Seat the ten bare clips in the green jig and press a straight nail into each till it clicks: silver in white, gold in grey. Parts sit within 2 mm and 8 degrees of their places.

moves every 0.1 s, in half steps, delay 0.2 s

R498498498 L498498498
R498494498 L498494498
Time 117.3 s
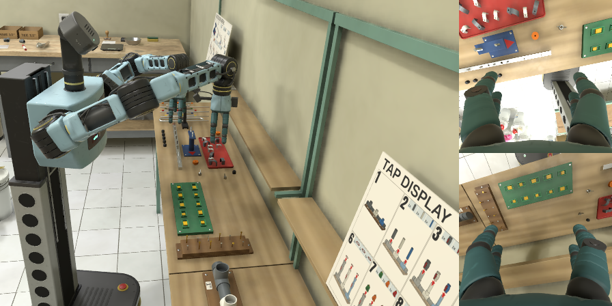C526 R501631567500600500503500600112t519434631i519566631m481566631r481434631e444590518 L456653654500600500497500400112t519566631i519434631m481434631r481566631e399616701

R496480498e500484504 L498480498e502480500
R496462496e500466502 L498460498e502462500
R496444496e500450504 L498442498e502446500
R498436496e500446506 L496436498e502442500
R498436498e500444506 L498434498e502440500
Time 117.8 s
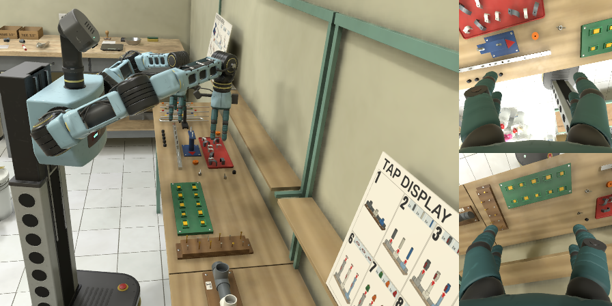C526 R501626567500600500503500600112t519434631i519566631m481566631r481434631e444586518 L457648654500600500497500400112t519566631i519434631m481434631r481566631e399612701

R498442498e502444502 L498442498e502440500
R498458498e502450498 L498456498e500448500
hold
hold
hold
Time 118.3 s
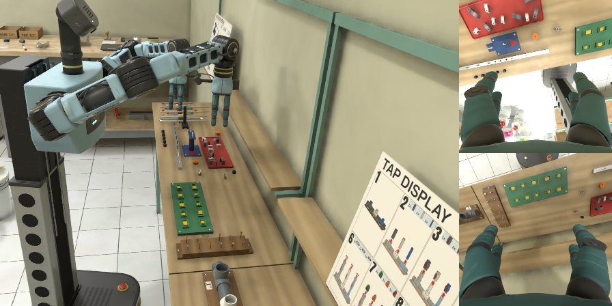C526 R501616567500600500503500600112t519434631i519566631m481566631r481434631e444575518 L456637654500600500497500400112t519566631i519434631m481434631r481566631e399601701

hold
hold
B503494501
B510482503
B519468506
B525459507
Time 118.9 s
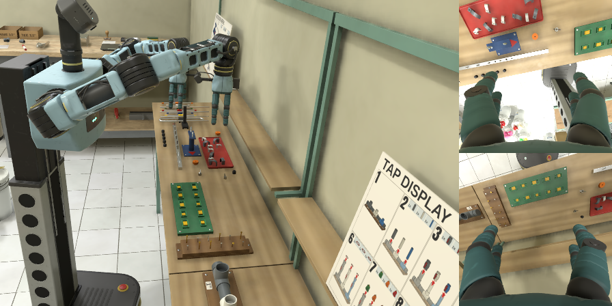C526 R502615566500600499502501600112t519434631i519566631m481566631r481434631e446575515 L457637653500600499498499400112t519566631i519434631m481434631r481566631e400600698

B527454507
B525456507
B521464506
B513477504
hold
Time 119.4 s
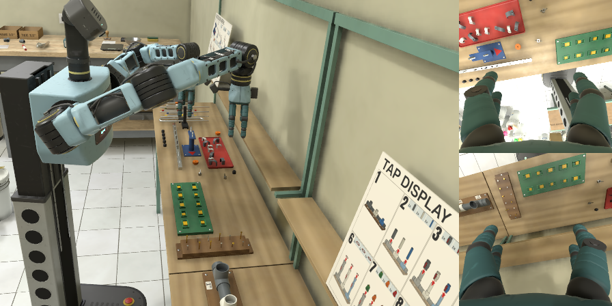C526 R516616544500600500500500600112t519434631i519566631m481566631r481434631e459575495 L469637630499600500500500400112t519566631i519434631m481434631r481566631e409601677

hold
hold
hold
hold
hold
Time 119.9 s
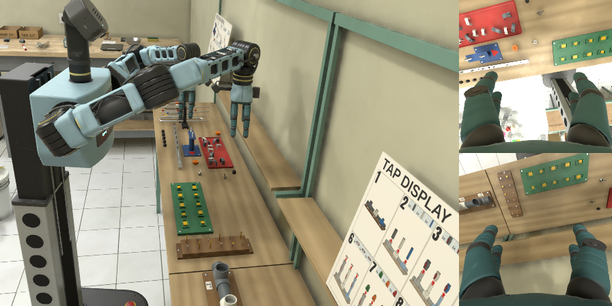C526 R516616545500600500499500600112t519434631i519566631m481566631r481434631e461575493 L468637631500600499501499400112t519566631i519434631m481434631r481566631e410601675

hold
hold
hold
hold
hold
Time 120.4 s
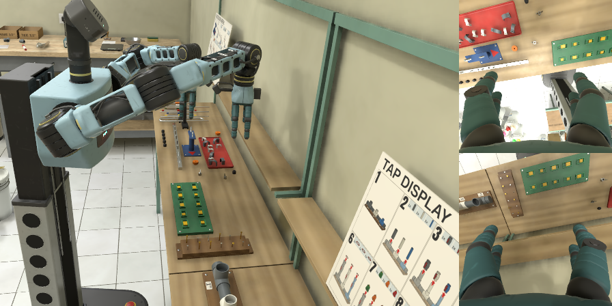C526 R516616544500600500499500600112t519434631i519566631m481566631r481434631e461575493 L469637630500600500501500400112t519566631i519434631m481434631r481566631e410601675

hold
hold
R483502485
R470504468
R449508443
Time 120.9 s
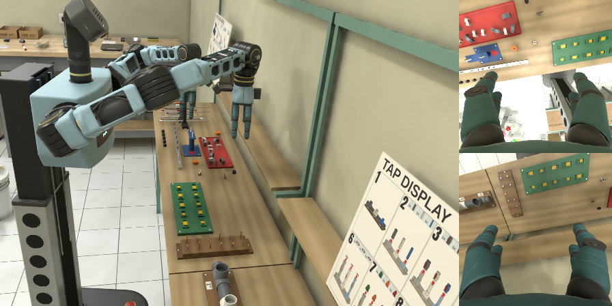C526 R516616544500600500499500600112t519434631i519566631m481566631r481434631e461574492 L469637630500600500501500400112t519566631i519434631m481434631r481566631e410601675

R433512422
R416514405e463482372
R406516395e450488367
R400518390e440496367
R395518388e434508370
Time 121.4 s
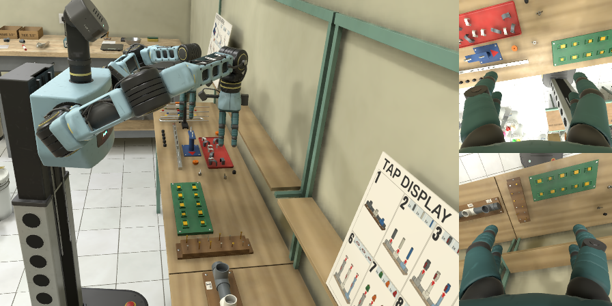C526 R504619529501600500499500600112t519434631i519566631m481566631r481434631e455571469 L469637630500600500501500400112t519566631i519434631m481434631r481566631e410601675

R395520386e427520376
R397520386e421530382
R397520386e415542389
R397520386e408552395
R397520386
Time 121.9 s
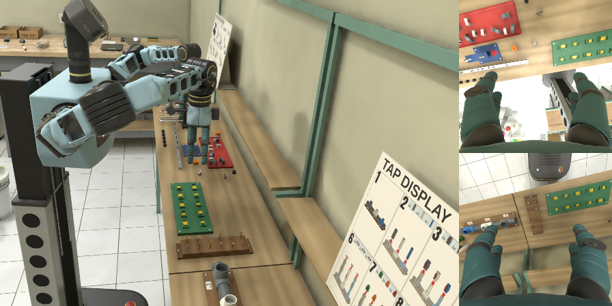C526 R483623507501600500499500600112t519434631i519566631m481566631r481434631e439575443 L469637630500600500501500400112t519566631i519434631m481434631r481566631e410601675

R397520386
R397520388
R397520388
R397520388
R402520393
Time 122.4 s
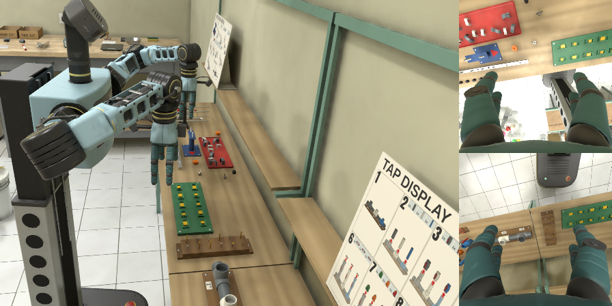C526 R463627484501600501499499600112t519434631i519566631m481566631r481434631e418592425 L469637630500600500501500400112t519566631i519434631m481434631r481566631e410601675

R419518415e403596484 Le502498498
R442512437e422552494 Le502498498
R459508454e434520498
R466506464e444506503
R468504466e442504503
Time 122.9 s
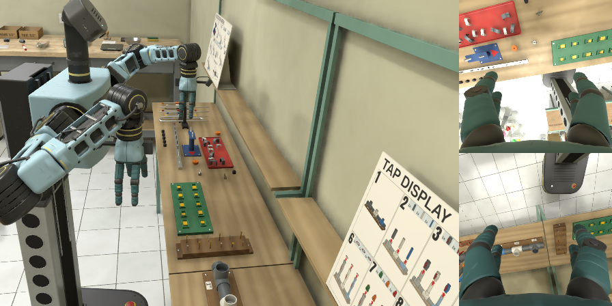C526 R448630468501600501499499600112t519434631i519566631m481566631r481434631e398610421 L469637630500600500501500400112t519566631i519434631m481434631r481566631e410600675

R466504466e440502507
R468504468e444502509
R477502477
hold
hold
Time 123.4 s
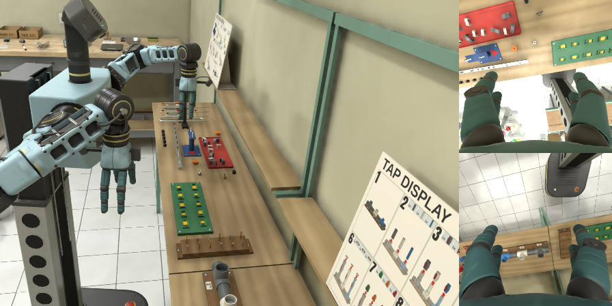C526 R442631461500600500499500600112t519434631i519566631m481566631r481434631e386611422 L469637630500600500501500400112t519566631i519434631m481434631r481566631e411601675

hold
hold
hold
hold
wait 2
R496500500
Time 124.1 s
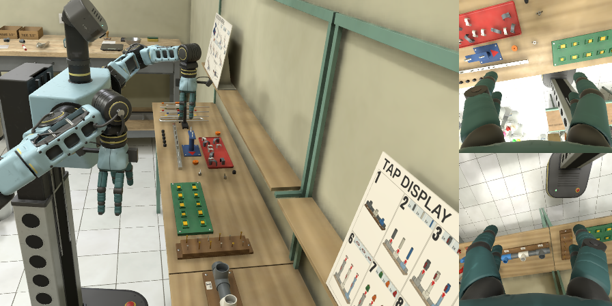C526 R442631461500600500499500600112t519434631i519566631m481566631r481434631e386611422 L469637630500600500501500400112t519566631i519434631m481434631r481566631e411600675

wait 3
R498498500
L500500500
L508504500504500496500
L522512501508502492500
L540524500513506485500
L558534499519510477500
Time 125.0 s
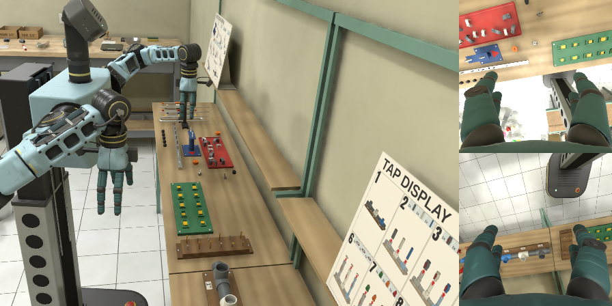C526 R442631461500600500499500600112t519434631i519566631m481566631r481434631e386611422 L471638630501600502500502400112t519566631i519434631m481434631r481566631e411600675

L578544494524518469500
L597550484530526460500
L610558468531538454500
L619564443531554448500e573490474
L621568409527572442500e582500465
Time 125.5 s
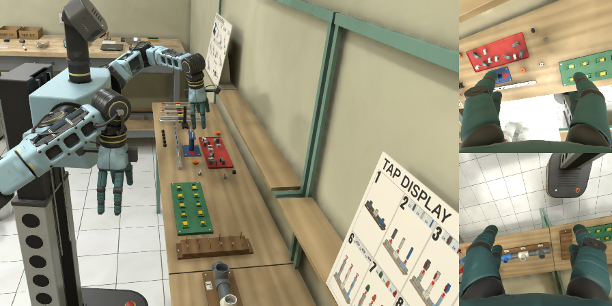C526 R442631461500600500499500600112t519434631i519566631m481566631r481434631e386611422 L487647628522596517490519402112t519566631i519434631m481434631r481566631e420595672

L614568363523592439500e588518463
L597560312516616435500
L568540258512642431500
L534500214511668421500i500492497
L486456184519692407500i500487495
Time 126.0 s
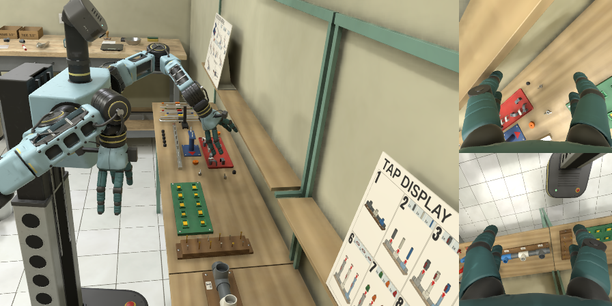C526 R441631461500600500499500600112t519434631i519566631m481566631r481434631e386611422 L510660600566576502448547429105t519566631i519445635m481434631r481566631e438598664

L424416184530708386500i500484494
L357392214540716361500
L301398271545714339500i500496499
L268430339546708323500i500502501
L264478409543700315500
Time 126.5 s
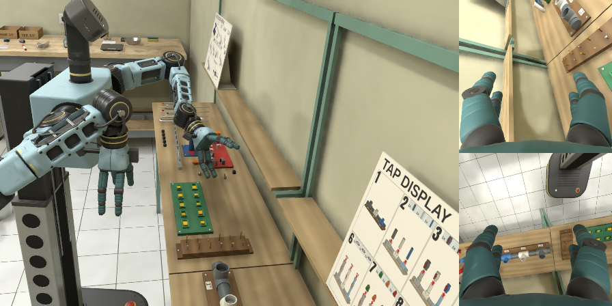C526 R442631460500600500499500600112t519434631i519566631m481566631r481434631e385611423 L496644539548533419474594523112t519566631i519431629m481434631r481566631e451601654

L284530472539692315500
L323572524538682324500e521514477
L374598565539674336500e522510471
L427608592540662351500e520506473
L478604607542650367500e520504471
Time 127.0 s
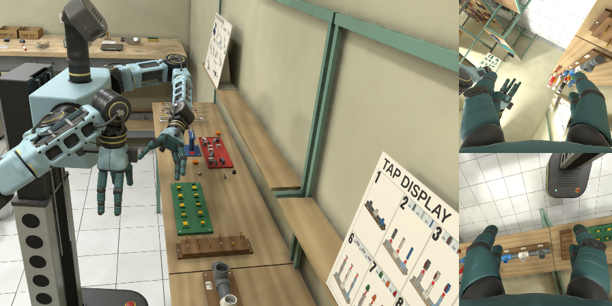C526 R442631461500600500499500600112t519434631i519566631m481566631r481434631e386611422 L453649531472550418594531487112t519566631i519433631m481434631r481566631e455603649

L520590611545634385500e519502475
L550568605548616401500e518498473
L566546594547598415500e516498473
L567526580544580431500e513498481
L562512565537562446500e509498485
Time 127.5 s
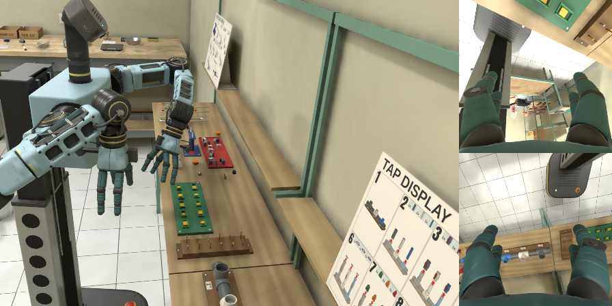C526 R442631461500600500499500600112t519434631i519566631m481566631r481434631e386611423 L456667552477592468548483414112t519566631i519434631m481434631r481566631e458604645

L549504549530546460500e507498488
L534500532521528475500e506500492
L519498519513516485500e505500490
Le504496492
hold
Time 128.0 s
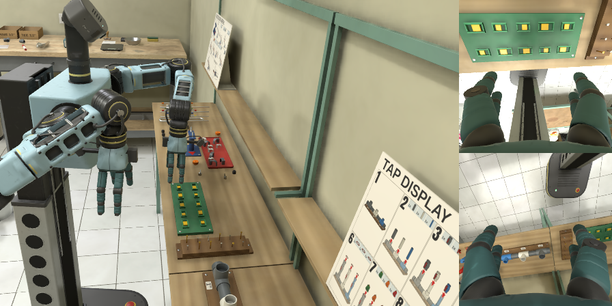C526 R442631461500600500499500600112t519434631i519566631m481566631r481434631e386611422 L466669562496599491515492402112t519566631i519434631m481434631r481566631e459604642

hold
hold
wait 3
L496498504
hold
hold
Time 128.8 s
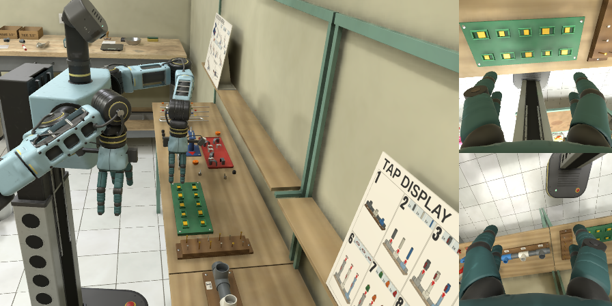C526 R442631461500600500499500600112t519434631i519566631m481566631r481434631e386611422 L466669562497600492514493401112t519566631i519434631m481434631r481566631e459603642

L496500502
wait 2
L499496514504498500500t500489500i500511500m500511500r500489500
L502492530508498498500t500488500i500513500m500512500r500488500
L505496556514496495500t500489500i500512500m500511500r500489500
L511506582520494493500t500489500i500511500m500510500r500489500
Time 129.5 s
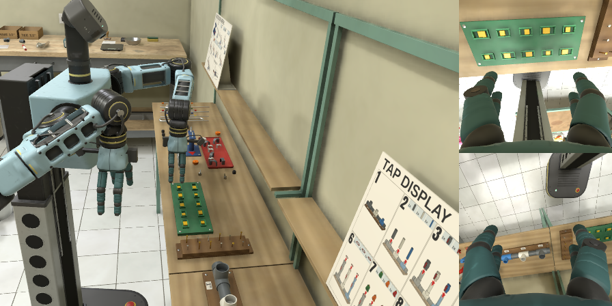C526 R442631460500600500499500600112t519434631i519566631m481566631r481434631e386611422 L466669564497600493514494401105t519560632i519439631m481439632r481561632e459603643

L520518609527490490500t500489500i500512500m500511500r500489500
L528530631531488490500t500489500i500512500m500511500r500489500
L534538646535486488500t500489500i500511500m500510500r500489500
L539542654535486486500t500489500i500511500m500511500r500489500
L541546658533486484500t500489500i500512500m500511500r500489500e443508557
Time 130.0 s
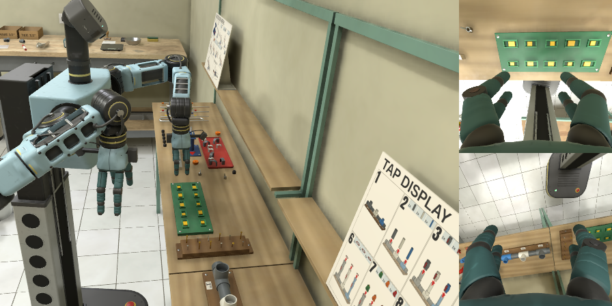C526 R442631461500600500499500600112t519434631i519566631m481566631r481434631e386611422 L470672583503600508520508402070t519543631i519456631m481455632r481545632e452603653

L543546658531486484500t500488500i500512500m500511500r500489500e445508549
L545548660531484482500t500488500i500512500m500512500r500488500
L545546660529484480500t500489500i500512500m500513500r500488500
L547546660527484480500t500494499i500506499m500512499r500492499
L547544660525484479500t500496499i500506499m500507499r500493499
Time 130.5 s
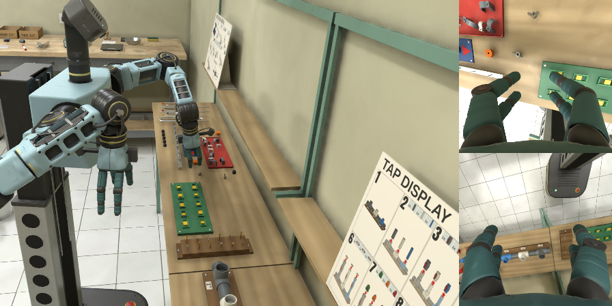C526 R442631461500600500499500600112t519434631i519566631m481566631r481434631e385611423 L479681614510595530532525409036t519525632i519473631m481471632r481529632e440605663

L547544660523484479500t500497499m500504499r500496499
L547542660521484477500t500494499i500509498m500507498r500492498
L545538662519484475500t500499500i500502500m500503500r500498500
L545536662514484473500t500496499i500507498m500508498r500493498
L543532664512484471500t500503501i500498501m500498501r500501501
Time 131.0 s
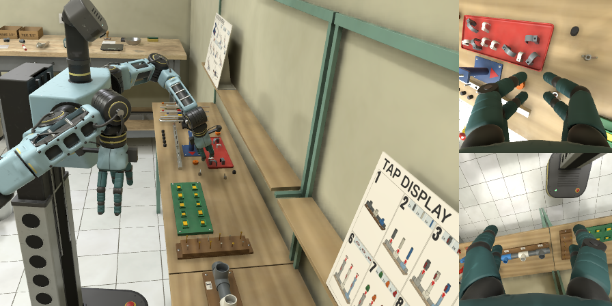C526 R442631461500600500499500600112t519434631i519566631m481566631r481434631e386611423 L490690646519587545546533418018t519517630i519482630m481482630r481519630e429609670

L542528666510482471500m500497501r500502501
L538522668506482470500
L534516668504482468500
L526508669498482464500
L520498665494482464500i500499500
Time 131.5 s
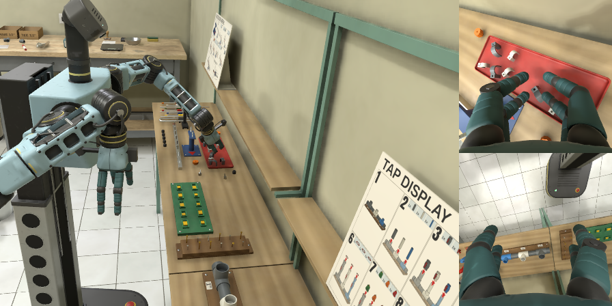C526 R442631461500600500499500600112t519434631i519566631m481566631r481434631e386611423 L499696679528580554562528427021t519519631i519482631m481481631r481519631e423612672

L507488652490484465500
L498484634488486467500
L490482605488490473500
L486488577489492479500
L489492545
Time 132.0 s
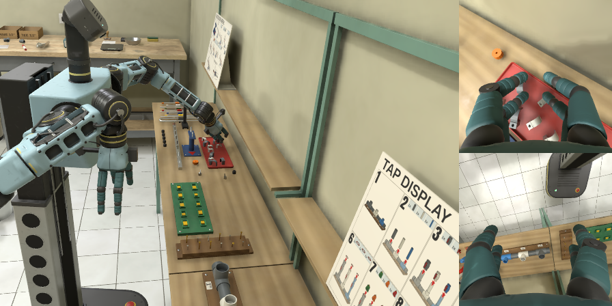C526 R442631461500600500499500600112t519434631i519566631m481566631r481434631e386611423 L503696710539575553574508434023t519519631i519481631m481481631r481520631e417613674

hold
L498496508
L498496502500500498500
hold
hold
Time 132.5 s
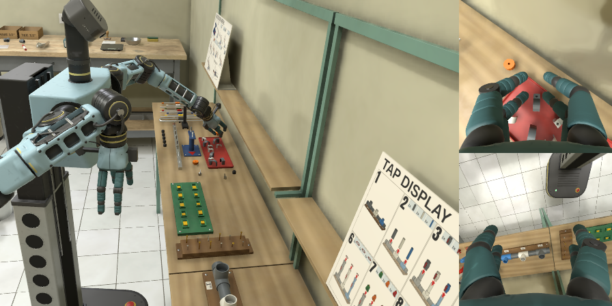C526 R442631461500600500499500600112t519434631i519566631m481566631r481434631e386611422 L501695717543575551577500436023t519519631i519481631m481481631r481520631e415613674

L500510498500504498500
L504522498500506500500
L504530498500508500500
L502530498t500495500i500504500m500505500r500495500
L500524498
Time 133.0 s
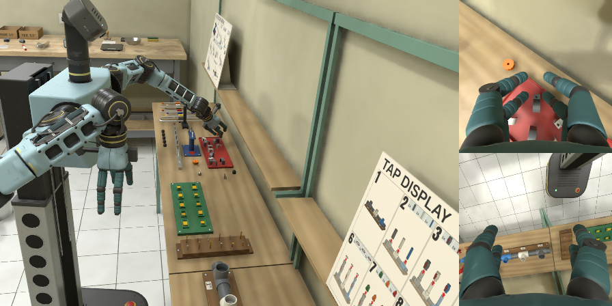C526 R442631461500600500499500600112t519434631i519566631m481566631r481434631e386611422 L502697717544574550575500434023t519519631i519481631m481481631r481520631e416613674

L498518498t500495500i500504500m500505500r500495500
Lt500495500i500504500m500505500r500495500
Lt500495500i500504500m500505500r500495500
Lt500495500i500504500m500505500r500495500
Lt500495500i500504501m500500499r500500499
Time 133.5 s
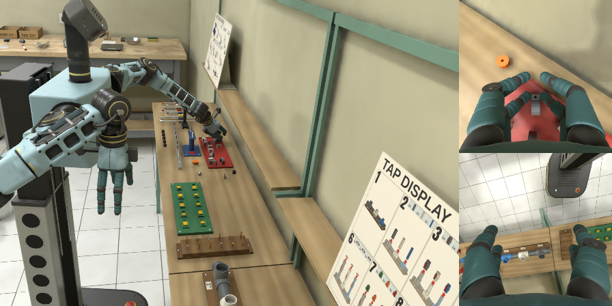C526 R442631461500600500499500600112t519434631i519566631m481566631r481434631e386611423 L502701717545574549574500433011t519513631i519485631m481487631r481514631e418615674

Lt500495500i500504500m500500499r500500499
Lt500495500i500505500
Li500506500
Li500505500
Lt500496498i500505497m500505498r500495498
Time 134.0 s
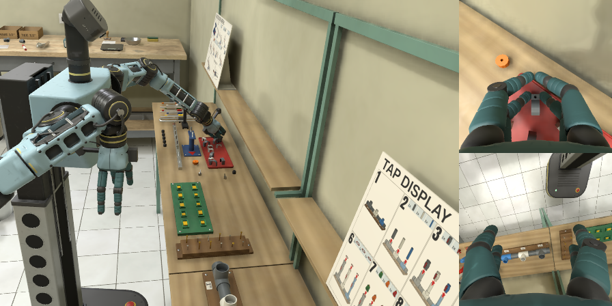C526 R442631461500600500499500600112t519434631i519566631m481566631r481434631e386611422 L502701717545574549574500433000t519505632i519491631m481486631r481514631e418615674

Li500504497m500506498
L500498498t500495498i500505497m500506498r500494498
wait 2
L498498498
L498498498i500505498
L498494498t500497499
L498480498
L497466490500498498500t500497498
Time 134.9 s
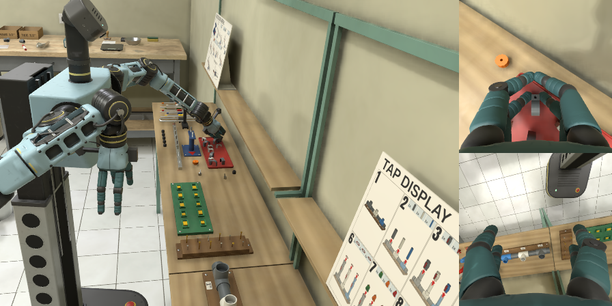C526 R442631461500600500499500600112t519434631i519566631m481566631r481434631e386611422 L502701717545574549574500433000t519504631i519492631m481487631r481513631e418615674

L498460460494490494500i500504498
L496462422489478489500
L493474382483468485500t500498499
L492480354481460485500
L486486335479458485500t500498499
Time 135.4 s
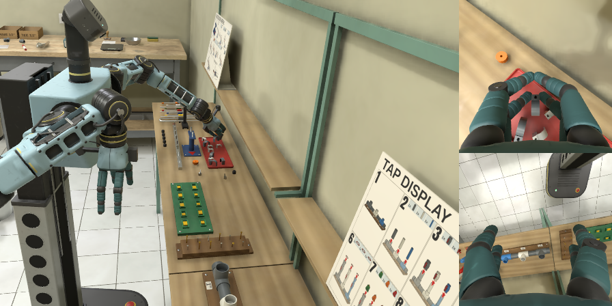C526 R442631461500600500499500600112t519434631i519566631m481566631r481434631e386611422 L502695707544575550580493440000t519504631i519491631m481487631r481513631e413613675

L482488327481456487500e532496494
L476488323481456491500e547498489
L472484323486458495500e563494484
L466480326488460501500
L462474328490460505500
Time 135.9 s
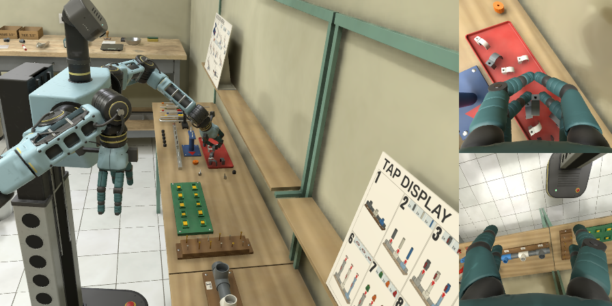C526 R442631461500600500499500600112t519434631i519566631m481566631r481434631e386611422 L498692673535578552592479468000t519505631i519492631m481487631r481513631e418612674

L458470328492462508500
L454468328495462512500
L450466331499464516500
L448470331501464520500e619508413
L446478333503464524500e624502391
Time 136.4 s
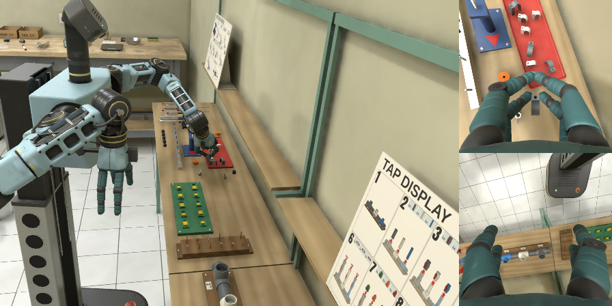C526 R442631461500600500499500600112t519434631i519566631m481566631r481434631e386611422 L490687639518582555598483494000t519505631i519492631m481487631r481513631e437613665

L449496341505464526500t500498499e619494375
L456524364505468524500e601496374
L464550398505476518500i500503499e576502387
L476562437503484512500e547514417
L486558469
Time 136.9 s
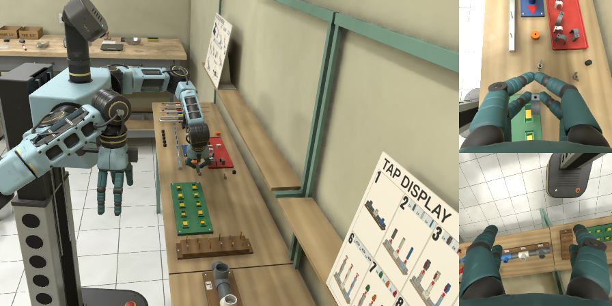C526 R442631460500600500499500600112t519434631i519566631m481566631r481434631e386611422 L480688609493580559599497516000t519505631i519492631m481487631r481513631e459613643

L493538488500496502500
hold
hold
hold
hold
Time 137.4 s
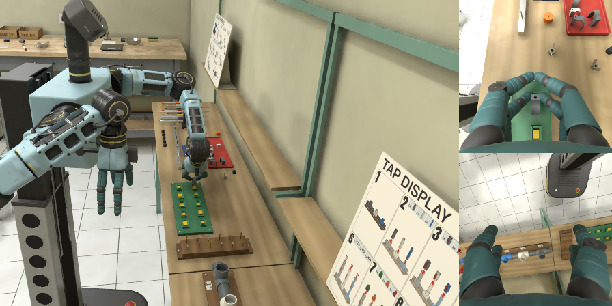C526 R442631461500600500499500600112t519434631i519566631m481566631r481434631e385611423 L478695605488579560598500520000t519505631i519492631m481487631r481513631e462616636

hold
hold
L498500502
L498502504
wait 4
L498502502
L498506502
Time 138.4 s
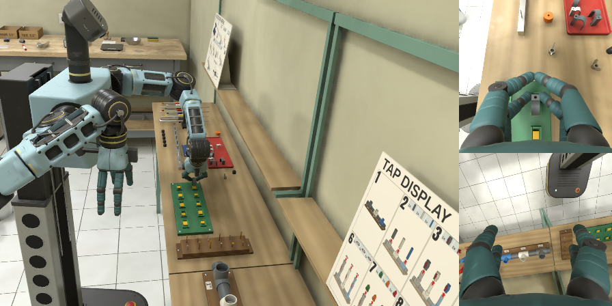C526 R442631461500600500499500600112t519434631i519566631m481566631r481434631e386611423 L478696605488580559598500520000t519505631i519492631m481487631r481513631e462616636

L498512502
L498514502
L498516502
L498512502
L498510502
Lt500501499i500501499m500504499r500497499
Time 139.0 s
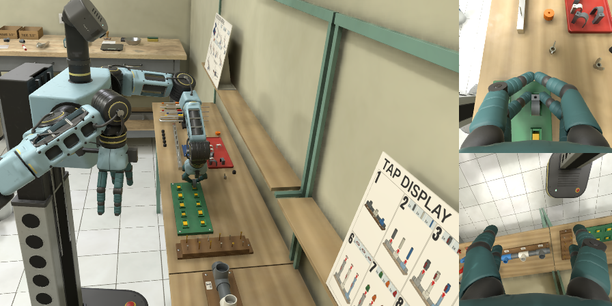C526 R442631461500600500499500600112t519434631i519566631m481566631r481434631e386611423 L478698606488580559598500520000t519505631i519492631m481487631r481513631e462617636

Lt500509500i500494500m500499500r500501500
Lt500514500i500489500m500495500r500505500
Lt500513500i500489500m500494500r500505500
Lt500508500i500493500r500505500
Lr500502500
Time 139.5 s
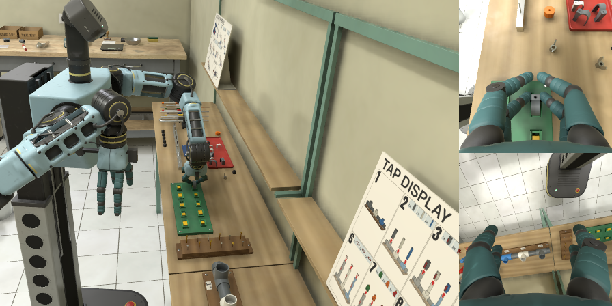C526 R442631461500600500499500600112t519434631i519566631m481566631r481434631e386611423 L478699606488580559598500520013t519515631i519485631m481485631r481516631e462618636

Lt500500501
hold
hold
Lt500499500i500501500
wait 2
L498484502t500507499i500493500m500493500r500507500
L500468506502502500500t500507500
L507452524506504500500
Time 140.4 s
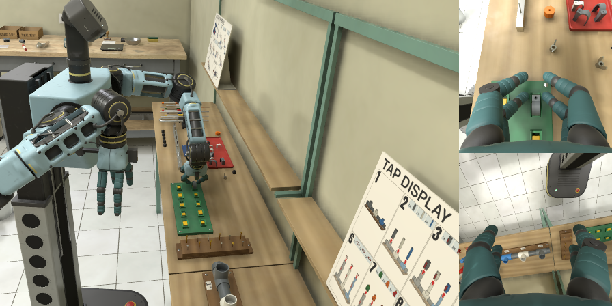C526 R442631461500600500499500600112t519434631i519566631m481566631r481434631e386611423 L478699606488580559598500520022t519519631i519481631m481481631r481519631e462617636

L517444549510506499500
L531446584514508497500
L541450614518512495500
L546460638522514493500
L547468652522516491500
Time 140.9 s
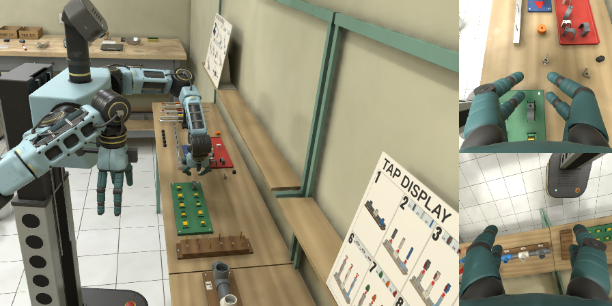C526 R442631460500600500499500600112t519434631i519566631m481566631r481434631e385611423 L482690614491577564599498516035t519526631i519474631m481474631r481525631e459611643

L545478660520516491500e448470567
L541486664517518489500e444478565
L537494664515518489500e434494568
L532502666513518489500e422514573
L524508669510516491500e414524571
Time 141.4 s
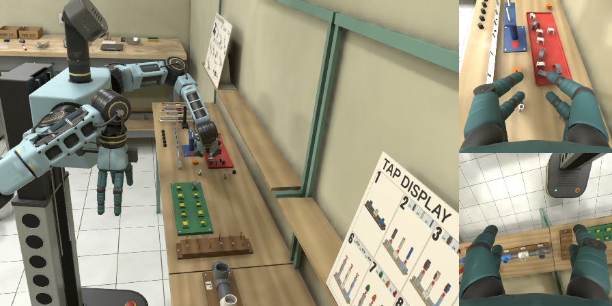C526 R442631461500600500499500600112t519434631i519566631m481566631r481434631e385611423 L492684645503568573599491505035t519526631i519474631m481474631r481526631e448605656

Re506504500 L518512669506516496500e409528563
L506520668500514500500e415522553
L493526663494512506500e420518543
L480532645489510513500e438510532
L471538620485506519500e453508521
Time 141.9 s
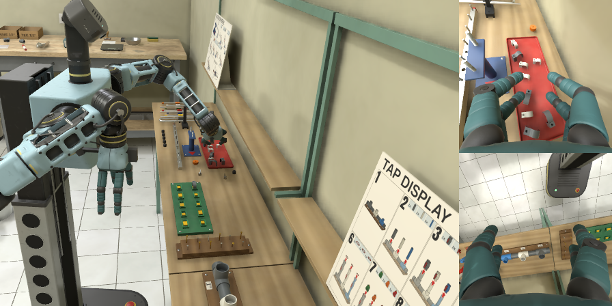C526 R442631461500600500499500600112t519434631i519566631m481566631r481434631e386612422 L497687678512565575599488494036t519526631i519474631m481474631r481526631e432610669

L471540584485504519500e471508512
Re498494500 L473540552487502515500e486516505
L483530525e492514502
L491516511496500504500
hold
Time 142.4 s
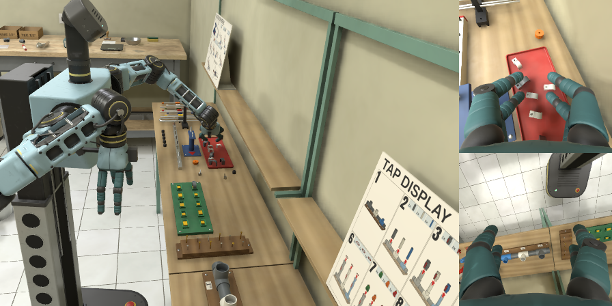C526 R442631461500600500499500600112t519434631i519566631m481566631r481434631e386611422 L492695698506573568600499492036t519526631i519474631m481474631r481526631e426612671

L496500500
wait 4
L498498498
hold
hold
hold
L502486498498502500500
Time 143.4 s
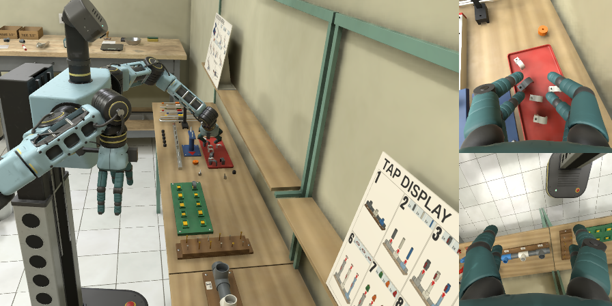C526 R442631461500600500499500600112t519434631i519566631m481566631r481434631e386611422 L491696699506574567600500492036t519526631i519474631m481474631r481526631e425613671

L504474494496504498500
L509474487488512495500
L513482479479520491500
L510494469470524496500
L506504462464524504500
L500516464469518510500
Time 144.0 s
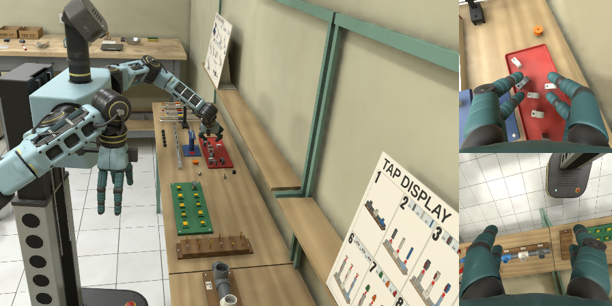C526 R442631461500600500499500600112t519434631i519566631m481566631r481434631e386611422 L493693696512578561599497485036t519526631i519474631m481474631r481526631e420611673

L498524470479512513500
L499522482489506511500
L497512490
hold
hold
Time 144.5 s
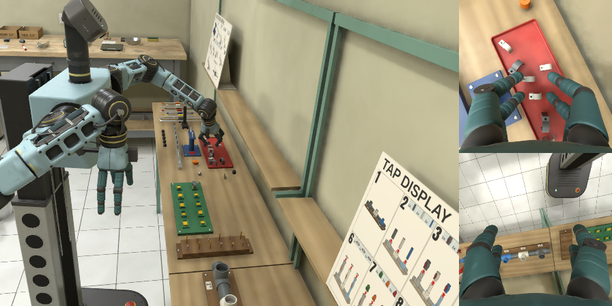C526 R442631461500600500499500600112t519434631i519566631m481566631r481434631e386611422 L494696690512588546597500475036t519526631i519474631m481474631r481526631e420611673

hold
hold
L498512500
L498524498
L498532498500498500500
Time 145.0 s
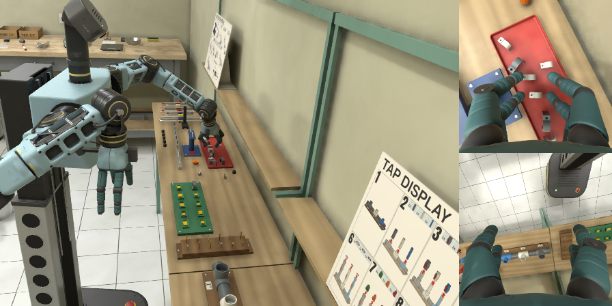C526 R442631461500600500499500600112t519434631i519566631m481566631r481434631e386611422 L494697690512588545597500475036t519526631i519474631m481474631r481526631e421611673

L498530498t500495500i500504500m500505500r500495500
L498524500
L498518498t500494500i500504500m500505500
Lt500496500i500504500m500505500r500496500
L498504500t500497500i500504500r500496500
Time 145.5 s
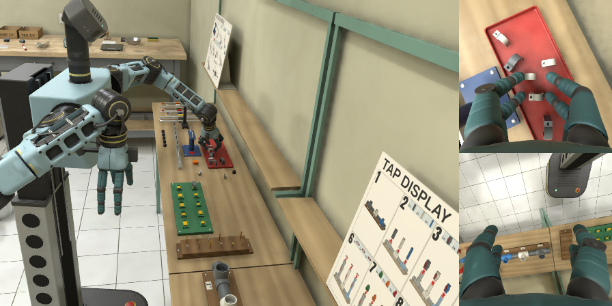C526 R442631461500600500499500600112t519434631i519566631m481566631r481434631e386611422 L494702690511588545597500476028t519522631i519477631m481478631r481522631e423613672

L498504500t500499500i500501500m500501500r500499500
Lt500496499i500504499m500505499r500495499
Lt500493498i500508498m500510497r500490497
Lt500492497i500511497m500513496r500488496
Lt500503500i500500501m500502500r500499500
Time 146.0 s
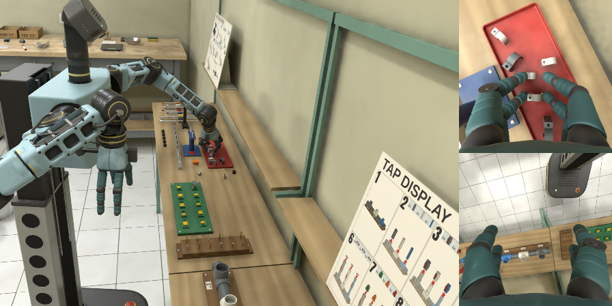C526 R442631461500600500499500600112t519434631i519566631m481566631r481434631e386611422 L494703689511588545597500476019t519517631i519481630m481480631r481520631e424613672

Lt500505502i500496502r500499501
L498494500m500502501
L498480502t500502501r500498501
L505462488502500492500m500504500
L514446461503500478500
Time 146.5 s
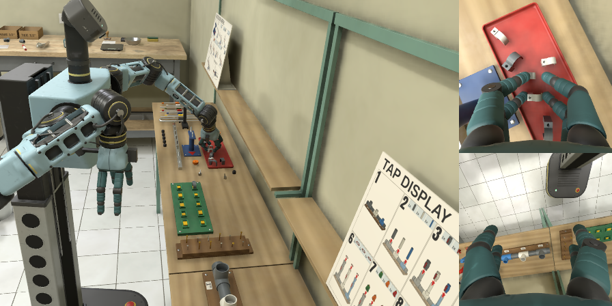C526 R442631461500600500499500600112t519434631i519566631m481566631r481434631e386611422 L494703689511589545597500476018t519517631i519483631m481480632r481519631e423613672

L521440421504504466500m500504499r500496499
L523442382506510462500m500504499
L520450353506520464500
L513460335508526471500r500495498e516496497
L502468326509532479500m500505498e539496488
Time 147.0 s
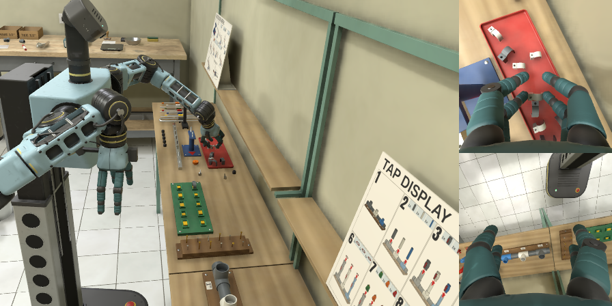C526 R442631461500600500499500600112t519434631i519566631m481566631r481434631e386611422 L497693677527584547595485473019t519518631i519483631m481481632r481520632e418612674

L494476322509536487500r500495498e561496478
L488482320512540495500r500495498
L482490321512544503500m500505498r500494498
L480496321513548509500
L478502321513550515500m500506498r500494498
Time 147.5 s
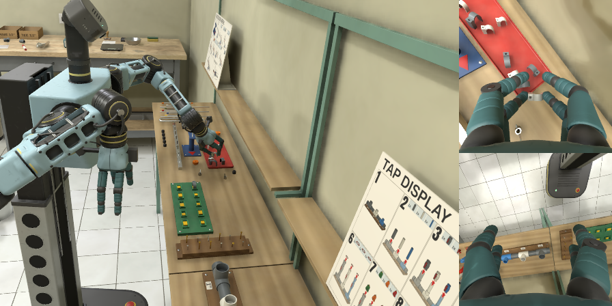C526 R442631461500600500499500600112t519434631i519566631m481566631r481434631e386611422 L498687642547577544584477450019t519518631i519483631m481481631r481519631e430611670

L476506323511552519500e609508418
L474510325511556521500r500493498e607504406
L474516327509558524500
L474522329507562526500m500507498
L477530339503562526500
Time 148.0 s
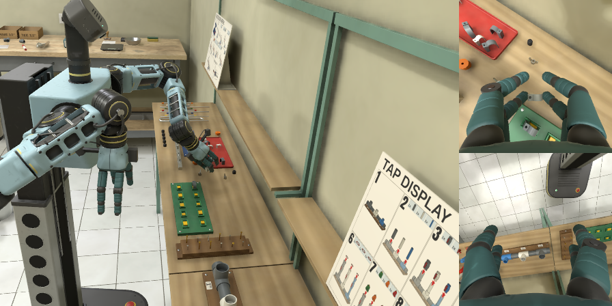C526 R442631461500600500499500600112t519434631i519566631m481566631r481434631e386611422 L494688606552579533562491422019t519518631i519482631m481481631r481519631e451613653

L482534355499560524500r500492498
L485538385497552520500
L491538416495540516500m500508498
L495532448495526510500
hold
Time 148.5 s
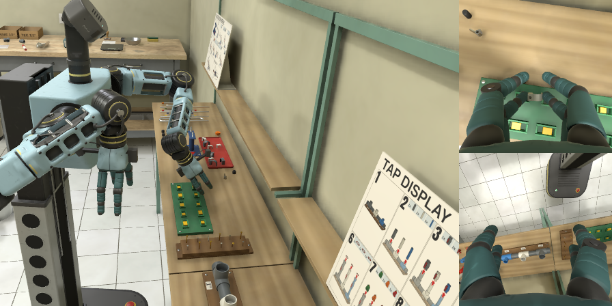C526 R442631460500600500499500600112t519434631i519566631m481566631r481434631e386611422 L490694575548586515528501404019t519518631i519482631m481481631r481519631e462617637

Lr500491498
hold
Lr500491497
Lm500509497
hold
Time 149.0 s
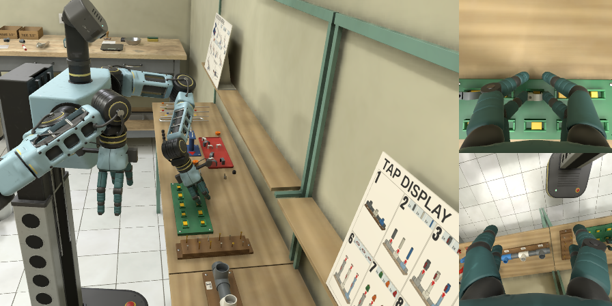C526 R442631461500600500499500600112t519434631i519566631m481566631r481434631e386611422 L490698570546588509520500402019t519518631i519482631m481481631r481519632e462618635

Lr500491497
hold
L500500504m500510497
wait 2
Lr500490496
hold
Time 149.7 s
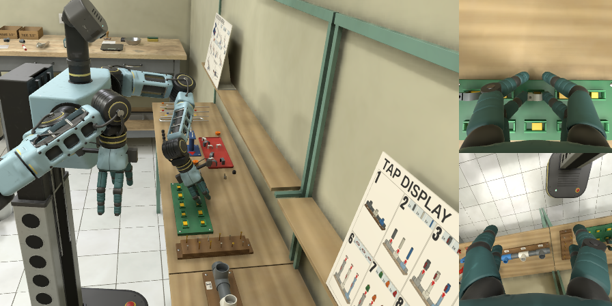C526 R442631460500600500499500600112t519434631i519566631m481566631r481434631e386611422 L490698571546588509520500402019t519518631i519482631m481481631r481518631e462618635

Lm500511497
hold
L498500502500502500500
L496502500m500511496
L496506500502502500500
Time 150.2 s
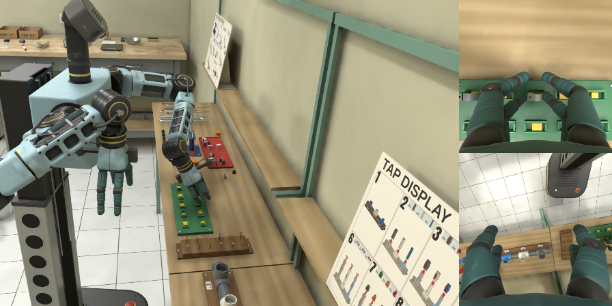C526 R442631460500600500499500600112t519434631i519566631m481566631r481434631e386611422 L490698571546588509519500402019t519518631i519482631m481481632r481518631e462618636

L496510500r500489497
L496512500m500511496
L496512502
L498510502t500506500i500494500m500505497r500494497
Lt500507500i500493500m500503497r500497497
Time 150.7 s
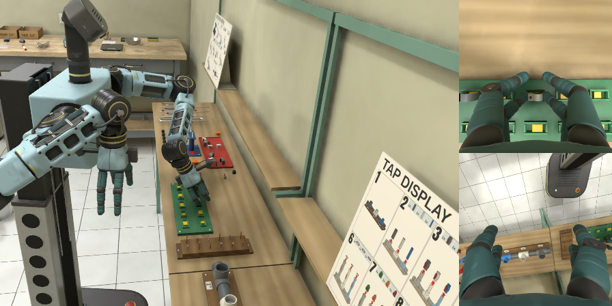C526 R442631460500600500499500600112t519434631i519566631m481566631r481434631e386611422 L490700570546588509519501402019t519518631i519482631m481482631r481519631e462619635

L498502502m500502497r500498497
Lm500501498r500499498
Lm500500499r500499499
Lm500499500r500500499
Lm500499500r500501500
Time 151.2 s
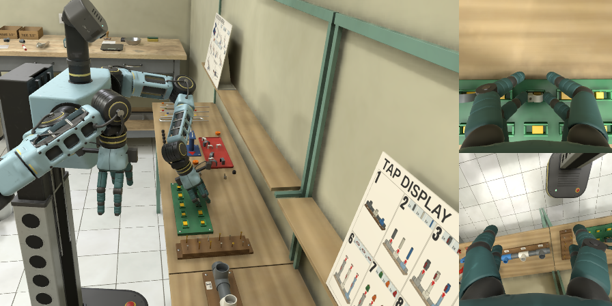C526 R442631460500600500499500600112t519434631i519566631m481566631r481434631e386611422 L490700571546588509519501402032t519524631i519476631m481480629r481520629e462619635

Lm500498501r500502501
Lm500497501r500502501
Lm500496502r500503502
Lr500503501
hold
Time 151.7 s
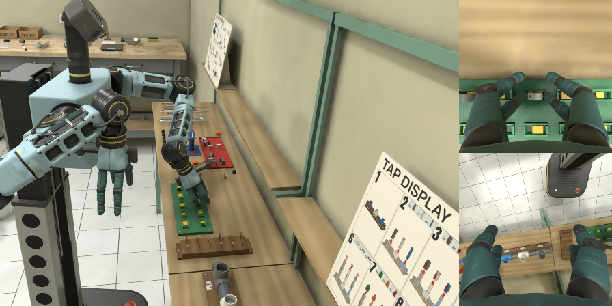C526 R442631460500600500499500600112t519434631i519566631m481566631r481434631e386611422 L489700571546588509519501402033t519525631i519476631m481477631r481523630e462619635

hold
L498484502t500505500i500495500m500495500r500506500
L498468504m500495500
L501446522502500498500
L505432544506498496500e486454541
L509426580510496493500e472444564
L508426610514496491500i500499500e456442579
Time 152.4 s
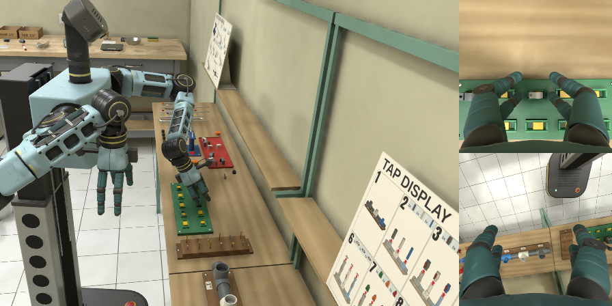C526 R442631460500600500499500600112t519434631i519566631m481566631r481434631e386611422 L490695572547588510518501402042t519529631i519471631m481471631r481529631e461615638

L506438638515494489500
L503452654517494489500
L497472664515492489500
L496490669513492489500
L498508668509494489500
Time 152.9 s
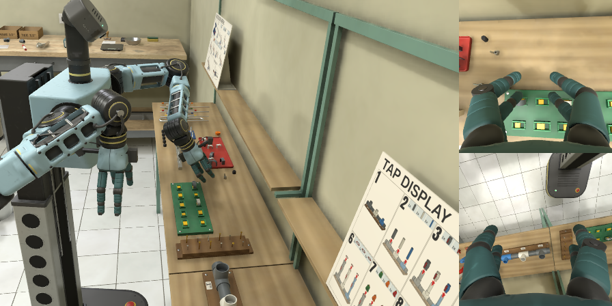C526 R442631461500600500499500600112t519434631i519566631m481566631r481434631e386611423 L492682596552583519522508403043t519529631i519470631m481471631r481530631e447606657

L500522668507494490500e348530581
L508536666504494492500e355534560
L517544663500494494500
L535548658496496496500
L549550649490498499500
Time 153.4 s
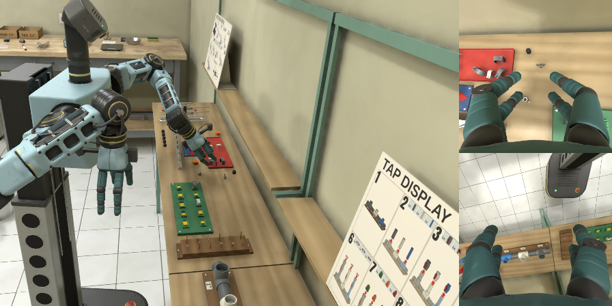C526 R442631461500600500499500600112t519434631i519566631m481566631r481434631e386611422 L493685629556579524526511404043t519529631i519470631m481471631r481530631e419611674

L561542627486500499500
L568532602484500501500
L564520574486500501500
L555512549488500501500
L538504526
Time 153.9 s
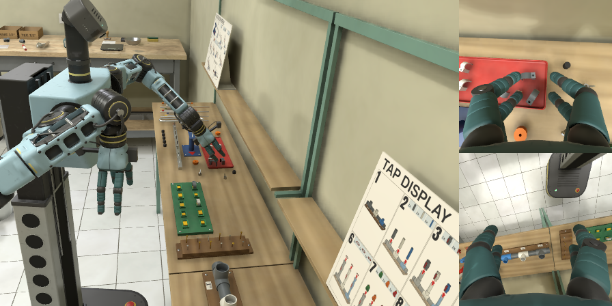C526 R442631461500600500499500600112t519434631i519566631m481566631r481434631e386611422 L504694656556581519527504404043t519529631i519470631m481471631r481530631e414612675

L519500511
hold
hold
hold
hold
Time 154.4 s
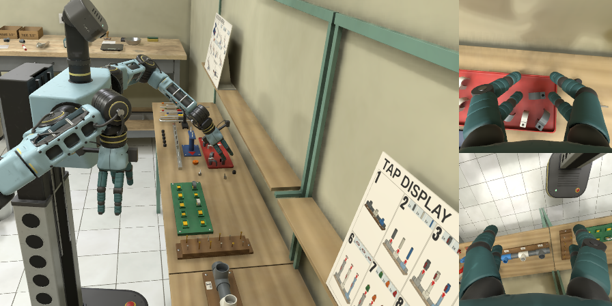C526 R442631461500600500499500600112t519434631i519566631m481566631r481434631e386611422 L510696661556582515527500404043t519529631i519470631m481471631r481530631e417612674

hold
hold
L498498498
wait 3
L500510498500494500500
L500522498500488502500
L500530498500486502500
L500532496t500495500i500505500m500505500r500495500
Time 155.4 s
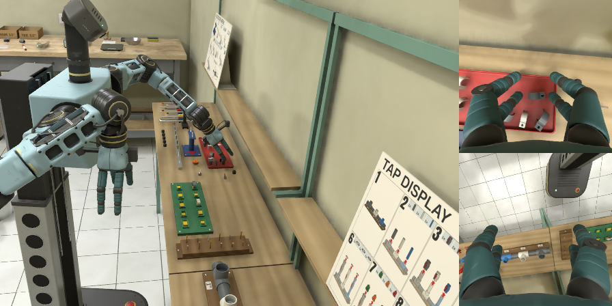C526 R442631461500600500499500600112t519434631i519566631m481566631r481434631e386611422 L510697660555582517530500405043t519529631i519470631m481471631r481530631e418612674

L500526498500494500500
L498518498t500495500i500505500m500505500
L498510500t500496500i500505500m500505500r500496500
Lt500498499i500503499m500504499
Lt500493498i500511497m500511497r500489498
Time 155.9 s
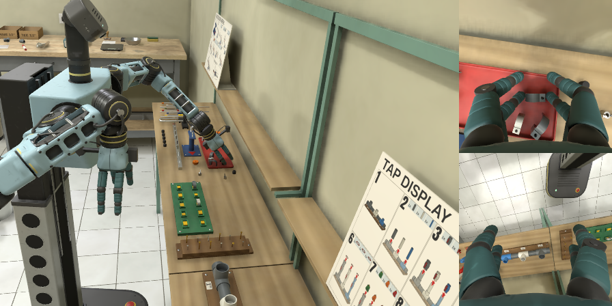C526 R442631461500600500499500600112t519434631i519566631m481566631r481434631e386611422 L510702660554582519534500406032t519524631i519476631m481476631r481525631e422613672

Lt500489496i500517494m500518494r500483495
Lt500490497
Lt500504502i500494502m500500501r500499500
hold
Lr500498500
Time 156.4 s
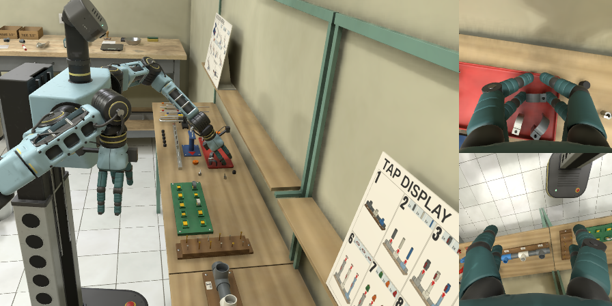C526 R442631461500600500499500600112t519434631i519566631m481566631r481434631e386611422 L510702660554582519534500406008t519514628i519490627m481478631r481523631e422613672

L498492500m500502500
L498478500r500497500
L487462491500500498500m500503499r500497500
L468452474502500496500r500496500
L449448445502502492500m500504499
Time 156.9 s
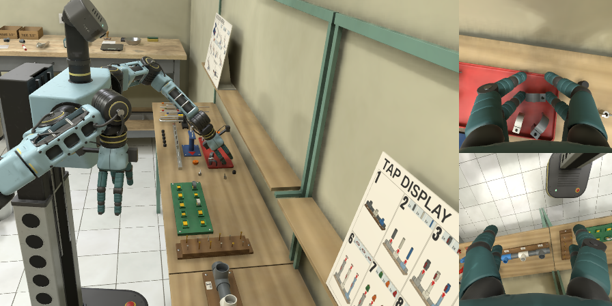C526 R442631461500600500499500600112t519434631i519566631m481566631r481434631e386611422 L510700660554582519534500406026t519521631i519479631m481476632r481523631e420613673

L433448416500504492500m500504499
L427450388498506492500r500496499
L430454368498508496500m500505499
L441460353496508498500r500495499e530494496
L453468344496508502500m500506498
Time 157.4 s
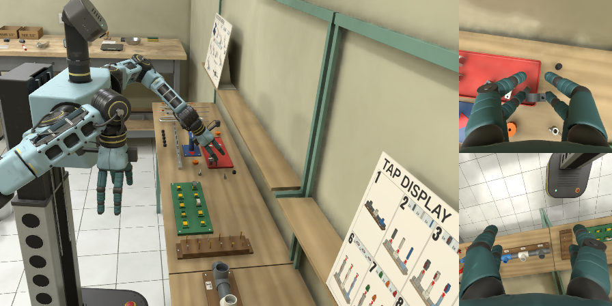C526 R442631461500600500499500600112t519434631i519566631m481566631r481434631e386611422 L498689643558579518532498405027t519521631i519478631m481476632r481523632e412612675

L467474340496508504500
L475482335494506506500r500495498
L484488333494506506500m500506498
L490494330494506506500r500494498
L496502332496506508500e646510393
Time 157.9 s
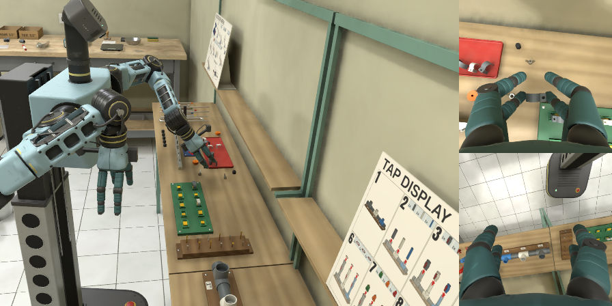C526 R442631461500600500499500600112t519434631i519566631m481566631r481434631e386611422 L491684611557581513527496404027t519521631i519478631m481477631r481523631e431611669

L502508332498506506500e637516374
L506518333500506506500m500506499r500493498e622520359
L507526337m500507499
L505532347502504502500
L502538368504504498500r500493498
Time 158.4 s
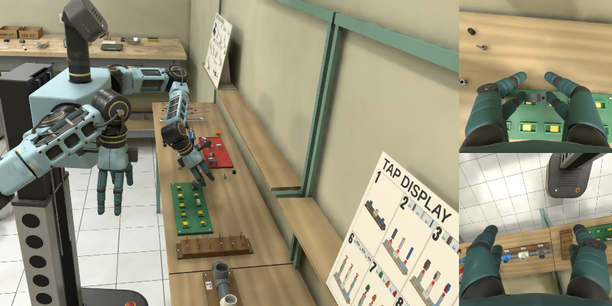C526 R442631461500600500499500600112t519434631i519566631m481566631r481434631e386611422 L492687577554584511524497403027t519521631i519478631m481477631r481523631e458615643

L500542396504504496500
L498542428504502496500m500508498
L498534458502502496500r500492498
L497522482
hold
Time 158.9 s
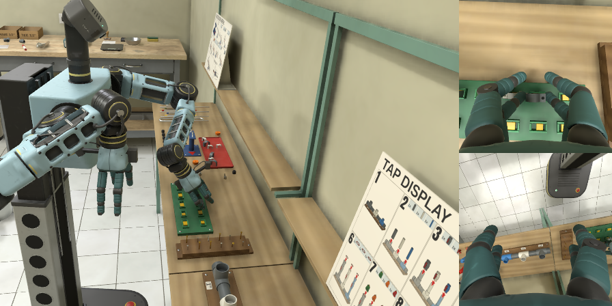C526 R442631460500600500499500600112t519434631i519566631m481566631r481434631e386611422 L493695556555583513523500403027t519521631i519478631m481477631r481523631e466623621

hold
Lm500509497
hold
hold
Lr500491498
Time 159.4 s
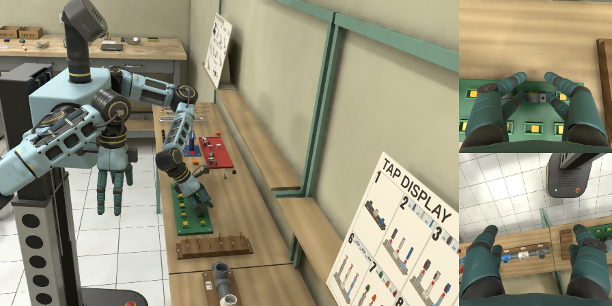C526 R442631460500600500499500600112t519434631i519566631m481566631r481434631e386611422 L492696556556582513522500403027t519521631i519478631m481477631r481523631e466624620

L498498504m500509498
hold
L500498504
Lm500510498
Lr500490498
L498500502m500510497
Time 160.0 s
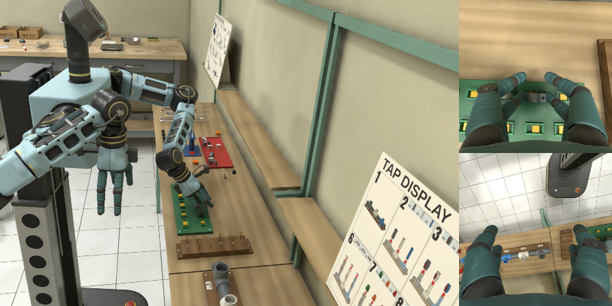C526 R442631460500600500499500600112t519434631i519566631m481566631r481434631e386611422 L492696556556582513522500403027t519521631i519478631m481477631r481523631e466624620

hold
Lr500490497
L496504502500500498500m500510497
L496508504500502498500r500489497
L496512504
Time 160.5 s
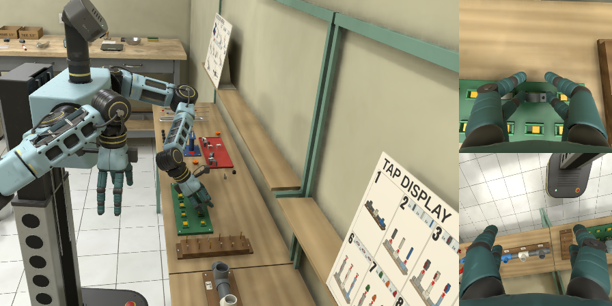C526 R442631460500600500499500600112t519434631i519566631m481566631r481434631e386611422 L493696556556582513522500403027t519521631i519478631m481478631r481523632e465624620

L498514502
L498514502
L498512502m500511497
L498508502t500507500i500493501m500504498r500496498
Lm500502498r500497498
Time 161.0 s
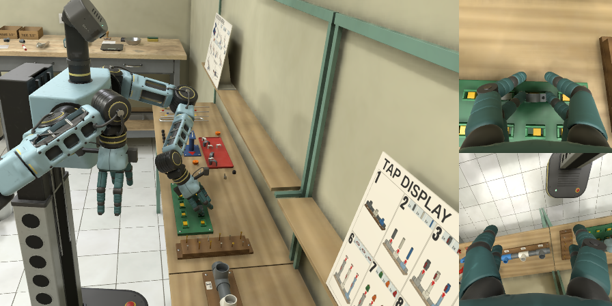C526 R442631460500600500499500600112t519434631i519566631m481566631r481434631e386611422 L492699556556582512521500402027t519521631i519478631m481478631r481523631e465625620

Lt500506500i500494500m500501498r500497497
Lm500500499r500498498
Lm500499499r500499499
Lm500498500r500500499
Lm500498500
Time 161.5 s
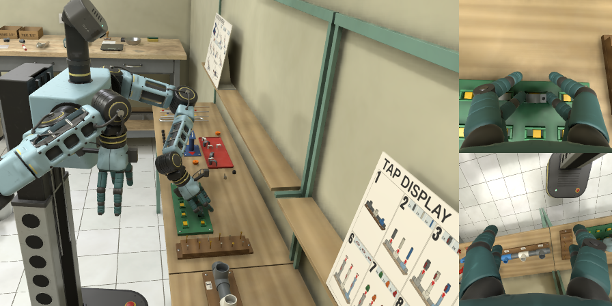C526 R442631460500600500499500600112t519434631i519566631m481566631r481434631e386611422 L492700556556582512521500402040t519528631i519472631m481477630r481524630e465625620

Lm500496501r500501500
Lm500496501r500502501
hold
Lr500503501
hold
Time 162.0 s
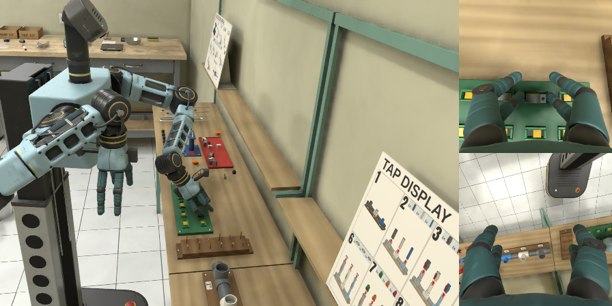C526 R442631460500600500499500600112t519434631i519566631m481566631r481434631e386611422 L492700556556582512521500402041t519529631i519471631m481473631r481526630e465625620

Lt500498500i500501500m500501500r500500501
L498490502t500495500i500510500m500509500r500496501
L498474502t500495500
L493454512504498500500t500495500i500505500m500504500r500495500
L486436531512496499500t500495500i500504500m500501500r500498500
L477426561522494499500t500497499i500504499m500504499r500495499
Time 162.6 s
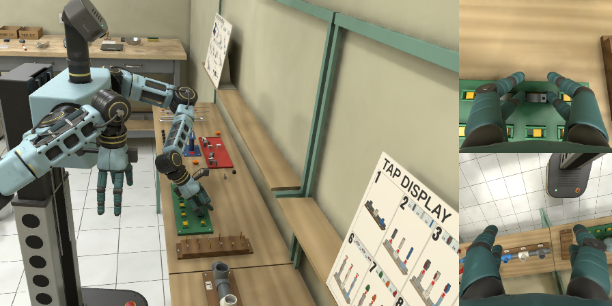C526 R442631460500600500499500600112t519434631i519566631m481566631r481434631e386611422 L492698556556582512521500402029t519524631i519479631m481478631r481525631e465624621

L471424596532492500500t500492497i500514495m500515495r500485495
L471432628538492502500t500487495i500521491m500524491r500476491
L477446652542490504500t500488495i500520491m500525490r500475490
L483462665544490505500t500494497i500511495m500523491r500477491
L492476671542490506500t500508504i500484506m500502500r500496500
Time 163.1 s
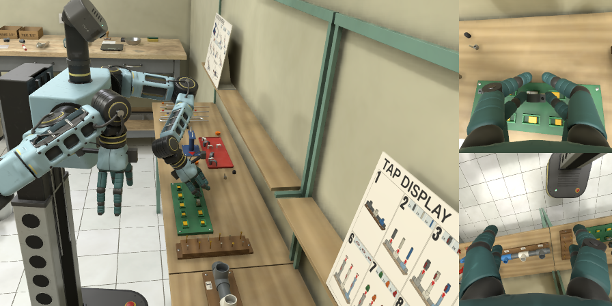C526 R442631460500600500499500600112t519434631i519566631m481566631r481434631e386611422 L488684572556578528525516404001t519512628i519495626m481480631r481522631e464615631

L502490672539492508500m500502501r500495501
L510500674535494508500i500485506e443468593
L518510673529494508500m500505500r500493500e433472590
L524518673525496509500m500506499r500493498e425478588
L530524673519498511500m500507498r500492498
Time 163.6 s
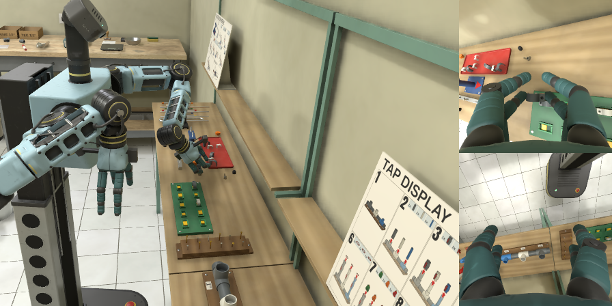C526 R442631461500600500499500600112t519434631i519566631m481566631r481434631e386611423 L488680607551570550528541413018t519518631i519483630m481477632r481522632e454608650

L536530670515500511500m500508498e405508586
Re504500500 L540534668509502512500m500509498r500492498e394524578
L544538668503504510500m500510497r500491497e394530568
L544538670496506508500e397526556
L546540670492510508500m500511497r500490497
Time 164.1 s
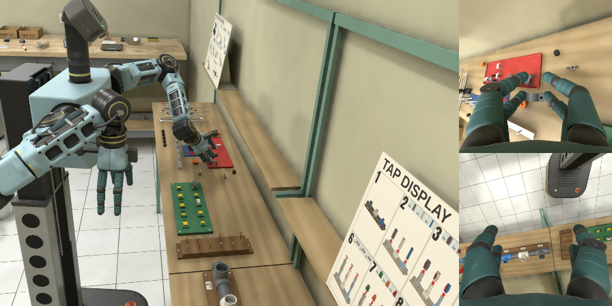C526 R442631461500600500499500600112t519434631i519566631m481566631r481434631e386611422 L496686640545568557525552418020t519518631i519481631m481477632r481521632e435609666

L544540670484514507500m500511496
L544540670474516505500m500512496r500489496
L533534664464520502500m500513496
L521524655454524499500m500513496r500488496
L506512638448528493500m500514496
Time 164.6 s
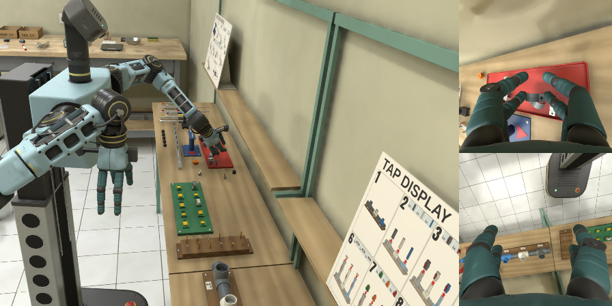C526 R442631461500600500499500600112t519434631i519566631m481566631r481434631e386611422 L505695673544577547515545412021t519518631i519481631m481478632r481521632e421611673

L492496613447526487500m500514495r500487496
L483482589451524481500m500515495
L478476563461518478500r500486495
L478478543469514480500m500516495r500485495
L481486523481508487500
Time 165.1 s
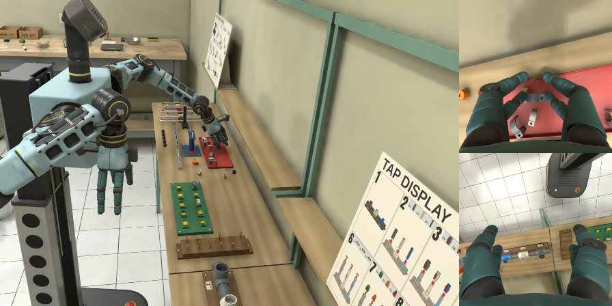C526 R442631461500600500499500600112t519434631i519566631m481566631r481434631e386611422 L505698696551585509499511401021t519518631i519481631m481479632r481521632e412612675

Lm500517494r500484495
hold
Lr500483494
L498498500m500518494
hold
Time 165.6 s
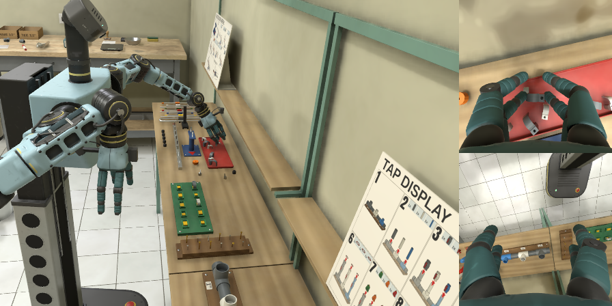C526 R442631461500600500499500600112t519434631i519566631m481566631r481434631e386611422 L503695700557582498495500400021t519518631i519481631m481479632r481521632e410612675

Lm500519493r500482494
hold
Lm500520493r500481493
L498498498
L498498496m500521492r500480493
L498496494
Lm500522492r500479492
hold
Lm500522491r500478492
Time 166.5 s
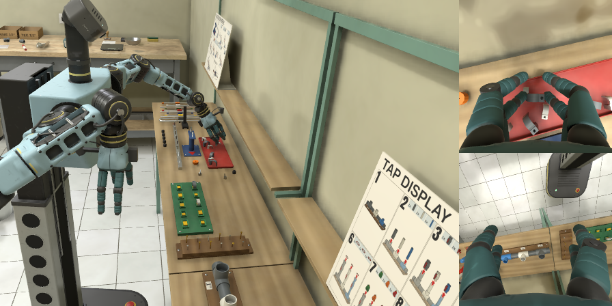C526 R442631461500600500499500600112t519434631i519566631m481566631r481434631e386611422 L503695699557582498495500400021t519518631i519481631m481479632r481521632e410612675

Lm500523491
hold
L498494500r500477491
L498484500m500524490
L498478494500498500500r500476491
L499476484500496500500m500525490
L504482466500488500500r500475490
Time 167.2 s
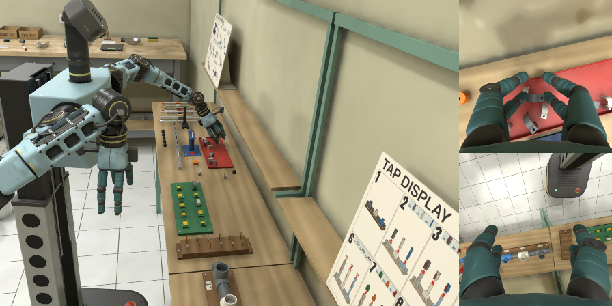C526 R442631461500600500499500600112t519434631i519566631m481566631r481434631e386611422 L503694699557582498495500400021t519518631i519481631m481479632r481521632e409612676

L511490445500480500500
L522502427500474500500m500526489r500474490
L527512416500468498500
L525520420500470498500r500474489
L517526439500476498500m500527489
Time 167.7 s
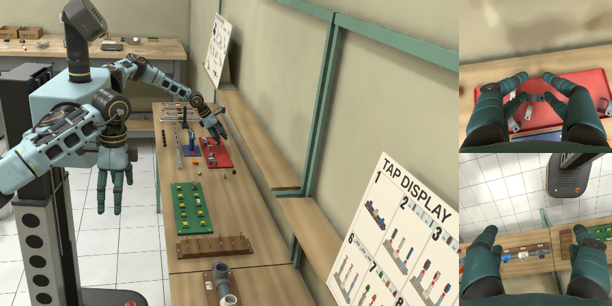C526 R442631461500600500499500600112t519434631i519566631m481566631r481434631e386611422 L506693689557582506509501400021t519518631i519481631m481479632r481521632e408611676

L506526462500484498500r500473489
L499522480m500528488
L498512492r500472488
hold
L498502498m500529487
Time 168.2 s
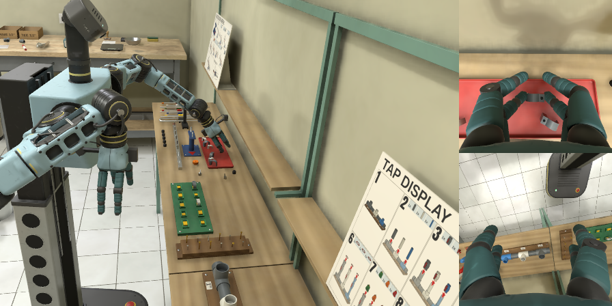C526 R442631461500600500499500600112t519434631i519566631m481566631r481434631e386611422 L508697681557582512520500402021t519518631i519481631m481479632r481521632e412612675

Lr500471488
Lr500471487
Lm500530487
Lr500470487
L498504500m500530486
L498508500m500531486r500470486
L498512500
L500510500m500531485r500469486
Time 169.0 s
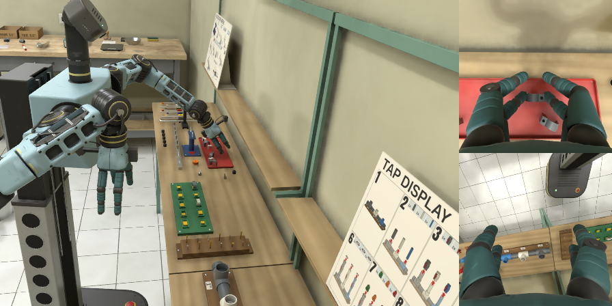C526 R442631461500600500499500600112t519434631i519566631m481566631r481434631e386611422 L508698681556582512520500402021t519518631i519481631m481479632r481521632e412612675

L498506500m500532485
Lr500469485
Lr500468485
Lm500533484
hold
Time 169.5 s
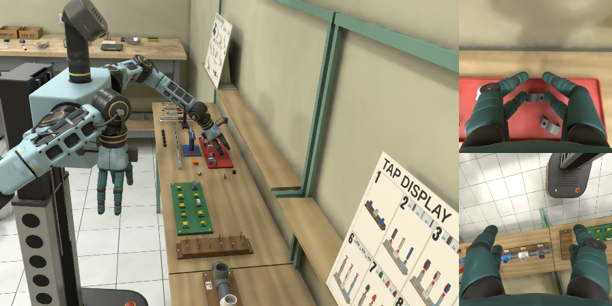C526 R442631461500600500499500600112t519434631i519566631m481566631r481434631e386611422 L508700681557582512520500402021t519518631i519481631m481479632r481521632e413612675

Lr500468484
Lt500511500i500490500m500524488r500477488
Lm500522488r500479489
Lm500521489r500480489
Lt500503500m500519490r500481490
Lm500518491r500482491
Lm500517492r500484493
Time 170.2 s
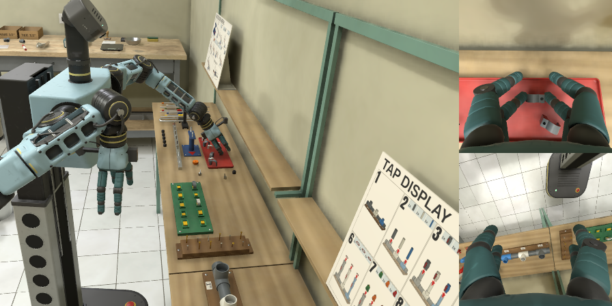C526 R442631461500600500499500600112t519434631i519566631m481566631r481434631e386611422 L508700681557582512520500402041t519529631i519472631m481479630r481521630e413612675

Lm500516493r500485494
Lm500515494r500486495
Lm500513495r500487496
Lm500512496r500489497
Lm500511497r500490497
Lm500509497r500491498
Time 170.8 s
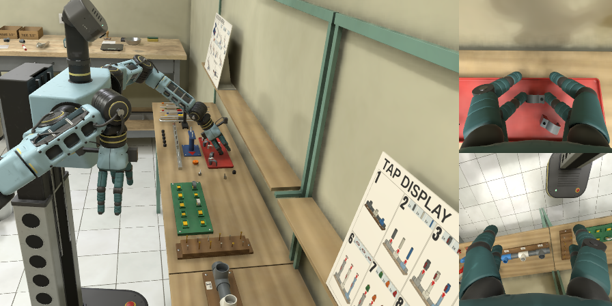C526 R442631461500600500499500600112t519434631i519566631m481566631r481434631e386611422 L508700681557582512520500402041t519529631i519471631m481479629r481521629e413612675

Lt500505500i500495500m500503499r500497499
Lt500506500i500494500m500499500r500501500
Li500494500m500497500r500503500
Lm500495501r500505501
Lm500493501r500507501
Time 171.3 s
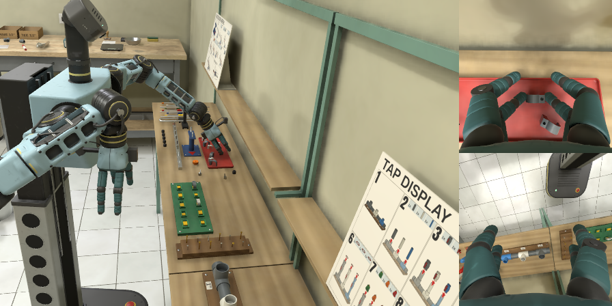C526 R442631461500600500499500600112t519434631i519566631m481566631r481434631e386611422 L508700681557582512520500402050t519533631i519467631m481477629r481523629e413612675

Lm500491502r500509502
Lm500492501r500508501
Lm500494501
hold
Lr500502500
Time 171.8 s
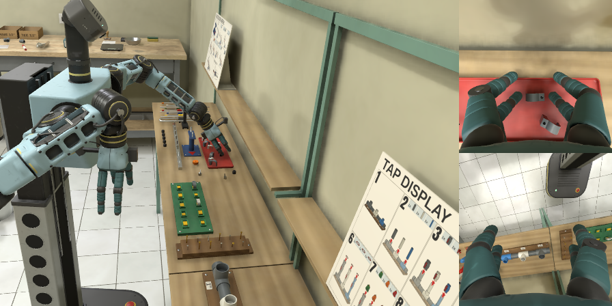C526 R442631461500600500499500600112t519434631i519566631m481566631r481434631e386611422 L508700681557582512520500402053t519535631i519465631m481468631r481533631e413612675

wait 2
L498502500t500495500i500505500m500505500r500495500
L498506500498498500500
L498510500t500495500i500505500m500505500r500495500
L500510500i500505499m500505499r500495499
L500508500t500490498i500516497m500516497r500485497
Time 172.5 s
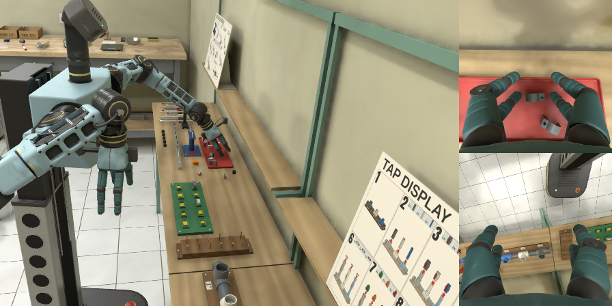C526 R442631461500600500499500600112t519434631i519566631m481566631r481434631e386611422 L508701681556582512521500402045t519530631i519469631m481470631r481531631e413613675

Lt500495500i500505500m500505500r500495500
Lt500496501i500504501m500504501r500497501
Lt500499500i500503500m500504500r500496500
L498500500t500491497i500515495m500516495r500484495
Lt500485494i500524490m500525490r500475490
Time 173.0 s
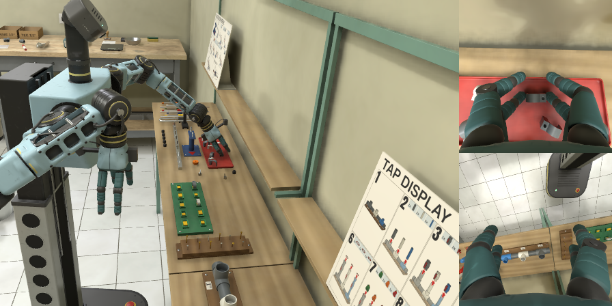C526 R442631461500600500499500600112t519434631i519566631m481566631r481434631e386611422 L508702681556582512521500402029t519523631i519478631m481477631r481524631e414613675

Lt500490496i500516493m500521492r500479492
Lt500506503i500489504m500500501r500499501
hold
hold
L498484500
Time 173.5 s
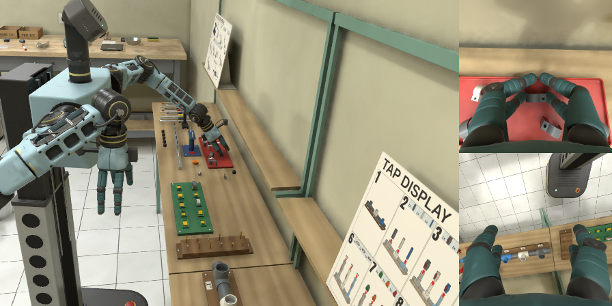C526 R442631461500600500499500600112t519434631i519566631m481566631r481434631e386611422 L508702681556582512521500402017t519519630i519486629m481477631r481524631e414613675

L498472496502500502500r500497500
L501470484514496505500m500503499
L502474464531490510500r500496499
L502478432551484513500m500504499
L498474402565478514500r500496499e583500477
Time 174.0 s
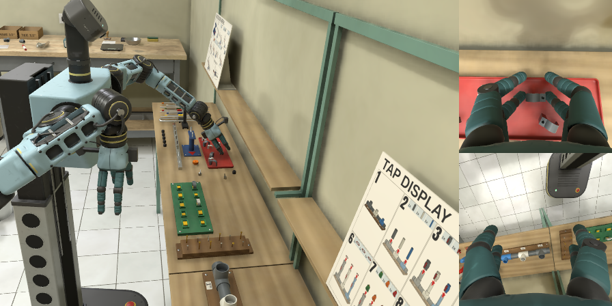C526 R442631461500600500499500600112t519434631i519566631m481566631r481434631e386611422 L508699679553583518522506403027t519522631i519479631m481476632r481523632e414612675

L489464372567478510500m500504499r500496499e606502464
L478456353560482505500
L465454344548486501500m500505498
L455454340536490498500r500495499
L451458341522496497500
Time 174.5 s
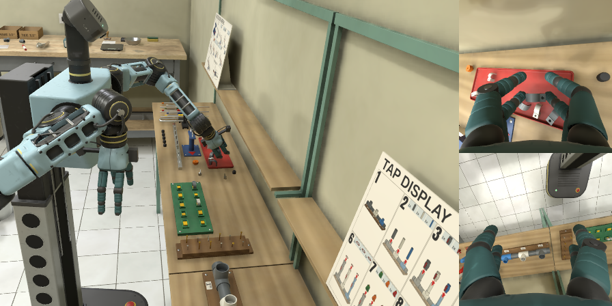C526 R442631461500600500499500600112t519434631i519566631m481566631r481434631e386611422 L505692656543571555532545417027t519522631i519478631m481477631r481523632e432613668

L451460341512498495500m500505499
L451464341502502496500m500506499
L451466339494504494500r500494498e580504423
L453470338486506493500e583482411
L457474338478508493500m500506499e582462399
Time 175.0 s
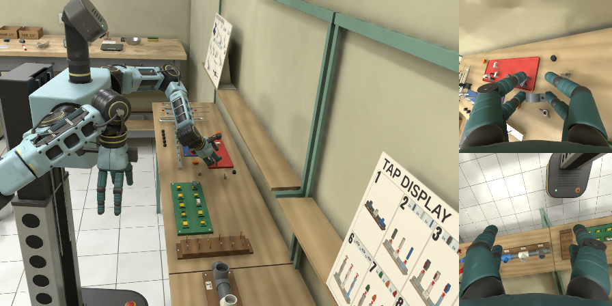C526 R442631461500600500499500600112t519434631i519566631m481566631r481434631e386611422 L495684624545565561535550421027t519522631i519478631m481477631r481523632e448616656

L463482338472510494500m500507499r500494498e572464400
L467490340468512494500
L475500337464514494500m500507498
L483512339458514496500r500493498
L495528342456516499500m500508498
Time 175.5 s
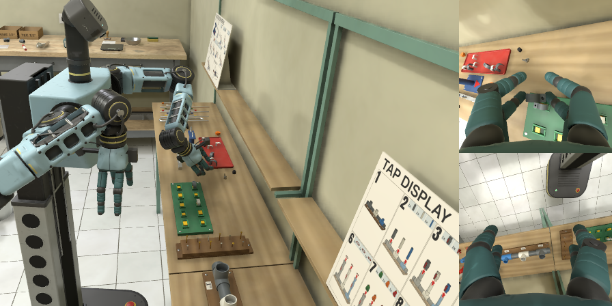C526 R442631460500600500499500600112t519434631i519566631m481566631r481434631e386611423 L489680591553572545531533411027t519522631i519478631m481477632r481523631e462612637

L507542349454514499500
L517556371458514500500
L520562397466512502500m500508498
L518562429474510503500r500492499
L514554457
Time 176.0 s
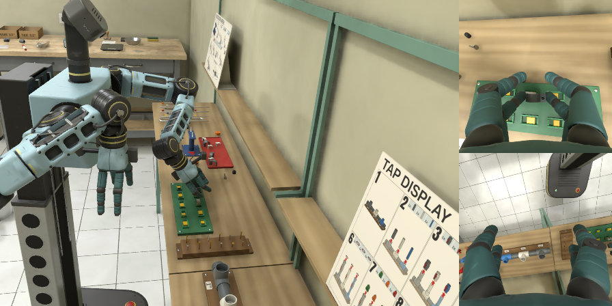C526 R442631460500600500499500600112t519434631i519566631m481566631r481434631e386611423 L491689562556580520524507403027t519522631i519478631m481477631r481523631e466620623

L507536480490504501500
L502520492494502500500m500509498r500492498
hold
hold
Lm500509497r500491497
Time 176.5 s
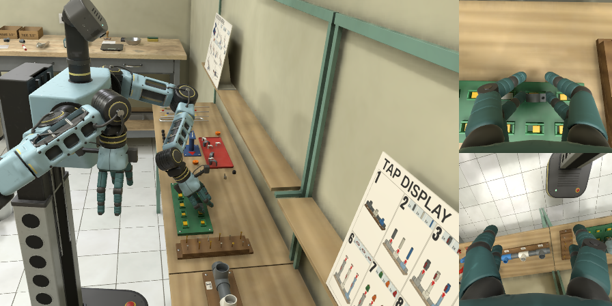C526 R442631461500600500499500600112t519434631i519566631m481566631r481434631e386611423 L493696556556582512521500402027t519522631i519478631m481477631r481523632e465624620

hold
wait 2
L498500504m500510497r500491497
hold
Lr500490497
hold
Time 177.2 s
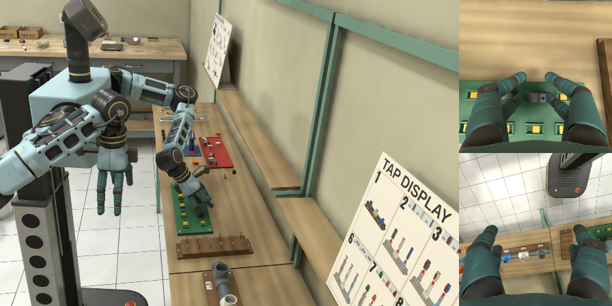C526 R442631460500600500499500600112t519434631i519566631m481566631r481434631e386611423 L493696556556582512521500402027t519522631i519478631m481477631r481523631e465624621

hold
L498502502
L500506502500500498500m500511497
L500510502
L498512502
L498512502500500498500r500489497
L498512502
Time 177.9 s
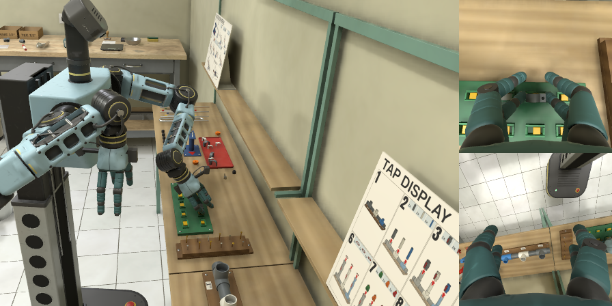C526 R442631460500600500499500600112t519434631i519566631m481566631r481434631e386611423 L493698556556582512521500402027t519522631i519478631m481478631r481523631e465625621

L498508502t500503500i500497500m500509497r500492498
L498506502t500507500i500493500m500503498r500497498
Lm500502498r500498498
Lm500501499r500499499
Lm500500499r500500499
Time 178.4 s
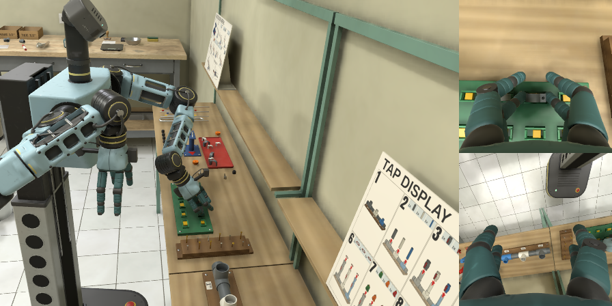C526 R442631460500600500499500600112t519434631i519566631m481566631r481434631e386611423 L493700556557581512521500402035t519526631i519475631m481477631r481523631e465626620

Lm500499500
Lm500498500r500501500
Lm500498500r500502500
Lm500496501r500502501
Lr500503501
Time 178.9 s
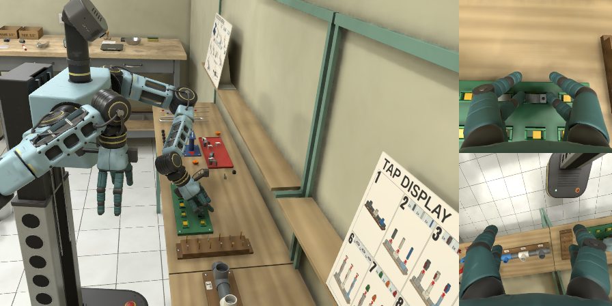C526 R442631460500600500499500600112t519434631i519566631m481566631r481434631e386611423 L493700556557581512521500402041t519529631i519472631m481476630r481525630e465626620

Lm500497501r500503501
hold
hold
L498482502
L498464506500498500500t500495500i500505500m500505500r500495500
L499442526498490500500
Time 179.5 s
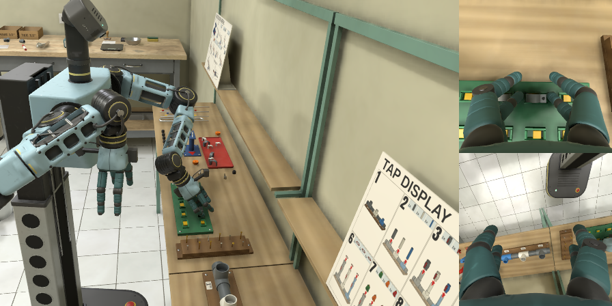C526 R442631460500600500499500600112t519434631i519566631m481566631r481434631e386611423 L493699556557581512521500402041t519529631i519472631m481472631r481528631e465626620

L501430552496482502500t500495500i500505500m500505500
L502432596494468502500t500495500i500505500m500505500r500495500
L502440632494456500500t500499500i500501500m500501500r500499500
L501458660494448496500t500494498i500509498m500509498r500491498
L502472672496444494500t500498500i500503500m500502500r500498500e443476615
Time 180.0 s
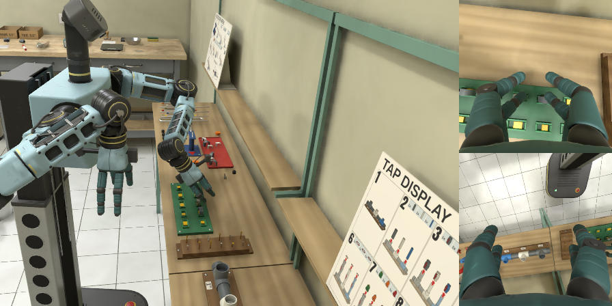C526 R442631460500600500499500600112t519434631i519566631m481566631r481434631e386611423 L493687568554582518535497406027t519522631i519478631m481478631r481522631e463619632

L502486678496444492500t500495499i500507498m500508498r500493498e430476614
L502496682498444492500t500502501i500499501m500499501r500501501
L502504682498446492500t500501501
L503510684496448492500m500497501
L501514684496452494500
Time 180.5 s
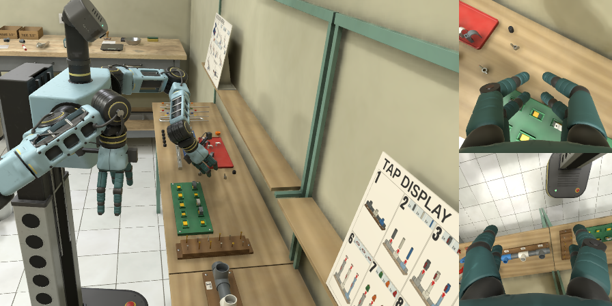C526 R442631461500600500499500600112t519434631i519566631m481566631r481434631e386611422 L494684604548581534566491426021t519519631i519482631m481482631r481518631e449615655

L503518684496454496500
L502520682496456500500r500501500
L502524680496458502500
L502526680494462508500
L504526676493464512500e451488521
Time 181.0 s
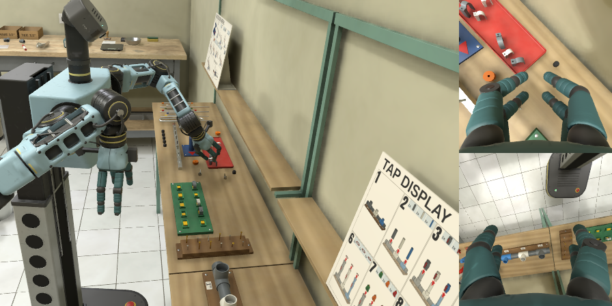C526 R442631461500600500499500600112t519434631i519566631m481566631r481434631e386611422 L495688641537582544586488451022t519520632i519481631m481481631r481519631e429614670

L505522662493468516500
L504520642493472518500
L504518610493478516500
L503516582495484514500
L501510548
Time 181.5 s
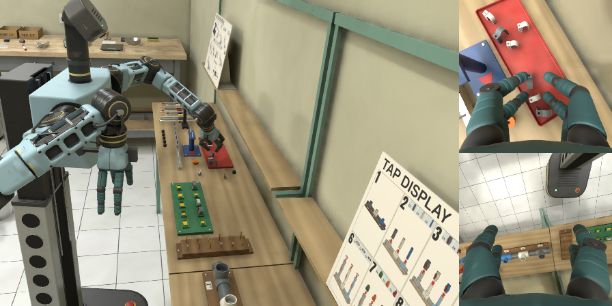C526 R442631461500600500499500600112t519434631i519566631m481566631r481434631e386611422 L496693672517587546596496472022t519520632i519481631m481481631r481520631e422612672

hold
hold
hold
hold
hold
hold
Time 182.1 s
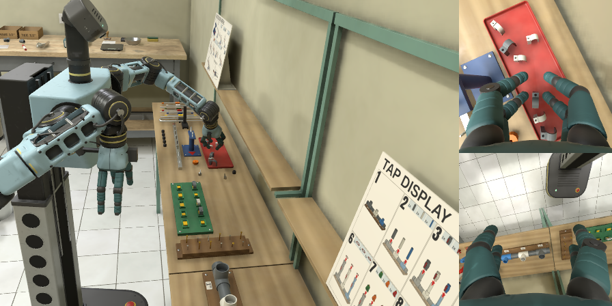C526 R442631461500600500499500600112t519434631i519566631m481566631r481434631e386611422 L496695678512588546597500475022t519520632i519481631m481481631r481520631e423613672

L500500498
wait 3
L498510500500502502500
L498522500500504502500
L498530500500506502500
L498532500t500494500i500505500m500505500r500495500
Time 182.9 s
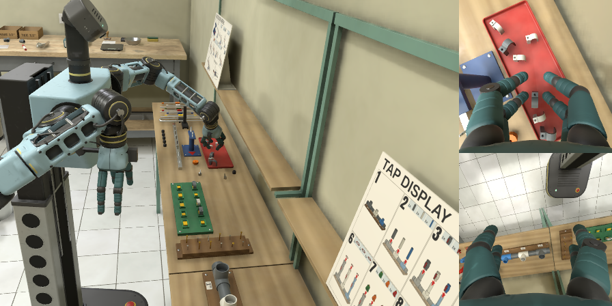C526 R442631461500600500499500600112t519434631i519566631m481566631r481434631e386611422 L496696678512588546597500475022t519520632i519481631m481481631r481520631e424613672

L498526500
L498518500t500494500i500505500m500505500r500495500
Lt500494500i500505500m500505500r500495500
Lt500494500i500505500m500505500r500495500
Lt500494499i500505500m500505500r500495500
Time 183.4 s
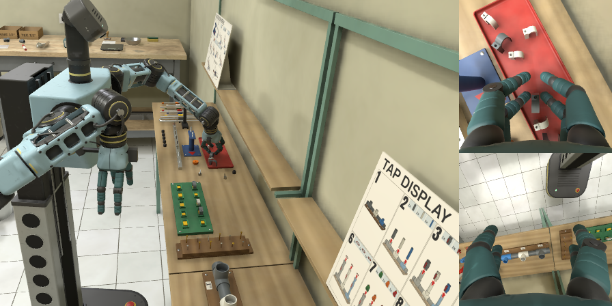C526 R442631461500600500499500600112t519434631i519566631m481566631r481434631e386611422 L496701678512588545596501472011t519513632i519486631m481486631r481515631e425615671

Lt500494500i500505500m500500499r500500499
Li500505500m500500499
Lt500497500i500505500r500500499
Lt500496497i500507496m500510497r500490497
Lt500494496i500509495m500513496r500487496
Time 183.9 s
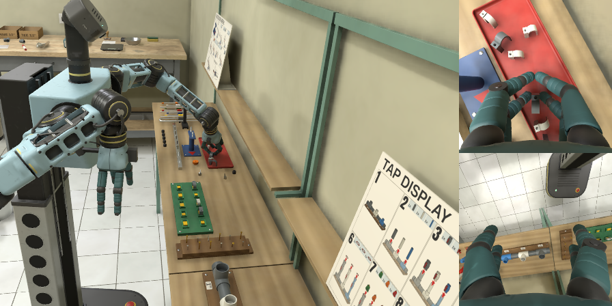C526 R442631461500600500499500600112t519434631i519566631m481566631r481434631e386611422 L496701678512588545596501472000t519506632i519492632m481486631r481514631e425615671

L498490500t500498498i500504497m500507498r500493498
L498474500
L495456484500498496500
L490442459498496492500
L479438419497490486500
L469442384495486482500
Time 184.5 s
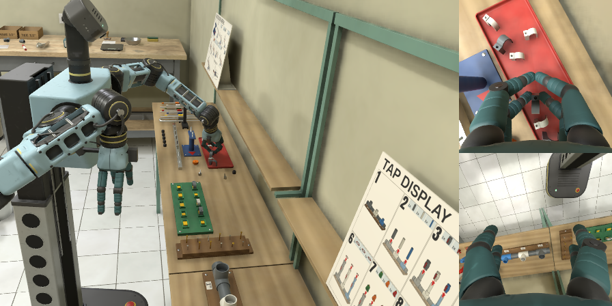C526 R442631461500600500499500600112t519434631i519566631m481566631r481434631e386611422 L496697677513588545596500473000t519506630i519493630m481488631r481513631e423613672

L462452354493482482500
L457464336491480486500t500498499i500503499e531494490
L454474328491480490500
L454484326492480494500
L452492324492480498500
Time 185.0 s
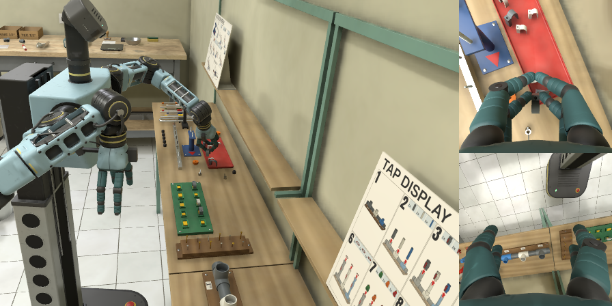C526 R442631461500600500499500600112t519434631i519566631m481566631r481434631e386611422 L490687652519588543598488483000t519506630i519493630m481488631r481513631e424612672

L452498322490480501500
L452502322490478505500e614524419
L452508322490478509500e617524401
L452514322493476512500
L454520324493476514500
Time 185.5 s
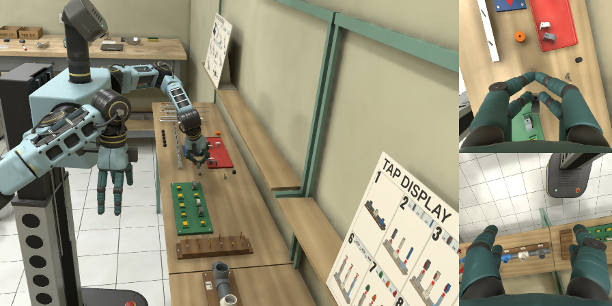C526 R442631461500600500499500600112t519434631i519566631m481566631r481434631e386611422 L481686617514590541599486498000t519506630i519492631m481488631r481513631e445616659

L456526334495476516500
L461532350495476516500
L467536378497480516500e548528387
L475540413497484512500e531516414
L485536447498490508500
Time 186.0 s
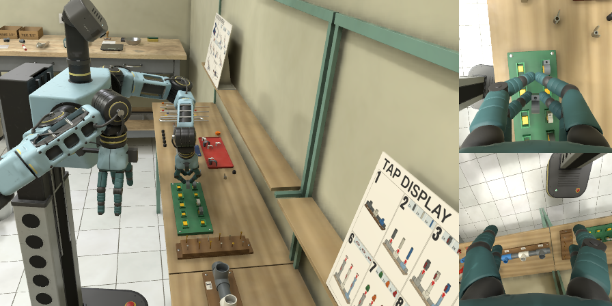C526 R442631460500600500499500600112t519434631i519566631m481566631r481434631e386611423 L472691584498592539599496515000t519506630i519492631m481488631r481513631e461624634

hold
L495512490
hold
hold
hold
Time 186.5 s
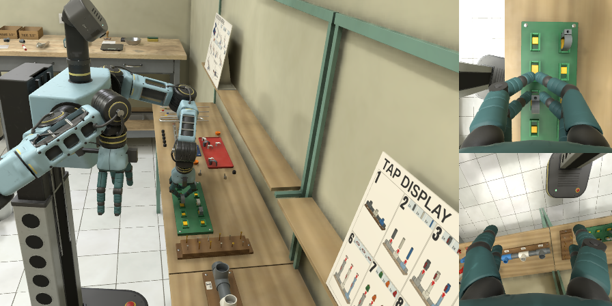C526 R442631461500600500499500600112t519434631i519566631m481566631r481434631e386611422 L470696574492592539598500520000t519506630i519492631m481488631r481513631e464625626

hold
hold
hold
L498498504
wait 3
L498500502
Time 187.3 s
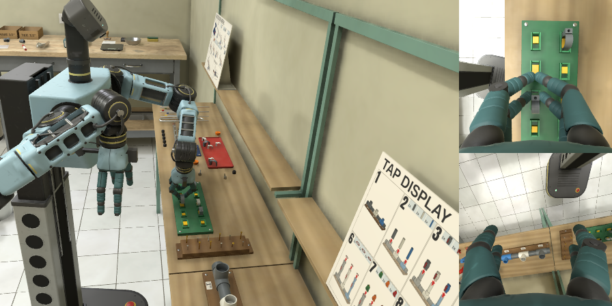C526 R442631460500600500499500600112t519434631i519566631m481566631r481434631e386611423 L470696574492592538598500520000t519506630i519492631m481488631r481513631e464625626

L496504502
L496510502500502500500
L496512502
L496514502
L498514502
L498512502
L498508502m500506498r500494498
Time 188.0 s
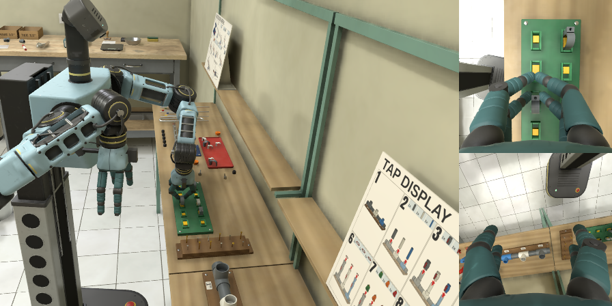C526 R442631460500600500499500600112t519434631i519566631m481566631r481434631e386611423 L470698575492592539598501519000t519506630i519492631m481488631r481513631e463626626

Lt500502500i500500499m500503499r500497499
Lt500509500i500493500m500498499r500502499
Lt500512501i500490501m500494500r500505500
L498500502i500490501m500494500r500505500
Lr500504500
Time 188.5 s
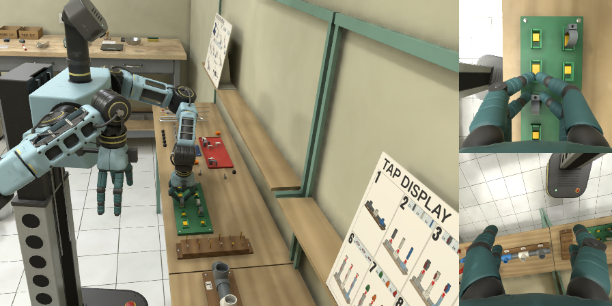C526 R442631460500600500499500600112t519434631i519566631m481566631r481434631e386611423 L470699575492592539598501519005t519511630i519490630m481486631r481514631e463627626

Lt500502500m500498500
hold
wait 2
L498486502
L498470506500502500500
L497450524498512500500
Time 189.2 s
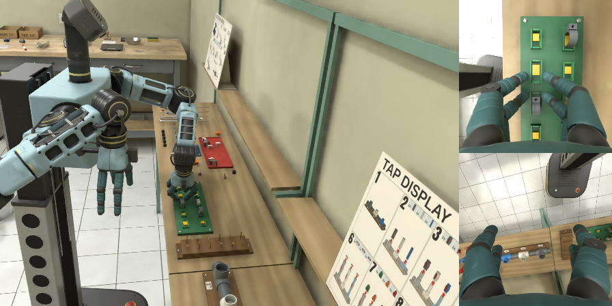C526 R442631460500600500499500600112t519434631i519566631m481566631r481434631e386611423 L470699575492592539598501519021t519518631i519481631m481481631r481519631e463627626

L497440548494526502500
L499436584492544504500
L505442616490560507500
L514454641490572507500
L523466655490580507500
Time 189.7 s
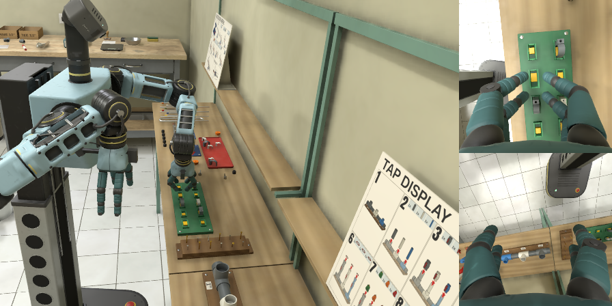C526 R442631460500600500499500600112t519434631i519566631m481566631r481434631e386611423 L470689583497593536600502504021t519518631i519481631m481481631r481519631e460619640

L533482660490584507500
L539494660492584504500
L545506660494584502500
L549516657496584498500
L555524655496586494500
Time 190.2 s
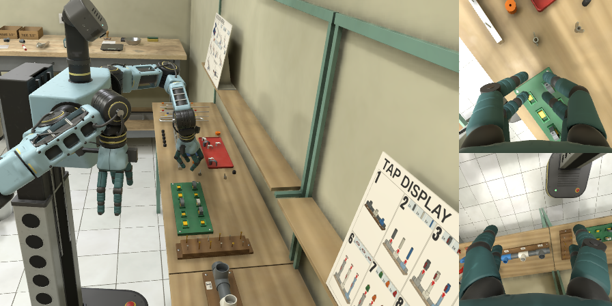C526 R442631461500600500499500600112t519434631i519566631m481566631r481434631e385611423 L476685613511596526586504450021t519518631i519481631m481481631r481519631e435611667

L555530653498586492500
L555532649499584490500
L554532641501580486500
L547532625503572484500
L540528606503562484500
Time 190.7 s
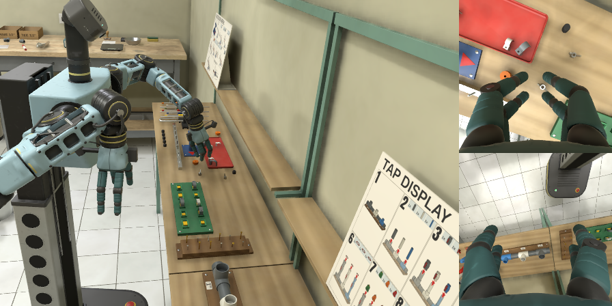C526 R442631461500600500499500600112t519434631i519566631m481566631r481434631e386611422 L488690643525596512544500410021t519518631i519481631m481481631r481519631e412611675

L531524580503550486500
L521520559503536488500
L512512535504522492500
hold
hold
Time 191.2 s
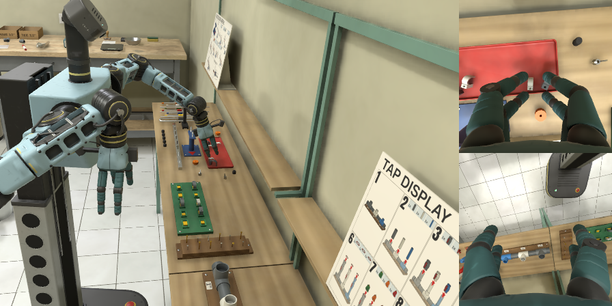C526 R442631461500600500499500600112t519434631i519566631m481566631r481434631e386611422 L496695661536593502507499400021t519518631i519481631m481481631r481519631e408611676

hold
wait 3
L500500498
L500500496
hold
L498498498
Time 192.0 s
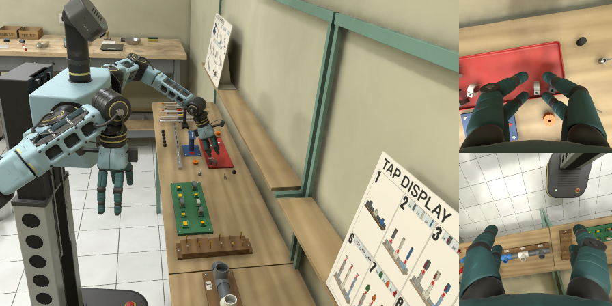C526 R442631461500600500499500600112t519434631i519566631m481566631r481434631e386611422 L496696662537593502504500400021t519518631i519481631m481481631r481519631e409611676

hold
hold
L498504502498498500500
L498510504498496500500
L498516504
L498522504
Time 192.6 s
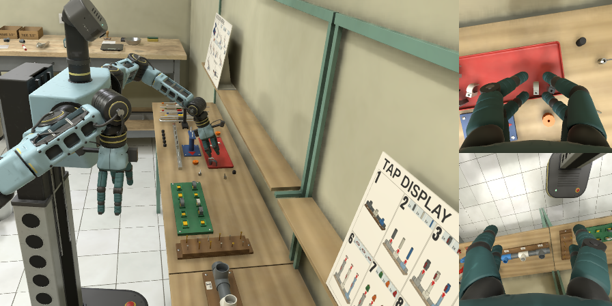C526 R442631461500600500499500600112t519434631i519566631m481566631r481434631e386611422 L496697662537593501505500400021t519518631i519481631m481481631r481519631e409611676

L496526502
L496526500
L498520498
L498512498t500495500i500505500m500505500r500496500
L500506498
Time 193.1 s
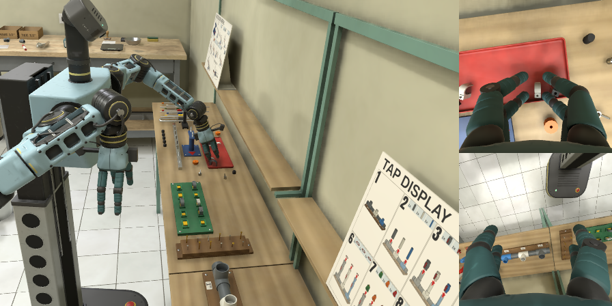C526 R442631461500600500499500600112t519434631i519566631m481566631r481434631e386611422 L496702663537593501506499400021t519518631i519481631m481481631r481519631e411612675

L498502496t500495500i500505500m500505500r500496500
L498500494t500495500i500505500m500505500r500496500
Lt500495500i500505500m500505500r500496500
Lt500495500i500505500m500505500r500496500
Lt500495500i500505500m500501500r500501500
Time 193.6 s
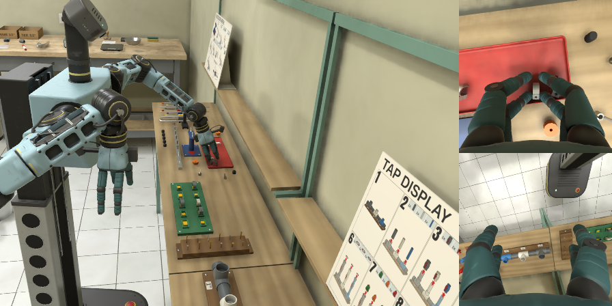C526 R442631461500600500499500600112t519434631i519566631m481566631r481434631e386611422 L496703662537593501506499400006t519511631i519488631m481488631r481514631e411612675

Lt500495500i500505500r500501500
L498500498t500498499i500503499m500505498r500496499
Lt500493496i500512494m500515494r500486495
Lt500492495i500514492m500517492r500483493
Lt500499499i500503498m500506498r500494498
L498494500r500495498
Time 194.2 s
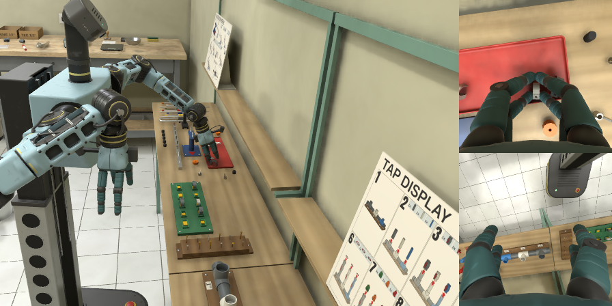C526 R442631461500600500499500600112t519434631i519566631m481566631r481434631e386611422 L496703662537593501506499400000t519505630i519494630m481490631r481513631e411612675

L498482500i500502499
L498466496502502500500
L495454484508510500500
L490446465518520503500
L482448431531538508500
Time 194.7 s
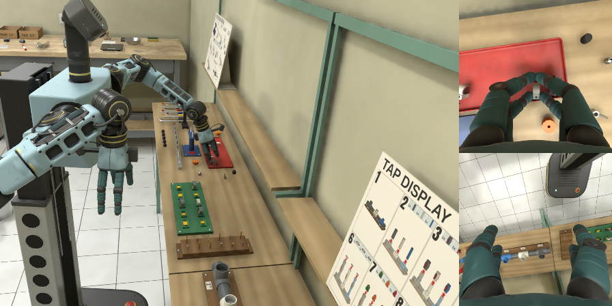C526 R442631461500600500499500600112t519434631i519566631m481566631r481434631e386611423 L496699661537593502504500400000t519506630i519493630m481490631r481513631e410612676

L472452399539554512500
L463456372539566516500
Re500500498 L458458356535568518500e554494491
L453460346525566521500
L453464344517564521500
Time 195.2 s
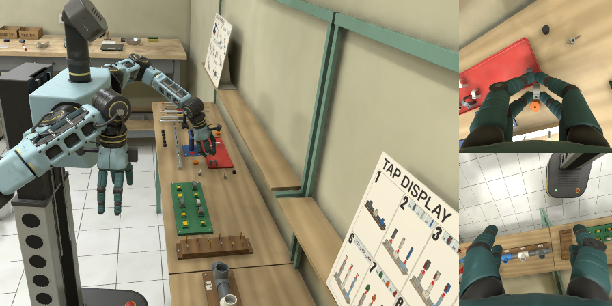C526 R442631461500600500499500600112t519434631i519566631m481566631r481434631e386611422 L491689642533594511469522408000t519506630i519493630m481490631r481513631e413611675

L453466342507560522500
L455470340499558520500
L457474340491554519500e592488461
L461478340483552515500e590488455
L465482338477550513500e585490451
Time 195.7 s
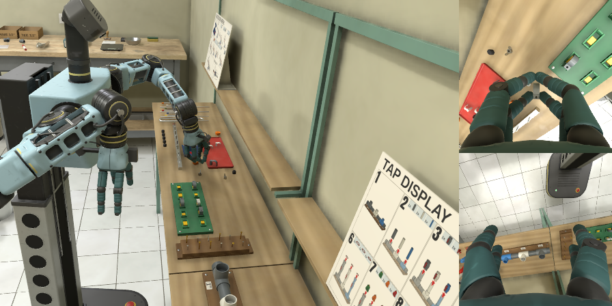C526 R442631461500600500499500600112t519434631i519566631m481566631r481434631e386611422 L482682610524597506432521430000t519506630i519493630m481490631r481513631e429609670

L467488338471550510500e579500447
L473496337464550508500e573506446
L479506337460550504500
L485522341456548501500
L491538350456544497500
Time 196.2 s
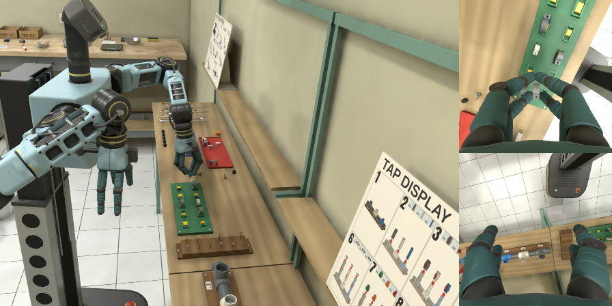C526 R442631461500600500499500600112t519434631i519566631m481566631r481434631e386611422 L476681577515597481411505456000t519506630i519493630m481490631r481513631e446609659

L495558376462538496500
L499570408468530494500
L499570444
L498560470486510497500
L497540488
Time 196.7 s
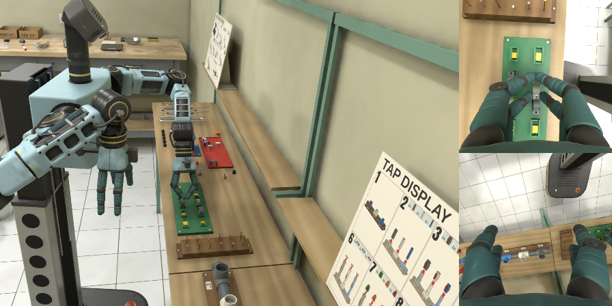C526 R442631460500600500499500600112t519434631i519566631m481566631r481434631e386611422 L475691553509589456402499479000t519506630i519493630m481490631r481513631e454619648

hold
L498508500
hold
hold
hold
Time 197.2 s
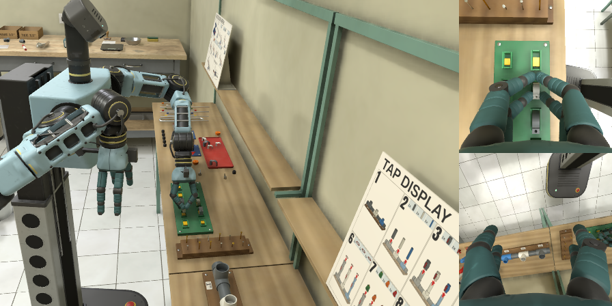C526 R442631461500600500499500600112t519434631i519566631m481566631r481434631e386611422 L475696551509588453402499481000t519506630i519493630m481490631r481513631e454622647

hold
hold
L498500504
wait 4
L498502502
L498506500
L498510500
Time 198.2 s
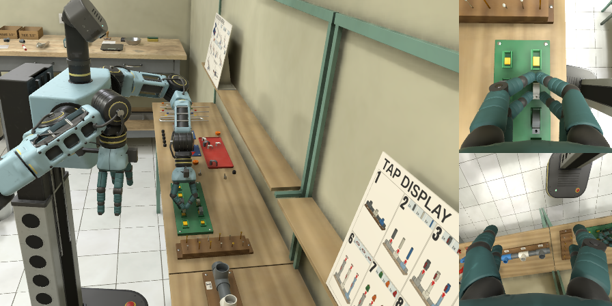C526 R442631461500600500499500600112t519434631i519566631m481566631r481434631e386611422 L475697551509588453402499480000t519506630i519493630m481490631r481513631e454622648

L498512500
L498514502
L498512502
L498510502
Lt500501500i500501499m500504498r500496499
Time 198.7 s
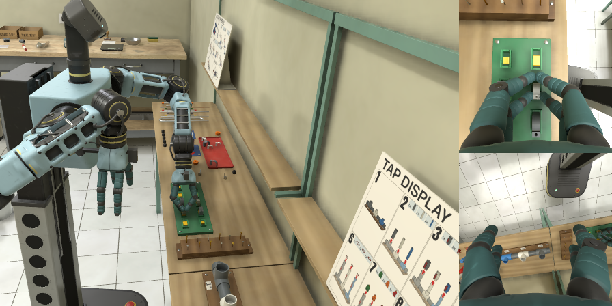C526 R442631461500600500499500600112t519434631i519566631m481566631r481434631e386611422 L475699551509588453402499480000t519506630i519493630m481490631r481513631e454624647

Lt500506500i500495500m500498499r500500499
L498500502500500498500t500510501i500491501m500494500r500504500
Lt500509501i500490501m500493500r500504500
Lm500494500r500504500
Lt500503500m500497500r500502500
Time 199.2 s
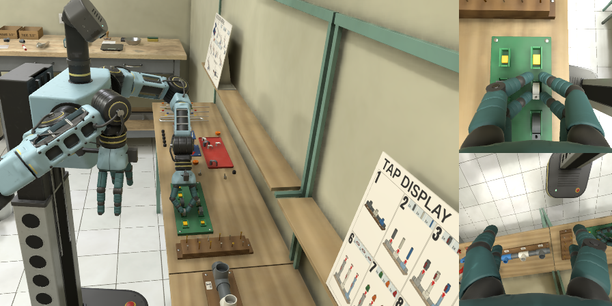C526 R442631461500600500499500600112t519434631i519566631m481566631r481434631e386611422 L475700551509588453402500480013t519515631i519486631m481485631r481516631e454624647

hold
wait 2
L498482500t500501500i500499500m500499500r500501500
L498462502
L497434510502498502500
L498412528504494506500e490450527
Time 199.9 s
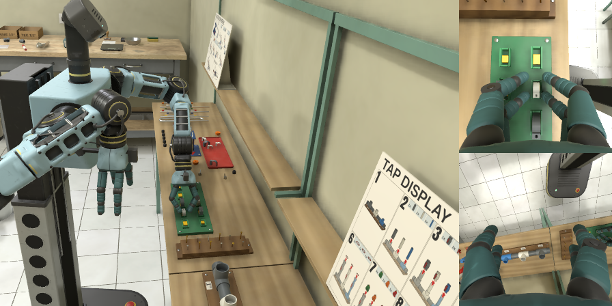C526 R442631461500600500499500600112t519434631i519566631m481566631r481434631e386611422 L475699551509588453402500480020t519518631i519482631m481482631r481518631e454623647

L496400562509484510500e471436548
L500402600515476513500
L504426638519470515500
L513454660523466517500
L520484671523466515500
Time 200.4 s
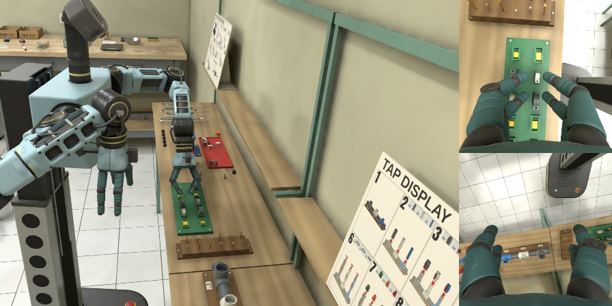C526 R442631460500600500499500600112t519434631i519566631m481566631r481434631e385611423 L475681562509591459404497471021t519519631i519481631m481482631r481519631e447612658

L528504677525466511500
L532520676524466507500
L536528676524466505500
L536536676522466501500
L538540676520466499500
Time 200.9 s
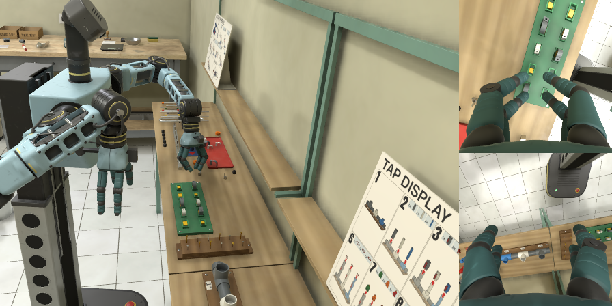C526 R442631461500600500499500600112t519434631i519566631m481566631r481434631e386611423 L480680596510596475414496449021t519519631i519481631m481482631r481519631e428610670

L540544674518466495500
L542544674518466493500
L542544674515464489500
L542544674513464487500
L540542674511462483500
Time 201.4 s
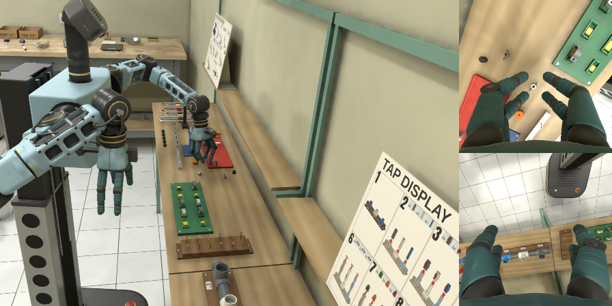C526 R442631461500600500499500600112t519434631i519566631m481566631r481434631e386611423 L489688631516598489428504431021t519519631i519481631m481482631r481519631e417611674

L540540676509458479500
L536536678505454476500
L534530680498452472500
L528520681492448468500
L522512679484444465500
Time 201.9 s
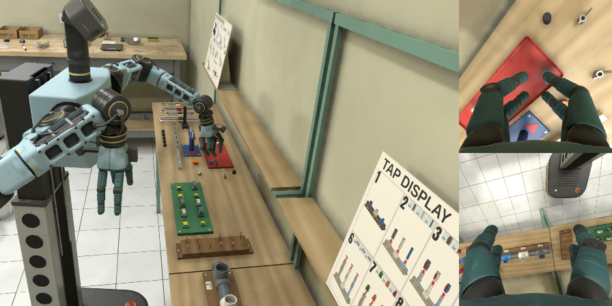C526 R442631461500600500499500600112t519434631i519566631m481566631r481434631e386611423 L498696666529596500451514414021t519519631i519481631m481482631r481519631e413612675

L511498662478442461500
L502488642474446463500
L492480609476454467500
L490480577481466475500
L491486545487478483500
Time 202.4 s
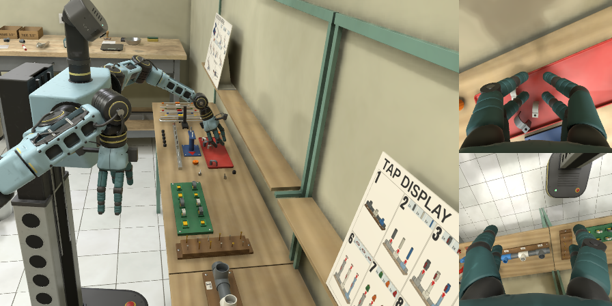C526 R442631461500600500499500600112t519434631i519566631m481566631r481434631e386611423 L503697698549587501489507401021t519519631i519481631m481482631r481519631e411613675

hold
hold
hold
hold
hold
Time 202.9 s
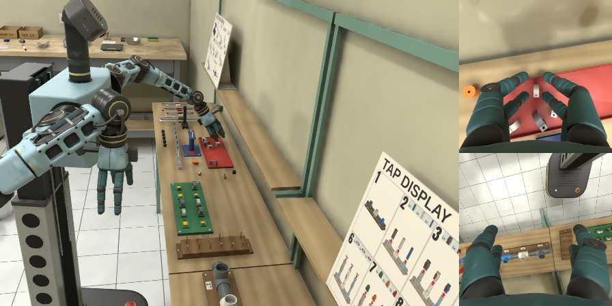C526 R442631461500600500499500600112t519434631i519566631m481566631r481434631e386611422 L502695705557582501502500400021t519519631i519481631m481482631r481519631e410613675

hold
hold
L498498496
hold
L498498496
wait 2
L500510498500502500500
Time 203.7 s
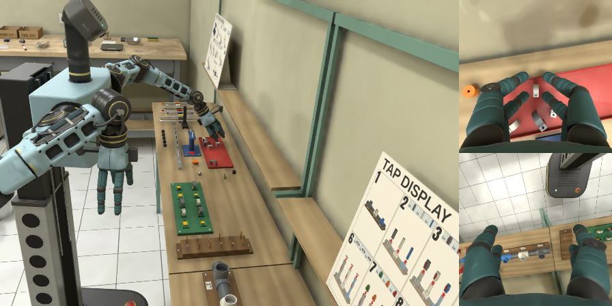C526 R442631461500600500499500600112t519434631i519566631m481566631r481434631e386611422 L502695705557582501502500400021t519519631i519481631m481482631r481519631e410613675

L500520498502504500500
L500530498
L500530498t500495500i500506500m500505500r500495500
L498524498500502500500
L498516498t500495500m500505500r500495500
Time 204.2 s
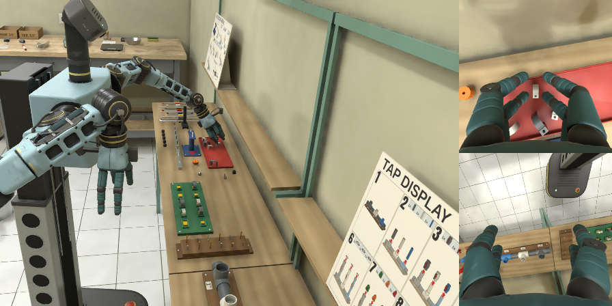C526 R442631461500600500499500600112t519434631i519566631m481566631r481434631e386611423 L502699705557582500500500400019t519518631i519482631m481482631r481518631e412614675

L498508498t500495500i500506500m500505500r500495500
L498504498t500495500i500506500m500505500r500495500
Lt500495500i500506500m500505500r500495500
Lt500495500i500506500m500500499r500500499
Lt500495500m500500499r500500499
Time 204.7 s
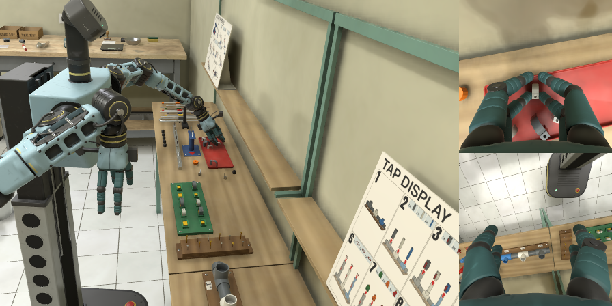C526 R442631461500600500499500600112t519434631i519566631m481566631r481434631e386611422 L502702704557582500499500400002t519510631i519491631m481488632r481512632e413615675

Lt500496498i500507496m500510496r500490496
Lt500490494i500517490m500521491r500479491
Lt500495497i500509495m500513496r500488496
L498490500t500499499i500502498m500506498r500494498
L498474500t500500499
L503470488508498506500
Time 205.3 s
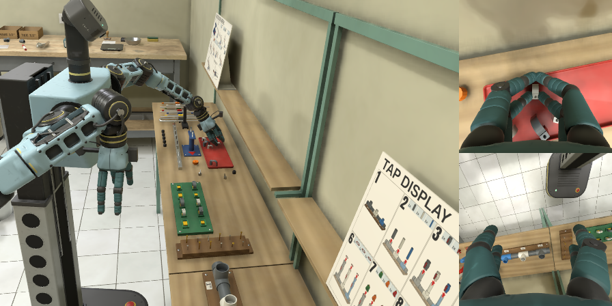C526 R442631461500600500499500600112t519434631i519566631m481566631r481434631e386611422 L502702704557582500499500400000t519507630i519494630m481489632r481511631e413615675

L508476465521496515500
L515486441533492524500t500499500i500502499
L513492417544484530500
L508492401550474531500
L495486380554460529500
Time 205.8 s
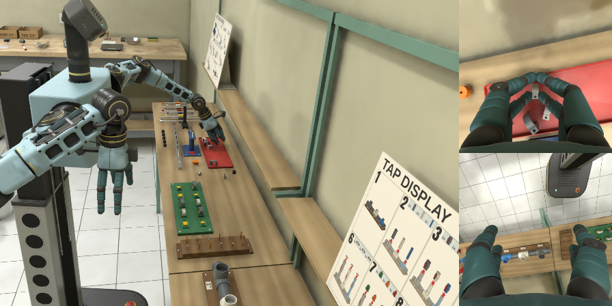C526 R442631461500600500499500600112t519434631i519566631m481566631r481434631e386611422 L503699697547587513502514401000t519508630i519494630m481488632r481511631e412613675

L482478363553446523500t500498499i500503499
L463468348549436513500e592516469
L449462339542430504500
L437456337536426494500
L429456338529426486500
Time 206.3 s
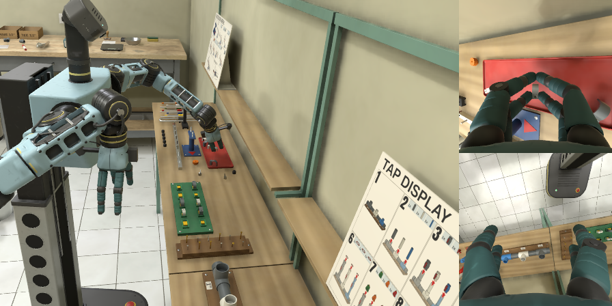C526 R442631461500600500499500600112t519434631i519566631m481566631r481434631e386611422 L498695670521582553530546417000t519507630i519494630m481488632r481511631e425615671

L425454340523424479500
L421454340518424471500e594522430
L421454340514424465500e598500422
L421454344512426459500e605468408
L425458348509426455500e601450402
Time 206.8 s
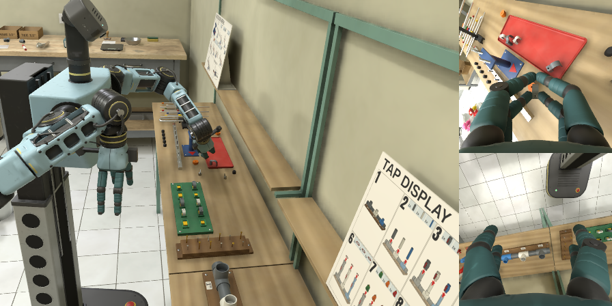C526 R442631461500600500499500600112t519434631i519566631m481566631r481434631e386611422 L484686638502571570573547451000t519507630i519494630m481488632r481511631e443619659

L428464354505426452500e592448391
L432482360501424450500e578454389
L438504365497426450500e566460388
L451540387496436458500e554472389
L465570412494450466500e537500410
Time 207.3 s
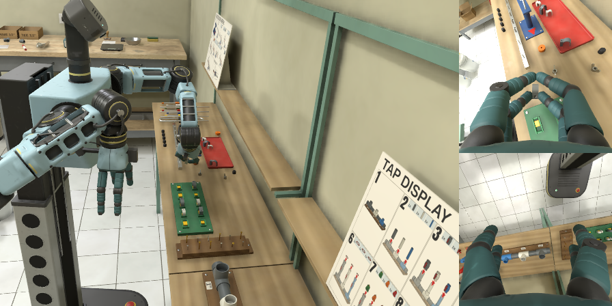C526 R442631460500600500499500600112t519434631i519566631m481566631r481434631e386611423 L470680609491571570599516496000t519507630i519494630m481488632r481511631e461610639

L479582445493466478500e521522439
L486578471e510536461
L491554488
L494530496
hold
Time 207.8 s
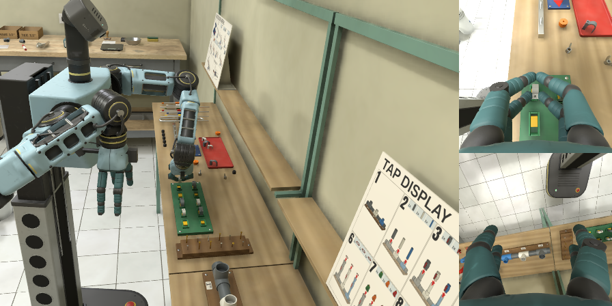C526 R442631461500600500499500600112t519434631i519566631m481566631r481434631e386611423 L466694597487574566598500519000t519507630i519494630m481488632r481511631e466613625

hold
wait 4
L498500504
hold
hold
hold
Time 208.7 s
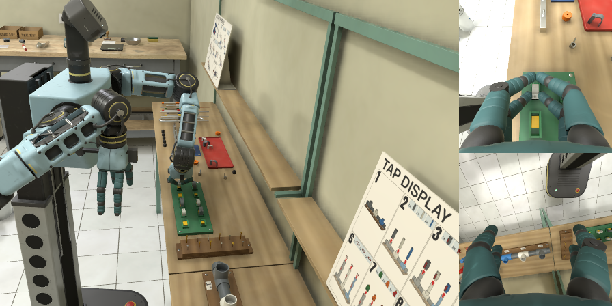C526 R442631460500600500499500600112t519434631i519566631m481566631r481434631e386611423 L465695596487575565598501519000t519507630i519494630m481488632r481511631e466614625

hold
L498504502500498500500
L498508502
L498512504
L498514502
L498514502
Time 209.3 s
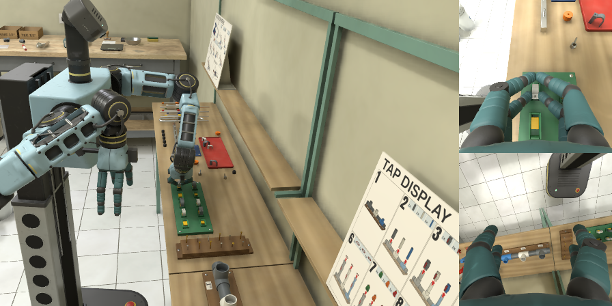C526 R442631460500600500499500600112t519434631i519566631m481566631r481434631e386611423 L465696596486575565598501520000t519507630i519494630m481488632r481511631e466614625

L498512502
L498510502
L498506502500500498500t500501500i500501499m500505498r500496498
Lt500505501i500494501m500499499r500501499
Lt500509501i500489501m500495500r500505500
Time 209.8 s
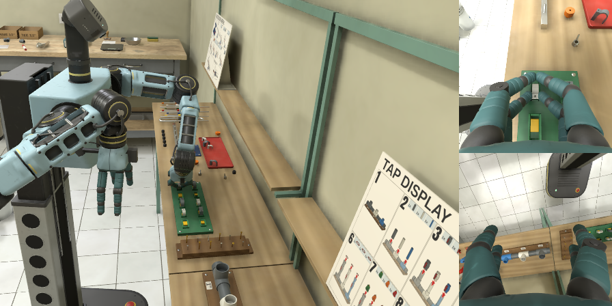C526 R442631460500600500499500600112t519434631i519566631m481566631r481434631e386611423 L465699597486575565598501520000t519508630i519494630m481488632r481512631e466616625

Lt500508501i500489501m500494500r500506500
Lm500495500
hold
Lt500501500m500499500r500501500
hold
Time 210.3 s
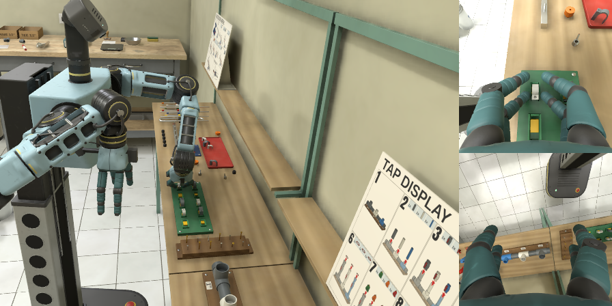C526 R442631460500600500499500600112t519434631i519566631m481566631r481434631e386611423 L466699597487575565598500520019t519517631i519482631m481482631r481518631e466616625

hold
L498484502t500509500i500492500m500492500r500508500
L500466504502500500500
L513444515514506495500
L530432534527512488500
L554434567541522488500
L570444600547530489500
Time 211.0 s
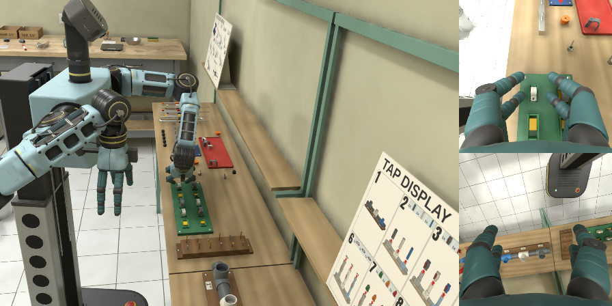C526 R442631461500600500499500600112t519434631i519566631m481566631r481434631e386611423 L468692599490572569598497518035t519526631i519475631m481475631r481525631e466612625

L580464630546536493500
L581480650540538500500
L575496660532536506500
L572504664527534512500
L566512667521534517500e465494580
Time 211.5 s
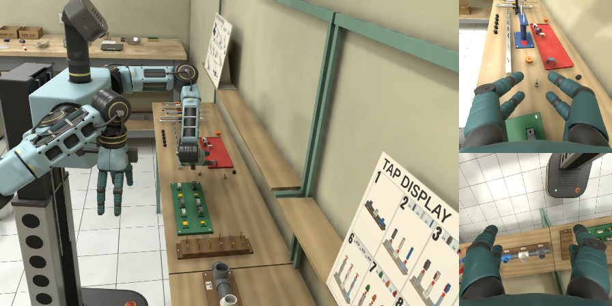C526 R442631461500600500499500600112t519434631i519566631m481566631r481434631e386611423 L483684623510550586599491493036t519526631i519474631m481474631r481526631e465605630

L562518669515534519500e450514599
L554524671511534521500e429530620
Re504500500 L548528674507534524500e413540621
L542528676503534526500e397540618
L536530678497534526500e388542607
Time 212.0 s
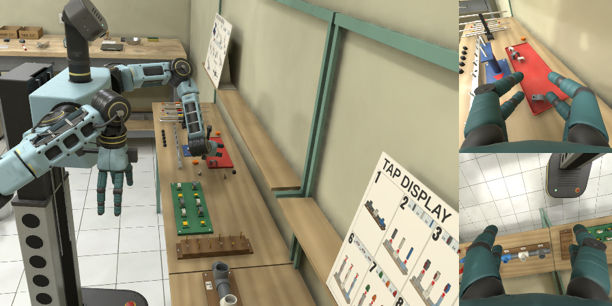C526 R442631461500600500499500600112t519434631i519566631m481566631r481434631e385611423 L497688656523543587596507471036t519526631i519474631m481474631r481526631e454607649

L528530681492536529500e377534597
L519528683486538531500e375528583
L505526684476542531500e372518571
L490524683466544534500
L466516670452544533500
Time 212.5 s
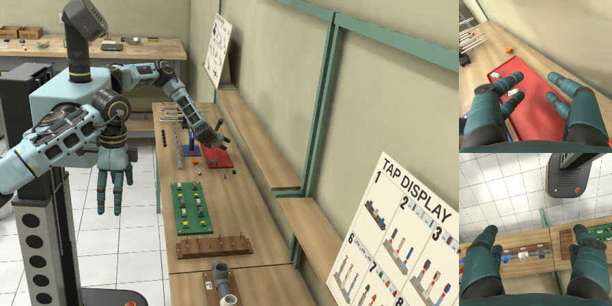C526 R442631461500600500499500600112t519434631i519566631m481566631r481434631e386611423 L503695692532555577583523449036t519526631i519474631m481474631r481526631e432614668

L446506647440542530500
L432492608435534522500
L428482568437526514500
L436482534446516509500
L446486509458510506500
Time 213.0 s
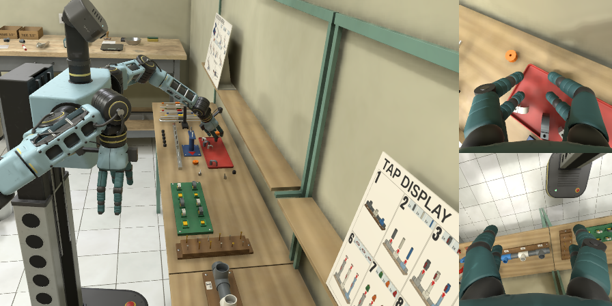C526 R442631461500600500499500600112t519434631i519566631m481566631r481434631e386611422 L493698718531586541563514423036t519526631i519474631m481474631r481526631e413612675

L466492498472504504500
hold
hold
hold
hold
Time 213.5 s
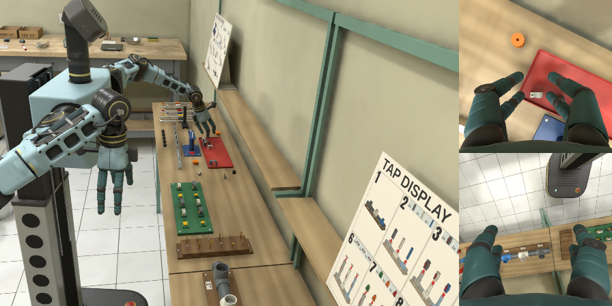C526 R442631461500600500499500600112t519434631i519566631m481566631r481434631e386611422 L487697719530593522559500420036t519526631i519474631m481474631r481526631e409612676

hold
hold
hold
L496498496
hold
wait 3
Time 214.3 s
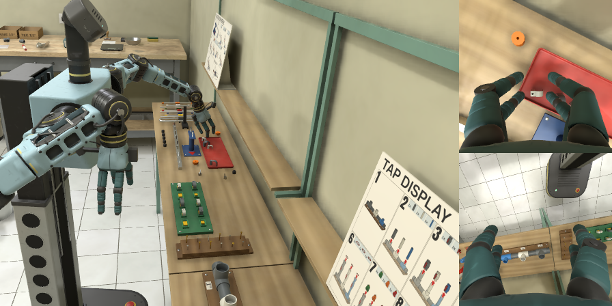C526 R442631461500600500499500600112t519434631i519566631m481566631r481434631e386611422 L486697719530593522560500420036t519526631i519474631m481474631r481526631e408612676

L500504498
L502510496500498502500
L502518496
L500522498
L498526500
L498526500
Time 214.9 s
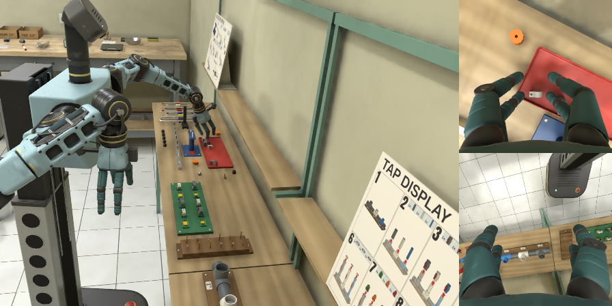C526 R442631461500600500499500600112t519434631i519566631m481566631r481434631e386611422 L487699718529593522560500420036t519526631i519474631m481474631r481526631e410612675

L498520500
L498512498
hold
hold
hold
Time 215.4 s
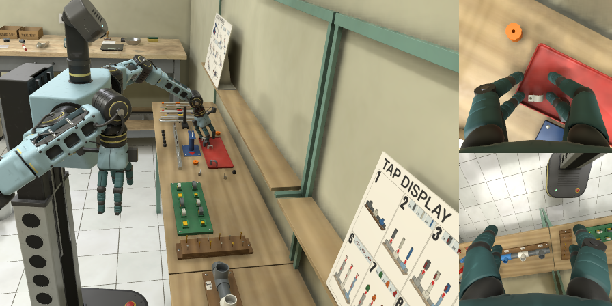C526 R442631461500600500499500600112t519434631i519566631m481566631r481434631e386611422 L487703718529593523560500420036t519526631i519474631m481474631r481526631e413613675

Lt500494500i500505500m500506500r500495500
hold
Lt500494500i500505500m500506500r500495500
L500500498t500496500i500505500m500505500r500495500
Lt500495498i500507498m500508498r500493498
Lt500490496i500514495m500515494r500485495
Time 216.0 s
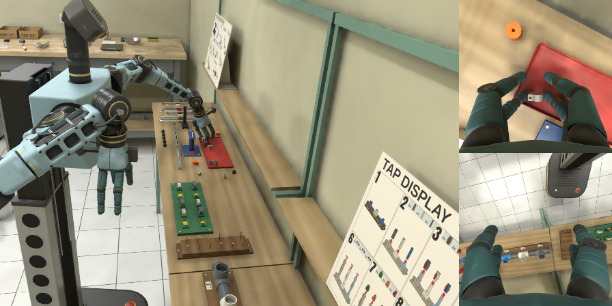C526 R442631461500600500499500600112t519434631i519566631m481566631r481434631e386611422 L487703718529593523560500420023t519519631i519480631m481480631r481521631e413613675

Lt500489496i500516494m500518493r500482493
Lt500494498i500510497m500515495r500485495
Lt500507503i500492504m500500501r500499501
hold
Lr500498501
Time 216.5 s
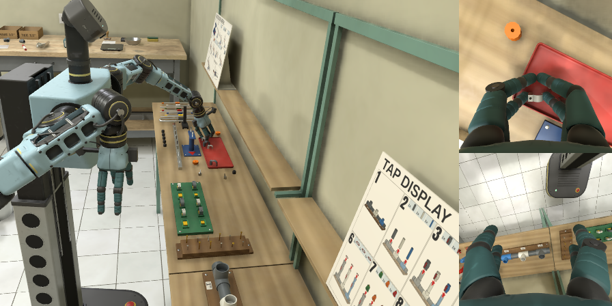C526 R442631461500600500499500600112t519434631i519566631m481566631r481434631e386611422 L487703718529593523560500420002t519511628i519493627m481482631r481519631e413613675

Lr500497500
Lm500503499
hold
Li500499500m500504499r500497499
L498492500
L498476500m500505499r500496499
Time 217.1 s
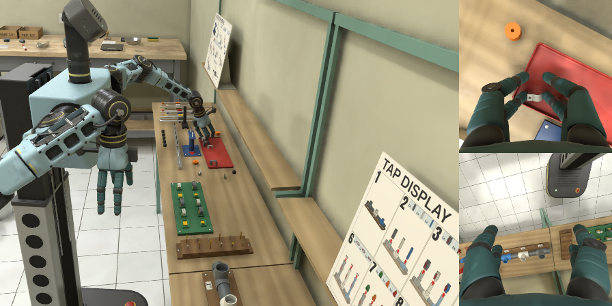C526 R442631461500600500499500600112t519434631i519566631m481566631r481434631e386611422 L487703718529593522560500420019t519518631i519483631m481480632r481519632e413613675

L504460498498494496500
L511452489492482494500
L521456477481462489500m500505498
L530466458473442486500r500495498
L535476440467426482500m500506498
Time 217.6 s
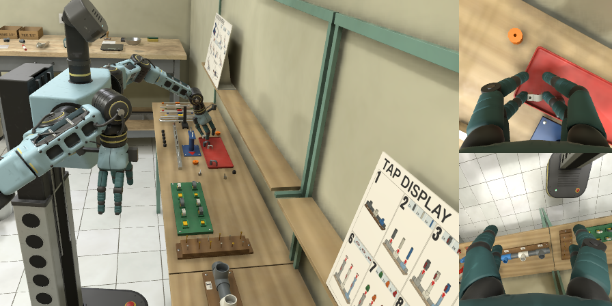C526 R442631461500600500499500600112t519434631i519566631m481566631r481434631e386611422 L488698717530593522565497424019t519518631i519482631m481481632r481519632e410612676

L536482422463418482500
L531482406461414484500r500494498
L524484390461412486500m500506498
L519482377461412488500
L514484365461410490500m500507498
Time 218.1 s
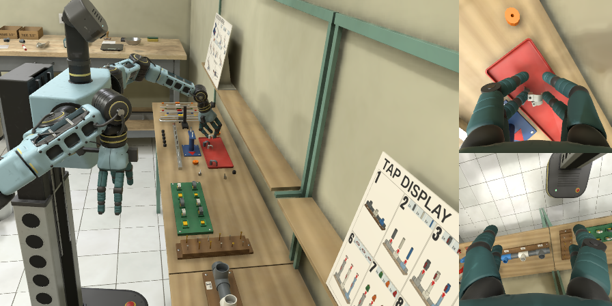C526 R442631461500600500499500600112t519434631i519566631m481566631r481434631e386611422 L495693703530594516592475469019t519518631i519482631m481481631r481519631e410611676

L511484351461410492500r500493498
L507484339464410494500
L500484330466414498500
L496484322468416500500m500507498r500492498e536492494
L492486320470422504500e552490491
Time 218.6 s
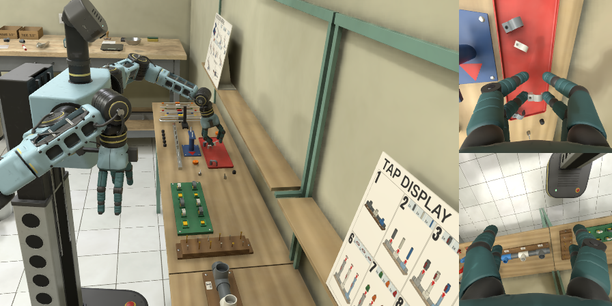C526 R442631461500600500499500600112t519434631i519566631m481566631r481434631e386611422 L498690675529595510588470535019t519518631i519482631m481481631r481519631e411610675

L490488320472426506500m500508498
L486490321475430509500
L486490321477434511500
L484490321481438513500r500491497e600494460
L482492319483442517500e611494446
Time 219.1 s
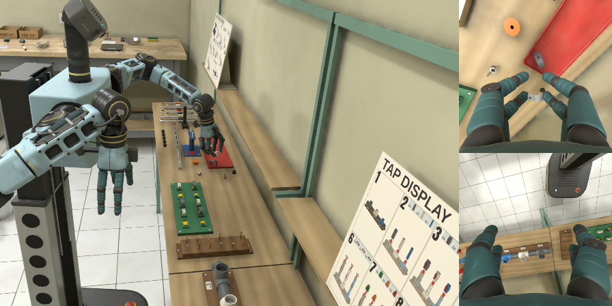C526 R442631461500600500499500600112t519434631i519566631m481566631r481434631e386611422 L496688639522597505557483580019t519518631i519482631m481481631r481519631e424609672

L482494319485446519500m500509498e616496431
L480496319487448521500e617500417
L480498321489452523500m500509497r500491497
L480500321491454525500
L482502321492458529500r500490497
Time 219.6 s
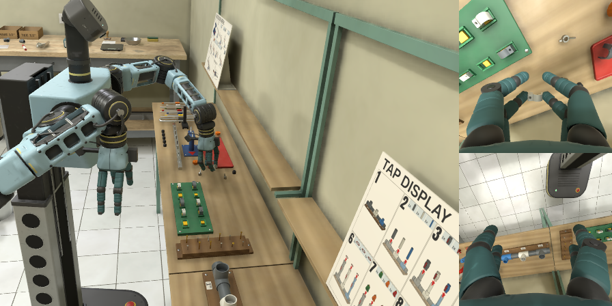C526 R442631461500600500499500600112t519434631i519566631m481566631r481434631e386611422 L493686602509600502522496597019t519518631i519482631m481481632r481519631e446609658

L482504319492460533500m500509497
L484510321494464534500
L486516321494468538500m500510497
L490526332494474538500
L494536352494480538500
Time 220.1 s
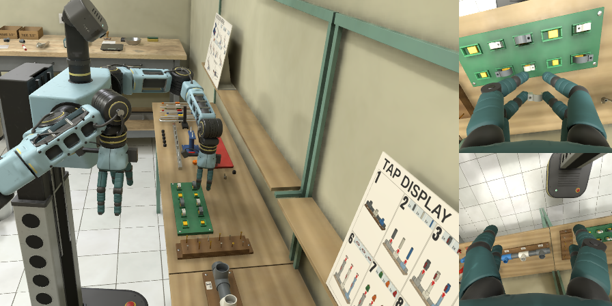C526 R442631461500600500499500600112t519434631i519566631m481566631r481434631e386611423 L489687567488599498494501600019t519518631i519482631m481481631r481519631e464614631

L495544386494486534500r500489497
L498548422495492524500m500510496
L497542456495496514500
L499528480m500511496r500489496
hold
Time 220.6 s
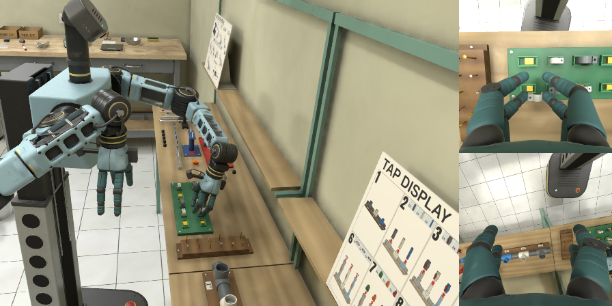C526 R442631460500600500499500600112t519434631i519566631m481566631r481434631e386611422 L488695541465593494482499598019t519518631i519482631m481481631r481519631e467624606

hold
hold
Lr500488496
hold
hold
L498500504m500512496
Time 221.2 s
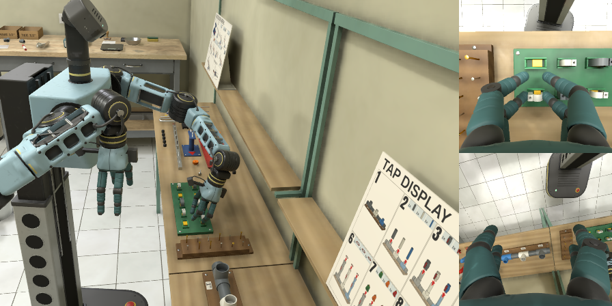C526 R442631460500600500499500600112t519434631i519566631m481566631r481434631e386611423 L488698539464593493481501598019t519518631i519482631m481482631r481518631e466625604

hold
L498500504
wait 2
L498500502r500487495
L496504502
L494508502
L494512502m500513496
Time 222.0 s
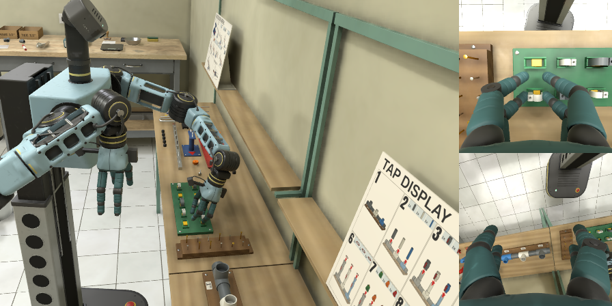C526 R442631460500600500499500600112t519434631i519566631m481566631r481434631e386611423 L488698540464593493481501598019t519518631i519482631m481482631r481518631e466625605

L496512502
L498510502
L498508500t500507500i500493500m500506497r500494496
Lm500505497r500496497
L498502502m500504497r500497497
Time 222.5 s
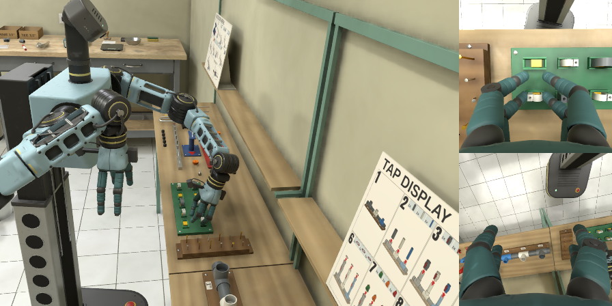C526 R442631460500600500499500600112t519434631i519566631m481566631r481434631e386611423 L488700540464593492481501598022t519519631i519481631m481481631r481518631e466627604

Lm500502498r500497498
Lm500501499r500498499
Lm500501499r500499499
Lm500500499r500500499
Lm500499500r500501500
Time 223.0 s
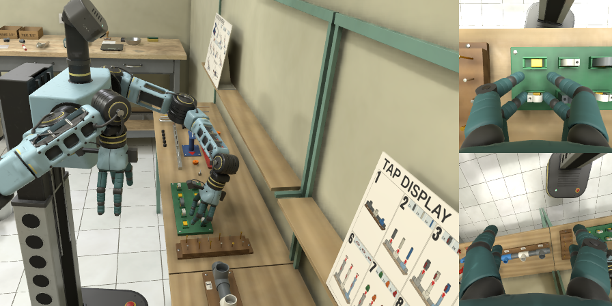C526 R442631460500600500499500600112t519434631i519566631m481566631r481434631e386611423 L488701540464593493481501598033t519525631i519475631m481480630r481519629e466627604

Lm500499501r500502501
Lm500498501r500502501
Lm500497501r500504502
Lm500497501
Lt500502500i500498500m500496501r500504501
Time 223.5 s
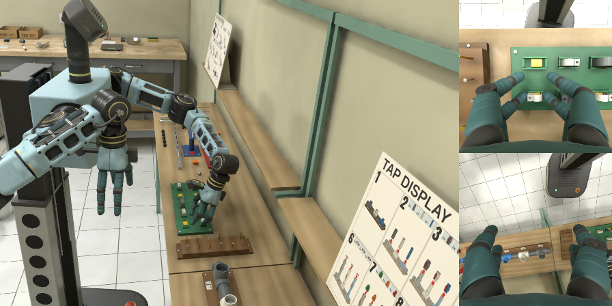C526 R442631460500600500499500600112t519434631i519566631m481566631r481434631e386611423 L488701540464593493481501598033t519525631i519475631m481477630r481523630e466627604

hold
L498496502t500501500
hold
Lr500501500
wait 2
L498484502
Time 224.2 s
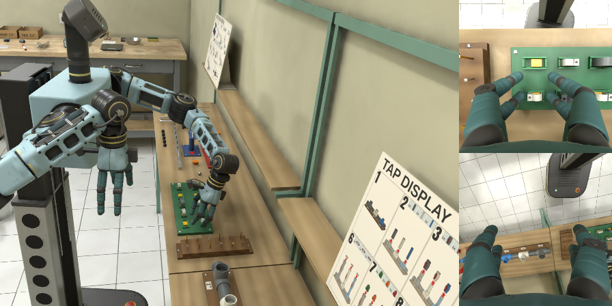C526 R442631460500600500499500600112t519434631i519566631m481566631r481434631e386611423 L488700540464593493481501598037t519526631i519474631m481474631r481526631e466627604

L498468504500504500500
L499454514494516496500
L500448530488534493500t500495500i500506500m500505500r500495500
L499448548481552489500
L500452564479568485500t500495500i500506500m500505500r500495500
L496460572477578485500i500504499m500504499r500497499
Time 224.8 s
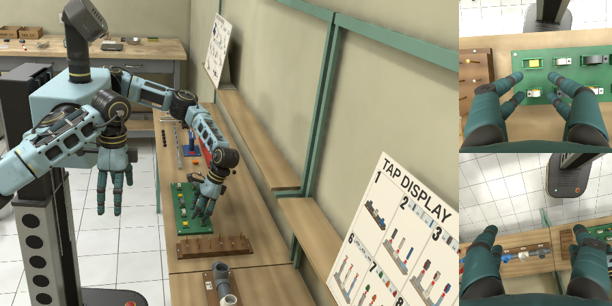C526 R442631460500600500499500600112t519434631i519566631m481566631r481434631e386611423 L488693542465594493492505600032t519524631i519476631m481476631r481524631e467622611

L494466578477584485500t500493498i500511497m500511497r500489497
L491472583479586485500t500497499i500505499m500504499r500496499
L491478585481588485500t500500501i500499501m500499501r500500501
L489482587481590485500t500503501i500495501
L489486589483590485500t500502501i500496501e474476576
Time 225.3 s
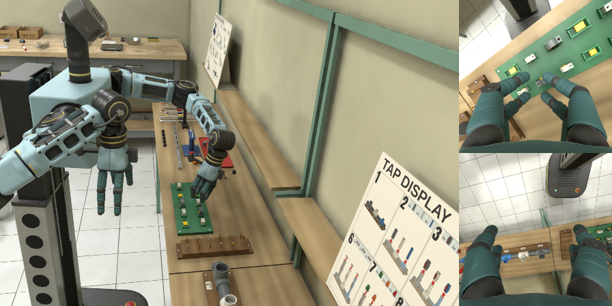C526 R442631460500600500499500600112t519434631i519566631m481566631r481434631e385611423 L488686557473596495546518587016t519517630i519485630m481485630r481516629e465618627

L487488589485590485500e470478574
L487492591487590487500r500501500
L487494591489590487500
L487496593489590487500
L487500593491590486500
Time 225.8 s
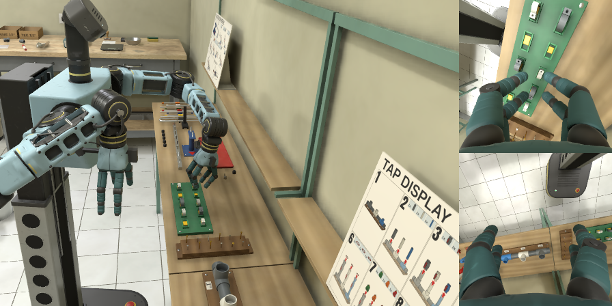C526 R442631461500600500499500600112t519434631i519566631m481566631r481434631e385611423 L486684575481598498590518540023t519520631i519481631m481481631r481519631e459614643

L487502595493590488500
L487504595495590488500
L490504597495590486500
L492506599497592486500
L492508601497592486500
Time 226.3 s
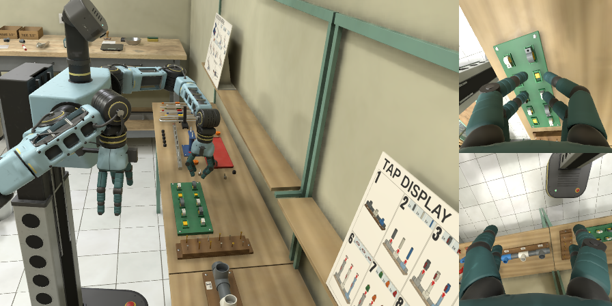C526 R442631461500600500499500600112t519434631i519566631m481566631r481434631e385611423 L484684594490600501597509478023t519520631i519481631m481481631r481519631e447612657

L494512601499590486500
L498514602501590484500
L502514604503590482500
L504516608505590482500
L508518610505590480500
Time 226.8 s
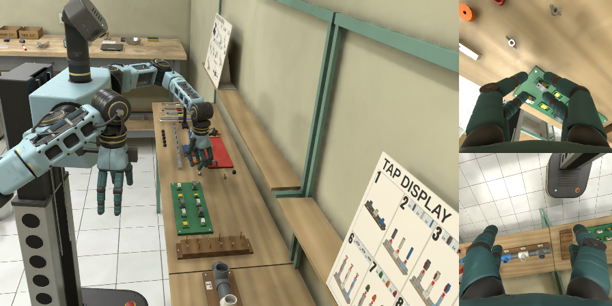C526 R442631461500600500499500600112t519434631i519566631m481566631r481434631e385611423 L484686614502600501566500425023t519520631i519481631m481481631r481519631e431612669

L514522611507588478500
L525524613506586474500
L532524612506584470500
L542524606504574468500
L548522595504562468500
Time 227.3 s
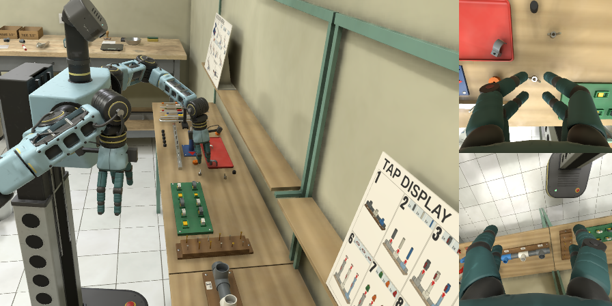C526 R442631461500600500499500600112t519434631i519566631m481566631r481434631e385611423 L488690636518598498510497401023t519520631i519481631m481481631r481519631e415611675

L546520575502546472500
L541516556501532478500
L528510532499518484500
hold
hold
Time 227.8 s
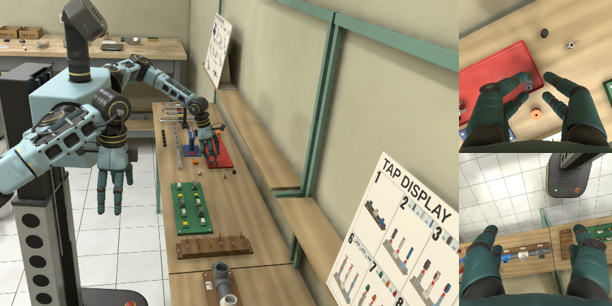C526 R442631461500600500499500600112t519434631i519566631m481566631r481434631e386611423 L497695652533594490472500404023t519520631i519481631m481481631r481519631e411612675

hold
hold
hold
hold
hold
L498500496
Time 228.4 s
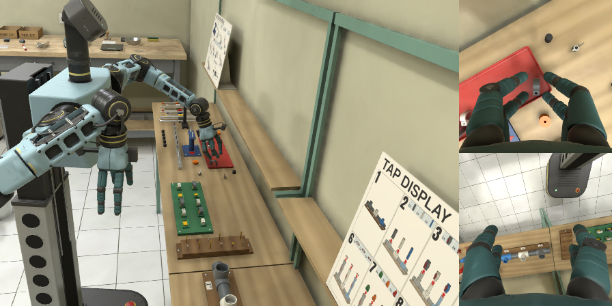C526 R442631461500600500499500600112t519434631i519566631m481566631r481434631e386611423 L498695653536593489470500405023t519520631i519481631m481481631r481519631e411612675

hold
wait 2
L498498500
hold
hold
L498510500
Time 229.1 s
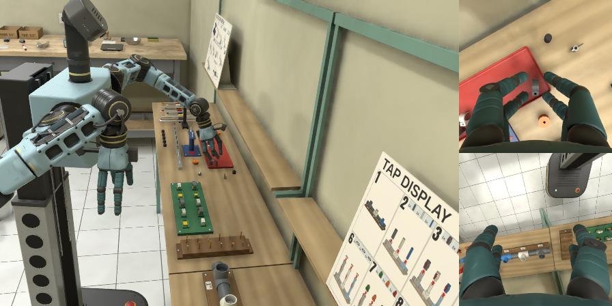C526 R442631461500600500499500600112t519434631i519566631m481566631r481434631e386611423 L498695653536593489470500405023t519520631i519481631m481481631r481519631e411612675

L498522500500498502500
L498530500
L498530498t500494500i500505500m500505500r500495500
L498524498
L498518500t500494500i500505500m500506500r500495500
Lt500494500i500505500m500506500r500495500
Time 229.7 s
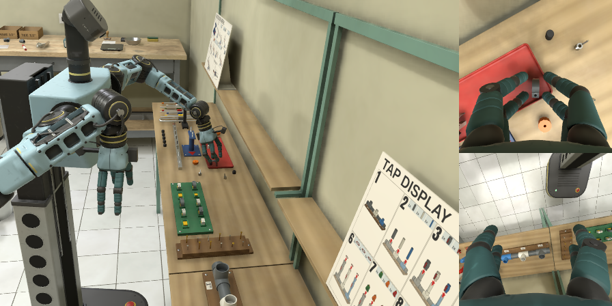C526 R442631461500600500499500600112t519434631i519566631m481566631r481434631e386611423 L498700653535593489471500404018t519517631i519483631m481483631r481517631e413613675

Lt500494500i500505500m500505500r500495500
Lt500494500i500505500m500501500r500499500
Lt500494500i500505500r500501500
Li500505500
Li500505500
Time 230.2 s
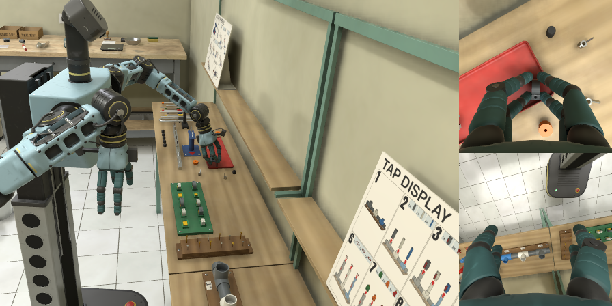C526 R442631461500600500499500600112t519434631i519566631m481566631r481434631e386611423 L498702653535593489471500404002t519508631i519490631m481487632r481514632e414613675

Lt500497498i500505498m500507498r500493498
Lt500496497i500505497m500508497r500492497
L498492498t500497498i500504497m500506498r500493498
L498476498r500494498
L491462484504498500500t500497499
L478452461512496499500
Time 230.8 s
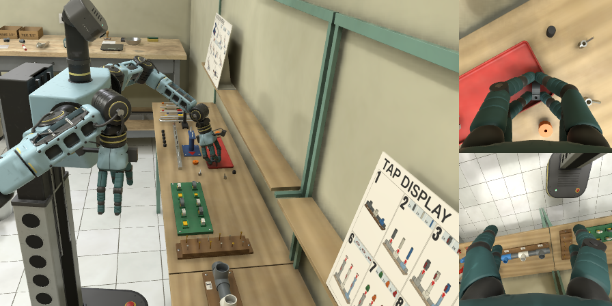C526 R442631461500600500499500600112t519434631i519566631m481566631r481434631e386611423 L498701653535593489471500404000t519505631i519492631m481488631r481514631e413613675

L460446430520484501500
L448442401526468503500
L443442385528448504500e544498493
L447446385524432503500t500498499e579500481
L452454393520422501500i500504499e604502470
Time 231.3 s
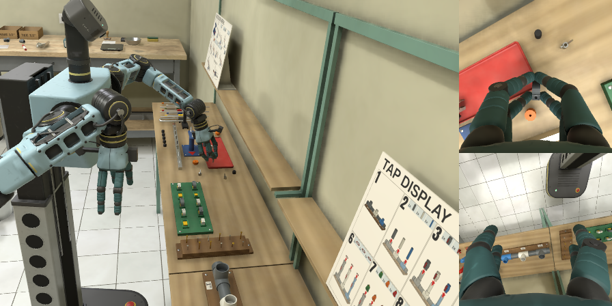C526 R442631461500600500499500600112t519434631i519566631m481566631r481434631e386611422 L492692642534594503481510402000t519505631i519492631m481488631r481514631e412612675

L458462402514416497500e616502459
L461472408510414495500
L463478412506412494500i500503498
L465486416504412492500
L467490418501414490500
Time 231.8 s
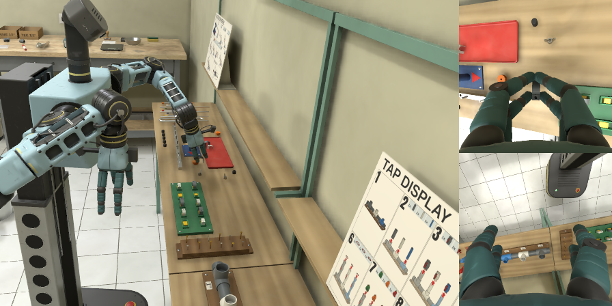C526 R442631461500600500499500600112t519434631i519566631m481566631r481434631e386611423 L483683621525592530534520408000t519505631i519492631m481488631r481514631e434613667

L469496418501414488500
L469500420501414486500e580524421
L471504418501414484500e575512418
L471508418501414482500e573490412
L469514418501416482500e569476406
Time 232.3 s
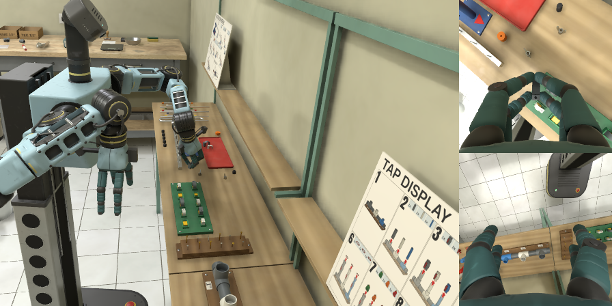C526 R442631461500600500499500600112t519434631i519566631m481566631r481434631e386611423 L476682605511590542582516444000t519505631i519492630m481488631r481514631e451617652

L469522418503416482500e561476406
L471532422503420482500e547496413
L474544427501428484500e534518422
L477552443499444488500
L482556461500462492500
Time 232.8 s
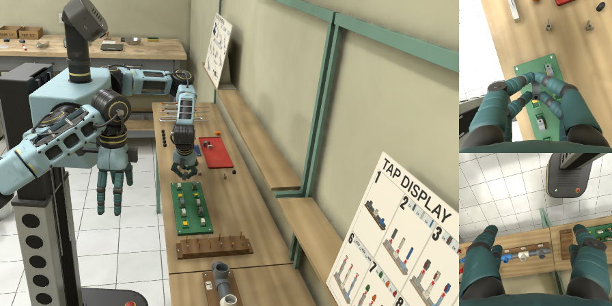C526 R442631460500600500499500600112t519434631i519566631m481566631r481434631e385611423 L471686588496589546600505499000t519505631i519492630m481488631r481514631e463615634

L489546479
L493528490498490496500
hold
hold
hold
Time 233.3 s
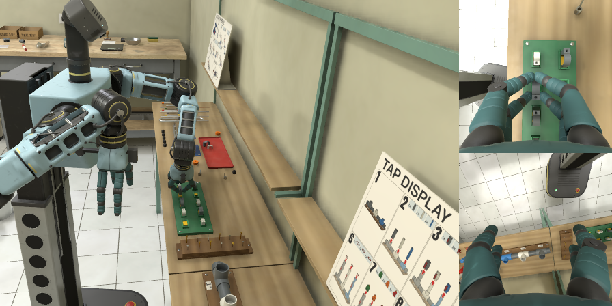C526 R442631461500600500499500600112t519434631i519566631m481566631r481434631e385611423 L468695581491589545598500521000t519505631i519492630m481488631r481514631e464620628

L500500502
hold
L500504504
L500508504498500500500
L500512504
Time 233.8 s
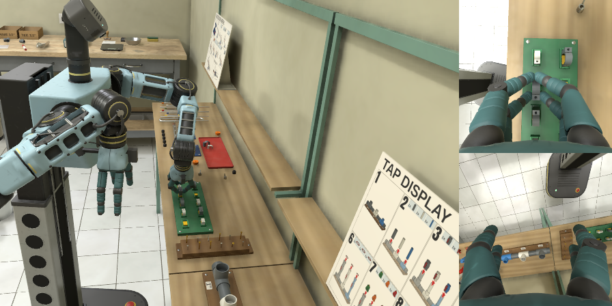C526 R442631460500600500499500600112t519434631i519566631m481566631r481434631e385611423 L468696581491589544598500521000t519505631i519492630m481488631r481514631e464620629

L498514504
L498514502
L498512502
L498510500
Lt500500499i500502499m500504498r500496498
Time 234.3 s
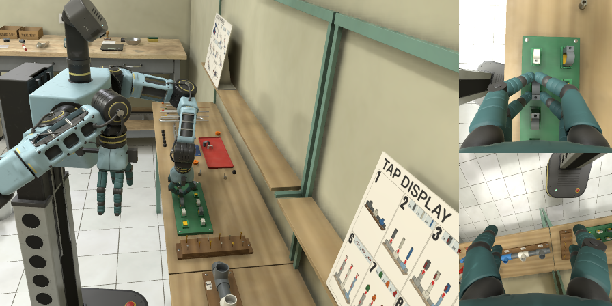C526 R442631461500600500499500600112t519434631i519566631m481566631r481434631e385611423 L468698582491590544598500521000t519505631i519492630m481488631r481514631e464622629

Lt500507500i500496500m500499499r500500499
L498502502t500513501i500490501m500494500r500504500
Lt500512501i500489501m500494500r500505500
L498500502i500493501m500494500
Lm500497500
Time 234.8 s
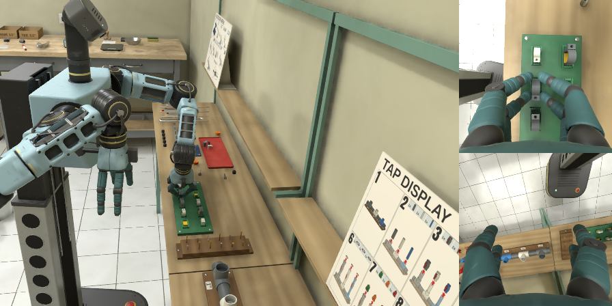C526 R442631460500600500499500600112t519434631i519566631m481566631r481434631e385611423 L468699582491590543598500521015t519516631i519485631m481484631r481516631e464622628

Li500499500m500499500
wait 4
L498500504
hold
hold
hold
L498484502t500501500i500499500m500499500r500501500
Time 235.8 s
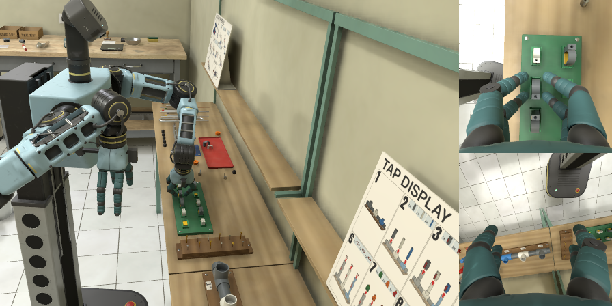C526 R442631460500600500499500600112t519434631i519566631m481566631r481434631e385611423 L468699582491590543598500521021t519519631i519481631m481481631r481519631e464622629

L500466504498502500500
L507442516494504498500
L516426533486508497500
L536428570474516496500
L554444605463526492500
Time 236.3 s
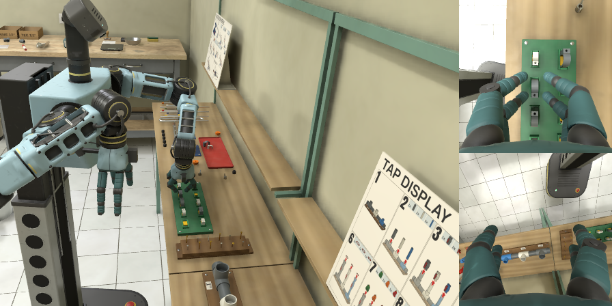C526 R442631460500600500499500600112t519434631i519566631m481566631r481434631e385611423 L469692584492591541598500519023t519520631i519481631m481480631r481520631e463618633

L568468634459534488500
L571490650459540484500
L567506658465544482500
L563516663473546480500
L558524665481548479500
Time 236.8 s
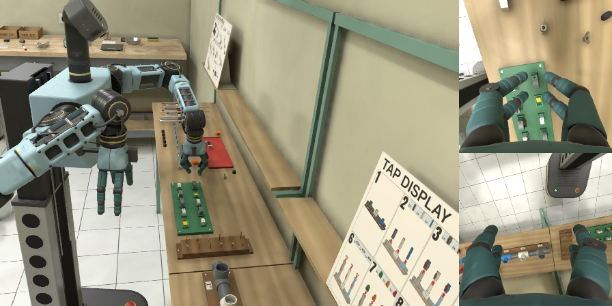C526 R442631461500600500499500600112t519434631i519566631m481566631r481434631e385611423 L482686608505599515600495497023t519520631i519481631m481480631r481520631e441611662

L552528667487550479500
L544530670493550480500
L538530670499552480500
L530528673503552482500
L522528673509554481500
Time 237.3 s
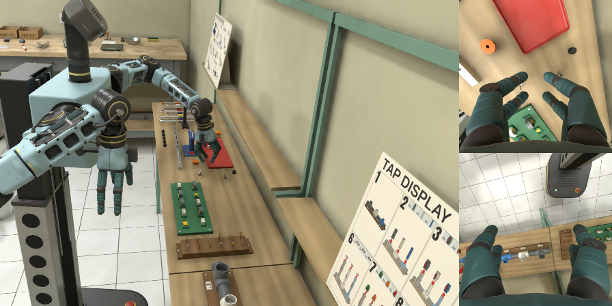C526 R442631461500600500499500600112t519434631i519566631m481566631r481434631e385611423 L494691641520598500592481465023t519520631i519480631m481480631r481520631e419611674

L512524674515556485500
L502520674521558487500
L488514671528558492500
L477508666532558498500
L466502648532554504500
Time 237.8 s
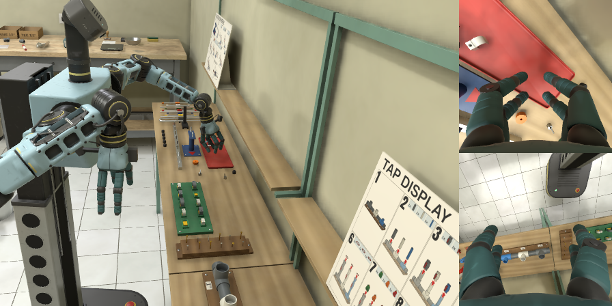C526 R442631461500600500499500600112t519434631i519566631m481566631r481434631e385611423 L497696675529596499569478431023t519520631i519480631m481480631r481520631e411611675

L461496626530548506500
L461494596527538508500
L466494568523530509500
L476496539514518507500
hold
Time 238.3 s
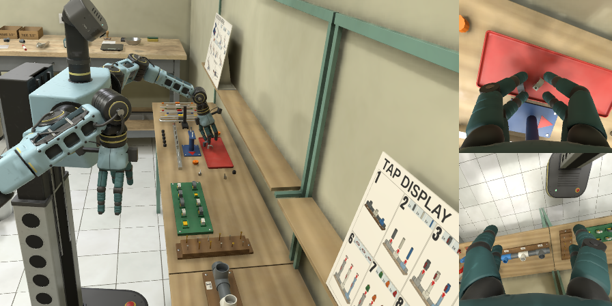C526 R442631461500600500499500600112t519434631i519566631m481566631r481434631e386611423 L490696700527596508543496410023t519520631i519480631m481480631r481520631e409611676

hold
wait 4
L498498498
L498498496
hold
hold
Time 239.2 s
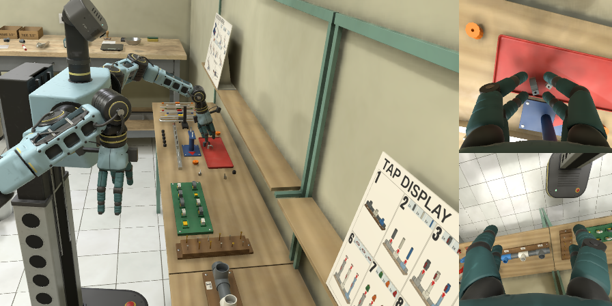C526 R442631461500600500499500600112t519434631i519566631m481566631r481434631e386611423 L489696703525596510540500408023t519520631i519480631m481480631r481520631e408611676

hold
L496502504
L496508506502498500500
L496516506
L496522504
L496526502
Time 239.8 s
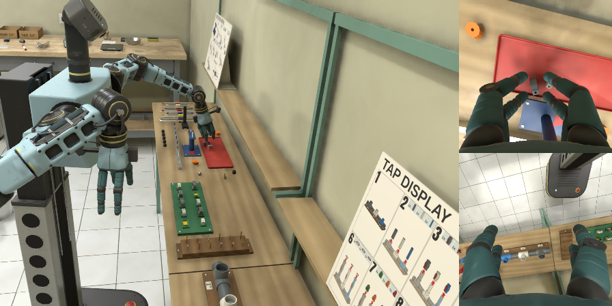C526 R442631461500600500499500600112t519434631i519566631m481566631r481434631e386611423 L488696703525596511540500408023t519520631i519480631m481480631r481520631e409611676

L498526500
L498522498
L498514498t500494500i500505500m500505500r500495500
L500506498
L500500496t500494500i500505500m500505500r500495500
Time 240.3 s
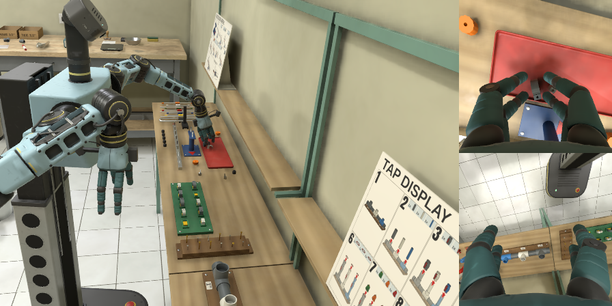C526 R442631461500600500499500600112t519434631i519566631m481566631r481434631e386611423 L488702704525596511540500408023t519520631i519481631m481480631r481520631e411613675

L500498494t500494500i500506500m500505500r500495500
L500498494t500494500i500505500m500505500r500495500
Lt500494500i500506500m500505500r500495500
Lt500494500i500506500m500500499r500500499
Li500506500
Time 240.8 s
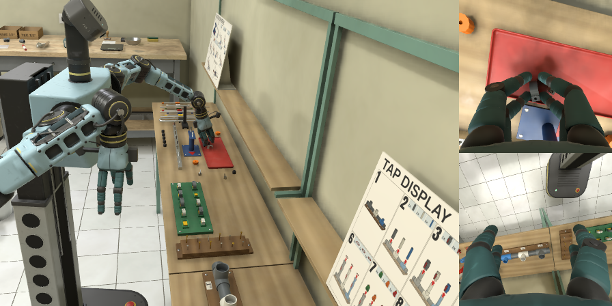C526 R442631461500600500499500600112t519434631i519566631m481566631r481434631e386611423 L488702703525596511540500408005t519509631i519489631m481487632r481514632e411613675

Lt500499499i500502499m500504499r500496499
Lt500494496i500509495m500513496r500488496
Lt500497498i500504497m500508498r500492498
hold
L498496498
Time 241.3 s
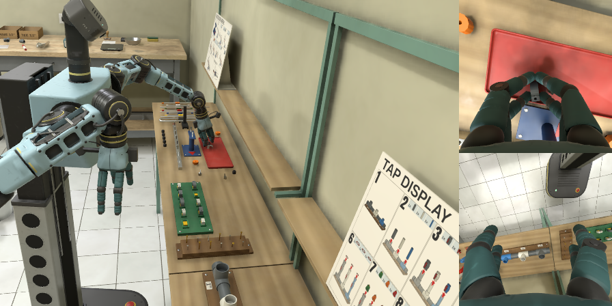C526 R442631461500600500499500600112t519434631i519566631m481566631r481434631e386611423 L489702703525596511540500408000t519505630i519493631m481488631r481513631e411613675

L498482498
L500468496
L505460476498496502500
L511464447496492504500
L521476407492484508500
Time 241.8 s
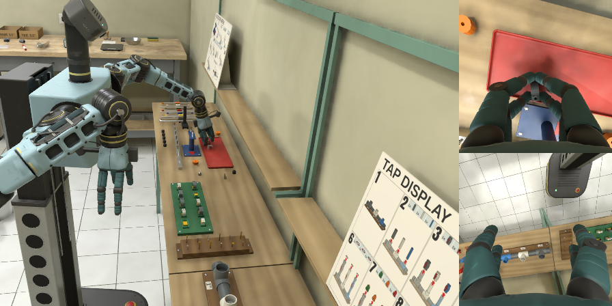C526 R442631461500600500499500600112t519434631i519566631m481566631r481434631e386611423 L489699702525596511541500409000t519505631i519492630m481488631r481513631e409612676

L525488370490478509500
L521492345490472509500
L516490331492468506500
L508484327494466504500
L502480326494466500500
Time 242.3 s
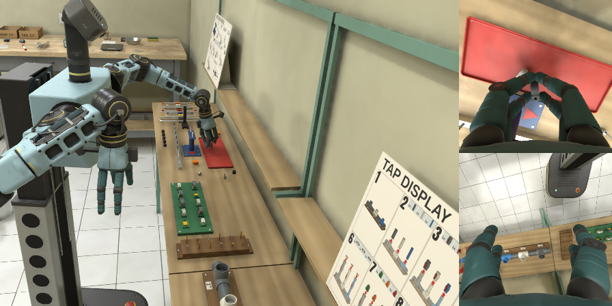C526 R442631461500600500499500600112t519434631i519566631m481566631r481434631e386611423 L493696681519598510552498415000t519505631i519492630m481488631r481513631e412612675

L496476326496464498500
L492474324496464498500t500498499e557502485
L488470326498462496500
L484468327500462496500
L480466327500460496500
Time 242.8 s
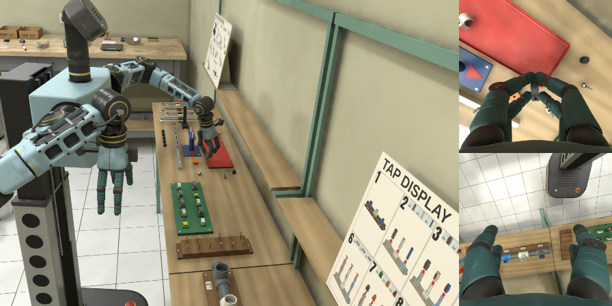C526 R442631461500600500499500600112t519434631i519566631m481566631r481434631e386611423 L493692645516598511572496430000t519505631i519492630m481488631r481513631e421613673

L478466329500460496500
L474466329502460494500
L472466329502460494500i500503499
L470468329504460494500e620510395
L470470329504460496500e617512377
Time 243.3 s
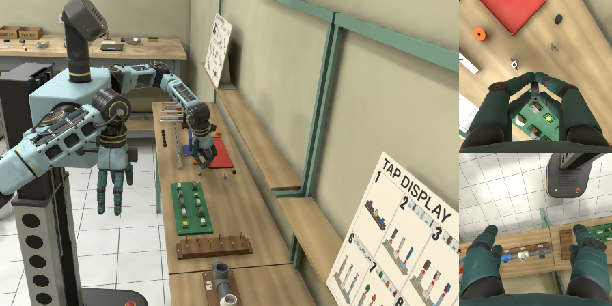C526 R442631461500600500499500600112t519434631i519566631m481566631r481434631e386611422 L489685611516597517588494452000t519505630i519492630m481488631r481513631e441616662

L470474327506460496500
L468478328506460498500
L468488326508460500500e582504325
L468498328508460504500e565484310
L470516331510462505500e543486303
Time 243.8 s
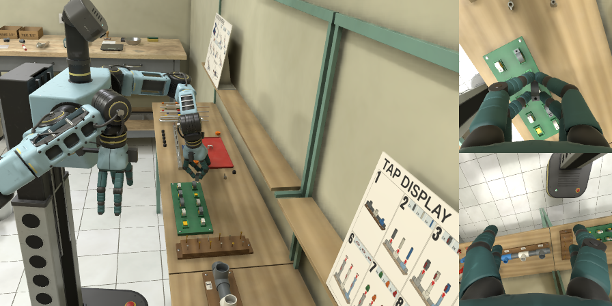C526 R442631461500600500499500600112t519434631i519566631m481566631r481434631e386611423 L483680576513596525597493478000t519505630i519492631m481488631r481513631e463619633

L475536341510464507500e515508315
L480558367509470510500e495528338
L486574399507476510500e480542369
L492576436e477544413
L496566466500492504500
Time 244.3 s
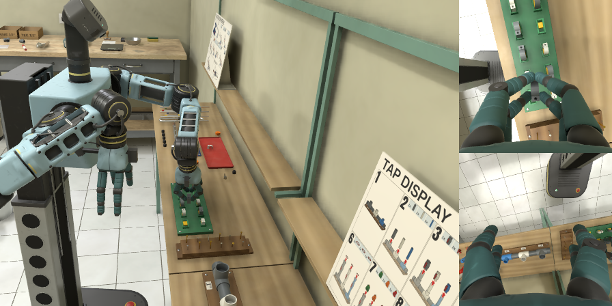C526 R442631460500600500500500600112t519434631i519566631m481566631r481434631e386611423 L478685544500594535600499503000t519505630i519492631m481488631r481513631e467620597

L497546488
hold
hold
hold
hold
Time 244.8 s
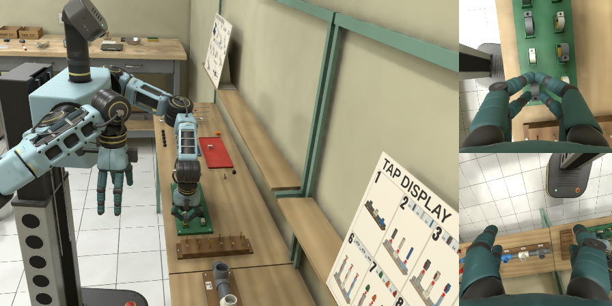C526 R442631461500600500499500600112t519434631i519566631m481566631r481434631e385611423 L477696538495593537600502508000t519505630i519492631m481488631r481513631e464625590

hold
hold
hold
L498500504
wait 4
L498504502498490500500
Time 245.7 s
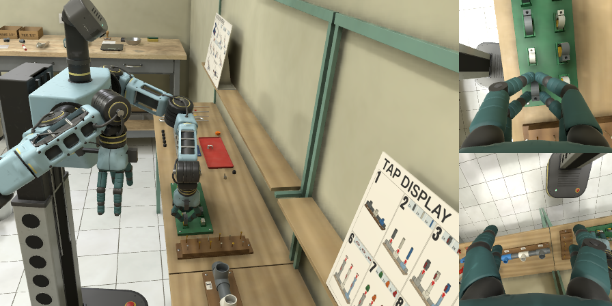C526 R442631460500600500499500600112t519434631i519566631m481566631r481434631e385611423 L477696538496593536600502508000t519505630i519492631m481488631r481513631e464625591

L498508502498482498500
L498512504498482498500
L498514504
L498514502
L498510502
L498508500t500499499r500494498
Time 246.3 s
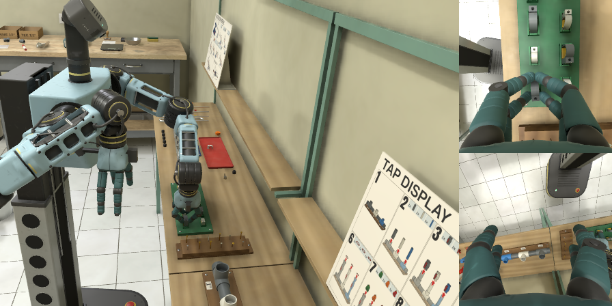C526 R442631460500600500499500600112t519434631i519566631m481566631r481434631e385611423 L477698538493594535599501517000t519505630i519492631m481488631r481513631e464627591

Lt500503500i500499500m500503499r500497499
Lt500509500i500493500m500498499r500502499
Lt500512501i500490501m500494500r500505500
Li500491501r500505500
Li500494500r500504500
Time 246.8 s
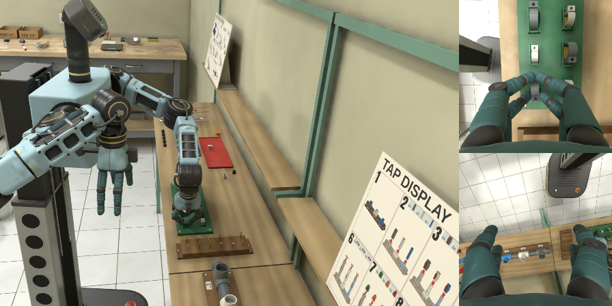C526 R442631460500600500499500600112t519434631i519566631m481566631r481434631e385611423 L477700538493594535599501517005t519511630i519489631m481486631r481514631e463627591

Lm500498500
hold
hold
hold
L498482502
L498464504
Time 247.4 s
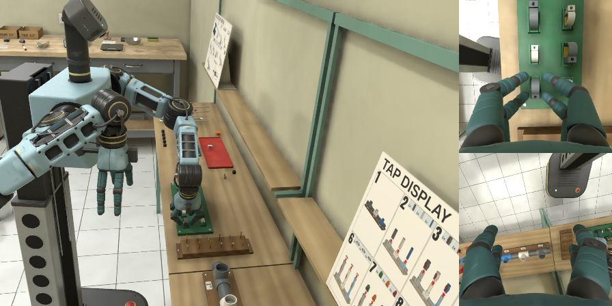C526 R442631460500600500499500600112t519434631i519566631m481566631r481434631e385611423 L477700538493594535599501517020t519518631i519482631m481481631r481519631e463627591

L495436516498506502500
L492416535496514504500
L492404573490530507500
L492404609486546509500
L498420644482558509500
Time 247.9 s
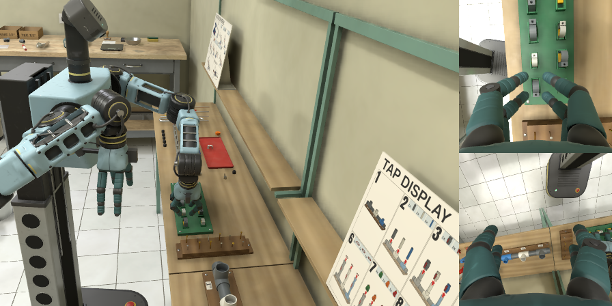C526 R442631460500600500499500600112t519434631i519566631m481566631r481434631e385611423 L477688542494594533599502510020t519518631i519481631m481481631r481519631e467622599

L504442666480564509500
L510470678480568509500
L512490682482570507500
L516508681482568505500
L520520681484568503500
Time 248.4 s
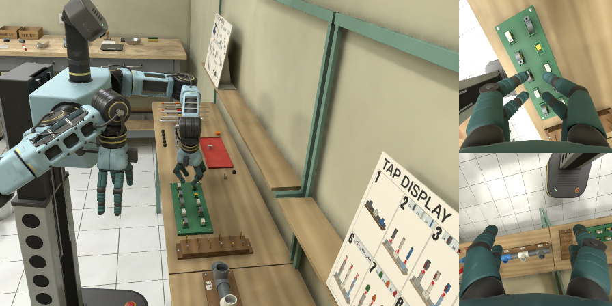C526 R442631461500600500499500600112t519434631i519566631m481566631r481434631e385611423 L479677574501598520594506467020t519518631i519481631m481481631r481519631e462614637

L524530681484566501500
L524536679486564497500
L526540679488562493500
L526542677489562491500
L526544677491560488500
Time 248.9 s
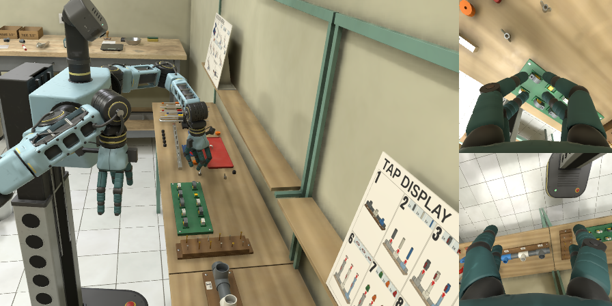C526 R442631461500600500499500600112t519434631i519566631m481566631r481434631e385611423 L484683609507600506569499428021t519518631i519481631m481481631r481519631e435613666

L526544675493560486500
L526544675495560484500
L526544675497560482500
L522542677499558480500
L520536677501556478500
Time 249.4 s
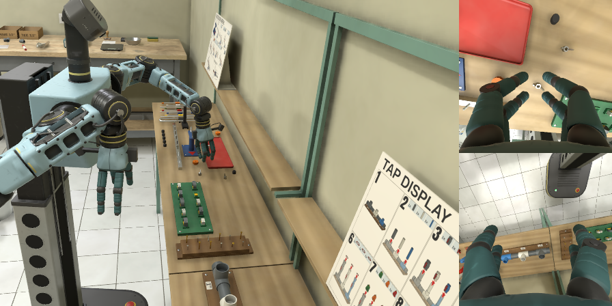C526 R442631461500600500499500600112t519434631i519566631m481566631r481434631e385611423 L490692644516599495533490406021t519518631i519481631m481481631r481519631e415612674

L516528679505556476500
L512520676508554473500
L505508662514550473500
L500496640517542475500
L494486611517532479500
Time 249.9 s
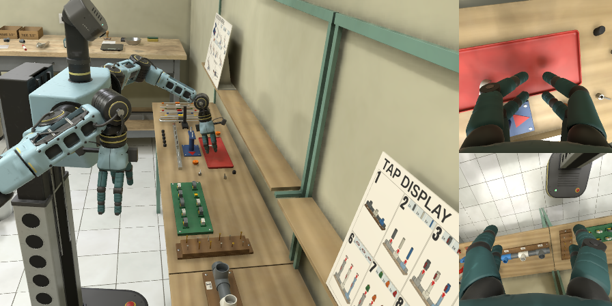C526 R442631461500600500499500600112t519434631i519566631m481566631r481434631e385611423 L494698679528595488494490401021t519518631i519481631m481481631r481519631e411612675

L492484579515524483500
L493486546
hold
hold
hold
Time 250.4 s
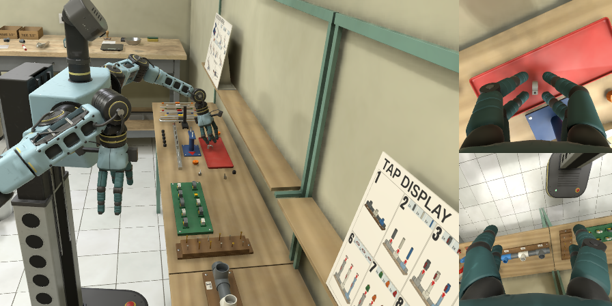C526 R442631461500600500499500600112t519434631i519566631m481566631r481434631e385611423 L493696696536593491477500403021t519518631i519481631m481481631r481519631e409612676

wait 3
L498498496
hold
L498498496
hold
hold
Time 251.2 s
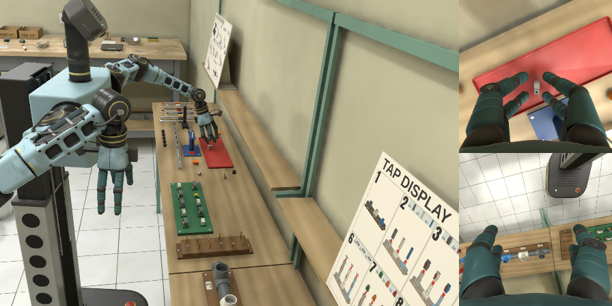C526 R442631461500600500499500600112t519434631i519566631m481566631r481434631e385611423 L493696695536593492477500403021t519518631i519481631m481481631r481519631e409612676

hold
L500510498
L500522496500502498500
L500530496
L500532496t500494500i500505500m500506500r500495500
L500526498
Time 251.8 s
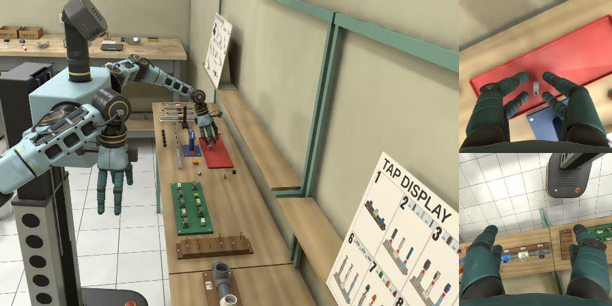C526 R442631461500600500499500600112t519434631i519566631m481566631r481434631e385611423 L493699695536593491476500403021t519518631i519481631m481481631r481519631e410612675

L498518498t500494500m500506500r500495500
Lt500494500i500505500m500506500r500495500
L498504498t500494500i500505500m500506500r500495500
Lt500494500m500501500r500498500
Lt500495500i500505500r500501500
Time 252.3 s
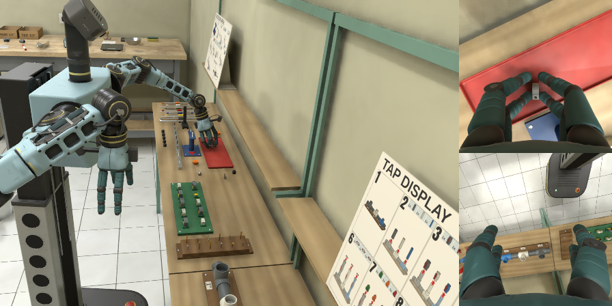C526 R442631461500600500499500600112t519434631i519566631m481566631r481434631e385611423 L494702695537593491476500403005t519509631i519488631m481488632r481513631e411614675

Li500505500
Li500505500m500501499
L498498500t500497499i500503499m500505498r500496499
Lt500495498i500505498m500507498r500493498
Lm500507498r500493498
hold
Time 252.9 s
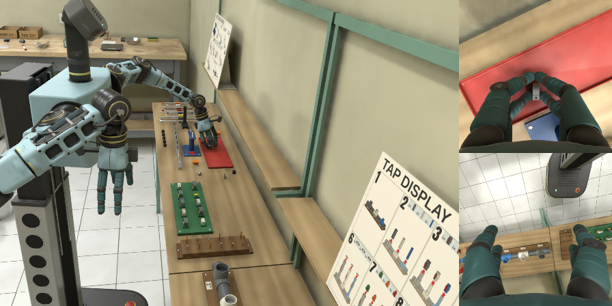C526 R442631461500600500499500600112t519434631i519566631m481566631r481434631e385611423 L494703695537593491476500403000t519505632i519492632m481489631r481513631e411614675

hold
L498498500t500496498
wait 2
L498482498
L500468494500498502500t500497498i500504497
L502470470503486512500
L505482440507472524500
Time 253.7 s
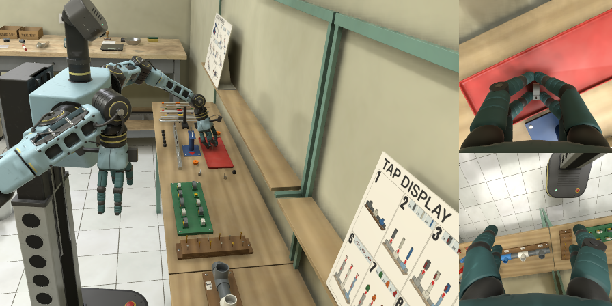C526 R442631461500600500499500600112t519434631i519566631m481566631r481434631e385611423 L493702695537593491476500403000t519504631i519492632m481490631r481513631e411613675

L504490400514452529500
L501486370520434527500
L491478348525422519500
L484468335527414508500
L480462329526412499500t500498499i500504499
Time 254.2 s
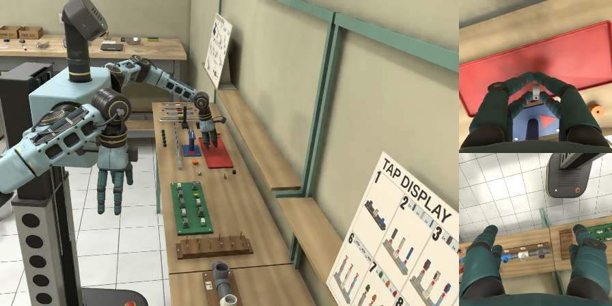C526 R442631461500600500499500600112t519434631i519566631m481566631r481434631e386610423 L494698679522597506503505400000t519504631i519491630m481490631r481513631e413613675

L476458325524410491500
L474456325521410485500e594516467
L472456323519410481500e611522452
L474454323517410479500e624526435
L472456323515412477500e631536412
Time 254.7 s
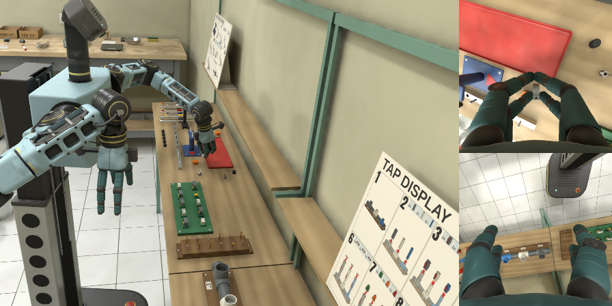C526 R442631461500600500499500600112t519434631i519566631m481566631r481434631e385610423 L489691645512594532560519422000t519504631i519492631m481490631r481513631e427616670

L474460323513412475500e632534394
L474468323511412475500e633512374
L478484327509412477500e626490361
L482504335507414480500e614470349
L488534362505426484500e586474361
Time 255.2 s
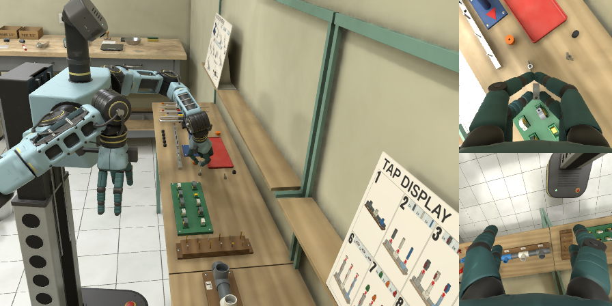C526 R442631461500600500499500600112t519434631i519566631m481566631r481434631e385610423 L484683610504589546596509474000t519504631i519492631m481490631r481513631e453620650

L492562394503442490500e556496387
L494572436500462494500
L496568466
L497546486t500498499i500503499
L496526496498496500500
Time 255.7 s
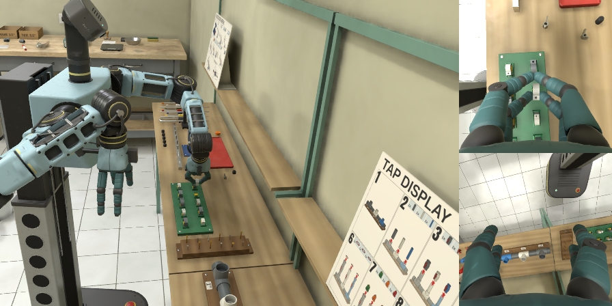C526 R442631460500600500499500600112t519434631i519566631m481566631r481434631e385611423 L483691587491587548599500517000t519504631i519492631m481490631r481513631e464619628

hold
Li500503498
hold
hold
hold
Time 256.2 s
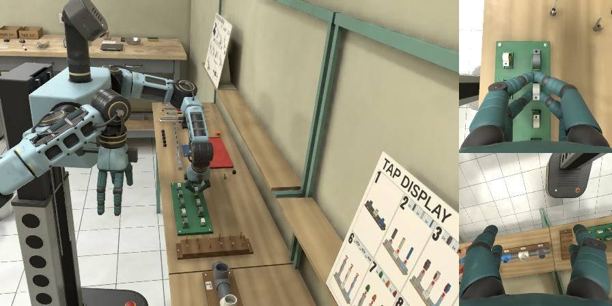C526 R442631460500600500499500600112t519434631i519566631m481566631r481434631e385611423 L482696585490588547598500520000t519504631i519491630m481490631r481513631e464621627

hold
L498500504
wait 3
L498500502
L498504502
L500510502498500498500
L500514502
L498514502
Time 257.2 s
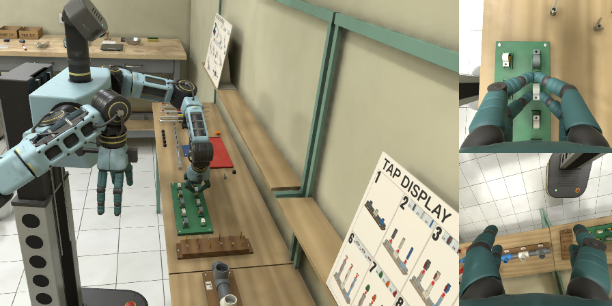C526 R442631460500600500499500600112t519434631i519566631m481566631r481434631e385611423 L482697586490588547598500520000t519504631i519491630m481490631r481513631e464621627

L498514502
L498512500
L498510500
Lt500501499i500501499m500504498r500495498
Lt500507500i500495500m500499499r500500499
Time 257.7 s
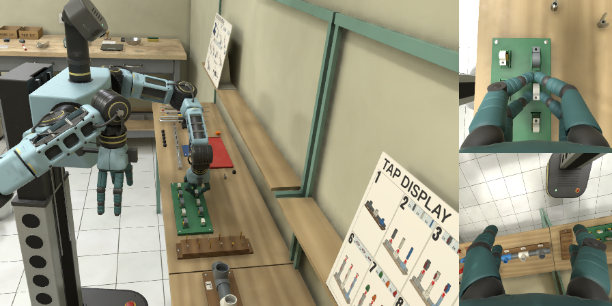C526 R442631461500600500499500600112t519434631i519566631m481566631r481434631e385611423 L483700586491588546598500520000t519504631i519491630m481490631r481513631e464623627

Lt500513501i500490501m500494500r500504500
Lt500513501i500490501m500493500r500505500
Lt500508500m500494500
Lt500503500i500497500m500497500
hold
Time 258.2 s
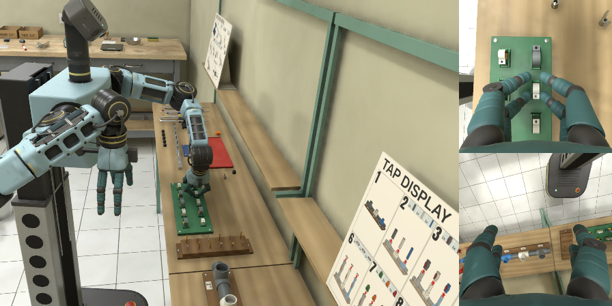C526 R442631460500600500499500600112t519434631i519566631m481566631r481434631e385611423 L482700585491588546598500520018t519517631i519483631m481484631r481516631e464623627

Li500501500
Lt500499500
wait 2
L498486502
L500470500498500500500
L503448488496502500500
L508434469492502498500
L514432435484506497500
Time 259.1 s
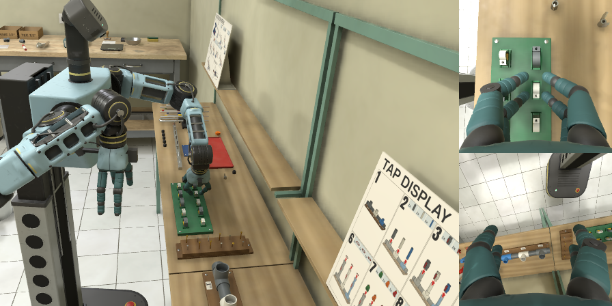C526 R442631460500600500499500600112t519434631i519566631m481566631r481434631e385611423 L483697585491588546598500520019t519518631i519482631m481482631r481518631e464621628

L522438403476508495500
L531446374470510494500
L534452362466512494500
L536454356463512492500
L534458358463512490500
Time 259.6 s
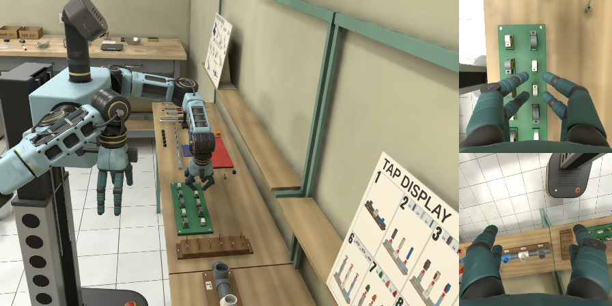C526 R442631460500600500499500600112t519434631i519566631m481566631r481434631e385611423 L487685568495594534599500515019t519518631i519482631m481482631r481518631e467617619

L531470370467512490500
L526486388471510492500
L517508421478508493500
L511526453
L505526480
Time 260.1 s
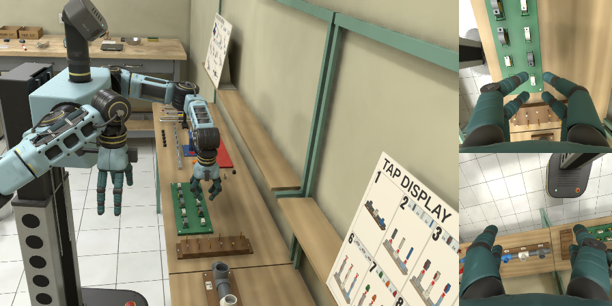C526 R442631460500600500499500600112t519434631i519566631m481566631r481434631e385611423 L494679541501599513600498508019t519518631i519482631m481482631r481518631e468617606

hold
hold
hold
hold
B500499500
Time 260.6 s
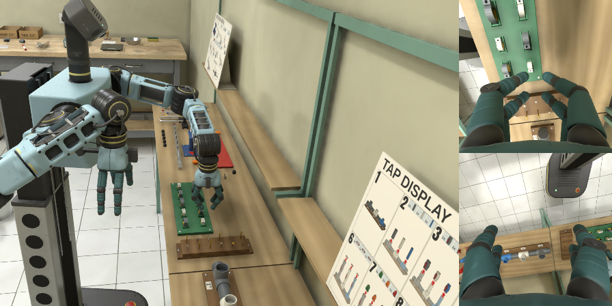C526 R442631461500600500499500600112t519434631i519566631m481566631r481434631e385611423 L495683537503600509600496506019t519518631i519482631m481482631r481518631e468619604

B501493502
B503481506
B505467510
L500500492500500500500 B507457513
B508451515
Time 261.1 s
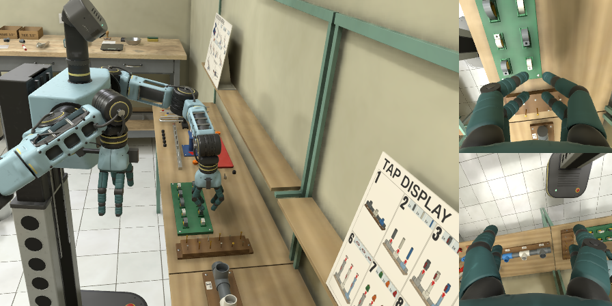C526 R444631456500600499498501600112t519434631i519566631m481566631r481434631e388611415 L496683533503600508600496508019t519518631i519482631m481482631r481518631e468619598

B508451515
B507455514
B506464511
B504477507
hold
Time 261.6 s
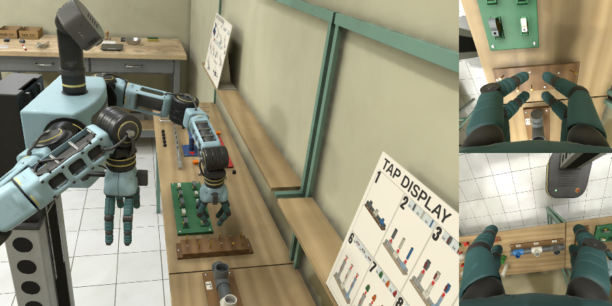C526 R453632433500600500493500600112t519434631i519566631m481566631r481434631e400610392 L501683513503600509599496513019t519518631i519482631m481482631r481518631e469619579

hold
hold
hold
hold
hold
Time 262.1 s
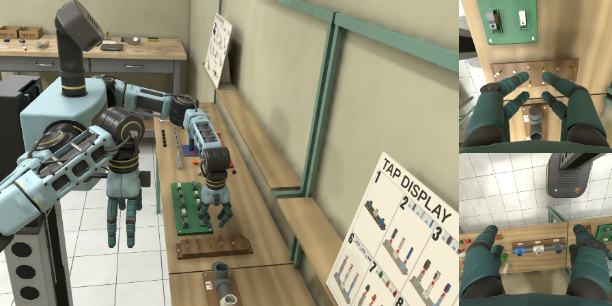C526 R454631433500600500492500600112t519434631i519566631m481566631r481434631e401611390 L502683513503600508599496513019t519518631i519482631m481482631r481518631e470619577

hold
hold
hold
hold
hold
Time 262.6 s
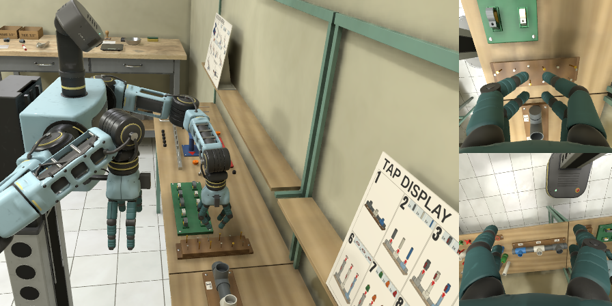C526 R454631432500600500492500600112t519434631i519566631m481566631r481434631e401611390 L502683512503600508599496513019t519518631i519482631m481482631r481518631e470619577

hold
hold
L498484502
L500470498498502498500
L507454482494506492500
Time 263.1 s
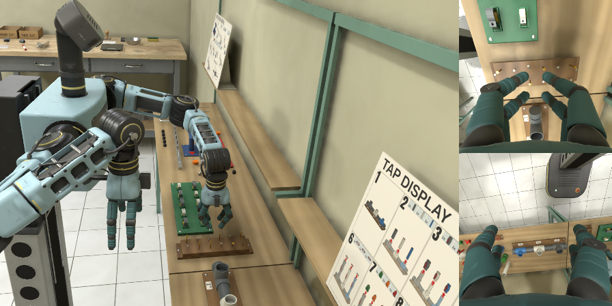C526 R454631432500600500492500600112t519434631i519566631m481566631r481434631e401611390 L502683512503600508599496513019t519518631i519482631m481482631r481518631e470619577

L516448463489510485500
L525458444483516477500
L530478436480518473500
L523506449485516477500
L514524469489510485500
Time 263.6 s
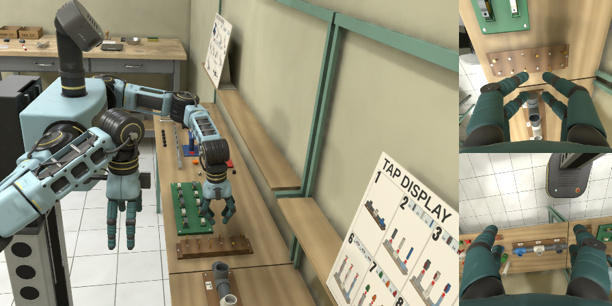C526 R454631432500600500492500600112t519434631i519566631m481566631r481434631e400611390 L506675504513599500599487507019t519518631i519482631m481482631r481518631e470615575

L505526488
hold
hold
hold
hold
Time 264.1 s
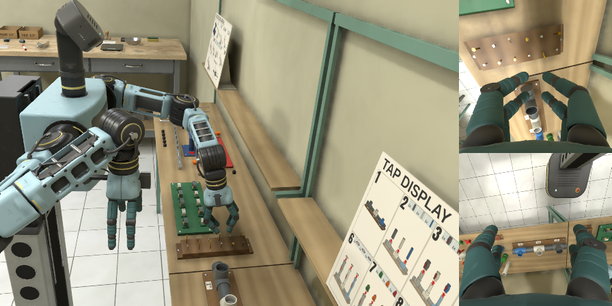C526 R454631432500600500492500600112t519434631i519566631m481566631r481434631e401611390 L508678500519598495598481503019t519518631i519482631m481482631r481518631e470617574

hold
L498500502t500507502i500493502m500493502r500507502
Lt500522504i500478504m500477504r500522504
Lt500537502i500464502m500463502r500537502
Lt500538498i500462499m500461498r500539498
Lt500527496i500469496m500470496r500530496
hold
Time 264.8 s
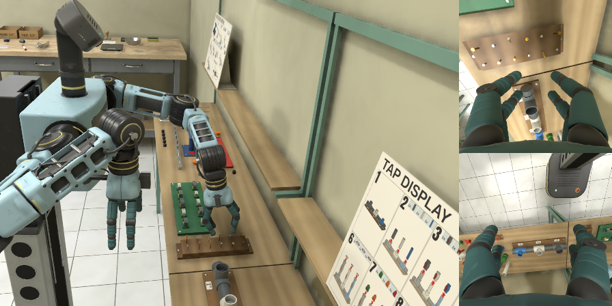C526 R454631432500600500492500600112t519434631i519566631m481566631r481434631e401611390 L508678500519598495598481503071t519546635i519458635m481457635r481543635e470617574

Lt500506499
Li500497499
L496496502t500495500i500506500m500505500r500495500
L496482502500498502500t500488500i500512500m500511500r500489500
L494474502500496504500i500512500m500511500r500489500
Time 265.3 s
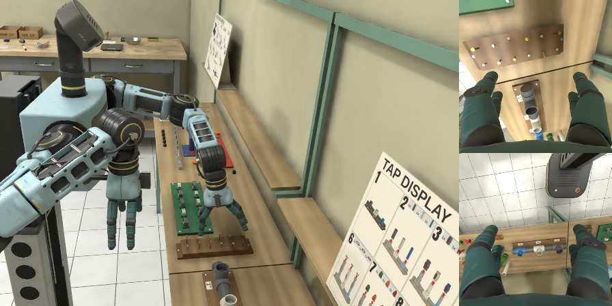C526 R454631432500600500492500600112t519434631i519566631m481566631r481434631e401611390 L508678500519598495598481503112t519566631i519434631m481435631r481565631e470617574

L482498505499486512500t500490499i500511499m500510499r500490499
L470538508499476522500t500490499i500511499m500510499r500490499
L465578510500470528500t500489497i500512495m500511498r500490498
L465598510500470528500t500488489i500513488m500512491r500489491
L474592507499478522500t500483483i500518483m500514486r500486486
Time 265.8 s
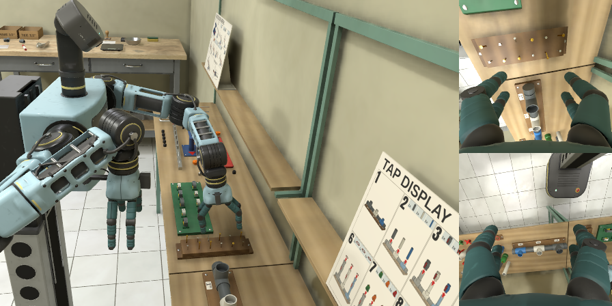C526 R454631432500600500492500600112t519434631i519566631m481566631r481434631e401611390 L505679500512599496599488511080t519548631i519452631m481451631r481549631e470619573

L482576505t500485484i500514485m500516483r500484483
L490546505t500489488i500511488m500513486r500487486
L494524502t500491494i500508493m500509490r500490490
Lt500491497i500508496m500508494r500491494
Lt500490499i500509498m500509497r500491497
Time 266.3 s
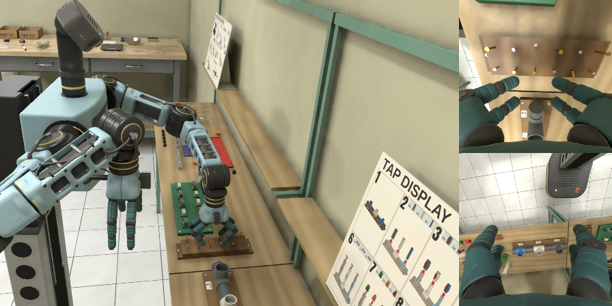C526 R454631432500600500492500600112t519434631i519566631m481566631r481434631e401611390 L501695501501600497597500523038t519527611i519473612m481472613r481529613e468627571

Lt500494499m500510499r500490499
Lt500496499i500506499m500505499r500494499
Lt500499500i500502500m500503500
L498500502t500497499i500503498m500502498r500498498
L500508502t500500501i500501500m500501500r500499500
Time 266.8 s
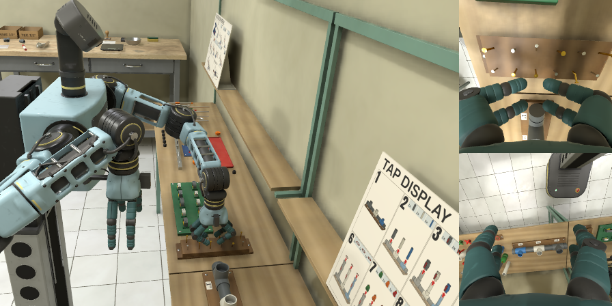C526 R454631432500600500492500600112t519434631i519566631m481566631r481434631e401611390 L501696501501600497597500523017t519516609i519483609m481482609r481517609e468627571

L500518502t500498499i500503499m500503499r500497499
L500522502t500500501i500500501m500500501r500500501
L500522502i500500501m500501501r500499501
L498516502
L498512502
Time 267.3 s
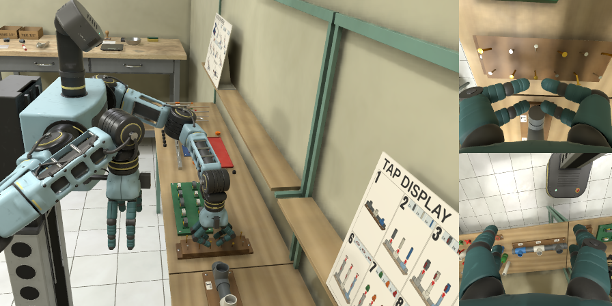C526 R454631432500600500492500600112t519434631i519566631m481566631r481434631e401611390 L501699501501600497597500523013t519515609i519485609m481484609r481515608e467628571

hold
hold
hold
Lt500494500i500505500m500505500r500495500
hold
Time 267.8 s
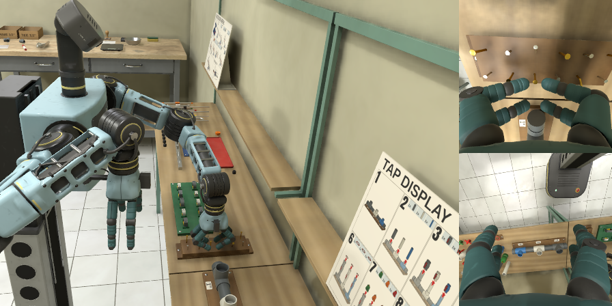C526 R454631432500600500492500600112t519434631i519566631m481566631r481434631e401611390 L501701501501600496597500523014t519515610i519484609m481485609r481515609e467629570

Lt500494500i500505500m500505500r500495500
Lt500494500i500505500m500505500r500495500
Lt500495500i500505500m500505500r500495500
Lt500499499i500501500m500505500r500495500
Lt500498498i500503498m500502498r500498498
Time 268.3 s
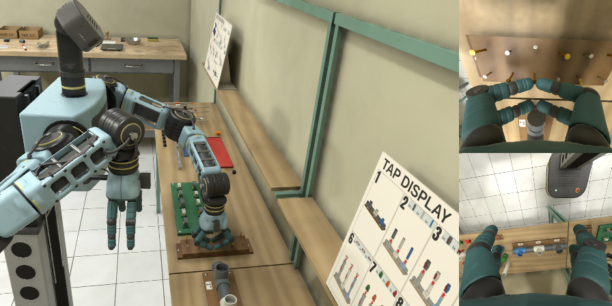C526 R454631432500600500492500600112t519434631i519566631m481566631r481434631e401611390 L501701501501600496597500523000t519506610i519491610m481492609r481508609e467629570

L498500502500498500500t500497497i500504496m500503497r500497497
L498500502t500496498i500505497
hold
Li500504498m500503498r500497498
Lt500497498m500504497r500496497
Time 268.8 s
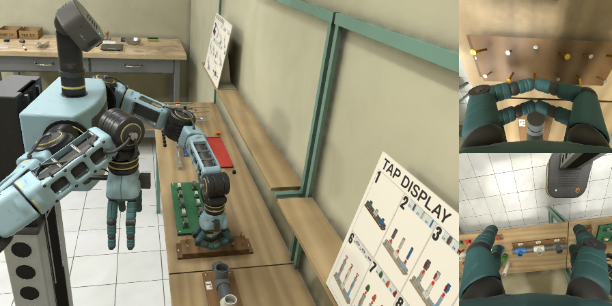C526 R454631432500600500492500600112t519434631i519566631m481566631r481434631e401611390 L501700501501600497597500524000t519505608i519492608m481493608r481506608e467629570

Li500505497
L498498502t500496498i500506497m500505497r500495497
L498494502t500496497i500507496m500505496r500495496
L498486502m500506496r500494496
L498476502t500495496i500508494m500507495
L498468502r500493495
L498464500t500494496i500509494m500508495
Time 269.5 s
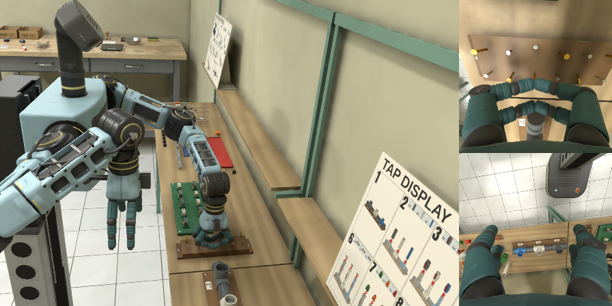C526 R454631432500600500492500600112t519434631i519566631m481566631r481434631e401611390 L501699501501600497597500524000t519505609i519493608m481494608r481506608e467628571

L498472500i500509493m500508494r500492494
Li500510493r500491494
Lt500493495i500511492m500509493r500491493
Lr500490493
hold
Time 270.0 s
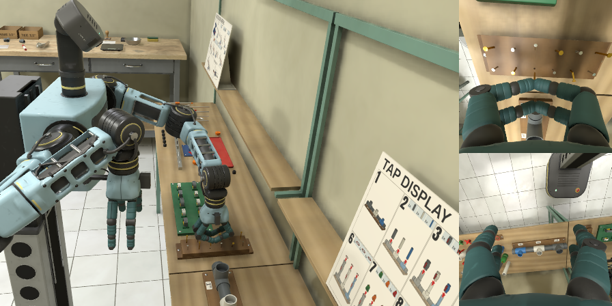C526 R454631432500600500492500600112t519434631i519566631m481566631r481434631e401611390 L501694501501600497597500524000t519504609i519493608m481495608r481505608e468626571

hold
L498490502t500495496i500509493m500508494r500493494
L498478502t500502498i500502497m500500498r500500498
L498476502t500509500i500494500m500493501r500508501
L496486502500502500500t500510501i500492501m500491501r500509501
L496506502t500509501
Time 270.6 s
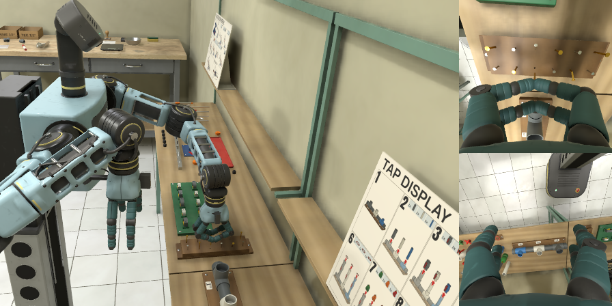C526 R454631432500600500492500600112t519434631i519566631m481566631r481434631e401611390 L501692501501600497597500524000t519506608i519493608m481494608r481506608e468625572

L496526502t500506501
L498530502
Lt500502500r500501500
Lt500501500
hold
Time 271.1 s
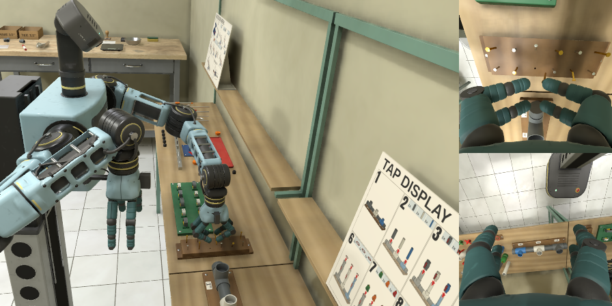C526 R454631432500600500492500600112t519434631i519566631m481566631r481434631e401611390 L501695501500600497597500523015t519517609i519485609m481485609r481514609e468627571

L496500502t500499500
hold
Lt500495500i500505500m500505500r500495500
Lt500495500
Lt500495500i500505500m500505500r500495500
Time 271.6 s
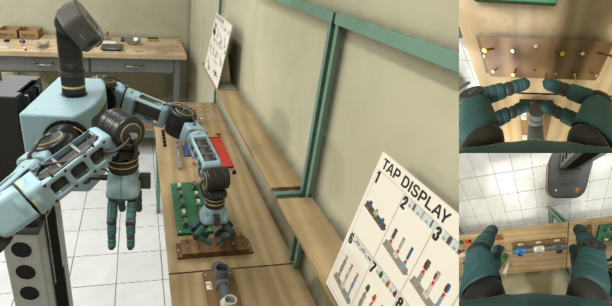C526 R454631432500600500492500600112t519434631i519566631m481566631r481434631e401611390 L501696501501600497597500523015t519516609i519485609m481485609r481515609e468627571

Lt500495500i500505500m500505500r500495500
Lt500495500i500505500m500505500r500495500
Lt500495500i500505500m500505500r500495500
Lt500495500
Lt500498499i500503498m500503498r500497498
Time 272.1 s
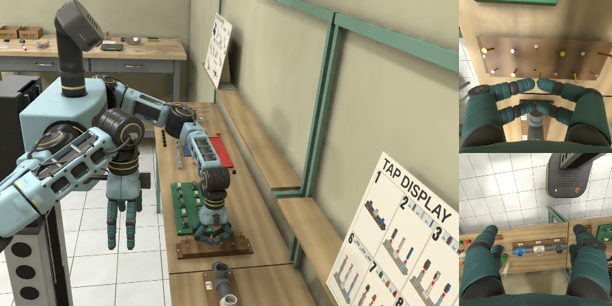C526 R454631432500600500492500600112t519434631i519566631m481566631r481434631e401611390 L501696501501600497597500523000t519508609i519493609m481493609r481507609e468627571

Lt500497497i500506496m500506496r500494496
Lt500498498i500505497m500505497r500495497
Li500503498m500504498r500496498
Lt500496497i500506496m500506496r500494496
Lm500507495
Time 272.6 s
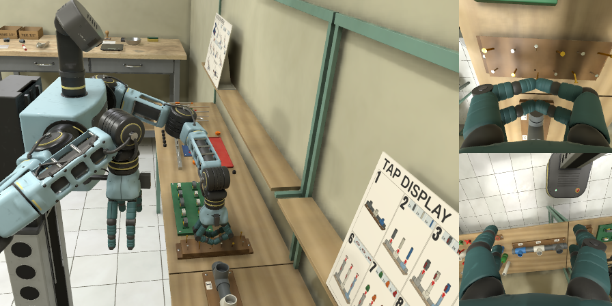C526 R454631432500600500492500600112t519434631i519566631m481566631r481434631e401611390 L501696501501600497597500523000t519507609i519494609m481494609r481506609e468627571

L498488502t500494495i500510492m500510492r500490492
L498472502t500492494i500512490m500512490r500488490
L487452515502496502500
L470440536502490508500
L446446567503480512500
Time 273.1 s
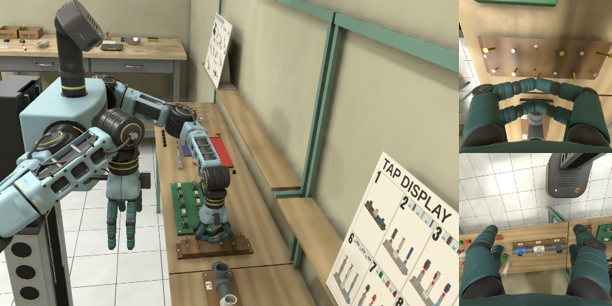C526 R454631432500600500492500600112t519434631i519566631m481566631r481434631e401611390 L501693502501600497597500523000t519506609i519494609m481495609r481505609e468625572

L420466599503472518500
L407488618503468516500
L405504620503468514500
L422520599503474510500
L444534569504482508500
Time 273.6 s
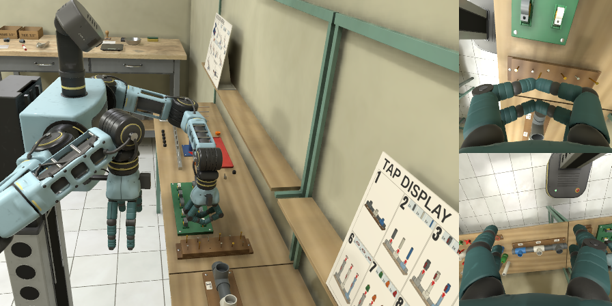C526 R454631432500600500492500600112t519434631i519566631m481566631r481434631e400611390 L488686517494600497592507538000t519506609i519494609m481495609r481505609e466624593

L466534540
L483524519502494504500
L492510508
hold
hold
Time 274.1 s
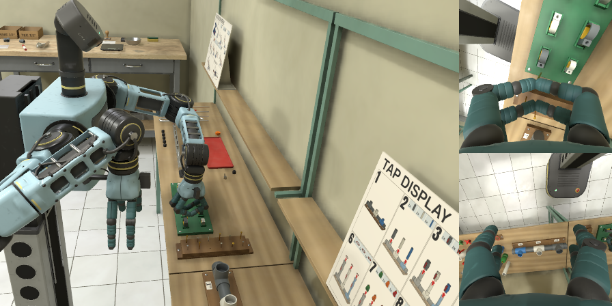C526 R454631432500600500492500600112t519434631i519566631m481566631r481434631e400611390 L479691528490600498587509547000t519506609i519494609m481495609r481505609e463626602

hold
L498504508493500512500
L499508514487500523500
L499510516486500527500
L499510514487500523500
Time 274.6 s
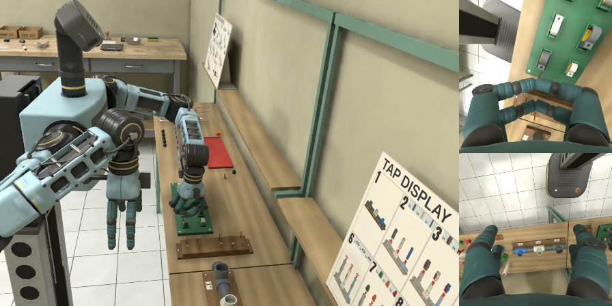C526 R454631432500600500492500600112t519434631i519566631m481566631r481434631e400611390 L479691529487599497587513548000t519506609i519494609m481495609r481505609e462627603

L498510508
L498512504
L498516502
L498518502
L498514502
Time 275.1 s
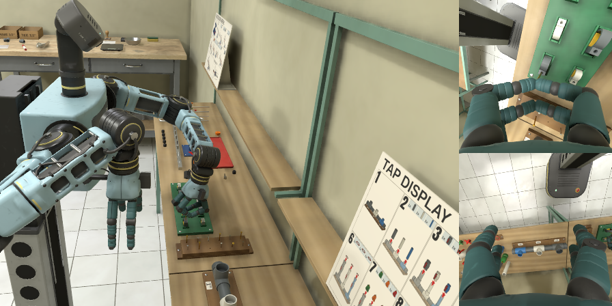C526 R454631432500600500492500600112t519434631i519566631m481566631r481434631e400611390 L479694531475596490584527546000t519506609i519494609m481495609r481505609e461629604

hold
hold
hold
L498510504
L498518504
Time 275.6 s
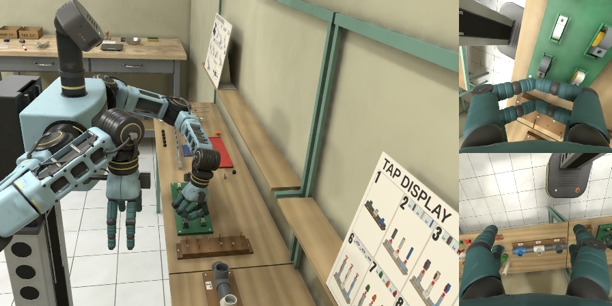C526 R454631432500600500492500600112t519434631i519566631m481566631r481434631e400611390 L479696531475596490584527546000t519506608i519494609m481495609r481505609e460630604

L498524504
L500526502
L500524502
L498522502
L498518502
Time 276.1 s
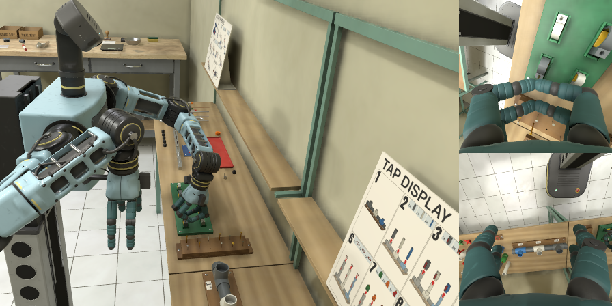C526 R454631432500600500492500600112t519434631i519566631m481566631r481434631e400611390 L479699531475596491584526547000t519505607i519495608m481495609r481505609e460631604

Li500512492
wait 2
L498502502
L498496502t500494497i500512493
L498494502t500498499i500507496m500506494r500494494
Lt500505501i500497499m500497498r500503498
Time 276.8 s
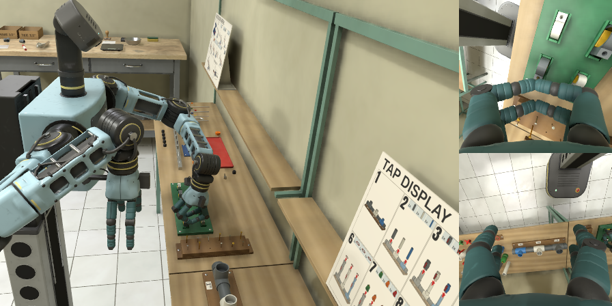C526 R454631432500600500492500600112t519434631i519566631m481566631r481434631e401611390 L479700531475596491584526547000t519505607i519494608m481495609r481505609e460632603

Lt500510502i500490501m500490500r500510500
Lt500510502i500490501m500490501r500510501
Lt500508501m500492501
Lt500503500
hold
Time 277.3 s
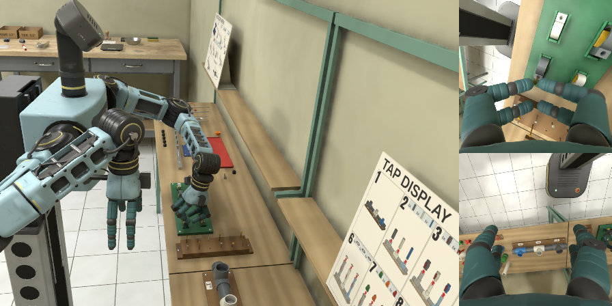C526 R454631432500600500492500600112t519434631i519566631m481566631r481434631e400611390 L479699531475596490584526547012t519515609i519486609m481487609r481514609e460631604

L498496502t500499500m500501500r500499500
L498482502m500501500r500499500
L500466496500500498500t500499500i500501500
L502454472502494494500
L509452441505486486500
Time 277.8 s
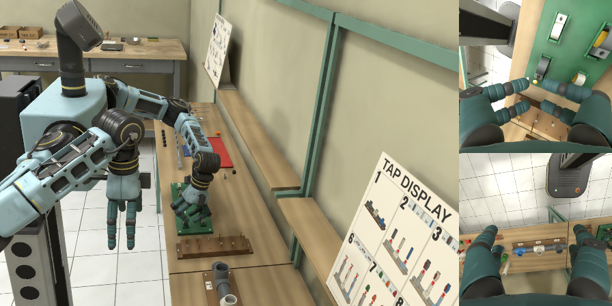C526 R454631432500600500492500600112t519434631i519566631m481566631r481434631e400611390 L479697531475596490585526547015t519516609i519484609m481485609r481515609e460630604

L518464399511476477500
L522482368512468469500
L524500358512466465500
L521514371510468467500
L515530407505478476500
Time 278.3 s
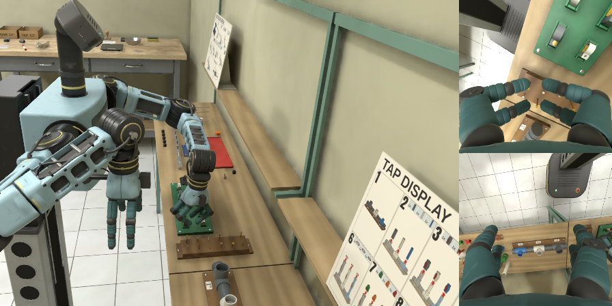C526 R454631432500600500492500600112t519434631i519566631m481566631r481434631e401611390 L484691512491599495579511561014t519515609i519485609m481485609r481515609e467628588

L509540445501486484500
L503534478
hold
L498508500
hold
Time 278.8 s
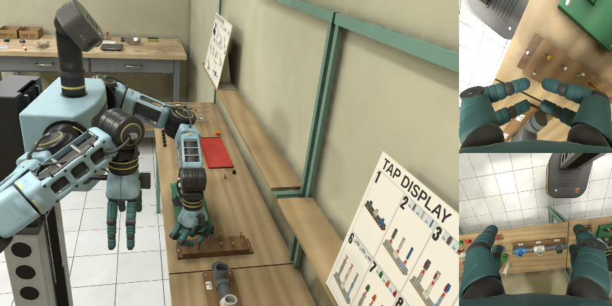C526 R454631432500600500492500600112t519434631i519566631m481566631r481434631e401610390 L486697499502600497573501569014t519515609i519485609m481485609r481515609e467630575

hold
hold
L498510502502500500500
L496522502
L496528500
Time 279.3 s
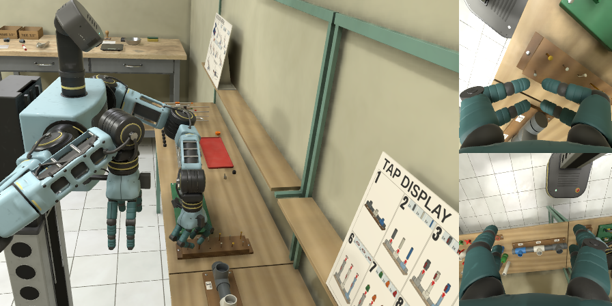C526 R454631432500600500492500600112t519434631i519566631m481566631r481434631e401611390 L486698499503600497573500569014t519515609i519485609m481485609r481515609e467630575

L496528500
L498522500
L498514502
hold
L498502502
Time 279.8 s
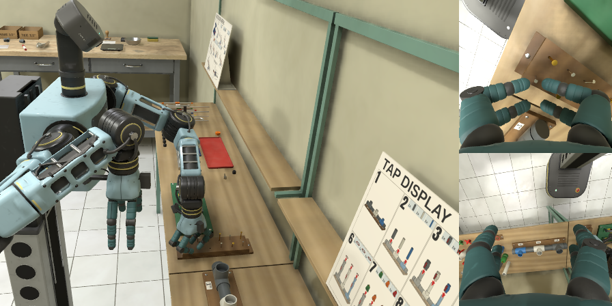C526 R454631432500600500492500600112t519434631i519566631m481566631r481434631e401611390 L486703499502600498573500569014t519515609i519485609m481485609r481515609e466632573

hold
Lt500495500i500505500m500505500r500495500
hold
Lt500495500i500505500m500505500r500495500
Lt500495500i500505500m500505500r500495500
Lt500495500i500505500m500505500r500495500
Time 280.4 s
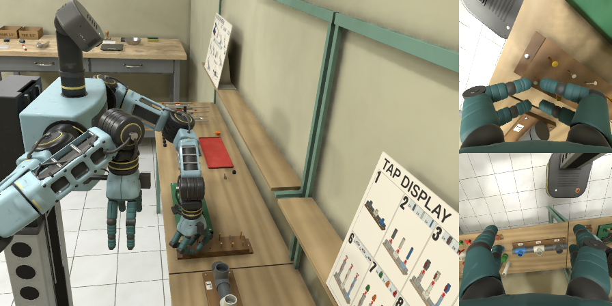C526 R454631432500600500492500600112t519434631i519566631m481566631r481434631e401611390 L486703499502600498573500569006t519511609i519489609m481489609r481511609e466633573

Lt500495500i500505500m500505500r500495500
Lt500499499i500502498m500502498r500498498
Lt500499498i500503497m500502497r500497497
Lt500497497i500505496m500505496r500495496
Li500505498m500505498
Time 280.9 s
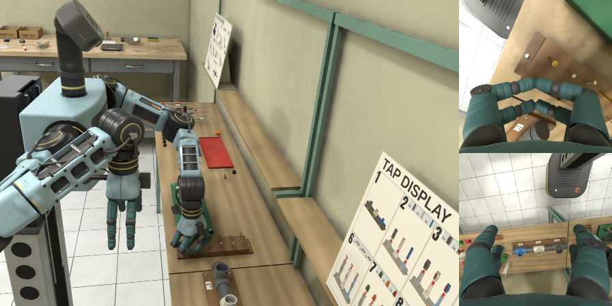C526 R454631432500600500492500600112t519434631i519566631m481566631r481434631e401611390 L486703499502600498573500569000t519507609i519493609m481493609r481507609e466632573

L498498502t500497499m500504498r500496498
L498496502i500504498m500504497r500495497
L498490502m500505497
L498482502t500497498i500505496m500506496r500494496
L498472502t500496498i500506496
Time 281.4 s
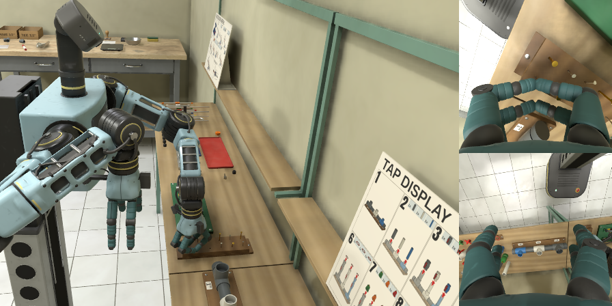C526 R454631432500600500492500600112t519434631i519566631m481566631r481434631e401611390 L486703499502600498573500569000t519506608i519495608m481494608r481506609e466632573

L498466502t500496497i500507495m500507495r500493495
L498468500t500495497
L498478500t500495496i500508494m500508494r500492494
hold
Lt500494495i500509493r500491493
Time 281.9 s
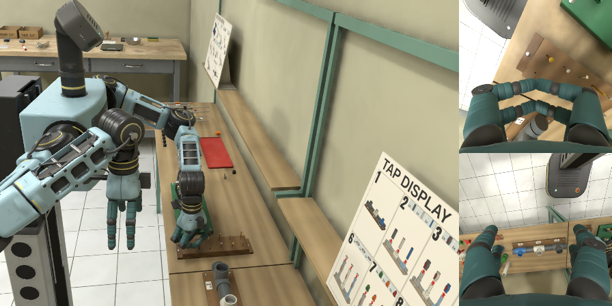C526 R454631432500600500492500600112t519434631i519566631m481566631r481434631e401611390 L486698499503600497573500569000t519506609i519495608m481494608r481506609e467630574

Lm500509493r500490493
Li500510492r500490492
L498496502t500493495m500510492
L498482504500502500500i500511492r500489492
L501468514500504500500
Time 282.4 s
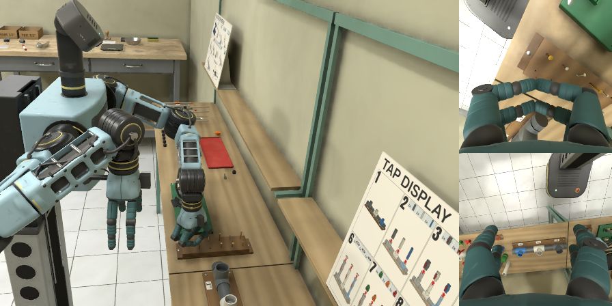C526 R454631432500600500492500600112t519434631i519566631m481566631r481434631e401611390 L486697499502600498573500569000t519505608i519495608m481495608r481505608e467630574

L508460540502516502500
L516460573502532504500
L526470611504550508500
L532480636504560508500m500511492
L532496642505562510500
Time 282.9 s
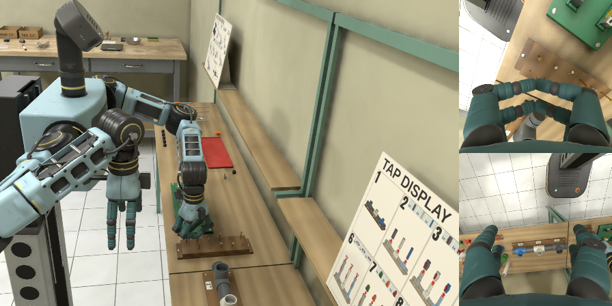C526 R454631432500600500492500600112t519434631i519566631m481566631r481434631e401611390 L487691506501600498580500560000t519505608i519495608m481495608r481505609e468626583

L528508631503558510500r500489491
L519528595502542508500
L511538557502526504500
L504534528
hold
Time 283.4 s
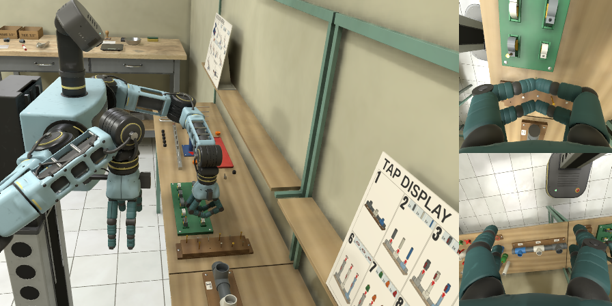C526 R454631432500600500492500600112t519434631i519566631m481566631r481434631e400611390 L493692530495600500596504527000t519505608i519495608m481495608r481505609e464624599

hold
hold
hold
L494500500
L492500498
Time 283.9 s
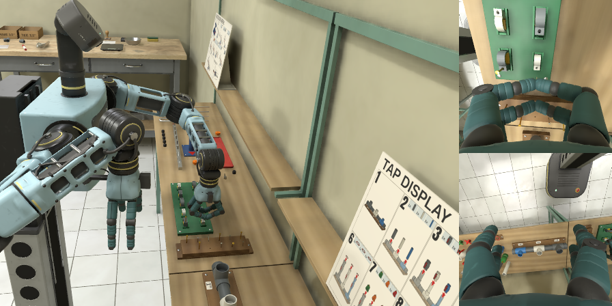C526 R454631432500600500492500600112t519434631i519566631m481566631r481434631e400611390 L494695532495600501597504524000t519505608i519495608m481495608r481505609e464625600

L488500499
L488500499
hold
hold
hold
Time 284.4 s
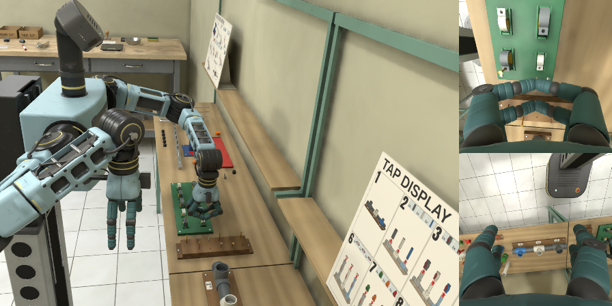C526 R454631432500600500492500600112t519434631i519566631m481566631r481434631e400611390 L492695532495600501597504524000t519505608i519495608m481495608r481505609e464625600

hold
L498484502
L498472502
L504470506506502504500
L508482508512502505500
L508506508512502505500
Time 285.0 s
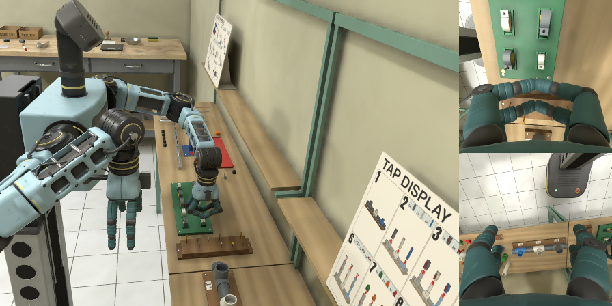C526 R454631432500600500492500600112t519434631i519566631m481566631r481434631e400611390 L492692532495600502597504524000t519505608i519495608m481495608r481505609e464624600

L504526504
L500528502504500502500
L498518502
hold
hold
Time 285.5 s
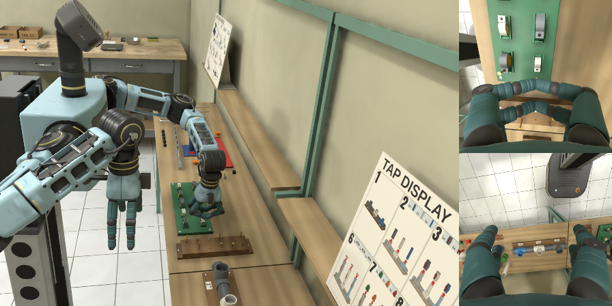C526 R454631432500600500492500600112t519434631i519566631m481566631r481434631e400611390 L493695533492599508597506523000t519505608i519495608m481495608r481505609e465625596

hold
L496502508
L497506514
L495508516
L497508514
L496510508
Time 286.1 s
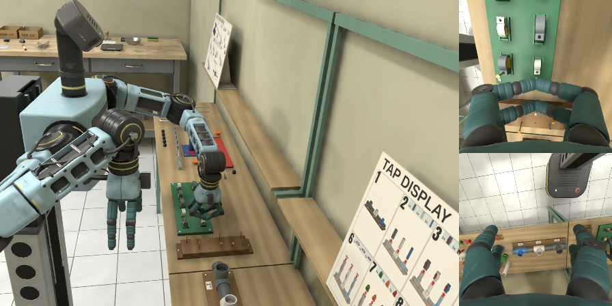C526 R454631432500600500492500600112t519434631i519566631m481566631r481434631e400611390 L493696534492599508597506523000t519505608i519495608m481495608r481505609e465625598

L498512504
L498516502
L498516502
L498514502
hold
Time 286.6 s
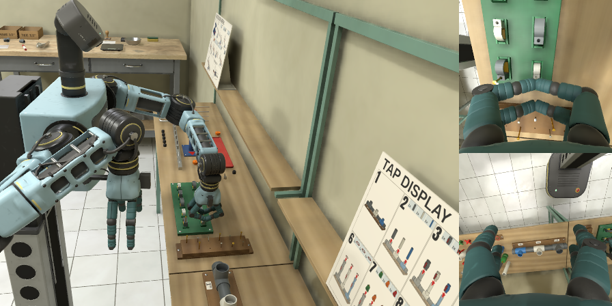C526 R454631432500600500492500600112t519434631i519566631m481566631r481434631e400611390 L493699535492599508597506523000t519505608i519495608m481495608r481505609e464626598

hold
hold
L498508500
L498512500
L498516500
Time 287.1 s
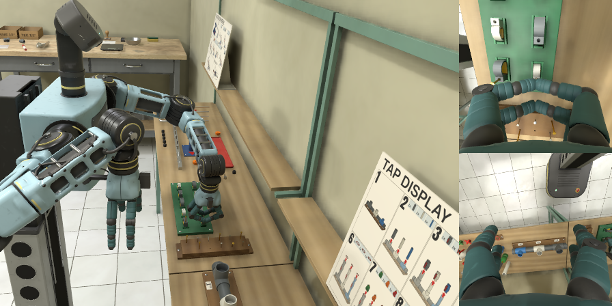C526 R454631432500600500492500600112t519434631i519566631m481566631r481434631e400611390 L493700535492599508597506523000t519505608i519495608m481495608r481505609e464627597

L498516500
L498518502
L498518502
hold
hold
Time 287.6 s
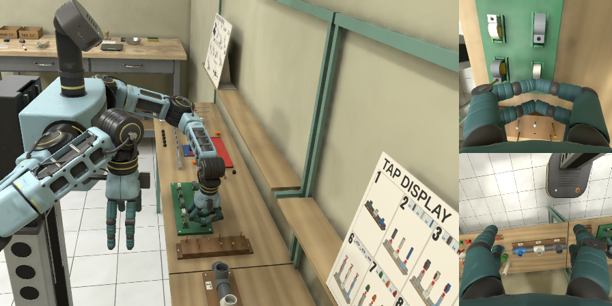C526 R454631432500600500492500600112t519434631i519566631m481566631r481434631e401611390 L493702535492599508597506523000t519505608i519495608m481495608r481505609e464628597

hold
L498502502
L498496502i500510493m500510492r500490491
L498494502t500498497i500506495m500506494r500494494
Lt500505500i500496499m500497498r500504498
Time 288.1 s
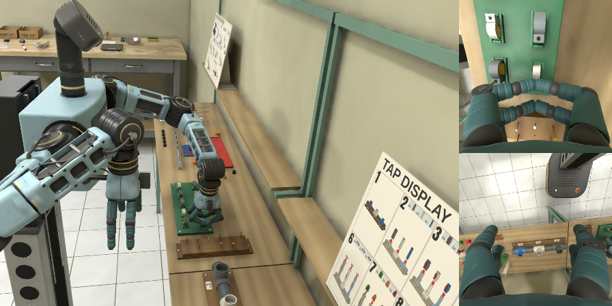C526 R454631432500600500492500600112t519434631i519566631m481566631r481434631e401611390 L493702535492599508597506523000t519505608i519495608m481495608r481505609e464628597

L498496502t500510501i500490501m500490500r500510500
Lt500509502i500489502m500490501r500510501
Li500490502
hold
Lt500501500i500498500
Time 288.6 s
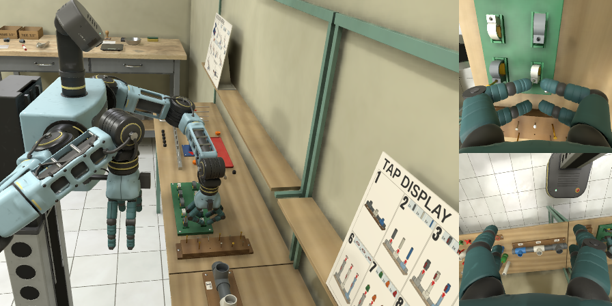C526 R454631432500600500492500600112t519434631i519566631m481566631r481434631e400611390 L493702535492599508597506523014t519515609i519485609m481486609r481514609e464627597

L498496502t500499500i500501500m500500501r500499500
L498484500t500499500i500502500m500501500r500499500
L500468498
L509452483496506498500
L522442463494512496500
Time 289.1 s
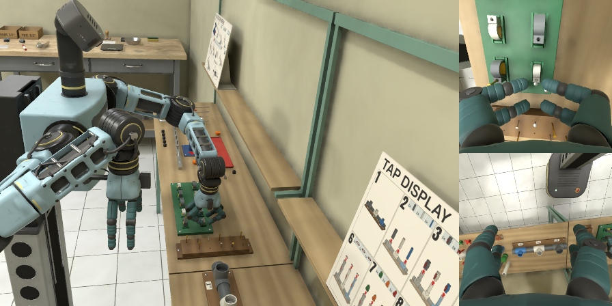C526 R454631432500600500492500600112t519434631i519566631m481566631r481434631e400611390 L493700535492599508597506523014t519515609i519484609m481485609r481515609e464627597

L540446430488524495500
L555456405484530493500
L558476394483534491500
L554494401483532489500
L538516430487524491500
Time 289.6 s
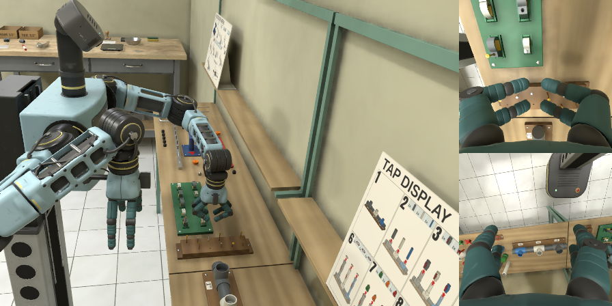C526 R454631432500600500492500600112t519434631i519566631m481566631r481434631e400611390 L501691521496600501600504508014t519515609i519485609m481485609r481515609e468623587

L522530459
L509528483
L502518496
hold
hold
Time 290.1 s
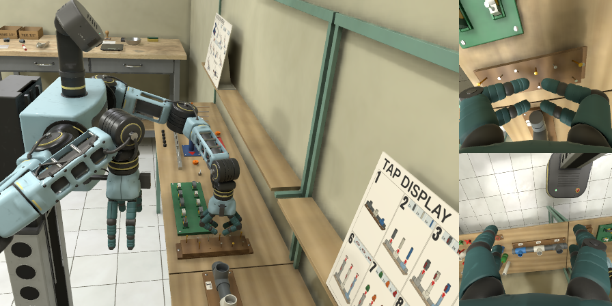C526 R454631432500600500492500600112t519434631i519566631m481566631r481434631e401611390 L507694511499600496600501497014t519515609i519485609m481485609r481515609e468626578

hold
L496510502
L496522502
L496528502
L496528502500500498500
L496520502
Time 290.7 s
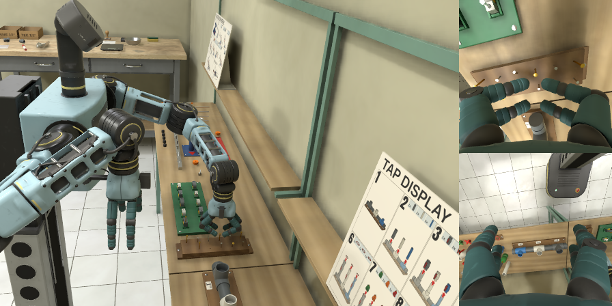C526 R454631432500600500492500600112t519434631i519566631m481566631r481434631e400611390 L507697511500600496600500497014t519515609i519485609m481485609r481515609e468627578

L498514502
hold
hold
hold
Lt500495500i500505500m500505500r500495500
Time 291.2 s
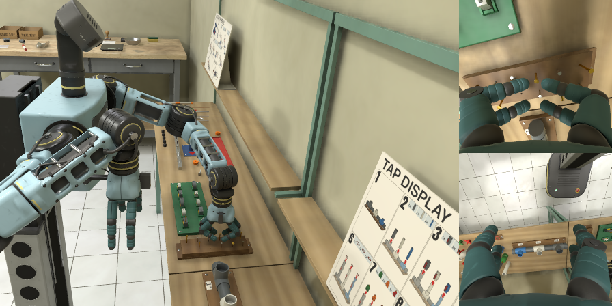C526 R454631432500600500492500600112t519434631i519566631m481566631r481434631e400611390 L506701511500600496600500497014t519515609i519485609m481485609r481515609e467628578

hold
Lt500495500i500505500m500505500r500495500
Lt500495500i500505500m500505500r500495500
Lt500495500i500505500m500505500r500495500
Lt500495500i500505500m500505500r500495500
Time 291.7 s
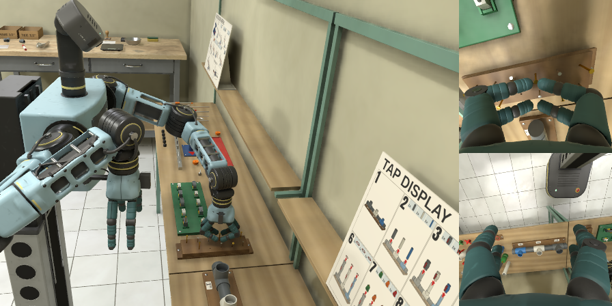C526 R454631432500600500492500600112t519434631i519566631m481566631r481434631e400611390 L506701511500600496600499497003t519509609i519490609m481491609r481509609e467628578

Lt500499498i500502498m500501498r500498498
Lt500498497i500504496m500502497r500497497
Lt500497498i500506496m500504497r500496497
Lt500497499
Lm500505498r500496498
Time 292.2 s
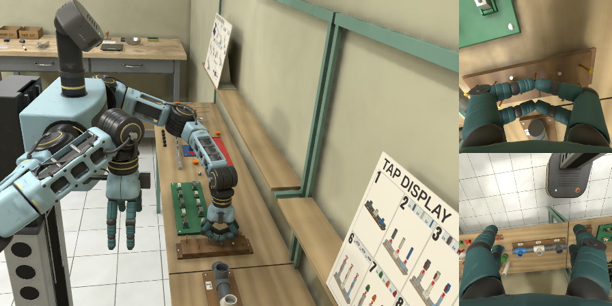C526 R454631432500600500492500600112t519434631i519566631m481566631r481434631e401611390 L506700511500600496600499497000t519506608i519493608m481493608r481506608e468628578

Lt500497498i500505497m500505497r500495497
Lt500496498i500506497
L498498502i500506496m500506496r500494496
L498494502i500507496
L498486502t500496497i500507495m500507495r500493495
L498478500t500495496i500508494
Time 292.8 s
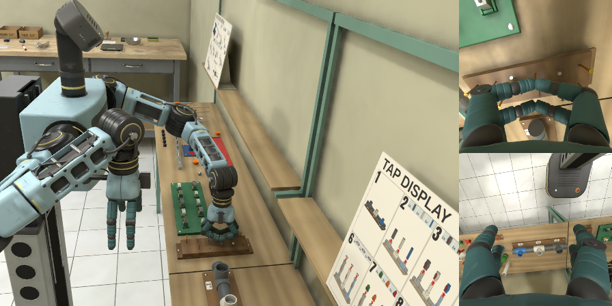C526 R454631432500600500492500600112t519434631i519566631m481566631r481434631e401611390 L506700511500600496600499497000t519505608i519493608m481494608r481506608e468628578

L498468500i500509494m500508494r500492494
L498464500t500494496
L498470502i500510493m500509493r500491493
Lt500494495i500510492
Lt500493494i500511491m500510492r500490492
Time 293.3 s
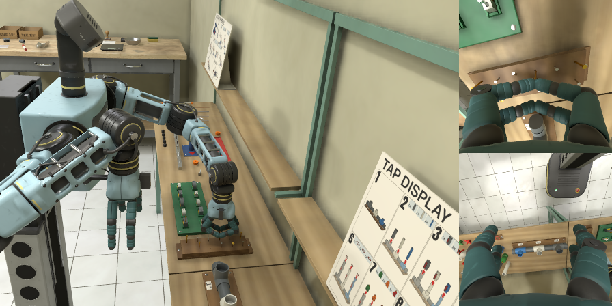C526 R454631432500600500492500600112t519434631i519566631m481566631r481434631e400611390 L507695511501600496600499498000t519505609i519494609m481494608r481505608e468626579

hold
hold
L496486504t500493495
L494474508
L486462527502500502500
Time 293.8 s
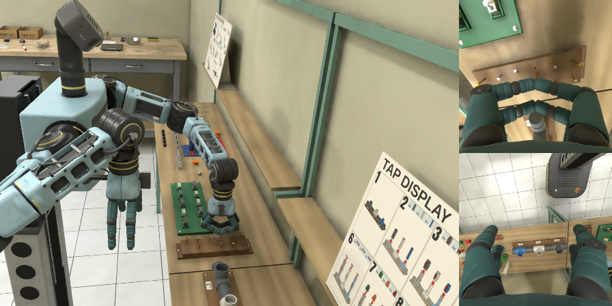C526 R454631432500600500492500600112t519434631i519566631m481566631r481434631e400611390 L507694511500600496600499497000t519505608i519494609m481495608r481505608e468625579

L475458550502500504500
L458464579502500508500
L446472603505500510500e484480599
L437482622505500512500e472482612
L433488628505500512500
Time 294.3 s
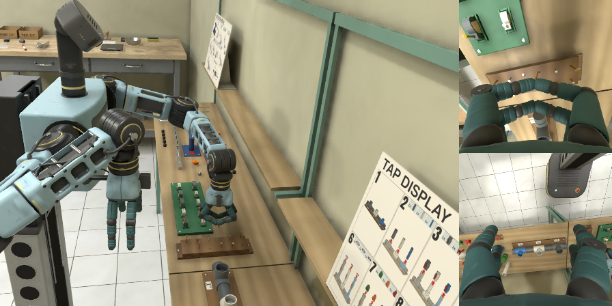C526 R454631432500600500492500600112t519434631i519566631m481566631r481434631e400611390 L502687520499600497600501497000t519505608i519494609m481495608r481505608e467622591

L439500618505500510500
L448512599505500510500
L462528568
L476536541
L489530519
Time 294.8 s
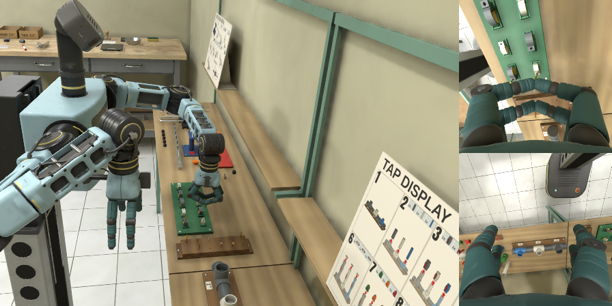C526 R454631432500600500492500600112t519434631i519566631m481566631r481434631e400611390 L491686542493600500600507498000t519505608i519494609m481495608r481505608e460620611

L494518508
hold
hold
hold
L498504508500500502500
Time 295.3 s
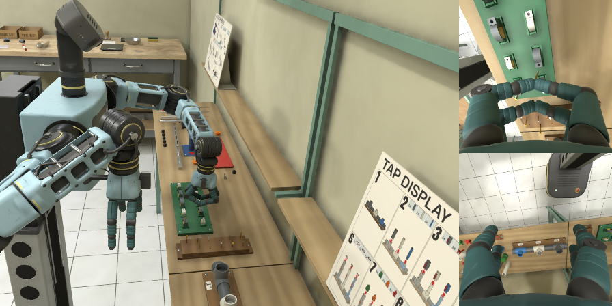C526 R454631432500600500492500600112t519434631i519566631m481566631r481434631e400611390 L489691546491600500600509498000t519505608i519494609m481495608r481505608e459622612

L501508514500500504500
L501508516
L499506512
L498508508500500502500
L498510504
L498516502
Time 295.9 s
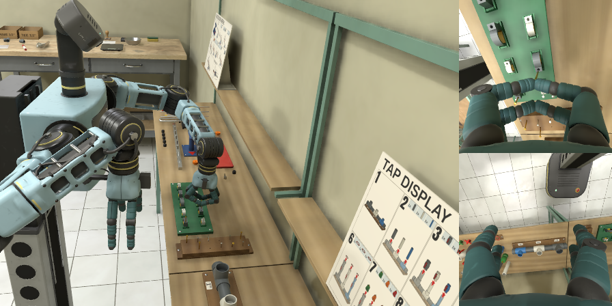C526 R454631432500600500492500600112t519434631i519566631m481566631r481434631e400611390 L489692548489599501599511498000t519505608i519494609m481495608r481505608e458622613

L498518500
hold
hold
L498502502
hold
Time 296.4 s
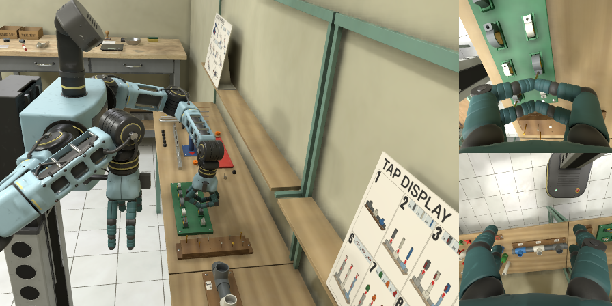C526 R454631432500600500492500600112t519434631i519566631m481566631r481434631e400611390 L489695548489599501599511498000t519505608i519494609m481495608r481505608e458623612

hold
L500508502
L500516502
L500522502
L500526502
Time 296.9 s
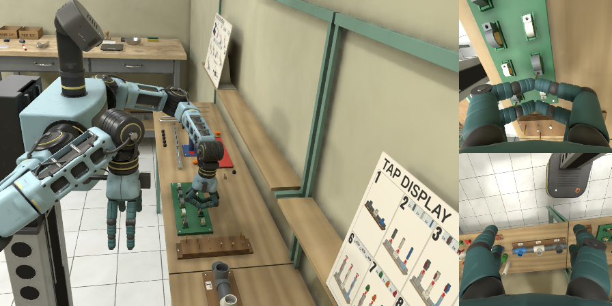C526 R454631432500600500492500600112t519434631i519566631m481566631r481434631e400611390 L489696548489599501599511498000t519505608i519494609m481495608r481505608e458624612

L500524502
L498522502
L498520502
hold
hold
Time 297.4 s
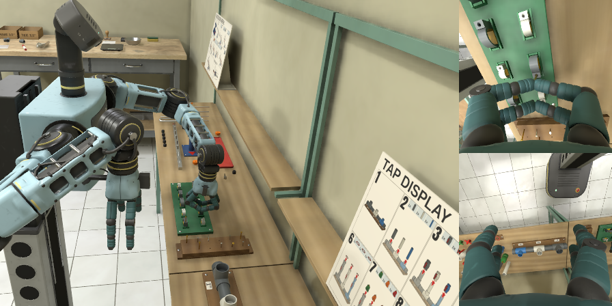C526 R454631432500600500492500600112t519434631i519566631m481566631r481434631e401610390 L490699548489599501599511498000t519504607i519493608m481495608r481505608e458625611

hold
L496502504
L496496504t500494496
L498494504t500498498i500507495m500505495r500495495
Lt500506500i500498499m500497499r500504499
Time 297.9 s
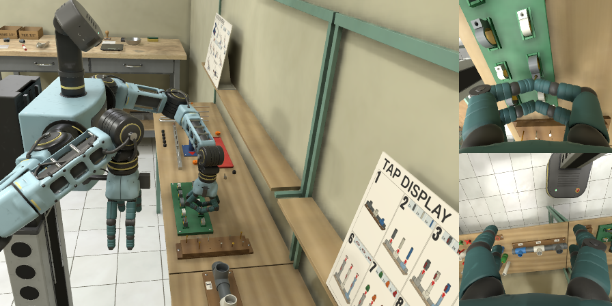C526 R454631432500600500492500600112t519434631i519566631m481566631r481434631e401611390 L490699548489599501599511498000t519504607i519493608m481495608r481505608e458625611

Lt500510502i500491501m500490501r500510501
L496498500t500510502i500490502m500490501r500510501
Li500490502
Li500493501
Li500495501
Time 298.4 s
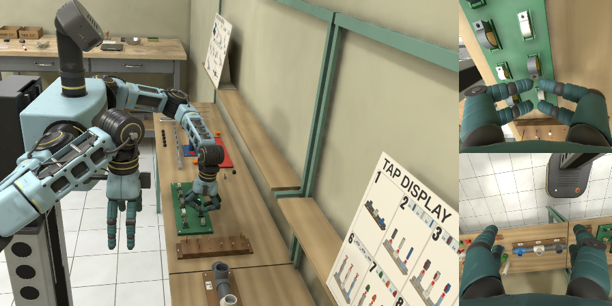C526 R454631432500600500492500600112t519434631i519566631m481566631r481434631e400611390 L490699548489599501599511498012t519514609i519486609m481486609r481514609e458625611

L498496502i500501500m500501500r500499500
L498484500t500499500i500503500m500501500r500499500
L500468496500504498500
L508456473498516498500
L519452445496530496500
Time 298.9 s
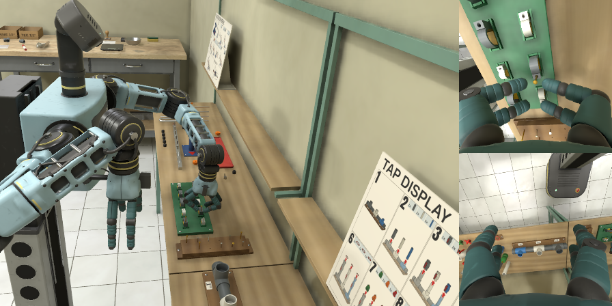C526 R454631432500600500492500600112t519434631i519566631m481566631r481434631e400611390 L490698548489599501599511498016t519515609i519483609m481485609r481515609e458624612

L533462404494550494500
L541478373492566492500
L550490351491578490500
L551498343489580491500
L546508353491576490500
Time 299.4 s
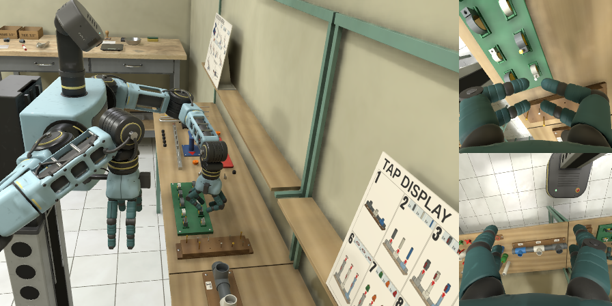C526 R454631432500600500492500600112t519434631i519566631m481566631r481434631e400611390 L495691532492600500595508469014t519515609i519484609m481485609r481515609e466623596

L539518376491566490500
L527532412493546490500
L517540449496528492500
L507534478
L502520492498506496500
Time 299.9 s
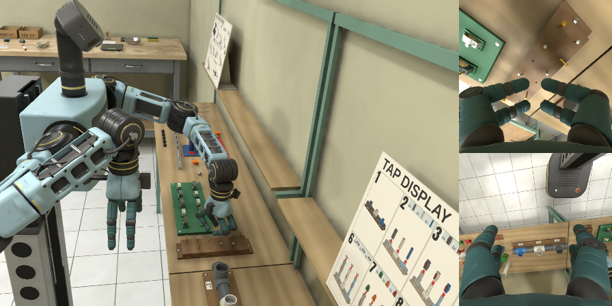C526 R454631432500600500492500600112t519434631i519566631m481566631r481434631e401611390 L504694506495600498571502430014t519515609i519485609m481485609r481515609e468625572

hold
hold
hold
hold
L500510502
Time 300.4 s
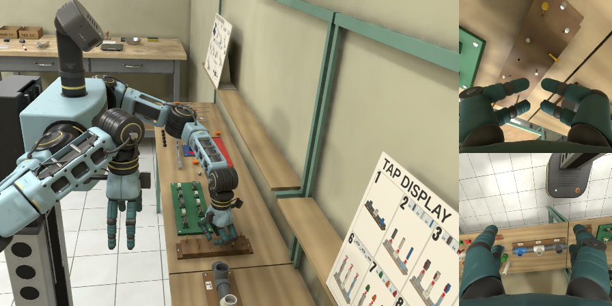C526 R454631432500600500492500600112t519434631i519566631m481566631r481434631e401611390 L504697504497600498568500427014t519515609i519485609m481485609r481515609e468626570

L500520502500498498500
L500528502
L498528500
L498520500
L498512500
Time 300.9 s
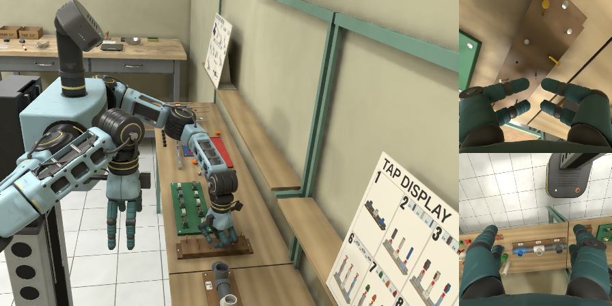C526 R454631432500600500492500600112t519434631i519566631m481566631r481434631e401611390 L505701504498600498569500428014t519515609i519485609m481485609r481515609e467628569

L498506502
hold
hold
Lt500495500i500505500m500505500r500495500
hold
Lt500495500i500505500m500505500r500495500
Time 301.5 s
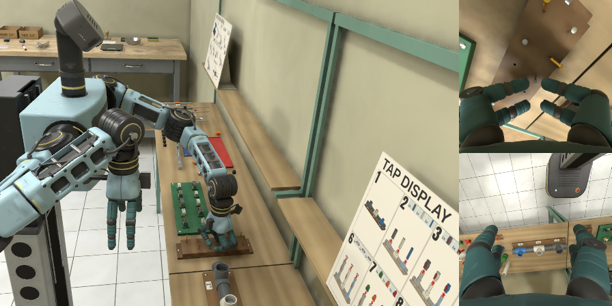C526 R454631432500600500492500600112t519434631i519566631m481566631r481434631e401611390 L505703504498600498569500428014t519515609i519485609m481485609r481515609e467629569

Lt500495500i500505500m500505500r500495500
Lt500495500i500505500m500505500r500495500
Lt500495500i500505500m500505500r500495500
Lt500499499i500502498m500501499r500499499
Lt500499497i500504496m500502497r500497497
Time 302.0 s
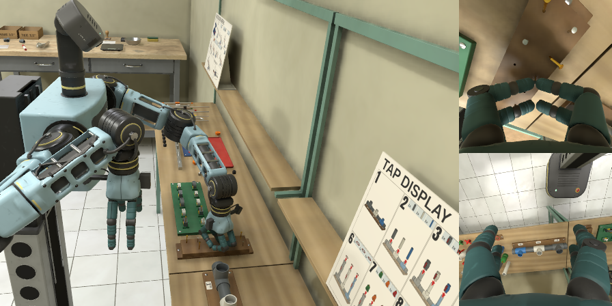C526 R454631432500600500492500600112t519434631i519566631m481566631r481434631e401611390 L505703504498600498569500428000t519507609i519492610m481493609r481507609e467628569

Lt500497497i500506496m500504497r500496497
Lt500497499i500504498
Li500504498r500496498
Lt500497499i500505498m500504498
Lt500497498i500505497m500505497r500495497
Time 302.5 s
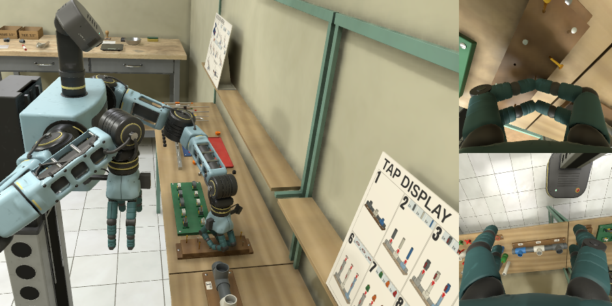C526 R454631432500600500492500600112t519434631i519566631m481566631r481434631e401611390 L505703504498600498569500428000t519505608i519493608m481494608r481506608e467628569

L498498502i500506496m500506496r500494496
L498494502t500496498i500507496
L498486502t500495497i500507495m500506495r500493495
L498478502i500508495m500507495
L498468502t500495496i500508494
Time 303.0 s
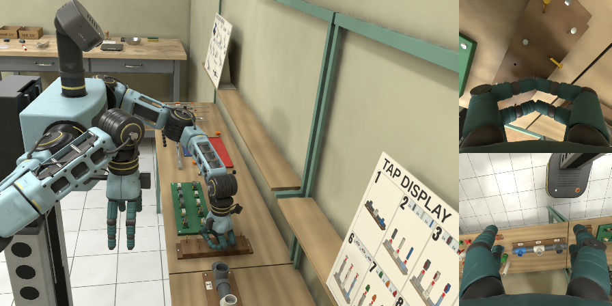C526 R454631432500600500492500600112t519434631i519566631m481566631r481434631e401611390 L505702504498600498569500428000t519505609i519493609m481494608r481506608e467628569

L498464500i500509493m500508494r500492494
L498470500t500494496m500509494
Lt500494495i500510492m500509493r500491493
Lt500493495
Li500511491m500510492r500490492
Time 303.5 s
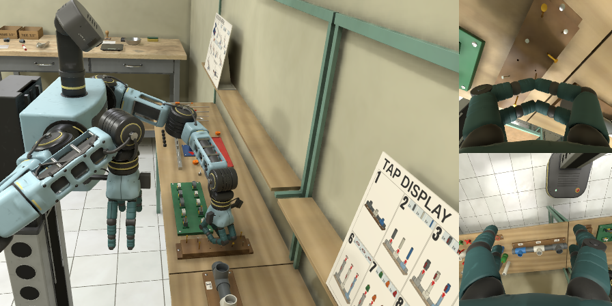C526 R454631432500600500492500600112t519434631i519566631m481566631r481434631e401611390 L505697504498600498569500428000t519505608i519494609m481495608r481505608e468626570

hold
hold
L496484506
L493470514498500500500
L482458537
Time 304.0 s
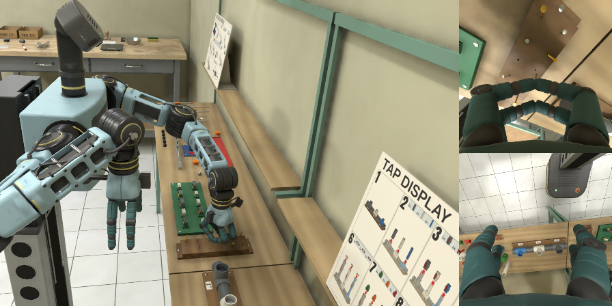C526 R454631432500600500492500600112t519434631i519566631m481566631r481434631e401611390 L505696504498600498569500428000t519505608i519494609m481495608r481505608e468625571

L468456562498500498500
L445462591
L424470613502500498500
L403482626504500498500
L391492630506500500500
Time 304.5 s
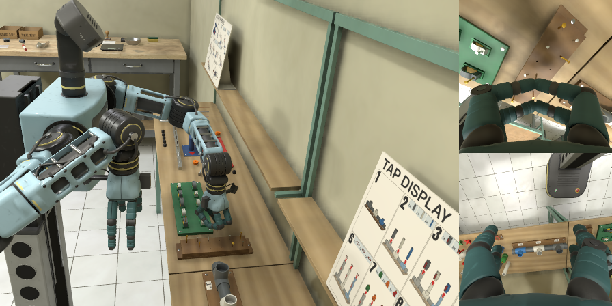C526 R454631432500600500492500600112t519434631i519566631m481566631r481434631e400611390 L498689517500600496569497428000t519505608i519494609m481495608r481505608e468621588

L385502629508500502500e447484629
L383510625
L394518612506500506500
L407526595
L432534570502500508500
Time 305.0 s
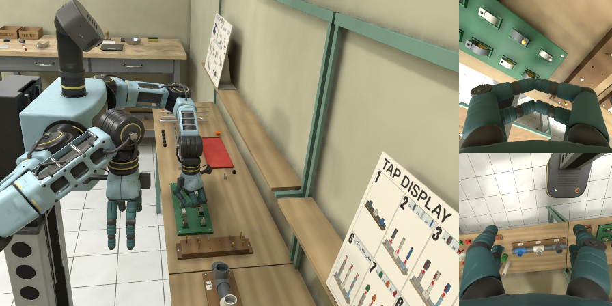C526 R454631432500600500492500600112t519434631i519566631m481566631r481434631e400611390 L477689542502600500569499428000t519505608i519494609m481495608r481505608e457619615

L455538547
L475530525
hold
hold
hold
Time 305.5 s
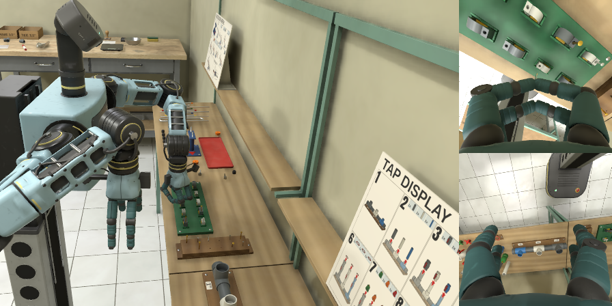C526 R454631432500600500492500600112t519434631i519566631m481566631r481434631e400611390 L468695551498600501569502428000t519505608i519494609m481495608r481505608e450621623

hold
L508504504
L516508503
L518508503
L514508503
L508508502
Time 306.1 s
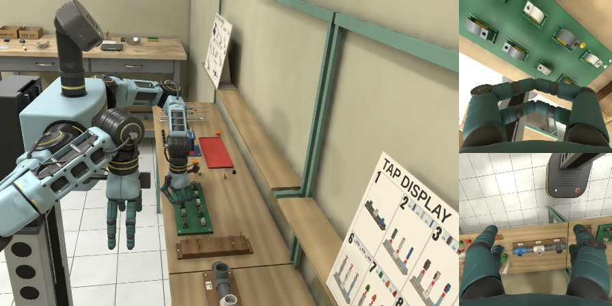C526 R454631432500600500492500600112t519434631i519566631m481566631r481434631e400611390 L469696552498600501569502428000t519505608i519494609m481495608r481505608e451621622

L502510502
L500514502
L498518500
L498514500
hold
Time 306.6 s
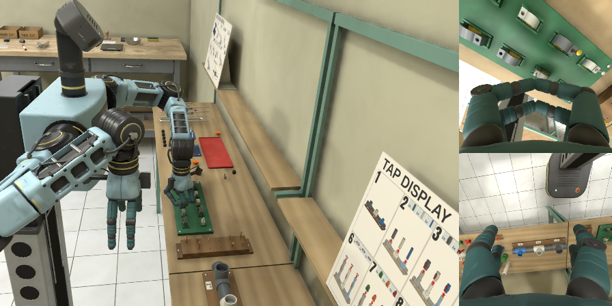C526 R454631432500600500492500600112t519434631i519566631m481566631r481434631e400611390 L471698552498600501569502428000t519505608i519494609m481495608r481505608e451622622

hold
hold
L498508500
L498514500t500493495
L498518500
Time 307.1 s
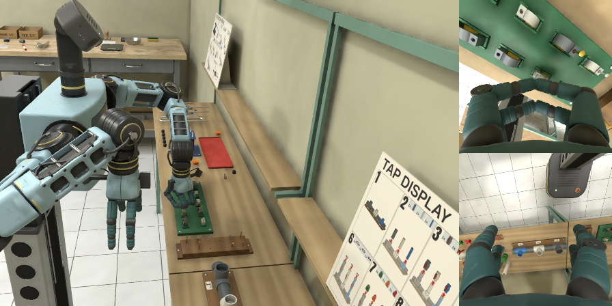C526 R454631432500600500492500600112t519434631i519566631m481566631r481434631e400611390 L471699552498600501569502428000t519505608i519494609m481495608r481505608e451623622

L498518500
L498520502
L498520502
hold
hold
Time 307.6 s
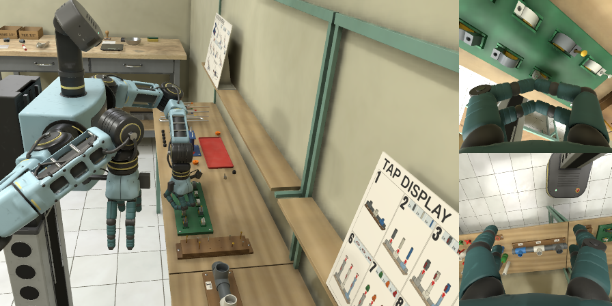C526 R454631432500600500492500600112t519434631i519566631m481566631r481434631e401611390 L471701551499600501569502428000t519504607i519493608m481495608r481505608e451624621

hold
L496502502
L498496502t500494496i500511493
L498494502t500498498i500507496m500505495r500495495
Lt500506500i500498499m500496499r500504499
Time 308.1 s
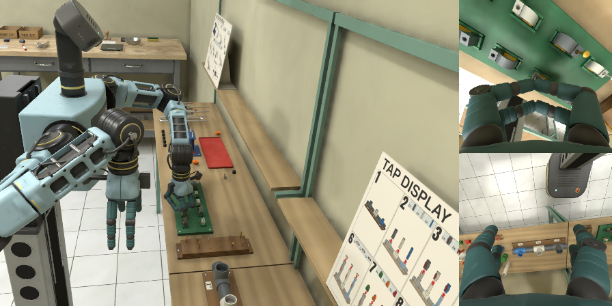C526 R454631432500600500492500600112t519434631i519566631m481566631r481434631e401611390 L471702551499600501569502428000t519504608i519493608m481495608r481505608e451624621

Lt500510501i500491501m500490501r500510501
Lt500511501m500490501r500510501
Lt500509501
Lt500503501
L498500502i500498500
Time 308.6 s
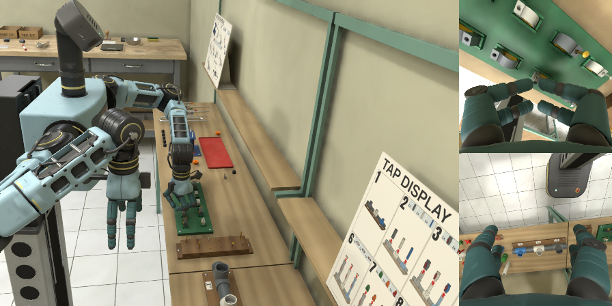C526 R454631432500600500492500600112t519434631i519566631m481566631r481434631e400611390 L471701551498600501569502428012t519515609i519486609m481486609r481514609e451624621

L498498502t500499500i500501500m500501500r500499500
L498486502t500498498i500504498m500503498r500496498
L498470496500502500500t500499500i500501500m500501500r500499500
L501454478500510500500
L505446452500518500500i500498501m500499501e536476466
L511452413498532502500
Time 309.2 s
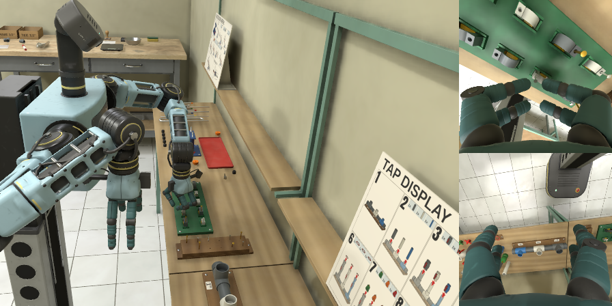C526 R454631432500600500492500600112t519434631i519566631m481566631r481434631e400611390 L471699551498600501569502427013t519515609i519486608m481486608r481514608e452622621

L515462379498544502500
L518474355496552502500
L517480347496556502500
L514492357494552502500
L511504377496546500500
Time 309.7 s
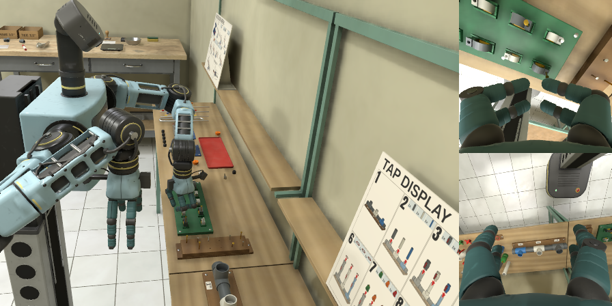C526 R454631432500600500492500600112t519434631i519566631m481566631r481434631e401611390 L474691531497600501548502412014t519515609i519485609m481485609r481515609e464621602

L507522415496532500500
L505532450496518498500
L503530480496508498500
hold
hold
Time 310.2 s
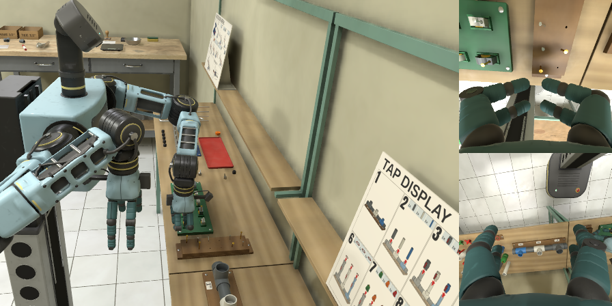C526 R454631432500600500492500600112t519434631i519566631m481566631r481434631e401611390 L476693511495600500524501403014t519515609i519485609m481485609r481515609e468624585

hold
hold
L498510500
L498522498500500498500
L498528498
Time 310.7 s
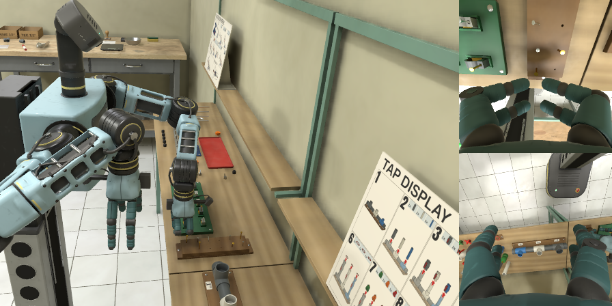C526 R454631432500600500492500600112t519434631i519566631m481566631r481434631e401611390 L476695510496600499523500403014t519515609i519485609m481485609r481515609e468624585

L498528498
L498520500
L498514500
hold
hold
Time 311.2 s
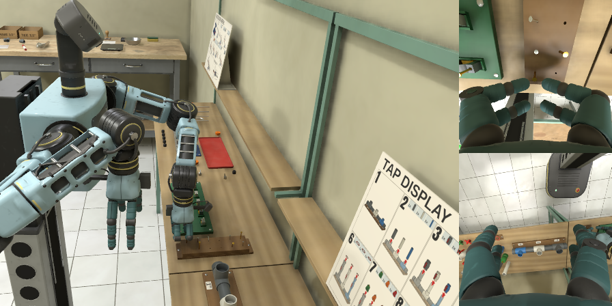C526 R454631432500600500492500600112t519434631i519566631m481566631r481434631e401611390 L476700509497600499523500403014t519515609i519485609m481485609r481515609e468627584

hold
Lt500495500i500505500m500505500r500495500
hold
Lt500495500i500505500m500505500r500495500
Lt500495500i500505500m500505500r500495500
Lt500495500i500505500m500505500r500495500
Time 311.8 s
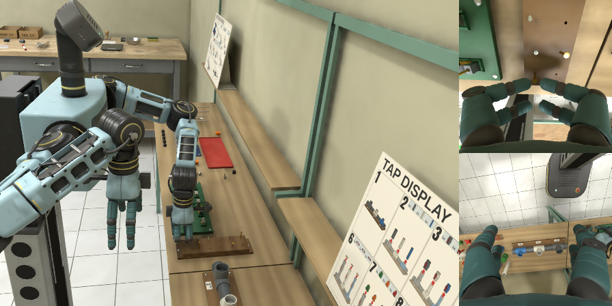C526 R454631432500600500492500600112t519434631i519566631m481566631r481434631e401611390 L476701509497600499523500403006t519511609i519489609m481489609r481511609e468627583

Lt500495500i500505500m500505500r500495500
Lt500499499i500502499m500501499r500499499
Lt500498497i500504496m500502497r500498497
Lt500497497i500506496m500504497r500496497
Li500505498
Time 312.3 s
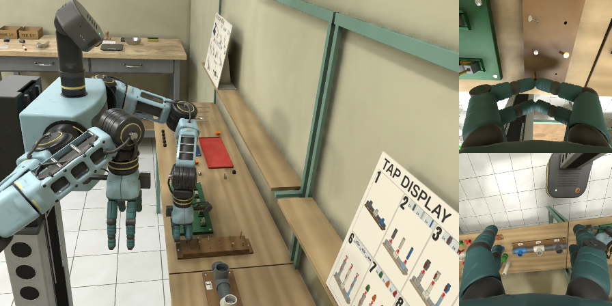C526 R454631432500600500492500600112t519434631i519566631m481566631r481434631e401611390 L476700509497600499523500403000t519507609i519492609m481493609r481507609e468627583

L498500502t500497499i500504498m500504498r500496498
Lt500496498i500505497m500505497r500495497
hold
L498498502i500506496m500506496r500494496
L498494502t500495497i500507496
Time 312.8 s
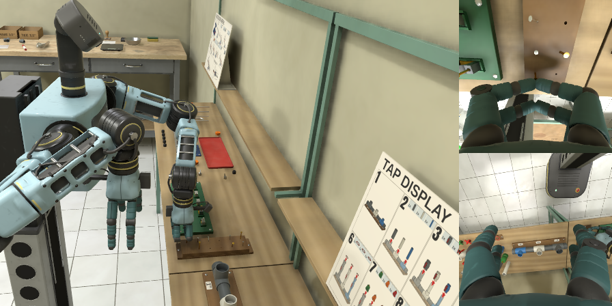C526 R454631432500600500492500600112t519434631i519566631m481566631r481434631e401611390 L476700509497600499523500403000t519506609i519494608m481494608r481506608e468627584

L498486502i500507495m500507495r500493495
L498478502t500496497m500506496r500494496
L498468502i500505496m500504497r500495497
L498464502
L498472500
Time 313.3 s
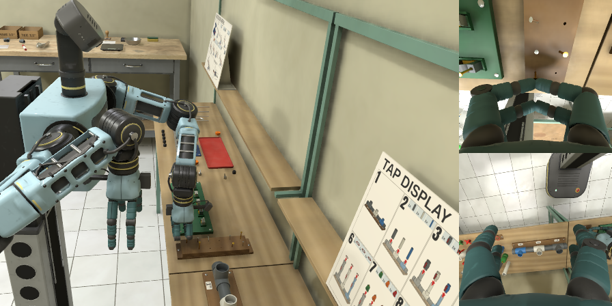C526 R454631432500600500492500600112t519434631i519566631m481566631r481434631e401611390 L476698510497600499523500403000t519506609i519494609m481494608r481505608e468625584

Lt500497498
Lm500505497
hold
L498498502
hold
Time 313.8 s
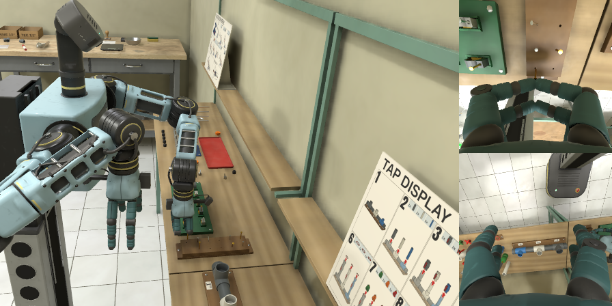C526 R454631432500600500492500600112t519434631i519566631m481566631r481434631e401611390 L476694509497600499523500403000t519506609i519494609m481494608r481506608e468624584

L498490504
L498476508
L498462528
L497452556502500500500
L493452595504500498500t500496497i500506496
L487460631506500498500i500507495m500506495r500494495
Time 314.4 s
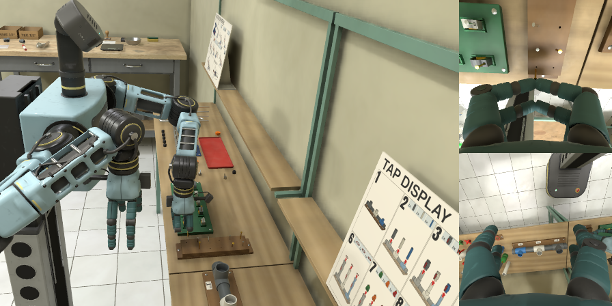C526 R454631432500600500492500600112t519434631i519566631m481566631r481434631e401611390 L476690512497600499523500403000t519506609i519494609m481494608r481506608e468621588

L479472655508500498500t500495496i500508494m500508494r500493494
L470484672508500500500t500494495i500509493r500492493
L462494676508500502500t500493495i500510492m500509493r500491493
L454502677i500511491m500510492r500490492
L449512665502500506500e375478631
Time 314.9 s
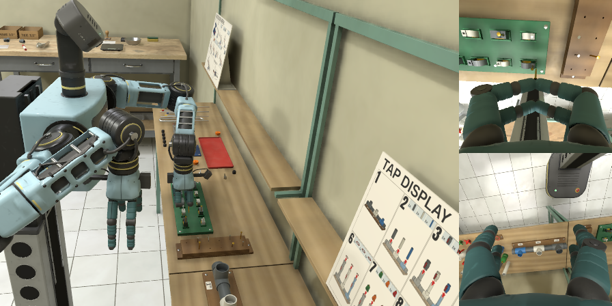C526 R454631432500600500492500600112t519434631i519566631m481566631r481434631e400611390 L474684539499600502523502403000t519506608i519494609m481494608r481505608e458616615

L448520647496500508500
L457528617494500508500
L467536584494500506500
L479534551
L489524525498498502500
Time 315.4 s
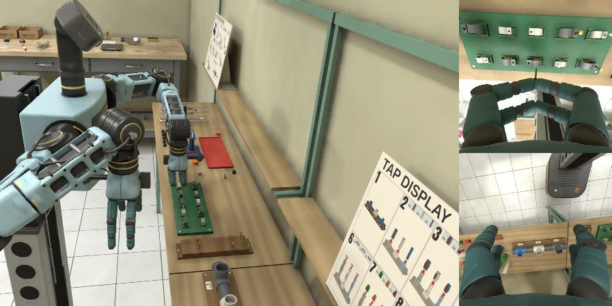C526 R454631432500600500492500600112t519434631i519566631m481566631r481434631e400611390 L465687569496600501523502403000t519506608i519494609m481495608r481505608e434613636

hold
hold
hold
hold
L505502490
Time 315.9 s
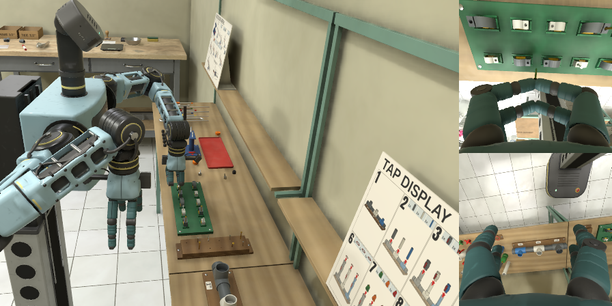C526 R454631432500600500492500600112t519434631i519566631m481566631r481434631e401611390 L463691573495600499524501403000t519506608i519494609m481495608r481505608e431614638

L513506479
L515508475
L513508479
L505508488
L500510494
L498514498
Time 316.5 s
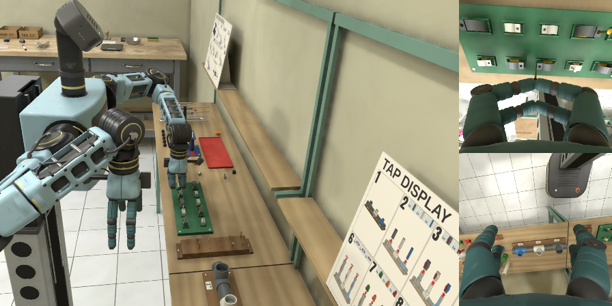C526 R454631432500600500492500600112t519434631i519566631m481566631r481434631e401611390 L466692570494600500524501403000t519506608i519494609m481495608r481505608e436615635

L498518500
hold
hold
L498502500
hold
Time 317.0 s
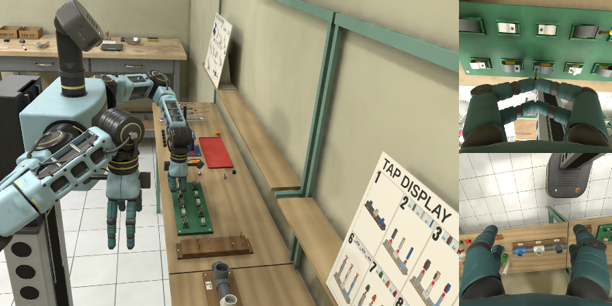C526 R454631432500600500492500600112t519434631i519566631m481566631r481434631e401611390 L466695569494600499524501403000t519505608i519494609m481495608r481505608e436616635

hold
L498508500
L500516500
L500522500
L500526500
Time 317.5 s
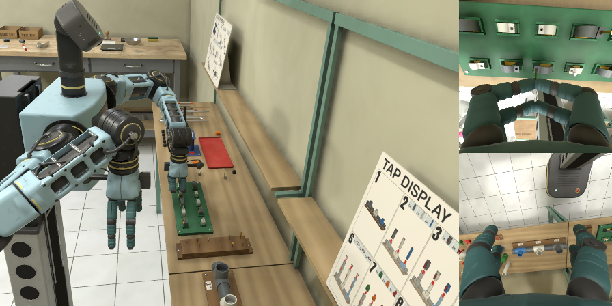C526 R454631432500600500492500600112t519434631i519566631m481566631r481434631e400611390 L466695569495600499524501403000t519505608i519494609m481495608r481505608e437617634

L498524500
L498520500
L498518502
hold
hold
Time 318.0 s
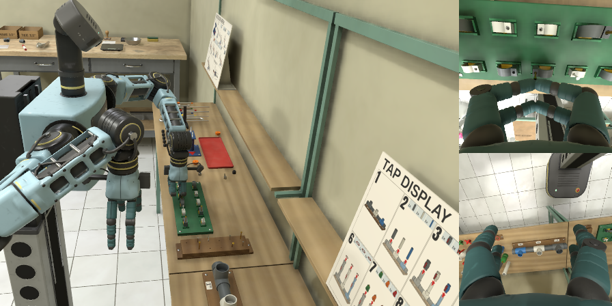C526 R454631432500600500492500600112t519434631i519566631m481566631r481434631e401610390 L466699569495600500524501403000t519505608i519493608m481495608r481505608e437618634

L498502502
L498498502500500502500i500511493
L498496502t500497497i500506495m500505495r500495495
Lt500505500i500498499m500496499r500504499
Lt500510501i500491501m500490501r500510501
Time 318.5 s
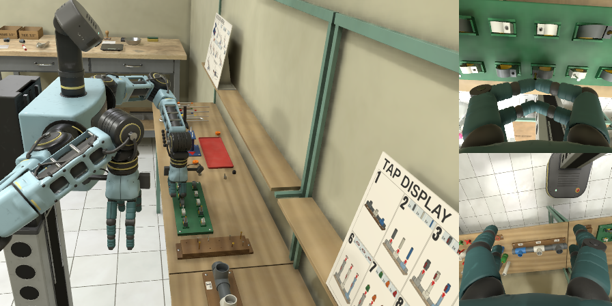C526 R454631432500600500492500600112t519434631i519566631m481566631r481434631e401611390 L466699569495600500524501403000t519505608i519494608m481495608r481505608e437618634

Lt500511502i500489502m500490502r500510502
Lt500507501i500490502
Lt500502500i500493501
Li500498500
L498496500i500501500m500501500r500499500
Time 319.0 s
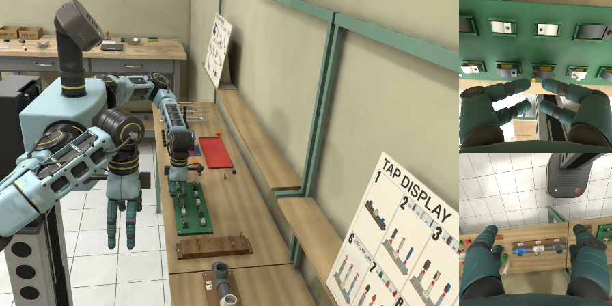C526 R454631432500600500492500600112t519434631i519566631m481566631r481434631e401611390 L466699569495600500524501403016t519516609i519484609m481485609r481515609e437618634

L498484500t500498499i500505498m500504498r500496498
L500470496500502500500t500500501i500501500m500501500r500499500
L509458475500512500500t500499500i500501500
L519454449500522500500
L531464410500538500500r500501500e585492439
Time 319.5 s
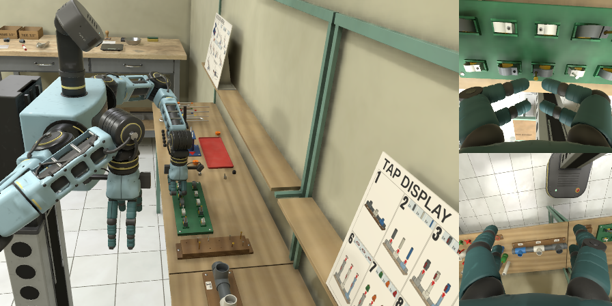C526 R454631432500600500492500600112t519434631i519566631m481566631r481434631e401611390 L466696569494600500523501403015t519515609i519485609m481486609r481514609e438617634

L543478381500550498500
L550490359500560498500
L553498347498564498500
L553500343498566498500
L553502345498566498500
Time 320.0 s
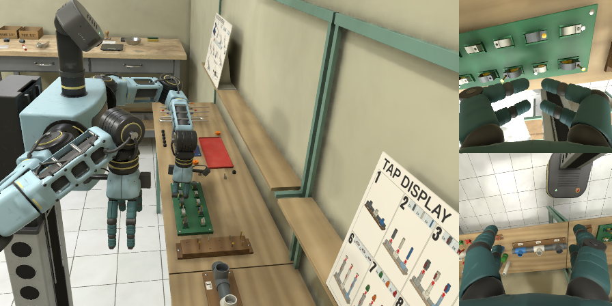C526 R454631432500600500492500600112t519434631i519566631m481566631r481434631e401611390 L474691548495600502493502400014t519515609i519484609m481485609r481515609e457617615

L546510361498560498500
L539520382496550498500
L527534418496536498500
L515540451
L507532480498510496500
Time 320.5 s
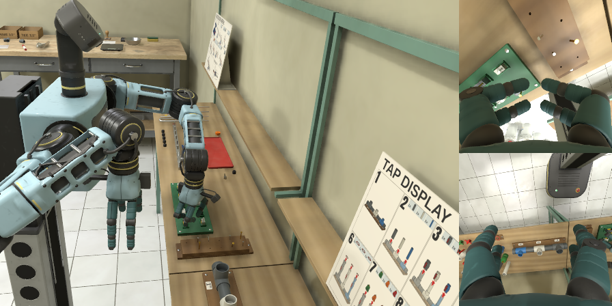C526 R454631432500600500492500600112t519434631i519566631m481566631r481434631e401611390 L484693520495600504454501411014t519515609i519484609m481485609r481515609e468621589

L502518494
hold
hold
hold
L498510500498500500500
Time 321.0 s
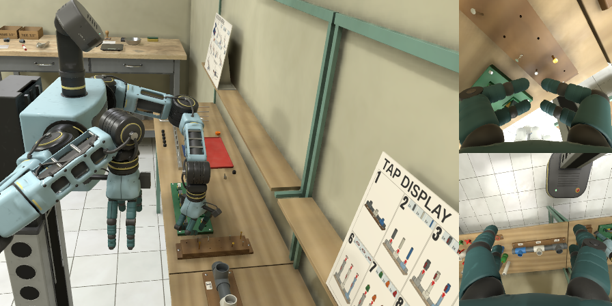C526 R454631432500600500492500600112t519434631i519566631m481566631r481434631e401611390 L485697515497600503448501415014t519515609i519484609m481485609r481515609e468623585

L498520500496500500500
L498528500
L498528500
L500522500
hold
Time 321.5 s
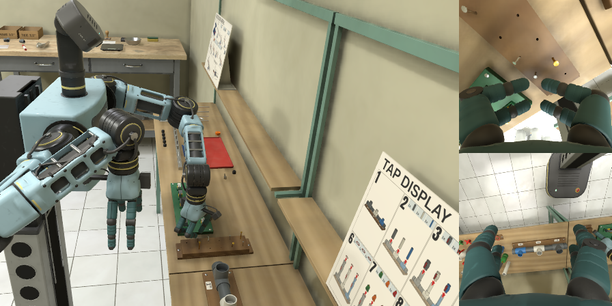C526 R454631432500600500492500600112t519434631i519566631m481566631r481434631e401611390 L485701515496600502448499415014t519515609i519484609m481485609r481515609e468625585

L498506502
hold
hold
Lt500495500i500505500m500505500r500495500
hold
Lt500495500i500505500m500505500r500495500
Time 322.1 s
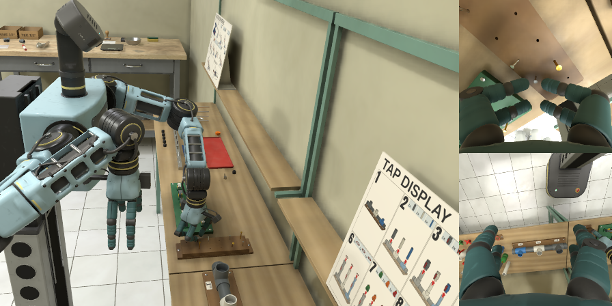C526 R454631432500600500492500600112t519434631i519566631m481566631r481434631e401611390 L485703515497600501448499415014t519515609i519485609m481486609r481515609e468625585

Lt500495500i500505500m500505500r500495500
Lt500495500i500505500m500505500r500495500
Lt500495500i500505500m500505500r500495500
Lt500500499i500501500m500501500r500500499
Lt500499498i500503497m500503497r500497497
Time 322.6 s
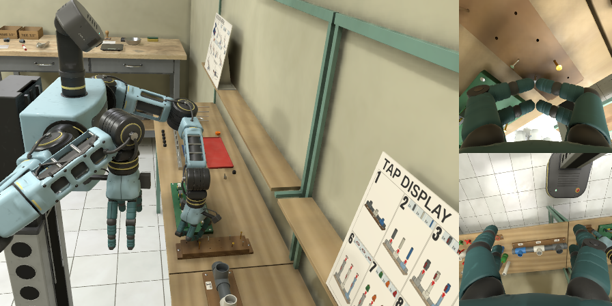C526 R454631432500600500492500600112t519434631i519566631m481566631r481434631e401611390 L485703515497600501448499415000t519507609i519492609m481493609r481507609e468625585

hold
Lt500497499i500504497m500504497r500496497
Lr500496498
L498496500m500504497
L498494500t500498499i500504498m500505497r500495498
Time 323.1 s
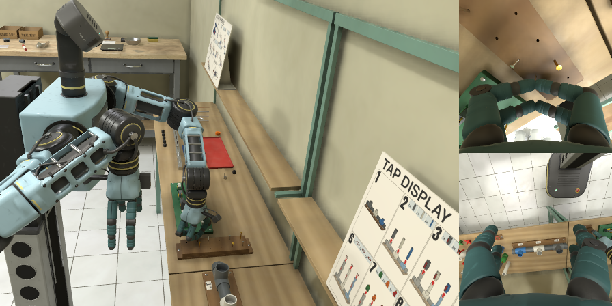C526 R454631432500600500492500600112t519434631i519566631m481566631r481434631e401611390 L485703515497600501448499415000t519505608i519493608m481494609r481506608e468625585

L498486502t500497498i500505497m500505496r500495497
L498478502i500506496m500506496r500494496
L498468502
L498464502t500496497i500507495m500507495r500493495
L498472502m500508495
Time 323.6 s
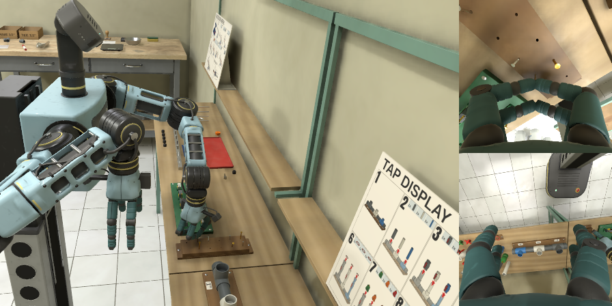C526 R454631432500600500492500600112t519434631i519566631m481566631r481434631e401611390 L485701515497600501448499415000t519505608i519493608m481494608r481506608e468624586

L498484502t500495496i500508494m500508494r500492494
Lm500509493
Lt500494496i500509494r500491493
Li500509493m500510492
Lt500494496i500510493r500490492
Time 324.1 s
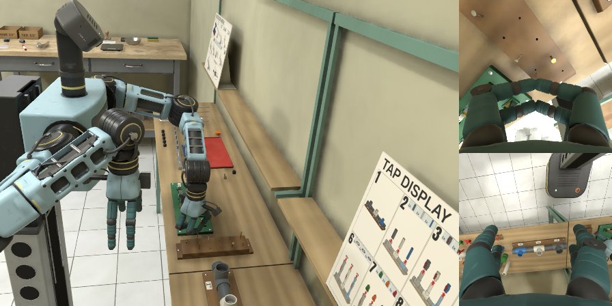C526 R454631432500600500492500600112t519434631i519566631m481566631r481434631e401611390 L485697515497600501448499415000t519505608i519494608m481495608r481506608e468622586

L498492504t500494495i500510492m500511491
L499482510
L496472528
L493468552500500502500
L485472585
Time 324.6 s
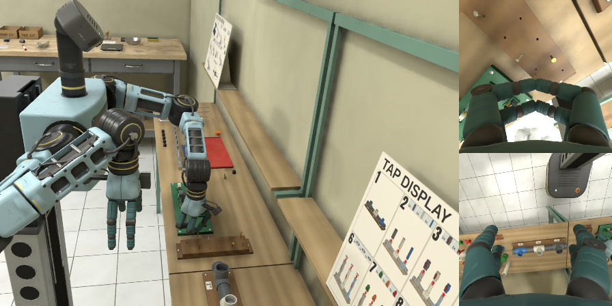C526 R454631432500600500492500600112t519434631i519566631m481566631r481434631e401611390 L485695516497600501448499415000t519505608i519494608m481495608r481505608e468621588

L478478613500500504500
L472486636500500506500
L465490650e441476624
L463494658502500506500
L463496660504500506500
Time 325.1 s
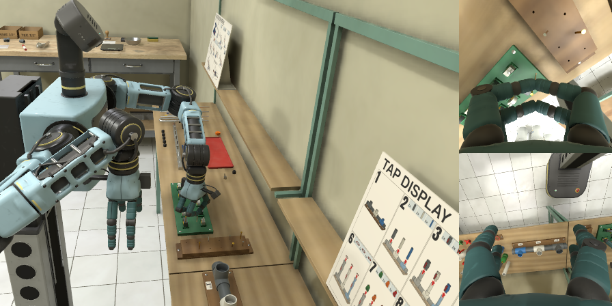C526 R454631432500600500492500600112t519434631i519566631m481566631r481434631e400611390 L482690535495600501448498415000t519505608i519494608m481495608r481505608e462617609

L465498660506500506500
L469500658508500504500
L476504648508500502500
L485510631508500502500
L494518605508500500500
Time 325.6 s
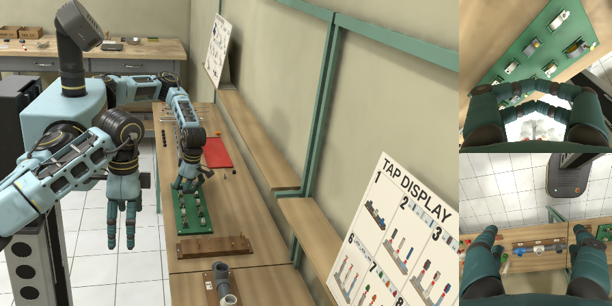C526 R454631432500600500492500600112t519434631i519566631m481566631r481434631e400611390 L476690567493600503448499415000t519505608i519494608m481495608r481505608e442613631

L500528576
L503526546
L501518524504500500500
hold
hold
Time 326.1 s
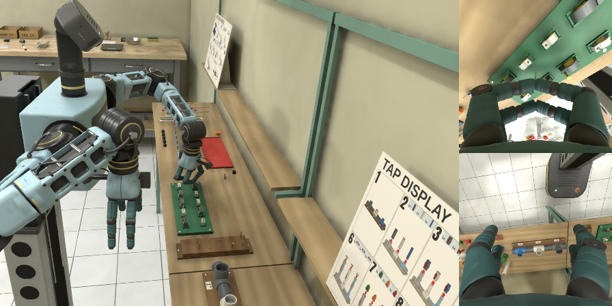C526 R454631432500600500492500600112t519434631i519566631m481566631r481434631e401611390 L476694584493600507448502415000t519505608i519494608m481495608r481505608e434613637

hold
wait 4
L500500498
hold
hold
hold
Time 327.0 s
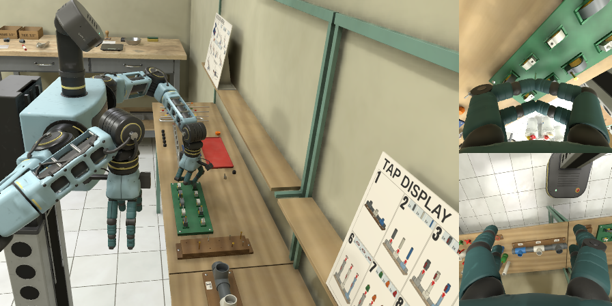C526 R454631432500600500492500600112t519434631i519566631m481566631r481434631e401611390 L476695585493599508448503415000t519505608i519494608m481495608r481505608e434614636

hold
L496498504
L494498506
L494498508
L495500510
hold
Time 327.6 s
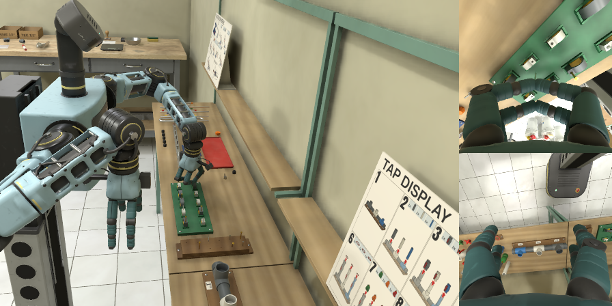C526 R454631432500600500492500600112t519434631i519566631m481566631r481434631e401611390 L475694585493599508448503415000t519505608i519494608m481495608r481505608e433613637

hold
hold
hold
L510504495500500494500
L522508491499500490500
L525510489499500490500
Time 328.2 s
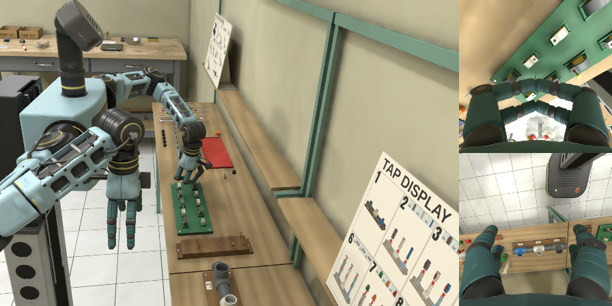C526 R454631432500600500492500600112t519434631i519566631m481566631r481434631e401611390 L476695586494600508448503415000t519505608i519494608m481495608r481505608e433614637

L520508491500500492500
L512508495
L504510500
L500516500500500498500e506498498
L498518500
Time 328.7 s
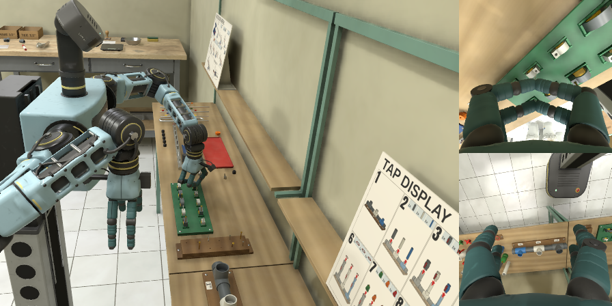C526 R454631432500600500492500600112t519434631i519566631m481566631r481434631e401611390 L480697585498600508448506415000t519505608i519494608m481495608r481505608e435614636

L498514500
hold
hold
hold
L498506500
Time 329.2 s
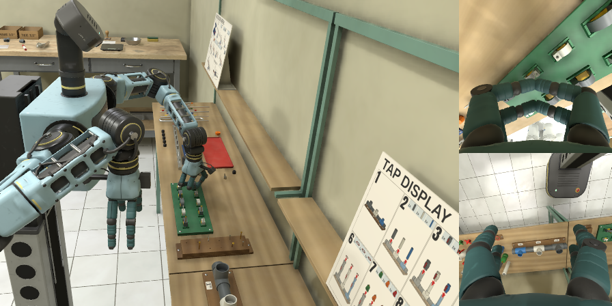C526 R454631432500600500492500600112t519434631i519566631m481566631r481434631e401611390 L480699585499600508448506415000t519505608i519494608m481495608r481505608e436614635

L498512500
L496516500t500494496
L496518502
L496516502
L498516502
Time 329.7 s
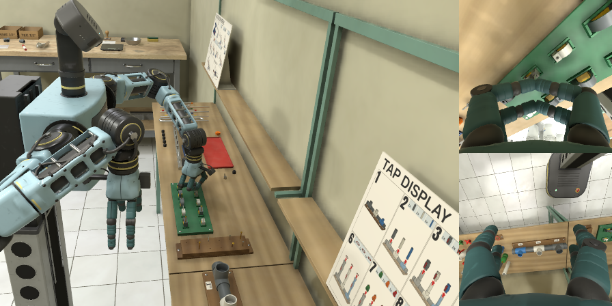C526 R454631432500600500492500600112t519434631i519566631m481566631r481434631e401611390 L479701584499600507448506415000t519505607i519494607m481495608r481505608e436615635

L498514502
hold
hold
hold
hold
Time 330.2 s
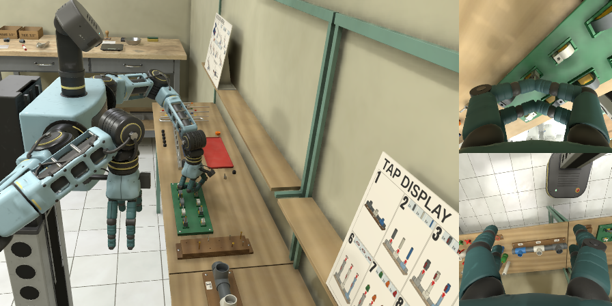C526 R454631432500600500492500600112t519434631i519566631m481566631r481434631e401611390 L479702584500600507448506415000t519504607i519494607m481495608r481505608e436616635

L498500502
L496496502m500510492
Lt500498499i500506496m500505495r500494495
L498496500t500506501i500497500m500496499r500503499
L498496500t500510501i500491501m500490500r500510500
Lt500510502i500490502m500490501r500510501
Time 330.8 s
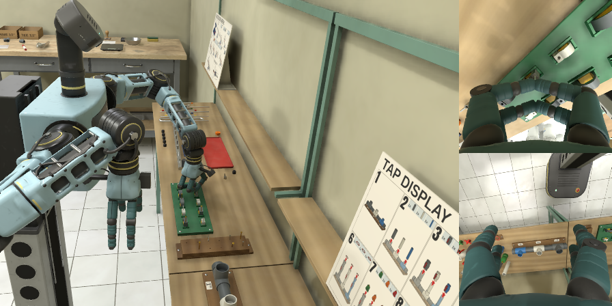C526 R454631432500600500492500600112t519434631i519566631m481566631r481434631e401611390 L479702585499600507448506415000t519505607i519494608m481494608r481506608e436615635

Li500493501
hold
Lt500501500
L498498500t500499500m500501500r500500501
L498484500t500499500m500501500
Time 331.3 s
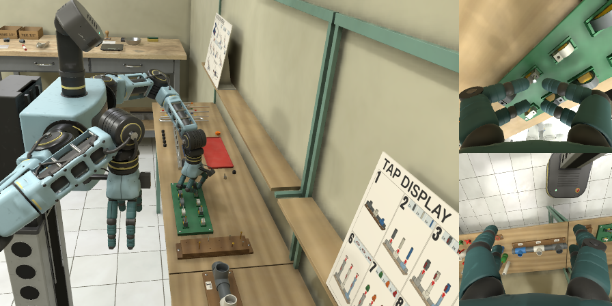C526 R454631432500600500492500600112t519434631i519566631m481566631r481434631e401611390 L479701585499600508448506415015t519516609i519484609m481484609r481516609e436615635

L502470496r500499500
L511456475500504500500
L525452450500506500500
L541460415498510502500
L558472389498514502500
L566484366496516502500
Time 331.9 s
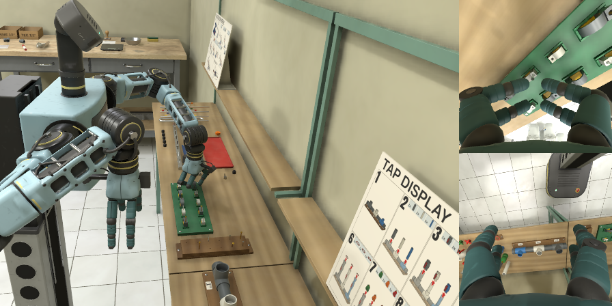C526 R454631432500600500492500600112t519434631i519566631m481566631r481434631e401611390 L482695580499600508446506416014t519515609i519484609m481485609r481515609e441614632

L572490356496518502500i500501500e606506388
L573492350496518500500
L575494349496518500500
L573494350494518500500
L572498356494518500500
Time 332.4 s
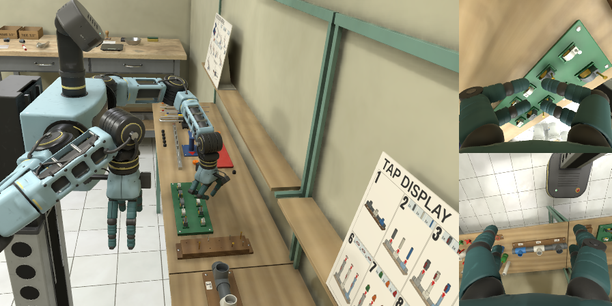C526 R454631432500600500492500600112t519434631i519566631m481566631r481434631e401611390 L496692553497600506437503422013t519515609i519485609m481485609r481515609e461615610

L565506370494516498500
L554516391496514498500
L538528422496510498500
L523536453
L511530479
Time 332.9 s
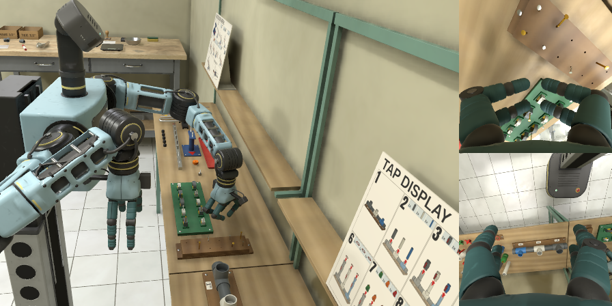C526 R454631432500600500492500600112t519434631i519566631m481566631r481434631e400611390 L509693526496600504429500430013t519515609i519485609m481485609r481515609e469619583

hold
hold
hold
hold
L498500502
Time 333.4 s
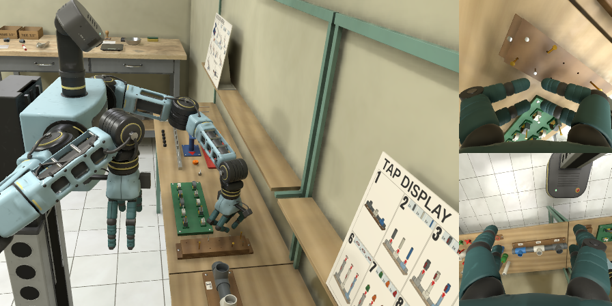C526 R454631432500600500492500600112t519434631i519566631m481566631r481434631e400611390 L511697521497600503428500431013t519515609i519485609m481485609r481515609e469622579

hold
hold
L498500504
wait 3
L498508500500500498500
L498520498
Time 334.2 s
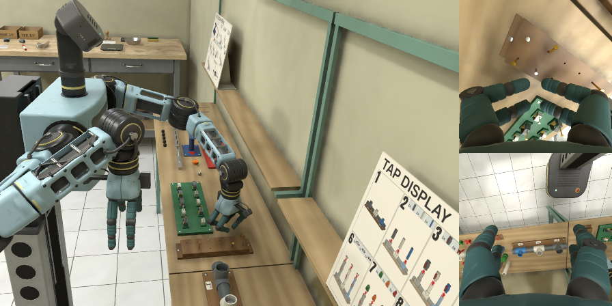C526 R454631432500600500492500600112t519434631i519566631m481566631r481434631e400611390 L512698522497600503428500431013t519515609i519485609m481485609r481515609e469622580

L498526498
L498526498
L498520500
L498514500
L498506502
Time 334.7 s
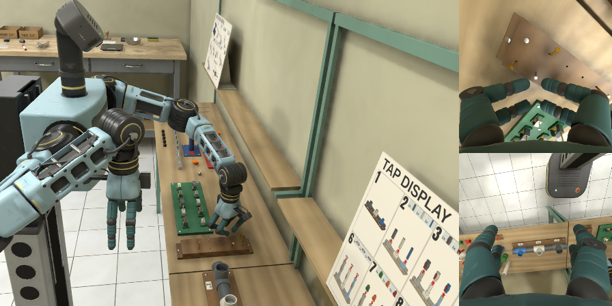C526 R454631432500600500492500600112t519434631i519566631m481566631r481434631e400611390 L512702521497600503428500431013t519515609i519485609m481485609r481515609e469624578

hold
hold
Lt500495500i500505500m500505500r500495500
hold
Lt500495500m500505500r500495500
Lt500495500i500505500m500505500r500495500
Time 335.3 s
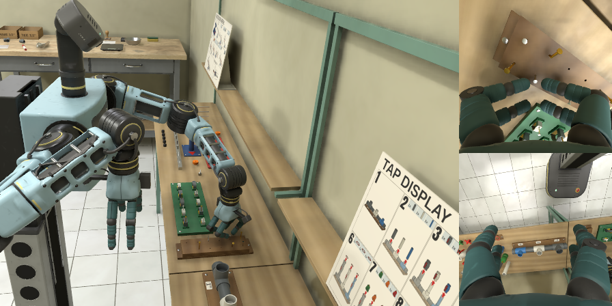C526 R454631432500600500492500600112t519434631i519566631m481566631r481434631e400611390 L512703521498600503428500431009t519512609i519487609m481487609r481513609e469624578

Lt500495500i500505500m500505500r500495500
Lt500495500m500505500r500495500
Lt500499499i500501499m500501499r500498499
Lt500498497i500503497m500503497r500497497
hold
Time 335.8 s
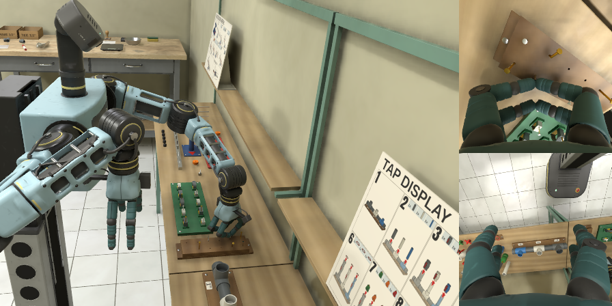C526 R454631432500600500492500600112t519434631i519566631m481566631r481434631e400611390 L512703521498600503428500431000t519506610i519493609m481493610r481507610e469624578

Lt500497498i500504498m500505497r500496497
L498498502
L498494502
L498488502
L498482500
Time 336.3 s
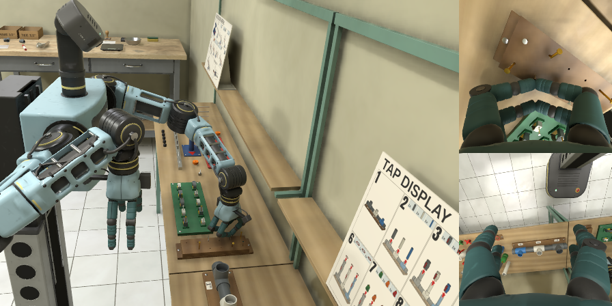C526 R454631432500600500492500600112t519434631i519566631m481566631r481434631e400611390 L512703521498600503428500431000t519505608i519493608m481494608r481506608e469624578

L498474500
L498466502
L498466502
Li500504498
Lt500497498i500505497m500505497r500495497
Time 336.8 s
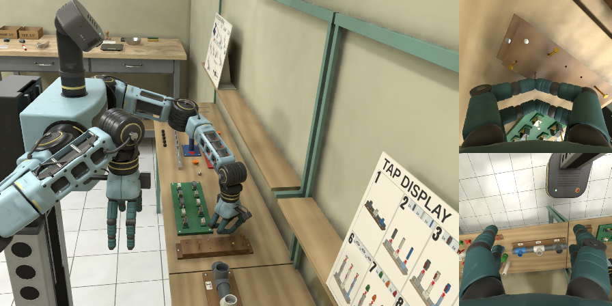C526 R454631432500600500492500600112t519434631i519566631m481566631r481434631e400611390 L512698521498600503428501431000t519505608i519493608m481494608r481506608e469622579

Lt500496498
Li500506496m500506496r500494496
Lt500496497r500493496
L496496502498500500500t500495497i500507495m500507495r500493495
L492486508i500508495r500492495
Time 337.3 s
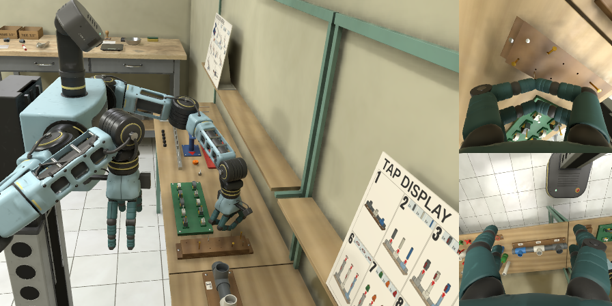C526 R454631432500600500492500600112t519434631i519566631m481566631r481434631e400611390 L512697521498600503428500431000t519505609i519494608m481494608r481506608e469621579

L489474519496496502500t500495496i500508494m500508494r500492494
L476466543492490504500t500494496i500509494
L464464568488484507500t500494495i500510493m500509493r500491493
L446468599484476507500m500510493
L431474622482470507500t500493495i500511492m500510492r500490492
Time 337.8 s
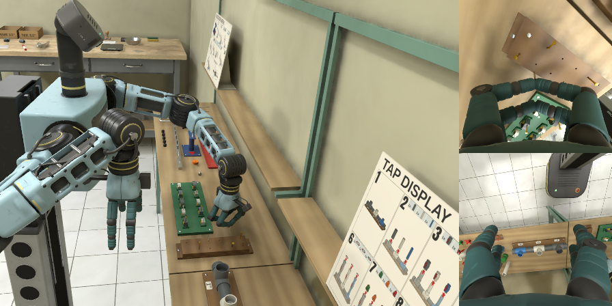C526 R454631432500600500492500600112t519434631i519566631m481566631r481434631e400611390 L510693525497600500430498429000t519505609i519494608m481495608r481505608e469619589

L418482639480462507500t500493494r500489491
L410488645480458507500
L404496646480456507500
L402502642482458507500
L407512626484462507500
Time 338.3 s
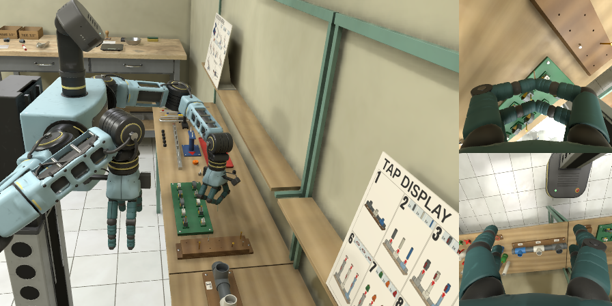C526 R454631432500600500492500600112t519434631i519566631m481566631r481434631e400611390 L496688550495599486448486416000t519505609i519494608m481495608r481505608e452617621

L418522605488468509500
L438534576492478506500
L459538548496486506500
L477530525
hold
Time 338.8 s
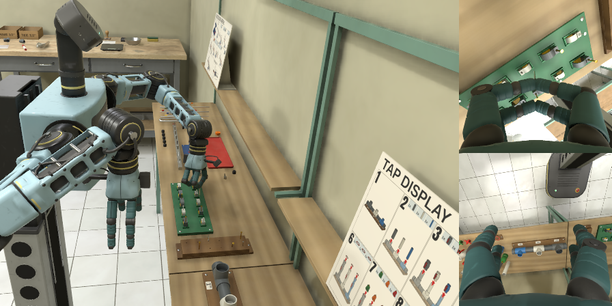C526 R454631432500600500492500600112t519434631i519566631m481566631r481434631e400611390 L480692571496597476469476408000t519505609i519494608m481495608r481505608e430617638

L496506504
hold
hold
hold
hold
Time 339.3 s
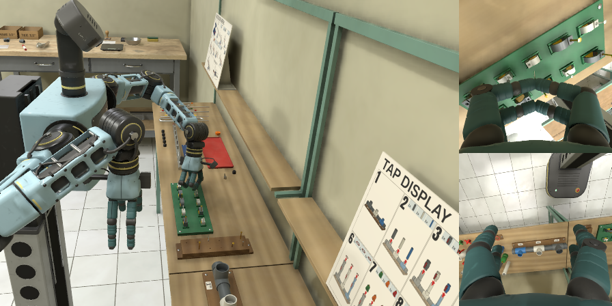C526 R454631432500600500492500600112t519434631i519566631m481566631r481434631e401611390 L478695574495597476471475408000t519505609i519494608m481495608r481505608e429617638

hold
hold
L498498498
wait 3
L506502500516500503500e531496486
L514504499528500506500
L516506499534500506500
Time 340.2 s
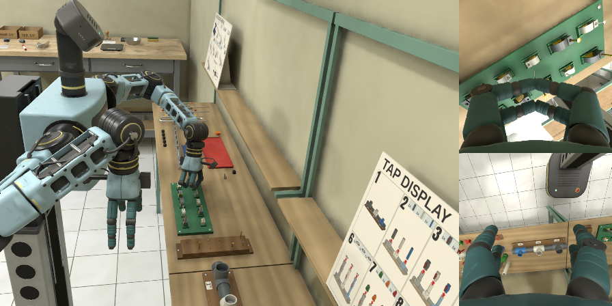C526 R454631432500600500492500600112t519434631i519566631m481566631r481434631e401611390 L478695573495597477471476407000t519505609i519494608m481495608r481505608e430617638

L512506497528498504500
L506508498m500510492
L500510500508500502500
L498514500
L498516500
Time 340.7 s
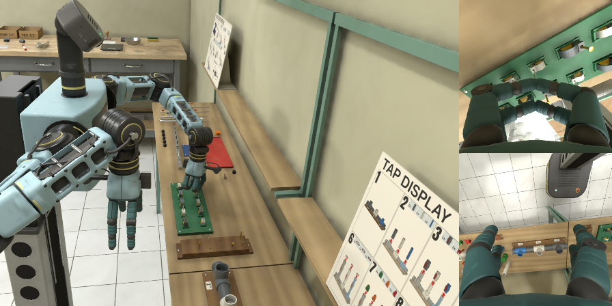C526 R454631432500600500492500600112t519434631i519566631m481566631r481434631e401611390 L481697573491599494472492404000t519505609i519494608m481495608r481505608e439618633

L498514500
hold
hold
hold
L498508500
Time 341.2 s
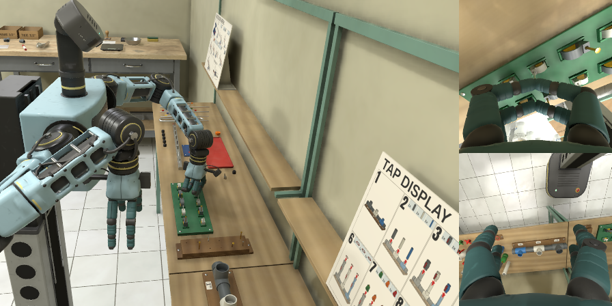C526 R454631432500600500492500600112t519434631i519566631m481566631r481434631e401611390 L481699573491599494472492404000t519505608i519494608m481495608r481505608e440618632

L498512500
L498516500
L498516500
L498518500
L498518500
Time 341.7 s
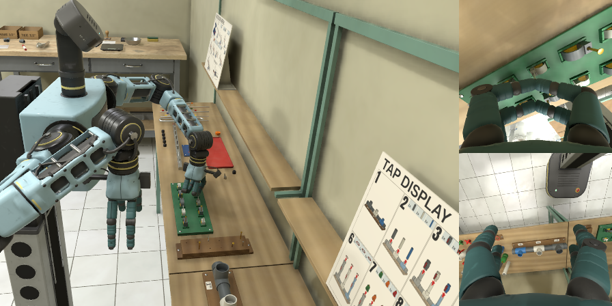C526 R454631432500600500492500600112t519434631i519566631m481566631r481434631e401611390 L481700573492599494472492404000t519505608i519494608m481495608r481505608e440619632

hold
hold
hold
hold
L498500502
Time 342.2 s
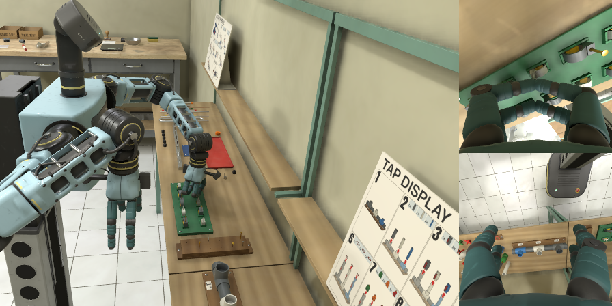C526 R454631432500600500492500600112t519434631i519566631m481566631r481434631e401611390 L481702573492599494472492404000t519505608i519494607m481495608r481505608e440620632

L498494502i500510493r500490492
Lt500497498i500506496m500506495r500494495
Lt500505500i500497500m500496499r500504499
Lt500510501i500491501m500490500r500510500
Lt500510501i500490501m500490501r500510501
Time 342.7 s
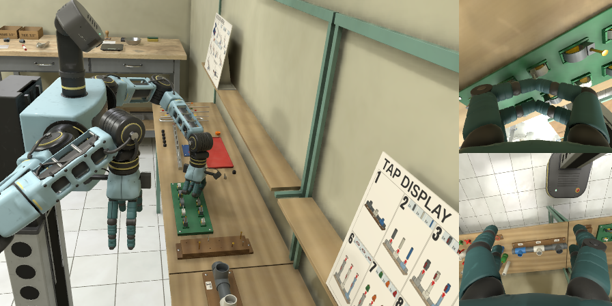C526 R454631432500600500492500600112t519434631i519566631m481566631r481434631e401611390 L481701573491599494472492404000t519506608i519494608m481494608r481506608e440619632

Lt500509501
Lt500503501
Lt500501500
L498496500i500501500m500501500r500499500
L498484500t500498498i500503498m500503498r500496498
L498470494t500499500i500501500m500501500r500499500
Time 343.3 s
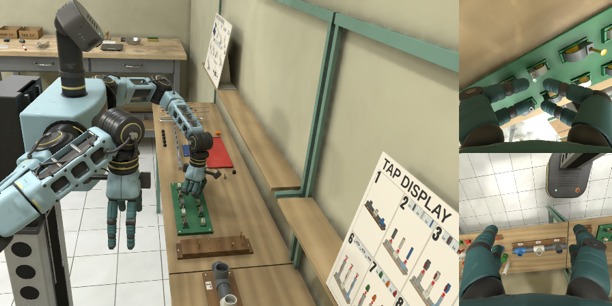C526 R454631432500600500492500600112t519434631i519566631m481566631r481434631e401611390 L481701573491599494472492404016t519517609i519484609m481484609r481516609e440619632

L501456476500496500500
L503450448502494500500i500499501m500499501
L507456411504490498500
L509468377504488498500r500501500e580498431
L510478355504484498500
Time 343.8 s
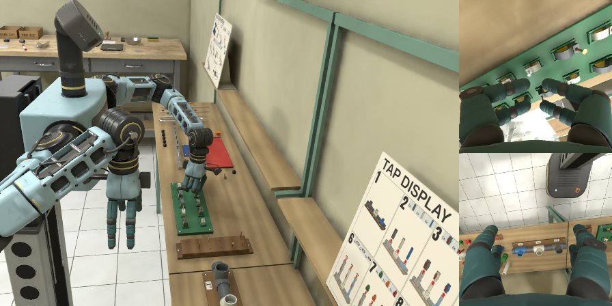C526 R454631432500600500492500600112t519434631i519566631m481566631r481434631e401611390 L481694568491599494474492404014t519516609i519485609m481486609r481514609e444618629

L511484341504482498500
L511488337504482498500
L511488335504482496500
L511490335504482496500
L509492341504482496500
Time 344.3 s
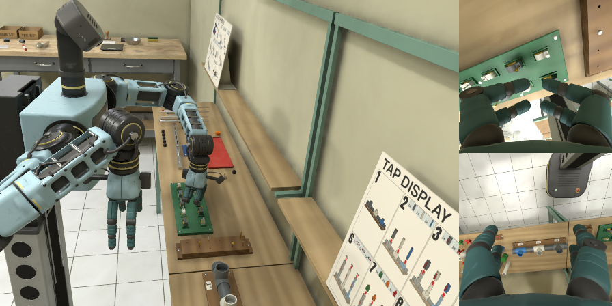C526 R454631432500600500492500600112t519434631i519566631m481566631r481434631e400610390 L484690539493600497485496401014t519516609i519485609m481485609r481515609e462620607

L508502355504484496500
L507512379502486496500
L505526416
L503534450
L501528476
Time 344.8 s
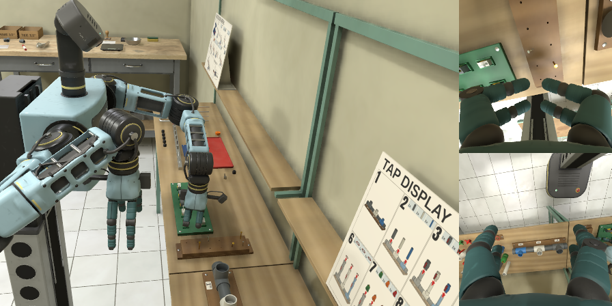C526 R454631432500600500492500600112t519434631i519566631m481566631r481434631e401610390 L486690509495600501496500400014t519516609i519485609m481485609r481515609e469623580

L500516492
L498506500500498498500
L498502502
hold
hold
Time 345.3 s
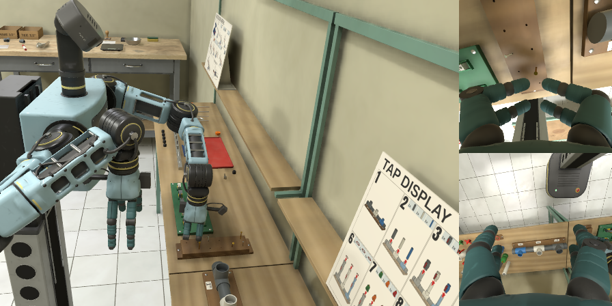C526 R454631432500600500492500600112t519434631i519566631m481566631r481434631e400610390 L486695504495600500498500400014t519516609i519485609m481485609r481515609e469624577

L498510502500502498500
L500522502
L500528500
L500528500498500498500
L498522502
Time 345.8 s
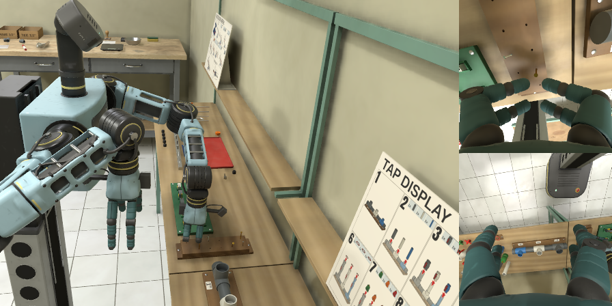C526 R454631432500600500492500600112t519434631i519566631m481566631r481434631e400610390 L487697504496600500497500400014t519516609i519485609m481485609r481515609e468626576

L498514502
hold
hold
hold
Lt500495500i500505500m500505500r500495500
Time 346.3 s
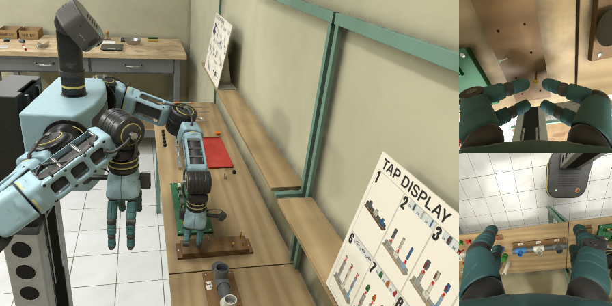C526 R454631432500600500492500600112t519434631i519566631m481566631r481434631e400610390 L487700504497600500497500400014t519516609i519485609m481485609r481515609e468627576

hold
Lt500495500m500505500r500495500
Lt500495500i500505500m500505500r500495500
Lt500495500i500505500m500505500r500495500
Lt500495500i500505500m500505500r500495500
Lt500499499i500501499m500501499r500499499
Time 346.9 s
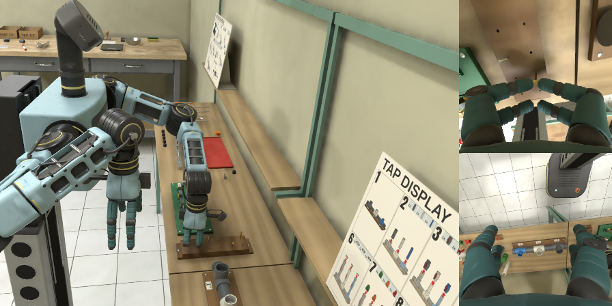C526 R454631432500600500492500600112t519434631i519566631m481566631r481434631e400610390 L487700504497600500497500400001t519509609i519491609m481491609r481509609e468627576

Lt500498498i500503497m500503497r500497497
Lt500499498
Lt500497498i500504498m500505497r500496497
L498498502t500497499r500496498
L498496502i500505498r500495498
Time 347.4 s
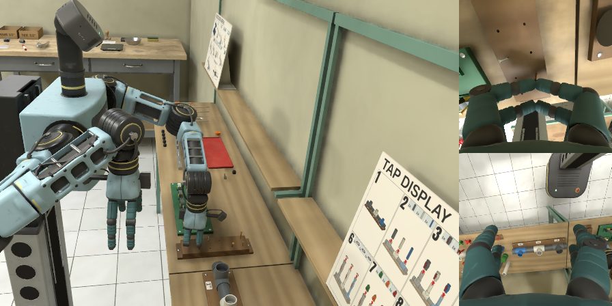C526 R454631432500600500492500600112t519434631i519566631m481566631r481434631e400610390 L487700504497600500497500400000t519506608i519493608m481494608r481506608e468627576

L498490502t500497498i500505497m500505497r500495497
L498482502i500506496r500494496
L498472500t500496497m500506496
L498464500i500507495m500507495r500493495
L498466502t500495497
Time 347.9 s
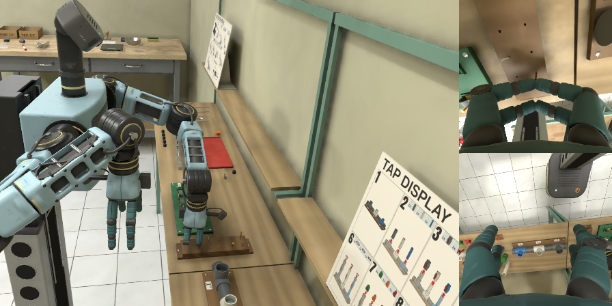C526 R454631432500600500492500600112t519434631i519566631m481566631r481434631e400610390 L487698504497600500497500400000t519506609i519493609m481494608r481506608e468626577

Lt500495496i500508494m500508494r500492494
Li500509494
Lt500494496i500509493m500509493r500491493
Lt500494496i500510493
Li500510492m500510492r500490492
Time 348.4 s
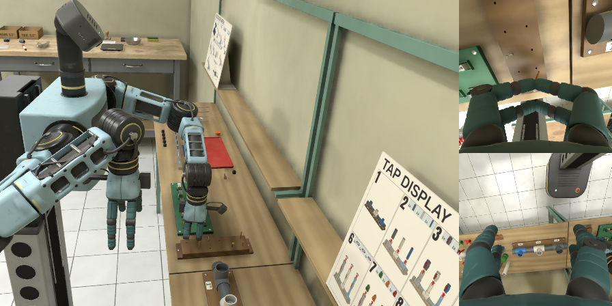C526 R454631432500600500492500600112t519434631i519566631m481566631r481434631e400610390 L487694504497600500497500400000t519505608i519494609m481495608r481506608e469624577

Lt500493495i500511491
hold
hold
Lm500511492
L496498502
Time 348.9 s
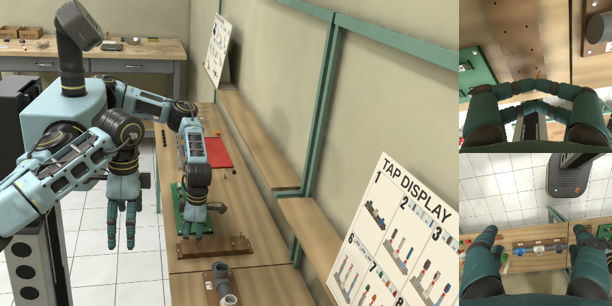C526 R454631432500600500492500600112t519434631i519566631m481566631r481434631e400610390 L487694504497600500497500400000t519505608i519494609m481495608r481505608e469624577

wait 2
Lr500489492
hold
L498496502
L498486508500498500500
L497472518500492500500
L493464546502478502500
L486462577502464504500
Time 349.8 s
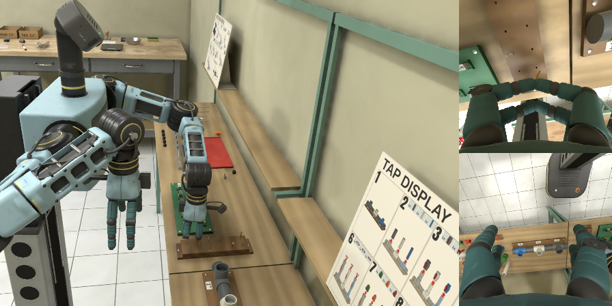C526 R454631432500600500492500600112t519434631i519566631m481566631r481434631e400610390 L486693505497600500498500400000t519505608i519494609m481495609r481505608e469623579

L481470615502446506500
L478478643504432506500
L475486664504420508500
L474490674507416510500
L472494676509414510500
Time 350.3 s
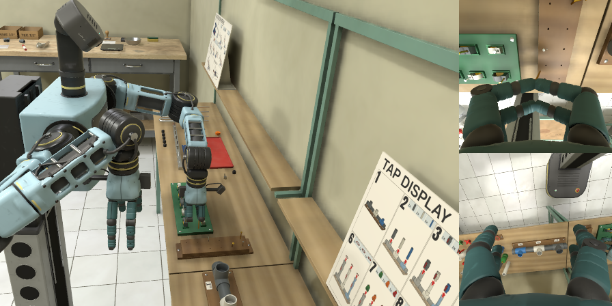C526 R454631432500600500492500600112t519434631i519566631m481566631r481434631e400610390 L484687524495600499529501404000t519505608i519494609m481495609r481505608e465620600

L472494678509414510500
L472496678511412509500
L472494678511414509500e388474609
L472496678513414509500
L472498674513416509500
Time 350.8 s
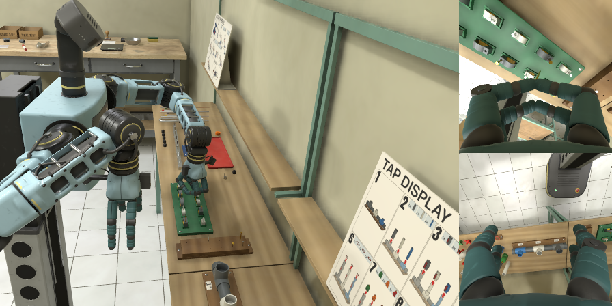C526 R454631432500600500492500600112t519434631i519566631m481566631r481434631e400611390 L479685559490600499578507438000t519505608i519494609m481495609r481505608e446617628

L473508658513424509500
L476516638510434507500
L484528599508452506500
L488536565506468504500
L492530535
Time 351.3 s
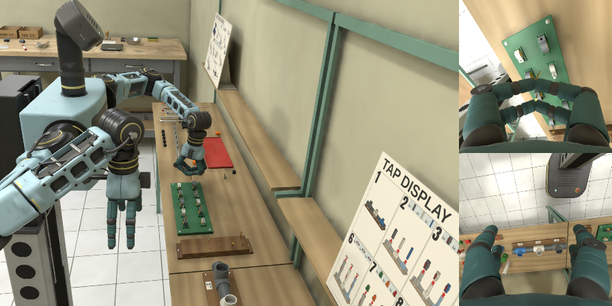C526 R454631432500600500492500600112t519434631i519566631m481566631r481434631e400610390 L475686591485599499598514487000t519505608i519494609m481495609r481505608e425614640

hold
L498506506502498500500
hold
L498500500
hold
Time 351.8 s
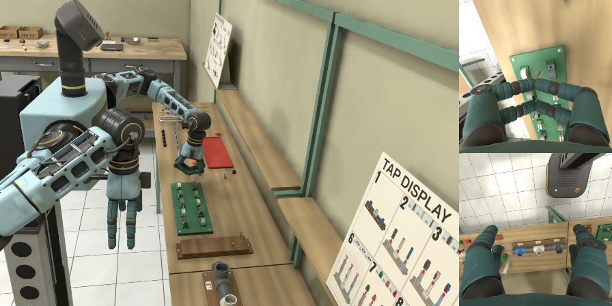C526 R454631432500600500492500600112t519434631i519566631m481566631r481434631e400610390 L474691597484599499599516497000t519505608i519494609m481495609r481505608e423615641

hold
hold
L498498498
hold
hold
L500500498
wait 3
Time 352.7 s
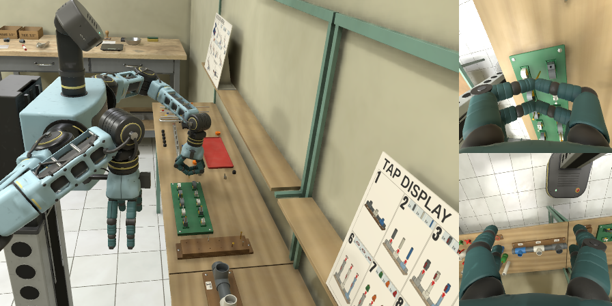C526 R454631432500600500492500600112t519434631i519566631m481566631r481434631e400610390 L474691596484599500599516497000t519505608i519494609m481495609r481505608e424615641

L510504505500500504500
L525506509500500508500
L529508510
L522508507500500506500
L512508503
L504510502
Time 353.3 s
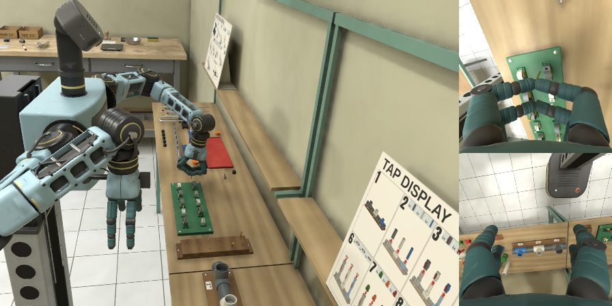C526 R454631432500600500492500600112t519434631i519566631m481566631r481434631e400610390 L477692598480598500598520497000t519505608i519494609m481495609r481505608e428616639

L500514502
L498516502
L500514500
hold
hold
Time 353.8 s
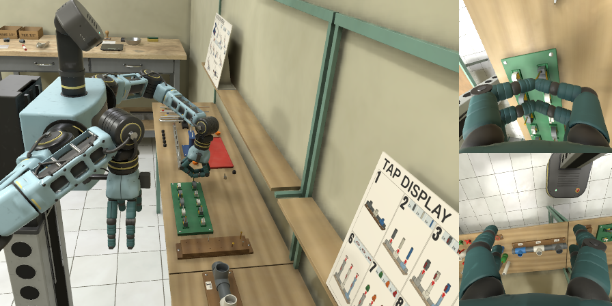C526 R454631432500600500492500600112t519434631i519566631m481566631r481434631e400610390 L478695598479598500598521497000t519505608i519494609m481495609r481505608e429617638

hold
hold
L498508500
L498516500
L498522500
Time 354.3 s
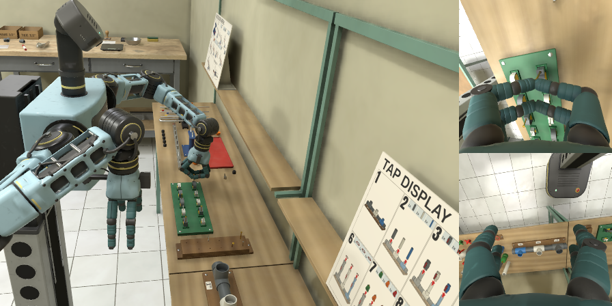C526 R454631432500600500492500600112t519434631i519566631m481566631r481434631e400610390 L479695598479598500598521497000t519505608i519494609m481495609r481505608e430617638

L498526502
L500522502
L500522502
hold
hold
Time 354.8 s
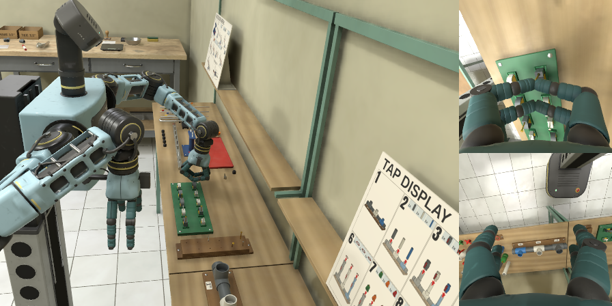C526 R454631432500600500492500600112t519434631i519566631m481566631r481434631e400610390 L479698598480598500598520497000t519505607i519493608m481495609r481505608e431618637

hold
hold
L496502502
L496496502t500494496m500510491
Lt500498498i500507495m500506494r500494494
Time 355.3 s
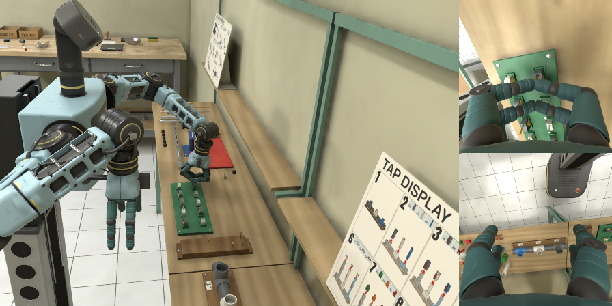C526 R454631432500600500492500600112t519434631i519566631m481566631r481434631e400610390 L479699598480598500598520497000t519505607i519493608m481495609r481505608e431618637

Lt500506500i500498499m500496498r500503498
L498496500t500511502i500491501m500490501r500510501
Lt500510502i500490501m500490501r500510501
hold
hold
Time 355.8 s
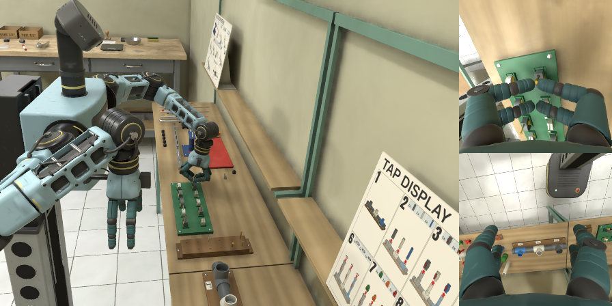C526 R454631432500600500492500600112t519434631i519566631m481566631r481434631e400610390 L479699598479598500598521497010t519514609i519488608m481488609r481512609e430618637

hold
L498498500t500499500i500501500m500501500r500499500
L500486498502498500500m500501500r500499500
L506472492502494498500
L522464469504482496500e524488491
L541468442506470492500
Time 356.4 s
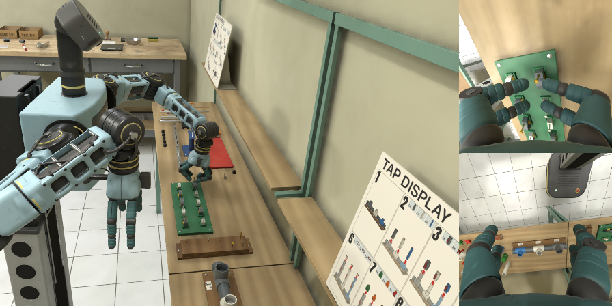C526 R454631432500600500492500600112t519434631i519566631m481566631r481434631e400610390 L479698598479598500598521498014t519515609i519485609m481485609r481515609e430618638

L561476406509452485500
L573484380511438481500
L580488359511426475500
L580490351508420473500
L579492345504418470500
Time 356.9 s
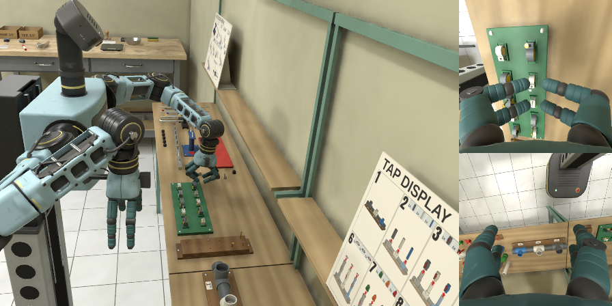C526 R454631432500600500492500600112t519434631i519566631m481566631r481434631e400610390 L489693582487599501596512526013t519515609i519485609m481485609r481515609e443618629

L579492345500416470500e586516397
L581492345496414470500
L583490345494412470500
L585492349490412473500
L588494355487414475500
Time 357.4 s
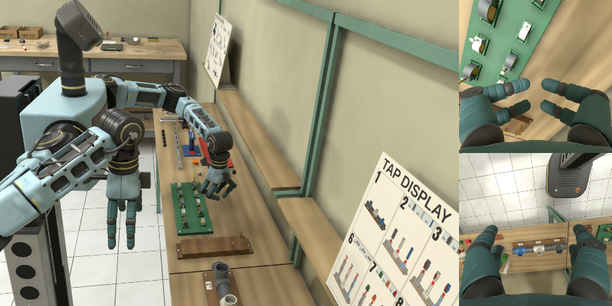C526 R454631432500600500492500600112t519434631i519566631m481566631r481434631e400610390 L507691551505600502566495575013t519515609i519485609m481485609r481515609e461622608

L585500373483422477500
L578506393483432483500
L564514424485448487500
L547520449489462491500
L527518474494478494500
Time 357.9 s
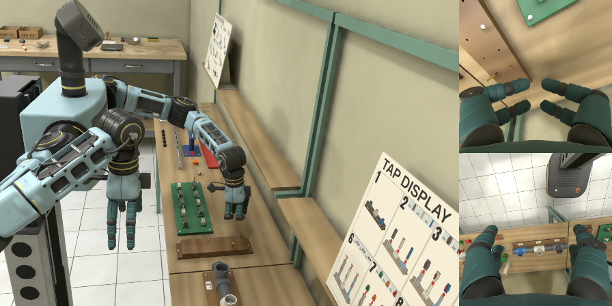C526 R454631432500600500492500600112t519434631i519566631m481566631r481434631e400610390 L524691525518598501515497599013t519515609i519485609m481485609r481515609e468625582

L511512489
hold
hold
hold
hold
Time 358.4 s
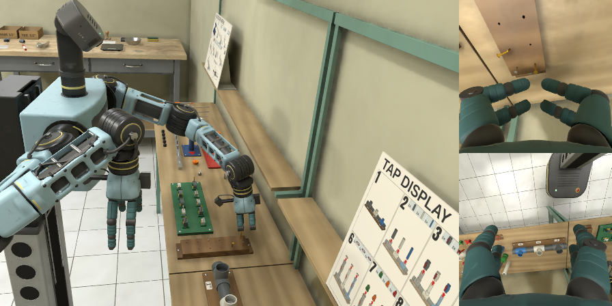C526 R454631432500600500492500600112t519434631i519566631m481566631r481434631e400610390 L529694519520598500502500600013t519515609i519485609m481485609r481515609e468627577

hold
hold
L498498504
hold
L498498504
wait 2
L498510502
L498520502
L498528500
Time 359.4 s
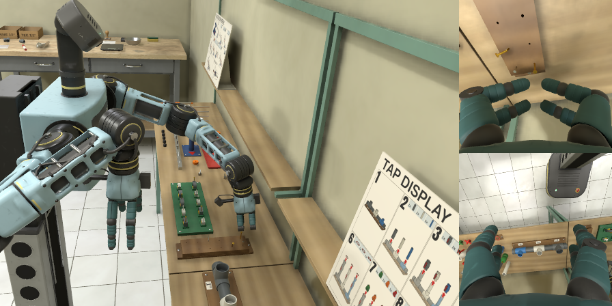C526 R454631432500600500492500600112t519434631i519566631m481566631r481434631e400611390 L529694520521598500502500600013t519515609i519485609m481485609r481515609e468627577

L496526500
L496520500
L496514500
L498506502
hold
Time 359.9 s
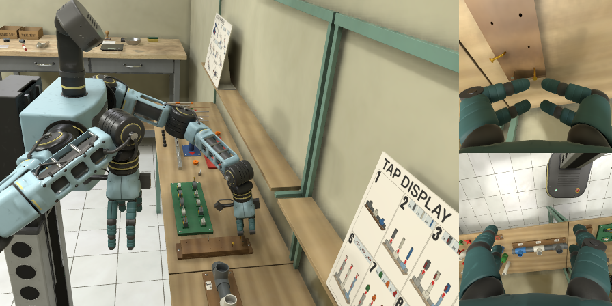C526 R454631432500600500492500600112t519434631i519566631m481566631r481434631e400611390 L529699520521598500502500600013t519515609i519485609m481485609r481515609e467629576

hold
Lt500495500i500504500m500505500r500495500
hold
Lt500495500i500505500m500505500r500495500
Lt500495500i500505500m500505500r500495500
Lt500495500i500504500m500505500r500495500
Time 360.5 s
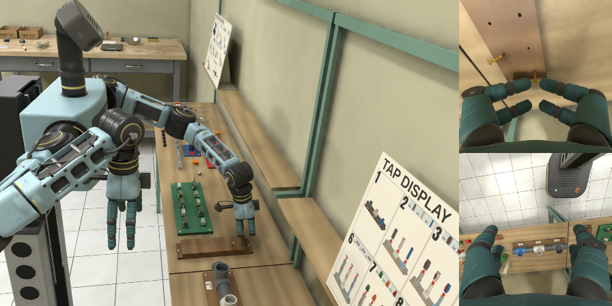C526 R454631432500600500492500600112t519434631i519566631m481566631r481434631e400611390 L529700520521598500502500600006t519511609i519488609m481489609r481511609e467629576

Lt500495500i500505500m500505500r500495500
Lt500499500i500501500m500502500r500498500
Lt500498498i500503498m500503497r500497497
Lt500497497i500505497m500505496r500495496
Lt500497498
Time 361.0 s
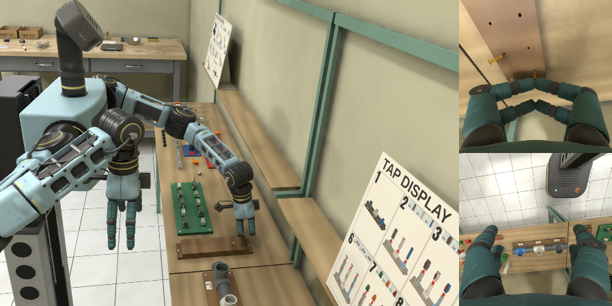C526 R454631432500600500492500600112t519434631i519566631m481566631r481434631e400610390 L529699520521598500502500600000t519506609i519492609m481493610r481507610e467629576

Lt500497498m500505497
L498496502t500496498i500505497r500495497
L498494502i500506496m500506496r500494496
L498486502t500495497
L498478500i500507495m500507495r500493495
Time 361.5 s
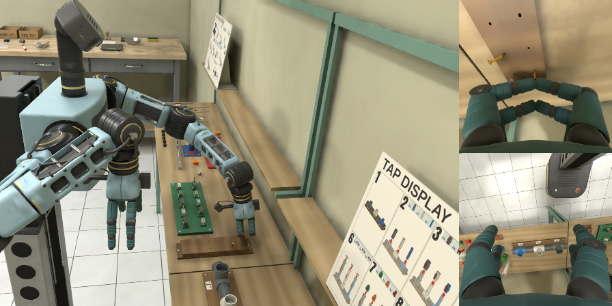C526 R454631432500600500492500600112t519434631i519566631m481566631r481434631e400611390 L529699520521598500502500600000t519505609i519493609m481494609r481506609e467629576

L498468500t500495496i500508495
L498464500i500508494m500508494r500492494
L498472502t500494496i500509494
Lt500494495i500510493m500509493r500491493
L498492502m500510493
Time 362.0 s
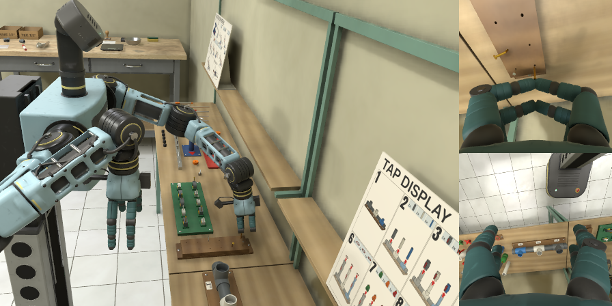C526 R454631432500600500492500600112t519434631i519566631m481566631r481434631e400611390 L529694520521598500502500600000t519505609i519493609m481495609r481506608e468627577

Lt500495496i500508494m500508494r500492494
Lt500497498i500505497m500505497r500495497
hold
L492492506500502500500
L485482511
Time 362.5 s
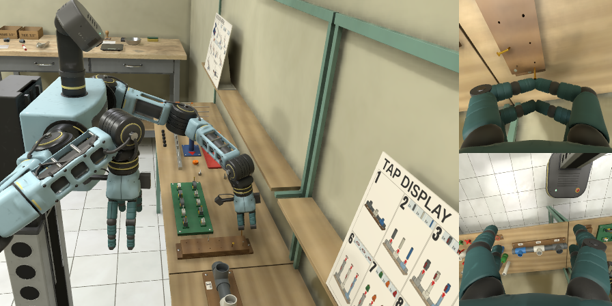C526 R454631432500600500492500600112t519434631i519566631m481566631r481434631e400611390 L529693520521598500502500600000t519505609i519493609m481495609r481506609e468626577

L469472526502504500500
L448466543502506500500
L426462564504508502500t500496497i500507496m500507495r500493495
L405460586504512504500t500495496i500508494m500508494r500492494
L390464604506514506500t500494495i500509493m500509493r500491493e463476630
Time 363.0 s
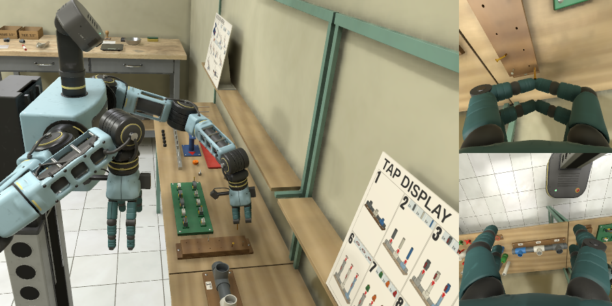C526 R454631432500600500492500600112t519434631i519566631m481566631r481434631e400611390 L523688525521598500505499600000t519505609i519493609m481495609r481506609e467625588

L381468617506516508500i500510492m500510492r500490492
L377476625507516510500t500493494i500511491m500511491r500489491
L377482629507516512500
L379492633505516512500
L384502635505516512500
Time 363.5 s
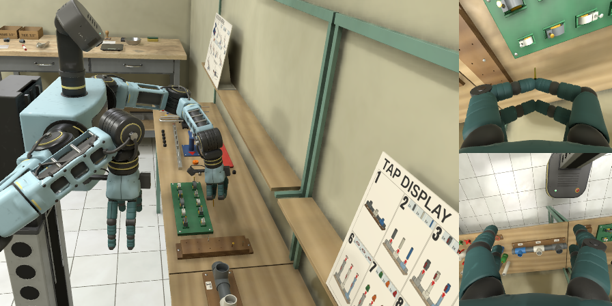C526 R454631432500600500492500600112t519434631i519566631m481566631r481434631e400611390 L500682548519598501516496599000t519505609i519493609m481495609r481505609e456620616

L393516628503516512500
L408528615501514512500
L429540590499512510500
L452546563
L470542538500504506500
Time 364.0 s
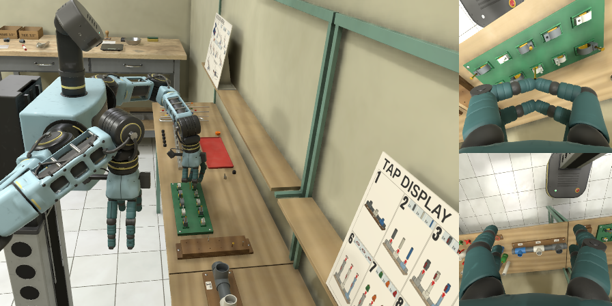C526 R454631432500600500492500600112t519434631i519566631m481566631r481434631e400611390 L480685572513599500526496596000t519505609i519493609m481495609r481505609e434618636

Lt500495496i500508494m500508494r500492494
Lt500496497i500505496m500505496r500495496
hold
hold
hold
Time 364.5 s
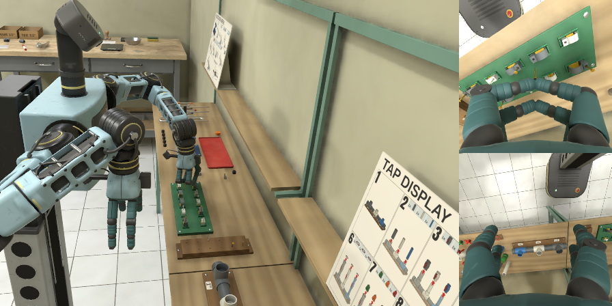C526 R454631432500600500492500600112t519434631i519566631m481566631r481434631e400610390 L477690577510599500528497596000t519505609i519493609m481495609r481506609e429618638

hold
L500500498
hold
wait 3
L488504503
L480508503498500498500
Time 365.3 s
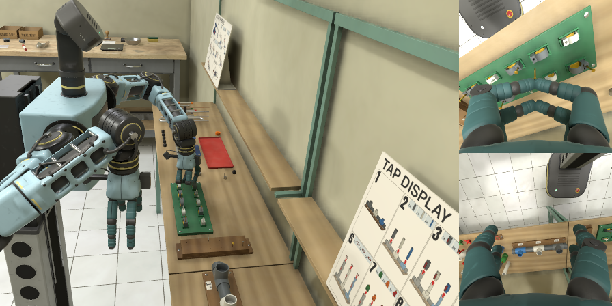C526 R454631432500600500492500600112t519434631i519566631m481566631r481434631e400610390 L477690576510599500528497596000t519505609i519493609m481495609r481506609e429619638

L476508503
L482508503
L488508503
L494510500
L498514500
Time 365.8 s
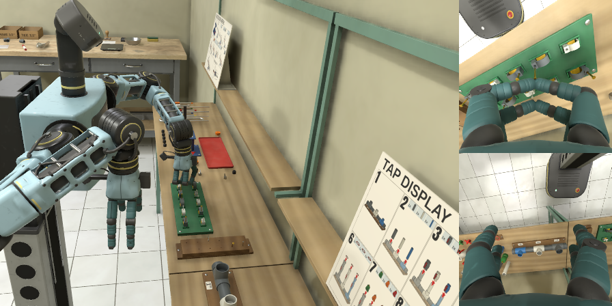C526 R454631432500600500492500600112t519434631i519566631m481566631r481434631e400610390 L474692577511599499528497596000t519505609i519493609m481495609r481506609e427619639

L498516500
L498514502
hold
hold
hold
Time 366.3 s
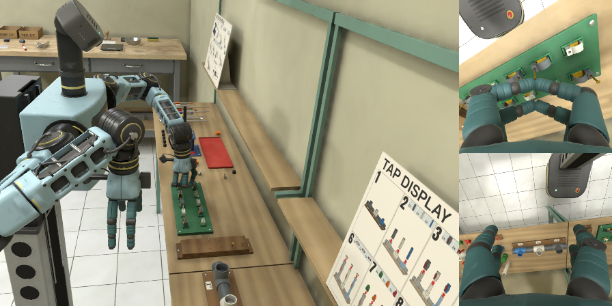C526 R454631432500600500492500600112t519434631i519566631m481566631r481434631e400610390 L474695577511599499528498596000t519505609i519493609m481495609r481506609e427620639

L498508500e504496500
L498516500
L498522502
L498526502i500507496m500507495r500494495
L496524502t500495497i500508495m500508494r500492494
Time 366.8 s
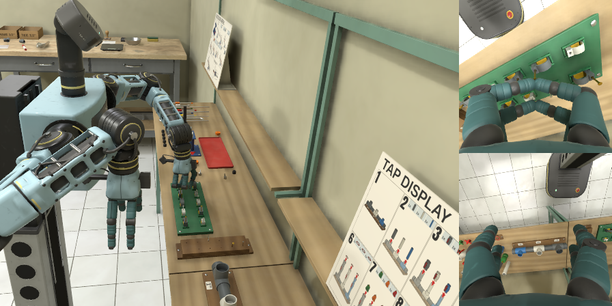C526 R454631432500600500492500600112t519434631i519566631m481566631r481434631e400610390 L474697577511599499528498596000t519505608i519493608m481495609r481506609e427619638

L496524502t500495497i500509495m500509493
Lt500494496i500510494m500510492r500490492
Lt500493496i500511493m500511491
Lr500489491
hold
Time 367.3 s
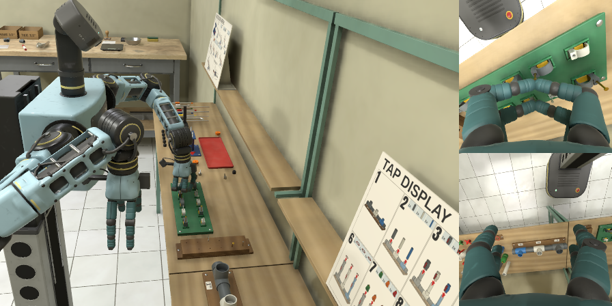C526 R454631432500600500492500600112t519434631i519566631m481566631r481434631e400610390 L474699577510599500528497596000t519505607i519493607m481495609r481505609e428620638

hold
L496502502
L496496502
L498494502t500497498i500507496m500506494r500494494
Lt500505500i500498499m500496498r500503498
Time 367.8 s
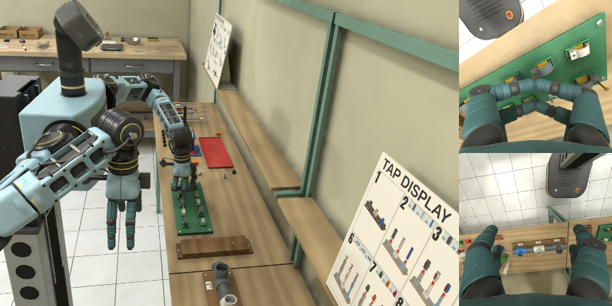C526 R454631432500600500492500600112t519434631i519566631m481566631r481434631e400610390 L473699577510599500528497596000t519505608i519493608m481495609r481505609e428620638

Lt500510501i500492501m500490500r500510500
Lt500511501i500490502m500490501r500510501
Lt500508501
Lt500503501i500496501
hold
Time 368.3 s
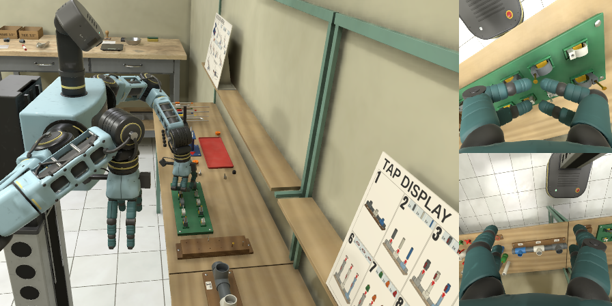C526 R454631432500600500492500600112t519434631i519566631m481566631r481434631e400610390 L474698577511599499528498596014t519516609i519485609m481486609r481515609e427620638

L498498500t500499500i500501500m500501500r500499500
L498484500i500501500m500501500r500499500
L502470496
L519458477t500499500
L539456454498500498500
L566464422
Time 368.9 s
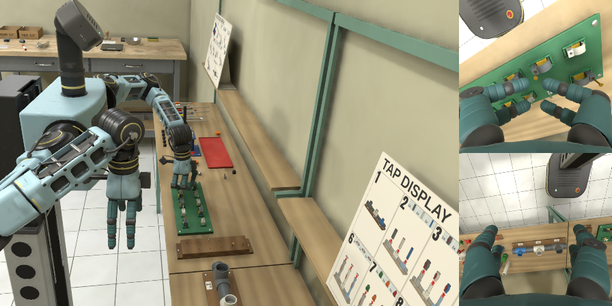C526 R454631432500600500492500600112t519434631i519566631m481566631r481434631e400610390 L474695576511599499528498596014t519516609i519485609m481485609r481515609e428619638

L584476397498502496500e610516430
L599486380498502494500e621516409
L607492372496500492500
L609496368496500492500
L608498366496500492500
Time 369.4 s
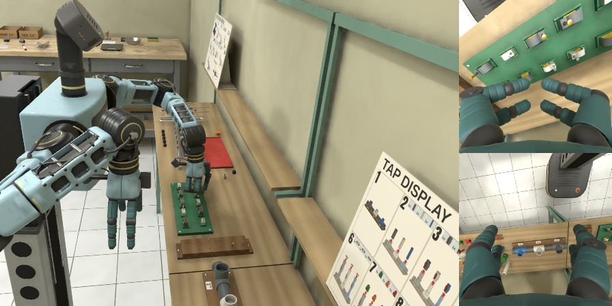C526 R454631432500600500492500600112t519434631i519566631m481566631r481434631e401610390 L491690557513599498529498596014t519515609i519485609m481485609r481515609e448622624

L608498366496500492500
L608498366496500492500
L609500368495500490500
L607502372495500490500
L596510384495500490500
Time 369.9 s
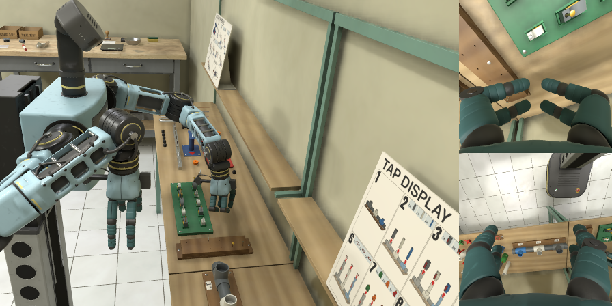C526 R454631432500600500492500600112t519434631i519566631m481566631r481434631e400610390 L514690530516599496529500596014t519515609i519485609m481485609r481515609e465625596

L581520403
L556530431
L536536458498500494500
L517528481
L508518494
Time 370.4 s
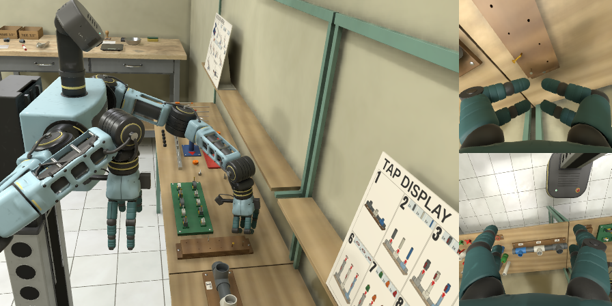C526 R454631432500600500492500600112t519434631i519566631m481566631r481434631e400610390 L529694511518598494529500596014t519515609i519485609m481485609r481515609e468627569

hold
hold
L498500502
hold
hold
hold
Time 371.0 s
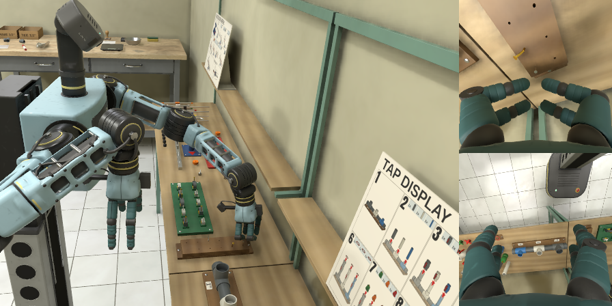C526 R454631432500600500492500600112t519434631i519566631m481566631r481434631e400610390 L531697509520598494528500596014t519515609i519485609m481485609r481515609e467628567

L498498504
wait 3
L496508502
L496520502
L496526502
L498526500
L498520502
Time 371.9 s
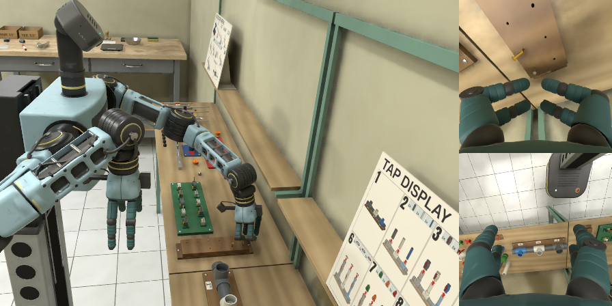C526 R454631432500600500492500600112t519434631i519566631m481566631r481434631e400610390 L530698510520598494528500596014t519515609i519485609m481485609r481515609e467629567

L498514502
hold
hold
hold
Lt500495500i500505500m500505500r500495500
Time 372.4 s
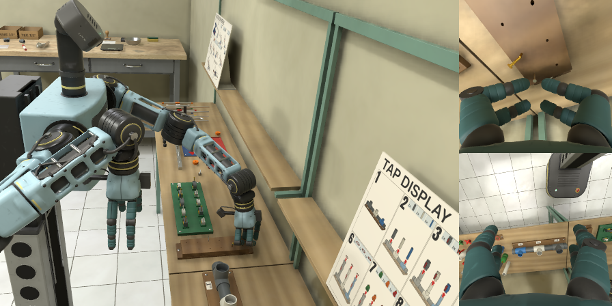C526 R454631432500600500492500600112t519434631i519566631m481566631r481434631e400610390 L531702510520598494528500596014t519515609i519485609m481485609r481515609e466630565

hold
Lt500495500i500505500m500505500r500495500
Lt500495500i500505500m500505500r500495500
Lt500495500i500505500m500505500r500495500
Lt500495500i500505500m500505500r500495500
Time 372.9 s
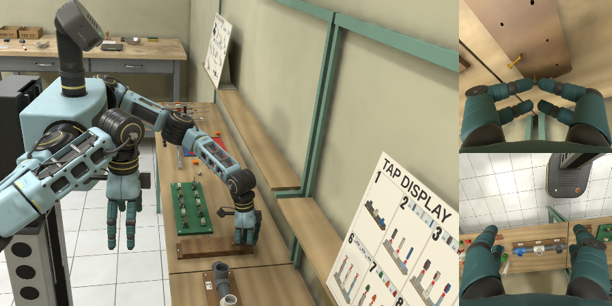C526 R454631432500600500492500600112t519434631i519566631m481566631r481434631e400610390 L531702510520598494528500596002t519509609i519490609m481491609r481509609e466630565

Lt500499499i500502499m500502499r500498499
Lt500498498i500503497m500503497r500497497
Lt500497498i500505497m500505497r500495497
Lm500505497
Li500505497m500505497r500495497
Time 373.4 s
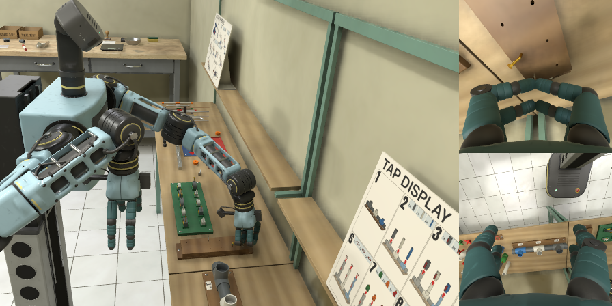C526 R454631432500600500492500600112t519434631i519566631m481566631r481434631e400610390 L531702510520598494528500596000t519506609i519493609m481494609r481506609e466630565

L496496502t500496497i500506496m500506496
L496494502r500494496
L498486502i500507495m500507495r500494495
L498478502t500495497i500508495r500493495
L498468502t500495496i500508494m500508494r500493494
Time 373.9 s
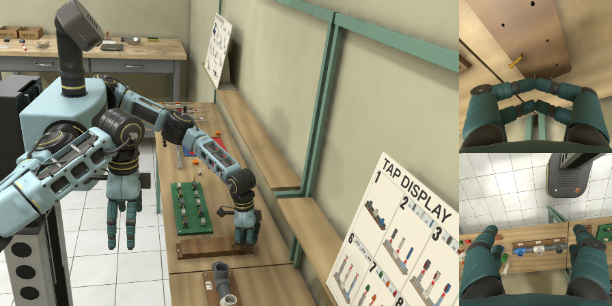C526 R454631432500600500492500600112t519434631i519566631m481566631r481434631e400610390 L530701510520598494529500596000t519506609i519493609m481495609r481506609e466630566

L496464502t500494496i500509494r500492494
L498470502i500509493
Lt500494495i500510492m500509493r500491493
Lt500493495i500510492m500510492
Li500511491r500490492
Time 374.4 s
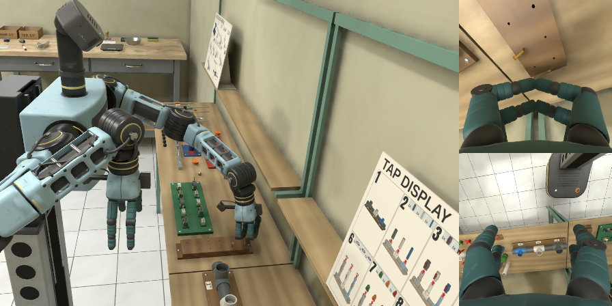C526 R454631432500600500492500600112t519434631i519566631m481566631r481434631e400610390 L530696510520598494529500596000t519505609i519494609m481495609r481506608e467627568

Lt500493494m500511491
Lr500489492
L496492504
L492478508
L481468525500498502500
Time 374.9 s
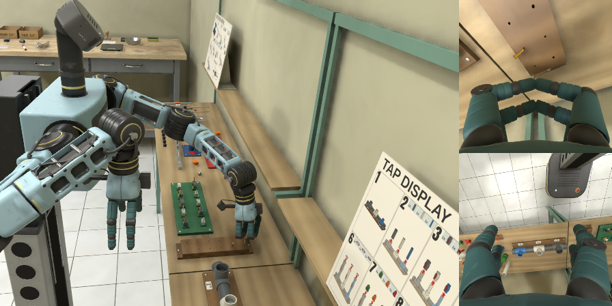C526 R454631432500600500492500600112t519434631i519566631m481566631r481434631e400610390 L530695510520598494529500596000t519505609i519494609m481495609r481505608e467627568

L465464548500496504500
L446468579500494506500
L428478604500492508500
L415486625501490510500e474490648
L406492638501488512500
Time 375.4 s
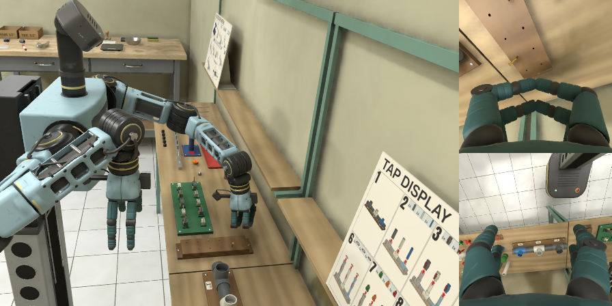C526 R454631432500600500492500600112t519434631i519566631m481566631r481434631e400610390 L523689520519598494526501597000t519505609i519494609m481495609r481505608e468625584

L402496642501488512500
L400498644503488512500
L398500644503488514500
L398500644503486514500
L398500644503486514500
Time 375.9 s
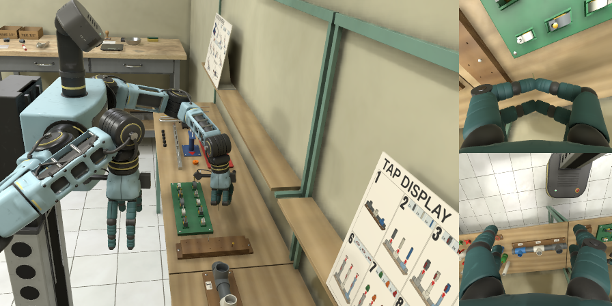C526 R454631432500600500492500600112t519434631i519566631m481566631r481434631e400611390 L505688548513599496518502598000t519505609i519494609m481495609r481505608e457624614

L398500646503486514500
L400502644503488512500
L400504642503488512500
L407508632503488512500
L417516617503490512500
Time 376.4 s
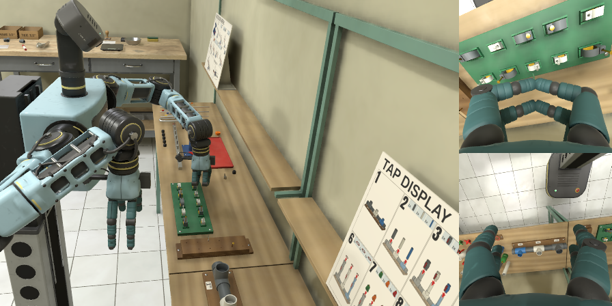C526 R454631432500600500492500600112t519434631i519566631m481566631r481434631e400611390 L485689577506600498509502600000t519505609i519494609m481495609r481505608e433620636

L433526592503492510500
L454534565
L472534538502496504500
L487522519
hold
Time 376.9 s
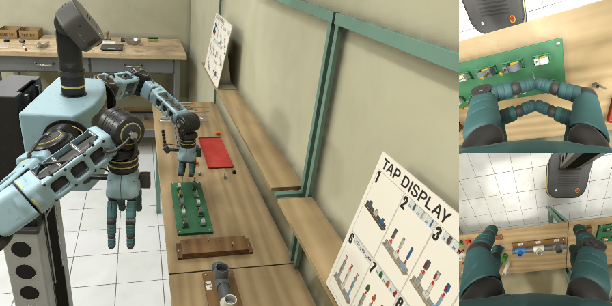C526 R454631432500600500492500600112t519434631i519566631m481566631r481434631e401611390 L473693594501600499503501600000t519505609i519494609m481495609r481505608e417616642

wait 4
L498500500
L498500498
hold
hold
hold
L494502496510500499500
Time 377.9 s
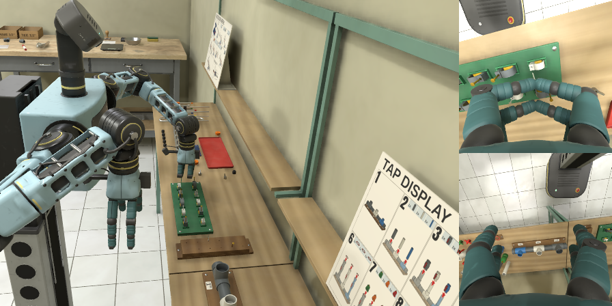C526 R454631432500600500492500600112t519434631i519566631m481566631r481434631e401611390 L472695595501600500503500600000t519505609i519494609m481495609r481505608e416616642

L490506493518500499500
L488508493520500499500
L490508493516500499500e520506495
L494508496e514500497
L496510498
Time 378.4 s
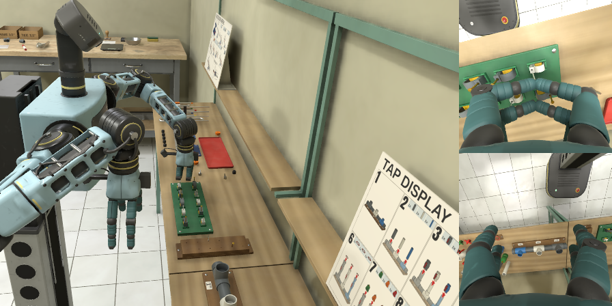C526 R454631432500600500492500600112t519434631i519566631m481566631r481434631e401611390 L471696594501600509503491600000t519505609i519494609m481495609r481505608e419618642

L496514500
L498518500
hold
L498508498
hold
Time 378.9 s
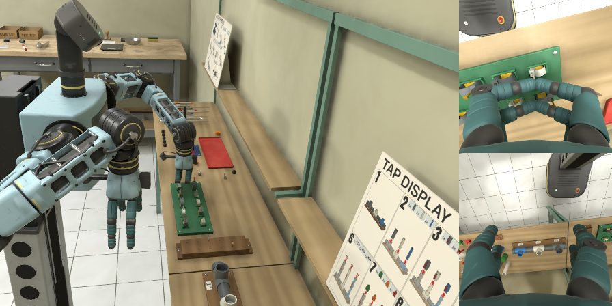C526 R454631432500600500492500600112t519434631i519566631m481566631r481434631e401611390 L471699594501599511503489599000t519505609i519494608m481495609r481505608e421618641

hold
hold
hold
L498508500
L498514500
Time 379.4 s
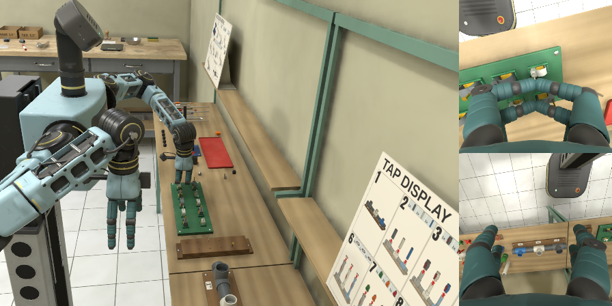C526 R454631432500600500492500600112t519434631i519566631m481566631r481434631e401611390 L471699594501599511503489599000t519506609i519494608m481495609r481505608e421618641

L498518500
L498516500
L498516500
L498516500
L498516502
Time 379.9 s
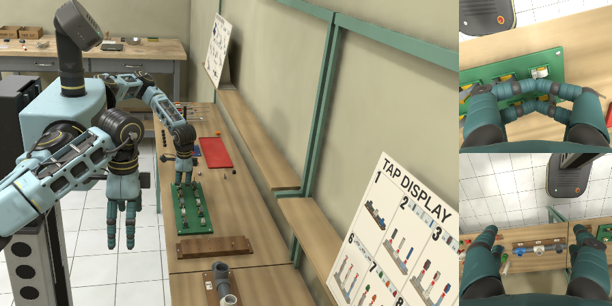C526 R454631432500600500492500600112t519434631i519566631m481566631r481434631e401610390 L471701594501599511503489599000t519506608i519494608m481495609r481505608e422619641

hold
hold
hold
L498500500
L498494500m500510491
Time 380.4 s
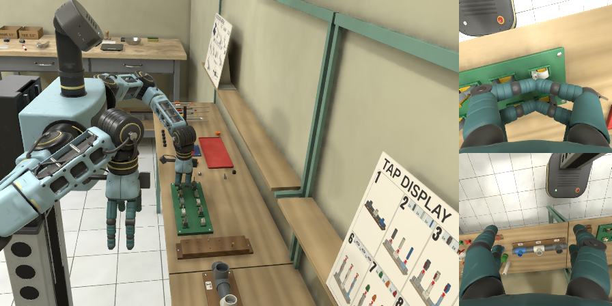C526 R454631432500600500492500600112t519434631i519566631m481566631r481434631e401611390 L470702594501599511503489599000t519506608i519494608m481495609r481505608e422619640

Lt500496497i500506495m500506494r500494494
Lt500504500i500497499m500496498r500503498
Lt500510501i500491501m500490500r500510500
Li500489501m500490501r500510501
Li500490502
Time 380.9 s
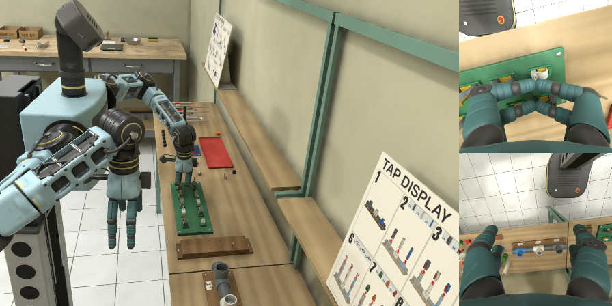C526 R454631432500600500492500600112t519434631i519566631m481566631r481434631e401611390 L470701594501599510503490599002t519509608i519492608m481492608r481508607e422619641

Li500495501
Lt500501500i500499500
L498496500t500506500i500495500m500494500r500506500
L498484500t500507500i500494500m500492500r500507500
L500470498t500506500
L510450491498496500500
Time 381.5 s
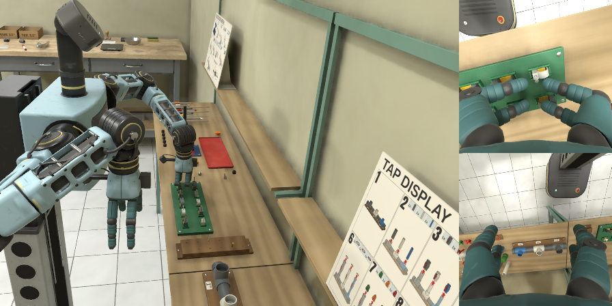C526 R454631432500600500492500600112t519434631i519566631m481566631r481434631e401611390 L470701594501599510503490599021t519519609i519481609m481482609r481518609e421619641

L521436479496492502500m500499500
L544426459492484506500r500501500
L565422438488478509500
L580420423487472513500
L585424415485470513500e601494450
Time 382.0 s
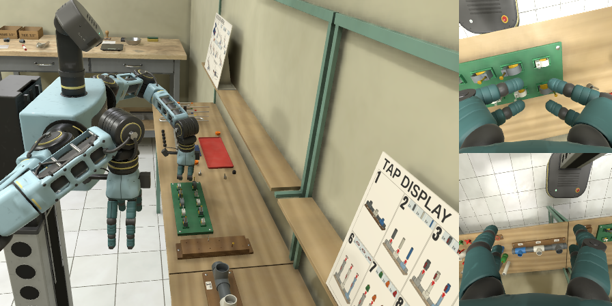C526 R454631432500600500492500600112t519434631i519566631m481566631r481434631e401611390 L475690590499600508497492600029t519523609i519477609m481477609r481523609e426617639

L581436419485470513500
L572454428487474511500
L549486449490480509500
L530512470
L511522487
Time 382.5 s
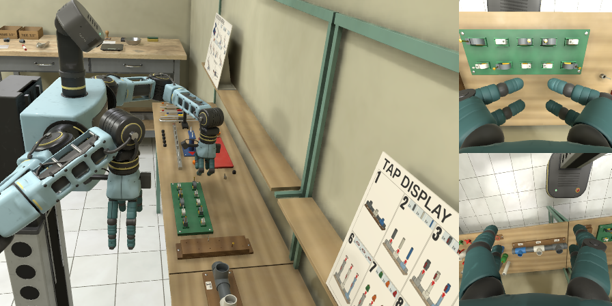C526 R454631432500600500492500600112t519434631i519566631m481566631r481434631e401611390 L491677574489599498478500598030t519523609i519477609m481477609r481523609e444617629

hold
hold
hold
hold
hold
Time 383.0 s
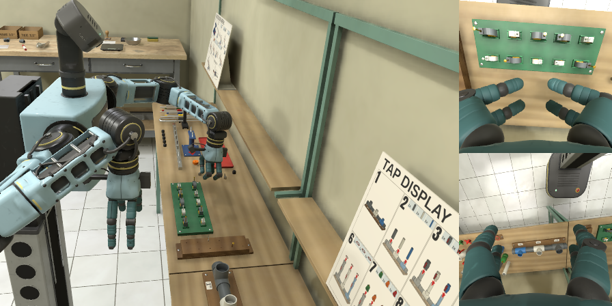C526 R454631432500600500492500600112t519434631i519566631m481566631r481434631e401611390 L494680571488599496475501597030t519523609i519477609m481477609r481523609e446618627

hold
hold
hold
hold
hold
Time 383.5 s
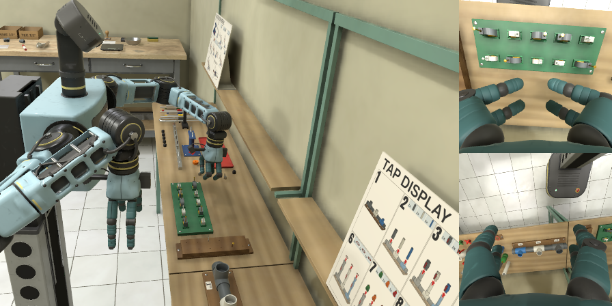C526 R454631432500600500492500600112t519434631i519566631m481566631r481434631e401611390 L494680571488599495475501597030t519523609i519477609m481477609r481523609e446618627

hold
hold
hold
hold
hold
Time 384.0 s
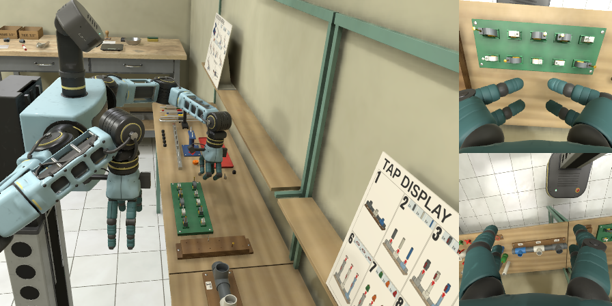C526 R454631432500600500492500600112t519434631i519566631m481566631r481434631e401611390 L494680571488599495475501597030t519523609i519477609m481477609r481523609e446618627

done
